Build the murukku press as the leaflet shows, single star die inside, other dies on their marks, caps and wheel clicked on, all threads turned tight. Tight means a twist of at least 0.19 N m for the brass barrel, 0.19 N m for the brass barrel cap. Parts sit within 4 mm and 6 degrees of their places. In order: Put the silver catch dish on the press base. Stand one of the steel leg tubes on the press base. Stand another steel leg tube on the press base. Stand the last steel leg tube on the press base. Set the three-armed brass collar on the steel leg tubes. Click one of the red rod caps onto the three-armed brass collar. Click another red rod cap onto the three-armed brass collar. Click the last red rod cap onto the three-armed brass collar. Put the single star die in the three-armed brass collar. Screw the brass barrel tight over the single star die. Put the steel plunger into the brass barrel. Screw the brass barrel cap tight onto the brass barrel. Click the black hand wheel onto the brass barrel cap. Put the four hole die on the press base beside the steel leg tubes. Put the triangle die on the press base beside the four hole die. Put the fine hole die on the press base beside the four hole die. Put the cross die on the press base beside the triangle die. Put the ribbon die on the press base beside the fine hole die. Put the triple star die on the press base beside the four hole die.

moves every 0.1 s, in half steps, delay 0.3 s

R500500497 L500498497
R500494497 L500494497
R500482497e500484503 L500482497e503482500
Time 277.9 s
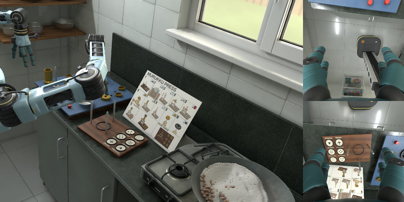C528 R453662567500600500428500569112t519434631i519566631m481566631r481434631e459619491 L354658617500600500572500431112t519566631i519434631m481434631r481566631e280619608

R498462497e500466503 L498464497e503464500
R498444497e500448503 L498444497e503446500
R498430497e498438504 L498430497e503436500
R499430496e500436503 L499428496e503434500
R500432497e500436503 L500432497e503434500
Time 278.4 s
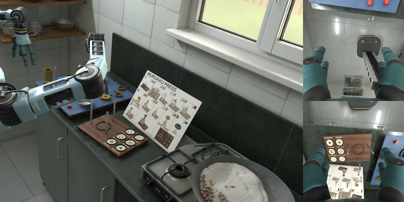C528 R453658567500600500428500569112t519434631i519566631m481566631r481434631e459615491 L354654617500600500572500431112t519566631i519434631m481434631r481566631e280615608

R500434497e500436503 L500434497e503434500
R500440497e500438503 L500440497e503436500
R500452497e501444502 L499450498e501442502
R499470496
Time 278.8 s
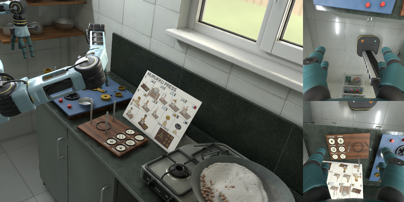C528 R453649567500600500428500569112t519434631i519566631m481566631r481434631e459607491 L354645617500600500572500431112t519566631i519434631m481434631r481566631e280607608

hold
L499494496
hold
R499498498
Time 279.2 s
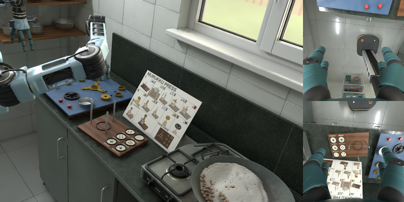C528 R453641567500600500428500569112t519434631i519566631m481566631r481434631e459599491 L354637617500600500572500431112t519566631i519434631m481434631r481566631e280598608

hold
hold
B500501498
B500506491
B501512481
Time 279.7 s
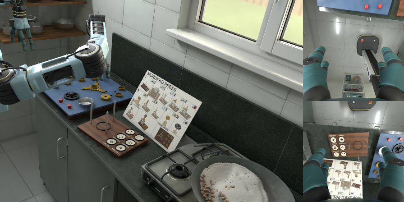C528 R453641567500600500428500569112t519434631i519566631m481566631r481434631e459598491 L354636617500600500572500431112t519566631i519434631m481434631r481566631e280597608

B502519470
B502525461
B503531451
B504536443
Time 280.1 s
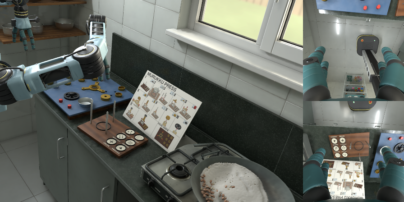C528 R454641564500600500432500573112t519434631i519566631m481566631r481434631e456598489 L357636619500600500569500427112t519566631i519434631m481434631r481566631e282597615

B505541436
B505545430
B506548424
B507550420
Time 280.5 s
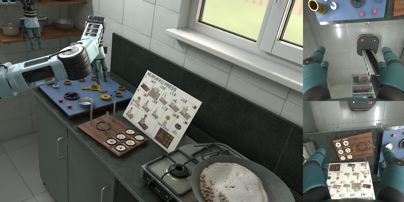C528 R453641558500600500442500582112t519434631i519566631m481566631r481434631e447598484 L365636626500600500558500419112t519566631i519434631m481434631r481566631e289597629

B507552418
B507553417
B507553417
B507551418
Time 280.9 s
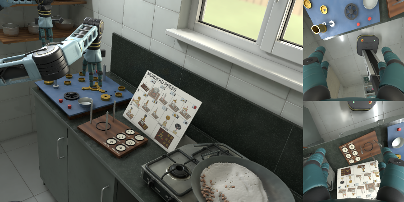C528 R451641547500600500465500594112t519434631i519566631m481566631r481434631e425598477 L383636635500600500536500407112t519566631i519434631m481434631r481566631e313597659

B506550420
B506547424
B505544430
B505540437
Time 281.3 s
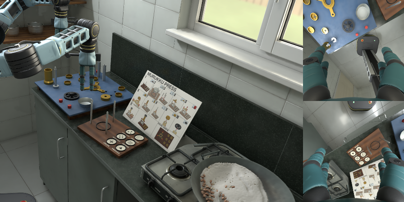C528 R447641538500600500488500599112t519434631i519566631m481566631r481434631e404598475 L402636639500600500512500401112t519566631i519434631m481434631r481566631e339597680

B504536444
B503530452
B502524461
B501518471
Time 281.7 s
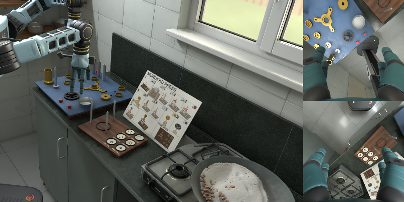C528 R443641532500600500505500600112t519434631i519566631m481566631r481434631e392598477 L415636640500600500495500400112t519566631i519434631m481434631r481566631e358597689

B501512482
B500506492
hold
hold
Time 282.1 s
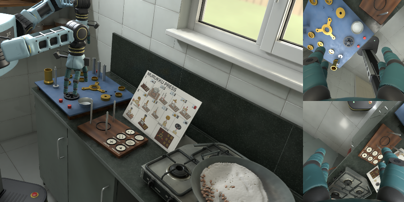C528 R440641529500600500515500599112t519434631i519566631m481566631r481434631e382598479 L424636638500600500485500401112t519566631i519434631m481434631r481566631e373597694

hold
hold
hold
L499526498t500489500i500511500m500511500r500489500
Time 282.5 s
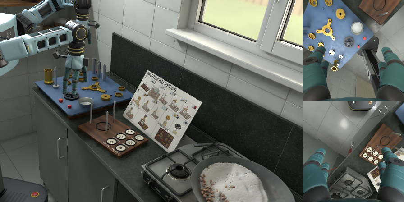C528 R439641528500600500516500599112t519434631i519566631m481566631r481434631e381598480 L424636638500600500484500401112t519566631i519434631m481434631r481566631e375597695

L501554494500502500500t500495502i500508503m500508503r500492503e511524502
L503594490500504500500t500483504i500527505m500527505r500473505
L506620488500506500500t500497499i500503499m500503499r500497499
L508640487t500501498i500497497m500497497r500503497
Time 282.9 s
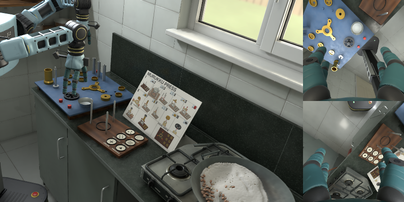C528 R439641528500600500516500599112t519434631i519566631m481566631r481434631e381598480 L424638638500600500484500401105t519560632i519439632m481439632r481561632e375598695

L510648486499506498500t500504497i500492496m500492496r500508496e521550502
L512650486499506498500t500496500i500506500m500506500r500494500
L511650485499506498500t500478501i500532500m500532500r500468500
L513650484499506498500t500495501i500508501m500508501r500492501
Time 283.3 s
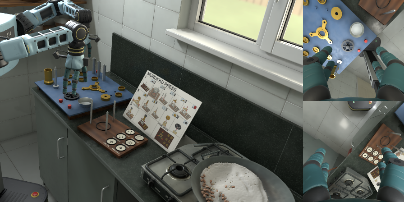C528 R439641528500600500516500599112t519434631i519566631m481566631r481434631e381598480 L426656637499600500482500402094t519556632i519446632m481446632r481554632e377603695

L514652482t500506499i500491498m500491498r500509498
L516652481499506496500e549542472
L516648481e550548470
L514632482498504497500
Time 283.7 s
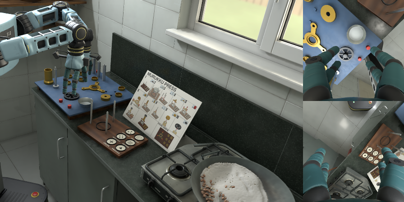C528 R439641528500600500516500599112t519434631i519566631m481566631r481434631e381598480 L429683634498600501478500402075t519548633i519457633m481457633r481543633e384610693

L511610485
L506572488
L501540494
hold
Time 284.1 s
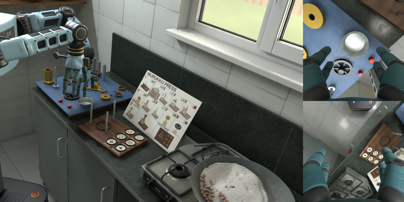C528 R439641528500600500516500599112t519434631i519566631m481566631r481434631e381598480 L431702632499600501477500403093t519555631i519446631m481446631r481555631e390615689

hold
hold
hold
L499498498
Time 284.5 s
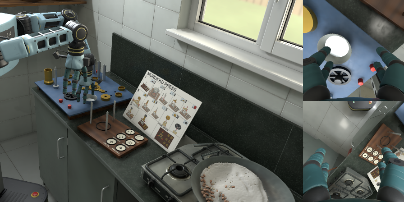C528 R439641528500600500516500599112t519434631i519566631m481566631r481434631e381598480 L432709631500600500476500403094t519555631i519445631m481445631r481555631e393619687

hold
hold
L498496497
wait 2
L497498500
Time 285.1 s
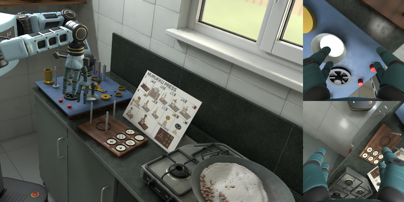C528 R439641528500600500516500599112t519434631i519566631m481566631r481434631e381598480 L432709631500600500476500403094t519555631i519445631m481445631r481555631e393619687

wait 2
L503494515
L510488532
L519486555
L523488567
L523500570
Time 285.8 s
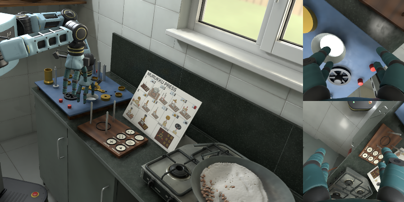C528 R439641528500600500516500599112t519434631i519566631m481566631r481434631e381598480 L432709631500600500476500403094t519555631i519445631m481445631r481555631e393618687

L517508562
L510512542
hold
hold
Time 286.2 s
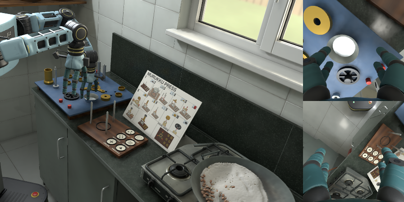C528 R439641528500600500516500599112t519434631i519566631m481566631r481434631e381598480 L436707641500600499476499403094t519555631i519445631m481445631r481555631e387619691

L498500501502500499500
L497498500
hold
L497500500
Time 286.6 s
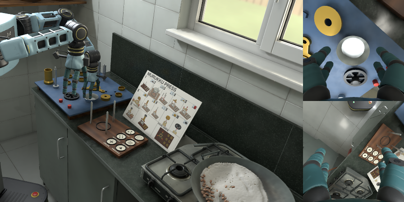C528 R439641528500600500516500599112t519434631i519566631m481566631r481434631e381598480 L437709645500600499476499403094t519555631i519445631m481445631r481555631e387619692

L497516500
L497532500502502499500
L497542500
L497540500
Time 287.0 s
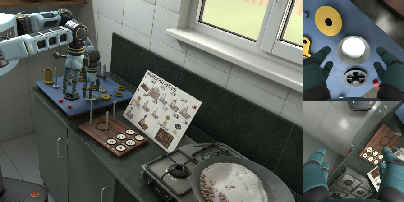C528 R439641528500600500516500599112t519434631i519566631m481566631r481434631e381598480 L437709645500600500476500403094t519555631i519445631m481445631r481555631e387619692

L499528498
hold
hold
L497500500t500496500i500505500m500505500r500495500
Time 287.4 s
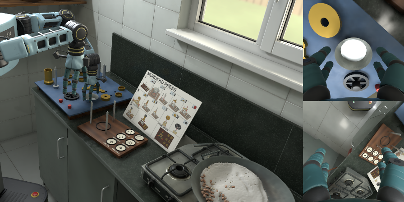C528 R439641528500600500516500599112t519434631i519566631m481566631r481434631e381598480 L437715645500600501475501403094t519555631i519445631m481445631r481555631e389621690

hold
Lt500496500i500505500m500505500r500495500
Lt500496500i500505500m500505500r500495500
Lt500496500i500505500m500505500r500494500
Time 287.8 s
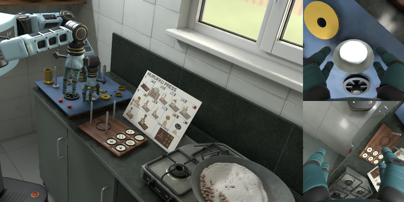C528 R439641528500600500516500599112t519434631i519566631m481566631r481434631e381598480 L437716645500600501475501403088t519552631i519448631m481448631r481552631e389621690

Lt500496500i500505500m500505500
Lt500496500i500505500m500505500r500495500
Lt500496500i500505500m500505500r500495500
Lt500496500i500505500m500505500r500495500
Lt500501500i500501500m500501500r500499500
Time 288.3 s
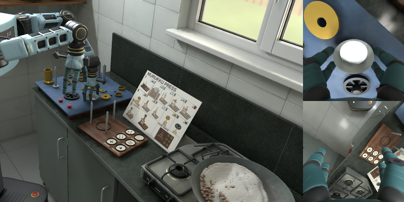C528 R439641528500600500516500599112t519434631i519566631m481566631r481434631e381598480 L437716645500600501475501403077t519547631i519454631m481454631r481546631e389621690

Lt500497500i500506500m500506500r500493500
Lt500493500i500512500m500512500r500488500
Lt500490500i500515500m500515500r500484500
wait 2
L501468494500502500500i500514499m500514499
L508438487500504500500
L523408464500512500500
L538398439500518500500
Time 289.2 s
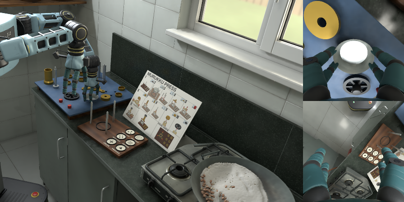C528 R439641528500600500516500599112t519434631i519566631m481566631r481434631e381598480 L437716645500600501475501403070t519543631i519457631m481457631r481543631e389621690

L552400414500526500500
L559406394500530500500
L560418381498532501500
L560428374498532501500
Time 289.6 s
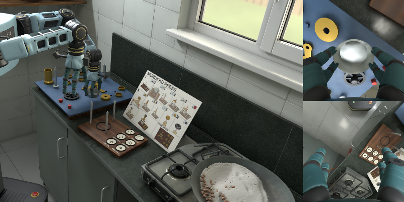C528 R439640529500600500516500599112t519434631i519566631m481566631r481434631e381598480 L442702638501600500467501405070t519543631i519458631m481458631r481543631e392617688

L557440366500532500500
L556450362500532500500
L553464357499532498500
L550474356499530498500
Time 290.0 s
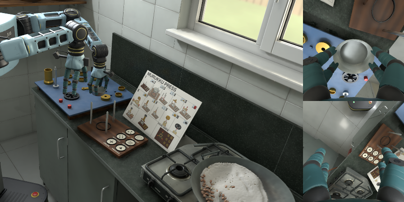C528 R439641528500600500516500599112t519434631i519566631m481566631r481434631e381598480 L451691622500600500454500411070t519543631i519458631m481458631r481543631e400614679

L542486369499526498500
L533494391499520498500
L519500427
L509500461
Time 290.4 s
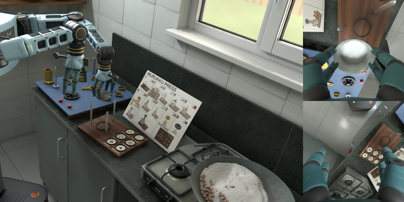C528 R439641528500600500516500599112t519434631i519566631m481566631r481434631e381598480 L460686601499600501440500420070t519543631i519458631m481458631r481543631e411613661

hold
L499500498499502498500
hold
hold
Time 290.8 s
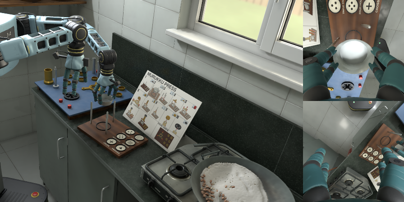C528 R439641528500600500516500599112t519434631i519566631m481566631r481434631e381598480 L463685589499600501434500425070t519543631i519458631m481458631r481543631e415615647

L498498501499500498500
hold
hold
L498526504
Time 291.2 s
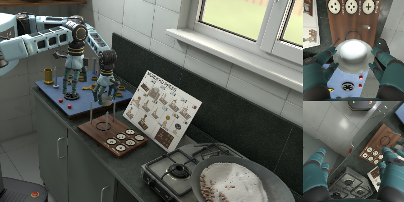C528 R439641528500600500516500599112t519434631i519566631m481566631r481434631e381598480 L463686589500600500434500425070t519543631i519458631m481458631r481543631e415615647

L496556505
L496588505
L498606504
L498614501500500500500
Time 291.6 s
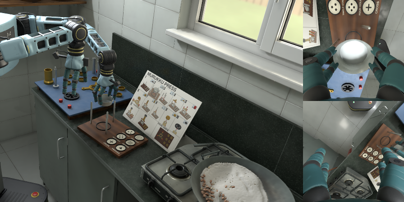C528 R439641528500600500516500599112t519434631i519566631m481566631r481434631e381598480 L463687589500600500434500425070t519543631i519458631m481458631r481543631e415615647

L497618502
L496612501e499558464
L496602501e496552466
L497582500
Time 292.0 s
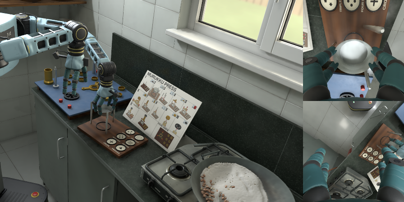C528 R439641528500600500516500599112t519434631i519566631m481566631r481434631e381598480 L464705590499600500434500425070t519543631i519458631m481458631r481543631e415625644

L497562500
L497538500
hold
hold
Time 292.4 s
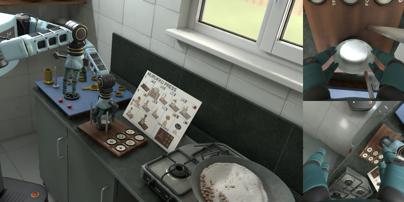C528 R439641528500600500516500599112t519434631i519566631m481566631r481434631e381598480 L463719590499600500434500425070t519543631i519458631m481458631r481543631e415631640

hold
hold
Lt500496500i500507500m500507500r500492500
Lt500499500i500499500m500499500r500500501
Lt500502500i500498500m500498500r500502500
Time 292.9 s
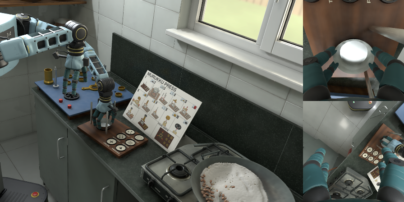C528 R439641528500600500516500599112t519434631i519566631m481566631r481434631e381598480 L463722589500600500434500425072t519544631i519456631m481456631r481544631e414634638

Lt500504500i500496500m500496500r500504500
Lt500508500i500493500m500492500r500507500
Li500493500
L497498502t500503500i500495500m500495500
Li500498500m500499500r500501500
L498484501
L498458501
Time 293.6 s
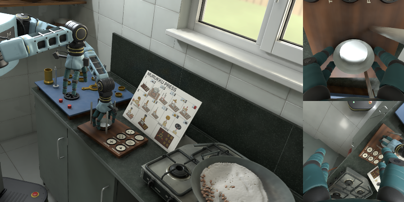C528 R439641528500600500516500599112t519434631i519566631m481566631r481434631e381598480 L463722589500600500434500425084t519551631i519451631m481450631r481550632e414634638

L498428501
L498408501
L497396502
L496392501
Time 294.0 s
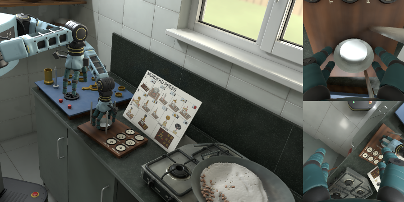C528 R439641528500600500516500599112t519434631i519566631m481566631r481434631e381598480 L463721589500600500434500425086t519551631i519449631m481449631r481551632e414633639

L496394501
L496400501
L495414513t500489500i500512500m500512500r500490500
L490434534500500500500
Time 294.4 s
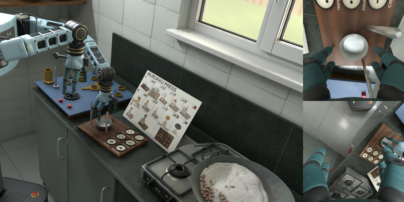C528 R439641528500600500516500599112t519434631i519566631m481566631r481434631e381598480 L463704590501600500434500425086t519551631i519449631m481449631r481551632e415622645

L486450566499500498500t500489500i500512500m500512500r500490500
L481458602498502497500t500489500i500512500m500512500r500490500
L477462629496502498500t500488500i500512500m500512500r500489500e456474617
L476462645495502496500t500488500i500512500m500512500r500489500e445476623
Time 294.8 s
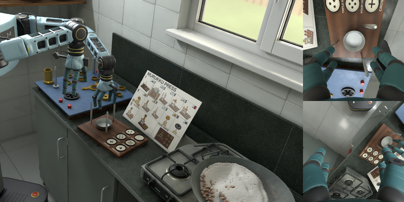C528 R439641528500600500516500599112t519434631i519566631m481566631r481434631e381598480 L463691592501600500434500425068t519542631i519458631m481458631r481543632e414617651

L475466651t500495500i500505500m500505500r500490500
L476466652496502498500t500496500i500505500m500504500r500494500
L475470655498502497500t500497499i500503499m500503499r500497499
L477472654497502495500t500493498i500509498m500509498r500493498
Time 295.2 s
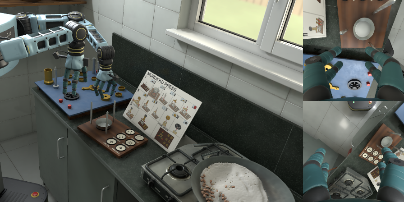C528 R439641528500600500516500599112t519434631i519566631m481566631r481434631e381598480 L460685611503600497433500426041t519528631i519471631m481471631r481532632e406613670

L477478657t500499500i500501500m500501500r500498500
L477480657498502497500t500502500
L477484657498502497500t500503501
L477488657498502497500r500501500
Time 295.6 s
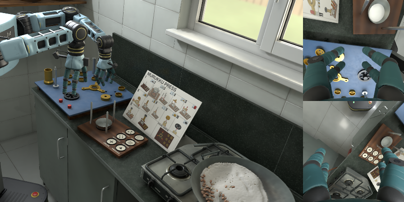C528 R439641528500600500516500599112t519434631i519566631m481566631r481434631e381598480 L457681631506600495432500426034t519524631i519475631m481475631r481527631e396613683

L477492657498500497500
L477496657498500497500
L474502656498500497500
L473508655498502497500
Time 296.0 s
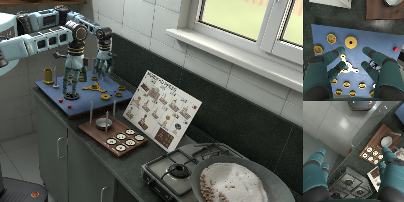C528 R439641528500600500516500599112t519434631i519566631m481566631r481434631e381598480 L454678655508599493432500427035t519526631i519474631m481474631r481526631e382615695

L470514654498502497500
L471520653498502497500
L470526651498500497500
L468534648499500496500
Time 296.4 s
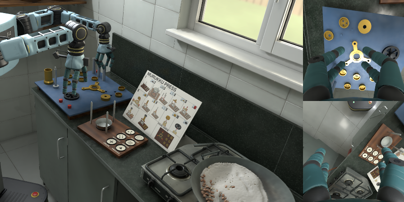C528 R439641528500600500516500599112t519434631i519566631m481566631r481434631e381598480 L451678680510599491431500427036t519526631i519474631m481474631r481526631e370618700

L468538638499500496500
L468538621
L476530591
L484518553
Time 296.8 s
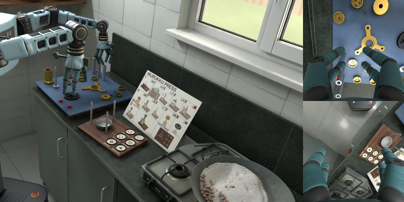C528 R439641528500600500516500599112t519434631i519566631m481566631r481434631e381598480 L447682703511599488431499428036t519526631i519474631m481474631r481526631e364620702

L490508524
L495502506502500499500
hold
hold
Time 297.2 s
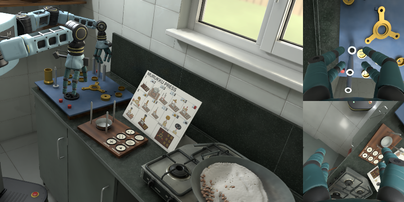C528 R439641529500600500516500599112t519434631i519566631m481566631r481434631e381598480 L443688719512598487431499428036t519526631i519474631m481474631r481526631e364620702

hold
L497520500
L497542500
L496554498
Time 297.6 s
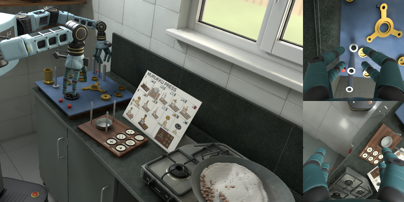C528 R439641528500600500516500599112t519434631i519566631m481566631r481434631e381598480 L443688720512598488431500428036t519526631i519474631m481474631r481526631e364620702

L496550498
L496534498
hold
hold
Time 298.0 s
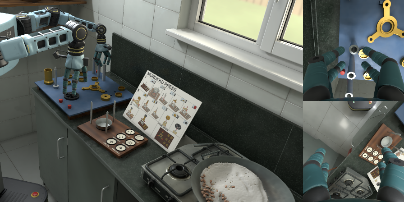C528 R439641528500600500516500599112t519434631i519566631m481566631r481434631e381598480 L443695720512598488431500428036t519526631i519474631m481474631r481526631e366621702

Lt500495500i500505500m500505500r500495500
L499498498
Lt500495500i500505500m500505500r500495500
Lt500495500i500505500m500505500r500495500
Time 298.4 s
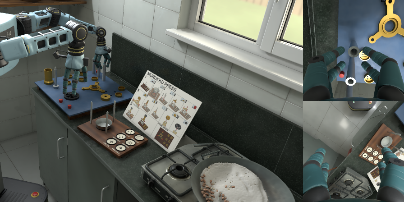C528 R439641528500600500516500599112t519434631i519566631m481566631r481434631e381598480 L442698721512598488431500428035t519526631i519474631m481474631r481526631e366621702

Lt500495500i500505500m500505500r500495500
Lt500495500i500505500m500505500r500495500
Lt500495500i500505500m500505500r500495500
Lt500499500i500501500m500505500r500495500
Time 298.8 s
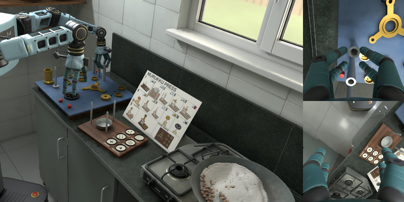C528 R439641528500600500516500599112t519434631i519566631m481566631r481434631e381598480 L443698721512598488431500428023t519519631i519480631m481480631r481520631e366621702

Lm500505500r500495500
Li500500499m500505500r500495500
Lt500500499m500505500r500495500
Lm500505500r500495500
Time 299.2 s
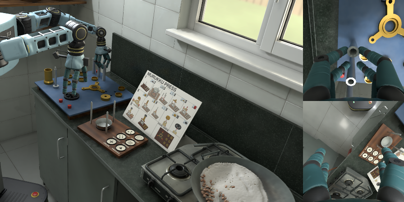C528 R439641528500600500516500599112t519434631i519566631m481566631r481434631e381598480 L443698721512598488431500428018t519517632i519482632m481487631r481514631e366621702

Lm500505500r500495500
Lm500505500r500495500
Lt500492497i500512496m500510495r500490495
Lt500485494i500523490m500521487r500479487
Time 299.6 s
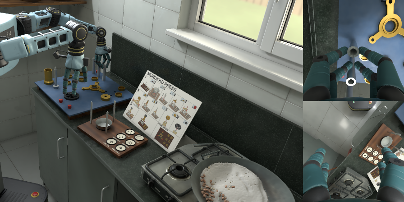C528 R439641528500600500516500599112t519434631i519566631m481566631r481434631e381598480 L443698721512598488431500428019t519517631i519482631m481492631r481509631e366621702

Lt500479490i500531484m500528480r500472480
Lt500481491i500529484
Lt500481491i500529484
hold
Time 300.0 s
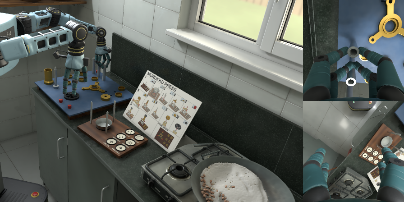C528 R439641529500600500516500599112t519434631i519566631m481566631r481434631e381598480 L443698721512598488431500428014t519515630i519485630m481495630r481505630e366621702

hold
hold
hold
L495496496
hold
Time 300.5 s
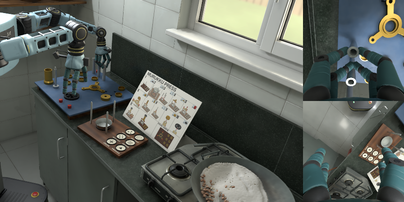C528 R439641528500600500516500599112t519434631i519566631m481566631r481434631e381598480 L443698721512599488431500428013t519514630i519485630m481495630r481505630e366621702

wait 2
L496468498
L498442497
L499430488
L500436476
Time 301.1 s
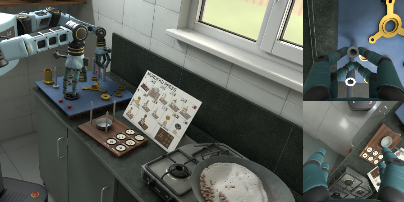C528 R439641528500600500516500599112t519434631i519566631m481566631r481434631e381598480 L442698720512599488431500428013t519514630i519485630m481495630r481505630e366621702

L505446445
L510452414
L516456385
L516458368
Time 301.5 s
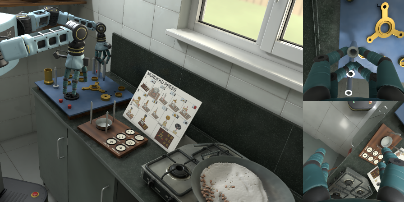C528 R439641528500600500516500599112t519434631i519566631m481566631r481434631e381598480 L443689719513598488431500428013t519514630i519485630m481495630r481505630e364620702

L518458357
L519460354
L519462351499498498500
L519464351
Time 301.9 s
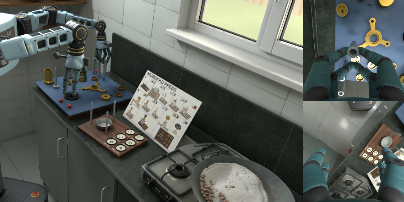C528 R439641528500600500516500599112t519434631i519566631m481566631r481434631e381598480 L445682702513599489431501428013t519514630i519485630m481495630r481505630e362620703

L519466351
L519466351
Re501500502 L519468351e569484473
L519468351e576480465
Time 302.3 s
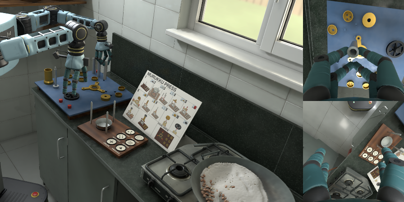C528 R439641528500600500516500599112t519434631i519566631m481566631r481434631e381598480 L449677682513599489431501427013t519514630i519485630m481495630r481505630e366619702

L521470350
L519470351500498500500
L518474350
L518474350499498498500
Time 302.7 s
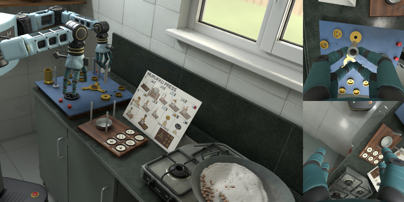C528 R439641528500600500516500599112t519434631i519566631m481566631r481434631e381598480 L453672657513599489431501427013t519514630i519485630m481495630r481505630e379617697

L520478348
L520480348e584478418
L520484348499498498500
L517486348
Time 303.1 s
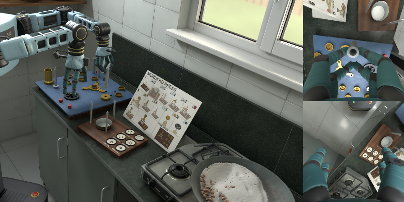C528 R439641528500600500516500599112t519434631i519566631m481566631r481434631e381598480 L456669637513599490432501427013t519514630i519485630m481495630r481505630e389614690

L517488348
L517490348498498497500
L517494348
L515496352t500482492i500530483
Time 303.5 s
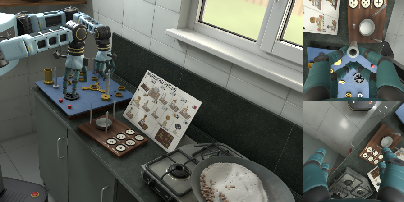C528 R439641528500600500516500599112t519434631i519566631m481566631r481434631e381598480 L460667614513599490433501426013t519514630i519485630m481495630r481505630e402611677

L514500367500498497500
L512500389
L505500425
hold
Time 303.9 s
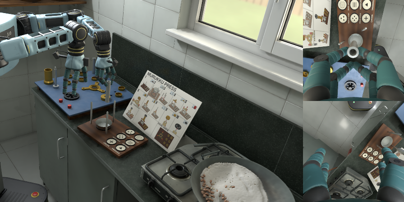C528 R439641528500600500516500599112t519434631i519566631m481566631r481434631e381598480 L463666588514599490433501425013t519514630i519485630m481495630r481505630e413610654

L500498486
hold
hold
L498498501499500498500
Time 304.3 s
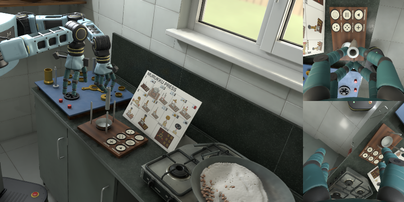C528 R439641528500600500516500599112t519434631i519566631m481566631r481434631e380597480 L465666576514599491434502425013t519514630i519485630m481495630r481505630e415610646

L498500501
L500510503499500498500
L499524506500500497500
L499536506
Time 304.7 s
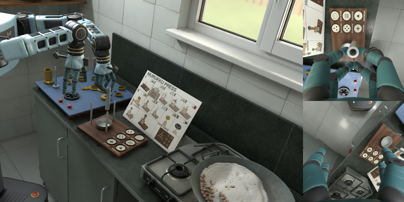C528 R439641528500600500516500599112t519434631i519566631m481566631r481434631e381598480 L465666575515598490434502425013t519514630i519485630m481495630r481505630e415611645

L498548504
L498568501499500498500e502524496
L497590502
L496608501
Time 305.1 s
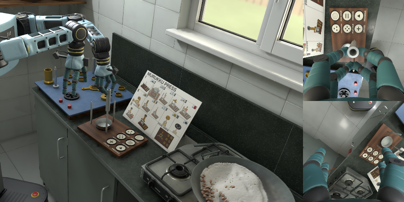C528 R439641528500600500516500599112t519434631i519566631m481566631r481434631e380598480 L465669576516598490434503425013t519514630i519485630m481495630r481505630e415612646

L497616502
L497614502
L497606502
L497586502
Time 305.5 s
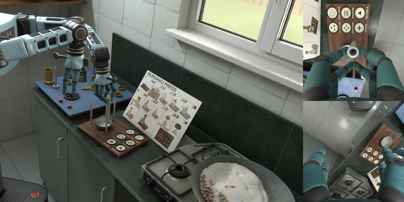C528 R439641528500600500516500599112t519434631i519566631m481566631r481434631e380598480 L465682576516598490434503425013t519514630i519485630m481495630r481505630e415616645

L498566501
L498538501
hold
L497506502
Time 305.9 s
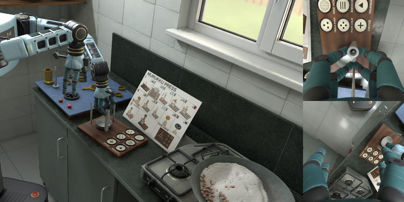C528 R439641528500600500516500599112t519434631i519566631m481566631r481434631e380598480 L465699576516598490434503425013t519514630i519485630m481495630r481505630e415624643

hold
hold
Lt500491497i500516493m500514492r500486492
Lt500501500i500501500m500501500r500501500
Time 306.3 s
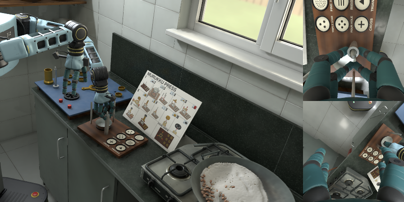C528 R439641528500600500516500599112t519434631i519566631m481566631r481434631e380598480 L465704576516598490434503425013t519514630i519485630m481495630r481505630e415627643

Lt500502500i500498500m500498500r500502500
Lt500504500i500496500m500496500r500504500
Lt500509500i500491500m500485500r500514500
Lt500511500i500490500m500484500r500515500
Lt500506501i500496501
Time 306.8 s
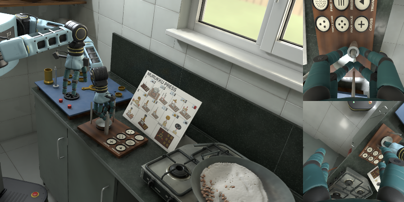C528 R439641528500600500516500599112t519434631i519566631m481566631r481434631e381598480 L465704576516598490434503425019t519517630i519482631m481493630r481508630e415627643

L497498500t500500501i500499500m500493500r500507500
L497484500i500501500
L498460501
L496444508500498500500
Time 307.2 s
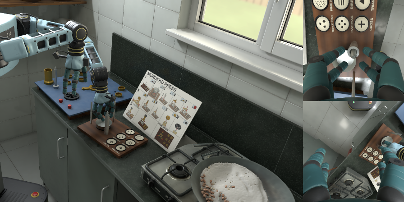C528 R439641528500600500516500599112t519434631i519566631m481566631r481434631e381598480 L465704576516598490434503425034t519526631i519475631m481478631r481522631e415627643

L493446522500494500500
L486456549501484502500t500502500i500498500m500497500r500502500
L479468584501472502500
L472474613501460504500
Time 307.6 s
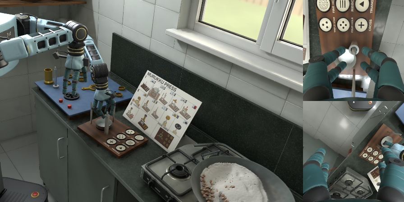C528 R439641528500600500516500599112t519434631i519566631m481566631r481434631e381598480 L465699576516598490434503425032t519524631i519476631m481477631r481524631e415625644

L467478634501452504500
L467480644501448504500
Re502500503 L465484648501444504500e449480608
L465484650502442503500
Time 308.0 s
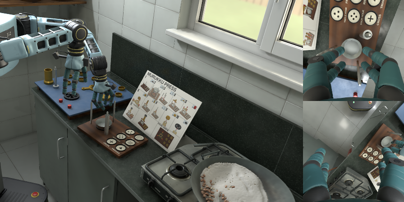C528 R439641528500600500516500599112t519434631i519566631m481566631r481434631e380598480 L462694589517598492446503416036t519526631i519474631m481474631r481525631e413621654

L464486649501440502500
L465486648501440502500
L466488649500438503500
L466488649501438502500
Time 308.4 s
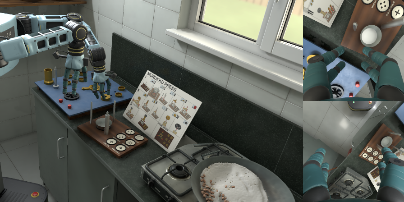C528 R439641528500600500516500599112t519434631i519566631m481566631r481434631e380598480 L458691611517598497473502404036t519526631i519474631m481474631r481525631e406618671

L467488651501436502500
L466490649501436502500
L466490649500436500500
L467490651500436500500
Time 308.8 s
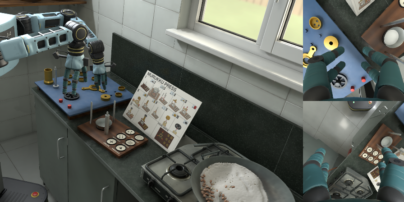C528 R439641528500600500516500599112t519434631i519566631m481566631r481434631e381598480 L453689634517598502505501400036t519526631i519474631m481474631r481525631e394618686

L467492651502436499500
L467494651502436499500
L466494649502436499500
L466496649502436499500
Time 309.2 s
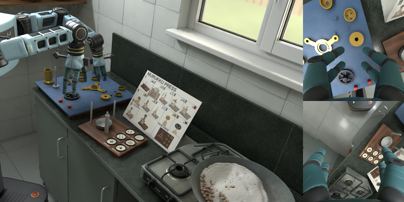C528 R439641528500600500516500599112t519434631i519566631m481566631r481434631e381598480 L448687657516599507538500407036t519526631i519474631m481474631r481525631e379619696

L466496649500436500500
L466498649500436500500
L466498649500438500500
L466500649502440499500
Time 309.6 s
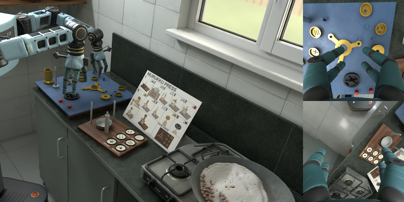C528 R439641528500600500516500599112t519434631i519566631m481566631r481434631e381598480 L443687681513598512567500425036t519526631i519474631m481474631r481525631e367620702

L465502648503442500500
L467504639503446500500
L471504621500454500500
L477504592502466499500
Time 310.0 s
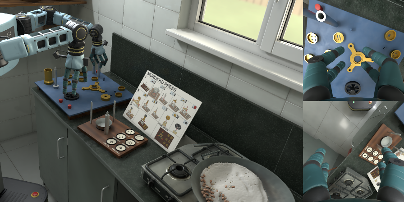C528 R439641528500600500516500599112t519434631i519566631m481566631r481434631e381598480 L438687707508599515589500455036t519526631i519474631m481474631r481525631e358621704

L485502555502480499500
hold
hold
hold
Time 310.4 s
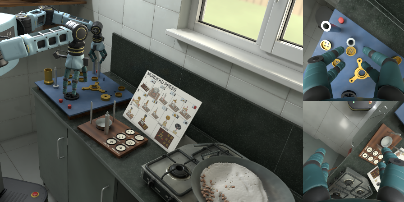C528 R439641529500600500516500599112t519434631i519566631m481566631r481434631e381598480 L434688723505599516597500474036t519526631i519474631m481474631r481525631e356620704

hold
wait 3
L499500498
hold
hold
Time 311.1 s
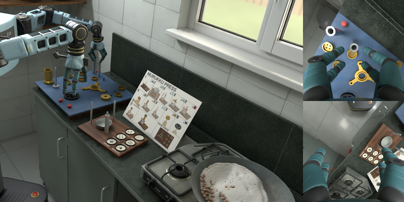C528 R439641528500600500516500599112t519434631i519566631m481566631r481434631e381598480 L434688725505598517597500476036t519526631i519474631m481474631r481525631e356620704

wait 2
L498520497500498500500
L498540497
L499552498
L499548498
L497534500
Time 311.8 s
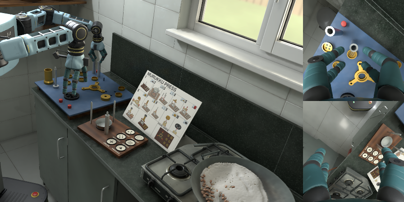C528 R439641528500600500516500599112t519434631i519566631m481566631r481434631e381598480 L434689725504598517597500476036t519526631i519474631m481474631r481525631e357620704

hold
hold
Lt500495500i500505500m500504500r500496500
hold
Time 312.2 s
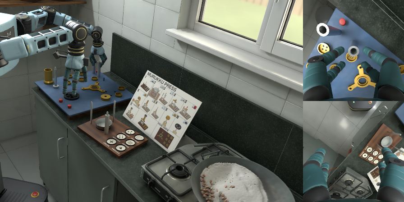C528 R439641528500600500516500599112t519434631i519566631m481566631r481434631e381598480 L434697724504599517597500476036t519526631i519474631m481474631r481525631e359621703

Lt500495500m500504500r500496500
L499498498501500502500t500495500i500505500m500504500r500496500
Lt500495500i500505500m500504500r500496500
Lt500495500i500505500m500504500r500496500
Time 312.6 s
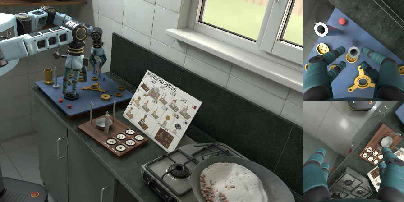C528 R439641528500600500516500599112t519434631i519566631m481566631r481434631e381598480 L434697725504599517597500476028t519522631i519477631m481477631r481523631e359621703

Lt500495500i500505500m500504500r500496500
Lt500499500i500505500m500504500r500496500
Lt500501500i500499500m500504501r500496501
Li500499500m500504501r500496501
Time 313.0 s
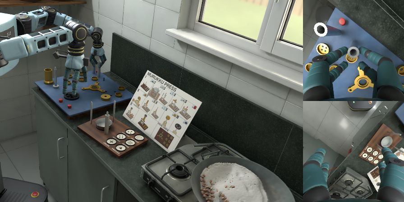C528 R439641528500600500516500599112t519434631i519566631m481566631r481434631e381598480 L434698725504598517597501476019t519517631i519482631m481481631r481519631e360621703

Lm500504500r500496500
Lm500505500r500494500
Lm500506500r500494500
Lm500505500r500495500
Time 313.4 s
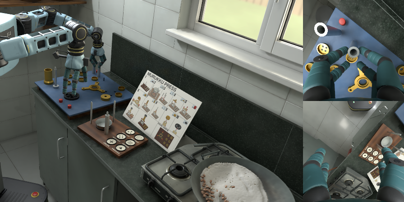C528 R439641528500600500516500599112t519434631i519566631m481566631r481434631e381598480 L434697725503598517597501476019t519517631i519482632m481485631r481514631e360621703

Lm500505500r500494500
Lt500498499i500502499m500502499r500499499
Lt500490497i500514495m500512494r500488494
Lt500483493i500526489m500523487r500478487
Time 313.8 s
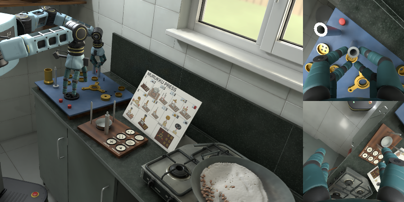C528 R439641528500600500516500599112t519434631i519566631m481566631r481434631e381598480 L434698725503598517597501476020t519517631i519482632m481491631r481508631e360621703

Lt500479490i500532483m500529481r500471481
hold
hold
hold
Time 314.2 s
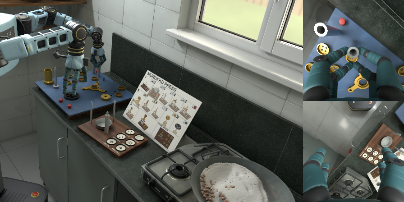C528 R439641528500600500516500599112t519434631i519566631m481566631r481434631e381598480 L434698725503598517597501476014t519515631i519484631m481494630r481505630e360621703

hold
L498496497
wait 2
L496466498
L498440497
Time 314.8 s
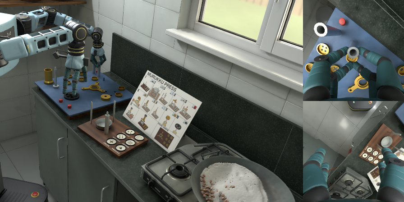C528 R439641528500600500516500599112t519434631i519566631m481566631r481434631e381598480 L434698725503598517597501476013t519514630i519485631m481495630r481504630e360621703

L500430490499502498500
L504434475500508500500
L515446445500518500500
L525452414500528500500
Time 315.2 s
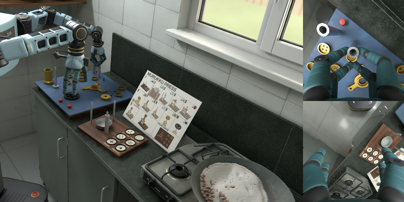C528 R439641529500600500516500599112t519434631i519566631m481566631r481434631e381598480 L434693724504598517597501476013t519514630i519485631m481495630r481504630e358620704

L534458385500538500500
L538460367500544500500
L540462356500548500500
L540464353500550500500
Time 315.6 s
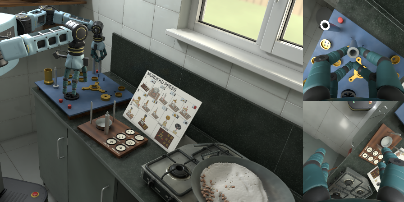C528 R439640529500600500516500599112t519434631i519566631m481566631r481434631e381598480 L436685718505598517595500469013t519514630i519485631m481495630r481504630e358620704

L539464352500552500500
L540466353498552501500
L539466352498554501500
Re501500502 L539466352498554501500e577490470
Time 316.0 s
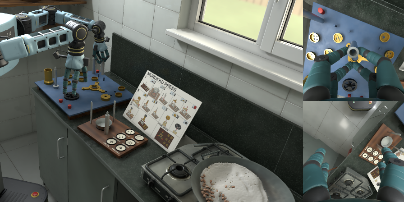C528 R439641528500600500516500599112t519434631i519566631m481566631r481434631e381598480 L444679695509598515583501445013t519514630i519485631m481495630r481504630e365620702

L539466352500554500500e579484463
L538468353500554500500
L538470353500554500500
L536472351499556498500
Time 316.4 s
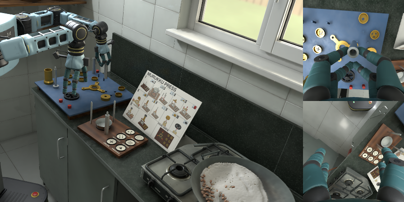C528 R439641529500600500516500599112t519434631i519566631m481566631r481434631e381598480 L450675675512599512567501426013t519514630i519485631m481495630r481504630e373619699

L536472351499556498500
L536474351499556498500
L536476351500556500500
L538478350499556498500
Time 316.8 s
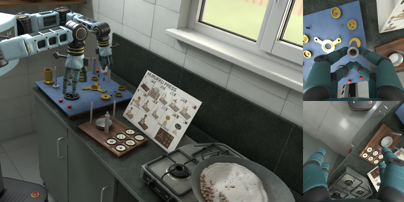C528 R439641528500600500516500599112t519434631i519566631m481566631r481434631e381597480 L457670650515599508539502408013t519514630i519485631m481495630r481504630e389616690

L537482348499556498500
L536486351499554498500e568490400
L531492365499548498500e558488402
L526494388499540498500e546494413
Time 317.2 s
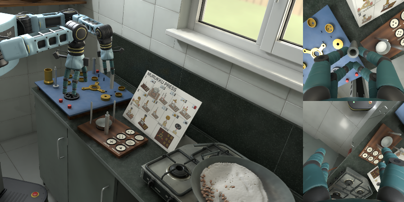C528 R439641528500600500516500599112t519434631i519566631m481566631r481434631e381597480 L463667630516599504514502401013t519514630i519485631m481495630r481504630e399615681

L515496425499528498500e529500440
Le514500468
hold
hold
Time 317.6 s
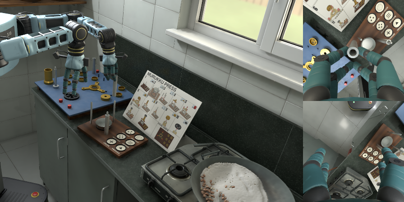C528 R439641528500600500516500599112t519434631i519566631m481566631r481434631e380597480 L469666608516599500487502401013t519514630i519485631m481495630r481504630e409614666

hold
hold
hold
hold
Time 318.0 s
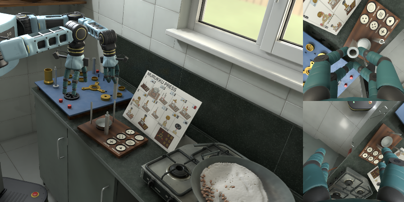C528 R439641528500600500516500599112t519434631i519566631m481566631r481434631e380598480 L470666603516599498480501402013t519514630i519485631m481495630r481504630e410614662

L498498501
L497500502
hold
hold
hold
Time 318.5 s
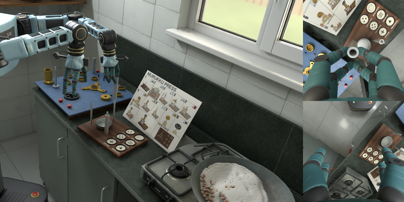C528 R439641528500600500516500599112t519434631i519566631m481566631r481434631e380598480 L470666603516599498480501402013t519514630i519485631m481495630r481504630e410614662

hold
L497510500503500498500
L497524500
L497538500503500498500
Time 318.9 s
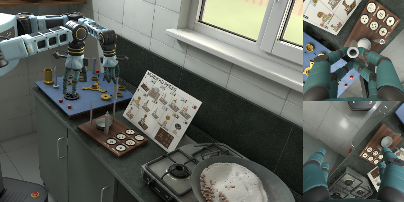C528 R439641528500600500516500599112t519434631i519566631m481566631r481434631e380598480 L470666603516599498480501402013t519514630i519485631m481495630r481504630e410614663

L497548500
L497568500500500497500
L497590500
L497606500
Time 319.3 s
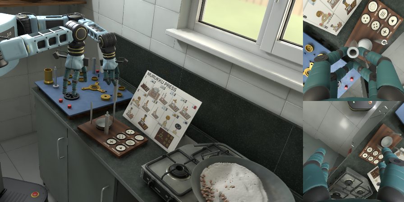C528 R439641528500600500516500599112t519434631i519566631m481566631r481434631e380598480 L470670603517599499480503402013t519514630i519485631m481495630r481504630e410615662

L497614500
L496612501
L496604501
L496586501
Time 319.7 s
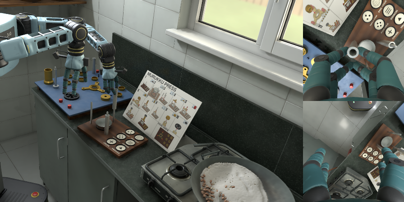C528 R439641528500600500516500599112t519434631i519566631m481566631r481434631e380598480 L470684603518598500480503402013t519514630i519485631m481495630r481504630e411620662

L496564501
L497538500t500481491i500531482
hold
hold
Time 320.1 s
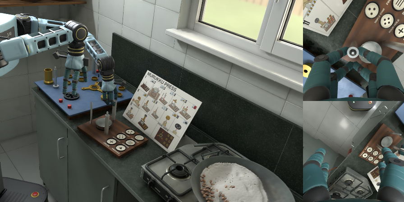C528 R439641528500600500516500599112t519434631i519566631m481566631r481434631e380598480 L470700603518598500480503402013t519514630i519485631m481495630r481504630e411627660

hold
Lt500486494i500524488m500521487r500479487
Lt500495498i500509497m500508496r500492496
Lt500501500i500499500m500499500r500501500
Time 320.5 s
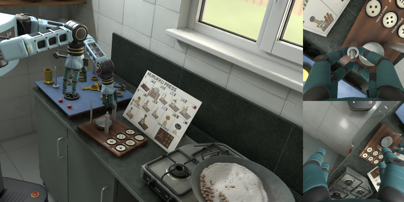C528 R439641528500600500516500599112t519434631i519566631m481566631r481434631e380598480 L470704603518598499480503402013t519514630i519485631m481495630r481505630e411629659

Lt500503500i500497500m500497500r500503500
Lt500505500i500495500m500495500r500505500
Lt500511500i500490500m500485500r500516500
Lt500509501m500485501r500516501
Lt500503501i500497500
Lr500506500
hold
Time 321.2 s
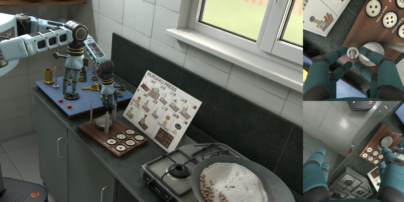C528 R439641528500600500516500599112t519434631i519566631m481566631r481434631e380598480 L470704603518598499480503402026t519521630i519479631m481488630r481511631e411629659

L498496501
L498474501m500499500
L495450503
L485444513500498500500
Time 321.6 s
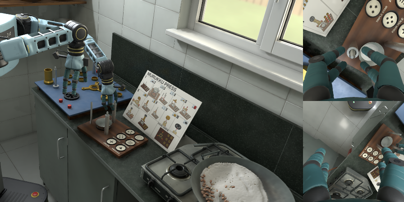C528 R439641528500600500516500599112t519434631i519566631m481566631r481434631e380598480 L470704603518598499480503402032t519524631i519475631m481477631r481523631e411629659

L473454531500496500500
L452472561500492500500
L436484590500490500500
L425490615501486502500
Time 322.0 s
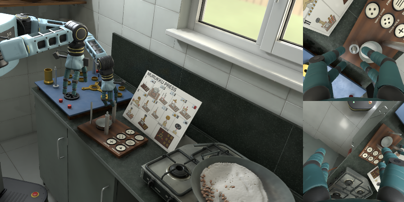C528 R439641528500600500516500599112t519434631i519566631m481566631r481434631e380598480 L469698604518598499481503402032t519524631i519475631m481476631r481524631e411627661

L420494628500482503500t500502500i500498500m500498500r500502500
L420492636500480503500
L424492638500476503500i500499500r500502500
L428490640500474503500
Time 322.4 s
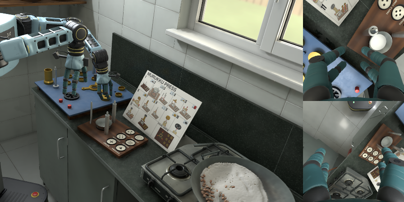C528 R439641528500600500516500599112t519434631i519566631m481566631r481434631e380598480 L459695620519598500487503401032t519524631i519475631m481476631r481524631e401624678

L432490642500472503500
L437488646500472503500
L441488648501470502500
L446486649501468502500
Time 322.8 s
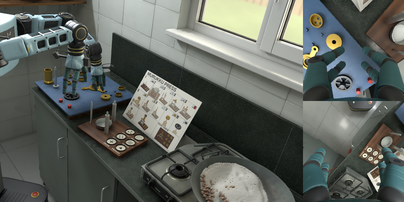C528 R439641528500600500516500599112t519434631i519566631m481566631r481434631e381598480 L448693642518598502500502400035t519526631i519474631m481474631r481526631e384623693

L449484649501466502500
L452484650500464500500
L455484650500464500500
Re500500500 L457484651500462500500e415496512
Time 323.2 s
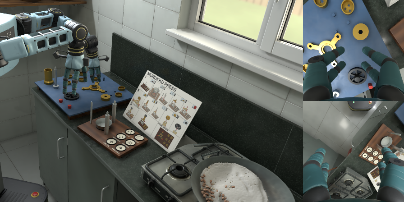C528 R439641528500600500516500599112t519434631i519566631m481566631r481434631e381598480 L440692662518598504514502401035t519526631i519474631m481474631r481526631e371622700

L460484651501462502500e429500507
L463484652500462500500e441504503
L465486650500460500500
L466488652500460500500
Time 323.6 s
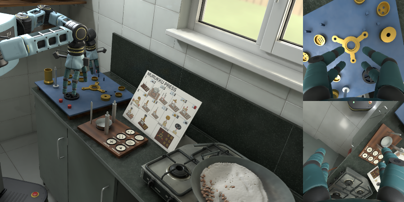C528 R439641528500600500516500599112t519434631i519566631m481566631r481434631e381598480 L434689685517598507533501406035t519526631i519474631m481474631r481526631e355620704

L466490652500460500500
L463494652500460500500
L462498650502462499500e493504497
L462502633502466499500
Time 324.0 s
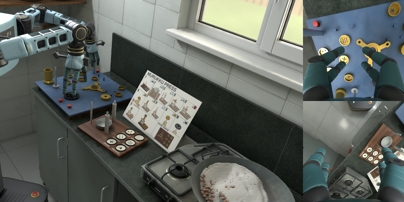C528 R439641528500600500516500599112t519434631i519566631m481566631r481434631e381598480 L429687709515599509552500415035t519526631i519474631m481474631r481526631e346620704

L465506609502472499500
L473504573
hold
hold
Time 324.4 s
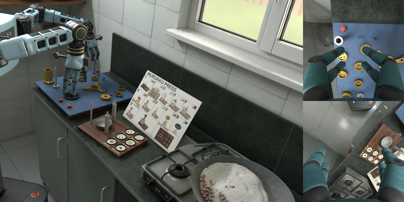C528 R439641528500600500516500599112t519434631i519566631m481566631r481434631e381598480 L423688731513599511568499427035t519526631i519474631m481474631r481526631e344620704

hold
hold
hold
hold
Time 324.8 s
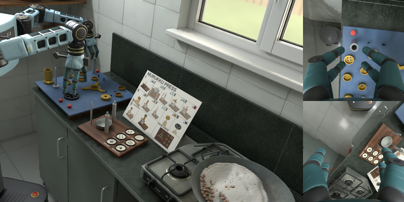C528 R439641528500600500516500599112t519434631i519566631m481566631r481434631e381598480 L421688738512599512572500430035t519526631i519474631m481474631r481526631e344620704

hold
hold
L499498496
hold
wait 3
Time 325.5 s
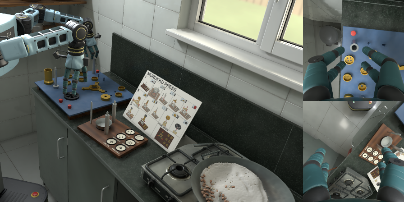C528 R439641528500600500516500599112t519434631i519566631m481566631r481434631e381598480 L421688738512598512572500430035t519526631i519474631m481474631r481526631e344620704

L498520497
L498540497
L498552497
L499550498
L497534500
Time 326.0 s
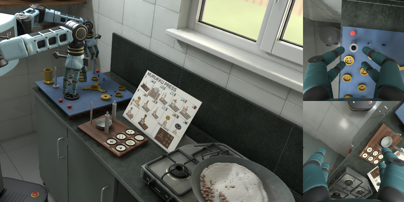C528 R439641528500600500516500599112t519434631i519566631m481566631r481434631e381598480 L421691738512599512572500430035t519526631i519474631m481474631r481526631e344620704

hold
hold
Lt500494500i500505500m500505500r500495500
hold
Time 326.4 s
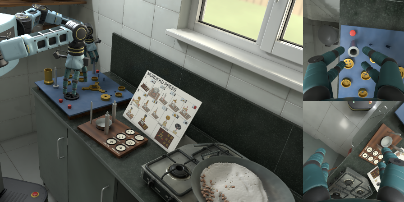C528 R439641529500600500516500599112t519434631i519566631m481566631r481434631e381598480 L421697738512599512572500430035t519526631i519474631m481474631r481526631e346620704

Lt500494500i500505500m500505500r500495500
Lt500494500i500505500m500505500r500495500
Lt500494500i500505500m500505500r500495500
Lt500494500i500505500m500505500r500495500
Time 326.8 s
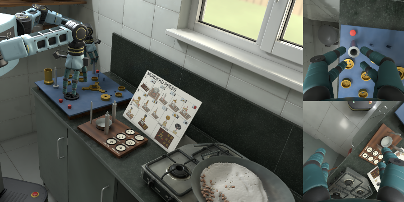C528 R439641528500600500516500599112t519434631i519566631m481566631r481434631e381598480 L421697738512598512572500430025t519520631i519478631m481479631r481522631e346620704

Lt500499500i500505500m500505500r500495500
Li500500499m500505500r500495500
Li500500499m500505500r500495500
Lm500505500r500495500
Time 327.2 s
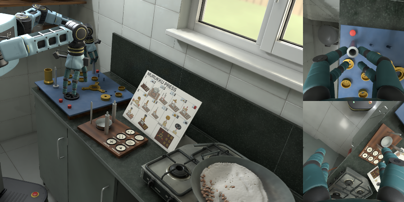C528 R439641528500600500516500599112t519434631i519566631m481566631r481434631e381598480 L421697738512598512572500430018t519515632i519481632m481483631r481517631e346620704

Lm500505500r500495500
Lm500505500r500495500
Lm500505500r500495500
Lm500505500r500495500
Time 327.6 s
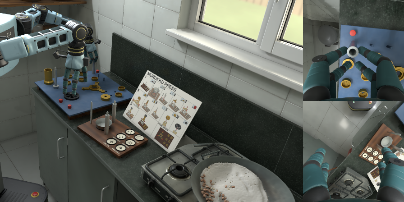C528 R439641528500600500516500599112t519434631i519566631m481566631r481434631e381598480 L421697738512598512572500430019t519516632i519481631m481489631r481511631e346620704

Lt500491497i500511497m500510495r500490496
Lt500483493i500523491m500521488r500480488
Lt500478489i500531484m500529480r500472480
L498498497m500527481
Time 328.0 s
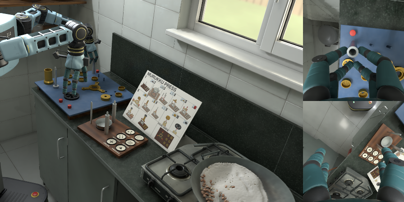C528 R439641528500600500516500599112t519434631i519566631m481566631r481434631e381598480 L421697738512598512572500430019t519516632i519481631m481493632r481507631e346620704

Li500531483m500528480r500473481
hold
Lm500528481
hold
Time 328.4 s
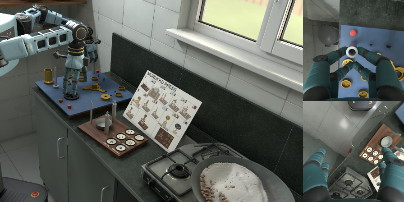C528 R439641529500600500516500599112t519434631i519566631m481566631r481434631e381598480 L421698738512599512572500430013t519512630i519483631m481495630r481505630e346620704

hold
L499470498
L498444497
L499432491500502500500
L499436478500506500500
Re504500502 L506448449500516500500e484504499
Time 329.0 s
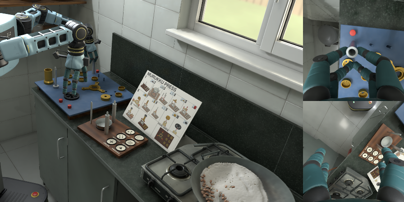C528 R439641528500600500516500599112t519434631i519566631m481566631r481434631e381598480 L421697738512599512572500430013t519512630i519483631m481495630r481505630e346620704

L511456419500528500500
L516462388500538500500
L518464370501544502500
L518464360501546502500
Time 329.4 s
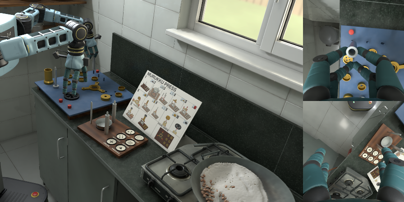C528 R439641528500600500516500599112t519434631i519566631m481566631r481434631e381598480 L422688735512598512570500428013t519512630i519483631m481495630r481505630e343620704

L519466354500546500500e506502498
L518468352500546500500
L518468352499546498500
L518470352500546500500
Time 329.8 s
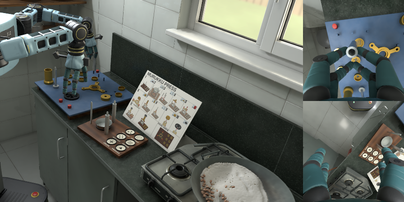C528 R439641528500600500516500599112t519434631i519566631m481566631r481434631e381598480 L425682717514598510553501415013t519512630i519483631m481495630r481505630e341619704

L518470352500544500500
L519472351498544501500
L519472351498544501500
L516472351498544501500
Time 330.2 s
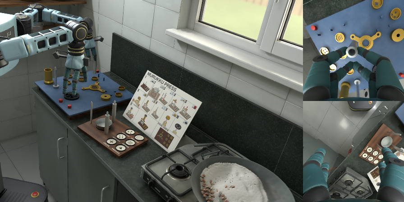C528 R439641528500600500516500599112t519434631i519566631m481566631r481434631e381598480 L428678695517598507531501405013t519512630i519483631m481495630r481505630e343619704

L516474351499544498500t500481491i500532482
L516474351499542498500
L516476351499542498500
L516478351500542500500
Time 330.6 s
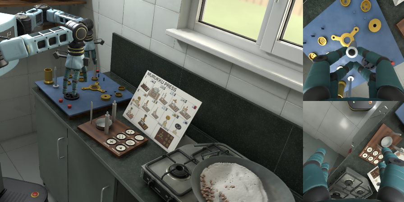C528 R439641528500600500516500599112t519434631i519566631m481566631r481434631e381598480 L432673673517598503509502400013t519512630i519483631m481495630r481505630e353619704

Re501500502 L516478351500542500500e611492460
L516480351499544498500
L515480352499544498500
L515482352499544498500
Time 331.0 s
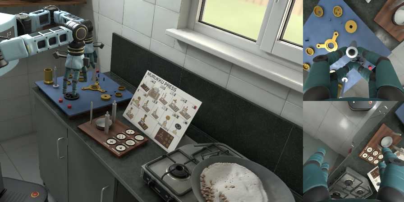C528 R439641528500600500516500599112t519434631i519566631m481566631r481434631e381598480 L435670650518598500486502401013t519512630i519483631m481495630r481505630e368619701

L514486350499544498500
L515488352499546498500
L513492353499546498500e594488404
L514494367499542498500
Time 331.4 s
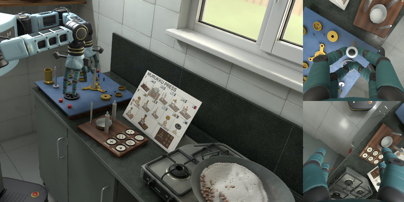C528 R439641528500600500516500599112t519434631i519566631m481566631r481434631e381598480 L438667624517598495461502408013t519512630i519483631m481495630r481505630e390617690

L510496390499536498500
L505496425497524500500
hold
hold
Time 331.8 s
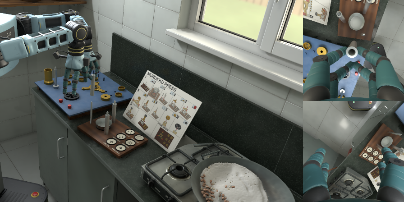C528 R439641528500600500516500599112t519434631i519566631m481566631r481434631e381598480 L441666605516598492443503418013t519512630i519483631m481495630r481505630e400616679

L498498497499502498500t500482492
hold
hold
L498512501500500497500
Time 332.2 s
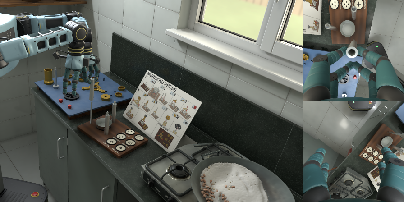C528 R439641528500600500516500599112t519434631i519566631m481566631r481434631e381598480 L442666595515598490434502425013t519512630i519483631m481495630r481505630e405615672

L498524501501500494500
L500538503
L498550501
L498570501
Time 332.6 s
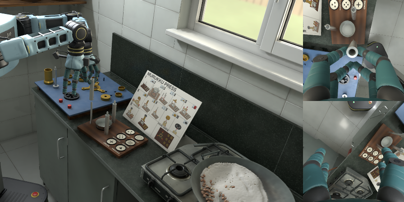C528 R439641528500600500516500599112t519434631i519566631m481566631r481434631e381598480 L442667595515598490434502425013t519513630i519483631m481495630r481505630e405616672

L497590500
L497608500
L497616500
L496614501
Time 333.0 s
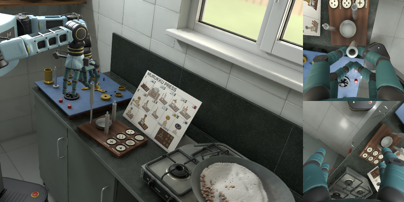C528 R439641528500600500516500599112t519434631i519566631m481566631r481434631e381598480 L442674596517598490434504425013t519513630i519483631m481495630r481505630e405618672

L496606501
L496586501
L497564500
L497538500
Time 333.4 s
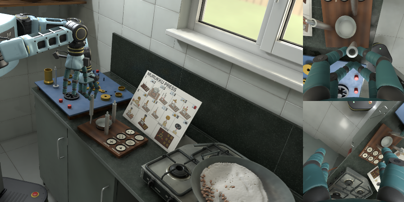C528 R439641528500600500516500599112t519434631i519566631m481566631r481434631e381598480 L442691595517598490434504425013t519513630i519483631m481495630r481505630e406625671

L497518500
hold
hold
hold
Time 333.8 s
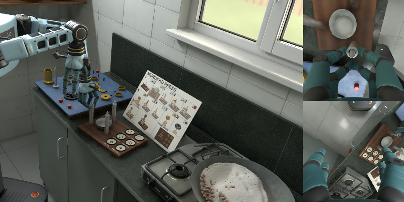C528 R439641528500600500516500599112t519434631i519566631m481566631r481434631e381598480 L442703596517598490434504425013t519513630i519483631m481495630r481505630e406631670

hold
L498502501t500490497i500517493m500515492r500485492
Lt500499500i500499500m500501500r500501500
Lt500502500i500498500m500498500r500502500
Lt500504500i500496500m500496500r500504500
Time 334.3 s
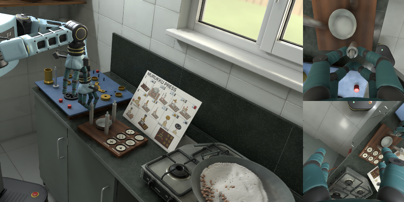C528 R439641528500600500516500599112t519434631i519566631m481566631r481434631e381598480 L442704595517598490434504425013t519513631i519483631m481495630r481505630e406631670

Lt500511500i500490500m500484500r500514500
Lt500512500i500489500m500484500r500515500
Lt500506500i500494500r500513500
Li500502500m500493500r500507500
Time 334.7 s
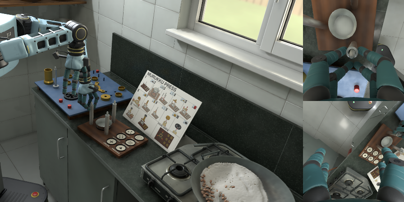C528 R439641528500600500516500599112t519434631i519566631m481566631r481434631e381598480 L442704596517598490434504425024t519518631i519478631m481489631r481511631e406631670

L497484500
L497460500e503478500
L497446507501502502500
L497448520
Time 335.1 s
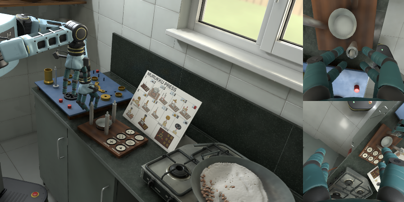C528 R439641528500600500516500599112t519434631i519566631m481566631r481434631e381598480 L442704596517598490434504425034t519524631i519474631m481477631r481523631e406631670

L496464547502506503500
L495482582502510503500
L492498613503514505500
L490510635505518507500
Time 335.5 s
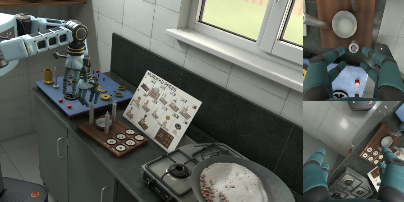C528 R439641528500600500516500599112t519434631i519566631m481566631r481434631e381598480 L442697597517598490434504425032t519524631i519476631m481476631r481524631e405627671

L489518643506518508500
L487522647507520510500
L487526647509520509500
L487528647509520509500
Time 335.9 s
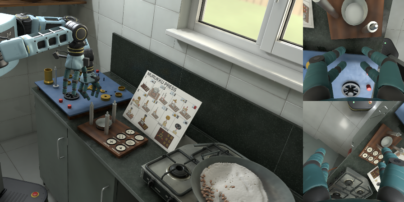C528 R439641528500600500516500599112t519434631i519566631m481566631r481434631e381598480 L441697617513599491427503432032t519524631i519476631m481476631r481524631e394625685

L487532647509520509500
L487532647509520509500
L487532647507520507500
L486534645507520507500
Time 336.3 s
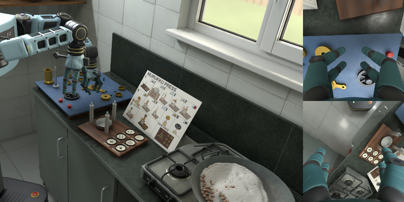C528 R439641528500600500516500599112t519434631i519566631m481566631r481434631e381598480 L439701639507600493420502440032t519524631i519476631m481476631r481524631e382625694

L486534645507518507500
L486534645509518506500
L487532637508514504500
L487528620507512503500
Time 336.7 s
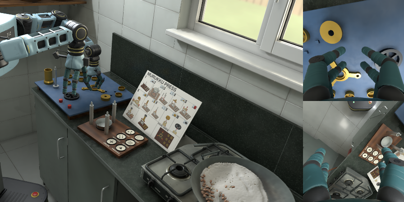C528 R439641528500600500516500599112t519434631i519566631m481566631r481434631e381598480 L438706659503600496415501448032t519524631i519476631m481476631r481524631e375624698

L491520590
L492510555
L496504525503502500500
hold
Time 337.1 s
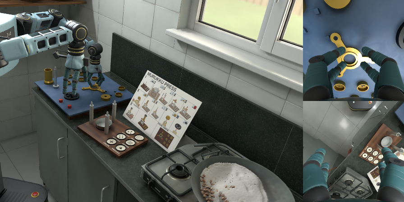C528 R439641529500600500516500599112t519434631i519566631m481566631r481434631e381598480 L436712682500600499411500455032t519524631i519476631m481476631r481524631e369624701

hold
hold
hold
L498514497t500512500i500488500m500488500r500513500
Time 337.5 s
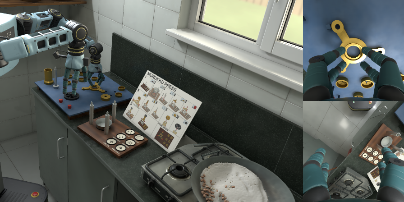C528 R439641528500600500516500599112t519434631i519566631m481566631r481434631e381598480 L436713685500600500410500456032t519524631i519476631m481476631r481524631e368624701

L498530497t500521500i500479500m500479500r500522500
L498542497
L497540500r500512500
L499528498
hold
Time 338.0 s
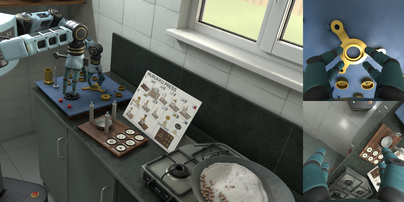C528 R439641528500600500516500599112t519434631i519566631m481566631r481434631e381598480 L436714685500600500410500456051t519535631i519467631m481467631r481533631e369624701

hold
L496502498t500495500i500505500m500505500r500495500
hold
Lt500495500i500505500r500495500
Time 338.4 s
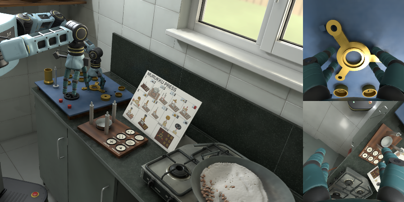C528 R439641528500600500516500599112t519434631i519566631m481566631r481434631e381598480 L436719685500600500410500456073t519545631i519456631m481456631r481545631e371625700

Lt500495500i500505500m500505500r500495500
Lt500495500i500505500m500505500r500495500
Lt500495500i500505500m500505500r500495500
Lt500499500i500501500m500505500r500500501
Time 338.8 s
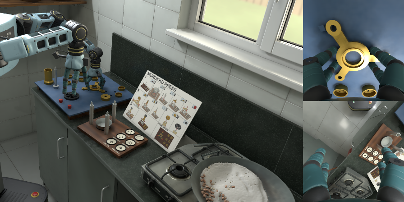C528 R439641528500600500516500599112t519434631i519566631m481566631r481434631e381598480 L436719685500600500410500456065t519541631i519460631m481458631r481542631e371625700

Lt500493499i500511499m500511499r500490499
Lt500478496i500532493m500532493r500468493
Lt500466490i500550480m500549481r500449481
Lt500463487i500553475m500553476r500447476
Li500553475
hold
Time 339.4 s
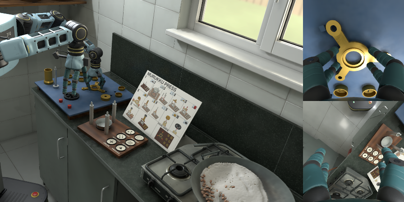C528 R439641528500600500516500599112t519434631i519566631m481566631r481434631e381598480 L436719685500600500410500456057t519536630i519463631m481463631r481537631e371626700

Lt498465488m500553475
Lt498467489i500553474
hold
hold
L498486497
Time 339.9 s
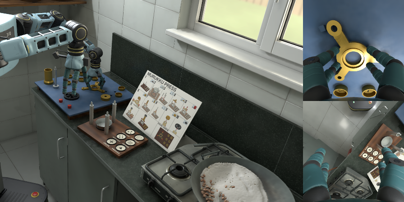C528 R439641528500600500516500599112t519434631i519566631m481566631r481434631e381598480 L436719685500600500410500456054t521534629i519464631m481463631r481537631e371625700

L500470490502502499500
L506452467502508499500
L511446443503514500500t498475491i500541478m500543478r500460480
L523436412499520498500t499497501i500511495m500524487r500469484e529490492
L526434395500524500500t500481493i500523487m500524486r500471482
L520448414t500508508i500488511m500488511r500509508
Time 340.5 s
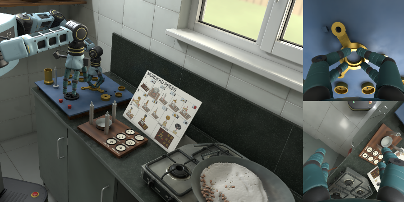C528 R439641529500600500516500599112t519434631i519566631m481566631r481434631e381598480 L436715683500600500409500458000t519509622i519499620m481497621r481507623e370625700

Lt500507506i500489509m500489509r500508507
Lt500504505i500493507m500492507r500505505
L498494494500502500500t500499502i500499503m500499503r500500502
Lt500496501i500503501m500503501r500497501
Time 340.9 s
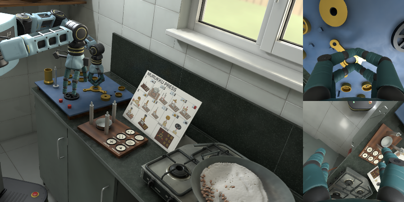C528 R439641528500600500516500599112t519434631i519566631m481566631r481434631e381598480 L440707670500600500406500467000t519509626i519498625m481496624r481507626e374623699

Lt500495500i500505500m500505500r500496500
Lt500494500m500505500r500495500
L497500502500498500500t500508500i500489500m500491500r500509500
L493508515500492500500t500521500i500475500m500477500r500522500
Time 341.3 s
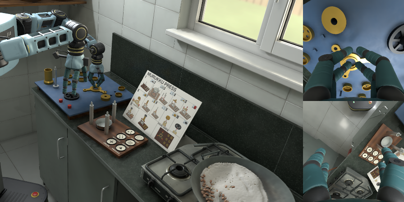C528 R439640529500600500516500599112t519434631i519566631m481566631r481434631e381598480 L440706668500600500405500469005t519512631i519491631m481489631r481511631e375623698

L490516534500486500500t500532500i500465500m500466500r500533500
L487526554500478500500t500527500i500470500m500471500r500529500
L488532565500474500500t500517499i500481499m500481499
L489532564500474500500
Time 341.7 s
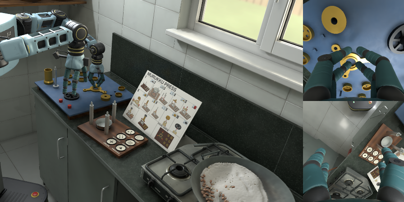C528 R439641528500600500516500599112t519434631i519566631m481566631r481434631e381598480 L440706669500600500406500467027t519523632i519480632m481479632r481521631e374623699

L491528553500478500500
L494516533
hold
L496502505
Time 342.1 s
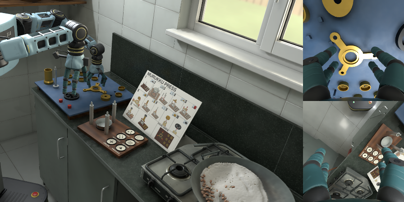C528 R439640528500600500516500599112t519434631i519566631m481566631r481434631e381598480 L439710677500600500410500456072t519544631i519456631m481457631r481544631e372624699

hold
hold
hold
L497514500500500497500
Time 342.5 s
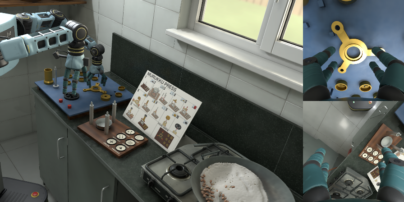C528 R439641528500600500516500599112t519434631i519566631m481566631r481434631e381598480 L438713682500600500413500451074t519545631i519455631m481455631r481545631e372624700

L497530500
L497542500
L497540500
L499528498
hold
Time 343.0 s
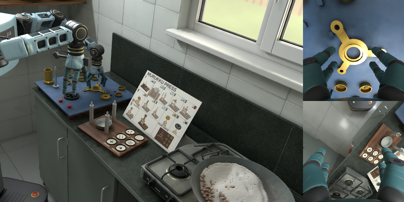C528 R439641528500600500516500599112t519434631i519566631m481566631r481434631e381598480 L438716682500600500413500451074t519545631i519455631m481455631r481545631e373625699

hold
Lt500495500i500505500m500505500r500495500
Lr500495500
Lt500495500i500505500m500505500r500495500
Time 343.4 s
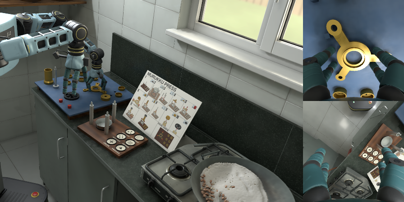C528 R439640528500600500516500599112t519434631i519566631m481566631r481434631e381598480 L438720682500600500413500451074t519545631i519455631m481455631r481545631e374626699

Lt500495500i500505500m500506500r500495500
Lt500495500i500505500r500494500
Lt500495500i500505500m500506500r500499500
Lt500494500i500505500
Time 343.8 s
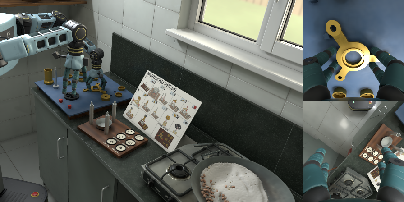C528 R439641528500600500516500599112t519434631i519566631m481566631r481434631e381598480 L438720682500600500413500451068t519542631i519458631m481458631r481543631e374626699

Li500505500m500500501
Lt500499500i500501500m500501500r500499500
Lt500486499i500522497m500522497r500477498
Lt500472494i500541487m500543487r500457489
Lt500461487i500553475m500554475r500446477
hold
Li500552475
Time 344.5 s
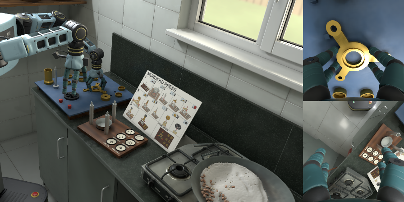C528 R439641528500600500516500599112t519434631i519566631m481566631r481434631e381598480 L438719682501600500413500451060t519539631i519463631m481462631r481540631e374626699

Lt499464488
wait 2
L497484500
L498464497
L502444482500504500500
L505428459500510500500
L511418429500516500500
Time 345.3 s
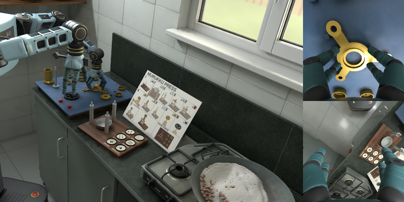C528 R439641528500600500516500599112t519434631i519566631m481566631r481434631e381598480 L438719682500600500413500451056t520536630i519464631m481464631r481537631e373625699

L518416404500522500500
L525418387500526500500
L527424380500528500500
L529432376500530500500e567490467
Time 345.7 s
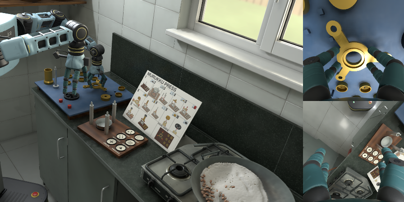C528 R439640529500600500516500599112t519434631i519566631m481566631r481434631e381598480 L439711677500600500411500455056t520536630i519464631m481464631r481537631e372624700

L529438371500530500500e575492457
L531444368500530500500e580490450
L531448365500530500500
L533456364500530500500
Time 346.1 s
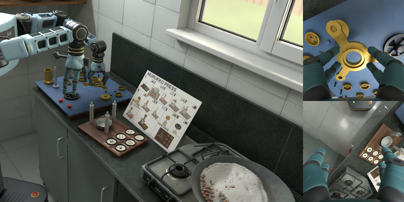C528 R439641528500600500516500599112t519434631i519566631m481566631r481434631e381598480 L443699660500600500405500468056t520536630i519464631m481464631r481537631e379623697

L535460362500530500500
L535468362500530500500
L533472361500530500500
L535478360499530498500
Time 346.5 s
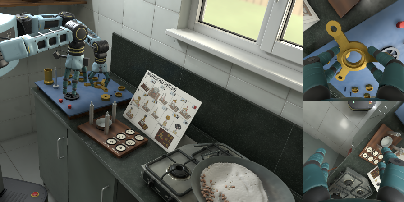C528 R439641528500600500516500599112t519434631i519566631m481566631r481434631e381598480 L449692639500600500401500483056t520536630i519464631m481464631r481537631e391622688

L535484360499530498500
L535492360499528498500
L535498362499528498500
L531504378499524498500
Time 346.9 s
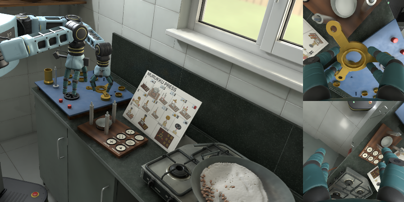C528 R439641528500600500516500599112t519434631i519566631m481566631r481434631e381598480 L456687616500600501400500501056t520536630i519464631m481464631r481537631e407622670

L525506397499520498500
L516504432499514498500
hold
hold
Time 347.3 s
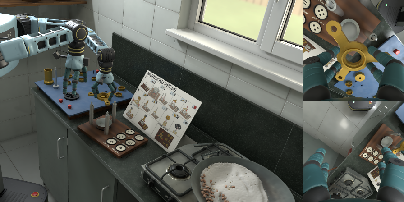C528 R439641528500600500516500599112t519434631i519566631m481566631r481434631e380598480 L462688595499600501401499516056t520536630i519464631m481464631r481537631e414623652

Li501552474m501553474r501449477
Li501552474m501553474r501449477
Li501552474m501553474r501449477
Li501552474m501553474r501449477
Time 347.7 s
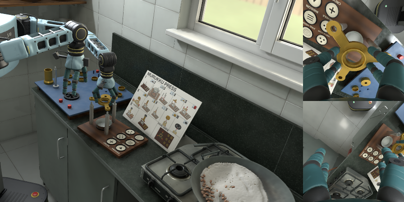C528 R439641528500600500516500599112t519434631i519566631m481566631r481434631e380598480 L463688589499600501402499520056t520536630i519464631m481464631r481537631e415624648

L497496500i501552474m501553474r501449477
Li501552474m501553474r501449477
L497496502i501552474m501552474r501449477
Li501552474m501552474r501449477
Li501552474m501553474r502449477
Li502552474m502553474r502449477
Li502552474m502553474r502449477
L496496501i502552474m502552474r502449477
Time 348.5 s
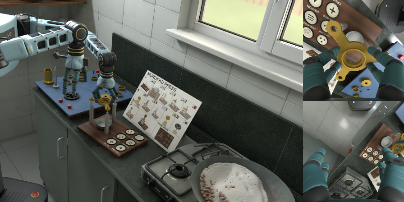C528 R439641528500600500516500599112t519434631i519566631m481566631r481434631e380598480 L463688589500600500402500520056t520536630i519464631m481464631r481537631e415624648

Li502552474m502552474r502449477
L496502501i502552474m502552474r502449477
L497512502i502552474m502553474r502449477
L497522502i502552474m502553474r502449477
L497530502i502552474m502552474r502449477
L496532501i502552474m502552474r502449477
L496532501i502552474m502552474r502449477
L496526501i502552474m502552474r502449477
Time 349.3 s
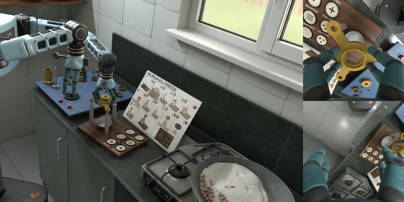C528 R439641528500600500516500599112t519434631i519566631m481566631r481434631e380598480 L463690589500600500402500520056t520536630i519464631m481464631r481537631e415625648

L497516502i502552474m502553474r502449477
Li502552474m502552474r502449477
Li502552474m502552474r502449477
Li502552474m502552474r502449477
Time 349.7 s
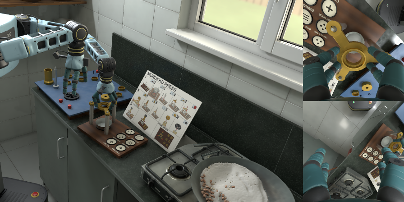C528 R439641528500600500516500599112t519434631i519566631m481566631r481434631e380598480 L463696589500600500402500520056t520536630i519464631m481464631r481537631e414627647

Li502552474m502552474r502449477
Li502552474m502552474r502449477
L498502501t499481496i501529492m501530492r501471493
Lt500499500i500499500m500499500r500499500
Lt500502500i500498500m500498500r500502500
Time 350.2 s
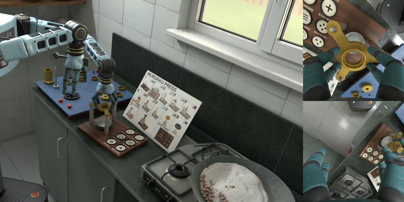C528 R439641528500600500516500599112t519434631i519566631m481566631r481434631e381598480 L463697589500600500402500520057t520537630i519464631m481463631r481538631e414627647

Lt500504500i500496500m500496500r500504500
Lt500506500i500494500m500494500r500506500
Lt499506500i500493500m500494500r500506500
Lt499504500i500496500m500496500r500503500
Lt499501501m500499500
L496484501r500499500
L496464501
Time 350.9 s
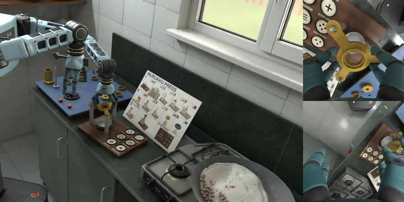C528 R439641528500600500516500599112t519434631i519566631m481566631r481434631e381598480 L463697589500600500402500520070t520543630i519457631m481457631r481544631e414628647

L489448505t500488500i500512500m500512500r500487500
L477442516502500499500
L454450535506500498500t500488500i500512500m500512500r500487500
L429460558510500497500t500493500i500507500m500507500
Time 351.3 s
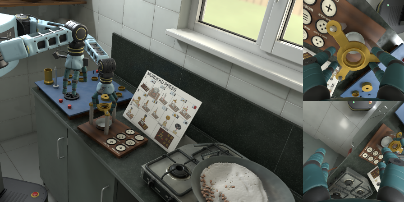C528 R439641528500600500516500599112t519434631i519566631m481566631r481434631e380598480 L463695589500600500402500520073t519545631i519456631m481456631r481544631e414627647

L408480578514502500500t500491499i500514498m500514498r500486498e474472585
L396500589519502499500t500496500i500504500m500504500r500496500e468480586
L390522591520502500500t500496499i500506499m500506499r500495499
L389540589522502499500t500484495i500522493m500522493r500478493
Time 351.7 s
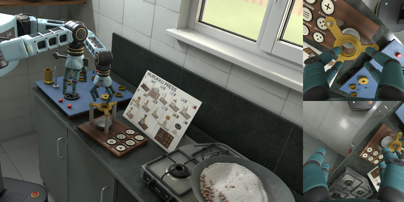C528 R439641528500600500516500599112t519434631i519566631m481566631r481434631e381598480 L458687593501600502402501520047t519531631i519468631m481468631r481531631e413623654

L389556582520504498500t500500501i500500501m500500501r500501501
L389566574519504499500
L387576566518504497500
L386582557516502498500t500503500i500494501m500494501
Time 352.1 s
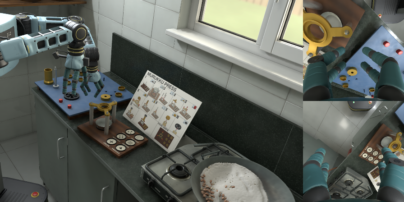C528 R439641528500600500516500599112t519434631i519566631m481566631r481434631e381598480 L442689607503599512402501522027t519522630i519479629m481479629r481521629e408620668

L392580545513502498500
L404570534
L426552521506500501500
L454530511503500500500
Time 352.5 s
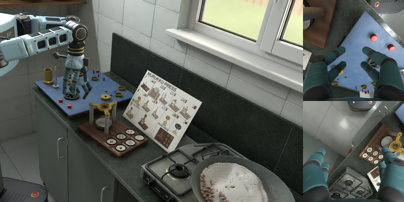C528 R439641528500600500516500599112t519434631i519566631m481566631r481434631e381598480 L424702619506597522403501524035t519526631i519475631m481475631r481525631e401625678

L476514505
hold
hold
hold
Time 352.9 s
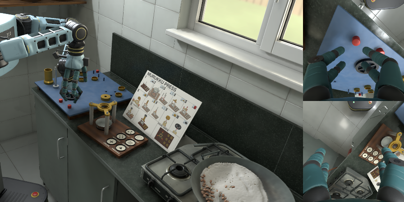C528 R439641528500600500516500599112t519434631i519566631m481566631r481434631e381598480 L413710622507597525403500524036t519526631i519474631m481474631r481526631e400629679

L498514501
L498530501
L498540501
L498538501
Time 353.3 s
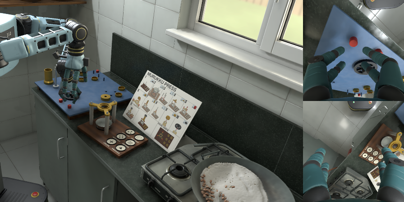C528 R439641528500600500516500599112t519434631i519566631m481566631r481434631e381598480 L413710622506597525403500524036t519526631i519474631m481474631r481526631e400629679

L497526500
hold
L497504500500500500500
Lt500496500i500505500m500505500r500495500
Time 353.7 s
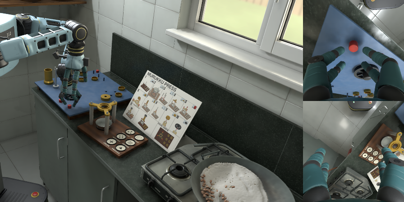C528 R439641528500600500516500599112t519434631i519566631m481566631r481434631e381598480 L413716623506597525403500524036t519526631i519474631m481474631r481526631e400631678

hold
Lt500496500i500505500m500505500r500495500
Lt500496500i500505500m500505500r500495500
Lt500496500i500505500m500505500r500495500
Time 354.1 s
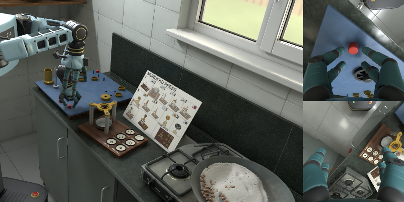C528 R439641528500600500516500599112t519434631i519566631m481566631r481434631e381598480 L412717623506597525403500524032t519524631i519476631m481476631r481524631e400632678

Lt500496500i500505500m500505500r500495500
Lt500496500i500505500m500505500r500495500
Lt500496500i500505500m500505500r500495500
Lt500501500i500500499m500505500r500495500
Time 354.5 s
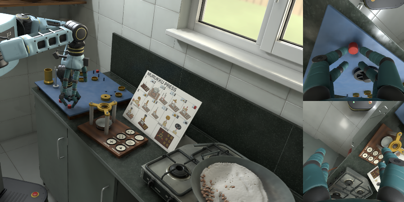C528 R439641528500600500516500599112t519434631i519566631m481566631r481434631e381598480 L413717623506597525403500524020t519518631i519482631m481483631r481517631e400632677

Lm500505500r500495500
Lm500505500r500495500
Lm500505500r500495500
Li500499500m500505500r500495500
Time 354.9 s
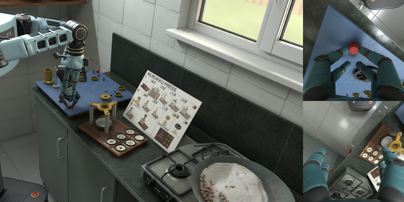C528 R439641528500600500516500599112t519434631i519566631m481566631r481434631e381598480 L413717623506597525403500524019t519519631i519483631m481488631r481512631e400632678

Lm500505500r500495500
Lt500493498i500509498m500509496r500491496
Lt500486495i500520492m500519489r500481489
Lt500481492i500528486m500527482r500473482
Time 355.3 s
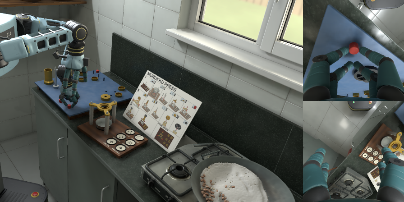C528 R439641528500600500516500599112t519434631i519566631m481566631r481434631e381598480 L413717623506597525403500524020t519519631i519482630m481493631r481507631e400632678

hold
Li500527486
hold
hold
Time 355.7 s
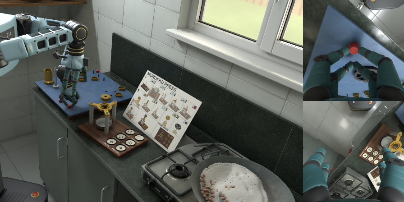C528 R439641528500600500516500599112t519434631i519566631m481566631r481434631e381598480 L413717623506597525403500524014t519515630i519485630m481495630r481505630e400632678

L500482497
L506462491
L519436474500502500500
L531418458502504499500
L546408438503508500500
L556404423501508502500e545458439
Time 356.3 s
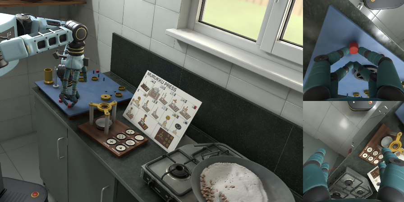C528 R439641528500600500516500599112t519434631i519566631m481566631r481434631e381598480 L413714622506597525403500524014t519516630i519485630m481495630r481505630e401630678

L562406412501510502500
L570412406500510500500
L575422402500512500500
L583434399500512500500
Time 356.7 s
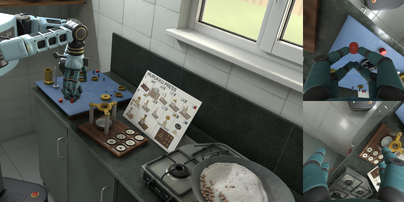C528 R439641528500600500516500599112t519434631i519566631m481566631r481434631e381598480 L419702614507596526404499527014t519516630i519485630m481495630r481505630e405626672

L591446401499512498500
L601460404499512498500
L609474412498514497500
L618486421498514497500
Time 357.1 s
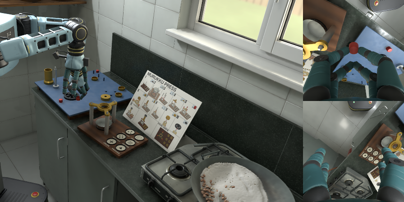C528 R439641528500600500516500599112t519434631i519566631m481566631r481434631e381598480 L431690600507596526405498532014t519516630i519485630m481495630r481505630e412621659

L626496432498512497500
L627504444498512494500
L615510458498510494500
L595510472
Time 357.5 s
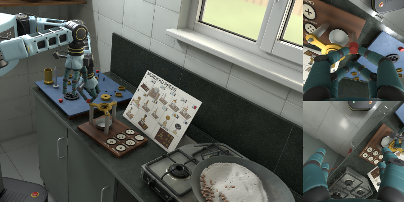C528 R439641528500600500516500599112t519434631i519566631m481566631r481434631e381598480 L450684584509596525408498539014t519516630i519485630m481495630r481505630e416620638

L561508486
L534504496
L512502504499502496500
L503502505
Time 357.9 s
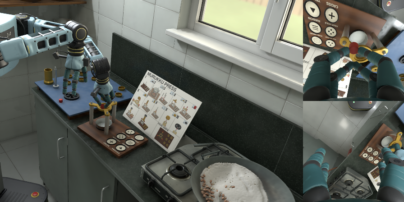C528 R439641528500600500516500599112t519434631i519566631m481566631r481434631e381598480 L468686577510597524410499543014t519516630i519485630m481495630r481505630e414622623

hold
hold
L498512504
L499522506499500498500
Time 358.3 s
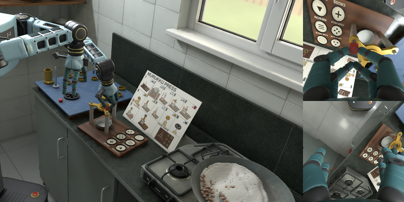C528 R439641528500600500516500599112t519434631i519566631m481566631r481434631e380598480 L471686576512596523410500544014t519516630i519485630m481495630r481505630e414622621

L499530506
L499532506
L498532504
L497530502
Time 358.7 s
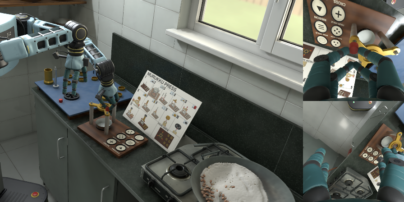C528 R439641528500600500516500599112t519434631i519566631m481566631r481434631e381598480 L471688576512596523410501544014t519516630i519485630m481495630r481505630e414623621

L497522502
L497516502
L500502503
L500488503
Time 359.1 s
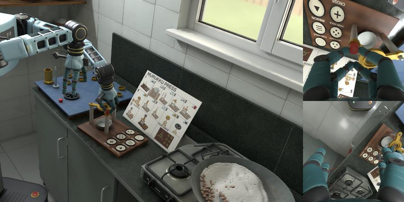C528 R439640528500600500516500599112t519434631i519566631m481566631r481434631e381598480 L471692577513597523410501544014t519516630i519485630m481495630r481505630e414625621

L498486501
L497488502
L497490502
hold
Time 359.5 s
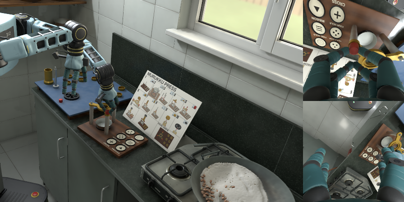C528 R439641528500600500516500599112t519434631i519566631m481566631r481434631e381598480 L471692577513597522410501544014t519516630i519485630m481495630r481505630e414625621

hold
L497496502t500491497i500514494m500514493r500486493
L497498502t499500500i500500499m500499500r500499500
L497484502t500502500i500498500m500498500r500502500
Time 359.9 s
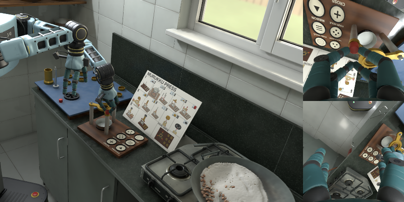C528 R439641528500600500516500599112t519434631i519566631m481566631r481434631e380598480 L471692577513596523410501544014t519516630i519485630m481495630r481505630e414625622

L492466506500498500500t500500499i500499500m500500499r500501500
L476454517500488500500t500502500i500499500m500499500r500502500
L456456534500476500500t500508500i500492500m500487500r500514500
L429462555500458500500t500509501i500491501m500482501r500518500
L409472575501444502500t500505501m500484500
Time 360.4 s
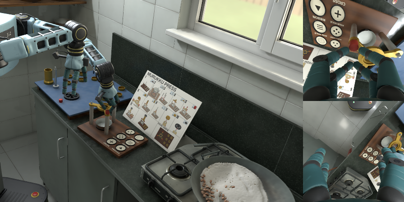C528 R439641528500600500516500599112t519434631i519566631m481566631r481434631e380598480 L470688577513596523410502543018t519518630i519484630m481492631r481507631e415623623

L393484588500434503500r500509500
L389498596500428503500i500498500
L388510597500424503500r500502500
L389522599501422504500t500501500i500499500
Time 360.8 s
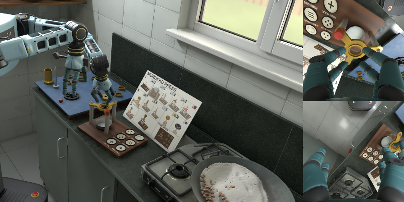C528 R439641528500600500516500599112t519434631i519566631m481566631r481434631e380598480 L458683586508596525402503520034t519526631i519475631m481476631r481524631e416619638

L390530598501420504500
L391538595501418504500
L391544592501416504500
L390550591501414504500
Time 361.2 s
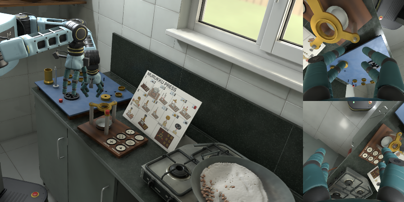C528 R439641528500600500516500599112t519434631i519566631m481566631r481434631e381598480 L442685601497597525402502480035t519526631i519474631m481474631r481526631e412621657

L389556586501412504500
L389560582501410504500
L387562576500408503500
L383562571500406503500
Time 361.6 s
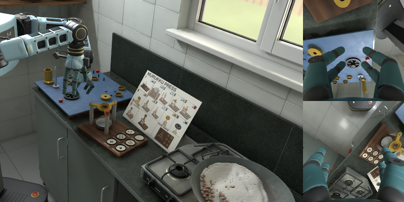C528 R439641528500600500516500599112t519434631i519566631m481566631r481434631e381598480 L427691613487597522417501444036t519526631i519474631m481474631r481526631e407624669

L380562563500406503500
L382558555500406503500
L393550542501416502500
L409538528501430502500
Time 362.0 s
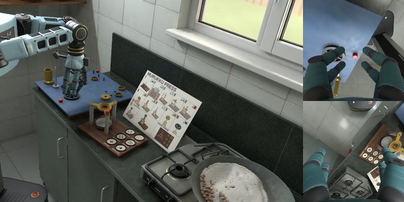C528 R439641528500600500516500599112t519434631i519566631m481566631r481434631e381598480 L410701625478597512453501412036t519526631i519474631m481474631r481526631e395627684

L437524515501454502500
hold
hold
hold
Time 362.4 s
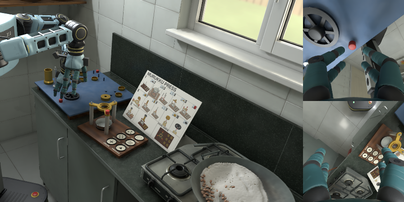C528 R439640528500600500516500599112t519434631i519566631m481566631r481434631e381598480 L393709632474597501498500400036t519526631i519474631m481474631r481526631e379628696

hold
hold
L498514501499500498500
L498530501
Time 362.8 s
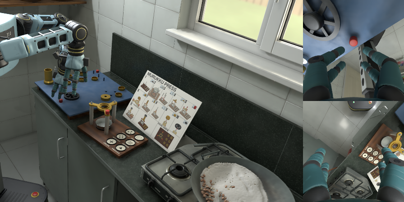C528 R439641528500600500516500599112t519434631i519566631m481566631r481434631e381598480 L392710632474597500502501400036t519526631i519474631m481474631r481526631e378628697

L498540501e514504492
L499538498e516506491
L499526498
hold
L497506500
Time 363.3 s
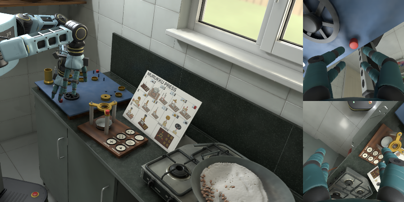C528 R439641528500600500516500599112t519434631i519566631m481566631r481434631e381598480 L392713632474597500502500400036t519526631i519474631m481474631r481526631e378629696

Lt500494500i500505500m500505500r500495500
hold
Lt500494500r500495500
Lt500494500i500505500m500505500r500495500
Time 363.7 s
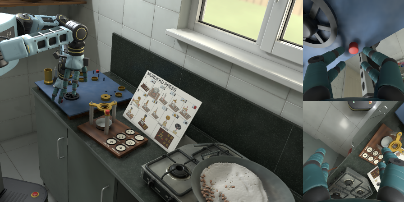C528 R439641528500600500516500599112t519434631i519566631m481566631r481434631e381598480 L392717632474597500502500400036t519526631i519474631m481474631r481526631e380629695

Lt500494500i500505500m500505500r500495500
Lt500494500r500495500
Lt500494500i500505500m500505500r500495500
Lt500500499i500499500m500505500r500495500
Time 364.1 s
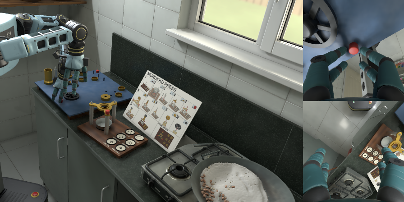C528 R439641528500600500516500599112t519434631i519566631m481566631r481434631e381598480 L392717632475597499502500400024t519519631i519479631m481479631r481520631e380630695

Lt500501499r500495500
Li500500499m500505500r500495500
Lm500505500r500495500
Li500501500r500495500
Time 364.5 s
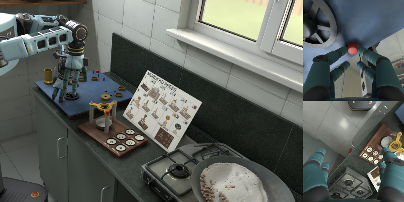C528 R439641528500600500516500599112t519434631i519566631m481566631r481434631e381598480 L392717632475597499502500400018t519515632i519481632m481485631r481515631e380630695

Lm500505500r500495500
Lm500505500r500495500
hold
Lt500496499i500507498m500505498r500494497
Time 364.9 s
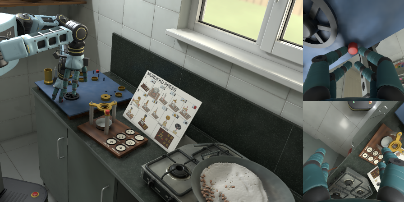C528 R439641528500600500516500599112t519434631i519566631m481566631r481434631e381598480 L392717632475597499502500400020t519516631i519481631m481490631r481509631e380630695

Lt500489495i500518493m500515491r500484490
Lt500482492i500527487m500524484r500475483
Lt500482492i500527487m500525484r500474483
Li500527486m500525484
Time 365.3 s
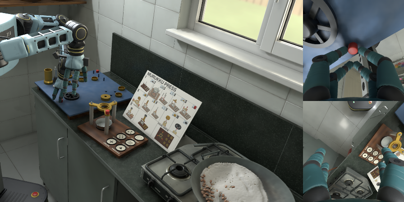C528 R439641528500600500516500599112t519434631i519566631m481566631r481434631e381598480 L392717632475597499502500400017t519516631i519482631m481493631r481506631e380630695

Lt500484493
hold
hold
L503484498
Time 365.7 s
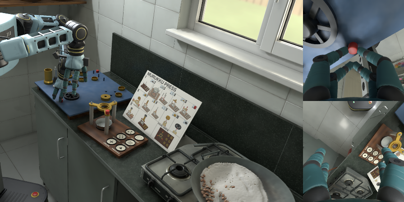C528 R439641528500600500516500599112t519434631i519566631m481566631r481434631e381598480 L392717632475597499502500400014t519513630i519483631m481494630r481504630e380630695

L513468491500496500500
L540456477500490500500
L567450460500482500500
L595446447500474500500
L614444439500468500500
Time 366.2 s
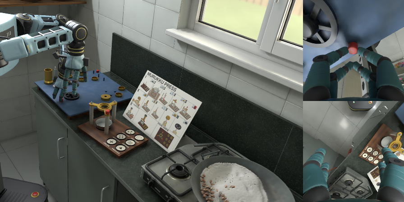C528 R439641528500600500516500599112t519434631i519566631m481566631r481434631e381598480 L393714631475597499503500400014t519514630i519483631m481494630r481504630e380629695

L624442436500464500500
L630440437500462500500
L631440439500460500500e571488435
L630440442500458500500
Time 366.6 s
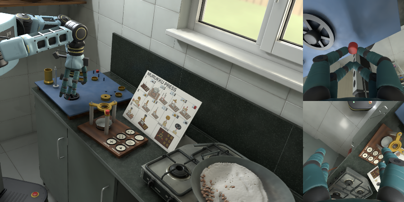C528 R439641528500600500516500599112t519434631i519566631m481566631r481434631e381598480 L405708625475597497514500401014t519514630i519483631m481494630r481504630e387629691

L633440445502458499500
L635442448500456497500
L636444450500456497500
L637448451500454497500
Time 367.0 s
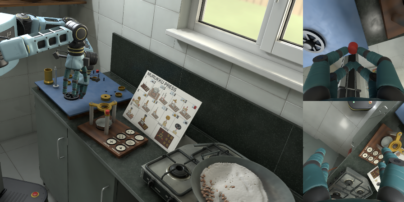C528 R439641528500600500516500599112t519434631i519566631m481566631r481434631e381598480 L426699616475596492534501406014t519514630i519483631m481494630r481504630e397628682

L639454450502454499500
L638464453502454499500
L624478456500460497500
L601492462500468497500
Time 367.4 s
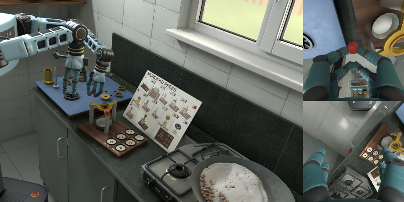C528 R439641528500600500516500599112t519434631i519566631m481566631r481434631e381598480 L447690608477596487555502417014t519514630i519483631m481494630r481504630e407626669

L565498474
L532502487
hold
hold
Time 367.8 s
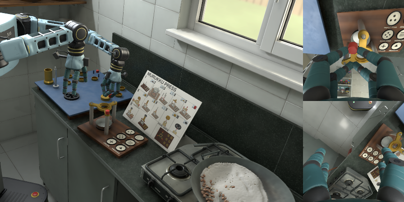C528 R439641528500600500516500599112t519434631i519566631m481566631r481434631e381598480 L469686600480596482573502432014t519514630i519483631m481494630r481504630e414625648

hold
hold
L498512501502498499500
L498524501
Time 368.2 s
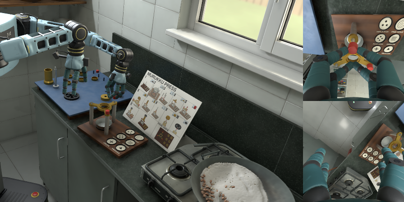C528 R439641528500600500516500599112t519434631i519566631m481566631r481434631e380598480 L472686599481596481575502434014t519514630i519483631m481494630r481504630e415625646

L498532501
L498534501
L497532502
L496530501
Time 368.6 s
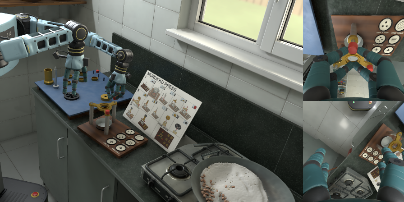C528 R439641528500600500516500599112t519434631i519566631m481566631r481434631e381598480 L472688599482597482575502434014t519514630i519483631m481494630r481504630e415626645

L498522501
L498516501
L500500500
L501486502
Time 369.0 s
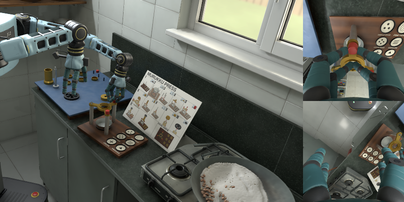C528 R439640528500600500516500599112t519434631i519566631m481566631r481434631e381598480 L472692599482597482575502434014t519514630i519483630m481494630r481504630e415628644

L500484503
hold
hold
L498490501
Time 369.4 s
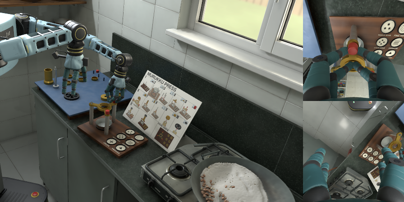C528 R439641528500600500516500599112t519434631i519566631m481566631r481434631e381598480 L472692599482597483575502434014t518514630i519483630m481494630r481504630e415628644

hold
hold
L498496501t500488495i500521491m500519489r500481489
Lt500496499i500507498m500507497r500493497
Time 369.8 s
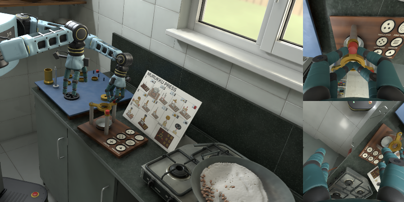C528 R439641528500600500516500599112t519434631i519566631m481566631r481434631e380598480 L472692599481597482575502434014t518514630i519483630m481494630r481504630e415628645

L498482504t500501500i500499500m500499500r500501500
L496468512500496500500t500503500i500497500m500497500r500503500
L491464539500484500500t500505500i500495500m500495500r500505500
L484472570500470500500t500509500i500491500m500485500r500516500
L478484607500450500500t500506500i500495500r500516500
L475490633500436500500t500504500i500499500m500489500
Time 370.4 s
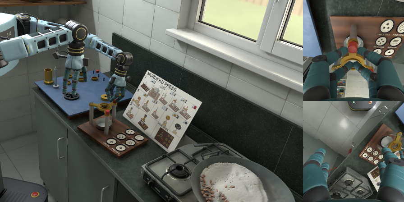C528 R439641528500600500516500599112t519434631i519566631m481566631r481434631e380598480 L472690599482597482576502435018t518515630i519481630m481492631r481507631e415627645

L474496649498424501500m500494500e437492636
L471500656498418501500r500503500e425492629
L470504659498412501500t500501501e421492617
L469508657500408500500i500500501e412492607
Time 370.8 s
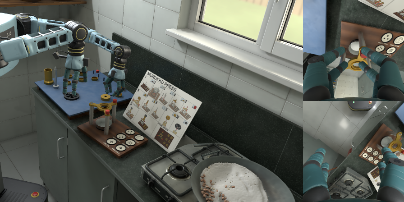C528 R439641528500600500516500599112t519434631i519566631m481566631r481434631e380598480 L470687612487597479588502452032t518523630i519475631m481479631r481521631e411625662

L471510656500406500500e410494594
L470510654500404500500e410492581
L470512654500402500500
L469512652500400500500
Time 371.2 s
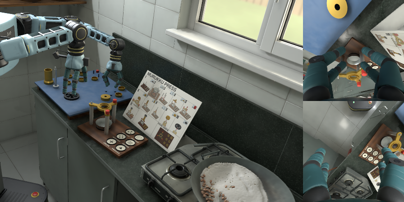C528 R439641528500600500516500599112t519434631i519566631m481566631r481434631e381598480 L467687636498597474600501496032t518524631i519476631m481476631r481524631e398624682

L466516652500398500500
L466516652500396500500
L465518650500394500500
L464520649501392502500
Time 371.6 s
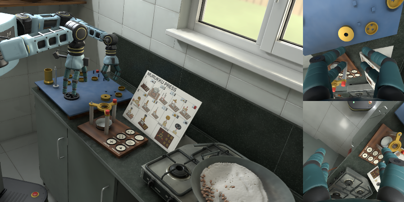C528 R439641528500600500516500599112t519434631i519566631m481566631r481434631e381598480 L462690664513597477585501553032t518524631i519476631m481476631r481524631e380623696

L462522647501390502500
L460522647503390500500
L458524648502388499500
L454526646502388499500
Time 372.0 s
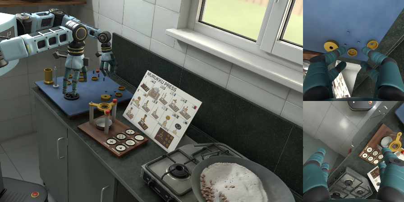C528 R439641528500600500516500599112t519434631i519566631m481566631r481434631e381598480 L457693687523597488543501590032t518524631i519476631m481476631r481524631e369622701

L450528644502388499500
L449532642503388500500
L445534640503386500500
L441536638503386500500
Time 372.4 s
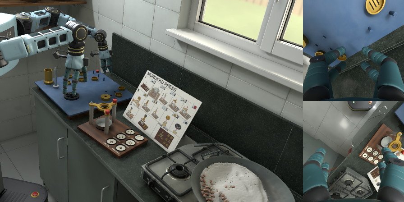C528 R439641528500600500516500599112t519434631i519566631m481566631r481434631e381598480 L451697711526597503485501599032t518524631i519476631m481476631r481524631e364621702

L434538635503388500500
L430540629503392500500
L434538611503406500500
L441534589503424500500
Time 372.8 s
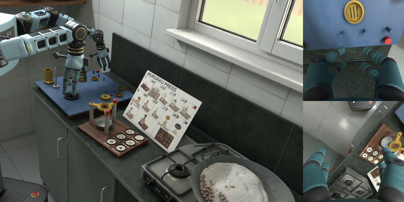C528 R439641528500600500516500599112t519434631i519566631m481566631r481434631e381598480 L444702730520597515437501578032t518524631i519476631m481476631r481524631e364621702

L459522556503450500500
hold
hold
hold
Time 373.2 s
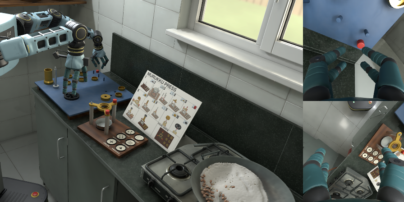C528 R439641529500600500516500599112t519434631i519566631m481566631r481434631e381598480 L434708749509597524406500535032t518524631i519476631m481476631r481524631e368624701

hold
hold
hold
hold
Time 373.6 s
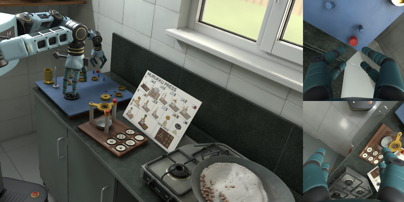C528 R439641528500600500516500599112t519434631i519566631m481566631r481434631e381598480 L431710753506596526403500524032t518524631i519476631m481476631r481524631e369625701

L498498497
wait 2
L498514497499500498500t500502500i500498500m500498501r500502501
L498530497
L498540497m500498500r500502500
L499538498
L497526500
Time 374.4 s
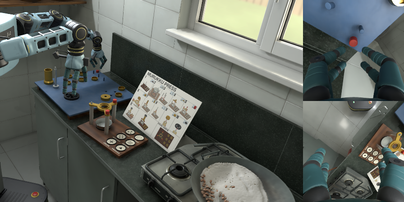C528 R439641528500600500516500599112t519434631i519566631m481566631r481434631e381598480 L431711753506597525403500524034t518525631i519475631m481475631r481525631e369625701

hold
hold
L498498497t500494500i500506500m500505500r500495500
hold
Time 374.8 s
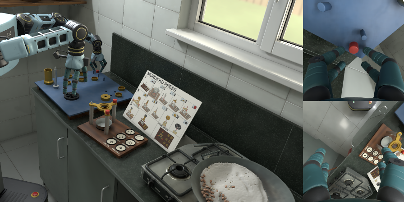C528 R439641528500600500516500599112t519434631i519566631m481566631r481434631e381598480 L432717753506597525403500524036t518526631i519474631m481474631r481526631e372628699

Lt500494500i500506500
Lt500494500i500506500m500505500r500495500
Lt500494500i500506500m500505500r500495500
Lt500494500i500506500m500505500
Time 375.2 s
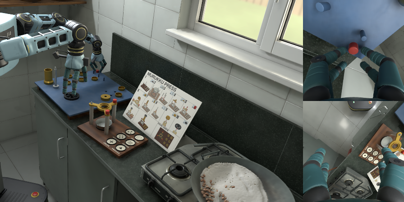C528 R439641528500600500516500599112t519434631i519566631m481566631r481434631e381598480 L432717753507597525403500524025t518521631i519479631m481478631r481522631e372628699

Lt500499499i500501499m500505500r500495500
Lt500500499i500501499m500505500r500496500
Lm500505500r500496500
Lm500505500r500496500
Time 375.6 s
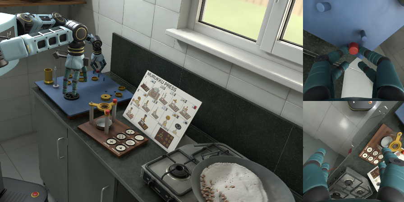C528 R439641528500600500516500599112t519434631i519566631m481566631r481434631e381598480 L432717753507597525403500524018t518516632i519482632m481483631r481517631e372628699

Lm500505500r500496500
Lm500505500r500496500
Lm500505500r500496500
Lm500505500r500496500
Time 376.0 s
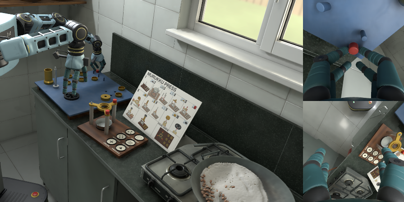C528 R439641528500600500516500599112t519434631i519566631m481566631r481434631e381598480 L432717753507597525403500524019t518517631i519482631m481488631r481513631e372628699

Lm500504500r500495500
Lr500495500
Lt500496498i500508497m500506497r500494497
Lt500489496i500518493m500516491r500485492
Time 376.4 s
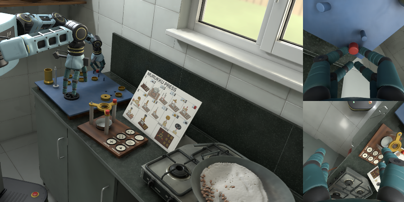C528 R439641528500600500516500599112t519434631i519566631m481566631r481434631e381598480 L432717753507597525403500524019t518517631i519482631m481494631r481508631e372628699

Lt500482492i500527486m500526483r500476484
Lt500482492i500528486m500526483r500475484
hold
hold
L499472491500504500500
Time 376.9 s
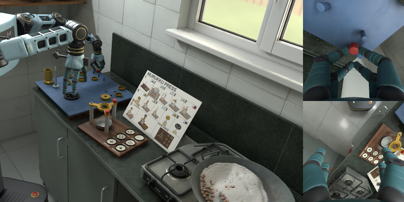C528 R439641528500600500516500599112t519434631i519566631m481566631r481434631e381598480 L432717753507597525403500524015t518516630i519484631m481495630r481506630e372628699

L502446479500508500500
L510426449500520500500
L517424414500532500500
L525432384500544500500
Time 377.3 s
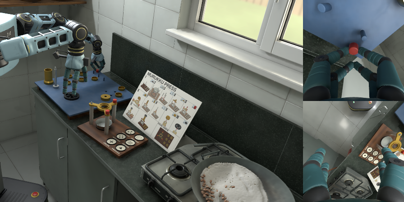C528 R439641529500600500516500599112t519434631i519566631m481566631r481434631e381598480 L432714752507597525403500525014t518515630i519485631m481496630r481506630e370627700

L529442364500552500500
L530452353500556500500
L530458349498560501500
L529462347498560501500
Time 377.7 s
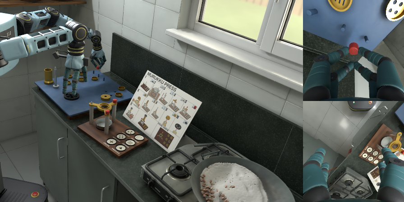C528 R439640528500600500516500599112t519434631i519566631m481566631r481434631e381598480 L435705740511597524409500541014t518515630i519485631m481496630r481506630e363622702

L525466345498560501500
L523468343499560498500
L521470343497558500500
L518470342497558500500
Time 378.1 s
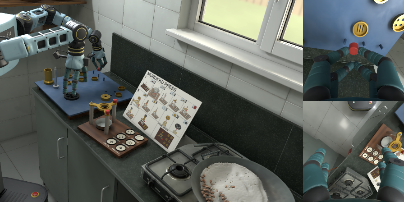C528 R439641528500600500516500599112t519434631i519566631m481566631r481434631e381598480 L440698717517596520425500566014t518515630i519485631m481496630r481506630e358619704

L517472341498556501500
L515474342500556500500
L513474343500554500500
L511476343499552498500
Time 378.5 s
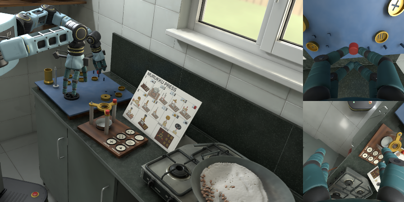C528 R439641528500600500516500599112t519434631i519566631m481566631r481434631e381598480 L444693690523597513452500588014t518515630i519485631m481496630r481506630e360619703

L511476343497552500500
L508478342498550501500e571516476
L508480342498548501500
L506480343500546500500
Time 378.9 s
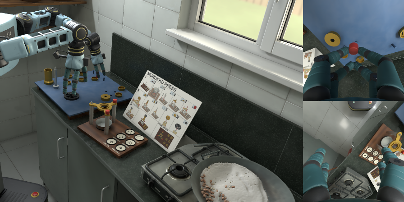C528 R439641528500600500516500599112t519434631i519566631m481566631r481434631e381598480 L446690669526596507475500597014t518515630i519485631m481496630r481506630e366621702

L503484343500546500500
L502484341499544498500
L502488341499542498500
L502490341497540500500e591516425
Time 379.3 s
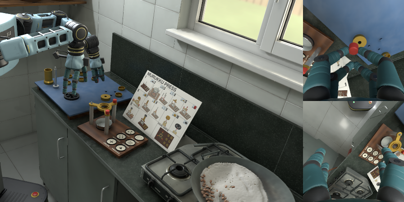C528 R439641528500600500516500599112t519434631i519566631m481566631r481434631e381598480 L448687645526597500501500600014t518515630i519485631m481496630r481506630e377624698

L502492341497538500500e590512416
L501496342499536498500
L499498346499534498500
L499502364500530500500
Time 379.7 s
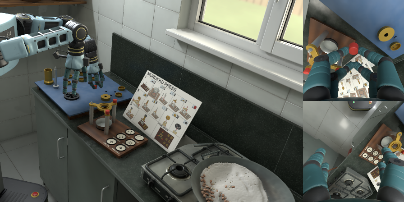C528 R439641528500600500516500599112t519434631i519566631m481566631r481434631e381598480 L449686620525597494523500597014t518515630i519485631m481496630r481506630e391627688

L497506389499524498500
L498506428
L498504462499508498500
hold
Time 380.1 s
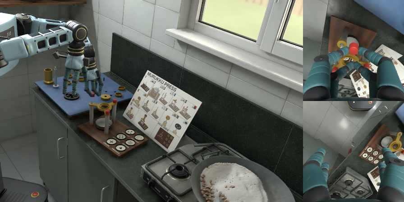C528 R439641528500600500516500599112t519434631i519566631m481566631r481434631e381598480 L450686597524597490540500592014t518515630i519485631m481496630r481506630e403629674

hold
L497498500
hold
hold
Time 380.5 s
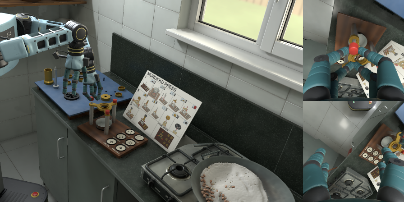C528 R439641528500600500516500599112t519434631i519566631m481566631r481434631e381598480 L450687590524597489544500590014t518515630i519485631m481496630r481506630e407630667

hold
hold
L497500502
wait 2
L498498501
L498498501
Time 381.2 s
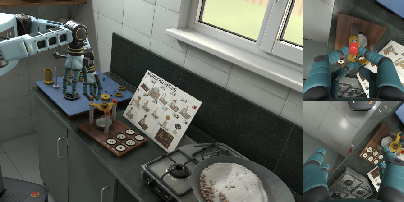C528 R439641528500600500516500599112t519434631i519566631m481566631r481434631e381598480 L450687590524596488544500590014t518515630i519485631m481496630r481506630e407630668

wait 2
L498510501498500501500
L498522501
L500532503
L498532501
L498532501
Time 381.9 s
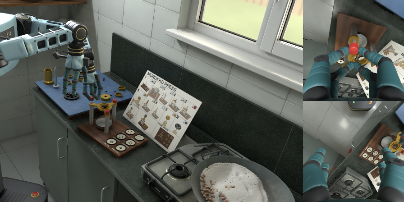C528 R439641528500600500516500599112t519434631i519566631m481566631r481434631e381598480 L450687591523596488544501590014t518515630i519485631m481496630r481506630e407631668

L498530501
L498522501
L497512500
L498496501t500485494i500527485
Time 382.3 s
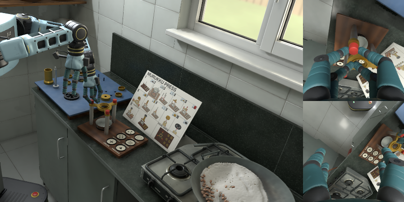C528 R439641528500600500516500599112t519434631i519566631m481566631r481434631e381598480 L450692591523597487544501590014t518515630i519485631m481496630r481506630e406633668

L498482501
L498480501
L498482501499500498500
hold
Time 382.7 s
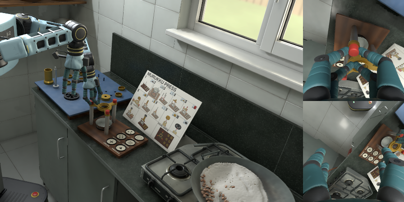C528 R439641528500600500516500599112t519434631i519566631m481566631r481434631e381598480 L450693591523597488544501590012t518514629i519486630m481496630r481506630e406633667

hold
hold
hold
L497492500t500487495i500521490m500520488r500481489
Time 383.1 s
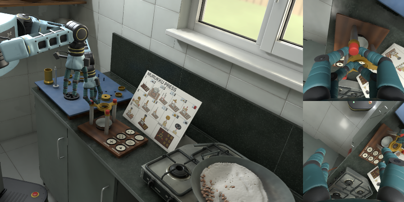C528 R440641528500600500516500599112t519434631i519566631m481566631r481434631e381598480 L450693591523596487544501590014t519515630i519485631m481496630r481506630e406633668

Lt500496499i500507498m500507497r500493497
L496480501t500501500i500499500m500499500r500501500
L499462506e502482503
L505458528t500502499i500498499m500498499r500502499e496474518
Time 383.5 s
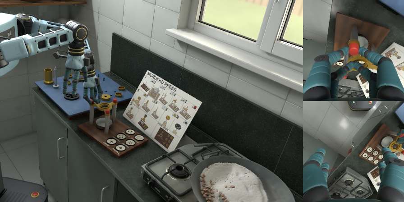C528 R439641528500600500516500599112t519434631i519566631m481566631r481434631e380598480 L450692591524596487544501590014t519516630i519485631m481495630r481506630e406633668

L518464556t500507500i500494500m500490500r500510500
L531474591500498500500t500519500i500481500m500474500r500524500
L541486616499498498500t500518501m500473501r500526501
L545496632498496497500t500511500i500486500
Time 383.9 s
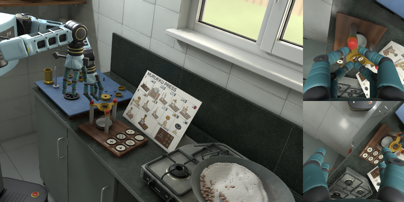C528 R439641528500600500516500599112t519434631i519566631m481566631r481434631e381598480 L451687594524596487544501590021t519519630i519482631m481491630r481510630e405629671

L545508640499496496500
L544518641499494496500t500501500
L544524641501494494500m500498500
L543530639501494494500
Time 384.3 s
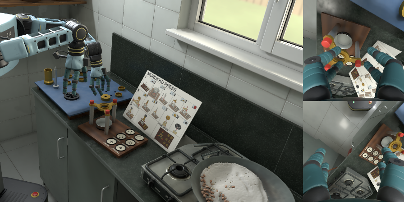C528 R439641528500600500516500599112t519434631i519566631m481566631r481434631e381598480 L458685613525596486543502590054t519535631i519465631m481466631r481534631e398628681

L541536640501494494500r500501500
L540540639500494493500
L540544639500494493500
L539546637500494493500
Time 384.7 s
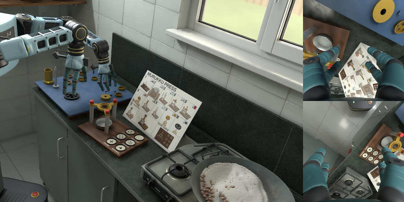C528 R439641528500600500516500599112t519434631i519566631m481566631r481434631e381598480 L465690634527595487541501591056t519536631i519464631m481465631r481535631e390628689

L537548635500494493500e489504508
L535550635500494493500
L536550637500494493500
L536550637501494494500
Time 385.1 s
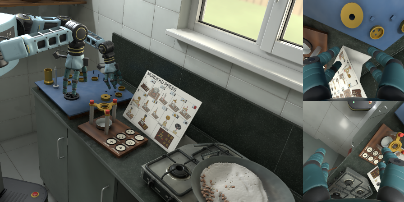C528 R439641528500600500516500599112t519434631i519566631m481566631r481434631e381598480 L471696653530594487538501592056t519536631i519464631m481465631r481536631e386629691

L535550632501494494500
L530544618
L525538597501496494500
L516522564
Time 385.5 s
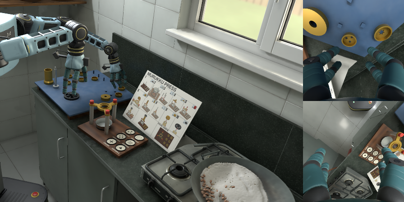C528 R439641528500600500516500599112t519434631i519566631m481566631r481434631e381598480 L477704674533593487536501593056t519536631i519464631m481465631r481536631e385630692

L507510534
hold
hold
hold
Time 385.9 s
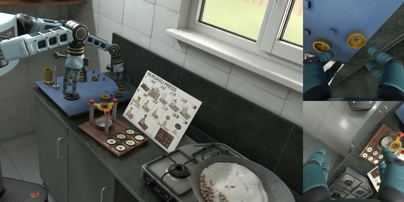C528 R439641529500600500516500599112t519434631i519566631m481566631r481434631e381598480 L481710689535593487534500594056t519536631i519464631m481465631r481536631e389634688

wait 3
L498498497
L497498495
hold
hold
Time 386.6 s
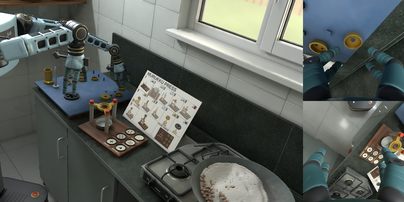C528 R439641528500600500516500599112t519434631i519566631m481566631r481434631e381598480 L482710690536593488534500594056t519536631i519464631m481465631r481536631e389635688

hold
L499512498
L499526498498500501500
L499536498
L498534497
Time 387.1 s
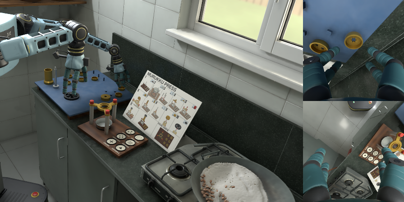C528 R439641528500600500516500599112t519434631i519566631m481566631r481434631e381598480 L482711690536593488534500594056t519536631i519464631m481465631r481536631e389635688

L498524497
hold
hold
Lt500494500i500506500m500506500r500494500
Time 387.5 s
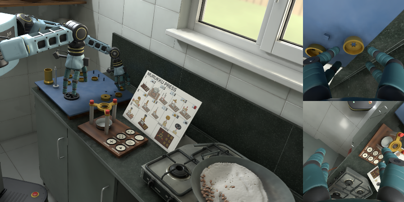C528 R439641528500600500516500599112t519434631i519566631m481566631r481434631e381598480 L482716690535593487534501594056t519536631i519464631m481465631r481536631e391637685

Lt500488500i500512500m500512500r500488500
Lt500488500i500512500m500512500r500488500
Lt500498500i500503499m500503499r500497499
Lt500496499i500508498m500507498r500493498
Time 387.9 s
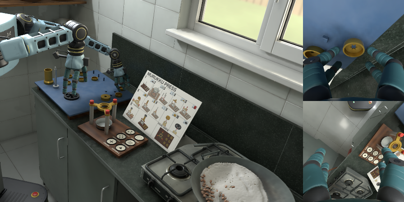C528 R439641528500600500516500599112t519434631i519566631m481566631r481434631e381598480 L482717690535593487534501594046t519531631i519468631m481469632r481531631e392638685

Lt500491497i500516495m500513495r500487496
Lt500488496i500520494m500517494r500483494
Li500519495m500513496r500487496
Lt500485496i500522494m500510497r500490497
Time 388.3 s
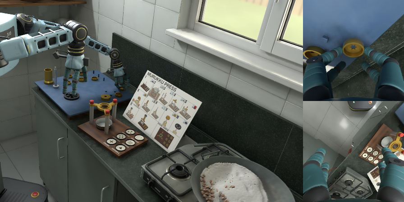C528 R439641528500600500516500599112t519434631i519566631m481566631r481434631e381598480 L482717690535593487534501594039t519527631i519472631m481479630r481522630e392638685

Lt500486497m500505499r500495499
hold
hold
hold
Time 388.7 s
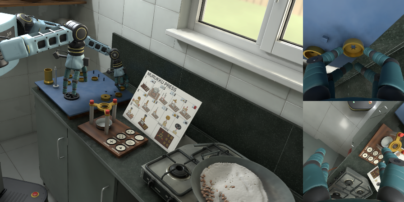C528 R439641528500600500516500599112t519434631i519566631m481566631r481434631e381598480 L482717690535593487534501594037t519526630i519473631m481492626r481508626e392638685

L495482493
L492466486
L484450460500504500500
L474444433500506500500
L463440403500510500500
L459440384500512500500
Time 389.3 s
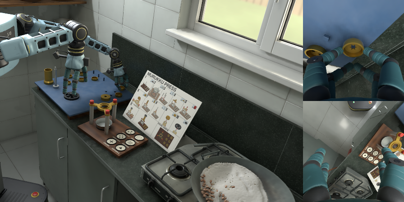C528 R439641528500600500516500599112t519434631i519566631m481566631r481434631e381598480 L482715689535593487534500594037t519526630i519472631m481493626r481508626e391637686

L457440374500514500500
L458442365498514501500
L460444364498514501500
L462446360498514501500e509486496
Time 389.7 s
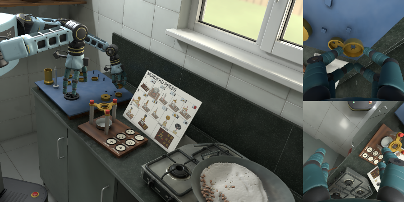C528 R439641528500600500516500599112t519434631i519566631m481566631r481434631e381598480 L478707677535593486538500593037t519526630i519472631m481493626r481508626e385632691

L465448361498516501500e521490488
L468452358500516503500e534490478
L470456357500516503500e541500471
L474458354498516501500e548502464
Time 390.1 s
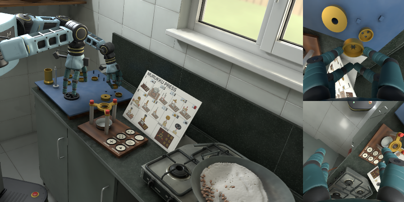C528 R439641528500600500516500599112t519434631i519566631m481566631r481434631e381598480 L472699657534593484544500590037t519526630i519472631m481493626r481508626e384629693

L477460354498516501500
L482462354498516501500
L484468354498516501500
L489472353500516500500
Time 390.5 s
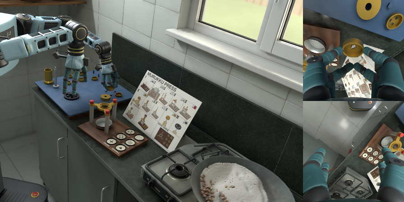C528 R439641528500600500516500599112t519434631i519566631m481566631r481434631e381598480 L468692635531593481551500586037t519526630i519472631m481493626r481508626e389628690

L495476351500516500500
L497480355500516500500
L499484368498514501500e558500409
L502488388497512500500
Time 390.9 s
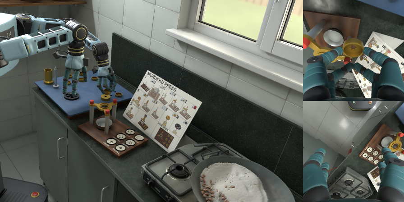C528 R439641528500600500516500599112t519434631i519566631m481566631r481434631e381598480 L465686610529593478559501581037t519526630i519472631m481493626r481508626e400629678

L501492426
hold
hold
hold
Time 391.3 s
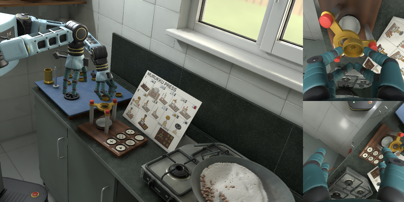C528 R439641528500600500516500599112t519434631i519566631m481566631r481434631e381598480 L466684592527593476564501576037t519526630i519472631m481493626r481508626e407629668

hold
hold
hold
hold
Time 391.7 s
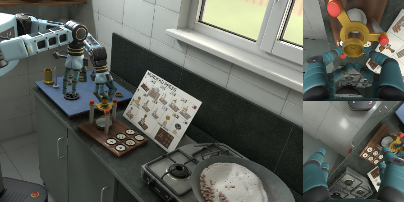C528 R439641528500600500516500599112t519434631i519566631m481566631r481434631e381598480 L466684587527593475566502575037t519526630i519472631m481493626r481508626e409629664

hold
L497500502
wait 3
L500518503
L499536506502500499500
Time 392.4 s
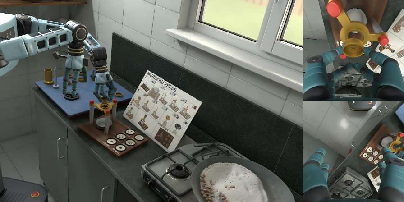C528 R439641528500600500516500599112t519434631i519566631m481566631r481434631e381598480 L466684587527593475566502575037t519526630i519472631m481493626r481508626e409629664

L498546504
L497542502
L498528501
hold
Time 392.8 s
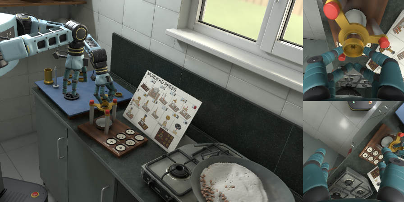C528 R439641528500600500516500599112t519434631i519566631m481566631r481434631e381598480 L466687587527593475566501575037t519526630i519472631m481493626r481508626e409630664

L498506501
hold
hold
Lt500493499i500512498
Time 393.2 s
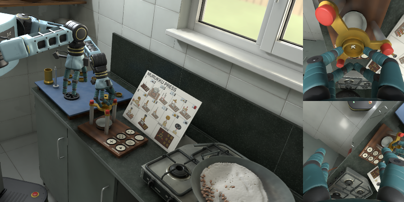C528 R439641528500600500516500599112t519434631i519566631m481566631r481434631e381598480 L466692587527593475566501575037t519526630i519472631m481493626r481508626e408633664

Lt500501500i500501500m500499500r500499500
Lt500502500i500498500m500498500r500502500
Lt500504500i500496500m500496501r500505501
Lt500509500i500491500m500483503r500518503
L497500500t500510500i500490500m500480504r500520504
Lt500504500i500491500m500481504r500519504
Li500499500m500487503r500512503
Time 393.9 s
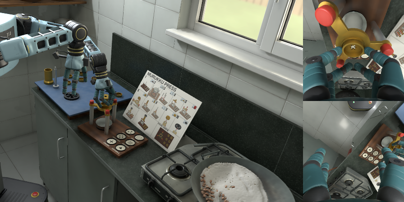C528 R439641528500600500516500599112t519434631i519566631m481566631r481434631e381598480 L466692587527593475566501575044t519530631i519469631m481490626r481510626e408633664

L497486500i500504500r500507501
L497466500m500495501r500504501
L498458501t500498500
L497466500r500502500
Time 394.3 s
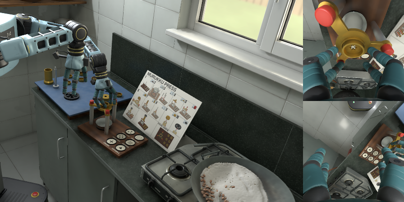C528 R439641528500600500516500599112t519434631i519566631m481566631r481434631e381598480 L466692587527593475566501575058t519536631i519461631m481470631r481530631e408633664

hold
hold
hold
hold
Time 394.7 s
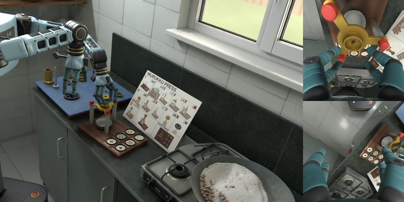C528 R439641528500600500516500599112t519434631i519566631m481566631r481434631e381598480 L466687587527593475566501575052t519534631i519465631m481466631r481534631e408631665

hold
Le508466494
Le509438496
Le515412490
Re502500503 Le512404482
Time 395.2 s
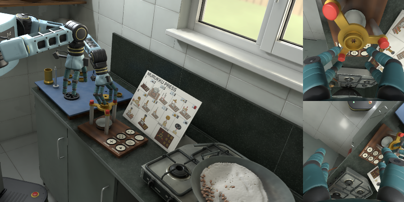C528 R439641528500600500516500599112t519434631i519566631m481566631r481434631e381598480 L466687587527593475566501575052t519534631i519465631m481466631r481534631e408631664

Le509396471
Le506400464
Le502400454
Le499404447
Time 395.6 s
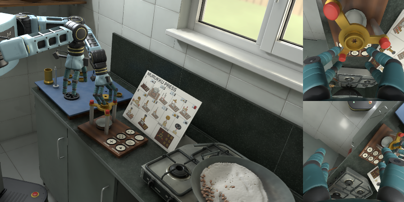C528 R439641528500600500516500599112t519434631i519566631m481566631r481434631e381598480 L466687587527593475566501575052t519534631i519465631m481466631r481534631e410620663

Le495408437
Le493416431
Le492440444
L501496504
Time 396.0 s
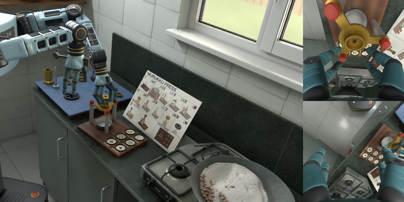C528 R439641528500600500516500599112t519434631i519566631m481566631r481434631e381598480 L466687587527593475566501575052t519534631i519465631m481466631r481534631e410604658

hold
hold
hold
hold
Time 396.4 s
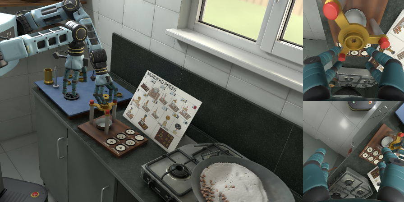C528 R439641528500600500516500599112t519434631i519566631m481566631r481434631e380598480 L466687587527593475566501575052t519534631i519465631m481466631r481534631e409592649

hold
L499480498t500501500i500499500m500499500r500501500
L502462499e497502520
L500452500e496504525
L496458501e496504525
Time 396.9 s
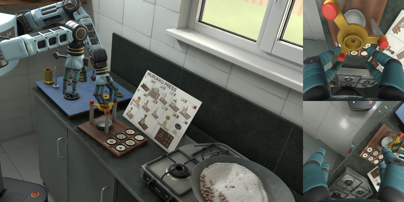C528 R439641528500600500516500599112t519434631i519566631m481566631r481434631e380598480 L466687587527593475566501575052t519534631i519465631m481466631r481534631e409592649

L494472502
hold
hold
hold
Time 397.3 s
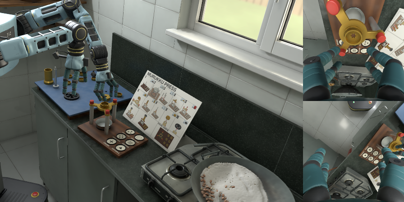C528 R439641528500600500516500599112t519434631i519566631m481566631r481434631e380598480 L467681587527593475566501575053t519535631i519465631m481466631r481535631e408592652

hold
L498496501
R496488501e502492503 L498488501e503496500
R496472501e502476503 L498472501e503478500
R497452500e502458503 L497452500e502460499
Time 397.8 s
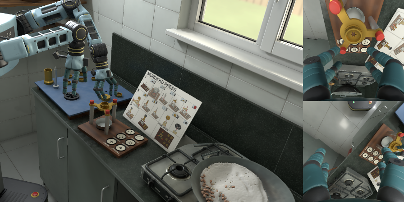C528 R439641528500600500516500599112t519434631i519566631m481566631r481434631e381598480 L466679587527593475566501575053t519535631i519465631m481466631r481535631e408592653

R497438500e503446505 L496438501e500448500
R497434500e503442505 L496434501e500444500
R496436501e503442505 L496436501e502446499
R497448502e504446502 L497448500e505450497
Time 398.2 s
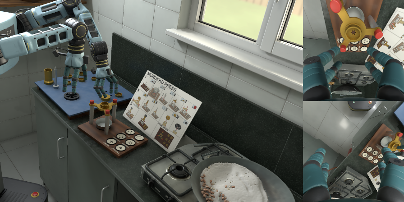C528 R439636528500600500516500599112t519434631i519566631m481566631r481434631e380592480 L467675587527593475566501575053t519535631i519465631m481466631r481535631e408587653

R498466501e503460500 L498466501e507464495
hold
L498494501
hold
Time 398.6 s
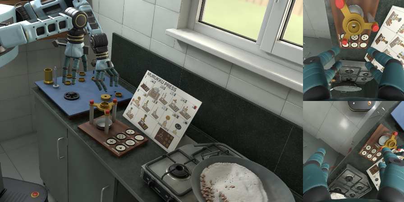C528 R439627528500600500516500599112t519434631i519566631m481566631r481434631e381584480 L466665587527593475566501575053t519535631i519465631m481466631r481535631e408578653

hold
hold
R496498501 L476504529501502502500e495512531
L457512560502504506500e484524570
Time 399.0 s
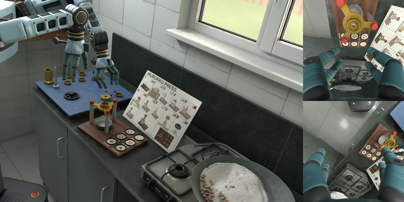C528 R439626528500600500516500599112t519434631i519566631m481566631r481434631e381583480 L467664587527593475566501575053t519535631i519465631m481466631r481535631e408577653

L433516592505504511500e471540607
L417518611505506514500e456554627
L408514619507506517500e441568635
L402514621506506518500e428578633
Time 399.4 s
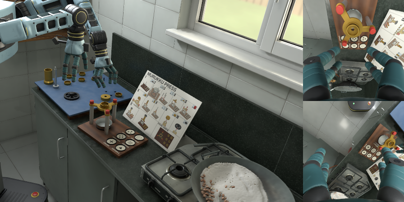C528 R439626528500600500516500599112t519434631i519566631m481566631r481434631e381583480 L463665592525594475567501575054t519535631i519465631m481466631r481535631e407578657

L399510621507508520500e417580621
L398510619507508520500e404576610
L395508619507508520500
L393510615504508519500
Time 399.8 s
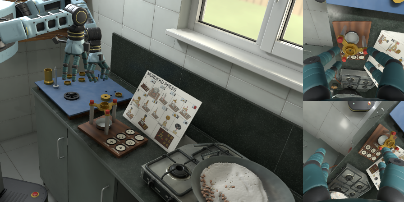C528 R439626528500600500516500599112t519434631i519566631m481566631r481434631e381583480 L447668612516596477569506572054t519535631i519465631m481466631r481535631e395590683

L389510613502510520500
L388510612501510519500
L386512608500510517500
L385514607499510516500
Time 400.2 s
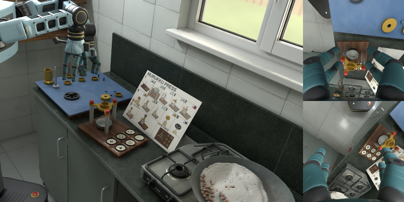C528 R439626528500600500516500599112t519434631i519566631m481566631r481434631e381583480 L432670630506597479571511569054t519535631i519465631m481466631r481535631e377600697

L383518605498512514500
L382520604498512511500
L381524602497512507500
L380528600498512504500
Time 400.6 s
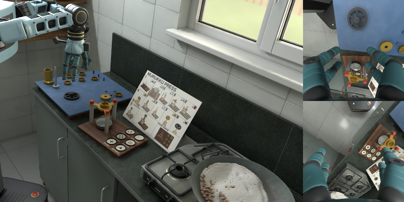C528 R439626529500600500516500599112t519434631i519566631m481566631r481434631e381583480 L417671645499597478573516566054t519535631i519465631m481466631r481535631e360608703

L378532597500512500500e337518454
L376538595505512497500
L377544593510512493500e359470436
L377550590514512492500e381428440
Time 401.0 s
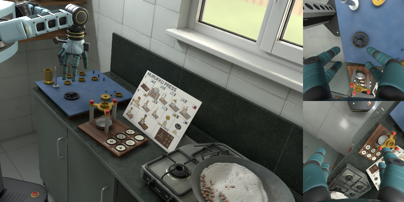C528 R439626529500600500516500599112t519434631i519566631m481566631r481434631e381583480 L399675661495597475577520561054t519535631i519465631m481466631r481535631e334615702

L379556586523512491500e406396444
L383560581529512492500e436374455
L395560570534512493500e470382468
L412554555534512496500e496396483
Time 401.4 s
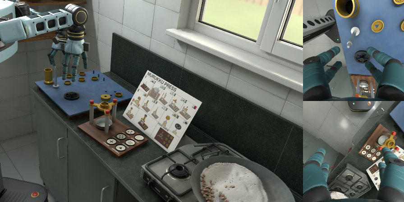C528 R439626528500600500516500599112t519434631i519566631m481566631r481434631e381583480 L381682675497598479581514557054t519535631i519465631m481466631r481535631e310613693

L441538535e508434494
L466520517514506500500
hold
hold
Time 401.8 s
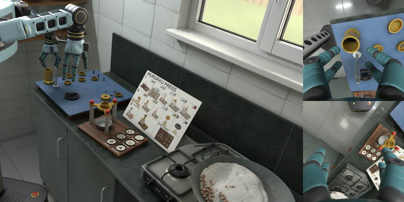C528 R439626528500600500516500599112t519434631i519566631m481566631r481434631e381583480 L365693687500600497585502552054t519535631i519465631m481465631r481535631e303592687

hold
hold
L498524497e527498520
L498548497502498499500e551494537
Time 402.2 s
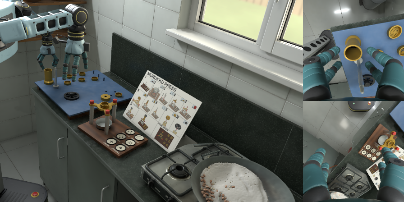C528 R439626528500600500516500599112t519434631i519566631m481566631r481434631e381583480 L363694688500600500586500551054t519535631i519465631m481465631r481535631e303590687

L498562497e564498545
L499558498e565498542
L498538497500500500500
L496520498
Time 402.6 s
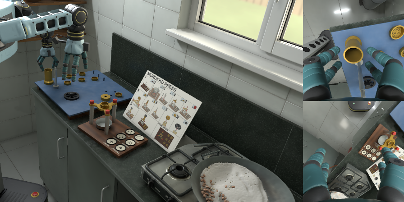C528 R439626528500600500516500599112t519434631i519566631m481566631r481434631e381583480 L363699688500600500586500552054t519535631i519465631m481465631r481535631e309590691

hold
Lt500495500i500505500m500505500r500495500
hold
Lt500495500i500505500m500505500r500495500
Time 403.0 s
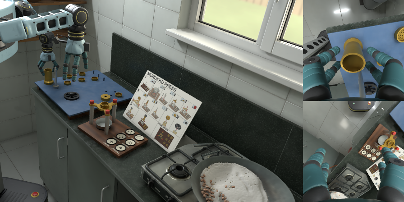C528 R439626529500600500516500599112t519434631i519566631m481566631r481434631e381583480 L363704688500600500586500552054t519535631i519465631m481465631r481535631e314590695

Lt500495500i500505500m500505500r500495500
Lt500495500i500505500m500506500r500495500
Lt500496500i500505500m500506500r500495500
Lt500496500i500505500m500506500r500495500
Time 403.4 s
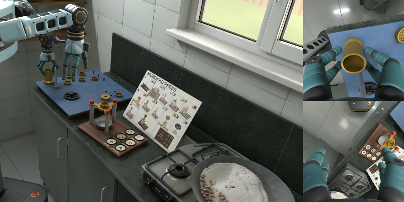C528 R439626528500600500516500599112t519434631i519566631m481566631r481434631e381583480 L363704688500600500586500552044t519530631i519469631m481470631r481530631e315590695

Lt500496500i500505500m500506500r500495500
Lt500496500i500505500m500501500r500495500
Lt500501500i500505500r500499500
Lt500499500i500502500m500504499r500498500
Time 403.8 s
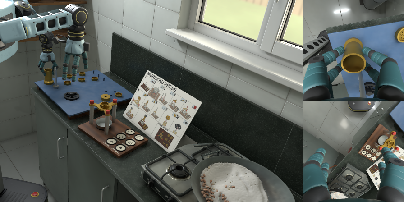C528 R439626528500600500516500599112t519434631i519566631m481566631r481434631e381583480 L363704688500600500586500552033t519524631i519475631m481476632r481525631e315590695

Lt500495499i500507498m500511497r500493498
Lt500491498i500513496m500516495r500487496
Lt500490497i500515495m500517495r500484495
L499498498m500517495
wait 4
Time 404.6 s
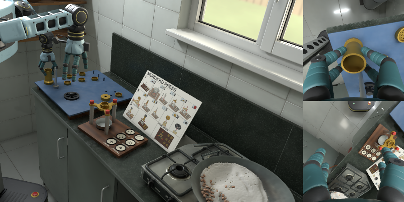C528 R439626529500600500516500599112t519434631i519566631m481566631r481434631e381583480 L363704688500600500586500552027t519522631i519479631m481478631r481522631e315590695

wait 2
L502482499500498500500e506482498
L510464503500496500500e512466496
L531446512497486502500
L554432521495476503500
L581420521493468505500
L601414514493462505500
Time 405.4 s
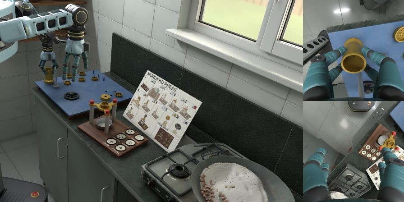C528 R439626529500600500516500599112t519434631i519566631m481566631r481434631e381583480 L365701688500600500584500554027t519522631i519479631m481478631r481522631e316587694

L615416499496460505500e540524525
L622420485496460505500e555534532
L624424471499464506500e574538535
L623428459501466504500e586538535
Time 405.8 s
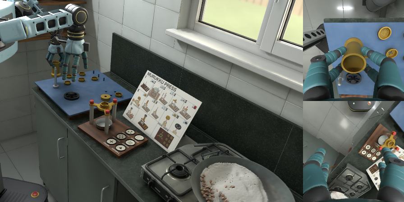C528 R439626529500600500516500599112t519434631i519566631m481566631r481434631e381583480 L376690691497600497575504566027t519522631i519479631m481478631r481522631e318586695

L623434445502468503500e596538532
L620440434504468502500e607542527
L616446425506470501500e617548520
L612450416504472499500
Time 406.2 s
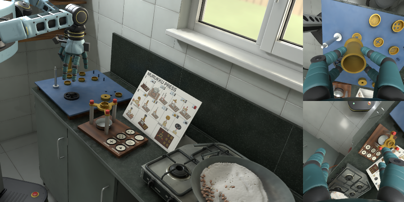C528 R439626529500600500516500599112t519434631i519566631m481566631r481434631e381583480 L396679687495600495560507580027t519522631i519479631m481478631r481522631e328591700

L609456408504474499500
L604460401503474498500
L599466395505474497500
L596470390505476497500
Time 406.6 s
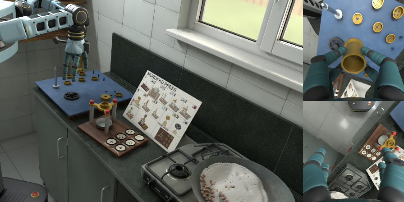C528 R439626529500600500516500599112t519434631i519566631m481566631r481434631e381583480 L416670675494600497545505589027t519522631i519479631m481478631r481522631e350599704

L591474383505478497500
L586478380502478496500
L582482378501478494500
L577488374501478494500e617520426
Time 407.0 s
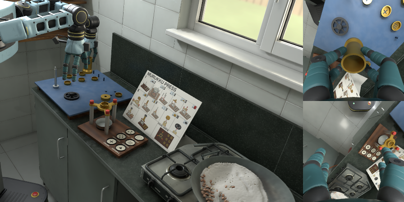C528 R439626529500600500516500599112t519434631i519566631m481566631r481434631e381583480 L430667661495600499534503594027t519522631i519479631m481478631r481522631e365605702

L573492372503480493500
L570496367501480494500
L564500366501480494500
L559504362501480494500
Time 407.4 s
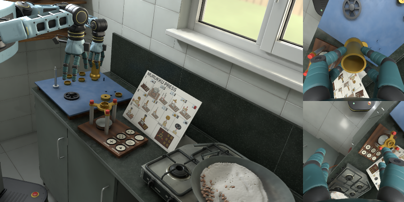C528 R439626529500600500516500599112t519434631i519566631m481566631r481434631e381583480 L444665642496600499522501597027t519522631i519479631m481478631r481522631e384611693

L553510361501480494500
L548514360499480496500
L541520361499478496500
L535524362499478496500
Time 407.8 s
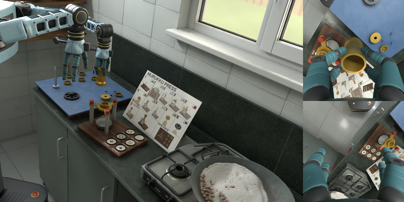C528 R439626528500600500516500599112t519434631i519566631m481566631r481434631e381583480 L454665622498600500512500599027t519522631i519479631m481478631r481522631e400613679

L524526375499480496500
L515524396499484498500
L507518431499490498500
hold
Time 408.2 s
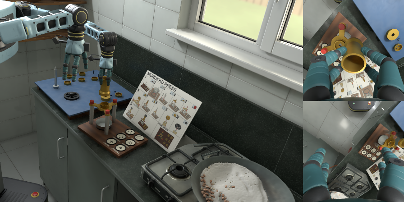C528 R439626528500600500516500599112t519434631i519566631m481566631r481434631e380583480 L462669600499600500500500600027t519522631i519479631m481478631r481522631e410615660

hold
hold
L497496502499500498500
L496496501
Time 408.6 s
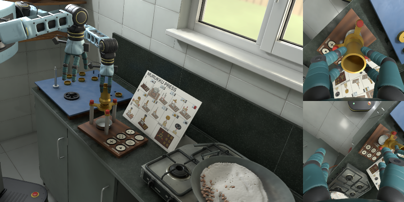C528 R439626528500600500516500599112t519434631i519566631m481566631r481434631e380583480 L463672589499600500494500600027t519522631i519479631m481478631r481522631e414616648

hold
hold
hold
hold
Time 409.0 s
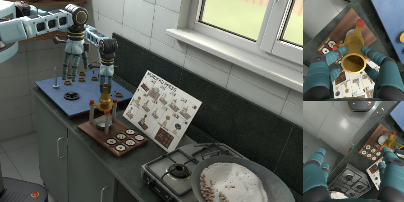C528 R439626528500600500516500599112t519434631i519566631m481566631r481434631e380583480 L463672589500600500494500600027t519522631i519479631m481478631r481522631e414617648

L497496502
L495496503
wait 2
Li501514495m501516494r501485495
Li501514495m501516494r501485495
Li501514495m501516494r501485495
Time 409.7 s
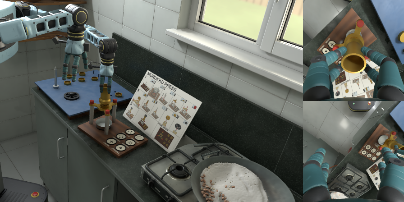C528 R439626528500600500516500599112t519434631i519566631m481566631r481434631e380583480 L463672589500600500494500600027t519522631i519479631m481478631r481522631e413617648

Li501513495m501516494r501485495
L498500501i501513495m501516494r501485495
L497508502500498500500i501513496m501516495r501485495
L497516502i501513496m501516495r501485495
L497522502i501513496m501516495r501485495
L497522500i501513496m501516495r501485495
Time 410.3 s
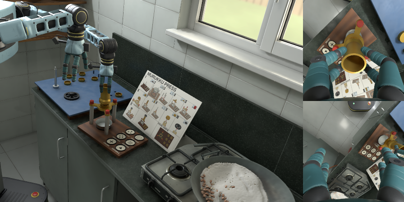C528 R439626528500600500516500599112t519434631i519566631m481566631r481434631e380583480 L463672589500600500494500600027t519522631i519479631m481478631r481522631e413617648

L497522500i501513496m501516495r501485495
L496518501i501513496m501516495r501485495
Li501514496m501516495r501485495
L496504501i501514496m501516495r501485495
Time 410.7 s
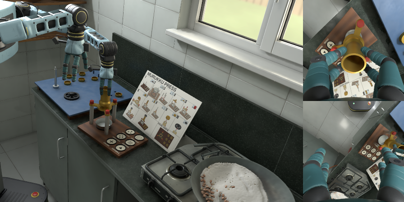C528 R439626528500600500516500599112t519434631i519566631m481566631r481434631e380583480 L463676590500600500493500600027t519522631i519479631m481478631r481522631e413618648

Li501514495m502516494r501485495
Li502514495m502516494r502485495
Li502514495m502516494r502485495
Li502513495m502516495r502485495
L498500501500524500500i502513495m502516495r502485495
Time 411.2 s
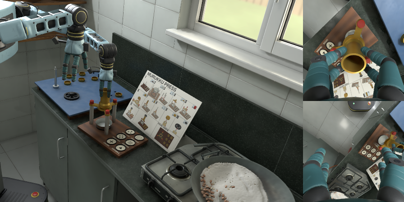C528 R439626528500600500516500599112t519434631i519566631m481566631r481434631e380583480 L463678590500600500493500600027t519522631i519479631m481478631r481522631e413619648

L498500501500566500500i502513495m502516495r502485495
L498500501500606500500i502513496m502516495r502485495
L498500501500630500500i502513496m502516495r502485495
L498500501500642500500i502514496m502516495r502485495
L497500500499646498500i502514496m502516495r502485495
L497500500499646498500i502514495m502516495r502485495
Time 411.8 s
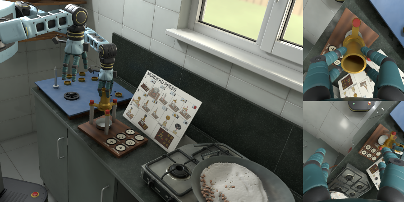C528 R439626528500600500516500599112t519434631i519566631m481566631r481434631e381583480 L463678590500600500519500598027t519522631i519479631m481478631r481522631e413619648

L497500500499646498500i502514495m502516495r502485495
L497500500502648499500i502514495m502516495r502485495
L497500500502648499500i502514495m502516495r502485495
L497500500502648499500t499492498i502514496m502516495r502485495
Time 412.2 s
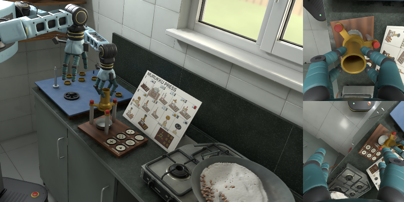C528 R439626528500600500516500599112t519434631i519566631m481566631r481434631e381583480 L463678590500600500581500558027t519522630i519479631m481478631r481522631e413618648

L497500500500648500500i502514495m502516495r502485495
L497498500500648500500i502514495m502516495r502485495
L497498500500648500500i502513495m502516495r502485495
L497500500499648498500i502513495m502516495r502485495
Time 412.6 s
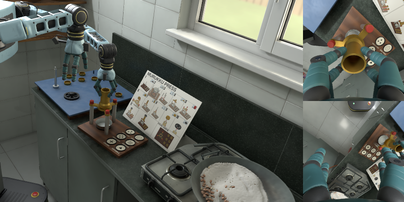C528 R439626528500600500516500599112t519434631i519566631m481566631r481434631e381583480 L463678590500600500597500474027t519522631i519479631m481478631r481522631e414616648

L497500500499648498500i502514495m502516495r502485495
L497500500499648498500i502514496m502516495r502485495
L497498500500648500500i502514496m502516495r502485495
L497498500500646500500i502514496m502516495r502485495
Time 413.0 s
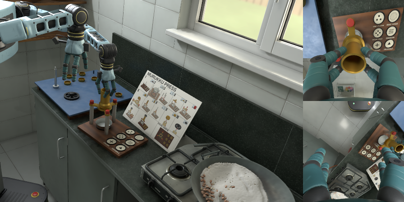C528 R439626528500600500516500599112t519434631i519566631m481566631r481434631e381583480 L463678590500600500558500418027t519522631i519479631m481478631r481522631e414616648

L497498500502646499500i502514495m502516495r502485495
L497500500499648498500i502514495m502516495r502485495
L496500501499648498500i502514495m502516495r502485495
L496498501500648500500i502514496m502516495r502485495
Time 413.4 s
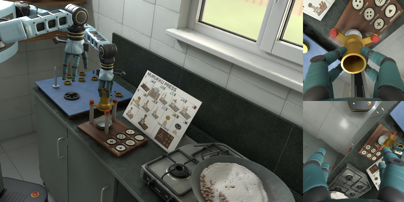C528 R439626528500600500516500599112t519434631i519566631m481566631r481434631e381583480 L463678590500600500483500402027t519522631i519479631m481478631r481522631e414615648

L497498500500648500500i502514496m502516495r502485495
L497498500500648500500i502514495m502516495r502485495
L497500500500648500500i502514495m502516495r502485495
L496500501499648498500i502514495m502516495r502485495
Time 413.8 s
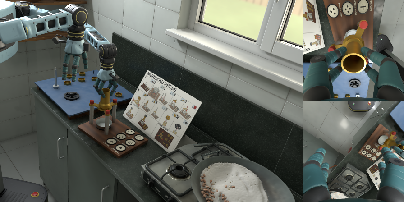C528 R439626528500600500516500599112t519434631i519566631m481566631r481434631e380583480 L463678590500600500413500451027t519522631i519479631m481478631r481522631e414614648

L496500501500648500500i502513495m502516495r502485495
L497498502500624500500i502513495m502516495r502485495
L498498501500582500500i502514495m502516495r502485495
Li502514496m502516495r502485495
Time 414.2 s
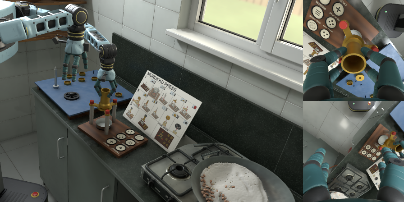C528 R439626528500600500516500599112t519434631i519566631m481566631r481434631e380583480 L463678590500600500404500527027t519522631i519479631m481478631r481522631e414614648

Li502514496m502516495r502485495
Li502513496m502516495r502485495
Li502514496m502516495r502485495
Li502514495m502516495r502485495
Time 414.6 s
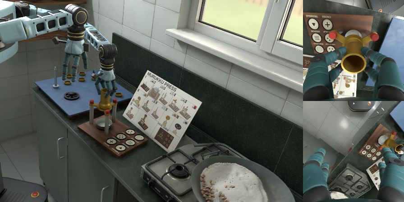C528 R439626528500600500516500599112t519434631i519566631m481566631r481434631e380583480 L463678590500600500425500566027t519522631i519479631m481478631r481522631e414613648

L496502501t500496499i501507498m501508498r501492498
Lt500499500i500499500m500499500r500499500
Lt500502500i500498500m500498500r500502500
Lt500504500i500496500m500496500r500504500
L498500501t500510500i500491500m500491500r500509500
Lt500509500i500490500m500491499r500509500
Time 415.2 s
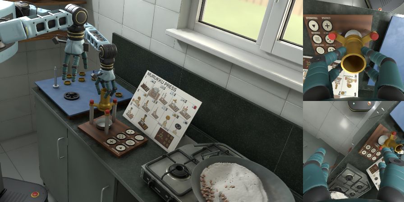C528 R439626528500600500516500599112t519434631i519566631m481566631r481434631e380583480 L463678590500600500426500567029t519522631i519477631m481476631r481523631e414613648

Lt500505500i500494500m500494499r500506500
Lm500498500
hold
Lm500501500
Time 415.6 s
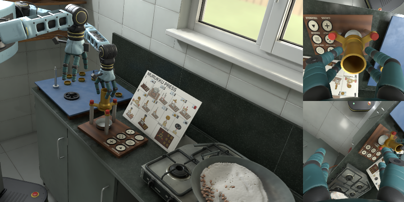C528 R439626528500600500516500599112t519434631i519566631m481566631r481434631e381583480 L463679590500600500426500567046t519532631i519469631m481468631r481531631e414614648

L497500500500476500500
L497500500500432500500
L497500500500390500500
L496498501500362500500
L497498502500350500500
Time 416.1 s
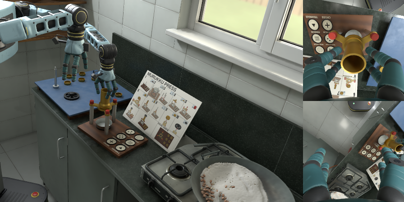C528 R439626528500600500516500599112t519434631i519566631m481566631r481434631e381583480 L463679590500600500419500559048t519532631i519468631m481468631r481532631e414614648

L497498502500346500500
L498498501500346500500
L497498500500346500500
L497498500500344500500e503496493
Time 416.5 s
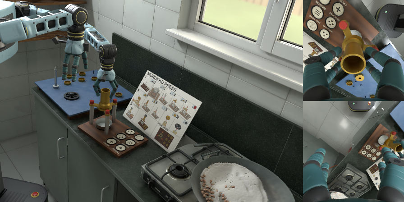C528 R439626528500600500516500599112t519434631i519566631m481566631r481434631e381583480 L463679590500600500401500487048t519532631i519468631m481468631r481532631e414614648

L497498500500344500500
L497498502500344500500
L497498502500346500500
L497498502500346500500
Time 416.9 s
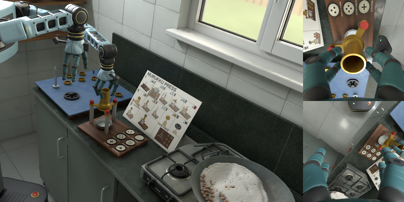C528 R439626528500600500516500599112t519434631i519566631m481566631r481434631e381583480 L463679590500600500434500425048t519532631i519468631m481468631r481532631e414615648

L497498500500346500500
L497498500500344500500
L497498500500344500500
L496500501500344500500
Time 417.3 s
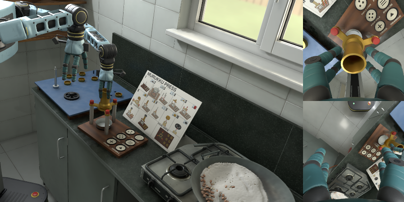C528 R439626528500600500516500599112t519434631i519566631m481566631r481434631e380583480 L463679590500600500511500401048t519532631i519468631m481468631r481532631e414614648

L497500502500346500500
L497498502500346500500
L498498501500346500500
L497498500500344500500
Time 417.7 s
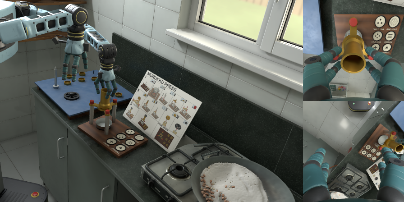C528 R439626528500600500516500599112t519434631i519566631m481566631r481434631e380583480 L463679590501600500586499450048t519532631i519468631m481468631r481532631e414616649

L497498500500344500500
L497498500498344501500
L497498500498346501500
L497500502498346501500
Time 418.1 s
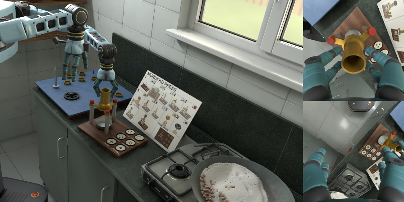C528 R439626528500600500516500599112t519434631i519566631m481566631r481434631e381583480 L463678590501600500595499530048t519532631i519468631m481468631r481532631e413617648

L497498502500346500500
L498498501500344500500
L497498500500344500500
L497500500498370501500t500495500i500505500m500505500r500495500
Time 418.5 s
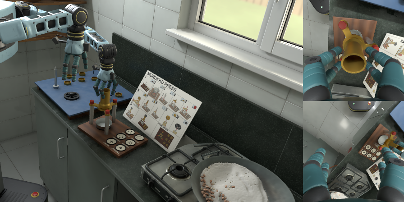C528 R439626528500600500516500599112t519434631i519566631m481566631r481434631e381583480 L463678590500600500552500585048t519532631i519468631m481468631r481532631e413618648

L497500500498414501500
Li500505500r500495500
Lt500495500i500505500m500505500r500495500
L497498502500494500500i500505500m500505500r500495500
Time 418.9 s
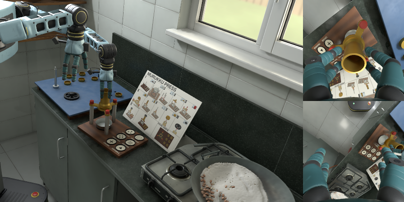C528 R439626528500600500516500599112t519434631i519566631m481566631r481434631e381583480 L463678589500600500473500596041t519528631i519471631m481471631r481529631e413619648

Lt500496500i500505500r500495500
Lt500496500i500505500m500505500r500495500
Lt500496500i500502500m500500501r500499500
Lt500498499i500504499m500504499r500496499
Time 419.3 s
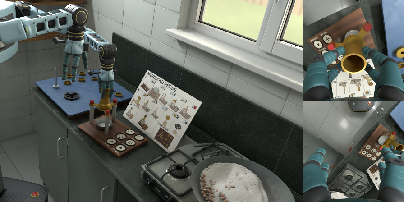C528 R439626528500600500516500599112t519434631i519566631m481566631r481434631e381583480 L463678590500600500465500594032t519524631i519476631m481476631r481524631e413620648

Lt500495498i500510497m500510497r500490497
Lt500493498i500514496m500514496r500486496
Lt500494499i500511497m500511497r500489497
hold
Lt499494498
Li500511497r500489497
hold
Lm500511496
Lr500488496
Lt500493498i500512496
L497498500500526500500m500512496
L497498500500570500500i500513496r500487496
L497498500500612500500
L498498501500638500500t500492498i500514496m500513496r500486496
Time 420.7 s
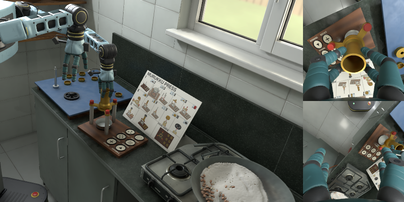C528 R439626528500600500516500599112t519434631i519566631m481566631r481434631e380583480 L463679590500600500465500594028t519522630i519478631m481478631r481522631e413620648

L498498501500650497500
L497498500499654498500
L497498500499654498500i500514495
L497498500500654500500
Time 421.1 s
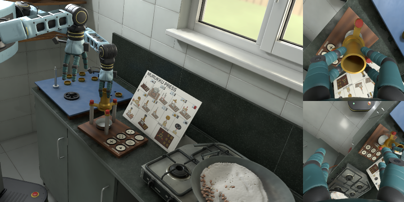C528 R439626528500600500516500599112t519434631i519566631m481566631r481434631e380583480 L463679590500600500511500599027t519522630i519478631m481478630r481522631e413619648

L497498500502656499500
L497498500502656499500
L497498500500656500500
L497498500500656500500
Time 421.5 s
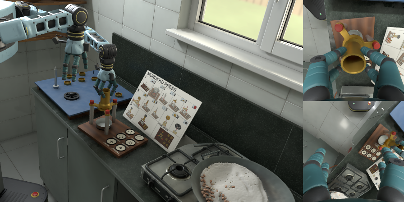C528 R439626528500600500516500599112t519434631i519566631m481566631r481434631e381583480 L463679590500600500586500552027t519522630i519478631m481478630r481522631e413617648

L497498500499656498500
L497498500499656498500
L497498500499656498500
L497498500500656500500
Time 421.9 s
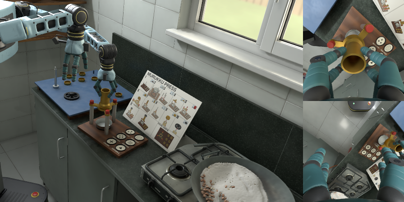C528 R439626528500600500516500599112t519434631i519566631m481566631r481434631e381583480 L463679590500600500596500471027t519522630i519478631m481478630r481522631e414616648

L497498500500656500500
L497498500500656500500
L496498501499656498500
L496498501499654498500
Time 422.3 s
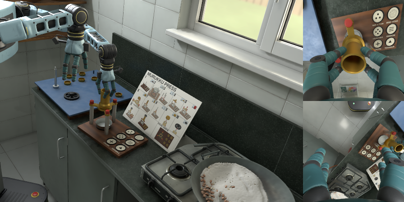C528 R439626528500600500516500599112t519434631i519566631m481566631r481434631e380583480 L463679590500600500543500410027t519522630i519478631m481478630r481522631e414616648

L496498501500654500500
L497498500500656500500
L497498500500656500500
L497498500500656500500
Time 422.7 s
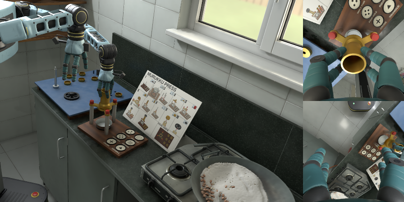C528 R439626528500600500516500599112t519434631i519566631m481566631r481434631e380583480 L463679590500600500473500404027t519521630i519478631m481478630r481522631e414615648

L496498501499656498500
L496500501500656500500
L497500502500656500500
L497500500500656500500
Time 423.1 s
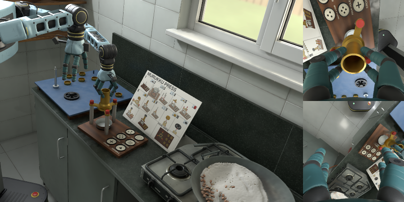C528 R439626528500600500516500599112t519434631i519566631m481566631r481434631e380583480 L463679590500600500411500455027t519521630i519478631m481478630r481522631e414614648

L497498500500630500500
L497498500500586500500
hold
hold
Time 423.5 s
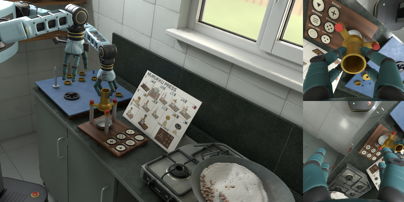C528 R439626528500600500516500599112t519434631i519566631m481566631r481434631e380583480 L463679590500600500407500536027t519521630i519478631m481478630r481522631e414614648

hold
hold
hold
Lt500496499i500507498m500507498r500493498
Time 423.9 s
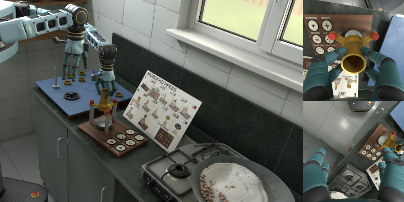C528 R439626528500600500516500599112t519434631i519566631m481566631r481434631e381583480 L463679590500600500426500568027t519522630i519478631m481478630r481522631e414614648

Lt500499500i500499500m500499500r500499500
Lt500502500i500498500m500498500r500502500
Lt500504500i500496500m500496500r500504500
Lt500509500i500492500m500492500r500509500
Lt499509500i500492500m500491500r500509500
L497500502t499506500m500494500r500506500
Lm500498500r500502500
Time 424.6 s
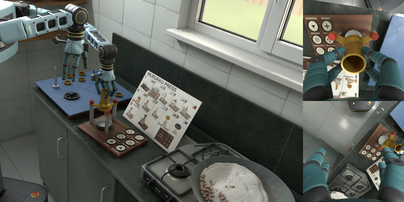C528 R439626528500600500516500599112t519434631i519566631m481566631r481434631e380583480 L463679589500600500426500568036t519526631i519474631m481473631r481527631e414613648

hold
hold
L498498501500476500500
L497498500500434500500
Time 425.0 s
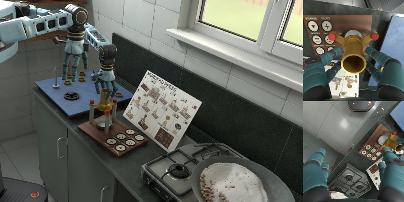C528 R439626528500600500516500599112t519434631i519566631m481566631r481434631e380583480 L463679590500600500426500568048t518532631i519468631m481468631r481532631e414614648

L497498500500392500500
L497498500500366500500
L498498501500354500500
L497498502500350500500
L497498502500348500500
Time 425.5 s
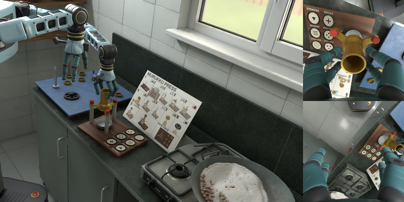C528 R439626528500600500516500599112t519434631i519566631m481566631r481434631e380583480 L463679590500600500412500547048t518532631i519468631m481468631r481532631e414614648

L497498502500348500500
L497498500500348500500
L497498500500348500500
L497498500500348500500
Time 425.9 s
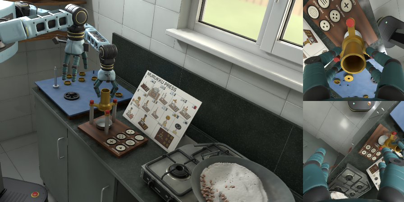C528 R439626528500600500516500599112t519434631i519566631m481566631r481434631e381583480 L463679590499600500404499470048t518532631i519468631m481468631r481532631e414614648

L496498501500348500500e502498496
L497498502502372499500t500495500i500505500m500505500r500495500
L497498502502414499500
Lr500495500
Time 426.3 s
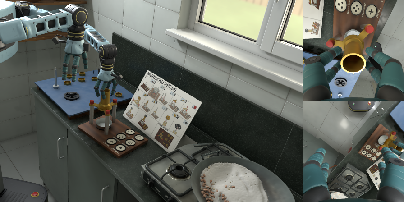C528 R439626528500600500516500599112t519434631i519566631m481566631r481434631e380583480 L463679589500600499465499406048t518532631i519468631m481468631r481532631e414615648

Lt500496500i500505500m500504500r500495500
Lt500496500i500505500m500504500r500495500
Lt500496500m500504500r500495500
Lt500496500i500504500m500504500r500495500
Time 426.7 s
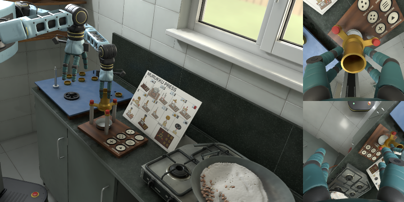C528 R439626528500600500516500599112t519434631i519566631m481566631r481434631e381583480 L463679590500600500511500401039t518528631i519472631m481472631r481528631e414615648

Lt500501500i500501500m500504500r500495500
Lt500499500i500502500m500501500r500497499
Lt500495499i500508498m500507498r500492497
Lt500492498i500511497m500510497r500489496
hold
L498498501500524500500t500494498r500490497
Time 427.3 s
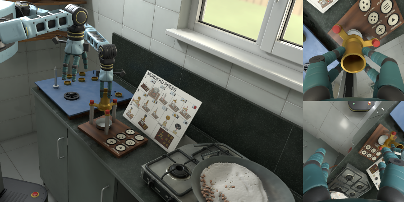C528 R439626528500600500516500599112t519434631i519566631m481566631r481434631e380583480 L463679590500600500512500401031t518524631i519476631m481476631r481523631e414615648

L498498501500568500500
L498498501500612500500t500495499
L498500501500638500500
L498500501500650500500t500494499i500511497m500511497r500489497
L498500501500654500500t500493498i500513496m500512496r500488496
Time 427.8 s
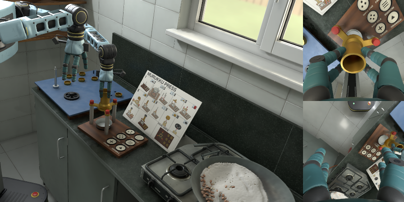C528 R439626528500600500516500599112t519434631i519566631m481566631r481434631e380583480 L463679590500600500494500400029t519523630i519477631m481477630r481522631e414615648

L497500500500654500500t500492498i500514496m500513496r500486496
L497500500500656500500
L497500500500630500500t500494498i500512496m500510497r500488496
L497500500500588500500t499494498i500514496m500511497r500486496
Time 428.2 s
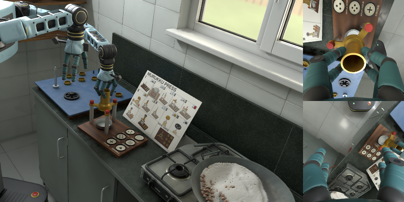C528 R439626528500600500516500599112t519434631i519566631m481566631r481434631e381583480 L463679590500600500432500426029t519523630i519477631m481478630r481522631e414614648

Li500515495m500511497r500485495
hold
hold
hold
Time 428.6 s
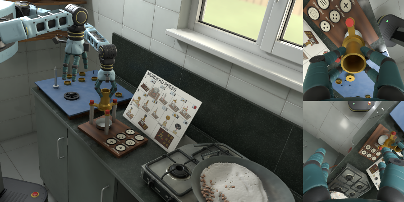C528 R439626528500600500516500599112t519434631i519566631m481566631r481434631e381583480 L463679590500600500400500491027t520521630i519478631m481480630r481522631e414614648

hold
Lt499497499i500507498m500505499r500492498
Lt501500500i500499500m500501500r500501500
Lt500502500i500498500m500498500r500502500
Lt499505500i500496500m500496500r500504500
Lt499509500i500492500m500490500r500509500
Lt499510501i500492500m500490500r500509500
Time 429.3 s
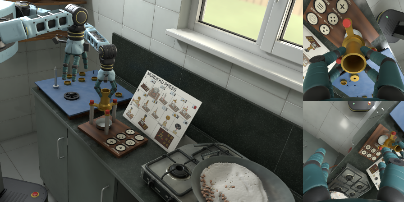C528 R439626528500600500516500599112t519434631i519566631m481566631r481434631e381583480 L463679590500600500400500495029t521521630i519476631m481479630r481523631e414614648

Lt499506501i500495500m500492500r500506500
Lm500496500
L497484502m500499500
L497460502
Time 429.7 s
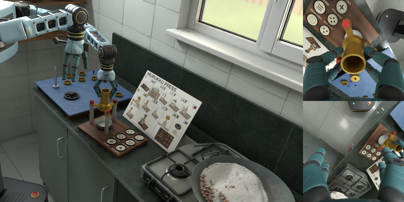C528 R439626528500600500516500599112t519434631i519566631m481566631r481434631e380583480 L463679589500600500400500496046t520531630i519469631m481470630r481531631e414614648

L493444505500498500500
L488444511500494500500
L470456526504482502500t500495500i500504500m500504500r500495500
L447470550507466503500
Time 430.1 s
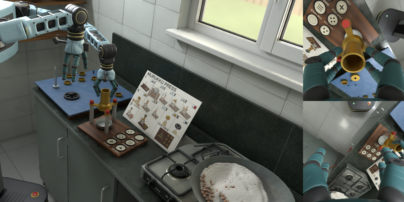C528 R439626528500600500516500599112t519434631i519566631m481566631r481434631e380583480 L463678590500600500400500496047t519532631i519469631m481468630r481532631e414613648

L423480572512450504500t500495500i500504500m500504500
L408490588513436505500t500495500i500504500m500504500r500495500
L396496596516428506500i500504500m500504500r500495500
L392502599516424508500i500504500m500504500
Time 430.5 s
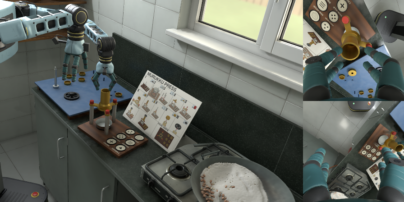C528 R439626528500600500516500599112t519434631i519566631m481566631r481434631e380583480 L460670593500600501401500489042t519529631i519471631m481470630r481529631e413610653

L390506601515420511500m500504500
L390508601515418514500t500497499i500504499m500504499r500496499
L390510601516418516500t500499500i500501500m500502500r500500501
L390512601514416517500t500497499i500505499m500504499r500495499
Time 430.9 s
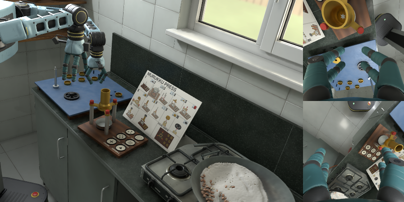C528 R439626528500600500516500599112t519434631i519566631m481566631r481434631e381583480 L443669608496600508413500451032t519524631i519475631m481475630r481523631e406609672

L390514601513416518500t500501501i500500501m500500501r500501501
L390514601510414520500r500501500
L390514601508414521500i500498501
L390516601506414523500
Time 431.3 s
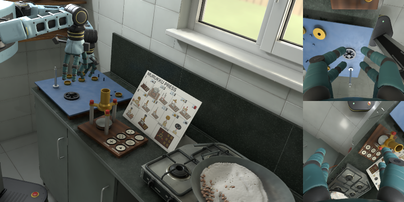C528 R439626528500600500516500599112t519434631i519566631m481566631r481434631e381583480 L429670622486598511437500422028t519522631i519478630m481477630r481522631e398609682

L390516601503414522500r500501500
L391518602502414523500
L391518602499414523500
L391518602498414521500e335468534
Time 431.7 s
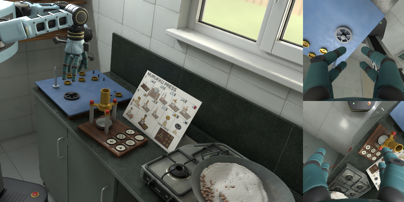C528 R439626528500600500516500599112t519434631i519566631m481566631r481434631e381583480 L410673639471596504484499401030t519523631i519477631m481477631r481522631e376608698

L391518602495414521500e328466517
L390518601494414519500e330466499
L398518592493420517500
L412516580493432515500
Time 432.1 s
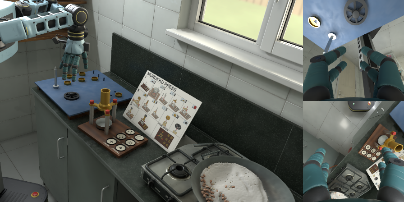C528 R439626529500600500516500599112t519434631i519566631m481566631r481434631e381583480 L396675653463592490523499403030t519523631i519477631m481477631r481523631e357604704

L434510559494450509500
hold
L482502516500486503500
hold
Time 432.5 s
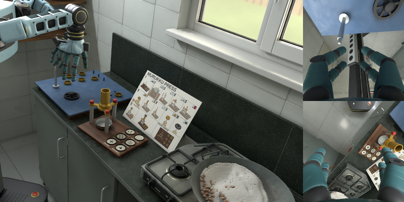C528 R439625529500600500516500599112t519434631i519566631m481566631r481434631e381583480 L379679669464588468565499424030t519523631i519477631m481477631r481523631e329598702

L496500501
hold
hold
L496498498
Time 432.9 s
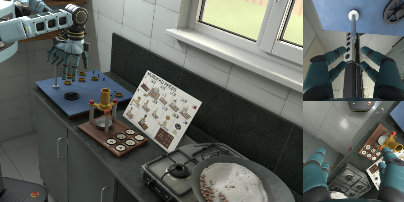C528 R439626528500600500516500599112t519434631i519566631m481566631r481434631e381583480 L376679672466587464572500430030t519523631i519477631m481477631r481523631e327597701

hold
L497498495
hold
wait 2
L498528497
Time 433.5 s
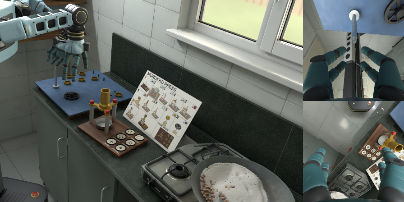C528 R439626528500600500516500599112t519434631i519566631m481566631r481434631e381583480 L375679672465587464572500431030t519523631i519477631m481477631r481523631e326597701

L499556496
L500572497
L500566497e537518511
L499546498
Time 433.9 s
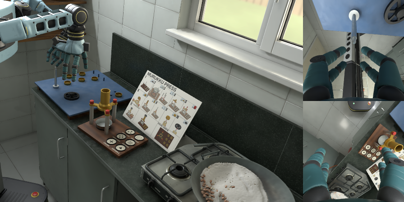C528 R439626528500600500516500599112t519434631i519566631m481566631r481434631e381583480 L375682671465587464572500431030t519523631i519477631m481477631r481523631e328597702

hold
hold
Lt499494500i500505500m500505500r500495500
hold
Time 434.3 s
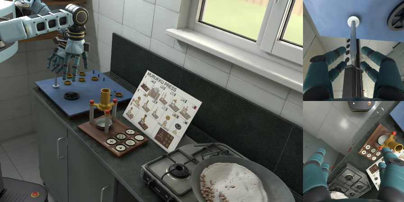C528 R439626529500600500516500599112t519434631i519566631m481566631r481434631e381583480 L376691671465586464572500431030t519523631i519477631m481477631r481523631e333599703

Lt500494500i500505500m500505500r500495500
Lt500494500i500505500m500505500r500495500
Lt500494500i500505500m500505500r500495500
Lt500494500i500505500m500505500r500495500
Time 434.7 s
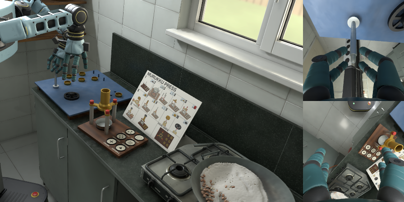C528 R439626528500600500516500599112t519434631i519566631m481566631r481434631e381583480 L375691671465587464572500431021t518518631i519481631m481481631r481519631e333600703

Lt500494500i500505500m500505500r500495500
Lt500499499i500501500m500505500r500495500
Lm500505500r500495500
Lm500505500r500495500
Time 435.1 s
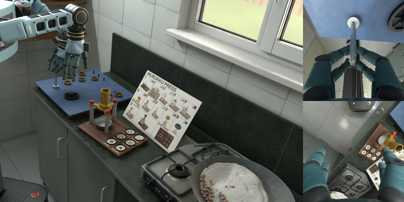C528 R439626529500600500516500599112t519434631i519566631m481566631r481434631e381583480 L376691671465587464572500431011t518512632i519485632m481486631r481514631e333600703

Li500501499m500505500r500495500
Lm500505500r500495500
Lt500492497i500513495m500510495r500490495
Lt500485493i500525489m500520488r500480488
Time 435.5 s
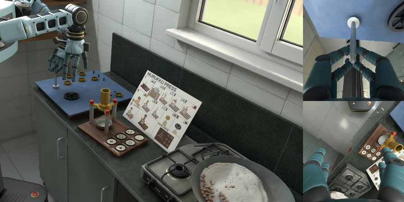C528 R439626529500600500516500599112t519434631i519566631m481566631r481434631e381583480 L376691671465587464572500431012t518513631i519485632m481492631r481508631e333600703

Lt500479489i500532481m500528480r500472480
Li500531482
Lm500527482
hold
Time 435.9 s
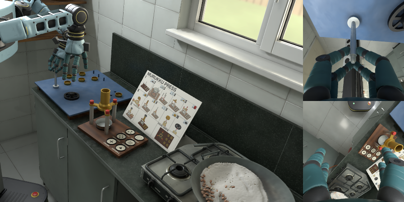C528 R439626529500600500516500599112t519434631i519566631m481566631r481434631e381583480 L376691671465587464572500431008t518511631i519487631m481495630r481505630e333600703

Lt500485493i500523488m500519488r500480488
Lt500491497i500515494m500511494r500489494
hold
L499496498
L501484494500498500500r500488494
L509470489500494500500
L530458469500484500500
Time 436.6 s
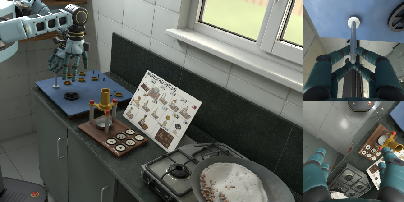C528 R439626528500600500516500599112t519434631i519566631m481566631r481434631e381583480 L376691671465587464572500431009t518512631i519487631m481494630r481505630e333600703

L552450448500474500500
L574444432500466500500t500489495i500517492m500513493r500486493
L590438423500462500500t500487494i500520491m500516491r500483491e545520508
L600432419497460500500t500485493i500523489m500519489r500481489
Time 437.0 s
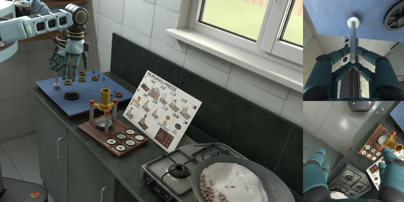C528 R439626529500600500516500599112t519434631i519566631m481566631r481434631e381583480 L379686668468587462576500435009t519511631i519487631m481494630r481505630e333599703

L604428419497462500500t500484492i500526486m500522487r500478486
L605426420497464500500t500482491i500529484m500524484r500475484
L605424420499466498500t500480490i500531482m500527482r500473482
L604424421500468500500
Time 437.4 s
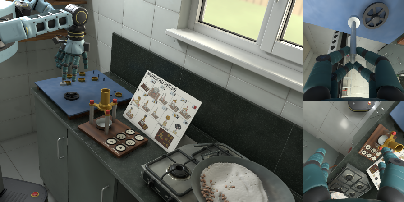C528 R439626528500600500516500599112t519434631i519566631m481566631r481434631e381583480 L392678657475587457586501450008t519511631i519487631m481495630r481505630e338601704

L604422421499470498500
L604422421499470498500
L604422419499470498500
L603424417499472498500
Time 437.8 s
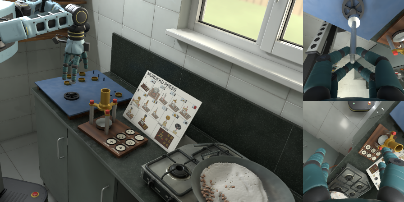C528 R439626529500600500516500599112t519434631i519566631m481566631r481434631e381583480 L409667646482587453594501466007t519510630i519487631m481495630r481505630e350603704

L602426415499472498500
Re500500500 L601428411499472498500e607492458
L600432409499470498500e607488451
L598436403500470500500e606484442
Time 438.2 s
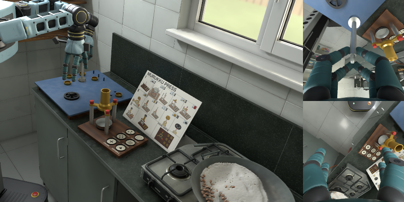C528 R439626529500600500516500599112t519434631i519566631m481566631r481434631e381583480 L426655633490587451598501481007t519510630i519487631m481495630r481505630e365605702

L595442398500468500500e601482435
L592450391499466498500e598482428
L589458383500464497500e594476418
L581472376500462497500
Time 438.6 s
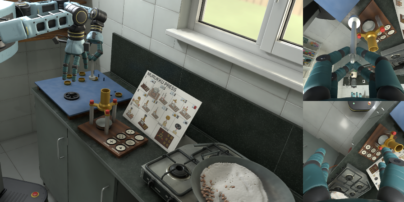C528 R439626528500600500516500599112t519434631i519566631m481566631r481434631e381583480 L442645620497586450600501496007t519510630i519487631m481495630r481505630e381603695

L573484375500462497500
L559496382500462497500
L543504398499468498500
L526506430498476497500
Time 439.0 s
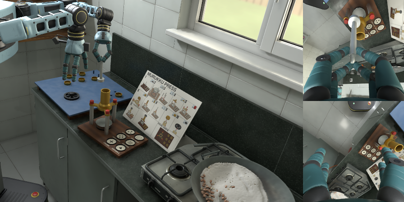C528 R439626528500600500516500599112t519434631i519566631m481566631r481434631e381583480 L456640602506587450599502514007t519510630i519487631m481495630r481505630e396600684

hold
L504502488500494497500
hold
hold
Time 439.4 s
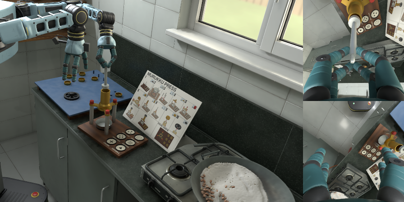C528 R439626528500600500516500599112t519434631i519566631m481566631r481434631e380583480 L464640587514586452595502530007t519510630i519487631m481495630r481505630e405598672

hold
hold
hold
hold
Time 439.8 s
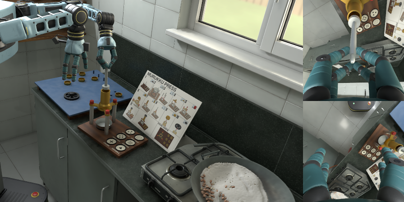C528 R439626528500600500516500599112t519434631i519566631m481566631r481434631e381583480 L464640586515586452595501531007t519510630i519487631m481495630r481505630e406598671

L497498502
hold
hold
hold
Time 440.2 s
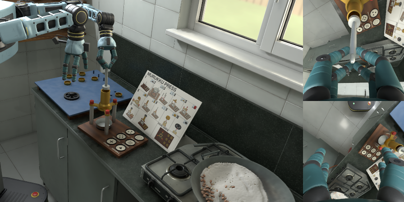C528 R439626528500600500516500599112t519434631i519566631m481566631r481434631e381583480 L464640586515586452595501531007t519510630i519487631m481495630r481505630e406598671

L498510501500500503500
L498522501
L498536501498498504500
L498546501500498503500
L498564501
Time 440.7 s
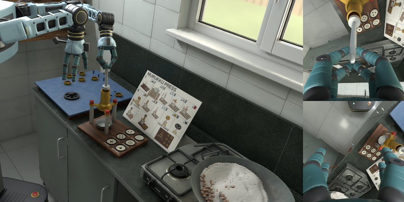C528 R439626528500600500516500599112t519434631i519566631m481566631r481434631e381583480 L464641586515586452595501531007t519510630i519487631m481495630r481505630e406599671

L497582500
L496590501
L496588501
L496574501
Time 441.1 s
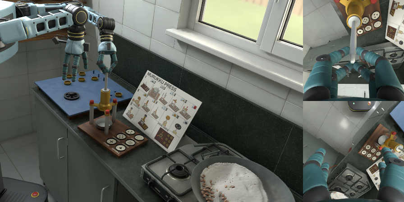C528 R439626528500600500516500599112t519434631i519566631m481566631r481434631e381583480 L465649586514587452595503532007t519510630i519487631m481495630r481505630e406603671

L496556501
L496534501
hold
hold
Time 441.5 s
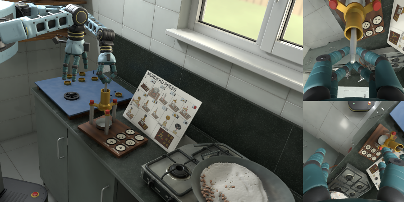C528 R439626528500600500516500599112t519434631i519566631m481566631r481434631e380583480 L465663586513587452595503532007t519510630i519487631m481495630r481505630e406608670

hold
hold
Lt500481490i500532481
hold
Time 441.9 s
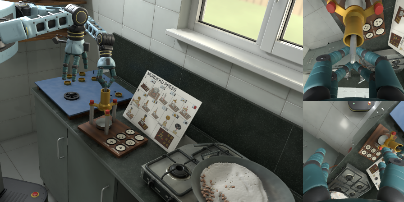C528 R439626528500600500516500599112t519434631i519566631m481566631r481434631e380583480 L465665586514586452595503532007t518510630i519487631m481495630r481505630e406608670

L497502500t500486493i500525487m500521488r500479488
Lt500495498i500509497m500507497r500493497
Lt500501500i500499500m500499500r500501500
Lt500503500i500497500m500497500r500503500
Lt500505500i500495500m500495500r500505500
Lt500510500i500491499m500488500r500512500
Li500494500r500512501
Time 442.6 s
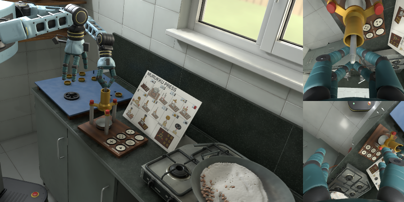C528 R439626528500600500516500599112t519434631i519566631m481566631r481434631e381583480 L465666586514587452595503532009t518512630i519486631m481494630r481506630e406608670

Lt500504501i500498500m500491501
L497492500
L497468500t500499500
L498442501t500505500i500494500m500493500r500507500
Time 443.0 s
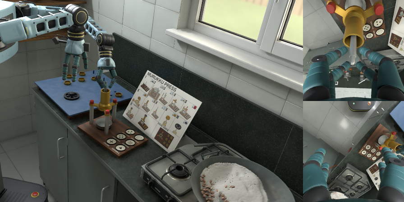C528 R439626528500600500516500599112t519434631i519566631m481566631r481434631e381583480 L465666586514587452595503532026t518521631i519479631m481484630r481516631e406609670

L496430508503498500500t500517500i500482500m500481500r500519500
L495436521504494502500t500517500m500482500r500518500
L493462552512482504500
L489492584519472506500e479476532
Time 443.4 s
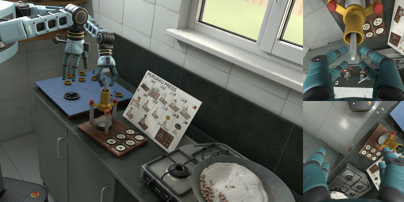C528 R439626528500600500516500599112t519434631i519566631m481566631r481434631e381583480 L465661586514587452595503532031t518524631i519477631m481477631r481523631e406606671

L486524611524464510500e470482544
L484546626526458513500
L484566629526458516500i500499500
L483580628526458516500
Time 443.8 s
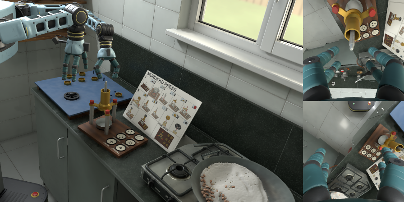C528 R439626528500600500516500599112t519434631i519566631m481566631r481434631e381583480 L464656593516589457592502539060t518538631i519462631m481462631r481538631e404603674

L484590622524462517500
L484598619524464517500
L485604614522466517500
L484608609519466516500
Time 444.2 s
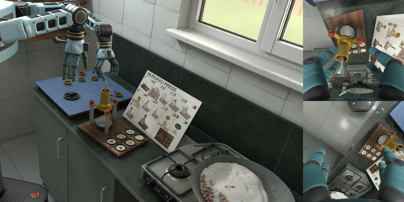C528 R439626528500600500516500599112t519434631i519566631m481566631r481434631e381583480 L462664612517595473581502558061t518539631i519461631m481462631r481538631e399603681

L485612604518468514500
L483616600516470516500
L485620596516472516500
L485620589513474515500e514534482
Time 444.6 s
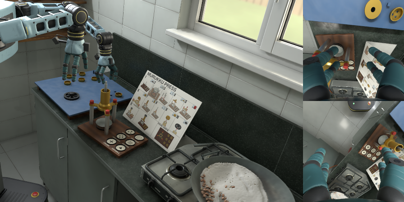C528 R439626528500600500516500599112t519434631i519566631m481566631r481434631e381583480 L460682633511599488567502574061t518539631i519461631m481462631r481538631e395608685

L488612577512476514500
L490594561510482510500
L492562540506488505500
hold
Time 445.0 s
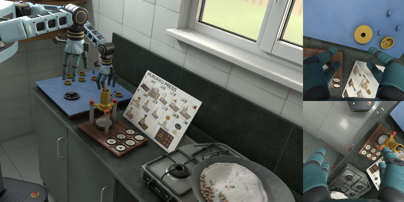C528 R439626528500600500516500599112t519434631i519566631m481566631r481434631e381583480 L458699646504600495556501583061t518539631i519461631m481462631r481538631e395612684

L496512508
hold
hold
hold
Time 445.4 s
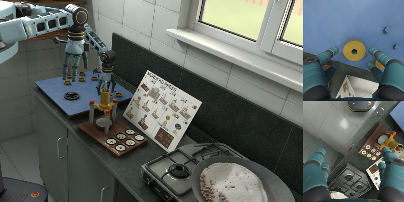C528 R439626528500600500516500599112t519434631i519566631m481566631r481434631e381583480 L457711654500600499549501587061t518539631i519461631m481462631r481538631e397616682

L499516498502500499500
L499532498503498500500
L496542498
L496540498
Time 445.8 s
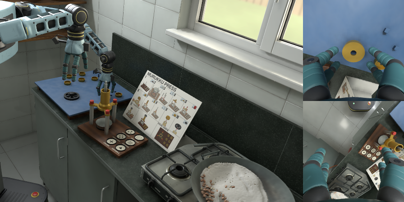C528 R439626528500600500516500599112t519434631i519566631m481566631r481434631e381583480 L457712654500600500549500587061t518539631i519461631m481462631r481538631e397616682

L496528498
L497516500
L497506500
Lt500495500i500505500m500505500r500495500
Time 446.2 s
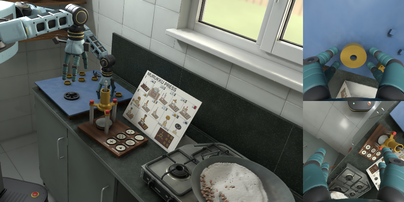C528 R439626528500600500516500599112t519434631i519566631m481566631r481434631e381583480 L457718654499600501548500588061t518539631i519461631m481462631r481538631e398619679

hold
Lt500495500m500505500r500495500
Lt500495500i500505500m500505500r500495500
Lt500495500i500505500m500505500r500495500
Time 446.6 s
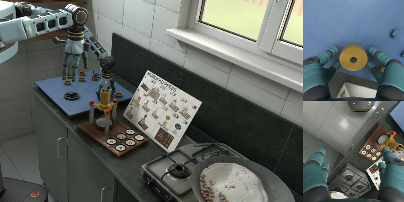C528 R439626528500600500516500599112t519434631i519566631m481566631r481434631e381583480 L457719655500600501548500588057t518537631i519463631m481463631r481537631e399620678

Lt500495500i500505500m500505500r500495500
Lt500498500i500505500m500505500r500495500
Lt500499500i500501500m500501500r500499500
Lt500496499i500507499m500507499r500494499
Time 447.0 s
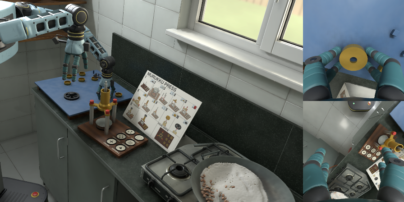C528 R439626528500600500516500599112t519434631i519566631m481566631r481434631e381583480 L457719654500600501548500588046t518531631i519468631m481468631r481531631e399620678

Lt500491498i500512497m500512497r500488497
Lt500489498i500516496m500516496r500484496
Lt500490498
hold
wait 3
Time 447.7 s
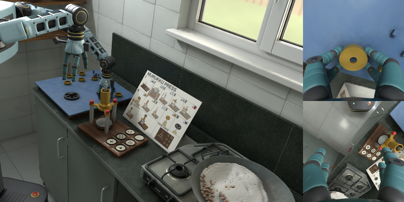C528 R439626528500600500516500599112t519434631i519566631m481566631r481434631e381583480 L457719654500600501548500588042t519529631i519471631m481471631r481529631e399620678

L499496498
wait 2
L497478495
L496458488
L496432471500498500500
L495412452500496500500
L496396432500494500500
L498384421500490500500
L502378413500488500500
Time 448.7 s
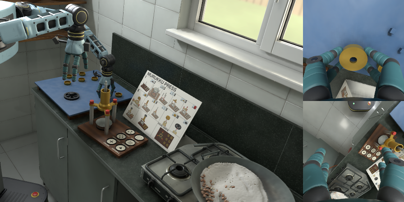C528 R439626529500600500516500599112t519434631i519566631m481566631r481434631e381583480 L457713652500600501548500588042t519529631i519471631m481471631r481529631e398616680

L505376410500486500500
L507376409500482500500
L509376410498480501500e532454465
L511376409498478501500e535454456
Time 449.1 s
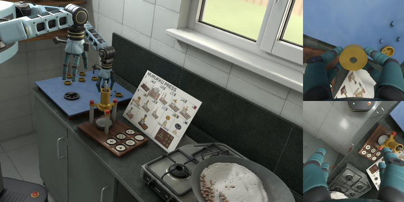C528 R439626528500600500516500599112t519434631i519566631m481566631r481434631e381583480 L457698642500600501544499590042t519529631i519471631m481471631r481529631e398612681

L514378406498476501500
L515380404501472502500
L515384401501470502500
L516390395500466500500
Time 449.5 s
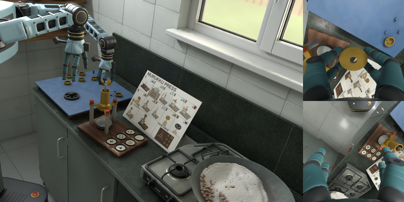C528 R439626528500600500516500599112t519434631i519566631m481566631r481434631e381583480 L459680629501600500535499594042t519529631i519471631m481471631r481529631e402605677

L514400389498464501500
L511420381497462500500
L504448382499462498500
L496484395499468498500
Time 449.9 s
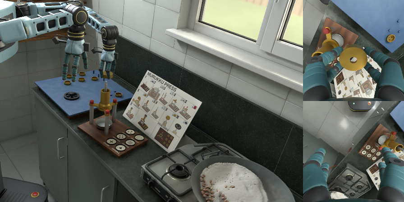C528 R439626528500600500516500599112t519434631i519566631m481566631r481434631e381583480 L462662614500600501520499598042t519529631i519471631m481471631r481529631e408599667

L491514418499478498500
L488522449
L493516476499494498500
L494506492
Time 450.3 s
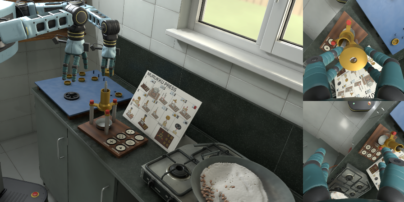C528 R439626528500600500516500599112t519434631i519566631m481566631r481434631e380583480 L464652596500600500500500600042t519529631i519471631m481471631r481529631e413595654

hold
hold
hold
hold
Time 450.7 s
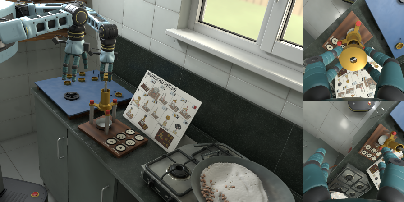C528 R439626528500600500516500599112t519434631i519566631m481566631r481434631e380583480 L463655589500600500494500600042t519529631i519471631m481471631r481529631e414596649

hold
hold
L497498502
hold
L497498502
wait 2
L498508501
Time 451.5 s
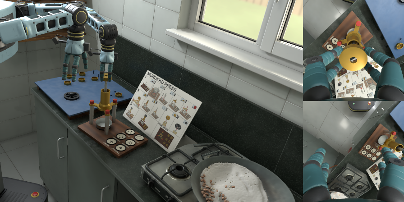C528 R439626528500600500516500599112t519434631i519566631m481566631r481434631e380583480 L463655590500600500494500600042t519529631i519471631m481471631r481529631e414596649

L500516503501500502500
L500524503
L497530502
L497542502
L496554501
L497560500
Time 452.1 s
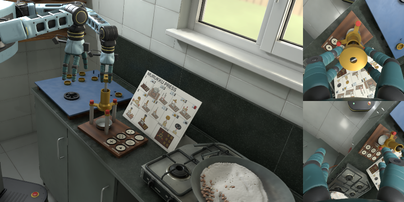C528 R439626528500600500516500599112t519434631i519566631m481566631r481434631e380583480 L463658590500600500494500600042t519529631i519471631m481471631r481529631e414597649

L497558500
L498548501
L497538500
hold
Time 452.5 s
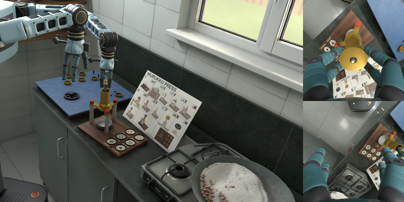C528 R439626528500600500516500599112t519434631i519566631m481566631r481434631e380583480 L463665590499600500494500600042t519529631i519471631m481471631r481529631e415601648

L496512501
hold
hold
hold
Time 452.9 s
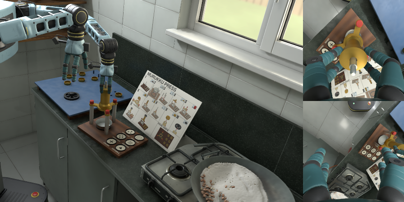C528 R439626528500600500516500599112t519434631i519566631m481566631r481434631e380583480 L463672590499600500494500600042t519529631i519471631m481471631r481528631e415604648

L498502501500544500500
L498502501500588500500
L498502501500624500500
L498502501500640500500
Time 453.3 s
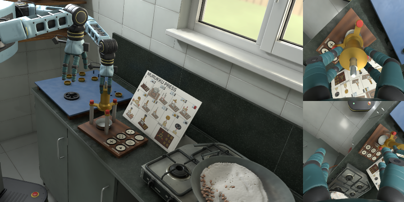C528 R439626528500600500516500599112t519434631i519566631m481566631r481434631e380583480 L463672590500600500495500600042t519529631i519471631m481471631r481528631e415604648

L497502502500646500500e502498496
L497502502500648500500
L497502502500648500500
L497502502500648500500
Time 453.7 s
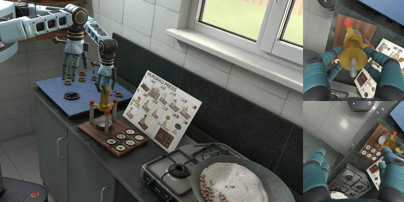C528 R439626528500600500516500599112t519434631i519566631m481566631r481434631e381583480 L463673590500600500553500585042t519529631i519471631m481471631r481528631e415605648

L497502502500650500500
L497502502500650500500
L497502502500650500500
L497502502499650498500
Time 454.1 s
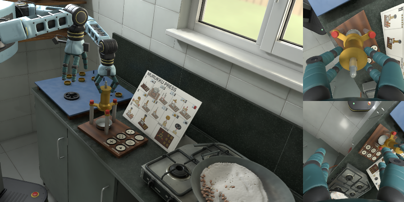C528 R439626528500600500516500599112t519434631i519566631m481566631r481434631e381583480 L463673590500600500599500513042t519529631i519471631m481471631r481528631e415604648

L497502502499648498500
L497502502499648498500
L497502502500648500500
L497502502502650499500
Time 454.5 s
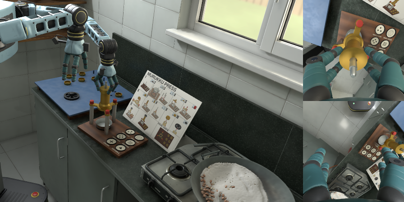C528 R439626528500600500516500599112t519434631i519566631m481566631r481434631e380583480 L463673590500600500584500446042t519529631i519471631m481471631r481529631e415605648

L497502502502650499500
L498502504500650500500
L500502503500648500500
L500502503500648500500
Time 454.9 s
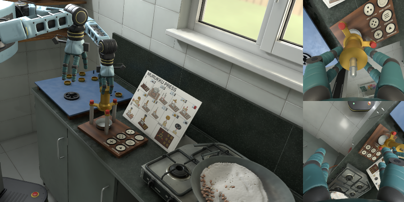C528 R439626528500600500516500599112t519434631i519566631m481566631r481434631e381583480 L463673590501600500521500402042t519529631i519471631m481471631r481529631e415606648

L500502503500648500500e501498494
L500502503500650500500
L498502501500650500500
L498502501500650500500
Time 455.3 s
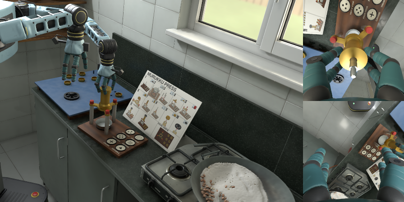C528 R439626528500600500516500599112t519434631i519566631m481566631r481434631e381583480 L463673590500600500438500422042t519529631i519471631m481471631r481529631e415606649

L498502501500648500500
L498502501500648500500
L498502501500648500500
L498502501500642500500
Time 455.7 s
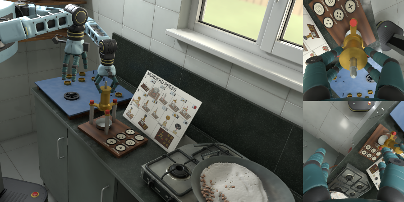C528 R439626528500600500516500599112t519434631i519566631m481566631r481434631e381583480 L463673590500600500402500480042t519529631i519471631m481471631r481529631e415606648

L498502501500606500500
L498500501500564500500
Li501515497m501515497r501486497
Li501515497m501515497r501486497
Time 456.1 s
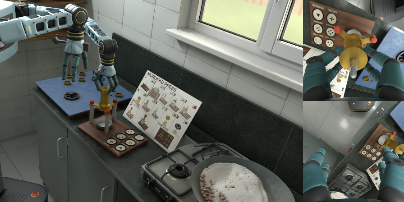C528 R439626528500600500516500599112t519434631i519566631m481566631r481434631e381583480 L463673590500600500415500553042t519529631i519471631m481471631r481529631e415606648

Li501515497m501515497r501486497
Li501515496m501515496r501486496
L498502501t500493499i501511498m501511498r501489498
Lt500498499i500504499m500504499r500496499
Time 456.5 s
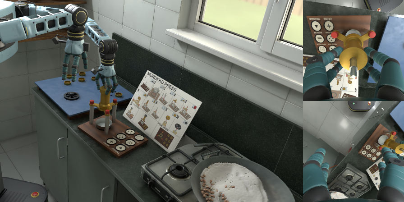C528 R439626528500600500516500599112t519434631i519566631m481566631r481434631e381583480 L463673590500600500427500568042t519529631i519471631m481471631r481529631e415607648

Lt500501500i500499500m500499500r500501500
Lt500503500i500497500m500497500r500503500
Lt500505500i500495500m500495500r500505500
Lt500504500r500504500
Lt500502500
Lt500501500r500502500
hold
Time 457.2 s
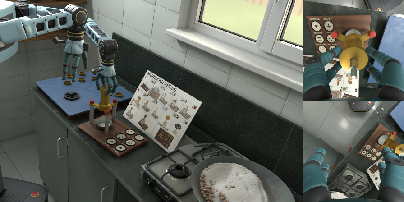C528 R439626528500600500516500599112t519434631i519566631m481566631r481434631e381583480 L464673590499600500427500568051t519534631i519466631m481466631r481533631e415607648

hold
L496498501500492500500
L497498502500454500500
L497498502500410500500
L498498501500372500500
L497500500500354500500
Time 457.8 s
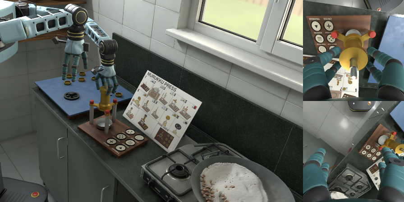C528 R439626528500600500516500599112t519434631i519566631m481566631r481434631e380583480 L463673590500600500426500567053t519535631i519465631m481465631r481535631e415607648

L497500500500348500500e501492494
L497498500500346500500
L497498502500346500500
L496498501500344500500
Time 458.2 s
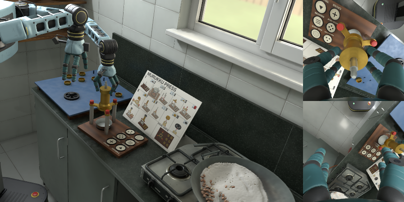C528 R439626528500600500516500599112t519434631i519566631m481566631r481434631e380583480 L463673590500600500402500519053t519535631i519465631m481465631r481535631e415607648

L497498502500344500500
L498498501500344500500
L498498501500344500500
L497498500500344500500
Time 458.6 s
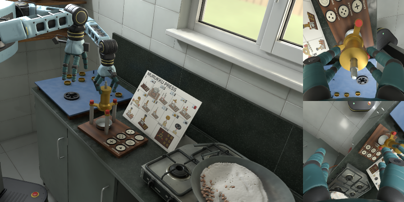C528 R439626528500600500516500599112t519434631i519566631m481566631r481434631e381582480 L463673590500600500426500433053t519535631i519465631m481465631r481535631e415606648

L497498500500346500500
L496498501500346500500
L496498501500346500500
L496498501500344500500
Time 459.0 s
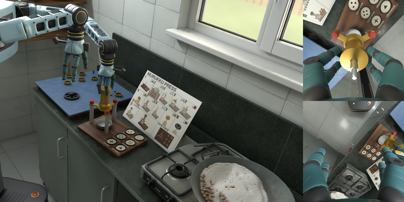C528 R439626528500600500516500599112t519434631i519566631m481566631r481434631e381582480 L463673590500600500500500400053t519535631i519465631m481465631r481535631e415606649

L498498501500344500500
L498500501500344500500e503494490
L498500501500344500500
L497498500500344500500
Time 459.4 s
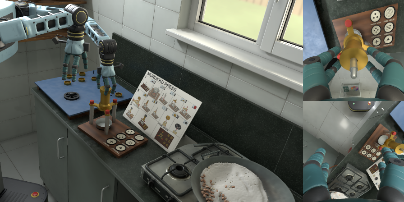C528 R439626528500600500516500599112t519434631i519566631m481566631r481434631e381582480 L463673590500600500566499425053t519535631i519465631m481465631r481535631e415606649

L497498500500344500500
L496498501501346502500
L497498502498346501500
L498498501498344501500
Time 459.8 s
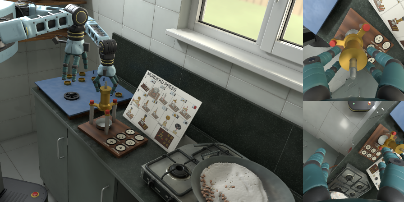C528 R439626528500600500516500599112t519434631i519566631m481566631r481434631e381583480 L463673590501600500600499498053t519535631i519465631m481465631r481535631e415605648

L498498501500344500500
L497498500500344500500
L496498501500346500500
L496498501500352500500t500495500i500505500m500505500r500495500
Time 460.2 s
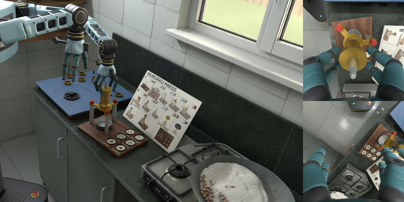C528 R439626528500600500516500599112t519434631i519566631m481566631r481434631e380583480 L463673590500600500561500579053t519535631i519465631m481465631r481535631e415604648

L497498502498390501500e504496495
Lt500495500i500505500m500505500r500495500
Lt500495500i500505500m500505500r500495500
L498498501t500495500i500499500m500500501r500495500
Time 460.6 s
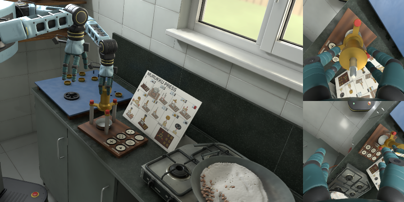C528 R439626528500600500516500599112t519434631i519566631m481566631r481434631e380583480 L463673590500600500484500599049t519533631i519467631m481467631r481533631e415604648

Lt500498500i500504500m500504500r500496500
Lt500495499i500511498m500510498r500491498
Lt500492498i500517496m500517496r500486497
Lt500491498i500517496r500486496
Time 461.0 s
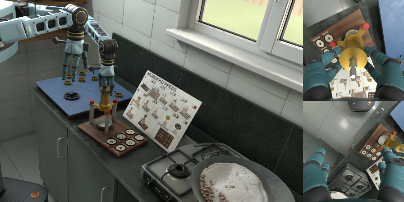C528 R439626528500600500516500599112t519434631i519566631m481566631r481434631e380583480 L463673590499600500466500594044t519529631i519469631m481469631r481530631e415604648

hold
hold
L498500501500546500500
L498500501502592499500
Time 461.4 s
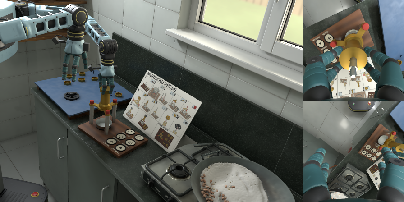C528 R439626528500600500516500599112t519434631i519566631m481566631r481434631e381583480 L463673590499600500466500594041t519528631i519471631m481471631r481528631e415604648

L498500501502630499500
L497500502500646500500
L497500502500652500500
L497500502500654500500
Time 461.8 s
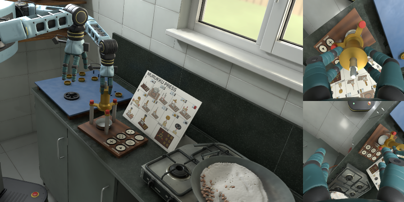C528 R439626528500600500516500599112t519434631i519566631m481566631r481434631e381583480 L463673590500600500492500600041t519528631i519471631m481471631r481528631e415604648

L497500502499656498500
L497500502499656498500
L497500502500656500500
L497500502502656499500
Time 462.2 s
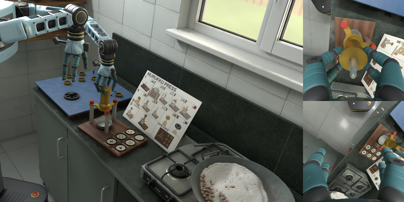C528 R439626528500600500516500599112t519434631i519566631m481566631r481434631e380583480 L463673590500600500566500575041t519528631i519471631m481471631r481528631e415605648

L497500502502656499500
L497500502499656498500
L497500502500654500500
L497500502500654500500e500500497
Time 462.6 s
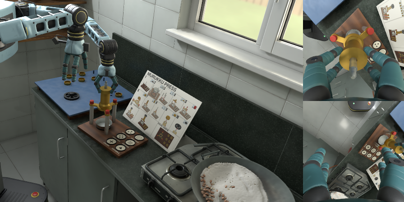C528 R439626528500600500516500599112t519434631i519566631m481566631r481434631e380583480 L463673590500600501600500501041t519528631i519471631m481471631r481528631e415605648

L498500501500654500500
L498500501499656498500
L498500501499656498500
L498500504499656498500
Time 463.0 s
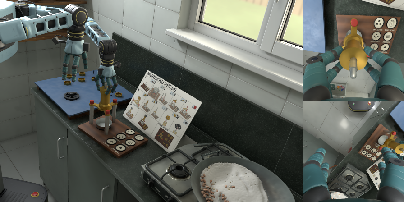C528 R439626528500600500516500599112t519434631i519566631m481566631r481434631e380583480 L463673590500600500569500427041t519528631i519471631m481471631r481529631e415606648

L500500503500656500500
L498500501500656500500
L498500501500656500500
L498500501500656500500
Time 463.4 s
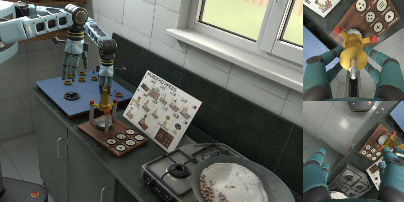C528 R439626528500600500516500599112t519434631i519566631m481566631r481434631e381583480 L463673590501600500493500400041t519528631i519471631m481472631r481529631e415606649

L498500501500656500500e501500494
L498500501500656500500
L498500501500654500500
L498500501500654500500
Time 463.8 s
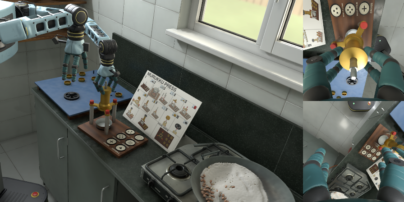C528 R439626528500600500516500599112t519434631i519566631m481566631r481434631e381583480 L463673590500600500415500447041t519528631i519471631m481472631r481529631e415607648

L498500501500656500500
L498500501500648500500
L498500501500610500500
L498500501500564500500
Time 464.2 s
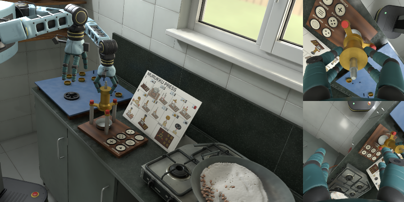C528 R439626528500600500516500599112t519434631i519566631m481566631r481434631e381583480 L463673590500600500401500516041t519528631i519471631m481472631r481529631e415606648

hold
hold
hold
hold
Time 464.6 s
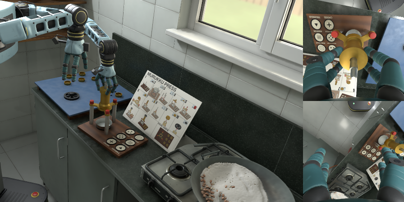C528 R439626528500600500516500599112t519434631i519566631m481566631r481434631e381583480 L463673590500600500426500567041t519528631i519471631m481472631r481529631e415607648

Lt499493499i501511498m501510498r501489498
Lt500498499i500504499m500503499r500496499
Lt500501500i500499500m500499500r500501500
Lt500503500i500497500m500497500r500503500
Lt500505500i500495500m500495500r500505500
Lt500505500i500495500m500494500r500505500
Li500496500m500496500
Lt499502500i500498500r500502500
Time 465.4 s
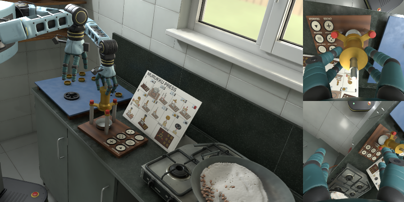C528 R439626528500600500516500599112t519434631i519566631m481566631r481434631e381583480 L463673590500600500427500568046t519531631i519469631m481469631r481531631e415607648

hold
hold
L496498501500494500500
L496500501500454500500
L497500502500410500500
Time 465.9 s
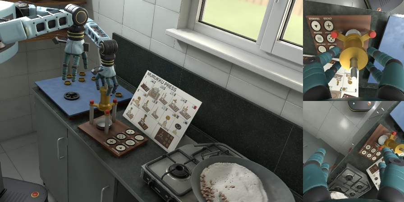C528 R439626528500600500516500599112t519434631i519566631m481566631r481434631e380583480 L463674590500600500427500568054t518535631i519465631m481465631r481535631e415607648

L498500501500374500500e501494494
L498498501500356500500
L497498500500348500500
L496498501500346500500
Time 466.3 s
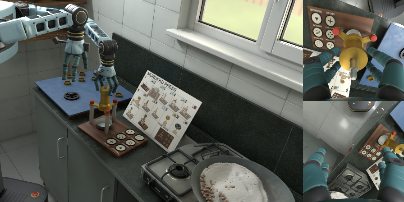C528 R439626528500600500516500599112t519434631i519566631m481566631r481434631e380583480 L463674590500600500408500538054t518535631i519465631m481465631r481535631e415607648

L496498501500344500500
L497498502500344500500
L498498501500344500500
L498498501500344500500
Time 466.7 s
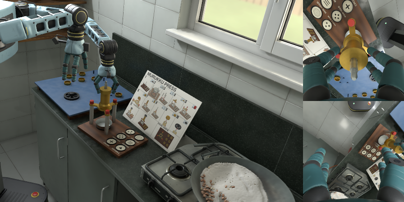C528 R439626528500600500516500599112t519434631i519566631m481566631r481434631e380583480 L463674590500600500405500469054t518535631i519465631m481465631r481535631e415606648

L497498500500346500500
L496498501500346500500
L496498501500346500500
L497498502500344500500e503492493
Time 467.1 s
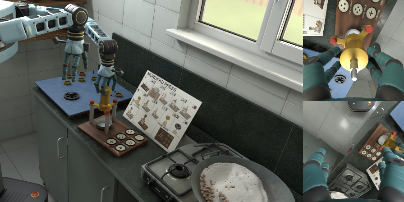C528 R439626528500600500516500599112t519434631i519566631m481566631r481434631e380583480 L463674590500600500459500409054t518535631i519465631m481465631r481535631e415606648

L498498501500344500500
L498498501500344500500
L497498500500344500500
L497498500500344500500
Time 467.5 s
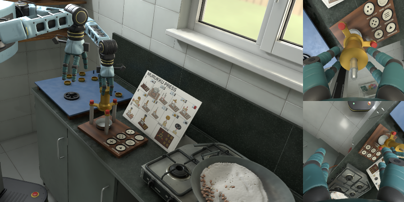C528 R439626528500600500516500599112t519434631i519566631m481566631r481434631e380583480 L463674590500600500540500408054t518535631i519465631m481465631r481535631e415606649

L497498500500346500500
L498498501501346502500
L497498502501346502500
L497500502500344500500
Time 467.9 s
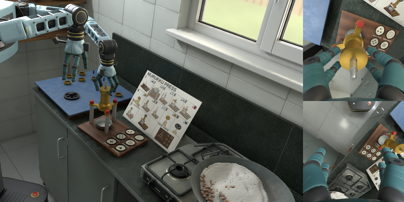C528 R439626528500600500516500599112t519434631i519566631m481566631r481434631e381582480 L463673590501600500595499468054t518535631i519465631m481465631r481535631e415605648

L497500500500344500500
L497498500500344500500
L497498500500344500500
L497498500500346500500e501494494
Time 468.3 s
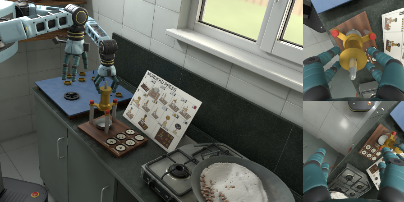C528 R439626528500600500516500599112t519434631i519566631m481566631r481434631e381582480 L463673590500600500588500548054t518535631i519465631m481465631r481535631e415605648

L496498501500346500500
L497498502498352501500t500495500i500505500m500505500r500495500
L497498502498390501500
Lt500495500i500505500m500505500r500495500
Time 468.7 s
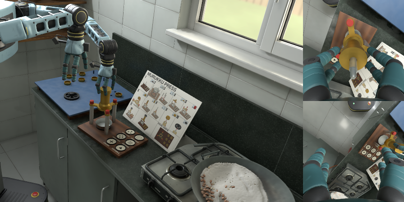C528 R439626528500600500516500599112t519434631i519566631m481566631r481434631e381583480 L463673590500600501524499597054t518535631i519465631m481465631r481535631e415605648

L498498501500472500500t500495500i500505500m500505500r500495500
Li500501500m500505500r500495500
Lt500501500m500499500r500495500
Lt500498499i500505499m500504499
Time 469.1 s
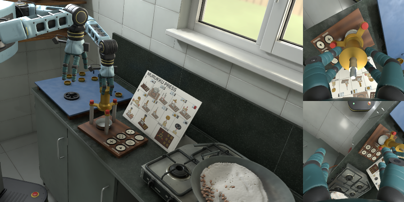C528 R439626528500600500516500599112t519434631i519566631m481566631r481434631e380583480 L463673590500600500468500595046t518531631i519469631m481469631r481531631e415604648

Lt500493499i500511498m500510498r500491498
Lt500489498i500517496m500517496r500486496
Lr500485496
hold
Lm500514497
hold
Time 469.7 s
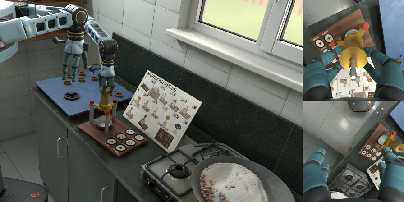C528 R439626528500600500516500599112t519434631i519566631m481566631r481434631e381583480 L463673590500600500466500594041t519528631i519471631m481471631r481528631e415604648

hold
L497498500500546500500
L497500500500592500500
L497500500500630500500
L497500502499646498500
L497500502499652498500
L497500502500656500500
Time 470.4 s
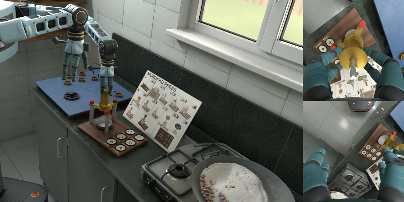C528 R439626528500600500516500599112t519434631i519566631m481566631r481434631e380583480 L463673590499600500492500600041t519528631i519471631m481471631r481528631e415604648

L496500501502656499500
L497500502502656499500
L497500502500656500500
L497500502500656500500
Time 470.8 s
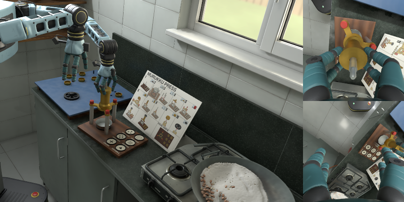C528 R439626528500600500516500599112t519434631i519566631m481566631r481434631e380583480 L463673590500600500566500575041t519528631i519471631m481471631r481528631e415605648

L497500502500656500500e499496498
L497500502499656498500
L497500502499656498500
L497500502499656498500
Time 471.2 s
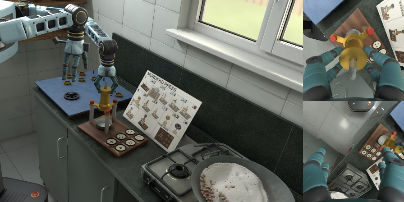C528 R439626528500600500516500599112t519434631i519566631m481566631r481434631e380583480 L463674590500600500600500501041t519528631i519471631m481471631r481528631e415606648

L497500502500654500500
L498500504500654500500
L498500504500654500500
L500500503499656498500
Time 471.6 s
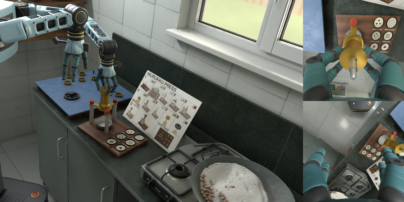C528 R439626528500600500516500599112t519434631i519566631m481566631r481434631e380583480 L463674590500600500568500427041t519528631i519471631m481471631r481528631e415605648

L500500503499656498500
L500500503499656498500
L500500503500656500500
L500500503500656500500
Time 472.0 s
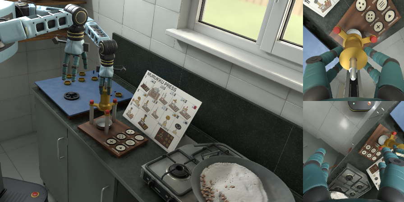C528 R439626528500600500516500599112t519434631i519566631m481566631r481434631e380583480 L463674590500600500492500400041t519528631i519471631m481471631r481528631e415606648

L498500501500656500500
L498500501500656500500
L498500501500654500500
L498500501500654500500
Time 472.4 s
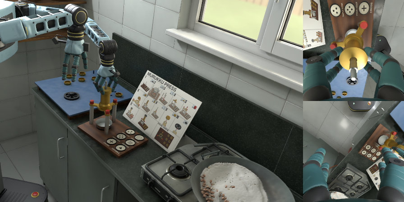C528 R439626528500600500516500599112t519434631i519566631m481566631r481434631e381583480 L463674590500600500421500439041t519528631i519471631m481472631r481528631e415606648

L498500501500656500500
L498500501500648500500
L498500501500610500500
L498500501500564500500
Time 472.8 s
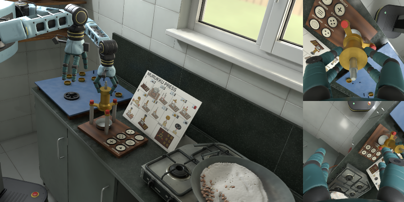C528 R439626528500600500516500599112t519434631i519566631m481566631r481434631e381583480 L463674590500600500401500516041t519528631i519471631m481472631r481528631e415607648

hold
hold
hold
hold
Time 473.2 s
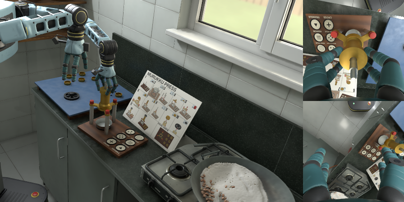C528 R439626528500600500516500599112t519434631i519566631m481566631r481434631e381583480 L463674590500600500426500567041t519528631i519471631m481471631r481528631e415607648

Lt500493499i500511498m500511498r500489498
Lt500498499i500504499m500504499r500496499
Lt500501500i500499500m500499500r500501500
Lt500503500i500497500m500497500r500503500
Lt500505500i500495500m500495500r500505500
Lt500505500i500495500m500494500r500506500
Lm500496500
Li500499500
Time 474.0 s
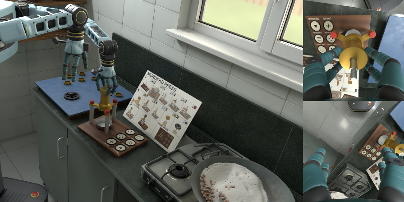C528 R439626528500600500516500599112t519434631i519566631m481566631r481434631e381583480 L463674590500600500427500568046t519531631i519469631m481469631r481530631e415607648

Lr500501500
hold
L497498500500494500500
L497498500500456500500e501496494
L497498500500410500500
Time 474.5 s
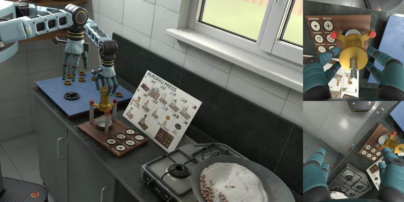C528 R439626528500600500516500599112t519434631i519566631m481566631r481434631e380583480 L463674590500600500427500568054t519535631i519465631m481465631r481535631e415607648

L497498502499374498500
L497498502499356498500
L497498502500350500500
L497498502500348500500
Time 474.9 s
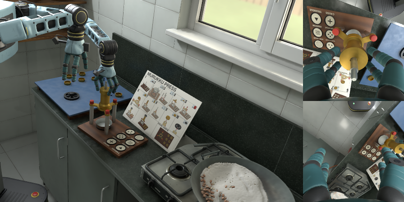C528 R439626528500600500516500599112t519434631i519566631m481566631r481434631e380583480 L463674590500600500412500547054t519535631i519465631m481465631r481535631e415607648

L498498501500346500500
L497498500500346500500e501492494
L497498500500346500500
L496498501500348500500
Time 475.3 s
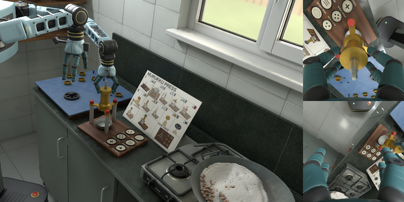C528 R439626528500600500516500599112t519434631i519566631m481566631r481434631e380583480 L463674590500600500408500460054t519535631i519465631m481465631r481535631e415607648

L496498501500348500500
L498498501499346498500
L498498501499346498500
L498498501500354500500t500495500i500505500m500505500r500495500
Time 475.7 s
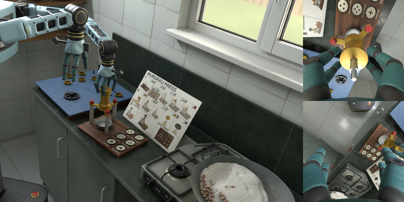C528 R439626528500600500516500599112t519434631i519566631m481566631r481434631e380583480 L463674590500600500466500406054t519535631i519465631m481465631r481535631e415606648

L497498500500392500500
L497498500500436500500t500495500i500505500m500505500r500495500
Lt500495500i500505500m500505500r500495500
Li500505500m500505500r500501500
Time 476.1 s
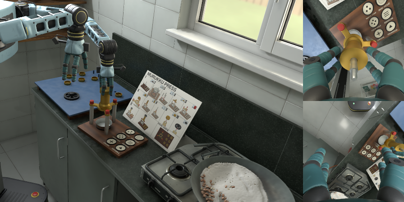C528 R439626528500600500516500599112t519434631i519566631m481566631r481434631e380583480 L463674590500600500541500409048t519532631i519468631m481468631r481532631e415606648

Lt500499500i500503500m500503500r500497500
Lt500496499i500508498m500508498r500491498
Lt500492498i500514497m500514497r500485497
L497500502500508500500t500490498i500515496m500515496r500484496
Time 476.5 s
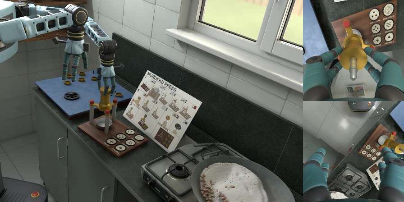C528 R439626528500600500516500599112t519434631i519566631m481566631r481434631e380583480 L463674590501600500552500415043t519529631i519471631m481470631r481530631e415606648

L497498502500546500500
L497500502500592500500
L498500501500628500500i500514497m500514497
L497500502500646500500
L497500502500652500500
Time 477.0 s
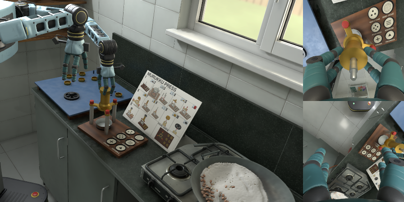C528 R439626528500600500516500599112t519434631i519566631m481566631r481434631e380583480 L463674590500600500535500406040t519528630i519472631m481471631r481529631e415606649

L497500502500654500500
L497500502500656500500
L497500502500656500500
L497500502499656498500
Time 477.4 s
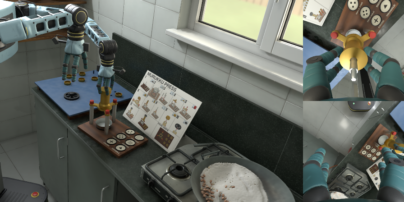C528 R439626528500600500516500599112t519434631i519566631m481566631r481434631e380583480 L463674590500600500468500405040t519528630i519472631m481471631r481529631e415606648

L497500502499648498500
L497500502500610500500
L498500501500566500500
hold
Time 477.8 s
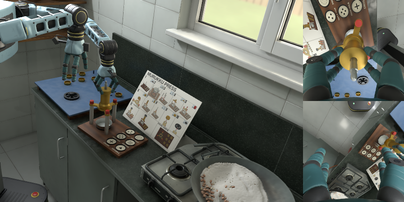C528 R439626528500600500516500599112t519434631i519566631m481566631r481434631e380583480 L463674590500600500409500459040t519528630i519472631m481472631r481529631e415607649

L498500501500514500500
hold
hold
hold
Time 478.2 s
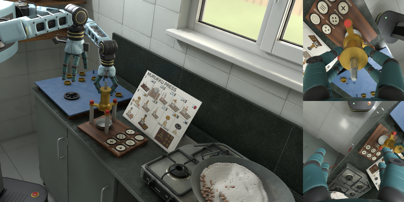C528 R439626528500600500516500599112t519434631i519566631m481566631r481434631e381583480 L463674590500600499400500494040t520528630i519471631m481473631r481529631e415607648

Lt499494499i500512497m500509498r500489498
Lt499498500i500504500m500503500r500496500
Lt500501500i500499500m500499500r500501500
Lt500503500i500497500m500497500r500503500
Lt500505500i500495500m500495500r500505500
Lt499506500i500495500m500494500r500505500
Lt498505500r500503500
L496498501t498502500i500498500m500497500r500501500
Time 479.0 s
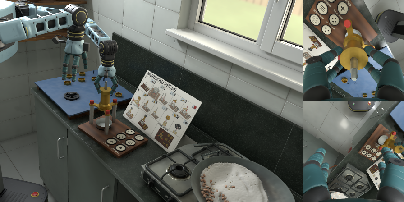C528 R439626528500600500516500599112t519434631i519566631m481566631r481434631e381583480 L463674590500600500400500496044t521530631i519469631m481470631r481531631e415607648

L496492501e500492497
L496468501e500480500
L497442500
L497420500
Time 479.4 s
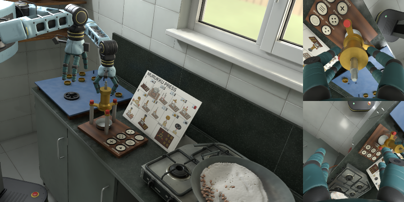C528 R439626528500600500516500599112t519434631i519566631m481566631r481434631e380583480 L463674590500600500400500497054t519535631i519465631m481465631r481535631e415607648

L498412504t500506500i500494500m500494500r500506500
L498420514500496500500t500518500i500482500m500482500r500518500
L496436532500494500500t500520500i500480500m500480500r500520500
L486458564500488500500t500514500
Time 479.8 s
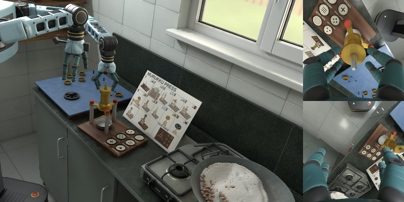C528 R439626528500600500516500599112t519434631i519566631m481566631r481434631e380583480 L463668590500600499400500497054t519535631i519465631m481465631r481535631e415603649

L471480594500482500500
L451508611501480502500
L433532616501480502500
L418556610501482502500
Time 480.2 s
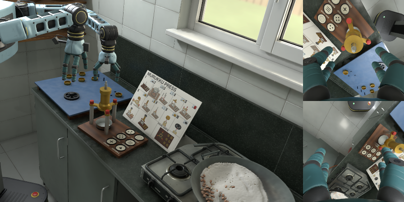C528 R439626528500600500516500599112t519434631i519566631m481566631r481434631e380583480 L463656595500600499400500493093t519555631i519446631m481446631r481554631e412599657

L409570599501486502500
L403580588501488502500
L402586582501490502500
L401590578501490502500
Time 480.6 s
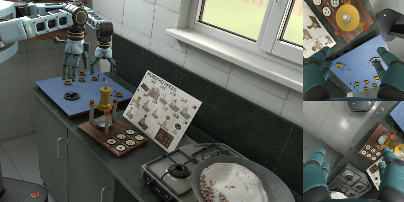C528 R439626528500600500516500599112t519434631i519566631m481566631r481434631e380583480 L455660611501600499401501484095t519556631i519445631m481444631r481555631e406600671

L401592575500490503500
L401594571500492503500
L402596570500492503500
L404596568501492502500
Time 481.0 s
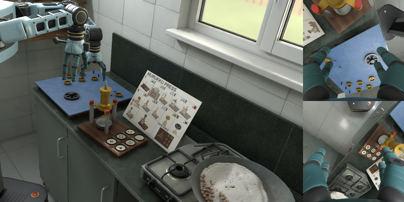C528 R439626528500600500516500599112t519434631i519566631m481566631r481434631e381583480 L439674626501600500403501477095t519556631i519444631m481444631r481556631e392606688

L406596567
L407598569500492500500
L411596568500492500500
L420588564
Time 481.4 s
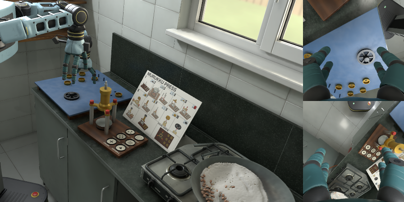C528 R439626528500600500516500599112t519434631i519566631m481566631r481434631e381583480 L426688635500600500404500474095t519556631i519444631m481444631r481556631e383609694

L433574555500494500500
L455548537
hold
hold
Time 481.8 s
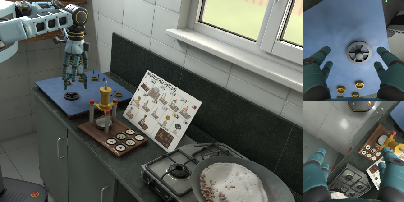C528 R439626528500600500516500599112t519434631i519566631m481566631r481434631e381583480 L413703646500600500405500470095t519556631i519444631m481444631r481556631e372611699

L496502501
hold
hold
hold
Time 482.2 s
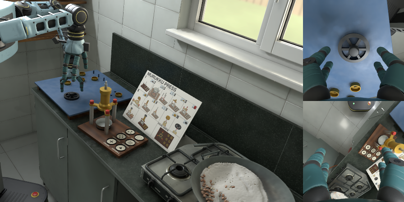C528 R439626528500600500516500599112t519434631i519566631m481566631r481434631e381583480 L407709651500600500405500468095t519556631i519444631m481444631r481556631e369611701

hold
hold
L498498497
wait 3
L498524497
L499546496501498502500
L499558496e543518481
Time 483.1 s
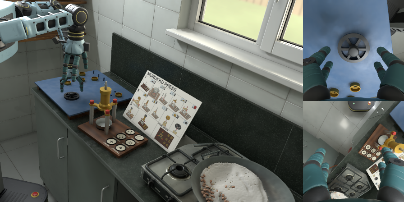C528 R439626528500600500516500599112t519434631i519566631m481566631r481434631e381583480 L407709650500600500405500468095t519556631i519444631m481444631r481556631e369611701

L499554496e539516482
L499536498e527512486
Le514506492
hold
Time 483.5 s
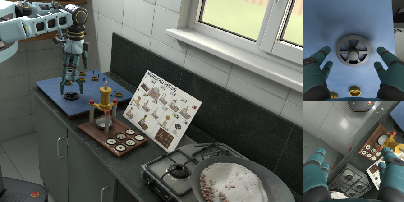C528 R439626528500600500516500599112t519434631i519566631m481566631r481434631e381583480 L407714650499600500405500468095t519556631i519444631m481444631r481556631e372613699

Lt500495500i500505500m500505500r500495500
hold
L499500498t500495500m500505500r500495500
Lt500495500i500505500m500506500r500495500
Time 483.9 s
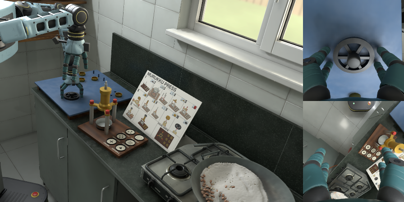C528 R439626528500600500516500599112t519434631i519566631m481566631r481434631e381583480 L408719650499600500405500467095t519556631i519444631m481444631r481556631e375614698

Lt500495500i500505500m500506500r500495500
Lt500495500i500505500m500506500r500495500
Lt500495500i500505500m500506500r500495500
Lt500499500i500505500m500501500r500499500
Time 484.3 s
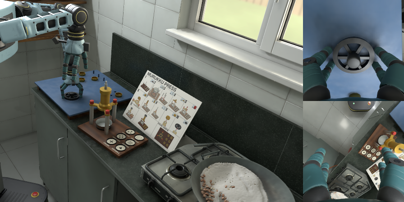C528 R439626528500600500516500599112t519434631i519566631m481566631r481434631e381583480 L408719650499600500405500467084t519550631i519449631m481450631r481550631e375614698

Lt500492500i500511500m500512500r500488500
Lt500477498i500534496m500535495r500465496
Lt500463493i500552485m500554484r500446485
Lt500460491i500557480m500558479r500443480
hold
Lt499462491m500558479
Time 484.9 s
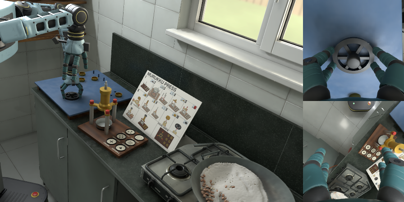C528 R439626528500600500516500599112t519434631i519566631m481566631r481434631e381583480 L408719650499600500405500467074t519545631i519455631m481454631r481545631e375614698

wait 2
L500480497
L505460494
L523434484
L539416472
L554400459
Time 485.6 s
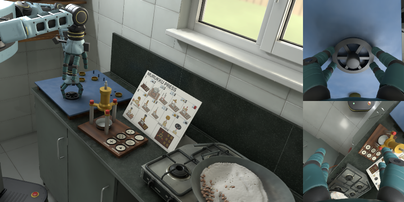C528 R439626528500600500516500599112t519434631i519566631m481566631r481434631e381583480 L408717650499600500405500467073t519544630i519455631m481455631r481544631e374613698

L564390452
L567384445500502500500
L569382441
L569382438
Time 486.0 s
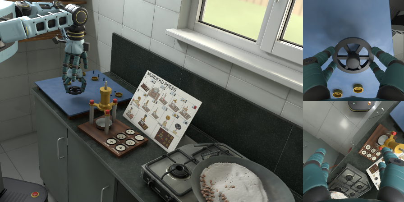C528 R439626528500600500516500599112t519434631i519566631m481566631r481434631e381583480 L415703645500600500405500467072t519544630i519455631m481455631r481544631e375611698

L570382436e565474464
L569384431e569468458
L569386428
L570390423
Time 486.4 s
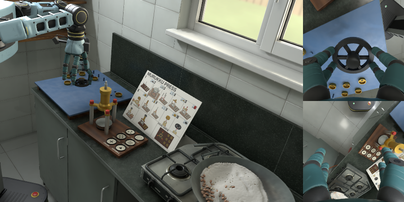C528 R439626528500600500516500599112t519434631i519566631m481566631r481434631e381583480 L425688637500600500405500468072t519544630i519455631m481455631r481544631e380609696

L571394417
L572402412499502498500
L572408405
L573420399
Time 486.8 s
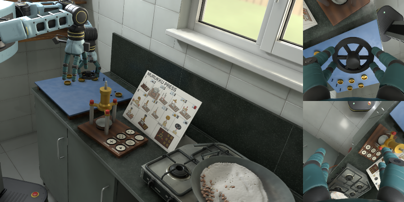C528 R439626528500600500516500599112t519434631i519566631m481566631r481434631e381583480 L438669625499600500405500468072t519544630i519455631m481455631r481544631e394603686

L574432391
L575454385
L573474382
L564496393
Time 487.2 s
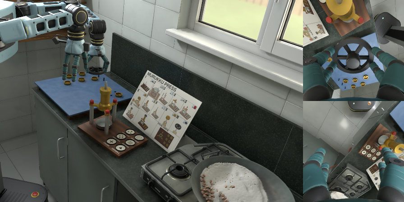C528 R439626528500600500516500599112t519434631i519566631m481566631r481434631e381583480 L448657612499600500405499469072t519544630i519455631m481455631r481544631e402600677

L549512411
L530514442
L515510470
hold
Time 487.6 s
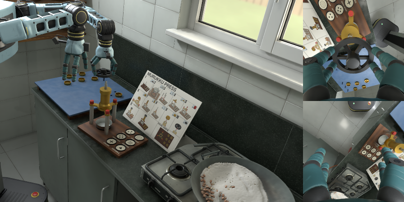C528 R439626528500600500516500599112t519434631i519566631m481566631r481434631e381583480 L460653595499600500405499469072t519544630i519455631m481455631r481544631e412598658

hold
hold
hold
hold
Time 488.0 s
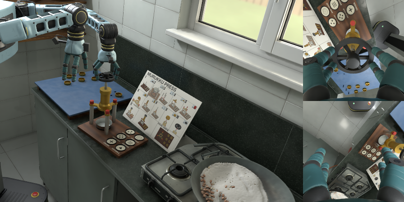C528 R439626528500600500516500599112t519434631i519566631m481566631r481434631e380583480 L463655589500600500405500469072t519544630i519455631m481455631r481544631e414599649

hold
L497500502
hold
hold
hold
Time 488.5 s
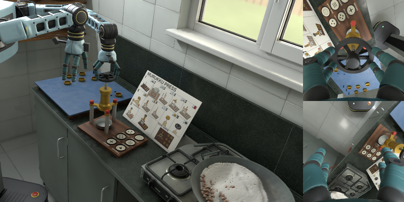C528 R439626528500600500516500599112t519434631i519566631m481566631r481434631e380583480 L463655589500600500405500469072t519544630i519455631m481455631r481544631e414599649

hold
L498510501
L498524501
L497534502
L497538502e503508493
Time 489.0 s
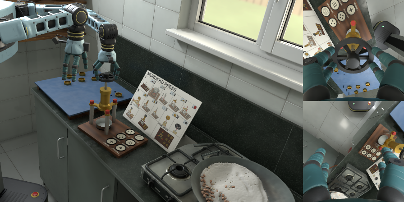C528 R439626528500600500516500599112t519434631i519566631m481566631r481434631e380583480 L463655589500600500405500469072t519544630i519455631m481455631r481544631e414599649

L497536502e503508493
L497534502e503508493
L497530502e504516492
L497530502
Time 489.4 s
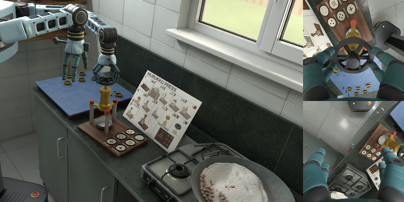C528 R439626528500600500516500599112t519434631i519566631m481566631r481434631e380583480 L463660590500600500405500469072t519544630i519455631m481455631r481544631e414600649

L498530501
L500530503501500502500
L500528503
hold
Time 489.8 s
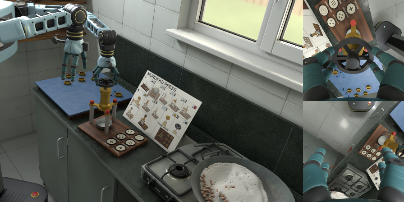C528 R438625528500600500516500599112t519434631i519566631m481566631r481434631e381583480 L463662589501600500405501469072t519543630i519455631m481454631r481544631e414601649

hold
L500514503
L500500503
L500486503
L500474503
L497460502
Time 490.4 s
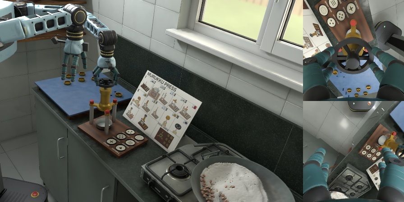C528 R438626528500600500516500599112t519434631i519566631m481566631r481434631e381583480 L463662589501600500405501469072t519543630i519455631m481454631r481544631e415601648

L494452502
L494460502
hold
hold
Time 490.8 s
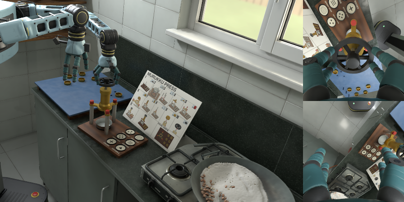C528 R440626528500600500516500599112t519434631i519566631m481566631r481434631e381583480 L464660590499600500405500469072t519543630i519455631m481454631r481544631e414600649

hold
L497496500
L496496501
hold
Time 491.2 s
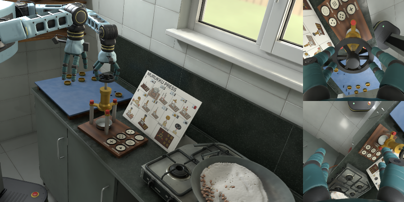C528 R439625528500600500516500599112t519434631i519566631m481566631r481434631e380583480 L463656590500600500405500469072t519543630i519455631m481454631r481544631e414598649

hold
hold
L496498501
hold
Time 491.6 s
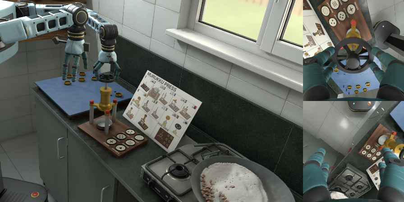C528 R439626528500600500516500599112t519434631i519566631m481566631r481434631e380583480 L463656590500600500405500469072t519543630i519455631m481454631r481544631e414598649

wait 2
L496510501
L496522501
L496534501
L496536501
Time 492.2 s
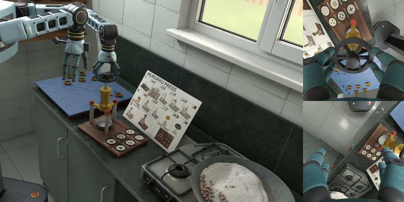C528 R439626528500600500516500599112t519434631i519566631m481566631r481434631e380583480 L463656590500600500405500469072t519543630i519455631m481454631r481544631e414598649

L496526501
hold
hold
hold
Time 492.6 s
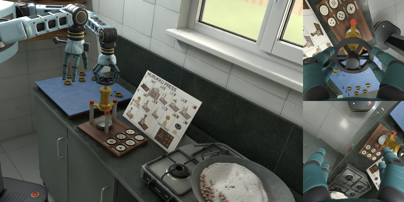C528 R439626528500600500516500599112t519434631i519566631m481566631r481434631e380583480 L463661590500600500405500469072t519543630i519455631m481454631r481544631e414601649

hold
L497500502t500480498i500532496m500532496r500469496
Lt500501500i500501500m500501500r500501500
Lt500502500i500498500m500498500r500502500
Lt500504500i500496500m500496500r500504500
Lt500510500i500491500m500491500r500509500
Lt499511500i500490500m500491500r500509500
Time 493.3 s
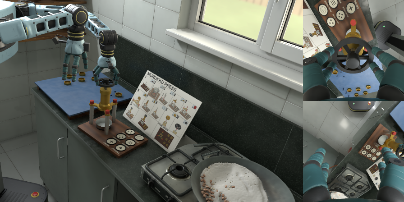C528 R439626528500600500516500599112t519434631i519566631m481566631r481434631e380583480 L463662590500600500405500469076t519545630i519453631m481453631r481546631e414601649

Lt499506500i500494500m500496500r500506500
L497498500i500500499r500502500
L497484500t500499501i500502500m500502500
L497460500i500502500
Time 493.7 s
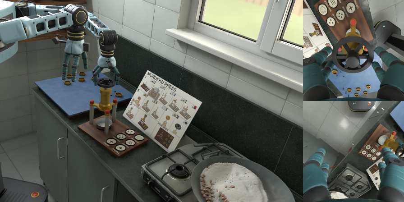C528 R439626528500600500516500599112t519434631i519566631m481566631r481434631e380583480 L463662590500600500405500469095t519555630i519444631m481444631r481554631e414601649

L494446509
L487448524503498500500
L478460552504496502500t500489500i500512500m500512500r500489500
L465474586505492504500r500488500
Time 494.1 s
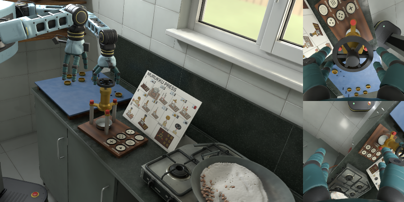C528 R439626528500600500516500599112t519434631i519566631m481566631r481434631e380583480 L463660590500600500405500469093t519555631i519445631m481446631r481554631e414600649

L456486615508488504500t500489500i500512500m500512500r500489500
L449498632509484506500t500489500i500511500m500511500r500489500
L446512642512482506500t500496500i500507500r500493500e450498602
L444522643513480508500t500484498i500526496m500526496r500475496
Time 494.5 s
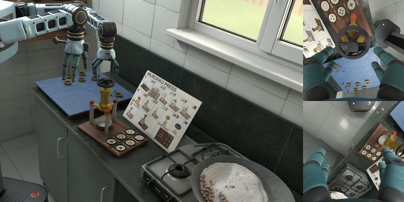C528 R439626528500600500516500599112t519434631i519566631m481566631r481434631e380583480 L461654596500600502406500467077t519547631i519453631m481453631r481547631e413597655

L446532642514480510500t500496499i500506499m500506499r500494499
L445538640514480510500t500483496i500524494m500523494r500476494
L445544637514478510500t500505500i500490501m500490501r500509501
L445550637514476510500t500506501
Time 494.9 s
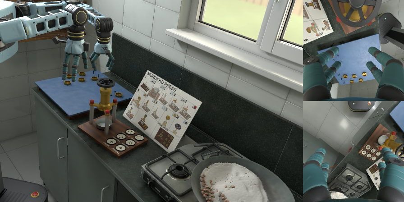C528 R439626528500600500516500599112t519434631i519566631m481566631r481434631e381583480 L452655619497600507409500458045t519533631i519471630m481472630r481530630e403597676

L446554634516476508500
L446558634517476510500t500504501
L446562632515476511500
L447564629515476511500
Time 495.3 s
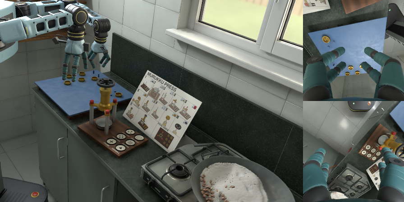C528 R439626528500600500516500599112t519434631i519566631m481566631r481434631e381583480 L445661638492599512414499449045t519532630i519471630m481471630r481529630e395600685

L446566627515474511500
L447568626515474511500
L447568626515474511500
L446570624515474514500
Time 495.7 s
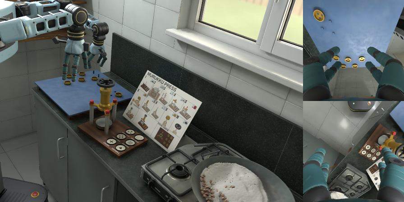C528 R439626528500600500516500599112t519434631i519566631m481566631r481434631e381583480 L436671661484597519422499437056t519536631i519464631m481465631r481536631e382604695

L446570624515474514500
L445570623515474514500
L443570624514474512500
L443568624512474514500
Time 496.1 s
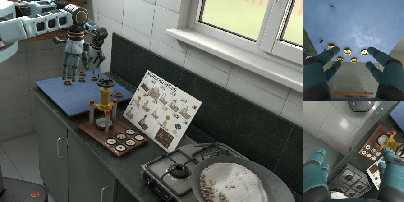C528 R439626529500600500516500599112t519434631i519566631m481566631r481434631e381583480 L428682681474594523432499426056t519536631i519464631m481465631r481536631e375607698

L442568625512474514500
L442566625513474515500
L441564623512474516500
L441562623512472516500e536524482
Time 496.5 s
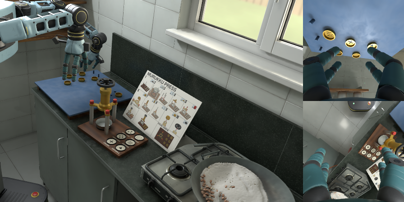C528 R439626528500600500516500599112t519434631i519566631m481566631r481434631e381583480 L420693700463590524444499417056t519536631i519464631m481465631r481536631e373609699

L443554617509474516500
L449544605508478511500
L462530581506484508500
hold
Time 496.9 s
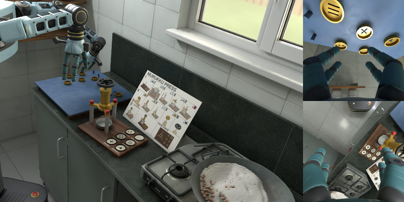C528 R439626529500600500516500599112t519434631i519566631m481566631r481434631e381583480 L410704720451584522457499410056t519536631i519464631m481465631r481536631e377612697

L488506521
hold
hold
hold
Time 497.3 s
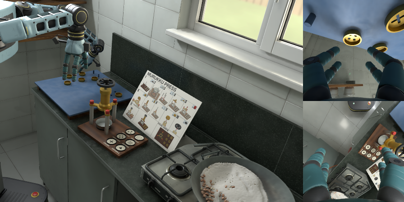C528 R439626529500600500516500599112t519434631i519566631m481566631r481434631e381583480 L405709732445581520465499406056t519536631i519464631m481465631r481536631e381616695

hold
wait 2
L499498496
hold
hold
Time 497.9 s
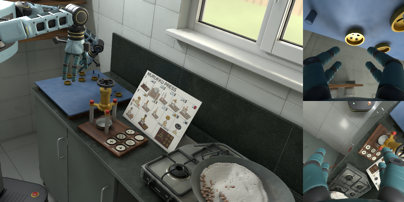C528 R439626529500600500516500599112t519434631i519566631m481566631r481434631e381583480 L405709732445581520465500406056t519536631i519464631m481465631r481536631e380616695

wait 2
L495514496501498502500
L494530495
L494540495
L495538496
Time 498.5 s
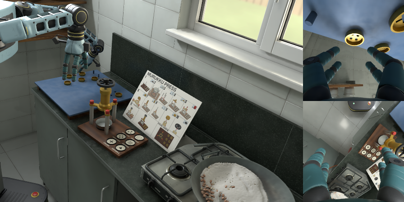C528 R439626528500600500516500599112t519434631i519566631m481566631r481434631e381583480 L405709732445581520465500406056t519536631i519464631m481465631r481536631e381616695

L498528497
L498514497
hold
Lt500494500i500506500m500506500r500494500
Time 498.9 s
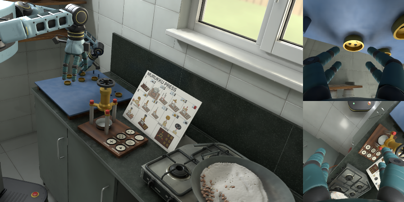C528 R439626528500600500516500599112t519434631i519566631m481566631r481434631e381583480 L404714732444581520466500406056t519536631i519464631m481465631r481536631e383620692

Lt500488500i500512500m500512500r500488500
Lt500488500i500512500m500512500r500488500
Lt500498500i500503500m500503500r500497500
Lt500495498i500508498m500507498r500493498
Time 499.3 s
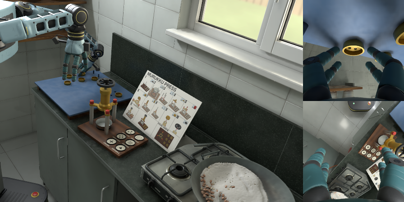C528 R439626529500600500516500599112t519434631i519566631m481566631r481434631e381583480 L404716732444581520466500406054t519535631i519465631m481465631r481535631e384622691

Lt500490497i500516496m500513496r500487496
Lt500487496i500520494m500517494r500483494
Lm500513496r500487496
Lt500485496i500523493m500510497r500490497
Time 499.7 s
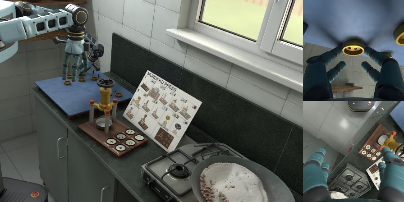C528 R439626528500600500516500599112t519434631i519566631m481566631r481434631e381583480 L404716732444581520466500406039t519527631i519472631m481476630r481524630e384622691

Lm500505499r500495499
hold
hold
hold
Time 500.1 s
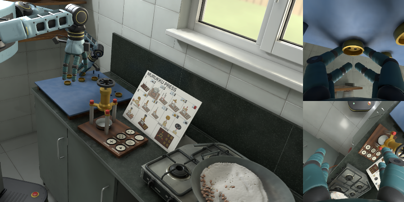C528 R439626529500600500516500599112t519434631i519566631m481566631r481434631e381583480 L404716732444581520466500406037t519526630i519472631m481492625r481509626e384622691

hold
hold
hold
L499496498
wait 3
L496474498
L496454498
L496438498
L496440498
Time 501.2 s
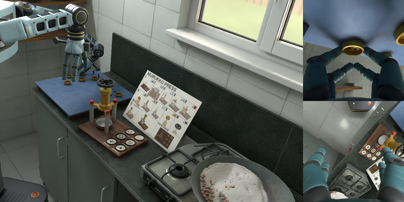C528 R439626529500600500516500599112t519434631i519566631m481566631r481434631e381583480 L404716732444581520466500406037t519526630i519472631m481493625r481508626e384622691

L496456498
hold
hold
hold
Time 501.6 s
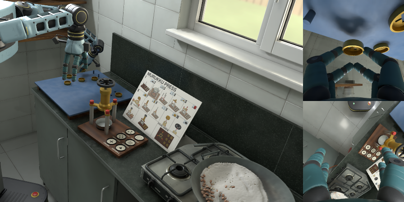C528 R439626528500600500516500599112t519434631i519566631m481566631r481434631e381583480 L404707732445581520465500406037t519526630i519472631m481493625r481508626e379615695

hold
hold
hold
B504497500
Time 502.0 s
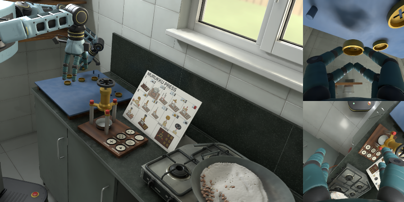C528 R439626529500600500516500599112t519434631i519566631m481566631r481434631e381583480 L404706732445581520466500406037t519526630i519472631m481493625r481508626e379615696

B511490500
B520483500
B528476499
B535471499
B540465499
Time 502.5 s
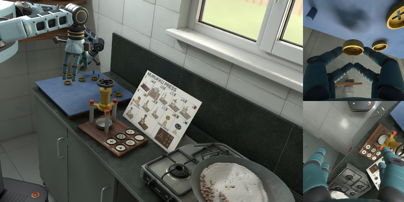C528 R440625528500600500516500599112t519434631i519566631m481566631r481434631e382583478 L405706731445581520466500406037t519526630i519472631m481493625r481508626e381615694

B545461499
B549458498
B552456498
B553454498
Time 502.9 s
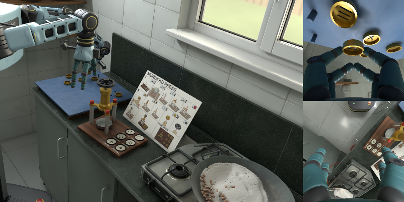C528 R453626512500600500516500599112t519434631i519566631m481566631r481434631e394583464 L418706716445581520465500406037t519526630i519472631m481493625r481508626e393615680

Lt500487497 B553454499
B552456499
B549459499
B544462499
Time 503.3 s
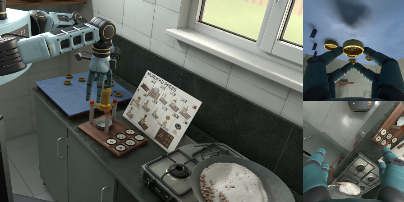C528 R473626487500600500517500599112t519434631i519566631m481566631r481434631e416583437 L439706691445581521465500406037t519526630i519472631m481493625r481508626e416615652

B539466499
B533472499
B526478499
B518484499
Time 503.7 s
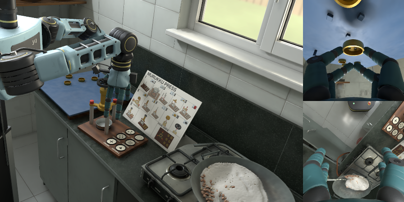C528 R490626467500600500517500599112t519434631i519566631m481566631r481434631e431583417 L457706670445581521465500406037t519526631i519472631m481493625r481508626e432615633

B510491500
hold
hold
hold
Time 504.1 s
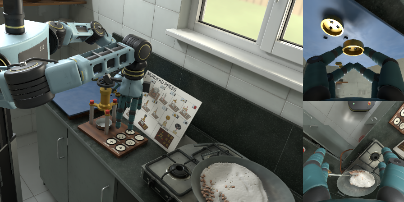C528 R498626456500600500517500598112t519434631i519566631m481566631r481434631e438583408 L465706659445581521464500407037t519526631i519472631m481493625r481508626e439615624

hold
hold
hold
hold
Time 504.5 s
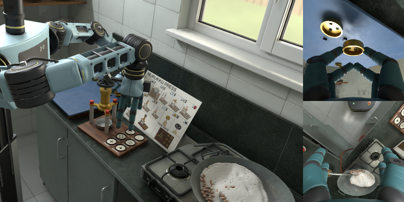C528 R497625457500600500517500598112t519434631i519566631m481566631r481434631e438583409 L465706660445581521465500407037t519526631i519472631m481493625r481508626e439615624

hold
hold
hold
hold
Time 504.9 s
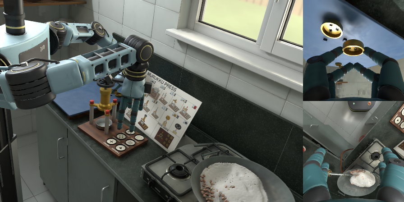C528 R498626456500600500517500598112t519434631i519566631m481566631r481434631e438583409 L465706660445581521464500407037t519526631i519472631m481493625r481508626e439615624

hold
L504472482498502501500
L511448467498506501500
L520434452497510502500
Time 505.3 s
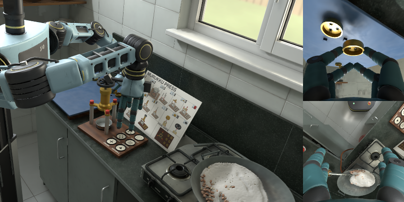C528 R497626457500600500517500598112t519434631i519566631m481566631r481434631e438583409 L465706660445581521465500407037t519526631i519472631m481493625r481508626e439615624

L528436436497512502500
L543446415495518503500
L557458398495522506500
L569474382496528505500
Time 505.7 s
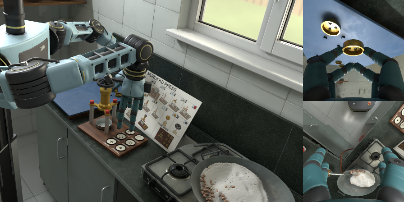C528 R498626456500600500517500598112t519434631i519566631m481566631r481434631e438583409 L467701656445581522462499407037t519526631i519472631m481493625r481508626e437612626

L573488372496532505500
L571506366497534502500
L567518364498536501500
L559530362500538500500
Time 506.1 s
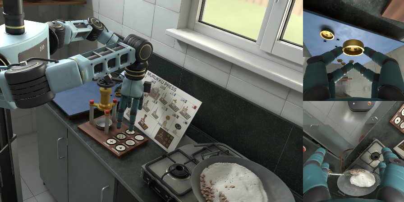C528 R497626456500600500517500598112t519434631i519566631m481566631r481434631e438583409 L475694643446580526452496412037t519526631i519472631m481493625r481508626e439610625

L552538360500542497500e573516433
L541546358500544497500
L530548356501546494500
L516548354501546494500
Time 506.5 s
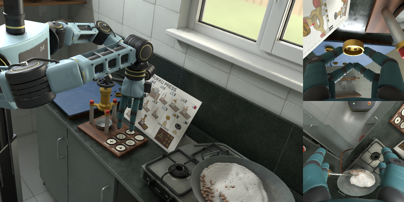C528 R498626456500600500517500598112t519434631i519566631m481566631r481434631e438583409 L487697620452579537434495425037t519526631i519472631m481493625r481508626e452613616

L499548351500546493500
L483544352500546493500
L471542359500544493500
L463540382500538493500
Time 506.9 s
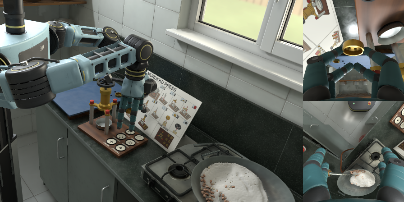C528 R498626456500600500517500598112t519434631i519566631m481566631r481434631e438582409 L493704598463580548418497443037t519526631i519472631m481493625r481508626e461616605

L465536410498528494500
L473526445498518497500
L485514472
hold
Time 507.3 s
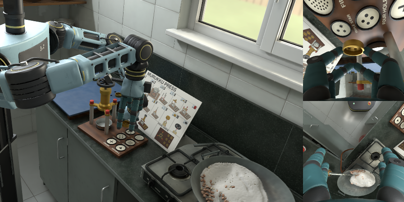C528 R497626456500600500517500598112t519434631i519566631m481566631r481434631e438582409 L490711578478580555407500463037t519526631i519472631m481493625r481508626e466621596

hold
hold
hold
hold
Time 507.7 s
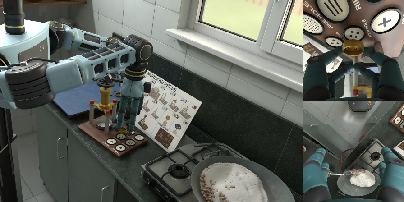C528 R497626456500600500517500598112t519434631i519566631m481566631r481434631e438582409 L488714573482581556405501468037t519526631i519472631m481493625r481508626e466622594

hold
L498500501
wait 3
L496520501
L494538502502502499500
L494548502
L496544501
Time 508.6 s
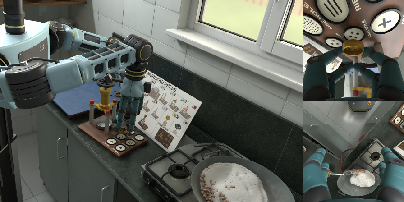C528 R498626456500600500517500598112t519434631i519566631m481566631r481434631e438582409 L488714573482581556405501468037t519526631i519472631m481493625r481508626e466622594

L497530500
hold
hold
hold
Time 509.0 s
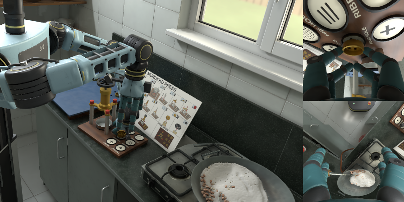C528 R498626456500600500517500598112t519434631i519566631m481566631r481434631e438582409 L487720573482581556405501469037t519526631i519472631m481493625r481508626e466626591

hold
hold
Lt500493499i500512497
Lt501500500i500499500m500501500r500501500
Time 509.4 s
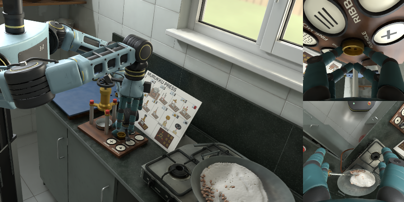C528 R497626456500600500517500598112t519434631i519566631m481566631r481434631e438582409 L487722573483581556405501469037t518526631i519472631m481493625r481508626e466627590

Lt500502500i500498500m500498500r500502500
Lt500504500i500496500m500495501r500504501
Lt500510500i500492500m500482503r500517503
Lt500512500i500491500m500479504r500520504
Lt501511500m500481504r500519504
Li500500501m500487502r500512502
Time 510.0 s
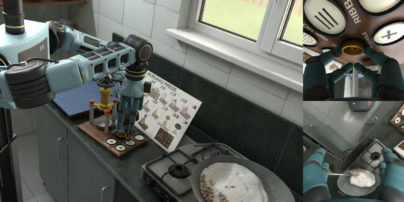C528 R497626456500600500517500598112t519434631i519566631m481566631r481434631e438583409 L487722573483581556405501469042t518527630i519469631m481491626r481509626e466627590

L497482502t501506500i500502500m500491501r500509501
L498452504500498500500m500494501r500506501
L506420518499494498500t500499501m500496501
L513396540497488500500t500494501
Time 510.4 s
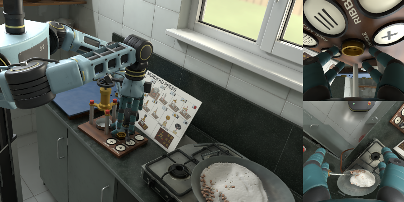C528 R498626456500600500517500598112t519434631i519566631m481566631r481434631e438582409 L487722573483581556405501469062t519539630i519461631m481471630r481529630e466627590

L520390567497482500500
L523394591494476499500m500499500r500501500e467436578
L524404610494472499500
L521414623493468497500
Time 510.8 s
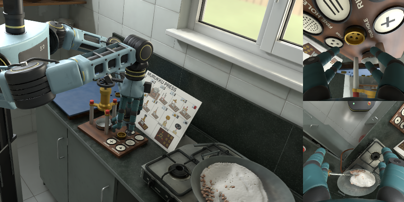C528 R498626456500600500517500598112t519434631i519566631m481566631r481434631e438582409 L488711576482582555406502466059t519539631i519464631m481465631r481535631e464619599

L512424631495466496500
L503432635495466496500
L490438637495466496500
L478444638494466495500
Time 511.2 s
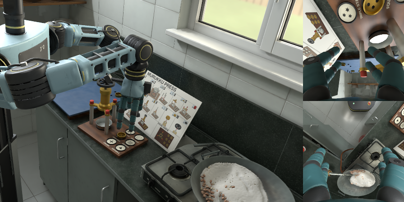C528 R498626456500600500517500598112t519434631i519566631m481566631r481434631e438583409 L492698590476584549411501455057t519537632i519464631m481464631r481536631e459612609

L465450638495468493500
L451458635497468495500
L436464631497470495500
L422470625497472495500
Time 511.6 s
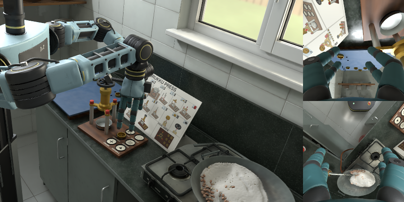C528 R498626456500600500517500598112t519434631i519566631m481566631r481434631e438583409 L491687614469586540422501437057t519537632i519464631m481464631r481536631e443607623

L411476617497474495500
L400482611498476497500
L391490602498478497500
L384496595499480498500e392514513
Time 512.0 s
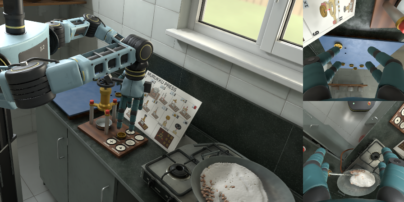C528 R498626456500600500517500598112t519434631i519566631m481566631r481434631e438583409 L482682634466588532433501426057t519537632i519464631m481464631r481536631e427606630

L378502587499482498500e388512508
L373508580499482498500e392514501
L369514574499484498500e395510494
L368518570499484498500
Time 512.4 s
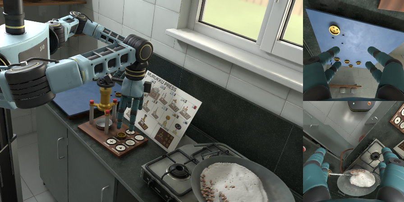C528 R497626456500600500517500598112t519434631i519566631m481566631r481434631e438583409 L466680650464590526442501418057t519537632i519464631m481464631r481536631e410608633

L367524565499486498500
L365528562499486498500e416500482
L365532559499488498500e418498478
L365536559499488498500e427502476
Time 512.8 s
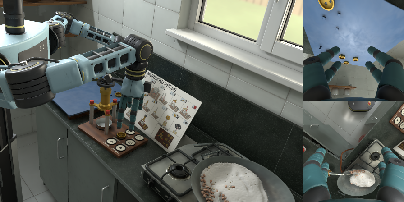C528 R497625456500600500517500598112t519434631i519566631m481566631r481434631e438583409 L448682661463590522449501414057t519537632i519464631m481464631r481536631e397609633

L367542558500488497500e437504476
L369546557500486497500e448508478
L371552557500486497500e459514480
L373558556498486497500e472520485
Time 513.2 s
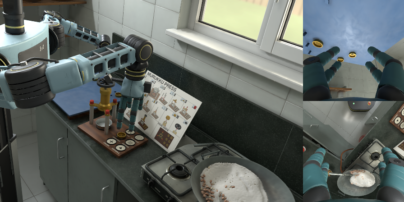C528 R497626456500600500517500598112t519434631i519566631m481566631r481434631e438583409 L428687670463591519455500411057t519537632i519464631m481464631r481536631e384609629

L377564558498486497500e485528489
L383570559499484496500e499536496
L399570558499484496500e514546500
L419566552502486496500e523550501
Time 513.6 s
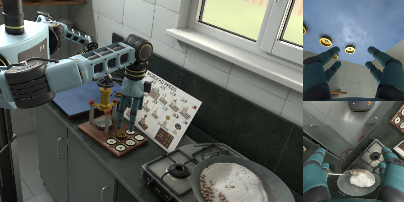C528 R497625456500600500517500598112t519434631i519566631m481566631r481434631e438583409 L406697680463592514463500407057t519537632i519464631m481464631r481536631e376611626

L445550539500490497500
L467530523
L485512510502498499500
hold
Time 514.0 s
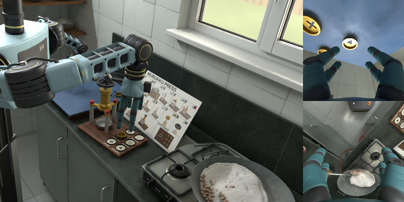C528 R497626456500600500517500598112t519434631i519566631m481566631r481434631e438583409 L392706688464593510470499405057t519537632i519464631m481464631r481536631e378617626

hold
hold
hold
L499514498
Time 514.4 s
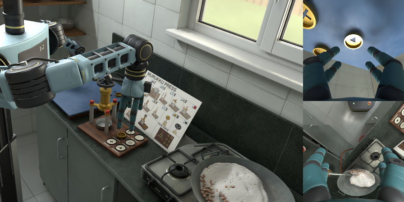C528 R498626456500600500517500598112t519434631i519566631m481566631r481434631e438583409 L388710691464593510473500404057t519537632i519464631m481464631r481536631e380620626

L499528498
L499538498
L499536498
L499526498
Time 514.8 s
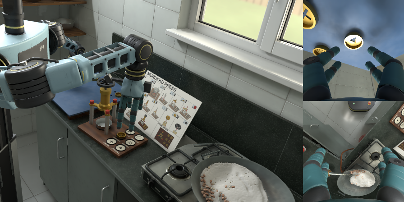C528 R497626456500600500517500598112t519434631i519566631m481566631r481434631e439583409 L388712691464593510473500404057t519537632i519464631m481464631r481536631e381621626

hold
hold
Lt500494500i500506500m500506500r500494500
Lt500488500i500512500m500512500r500488500
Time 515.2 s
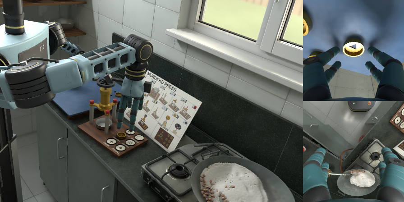C528 R498626456500600500517500598112t519434631i519566631m481566631r481434631e438583409 L388717691464593510473500404057t519537632i519464631m481464631r481536631e383624626

Lt500488500i500512500m500512500r500488500
Lt500498499i500503499m500503499r500497499
Lt500495498i500509498m500507498r500493498
Lt500490497i500517496m500513496r500486496
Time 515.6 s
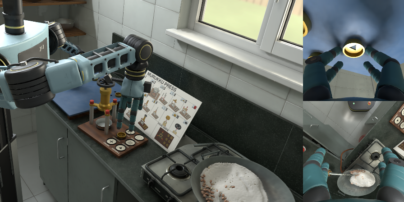C528 R497626456500600500517500598112t519434631i519566631m481566631r481434631e438583409 L388717691464593510472500404040t519528632i519472631m481473631r481527631e384625626

Lt500487496i500520494m500518494r500482494
Lm500513496r500487496
Lt500485496i500522493m500510497r500491497
Lm500505499
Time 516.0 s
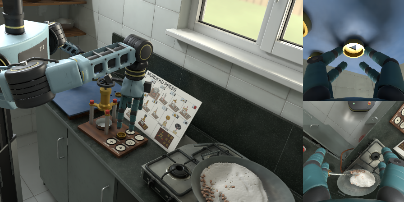C528 R498626456500600500517500598112t519434631i519566631m481566631r481434631e438583409 L388717692464593510472500404038t519527631i519473631m481481629r481518629e384625626

Lm500502500
hold
hold
hold
hold
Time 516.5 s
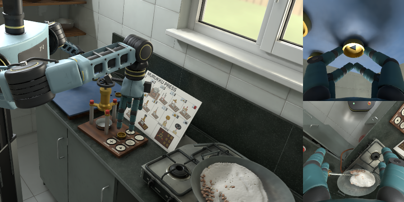C528 R498626456500600500517500598112t519434631i519566631m481566631r481434631e438583409 L388717691464593510472500404037t519527630i519473631m481492626r481507625e384625626

L498498497
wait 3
L504468495
L513438491e474458501
L539412482502502499500e467442502
L567404470e475440503
L593408458500504500500e489446505
L609418449501506502500e500458507
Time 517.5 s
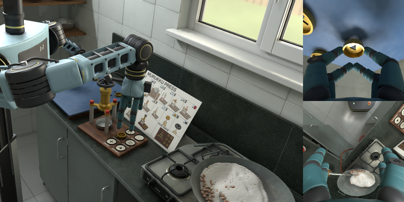C528 R498626457500600500517500598112t519434631i519566631m481566631r481434631e438583409 L389712691464593510472500404037t519527630i519473631m481492626r481507625e382622626

L620430444501506502500e515468511
L625438441501506502500e524478513
L627444437500508500500e532484514
L626450432502508499500e538492515
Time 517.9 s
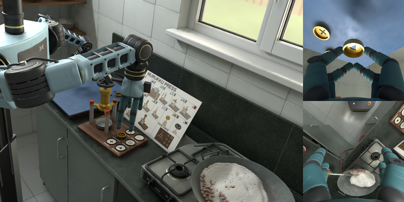C528 R497626456500600500517500598112t519434631i519566631m481566631r481434631e439583409 L403699685465593512470501405037t519527630i519473631m481492626r481507625e378613627

L625454428502508499500e550494518
L624458426502508499500e554498518
L624460422502510499500e559500517
L623464417503510498500
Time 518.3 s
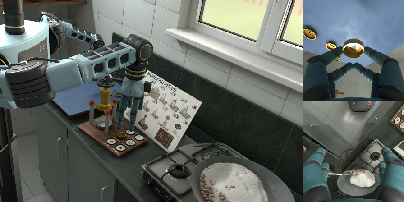C528 R498626456500600500517500598112t519434631i519566631m481566631r481434631e438583409 L423690676465592515466502406037t519527630i519473631m481492626r481507625e382610629

L619466413502510496500
L617470409502510496500
L611474404502512496500e579496510
L610478399502512496500e583498507
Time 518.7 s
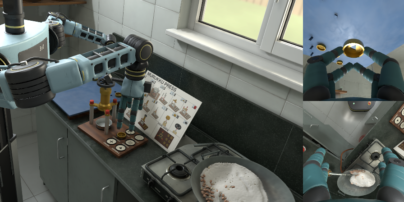C528 R498626456500600500517500598112t519434631i519566631m481566631r481434631e438583409 L445684662467592518461504408037t519527630i519473631m481492626r481507625e393609632

L603482393502512496500
L599486388501512494500
L590494382501514494500
L584500376501514494500
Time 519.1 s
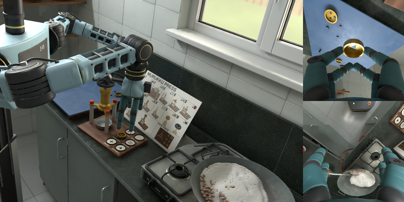C528 R498626456500600500517500598112t519434631i519566631m481566631r481434631e438583409 L461681650469593521456506410037t519527630i519473631m481492626r481507625e402609633

L575506371499514496500
L567512366499512496500
L556520362498512497500
L547528359498512497500
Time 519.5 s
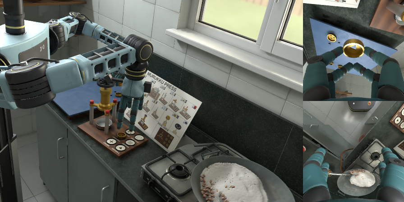C528 R498626456500600500517500598112t519434631i519566631m481566631r481434631e438583409 L476680632473593525450508414037t519527630i519473631m481492626r481507625e416607633

L537534358496512498500e599496459
L528540357496512498500e596498452
L520546358496510498500e595502444
L512554359494510499500e596510434
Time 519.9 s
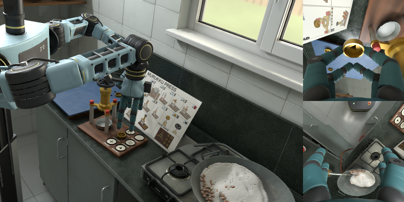C528 R498626456500600500517500598112t519434631i519566631m481566631r481434631e438583409 L486684608476593526444509418037t519527630i519473631m481492626r481507625e435606627

L506560361496508501500e593518427
L500564362494508502500e588526420
L496568363495508503500e580534416
L493572365495508503500e576540407
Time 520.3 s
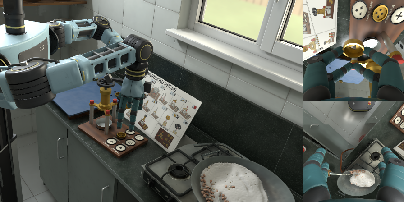C528 R498626456500600500517500598112t519434631i519566631m481566631r481434631e438583409 L489692587477594526439508421037t519527630i519473631m481492626r481507625e450607618

L489576368496506505500t499486497i500523492
L487578372496506505500
L488572386496506505500
L487562406498504504500
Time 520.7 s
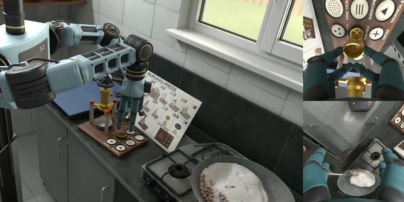C528 R498626456500600500517500598112t519434631i519566631m481566631r481434631e438583409 L489703566476593526436505423037t519527630i519473631m481492626r481507625e462612604

L490542438
L493524466498502501500
hold
hold
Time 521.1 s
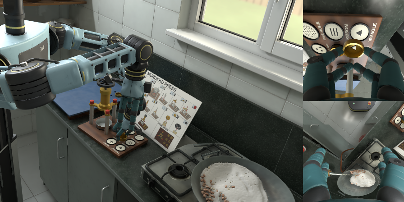C528 R498626456500600500517500598112t519434631i519566631m481566631r481434631e438583409 L487714550473593526434502425037t518527631i519473631m481492626r481507625e469620590

hold
hold
hold
hold
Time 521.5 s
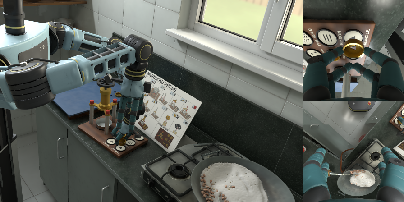C528 R498626456500600500517500598112t519434631i519566631m481566631r481434631e438583409 L487715549473593526433501425037t518527631i519473631m481492626r481507625e469621589

L500498503
hold
hold
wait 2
L497520502499500498500
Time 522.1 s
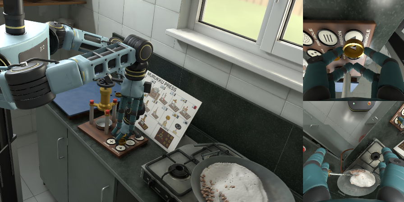C528 R497626456500600500517500598112t519434631i519566631m481566631r481434631e438583409 L487715549473593526433501425037t518527631i519473631m481492626r481507625e469621589

L494538502498498497500
L494550502
L496544501
L497530500t501486497i499523492
Li499523492
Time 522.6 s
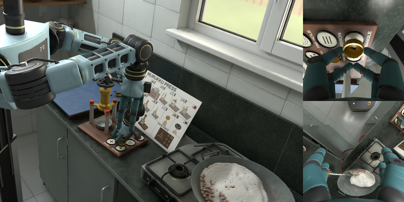C528 R497626456500600500517500598112t519434631i519566631m481566631r481434631e438583409 L487720549474593525434502425037t518527631i519473631m481492626r481507625e469623588

Li499523492
Li498523492
L498504501i498523492
Li498523492
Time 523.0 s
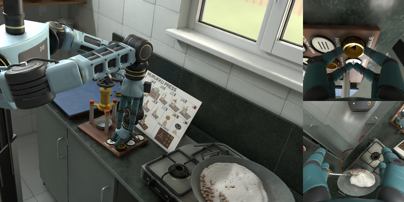C528 R497626456500600500517500598112t519434631i519566631m481566631r481434631e438583409 L487723549474593525434501425037t518527631i519473631m481492626r481507625e468625587

Lt500490498i499518495r500500501
Lt500497500i500506499r500500501
Lt500501500i500499500m500499500r500501500
Lt500503500i500497500m500497501r500503500
Lt500506500i500496500m500494501r500505500
Lt501511501i500491500m500481504r500519504
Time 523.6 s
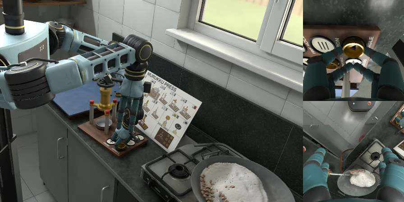C528 R497626456500600500517500598112t519434631i519566631m481566631r481434631e438583409 L487723549474594524434501425039t518527631i519472631m481492626r481507626e468625587

Lt501512500m500479504r500521504
Lt501509500i500496500m500482503r500519504
Lt501507500m500489502r500512502
Li500497500m500494501
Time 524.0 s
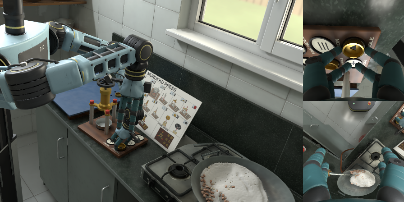C528 R498626456500600500517500598112t519434631i519566631m481566631r481434631e438583409 L487723549474594524434501425049t518532631i519467631m481486627r481513627e468625587

L498496501t500504500i500494500m500495500r500505500
L500470503502498499500t500503500m500496500r500504500
L504438509502492499500t499497500i500496500
L514406530501474502500i500499500
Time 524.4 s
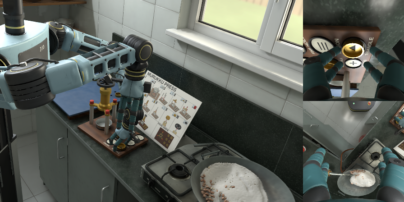C528 R497626456500600500517500598112t519434631i519566631m481566631r481434631e438583409 L487723549474593524434501425059t519541631i519466631m481468631r481532631e468625587

L523388553502452503500t500495500
L531386581502428506500t500498500i500503500m500502500r500498500
L533390602502408506500t500494500i500511499m500510499r500490499
L531402620500392507500t500497500i500504500m500503500r500497500e446456593
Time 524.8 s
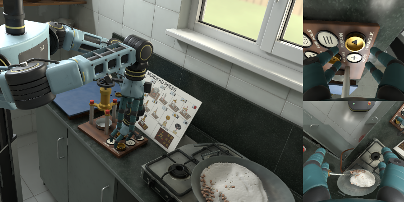C528 R498626456500600500517500598112t519434631i519566631m481566631r481434631e438583409 L488716550474594524437502422062t519540631i519462631m481464631r481535631e468621591

L527410631500382507500i500498500m500497500r500503500e435462591
L519420637500376507500e423468589
L511428640499372508500e417474584
L502436641497370507500
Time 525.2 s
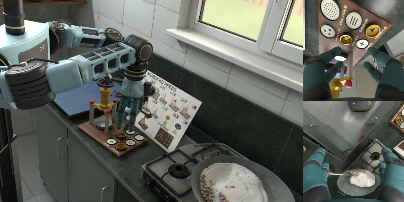C528 R498626456500600500517500598112t519434631i519566631m481566631r481434631e438583409 L492700564464593511475502403050t519535631i519469631m481470631r481530630e462613605

L495442641496370505500
L486446642496370505500
L478452641495370503500
L470456641492370503500
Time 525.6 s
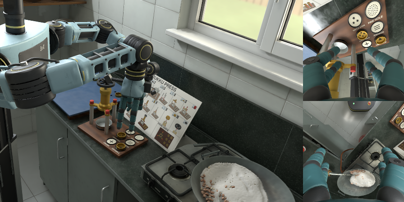C528 R498626456500600500517500598112t519434631i519566631m481566631r481434631e438583409 L495687587464591481548501412055t519536631i519464631m481464631r481536631e445608622

L464460639494370502500
L457464639493370500500
L450468636493372500500e363496519
L443470637493372497500e362500510
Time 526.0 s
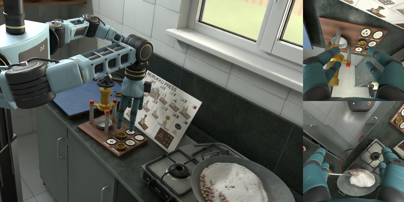C528 R498626456500600500517500598112t519434631i519566631m481566631r481434631e438583409 L493681606481590461590500456055t519536631i519464631m481464631r481536631e431607629

L437474636492372496500e358502498
L429478634494372495500e364498489
L423482633495372493500e370492480
L416486631495376493500e380488473
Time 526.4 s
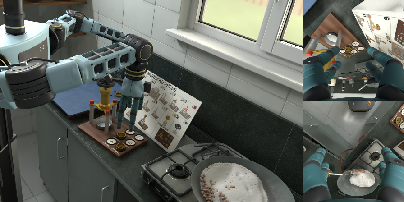C528 R497626456500600500517500598112t519434631i519566631m481566631r481434631e438583409 L486675630516588456595500533055t519536631i519464631m481464631r481536631e404606633

L411488627497378492500e394484468
L407492625499382491500
L404494620499386491500
L399498616500390490500
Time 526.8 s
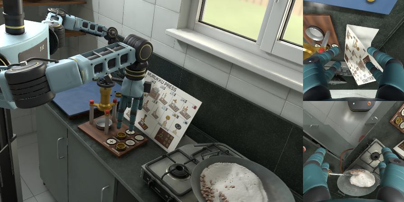C528 R497626456500600500517500598112t519434631i519566631m481566631r481434631e438583409 L476672651543586474553499585056t519536631i519464631m481464631r481536631e384604630

L396502613501394492500
L393508608503400493500e469452478
L388512604503404493500e483450483
L384516600503410493500e497450490
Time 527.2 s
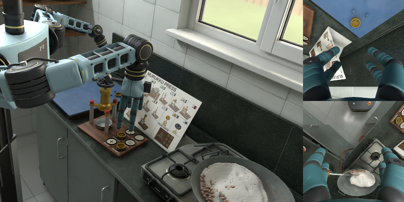C528 R497626456500600500517500598112t519434631i519566631m481566631r481434631e438583409 L461672671554584504494499600056t519536631i519464631m481464631r481536631e373599624

L382520596504414495500e515446497
L379524591502420496500
L378530587503426498500
L374536582502432499500
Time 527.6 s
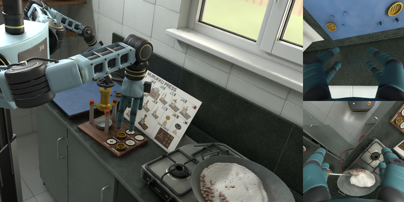C528 R497626456500600500517500598112t519434631i519566631m481566631r481434631e439583409 L447674686549582529451499587056t519536631i519464631m481464631r481536631e371593622

L371542577503438500500
L369550571503444500500
L370556566503450500500
L370566558501458502500
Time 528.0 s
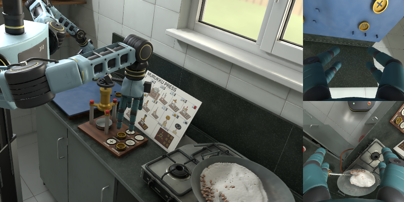C528 R497626456500600500517500598112t519434631i519566631m481566631r481434631e439583409 L428678700536581547420500560056t519536631i519464631m481464631r481536631e375588623

L375576552501464502500e483594504
Re500500500 L385592542500474503500e479622498
L399606530500482503500
L427606518497488502500
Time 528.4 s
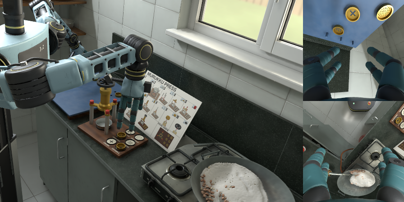C528 R498626456500600500517500598112t519434631i519566631m481566631r481434631e438583409 L408686711522580556407501535056t519536631i519464631m481464631r481536631e377593626

L453596506
L477568499
hold
L498516497
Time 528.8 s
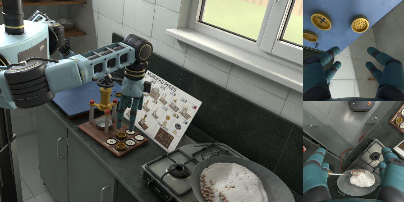C528 R497625456500600500517500598112t519434631i519566631m481566631r481434631e439583409 L392701718515580558403501524056t519536631i519464631m481464631r481536631e373612624

hold
hold
hold
L500514497
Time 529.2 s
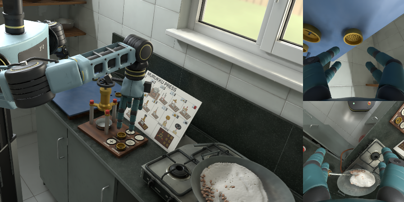C528 R498626456500600500517500598112t519434631i519566631m481566631r481434631e438583409 L389709718514581557403501523056t519536631i519464631m481464631r481536631e375622623

L500528497501502502500
L502536499
L499536498
L499526498
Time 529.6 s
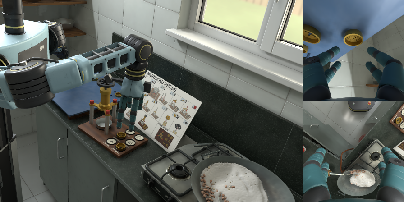C528 R497626456500600500517500598112t519434631i519566631m481566631r481434631e439583409 L389710718513581557403500523056t519536631i519464631m481464631r481536631e376622623

hold
hold
Lt500494500i500506500m500506500r500494500
Lt500488500i500512500m500512500r500488500
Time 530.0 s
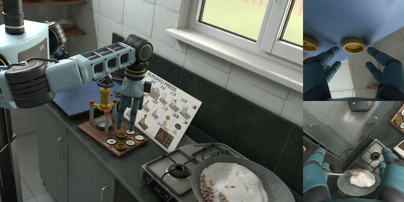C528 R498626456500600500517500598112t519434631i519566631m481566631r481434631e439583409 L389716718514581557403500524056t519536631i519464631m481464631r481536631e379629623

Lt500488500i500512500m500512500r500488500
Lt500499500i500502500m500502500r500498500
Lt500496499i500508499m500506499r500494499
Lt500491497i500516495m500513496r500488496
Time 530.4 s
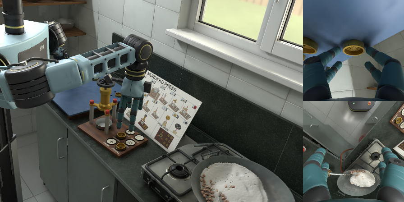C528 R497626456500600500517500598112t519434631i519566631m481566631r481434631e439583409 L389716718513581557403499523046t519530631i519468631m481468631r481532631e379629622

Lt500487496i500521494m500518494r500482494
Lm500513496r500487496
Lt500485496i500521494m500510497r500490497
Lm500505499r500495499
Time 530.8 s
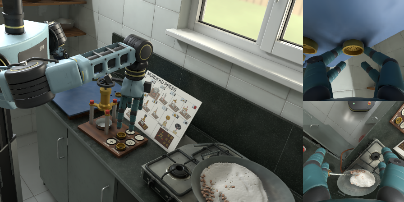C528 R497626456500600500517500598112t519434631i519566631m481566631r481434631e439583409 L389716718513581557403499523039t519527631i519472631m481477630r481523630e379629623

Li500522494
Lr500499500
hold
hold
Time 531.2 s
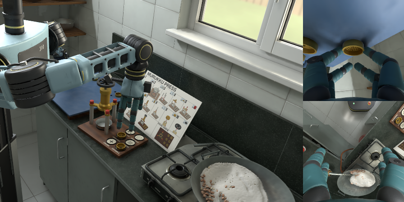C528 R497626456500600500517500598112t519434631i519566631m481566631r481434631e439583409 L389716718513581557403499523037t519526630i519472631m481492626r481508625e379629623

hold
L498498497
hold
hold
L498498497
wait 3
L502480496500504500500
L511464495500514500500
L532448490500536500500
L553438482500560497500
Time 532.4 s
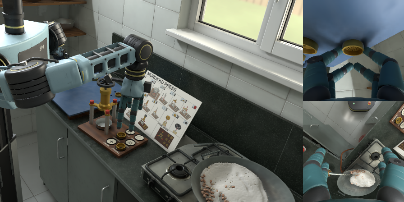C528 R497626456500600500517500598112t519434631i519566631m481566631r481434631e439583409 L389716718513581557403499523037t519526630i519472631m481493626r481508626e379629623

L572432473500582497500
L582430464502594499500e477512482
L588432455503600498500e489510491
L591436445503602498500e500506500
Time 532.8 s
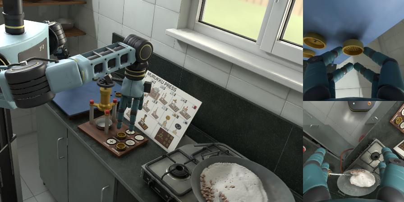C528 R497626456500600500517500598112t519434631i519566631m481566631r481434631e439583409 L393711717521581554407499537037t519526630i519472631m481493626r481508626e375625622

L590440436502604496500e510500507
L591444431500604497500e523494515
L590446423502604499500e528492522
L588450417502604499500
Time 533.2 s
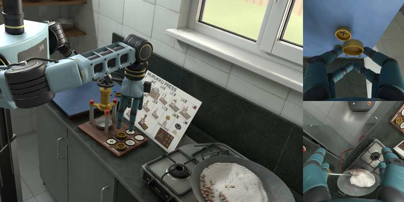C528 R497626456500600500517500598112t519434631i519566631m481566631r481434631e439583409 L409700709547581535441499581037t519526630i519472631m481493626r481508626e372626620

L588454410502604499500
L588456406500602500500
L587460401500602500500
L585462398500602500500
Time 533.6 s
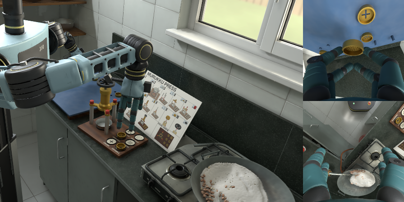C528 R497626456500600500517500598112t519434631i519566631m481566631r481434631e439583409 L423692697558581506492498600037t519526630i519472631m481493626r481508626e376624623

L584466394500604500500
L583468392500604500500
L582470388498604501500e561486523
L581474386498604501500e564486521
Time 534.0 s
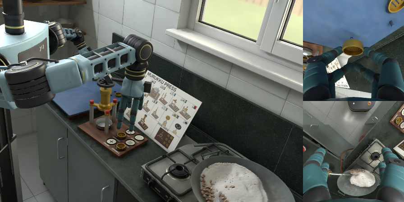C528 R498626456500600500517500598112t519434631i519566631m481566631r481434631e439583409 L435687684554582480538498593037t519526630i519472631m481493626r481508626e380621626

L580476384500604503500e572486522
L579478383501604502500e573484519
L576482382501604502500t500487497i500523493
L575484381500604500500
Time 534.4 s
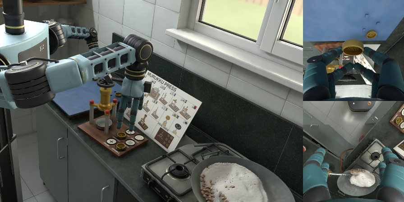C528 R498626456500600500517500598112t519434631i519566631m481566631r481434631e438583409 L448683667535582455580498560037t519526630i519472631m481493626r481508626e388619629

L573486382501604502500
L573488382501604502500e612454509
L570490381501604502500e616450501
L569496380500604500500
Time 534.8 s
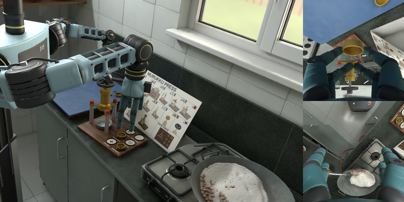C528 R498626456500600500517500598112t519434631i519566631m481566631r481434631e438583409 L459680649506583444600499509037t519526631i519472631m481493626r481508626e399616632

L567500381498604501500
L564502383500602500500
L562502387501602502500
L560504391501602502500
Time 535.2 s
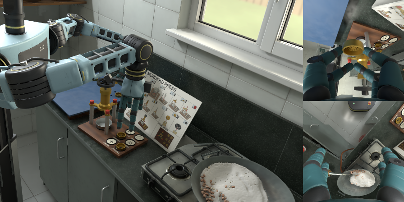C528 R498626456500600500517500598112t519434631i519566631m481566631r481434631e438583409 L471679629472583452586500449037t519526631i519472631m481493626r481508626e420608632

L559508394501602502500e627484437
L558510395500602500500e619486425
L556514399500602500500e611488418
L554516403500602500500
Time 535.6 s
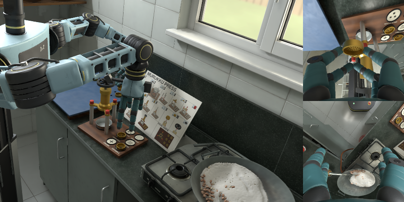C528 R498626456500600500517500598112t519434631i519566631m481566631r481434631e438583409 L480680615452583472552501415037t519526631i519472631m481493626r481508626e435605627

L553520408502602499500
L551522412502600499500
L550526418501600502500
L548530422501600502500
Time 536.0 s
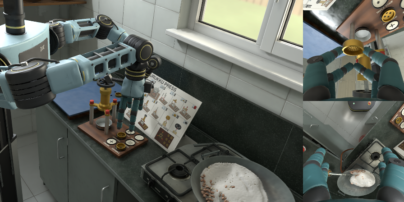C528 R498626456500600500517500598112t519434631i519566631m481566631r481434631e438583409 L489682600443582501499501400037t519526631i519472631m481493626r481508626e453604616

L545536426501600502500
L545544431500600500500e546508416
L545554439500602500500e533524430
L542566445500600500500e526534437
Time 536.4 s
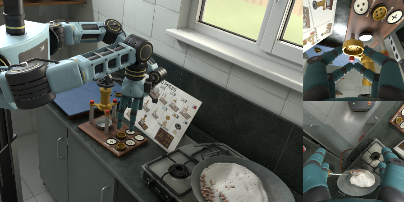C528 R498626456500600500517500598112t519434631i519566631m481566631r481434631e438583409 L498686588451582531448501415037t519526631i519472631m481493626r481508626e464605603

L539586455500596500500e519552444
L535604463500586500500e510562451
L526604474499564498500e504570460
L514592485499540498500
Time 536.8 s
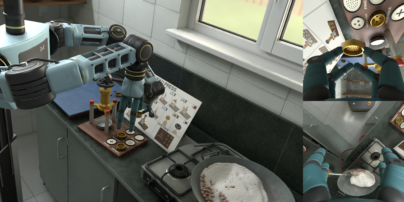C528 R498626456500600500517500598112t519434631i519566631m481566631r481434631e438583409 L505694579473581552411501454037t519526631i519472631m481493626r481508626e470607591

L505562494499520498500
hold
hold
hold
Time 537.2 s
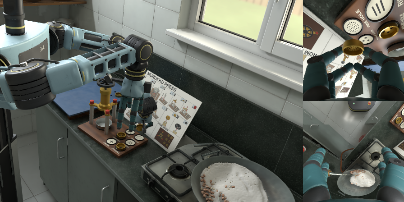C528 R498626456500600500517500598112t519434631i519566631m481566631r481434631e438583409 L511711574495581559400500492037t519526631i519472631m481493626r481508626e471619583

L497500502
hold
hold
hold
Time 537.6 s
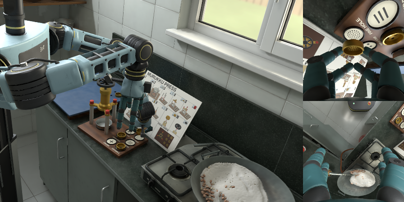C528 R497626456500600500517500598112t519434631i519566631m481566631r481434631e438583409 L511714574497581559400500494037t519526631i519472631m481493626r481508626e471620583

L497498502
hold
L497498502
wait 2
L497520502
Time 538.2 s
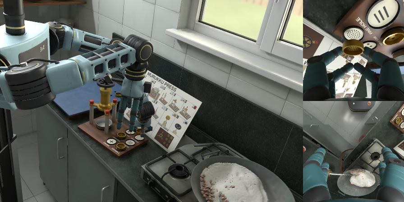C528 R498626456500600500517500598112t519434631i519566631m481566631r481434631e438583409 L511714574497581559400500494037t519526631i519472631m481493626r481508626e471620583

L497538502
L496548501
L496544501
L497528500
hold
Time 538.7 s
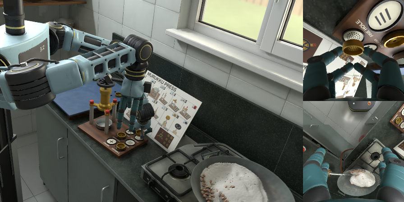C528 R497626456500600500517500598112t519434631i519566631m481566631r481434631e438583409 L511717575497581559400500494037t519526631i519472631m481493626r481508626e471621582

L497504500
hold
hold
hold
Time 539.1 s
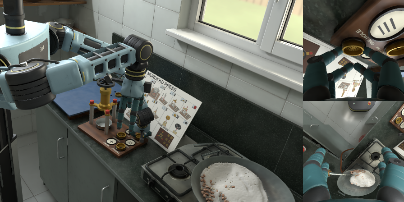C528 R498626456500600500517500598112t519434631i519566631m481566631r481434631e438583409 L511722575497581559400500494037t519526631i519472631m481493626r481508626e470625580

Lt500493499i500512497
Lt501500500i500499500
Lt500502500i500498500m500498500r500502500
Lt500504500i500496500m500495501r500505501
Lt500510500i500492500m500482503r500518503
Lt500511500i500491500m500480504r500520504
Lt500508500m500481504r500518504
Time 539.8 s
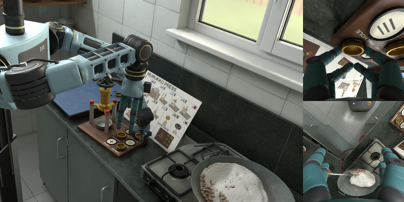C528 R497626456500600500517500598112t519434631i519566631m481566631r481434631e438583409 L511722574497581558400501494042t519528631i519470631m481492626r481509626e470625580

Lm500488502r500512502
L497480500t500504500i500495499m500491501r500509501
L497446500t500504500i500499500m500494501r500506501
L494406502500494500500t500499500i500503500
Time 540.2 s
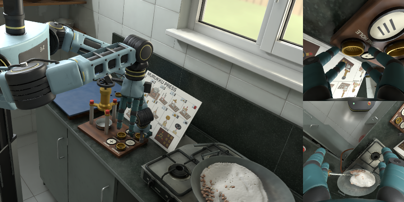C528 R498626456500600500517500598112t519434631i519566631m481566631r481434631e438583409 L511722574497581559400500494060t519538631i519462631m481472630r481528630e470625580

L489374505500484500500t500496500
L481356511500466500500t500495500m500498500r500501500
L470350519501446502500i500502500m500499500r500501500
L456356531501422502500
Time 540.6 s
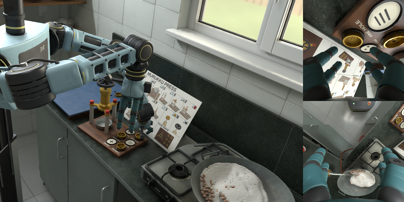C528 R498626456500600500517500598112t519434631i519566631m481566631r481434631e438583409 L511714574496581558400501493063t519540631i519461631m481465631r481535631e471621583

L441372545501400502500
L431392559501382502500
L425414573500374503500
L420436584501368504500
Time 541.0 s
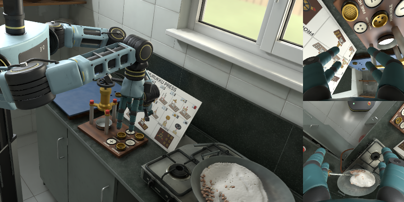C528 R497626456500600500517500598112t519434631i519566631m481566631r481434631e438583409 L506692577481582554406501465057t519536631i519463631m481464631r481536631e469610593

L417454594501368504500
L414466603501368504500
L412476611500368503500
L410484618500368503500
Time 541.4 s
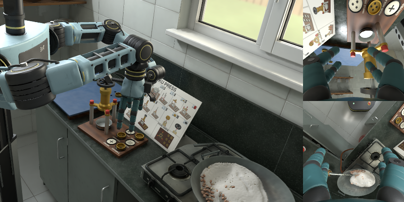C528 R498626456500600500517500598112t519434631i519566631m481566631r481434631e438583409 L493679590449582526455501411056t519536631i519464631m481464631r481536631e458605610

L409492624500368503500
L407496628500368503500
L406502631500370503500
L406506633501372502500e352512534
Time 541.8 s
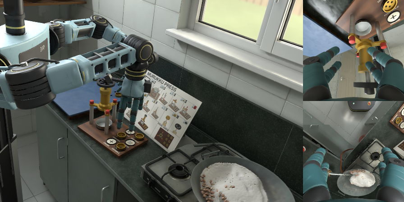C528 R498626456500600500517500598112t519434631i519566631m481566631r481434631e438583409 L479676607444581486523500403056t519536631i519464631m481464631r481536631e438606626

L407508635501374502500
L407510635500374500500
L408514632500376500500
L408516632500376500500e393518495
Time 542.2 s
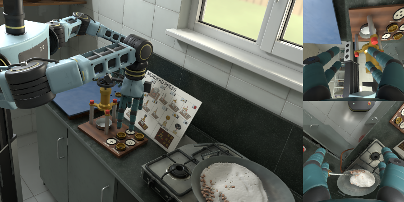C528 R497626456500600500517500598112t519434631i519566631m481566631r481434631e438583409 L468676624462581456575500434056t519536631i519464631m481464631r481536631e420607632

L409518634501378502500e405516487
L410520633500378500500e414522483
L409522631500376500500e424520483
L411524630500374500500e428522478
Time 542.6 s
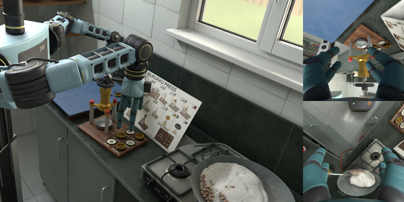C528 R497626456500600500517500598112t519434631i519566631m481566631r481434631e438583409 L455679645497581441600500495056t519536631i519464631m481464631r481536631e400609633

L412526629501372502500e430524474
L414528625501372502500e436520472
L417530621503370500500e435520470
L419532617503370500500
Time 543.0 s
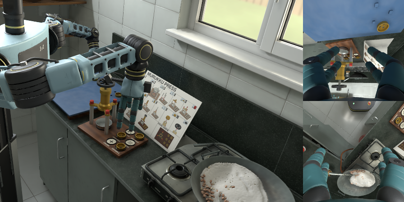C528 R497626456500600500517500598112t519434631i519566631m481566631r481434631e438583409 L442682665534581451581501558056t519536631i519464631m481464631r481536631e388612630

L422536612502370499500
L423540606502370499500
L428546598503370500500
L432558590503370500500
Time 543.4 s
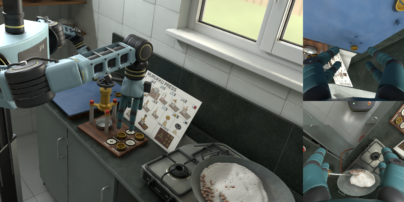C528 R497626456500600500517500598112t519434631i519566631m481566631r481434631e438583409 L430687685556581484526501597056t519536631i519464631m481464631r481536631e378615626

L438574581503370500500
L449584566503388500500
L464586546504416499500
L480570527503448500500
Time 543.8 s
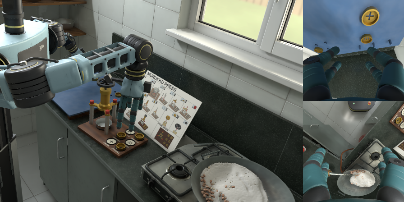C528 R497626456500600500517500598112t519434631i519566631m481566631r481434631e439583409 L418697703551582528450501587056t519536631i519464631m481464631r481536631e372616623

hold
L500518503
L500504500
hold
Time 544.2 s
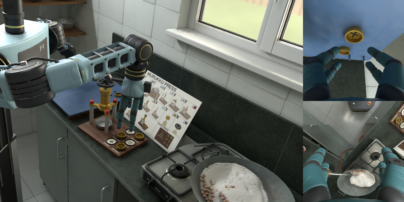C528 R498626457500600500517500598112t519434631i519566631m481566631r481434631e439583409 L413709710537581545422501562056t519536631i519464631m481464631r481536631e376619624

hold
hold
L500514497503500500500
L502530496
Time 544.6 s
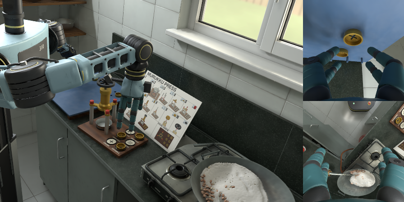C528 R497626456500600500517500598112t519434631i519566631m481566631r481434631e438583409 L413709710536581546421500561056t519536631i519464631m481464631r481536631e377620625

L499538496
L498538497
L498526497
hold
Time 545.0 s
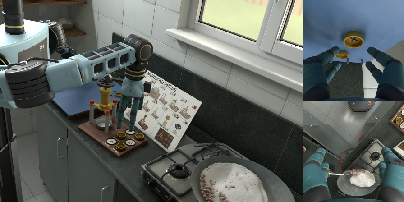C528 R497626456500600500517500598112t519434631i519566631m481566631r481434631e439583409 L413713710536581547421500561056t519536631i519464631m481464631r481536631e378623624

L499504498
Lt500494500i500506500m500506500r500494500
Lt500488500i500512500m500512500r500488500
Lt500488500i500512500m500512500r500488500
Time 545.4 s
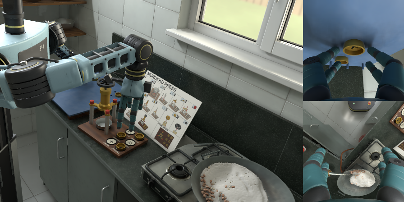C528 R498626456500600500517500598112t519434631i519566631m481566631r481434631e439583409 L413716710536581547421500562056t519536631i519464631m481464631r481536631e379626624

Lt500499500i500502500m500502500r500498500
Lt500496499i500508498m500507498r500493498
Lt500491498i500516496m500513496r500487496
Lt500487496i500521494m500518494r500482494
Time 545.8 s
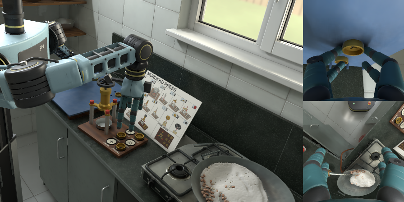C528 R497626456500600500517500598112t519434631i519566631m481566631r481434631e439583409 L413717710536581547421500561040t519527631i519471632m481474631r481526631e380626624

hold
Lt500484496i500522494m500510497r500490497
hold
Lt500485497m500503500r500497500
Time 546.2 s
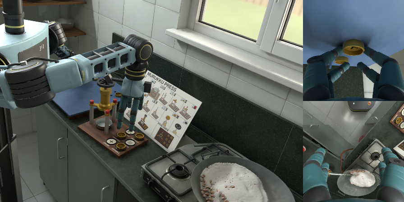C528 R498626456500600500517500598112t519434631i519566631m481566631r481434631e439583409 L413717710536581547421500561038t519526631i519473631m481487627r481513627e380626624

Li500523493m500501500r500499500
hold
hold
hold
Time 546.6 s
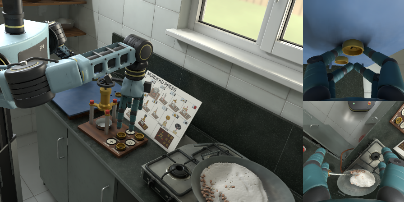C528 R497626456500600500517500598112t519434631i519566631m481566631r481434631e439583409 L413717710536581547421500561037t519525631i519472631m481493626r481507626e380626624

L498498497
hold
hold
L498498497
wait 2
L504482495500502500500
L511464492500508500500
L536444482502524499500
L560432470504542499500
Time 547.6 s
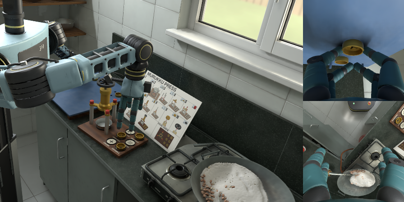C528 R497626456500600500517500598112t519434631i519566631m481566631r481434631e439583409 L413717709536581547421500561037t519525631i519472631m481493626r481507626e379626624

L585426457506560498500
L599424446507572500500e479478495
L608424438509580499500
L612424430509586499500
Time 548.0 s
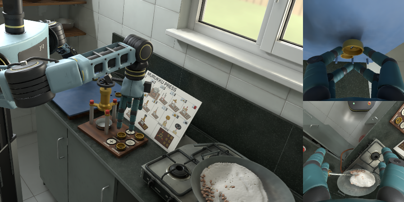C528 R497626456500600500517500598112t519434631i519566631m481566631r481434631e439583409 L417710707540580544427499568037t519525631i519472631m481493626r481507626e377620624

L611428426509588499500
L611430421510592500500
L606436417513592501500
L603440414513594501500
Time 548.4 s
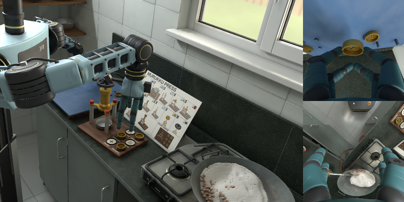C528 R498626456500600500517500598112t519434631i519566631m481566631r481434631e439583409 L436698697555579525464495593037t519525631i519472631m481493626r481507626e374616624

L598446410512594504500t500487496i500522493m500499500r500501500
L596448407512594504500e551494523
L592452405513594505500
L588454403515596504500i500523493m500501500r500499500
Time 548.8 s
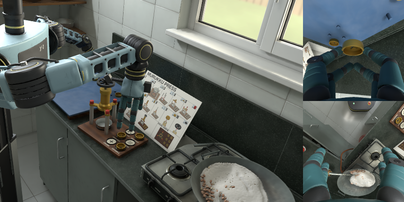C528 R498626456500600500517500598112t519434631i519566631m481566631r481434631e439583409 L451689686561579505505490599037t519525631i519472631m481493626r481507626e377614626

L584458401516596506500
L577462398517598507500
L575466395517598507500
L570470391519600506500e582488515
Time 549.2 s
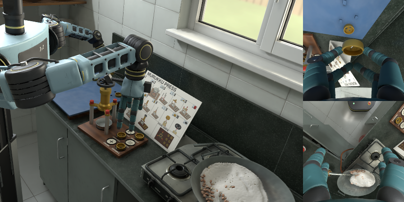C528 R498626456500600500517500598112t519434631i519566631m481566631r481434631e438583409 L466682671555581481553484583037t519525631i519472631m481492626r481508626e385612629

L566472389519600506500e581490511
L562474387519602506500e589490508
L557478383520602508500
L552482380520602508500
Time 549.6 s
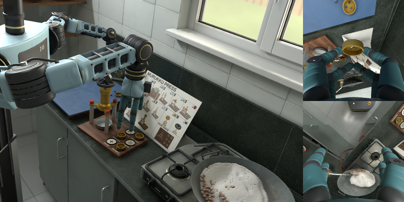C528 R498626456500600500517500598112t519434631i519566631m481566631r481434631e438583409 L477677655537586465588480544037t519525631i519472631m481492626r481508626e396609632

L546486374520604508500
L538490370519604509500
L531496365519604509500
L523500361517604510500
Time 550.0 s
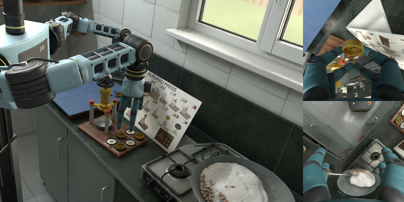C528 R498626456500600500517500598112t519434631i519566631m481566631r481434631e438583409 L488674636509592461597483483037t519525631i519472631m481493626r481508626e412607633

L517508355515604511500
L506514351514604512500e605492465
L495522349510600515500e605494457
L485530348508594514500e606494449
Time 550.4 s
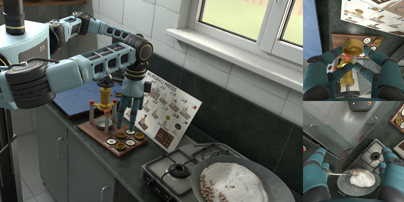C528 R498626456500600500517500598112t519434631i519566631m481566631r481434631e438583409 L492673618488595470578490438037t519525631i519472631m481493626r481508626e423606631

L473540352504586517500
L464548356501576519500
L453560364499566523500
L445572375499554526500
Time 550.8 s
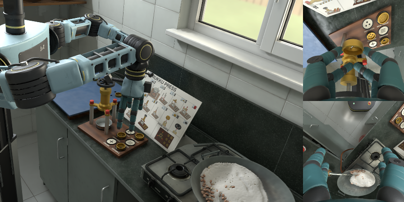C528 R498626456500600500517500598112t519434631i519566631m481566631r481434631e438583409 L492677595469594489534500406037t519525631i519472631m481492626r481508626e439605626

L440586385497542527500
L437598398497532527500
L441610417499520526500
L446618435501512522500e545566419
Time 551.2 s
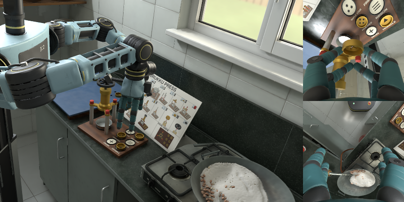C528 R498626456500600500517500598112t519434631i519566631m481566631r481434631e438583409 L486685575457590504496503400037t519525631i519472631m481493626r481508626e453607615

L460612457500506514500e530560432
L475594476499502508500
L486562490
hold
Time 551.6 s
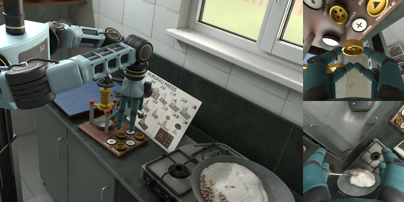C528 R498626456500600500517500598112t519434631i519566631m481566631r481434631e438583409 L478702561445583511481501402037t519525631i519472631m481493626r481508626e463616603

hold
L497504500
hold
hold
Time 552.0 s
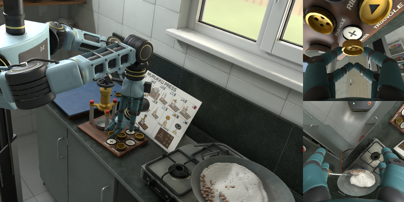C528 R498626456500600500517500598112t519434631i519566631m481566631r481434631e438583409 L474714558442580511480500402037t519525631i519472631m481492626r481508626e465622596

L497518500502500499500
L496538501503502498500
L494548502
L496544501
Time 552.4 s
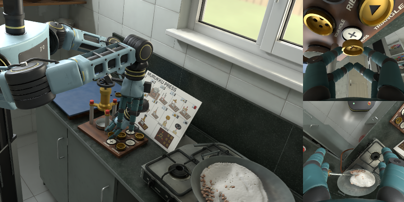C528 R497626456500600500517500598112t519434631i519566631m481566631r481434631e438583409 L474714558442581511480499402037t519525631i519472631m481492626r481508626e465623596

L497530500
hold
hold
hold
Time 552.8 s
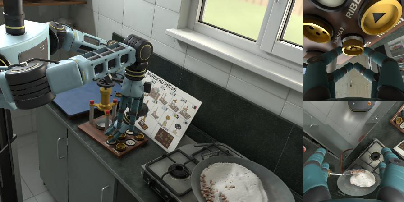C528 R498626456500600500517500598112t519434631i519566631m481566631r481434631e438583409 L474720558442581513480501402037t519525631i519472631m481492626r481508626e465626593

hold
hold
Lt500493499i500512498
Lt501500500i500499500
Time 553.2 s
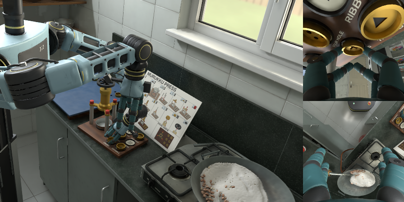C528 R497626456500600500517500598112t519434631i519566631m481566631r481434631e438583409 L474722558443581513480501402037t519526631i519472631m481492626r481508626e465627592

Lt500502500i500498500m500498500r500502500
Lt500504500i500496500m500495501r500505501
Lt500510500i500490500m500482503r500518503
Lt500511500i500489500m500479504r500521504
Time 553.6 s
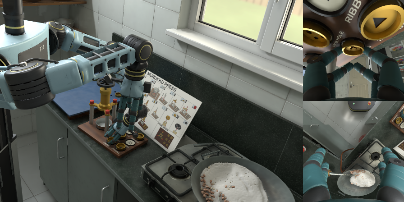C528 R497626456500600500517500598112t519434631i519566631m481566631r481434631e438583409 L474722558443581513480501402040t519527631i519471631m481492626r481508626e465627592

Lt500509500i500490500m500481504r500519504
Lt500507500i500498500m500488502r500512502
Li500505500m500493501r500507501
hold
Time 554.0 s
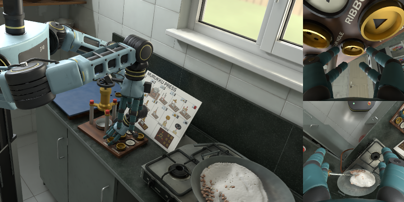C528 R498626456500600500517500598112t519434631i519566631m481566631r481434631e438583409 L474722558443581513480501402059t518536631i519461631m481474630r481527630e465627592

L498484501500498500500t500504500i500503500m500496500r500504500
L501458502500496500500
L514428502500484500500t500498500m500497500r500503500
L532400504500464500500t500495500
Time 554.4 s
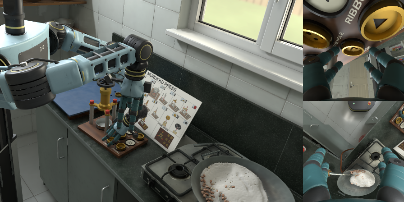C528 R497626456500600500517500598112t519434631i519566631m481566631r481434631e438583409 L474722558443581513480501402059t518540631i519464631m481467631r481533631e465627592

L551384510499438498500t500494500
L566374520499414498500
L570374533499396498500
L570378546499382498500e443446585
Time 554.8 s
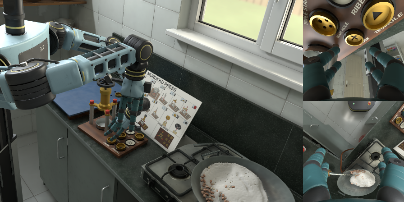C528 R498626456500600500517500598112t519434631i519566631m481566631r481434631e438583409 L477712558442581506490501400058t518539631i519464631m481464631r481536631e465623597

L566388558496374498500
L559398569496370498500
L548408578496368498500
L537418587496368498500
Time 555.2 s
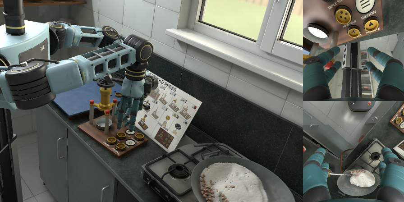C528 R498626456500600500517500598112t519434631i519566631m481566631r481434631e438583409 L489691563452583472550500414055t518536631i519464631m481464631r481536631e455612613

L527428594495368496500
L519440599493368497500
L509448606492368496500
L501456615492370496500
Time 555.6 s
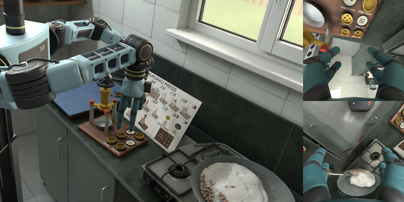C528 R498626456500600500517500598112t519434631i519566631m481566631r481434631e438583409 L497678575483583446594497467055t518536631i519464631m481464631r481536631e437607627

L491466622494370495500e347490516
L483474628494372495500e353488507
L475482633494372495500e362484495
L465490638495376493500e377474487
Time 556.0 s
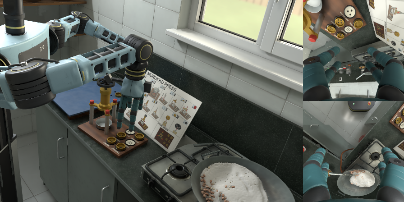C528 R497626456500600500517500598112t519434631i519566631m481566631r481434631e438583409 L500672590520581445596495527055t518536631i519464631m481464631r481536631e419606632

L459498639495382493500e404466482
L454506639495388493500e420460481
L449512639495394493500e443462482
L445518637497400492500e451474483
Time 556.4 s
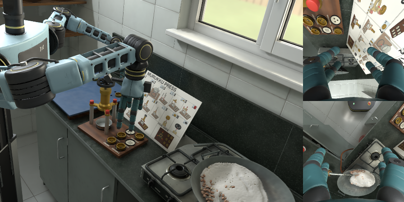C528 R497626456500600500517500598112t519434631i519566631m481566631r481434631e438583409 L497670612553579469557494582055t518536631i519464631m481464631r481536631e397603633

L441522635498408494500e458492486
L437526633499414496500e462516488
L435532632498418497500
L431538630499422498500
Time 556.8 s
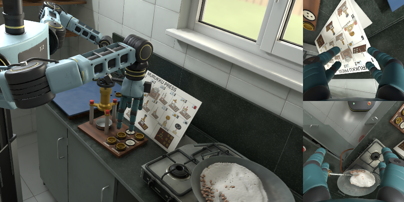C528 R498626456500600500517500598112t519434631i519566631m481566631r481434631e438583409 L489672637564576505498496600055t518536631i519464631m481464631r481536631e384598629

L430542629499426498500
L427544628500428500500
L424546625500432500500
L423548623498436501500
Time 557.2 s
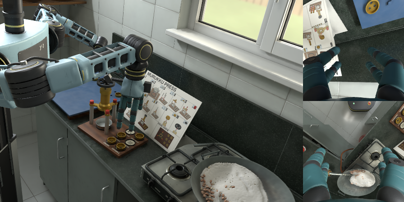C528 R497626456500600500517500598112t519434631i519566631m481566631r481434631e439582409 L480677655560576527462498592055t518536631i519464631m481464631r481536631e380601628

L419550621498440501500
L418552620498444501500
L416554616498448501500
L415556615497452502500
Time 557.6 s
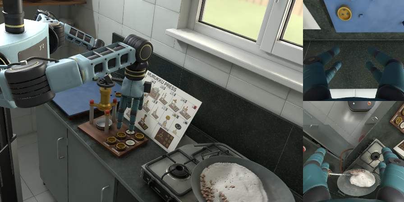C528 R498626456500600500517500598112t519434631i519566631m481566631r481434631e438582409 L469684675547576545432499573055t518536631i519464631m481464631r481536631e378608627

L411558613497456502500
L408560609495458503500
L406562606496462505500
L404564603495466506500
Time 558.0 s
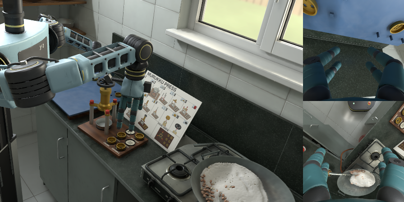C528 R497626456500600500517500598112t519434631i519566631m481566631r481434631e438582409 L456693694534577554415501552055t518536631i519464631m481464631r481536631e380613627

L406558596495472503500e556548507
L415548585495480503500e548568495
L434536559497486502500e535570490
L460522533
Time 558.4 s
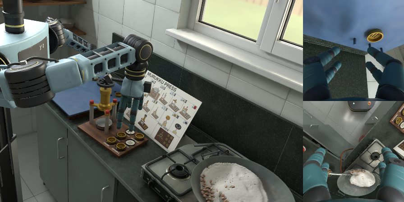C528 R497626456500600500517500598112t519434631i519566631m481566631r481434631e438582409 L442704710521579557406501535055t518536631i519464631m481464631r481536631e387617629

hold
hold
hold
hold
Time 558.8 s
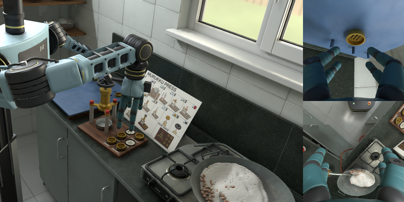C528 R497625456500600500517500598112t519434631i519566631m481566631r481434631e438583409 L432710719517581557404501527055t518536631i519464631m481464631r481536631e393627628

hold
L496512501
L496526501498502501500
L494534499
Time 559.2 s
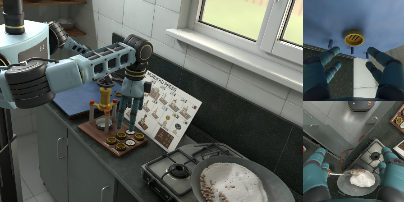C528 R498626456500600500517500598112t519434631i519566631m481566631r481434631e438583409 L432710720516581557404500527055t518536631i519464631m481464631r481536631e394627628

L498536497
L498526497500500500500
hold
hold
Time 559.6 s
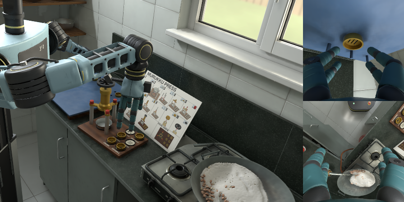C528 R497626456500600500517500598112t519434631i519566631m481566631r481434631e438583409 L431713720516581556404500528055t518536631i519464631m481464631r481536631e396631627

L498500497t500494500i500506500m500506500r500494500
Lt500488500i500512500m500512500r500488500
Lt500488500i500512500m500512500r500488500
Lt500499500i500503500m500503500r500497500
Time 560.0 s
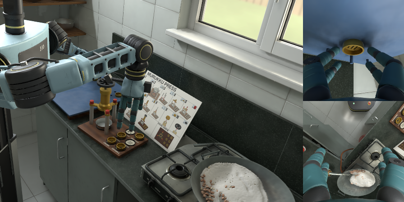C528 R498626456500600500517500598112t519434631i519566631m481566631r481434631e438583409 L431716720516581556404500528055t518536631i519464631m481464631r481536631e399635626

Lt500496499i500508498m500506499r500494499
Lt500491497i500516495m500513496r500487496
Lt500487497i500520494m500517495r500483495
Lt500488497
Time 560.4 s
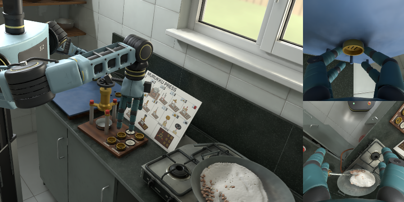C528 R497626456500600500517500598112t519434631i519566631m481566631r481434631e438583409 L431716720516581556404500528041t518528631i519471632m481474631r481526631e399635626

Lt500484497i500522494m500510497r500490497
Lt500485496
Lm500503499r500497499
Li500523493
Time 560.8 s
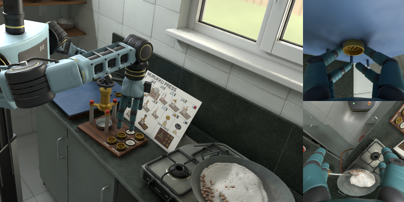C528 R498626456500600500517500598112t519434631i519566631m481566631r481434631e438583409 L431716720516581556404500528038t518527631i519473631m481489627r481511627e399635626

hold
L498494497
L498476497e478494501
L498456497e462486502
L498440497e454486501
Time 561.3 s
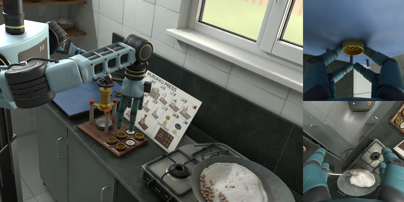C528 R498626456500600500517500598112t519434631i519566631m481566631r481434631e438583409 L431716720516581556404500528037t518526631i519472631m481493626r481507626e399635626

L496440498e459486497
L497454500e473492497
L497472500
hold
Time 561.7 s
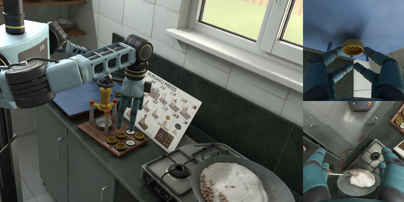C528 R498626456500600500517500598112t519434631i519566631m481566631r481434631e438583409 L431711720516581556404500528037t518526631i519472631m481493626r481507626e394633626

hold
hold
hold
B501499500
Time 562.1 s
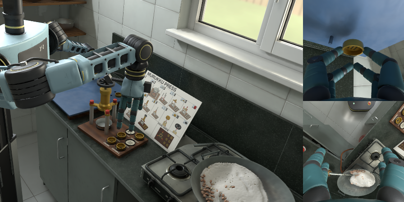C528 R498626456500600500517500598112t519434631i519566631m481566631r481434631e438583409 L431706720516581556404500528037t518526631i519472631m481493626r481507626e391632625

B507495500
B518486500
B530476501
B539469501
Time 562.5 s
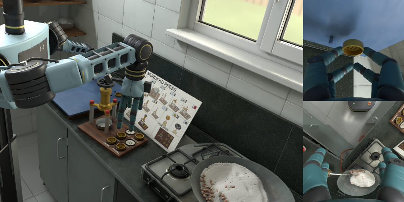C528 R498625456500600500517500598112t519434631i519566631m481566631r481434631e439583409 L432706720516581556404500528037t518526631i519472631m481493626r481507626e391632625

B544465501
B544465500
B540469501
B531476501
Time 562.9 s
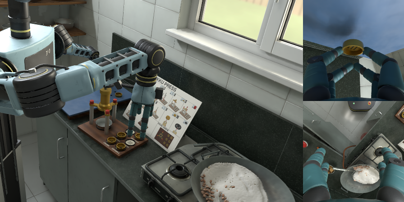C528 R508625444500600500517500599112t519434631i519566631m481566631r481434631e448583398 L442706708516581556404500528037t518526631i519472631m481493626r481507626e399632615

B519485500
hold
hold
hold
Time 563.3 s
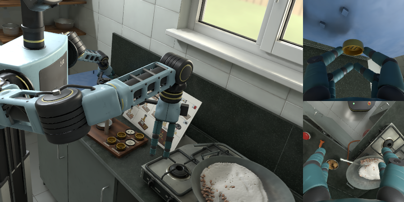C528 R523626429499600500517500599112t519434631i519566631m481566631r481434631e462583383 L456706692516581557404499527037t518526631i519472631m481493626r481507626e414632599

hold
hold
hold
hold
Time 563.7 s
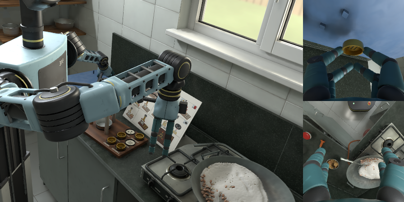C528 R522625430500600500517500599112t519434631i519566631m481566631r481434631e464583381 L455707693516581556404500527037t518526631i519472631m481493626r481507626e415632598

hold
hold
hold
hold
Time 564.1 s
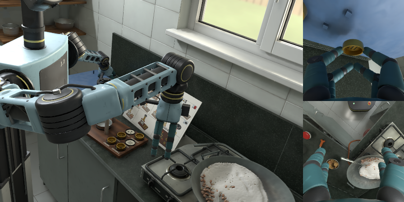C528 R523626428500600500517500599112t519434631i519566631m481566631r481434631e464583381 L456706692516581556404500528037t518526631i519472631m481493626r481507626e415632598

hold
hold
hold
L500472490500518500500
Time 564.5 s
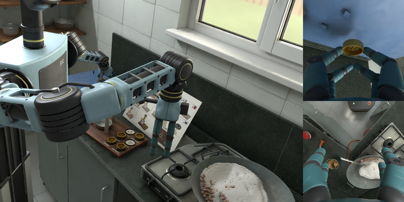C528 R523626429500600500517500599112t519434631i519566631m481566631r481434631e464583381 L456706692516581556404500528037t518526631i519472631m481493626r481507626e415632598

L507446483500540500500
L514426468500566500500
L520420459500584500500
L523422449502596499500e458496486
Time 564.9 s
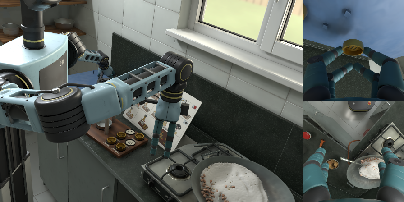C528 R523626429500600500517500599112t519434631i519566631m481566631r481434631e464583381 L456704691520581555406500534037t518526631i519472631m481493626r481507626e412631597

L527428444500604497500e476504487
L529436438500606497500e494506495
L533442432500608497500e510502503
L534448427500608497500
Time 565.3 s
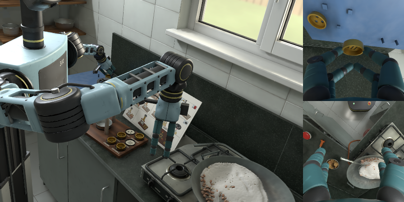C528 R522626429500600500517500599112t519434631i519566631m481566631r481434631e464583381 L460692684541582540431499572037t518526631i519472631m481493626r481507626e405628595

L535452421499608496500
L535456414499608496500
L535462408499606496500
L535466401499606498500
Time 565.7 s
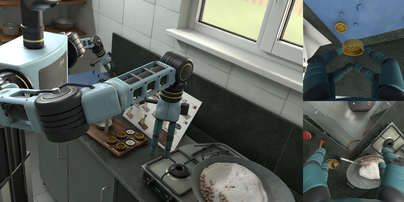C528 R523626429500600500517500599112t519434631i519566631m481566631r481434631e464583381 L465685675555582516473499596037t518526631i519472631m481493626r481508626e405629596

L535472397499606498500
L535476391499606498500e544488518
L536482386497606500500e545492515
L537488380498606501500e541494513
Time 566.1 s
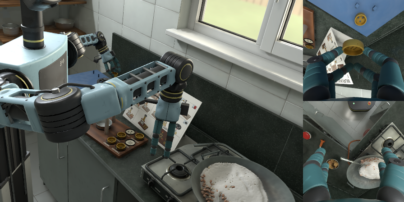C528 R523626429500600500517500599112t519434631i519566631m481566631r481434631e464583381 L471680661556581484528499596037t518526631i519472631m481493626r481508626e410626599

L537490376498608501500e537490511
L536496371498608501500e536492509
L535500367497606500500e537490511
L537506363497606500500e539474514
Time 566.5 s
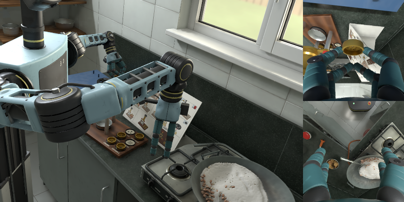C528 R523626429500600500517500599112t519434631i519566631m481566631r481434631e464583381 L476678643539582457575500567037t518526631i519472631m481493626r481508626e416624601

L536510361497606500500e547454518
L535516360498606501500e558436520
L532522359498606501500e577432519
L532528359498604501500e590436512
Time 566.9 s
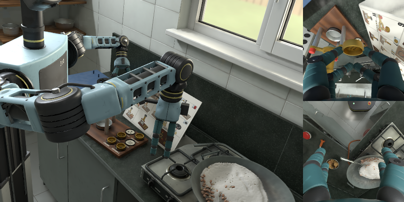C528 R523626429500600500517500599112t519434631i519566631m481566631r481434631e464583381 L482678623510582443599500516037t518526631i519472631m481493626r481508626e420623602

L531532358498604501500e607448505
L531538360498604501500
L529542364498606501500
L526546368498606501500
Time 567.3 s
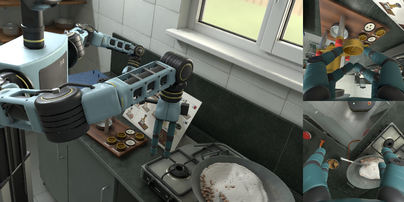C528 R523626429500600500517500599112t519434631i519566631m481566631r481434631e464583381 L487682602477582447592501461037t518526631i519472631m481493626r481507626e430613605

L526550374497604500500
L525556379497604500500e631506446
L522566386499602498500e632518433
L521584394499600498500
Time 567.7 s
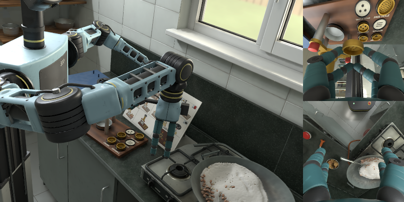C528 R523626429500600500517500599112t519434631i519566631m481566631r481434631e464583381 L492689582451581467557501418037t518526631i519472631m481493626r481507626e448608604

L517600407499592498500
L512602430499570498500
L508590455499546498500
L501562477
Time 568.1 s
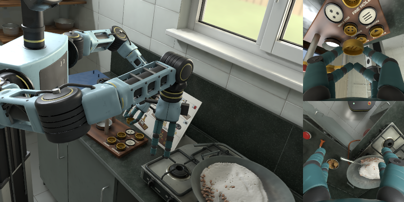C528 R523626429500600500517500599112t519434631i519566631m481566631r481434631e464583381 L496700566441581497506501400037t518526631i519472631m481493626r481508626e469609594

L499534491
hold
hold
L499500498500500497500
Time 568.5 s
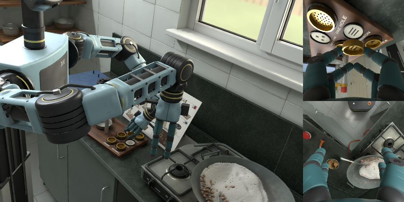C528 R523626429500600500517500599112t519434631i519566631m481566631r481434631e464583381 L497713559442580512480500402037t518526631i519472631m481493626r481508626e482617582

L499498498
hold
L497500500
L497518500
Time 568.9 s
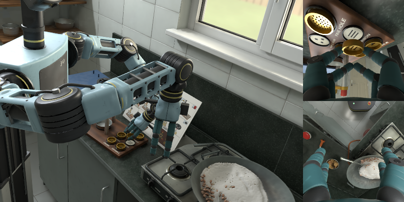C528 R523626429500600500517500599112t519434631i519566631m481566631r481434631e464583381 L497714559443581512480501402037t518526631i519472631m481493626r481507626e482617582

L497536500
L497546500502498499500
L499542498
L499530498
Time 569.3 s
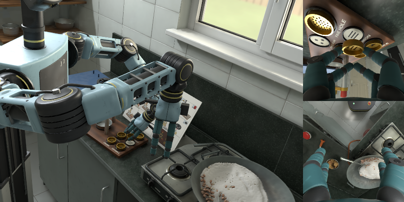C528 R523626429500600500517500599112t519434631i519566631m481566631r481434631e464583381 L497716559443581512480501402037t518526631i519472631m481493626r481507626e482618581

hold
hold
hold
hold
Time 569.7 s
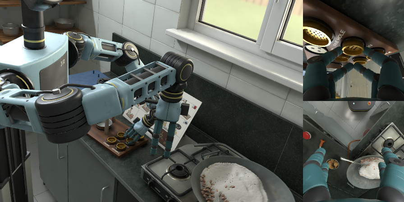C528 R523626429500600500517500599112t519434631i519566631m481566631r481434631e464583381 L497722559443581512481501402037t518526631i519472631m481493626r481507626e483621579

hold
Lt500490498i500518495
Lt500497500i500506499
Lt500501500i500499500m500499500r500501500
Lt500503500i500497500m500497501r500503501
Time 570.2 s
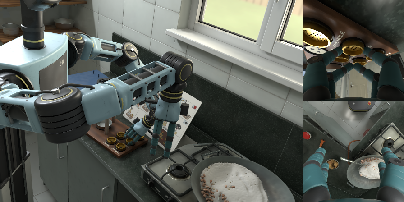C528 R523626429500600500517500599112t519434631i519566631m481566631r481434631e464583381 L497722559443581512481502402037t518526630i519472631m481493626r481507626e483621579

Lt500505500i500495500m500495501r500506501
Lt500510500i500490500m500481504r500519504
Lt500511500i500490500m500479504r500521504
Lt500504500m500481503r500518503
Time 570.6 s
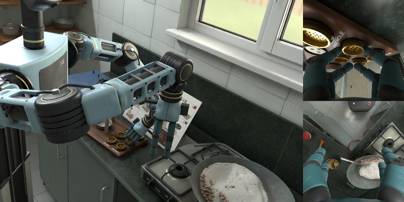C528 R523626429500600500517500599112t519434631i519566631m481566631r481434631e464583381 L497722559443581512481502402042t518528631i519470631m481491626r481509626e483621579

Lt500498500i500501500m500488502r500511502
Li500505500r500506501
L497494500t501500500i500503500m500495501r500506501
L497468502500502500500m500496500
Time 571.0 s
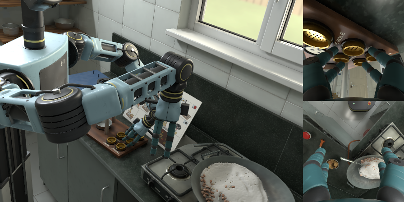C528 R523626429500600500517500599112t519434631i519566631m481566631r481434631e464583381 L497722559443581512481501402059t518536631i519461631m481470630r481530630e483621579

L494440509500504500500t500501500
L489414533498512501500
L480402561498522501500
L476404591500530503500
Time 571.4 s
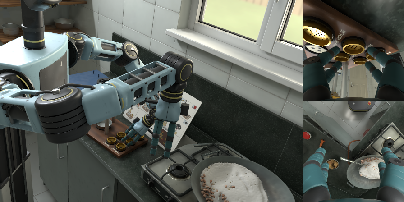C528 R523626429500600500517500599112t519434631i519566631m481566631r481434631e464583381 L497720559443581513480501402056t519536631i519464631m481465631r481535631e483621579

L473410610501536502500
L473420625501540502500
L475426631501542502500
L476432635502540503500
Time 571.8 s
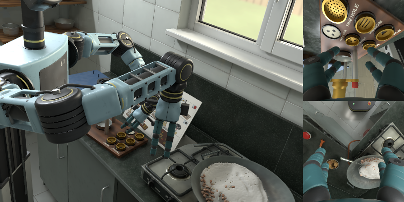C528 R523626429500600500517500599112t519434631i519566631m481566631r481434631e464583381 L495705571446582519467501406056t518536631i519464631m481464631r481536631e473611591

L477436637502540503500
L478442638502538503500
L479446640501538502500
L479450643501536502500
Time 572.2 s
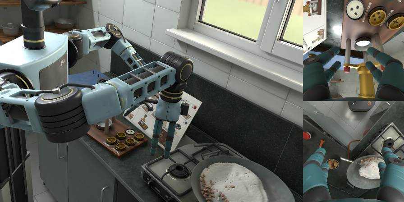C528 R523626429500600500517500599112t519434631i519566631m481566631r481434631e464583381 L492695589450582529450501413056t518536631i519464631m481464631r481536631e462608598

L477454647504534502500
L475462648504532502500
L474470649504530502500
L469482650503528500500e449508504
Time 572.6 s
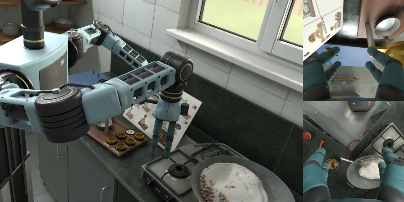C528 R523626429500600500517500599112t519434631i519566631m481566631r481434631e464583381 L489686614457582538433500426056t518536631i519464631m481464631r481536631e445608604

L466494649503526500500e458508503
L461510648503522500500
L457526643503518500500
L454548636503516500500
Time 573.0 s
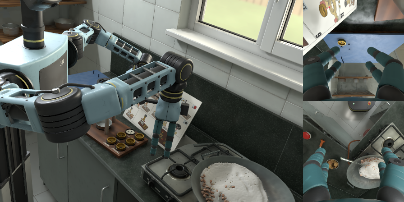C528 R523626429500600500517500599112t519434631i519566631m481566631r481434631e464583381 L486683634462581544424500435056t518536631i519464631m481464631r481536631e437608605

L453566624
L455588606502510499500
L459600588
L469598564503506498500e594522480
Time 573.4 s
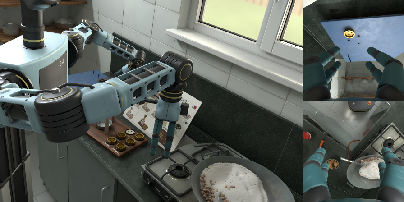C528 R523626429500600500517500599112t519434631i519566631m481566631r481434631e464583381 L479690658466581547418499443056t518536631i519464631m481464631r481536631e436608605

L480584541e583536475
L491556521e550534481
hold
hold
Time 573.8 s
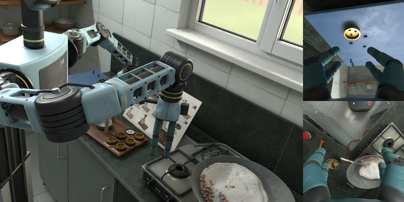C528 R523626429500600500517500599112t519434631i519566631m481566631r481434631e464583381 L474704669467581548417499445056t518536631i519464631m481464631r481536631e446609604

hold
hold
hold
L498514497
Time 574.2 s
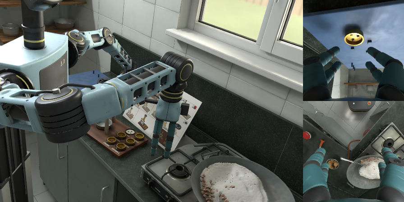C528 R523626429500600500517500599112t519434631i519566631m481566631r481434631e464583381 L474709671468581549416500445056t518536631i519464631m481464631r481536631e452613602

L498530497
L496538498
L496538498
L498526497
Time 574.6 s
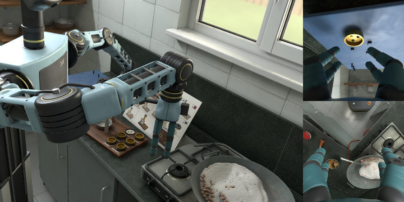C528 R523626429500600500517500599112t519434631i519566631m481566631r481434631e464583381 L474711671468581549416500446056t518536631i519464631m481464631r481536631e454615601

hold
hold
Lt500494500i500506500m500506500r500494500
Lt500488500i500512500m500512500r500488500
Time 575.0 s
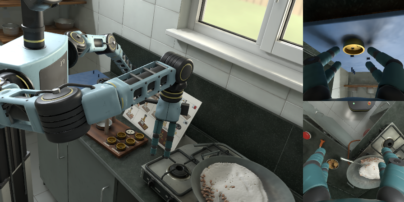C528 R523626429500600500517500599112t519434631i519566631m481566631r481434631e464583381 L474716671468581549416500445056t518536631i519464631m481464631r481536631e457619599

Lt500488500i500512500m500512500r500488500
Lt500498500i500503499m500503500r500497499
Lt500496499i500509498m500506499r500493498
Lt500491497i500516495m500513496r500487496
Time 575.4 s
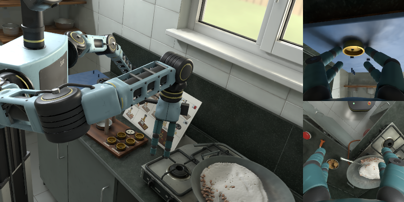C528 R523626429500600500517500599112t519434631i519566631m481566631r481434631e464583381 L474716671468581549416500446040t518527631i519471632m481473631r481527631e457619599

Lt500487496i500520494m500517494r500483494
Lm500513496r500487496
Lt500485496i500522494m500510497r500490497
Lm500505499r500495499
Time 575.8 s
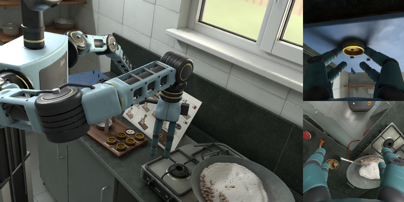C528 R523626429500600500517500599112t519434631i519566631m481566631r481434631e464583381 L474717671468581549416500446038t518527631i519473631m481484628r481516628e457619599

hold
hold
L495464493500498500500
L493432483500494500500
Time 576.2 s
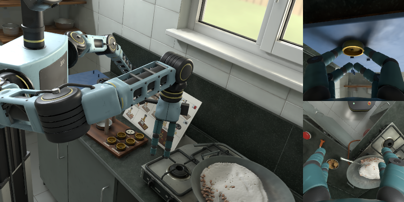C528 R523626429500600500517500599112t519434631i519566631m481566631r481434631e464583381 L474716671468581549416500446037t518526630i519472631m481492626r481507625e457619599

L490408455500484500500
L490402424500474500500
L501412394502462499500
L514428375502450499500
L530450363502442499500
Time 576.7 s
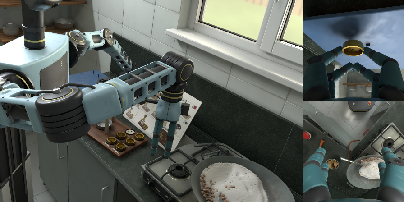C528 R523626429500600500517500599112t519434631i519566631m481566631r481434631e464583381 L473708667466581548419500442037t518526630i519472631m481492626r481507626e447610604

L543470357500438500500
L550488354498438501500
L555500353498438501500
L555512353498440501500
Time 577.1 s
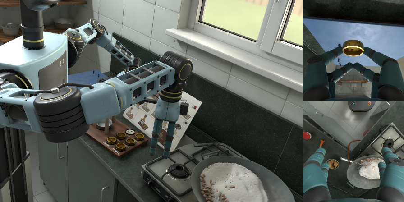C528 R522625429500600500517500599112t519434631i519566631m481566631r481434631e464583381 L474698651458581540432501426037t518526630i519472631m481492626r481507626e441607605

L554522356498444501500
L551530358498448501500
L549536365498454501500
L543540371500458500500
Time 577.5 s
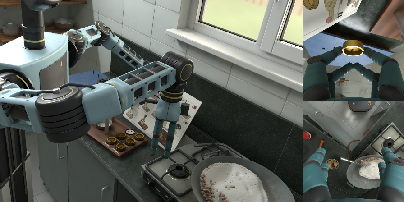C528 R523626429500600500517500599112t519434631i519566631m481566631r481434631e464583381 L483697629447581525459501409037t518526630i519472631m481492626r481507626e449609603

L537544376500462500500
L529548379500466500500
L523550381499470498500
L517550390499474498500
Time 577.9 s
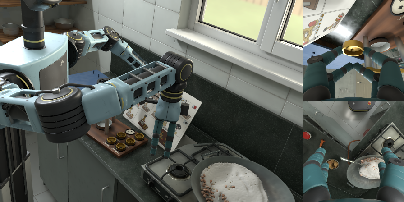C528 R523626429500600500517500599112t519434631i519566631m481566631r481434631e464583381 L491702608443581511484501401037t518526630i519472631m481492626r481507626e460612599

L510546404499480498500
L504532433499486498500
L499518461
hold
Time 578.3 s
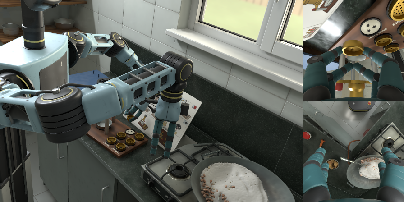C528 R523626429500600500517500599112t519434631i519566631m481566631r481434631e464583381 L495710590442581501500502400037t518526630i519472631m481492626r481507626e468617594

hold
hold
hold
L499516498
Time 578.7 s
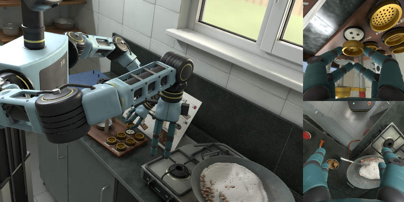C528 R523626429500600500517500599112t519434631i519566631m481566631r481434631e464583381 L496714582442581498506501400037t518526630i519472631m481492626r481507626e470620592

L499534498501500502500
L498546497
L498542497
L498530497
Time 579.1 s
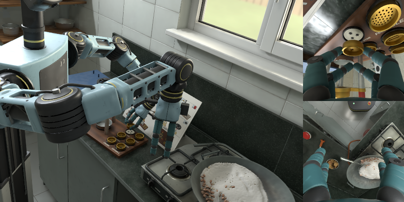C528 R523626429500600500517500599112t519434631i519566631m481566631r481434631e464583381 L496715582442581497506501400037t518526630i519472631m481492626r481507626e470620592

hold
hold
hold
hold
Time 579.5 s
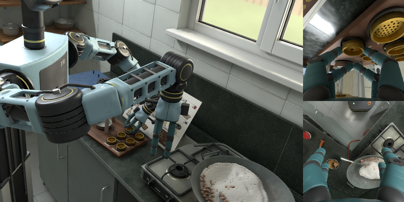C528 R523626429500600500517500599112t519434631i519566631m481566631r481434631e464583381 L496722582441581497506501400037t518526630i519472631m481492626r481507626e473624588

hold
Lt500490498i500518495
Lt500497499i500506499
Lt500501500i500499500m500499500r500501500
Lt500503500i500497500m500497500r500503500
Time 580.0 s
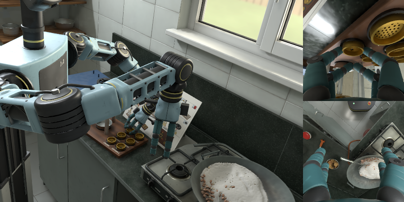C528 R523626429500600500517500599112t519434631i519566631m481566631r481434631e464583381 L496722582441581498506502400037t518526630i519472631m481492626r481507626e473624588

Lt500504500i500495500m500494501r500506501
Lt500510500i500490500m500481504r500520504
Lt500510500i500490500m500480504r500521504
Lt501510501i500493500m500482504r500518504
Lt501507501i500502500m500489502r500511502
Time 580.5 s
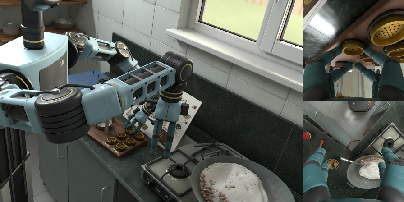C528 R523626429500600500517500599112t519434631i519566631m481566631r481434631e464583381 L496722582441581498506502400048t518531630i519467631m481486627r481514627e473625588

Lm500494501
L498496497t501504500i500505500
L498480497m500498500r500502500
L498458494500500497500t500511499i500493500m500490500r500510500
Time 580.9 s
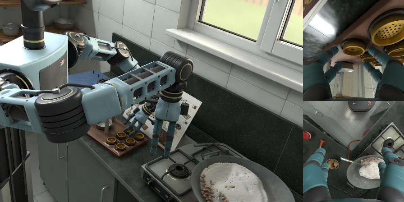C528 R523626429500600500517500599112t519434631i519566631m481566631r481434631e464583381 L496722582441581497506501400060t518539631i519462631m481469631r481531631e473624588

L498432480500500493500t500505500i500492500m500490500r500510500
L495412459500500486500t499500500
L494400436501500477500
L491392418502498469500t500497500
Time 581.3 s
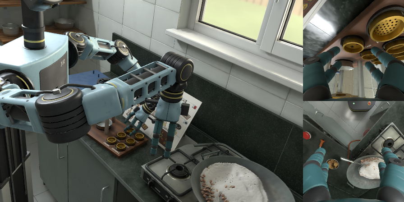C528 R523626429500600500517500599112t519434631i519566631m481566631r481434631e464583381 L496718581443582498506501400070t519547631i519461631m481461631r481539631e471621591

L486390404501498460500
L480392396501498453500
L476396390501498446500
L474404388501500440500
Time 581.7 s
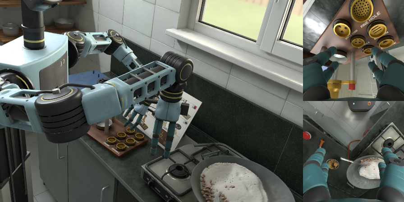C528 R523626429500600500517500599112t519434631i519566631m481566631r481434631e464583381 L496705572453588499506502400070t519544631i519458631m481458631r481542631e464614597

L479416397501500443500
L482432412500500448500
L490456441499500464500
L493476466
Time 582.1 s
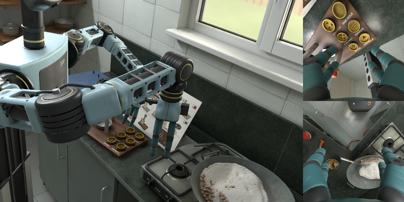C528 R523626429500600500517500599112t519434631i519566631m481566631r481434631e464583381 L494689556481598500507501400070t519543631i519458631m481458631r481542631e452608603

L497490485
hold
hold
hold
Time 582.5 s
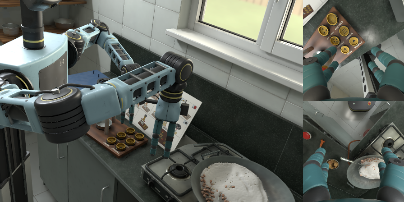C528 R523626429500600500517500599112t519434631i519566631m481566631r481434631e464583381 L493683547500600500507500400070t519543631i519458631m481458631r481542631e447606604

hold
hold
L497500500
hold
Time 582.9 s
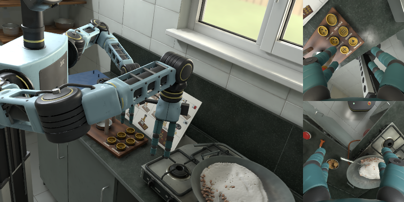C528 R523626429500600500517500599112t519434631i519566631m481566631r481434631e464583381 L493682547500600500507500400070t519543631i519458631m481458631r481542631e447606604

hold
hold
hold
hold
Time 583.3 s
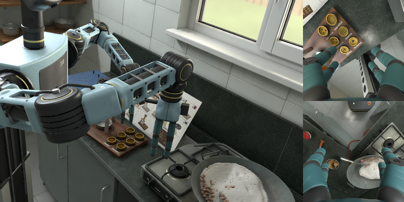C528 R523626429500600500517500599112t519434631i519566631m481566631r481434631e464583381 L493682547500600500507500400070t519543631i519458631m481458631r481542631e447606604

done
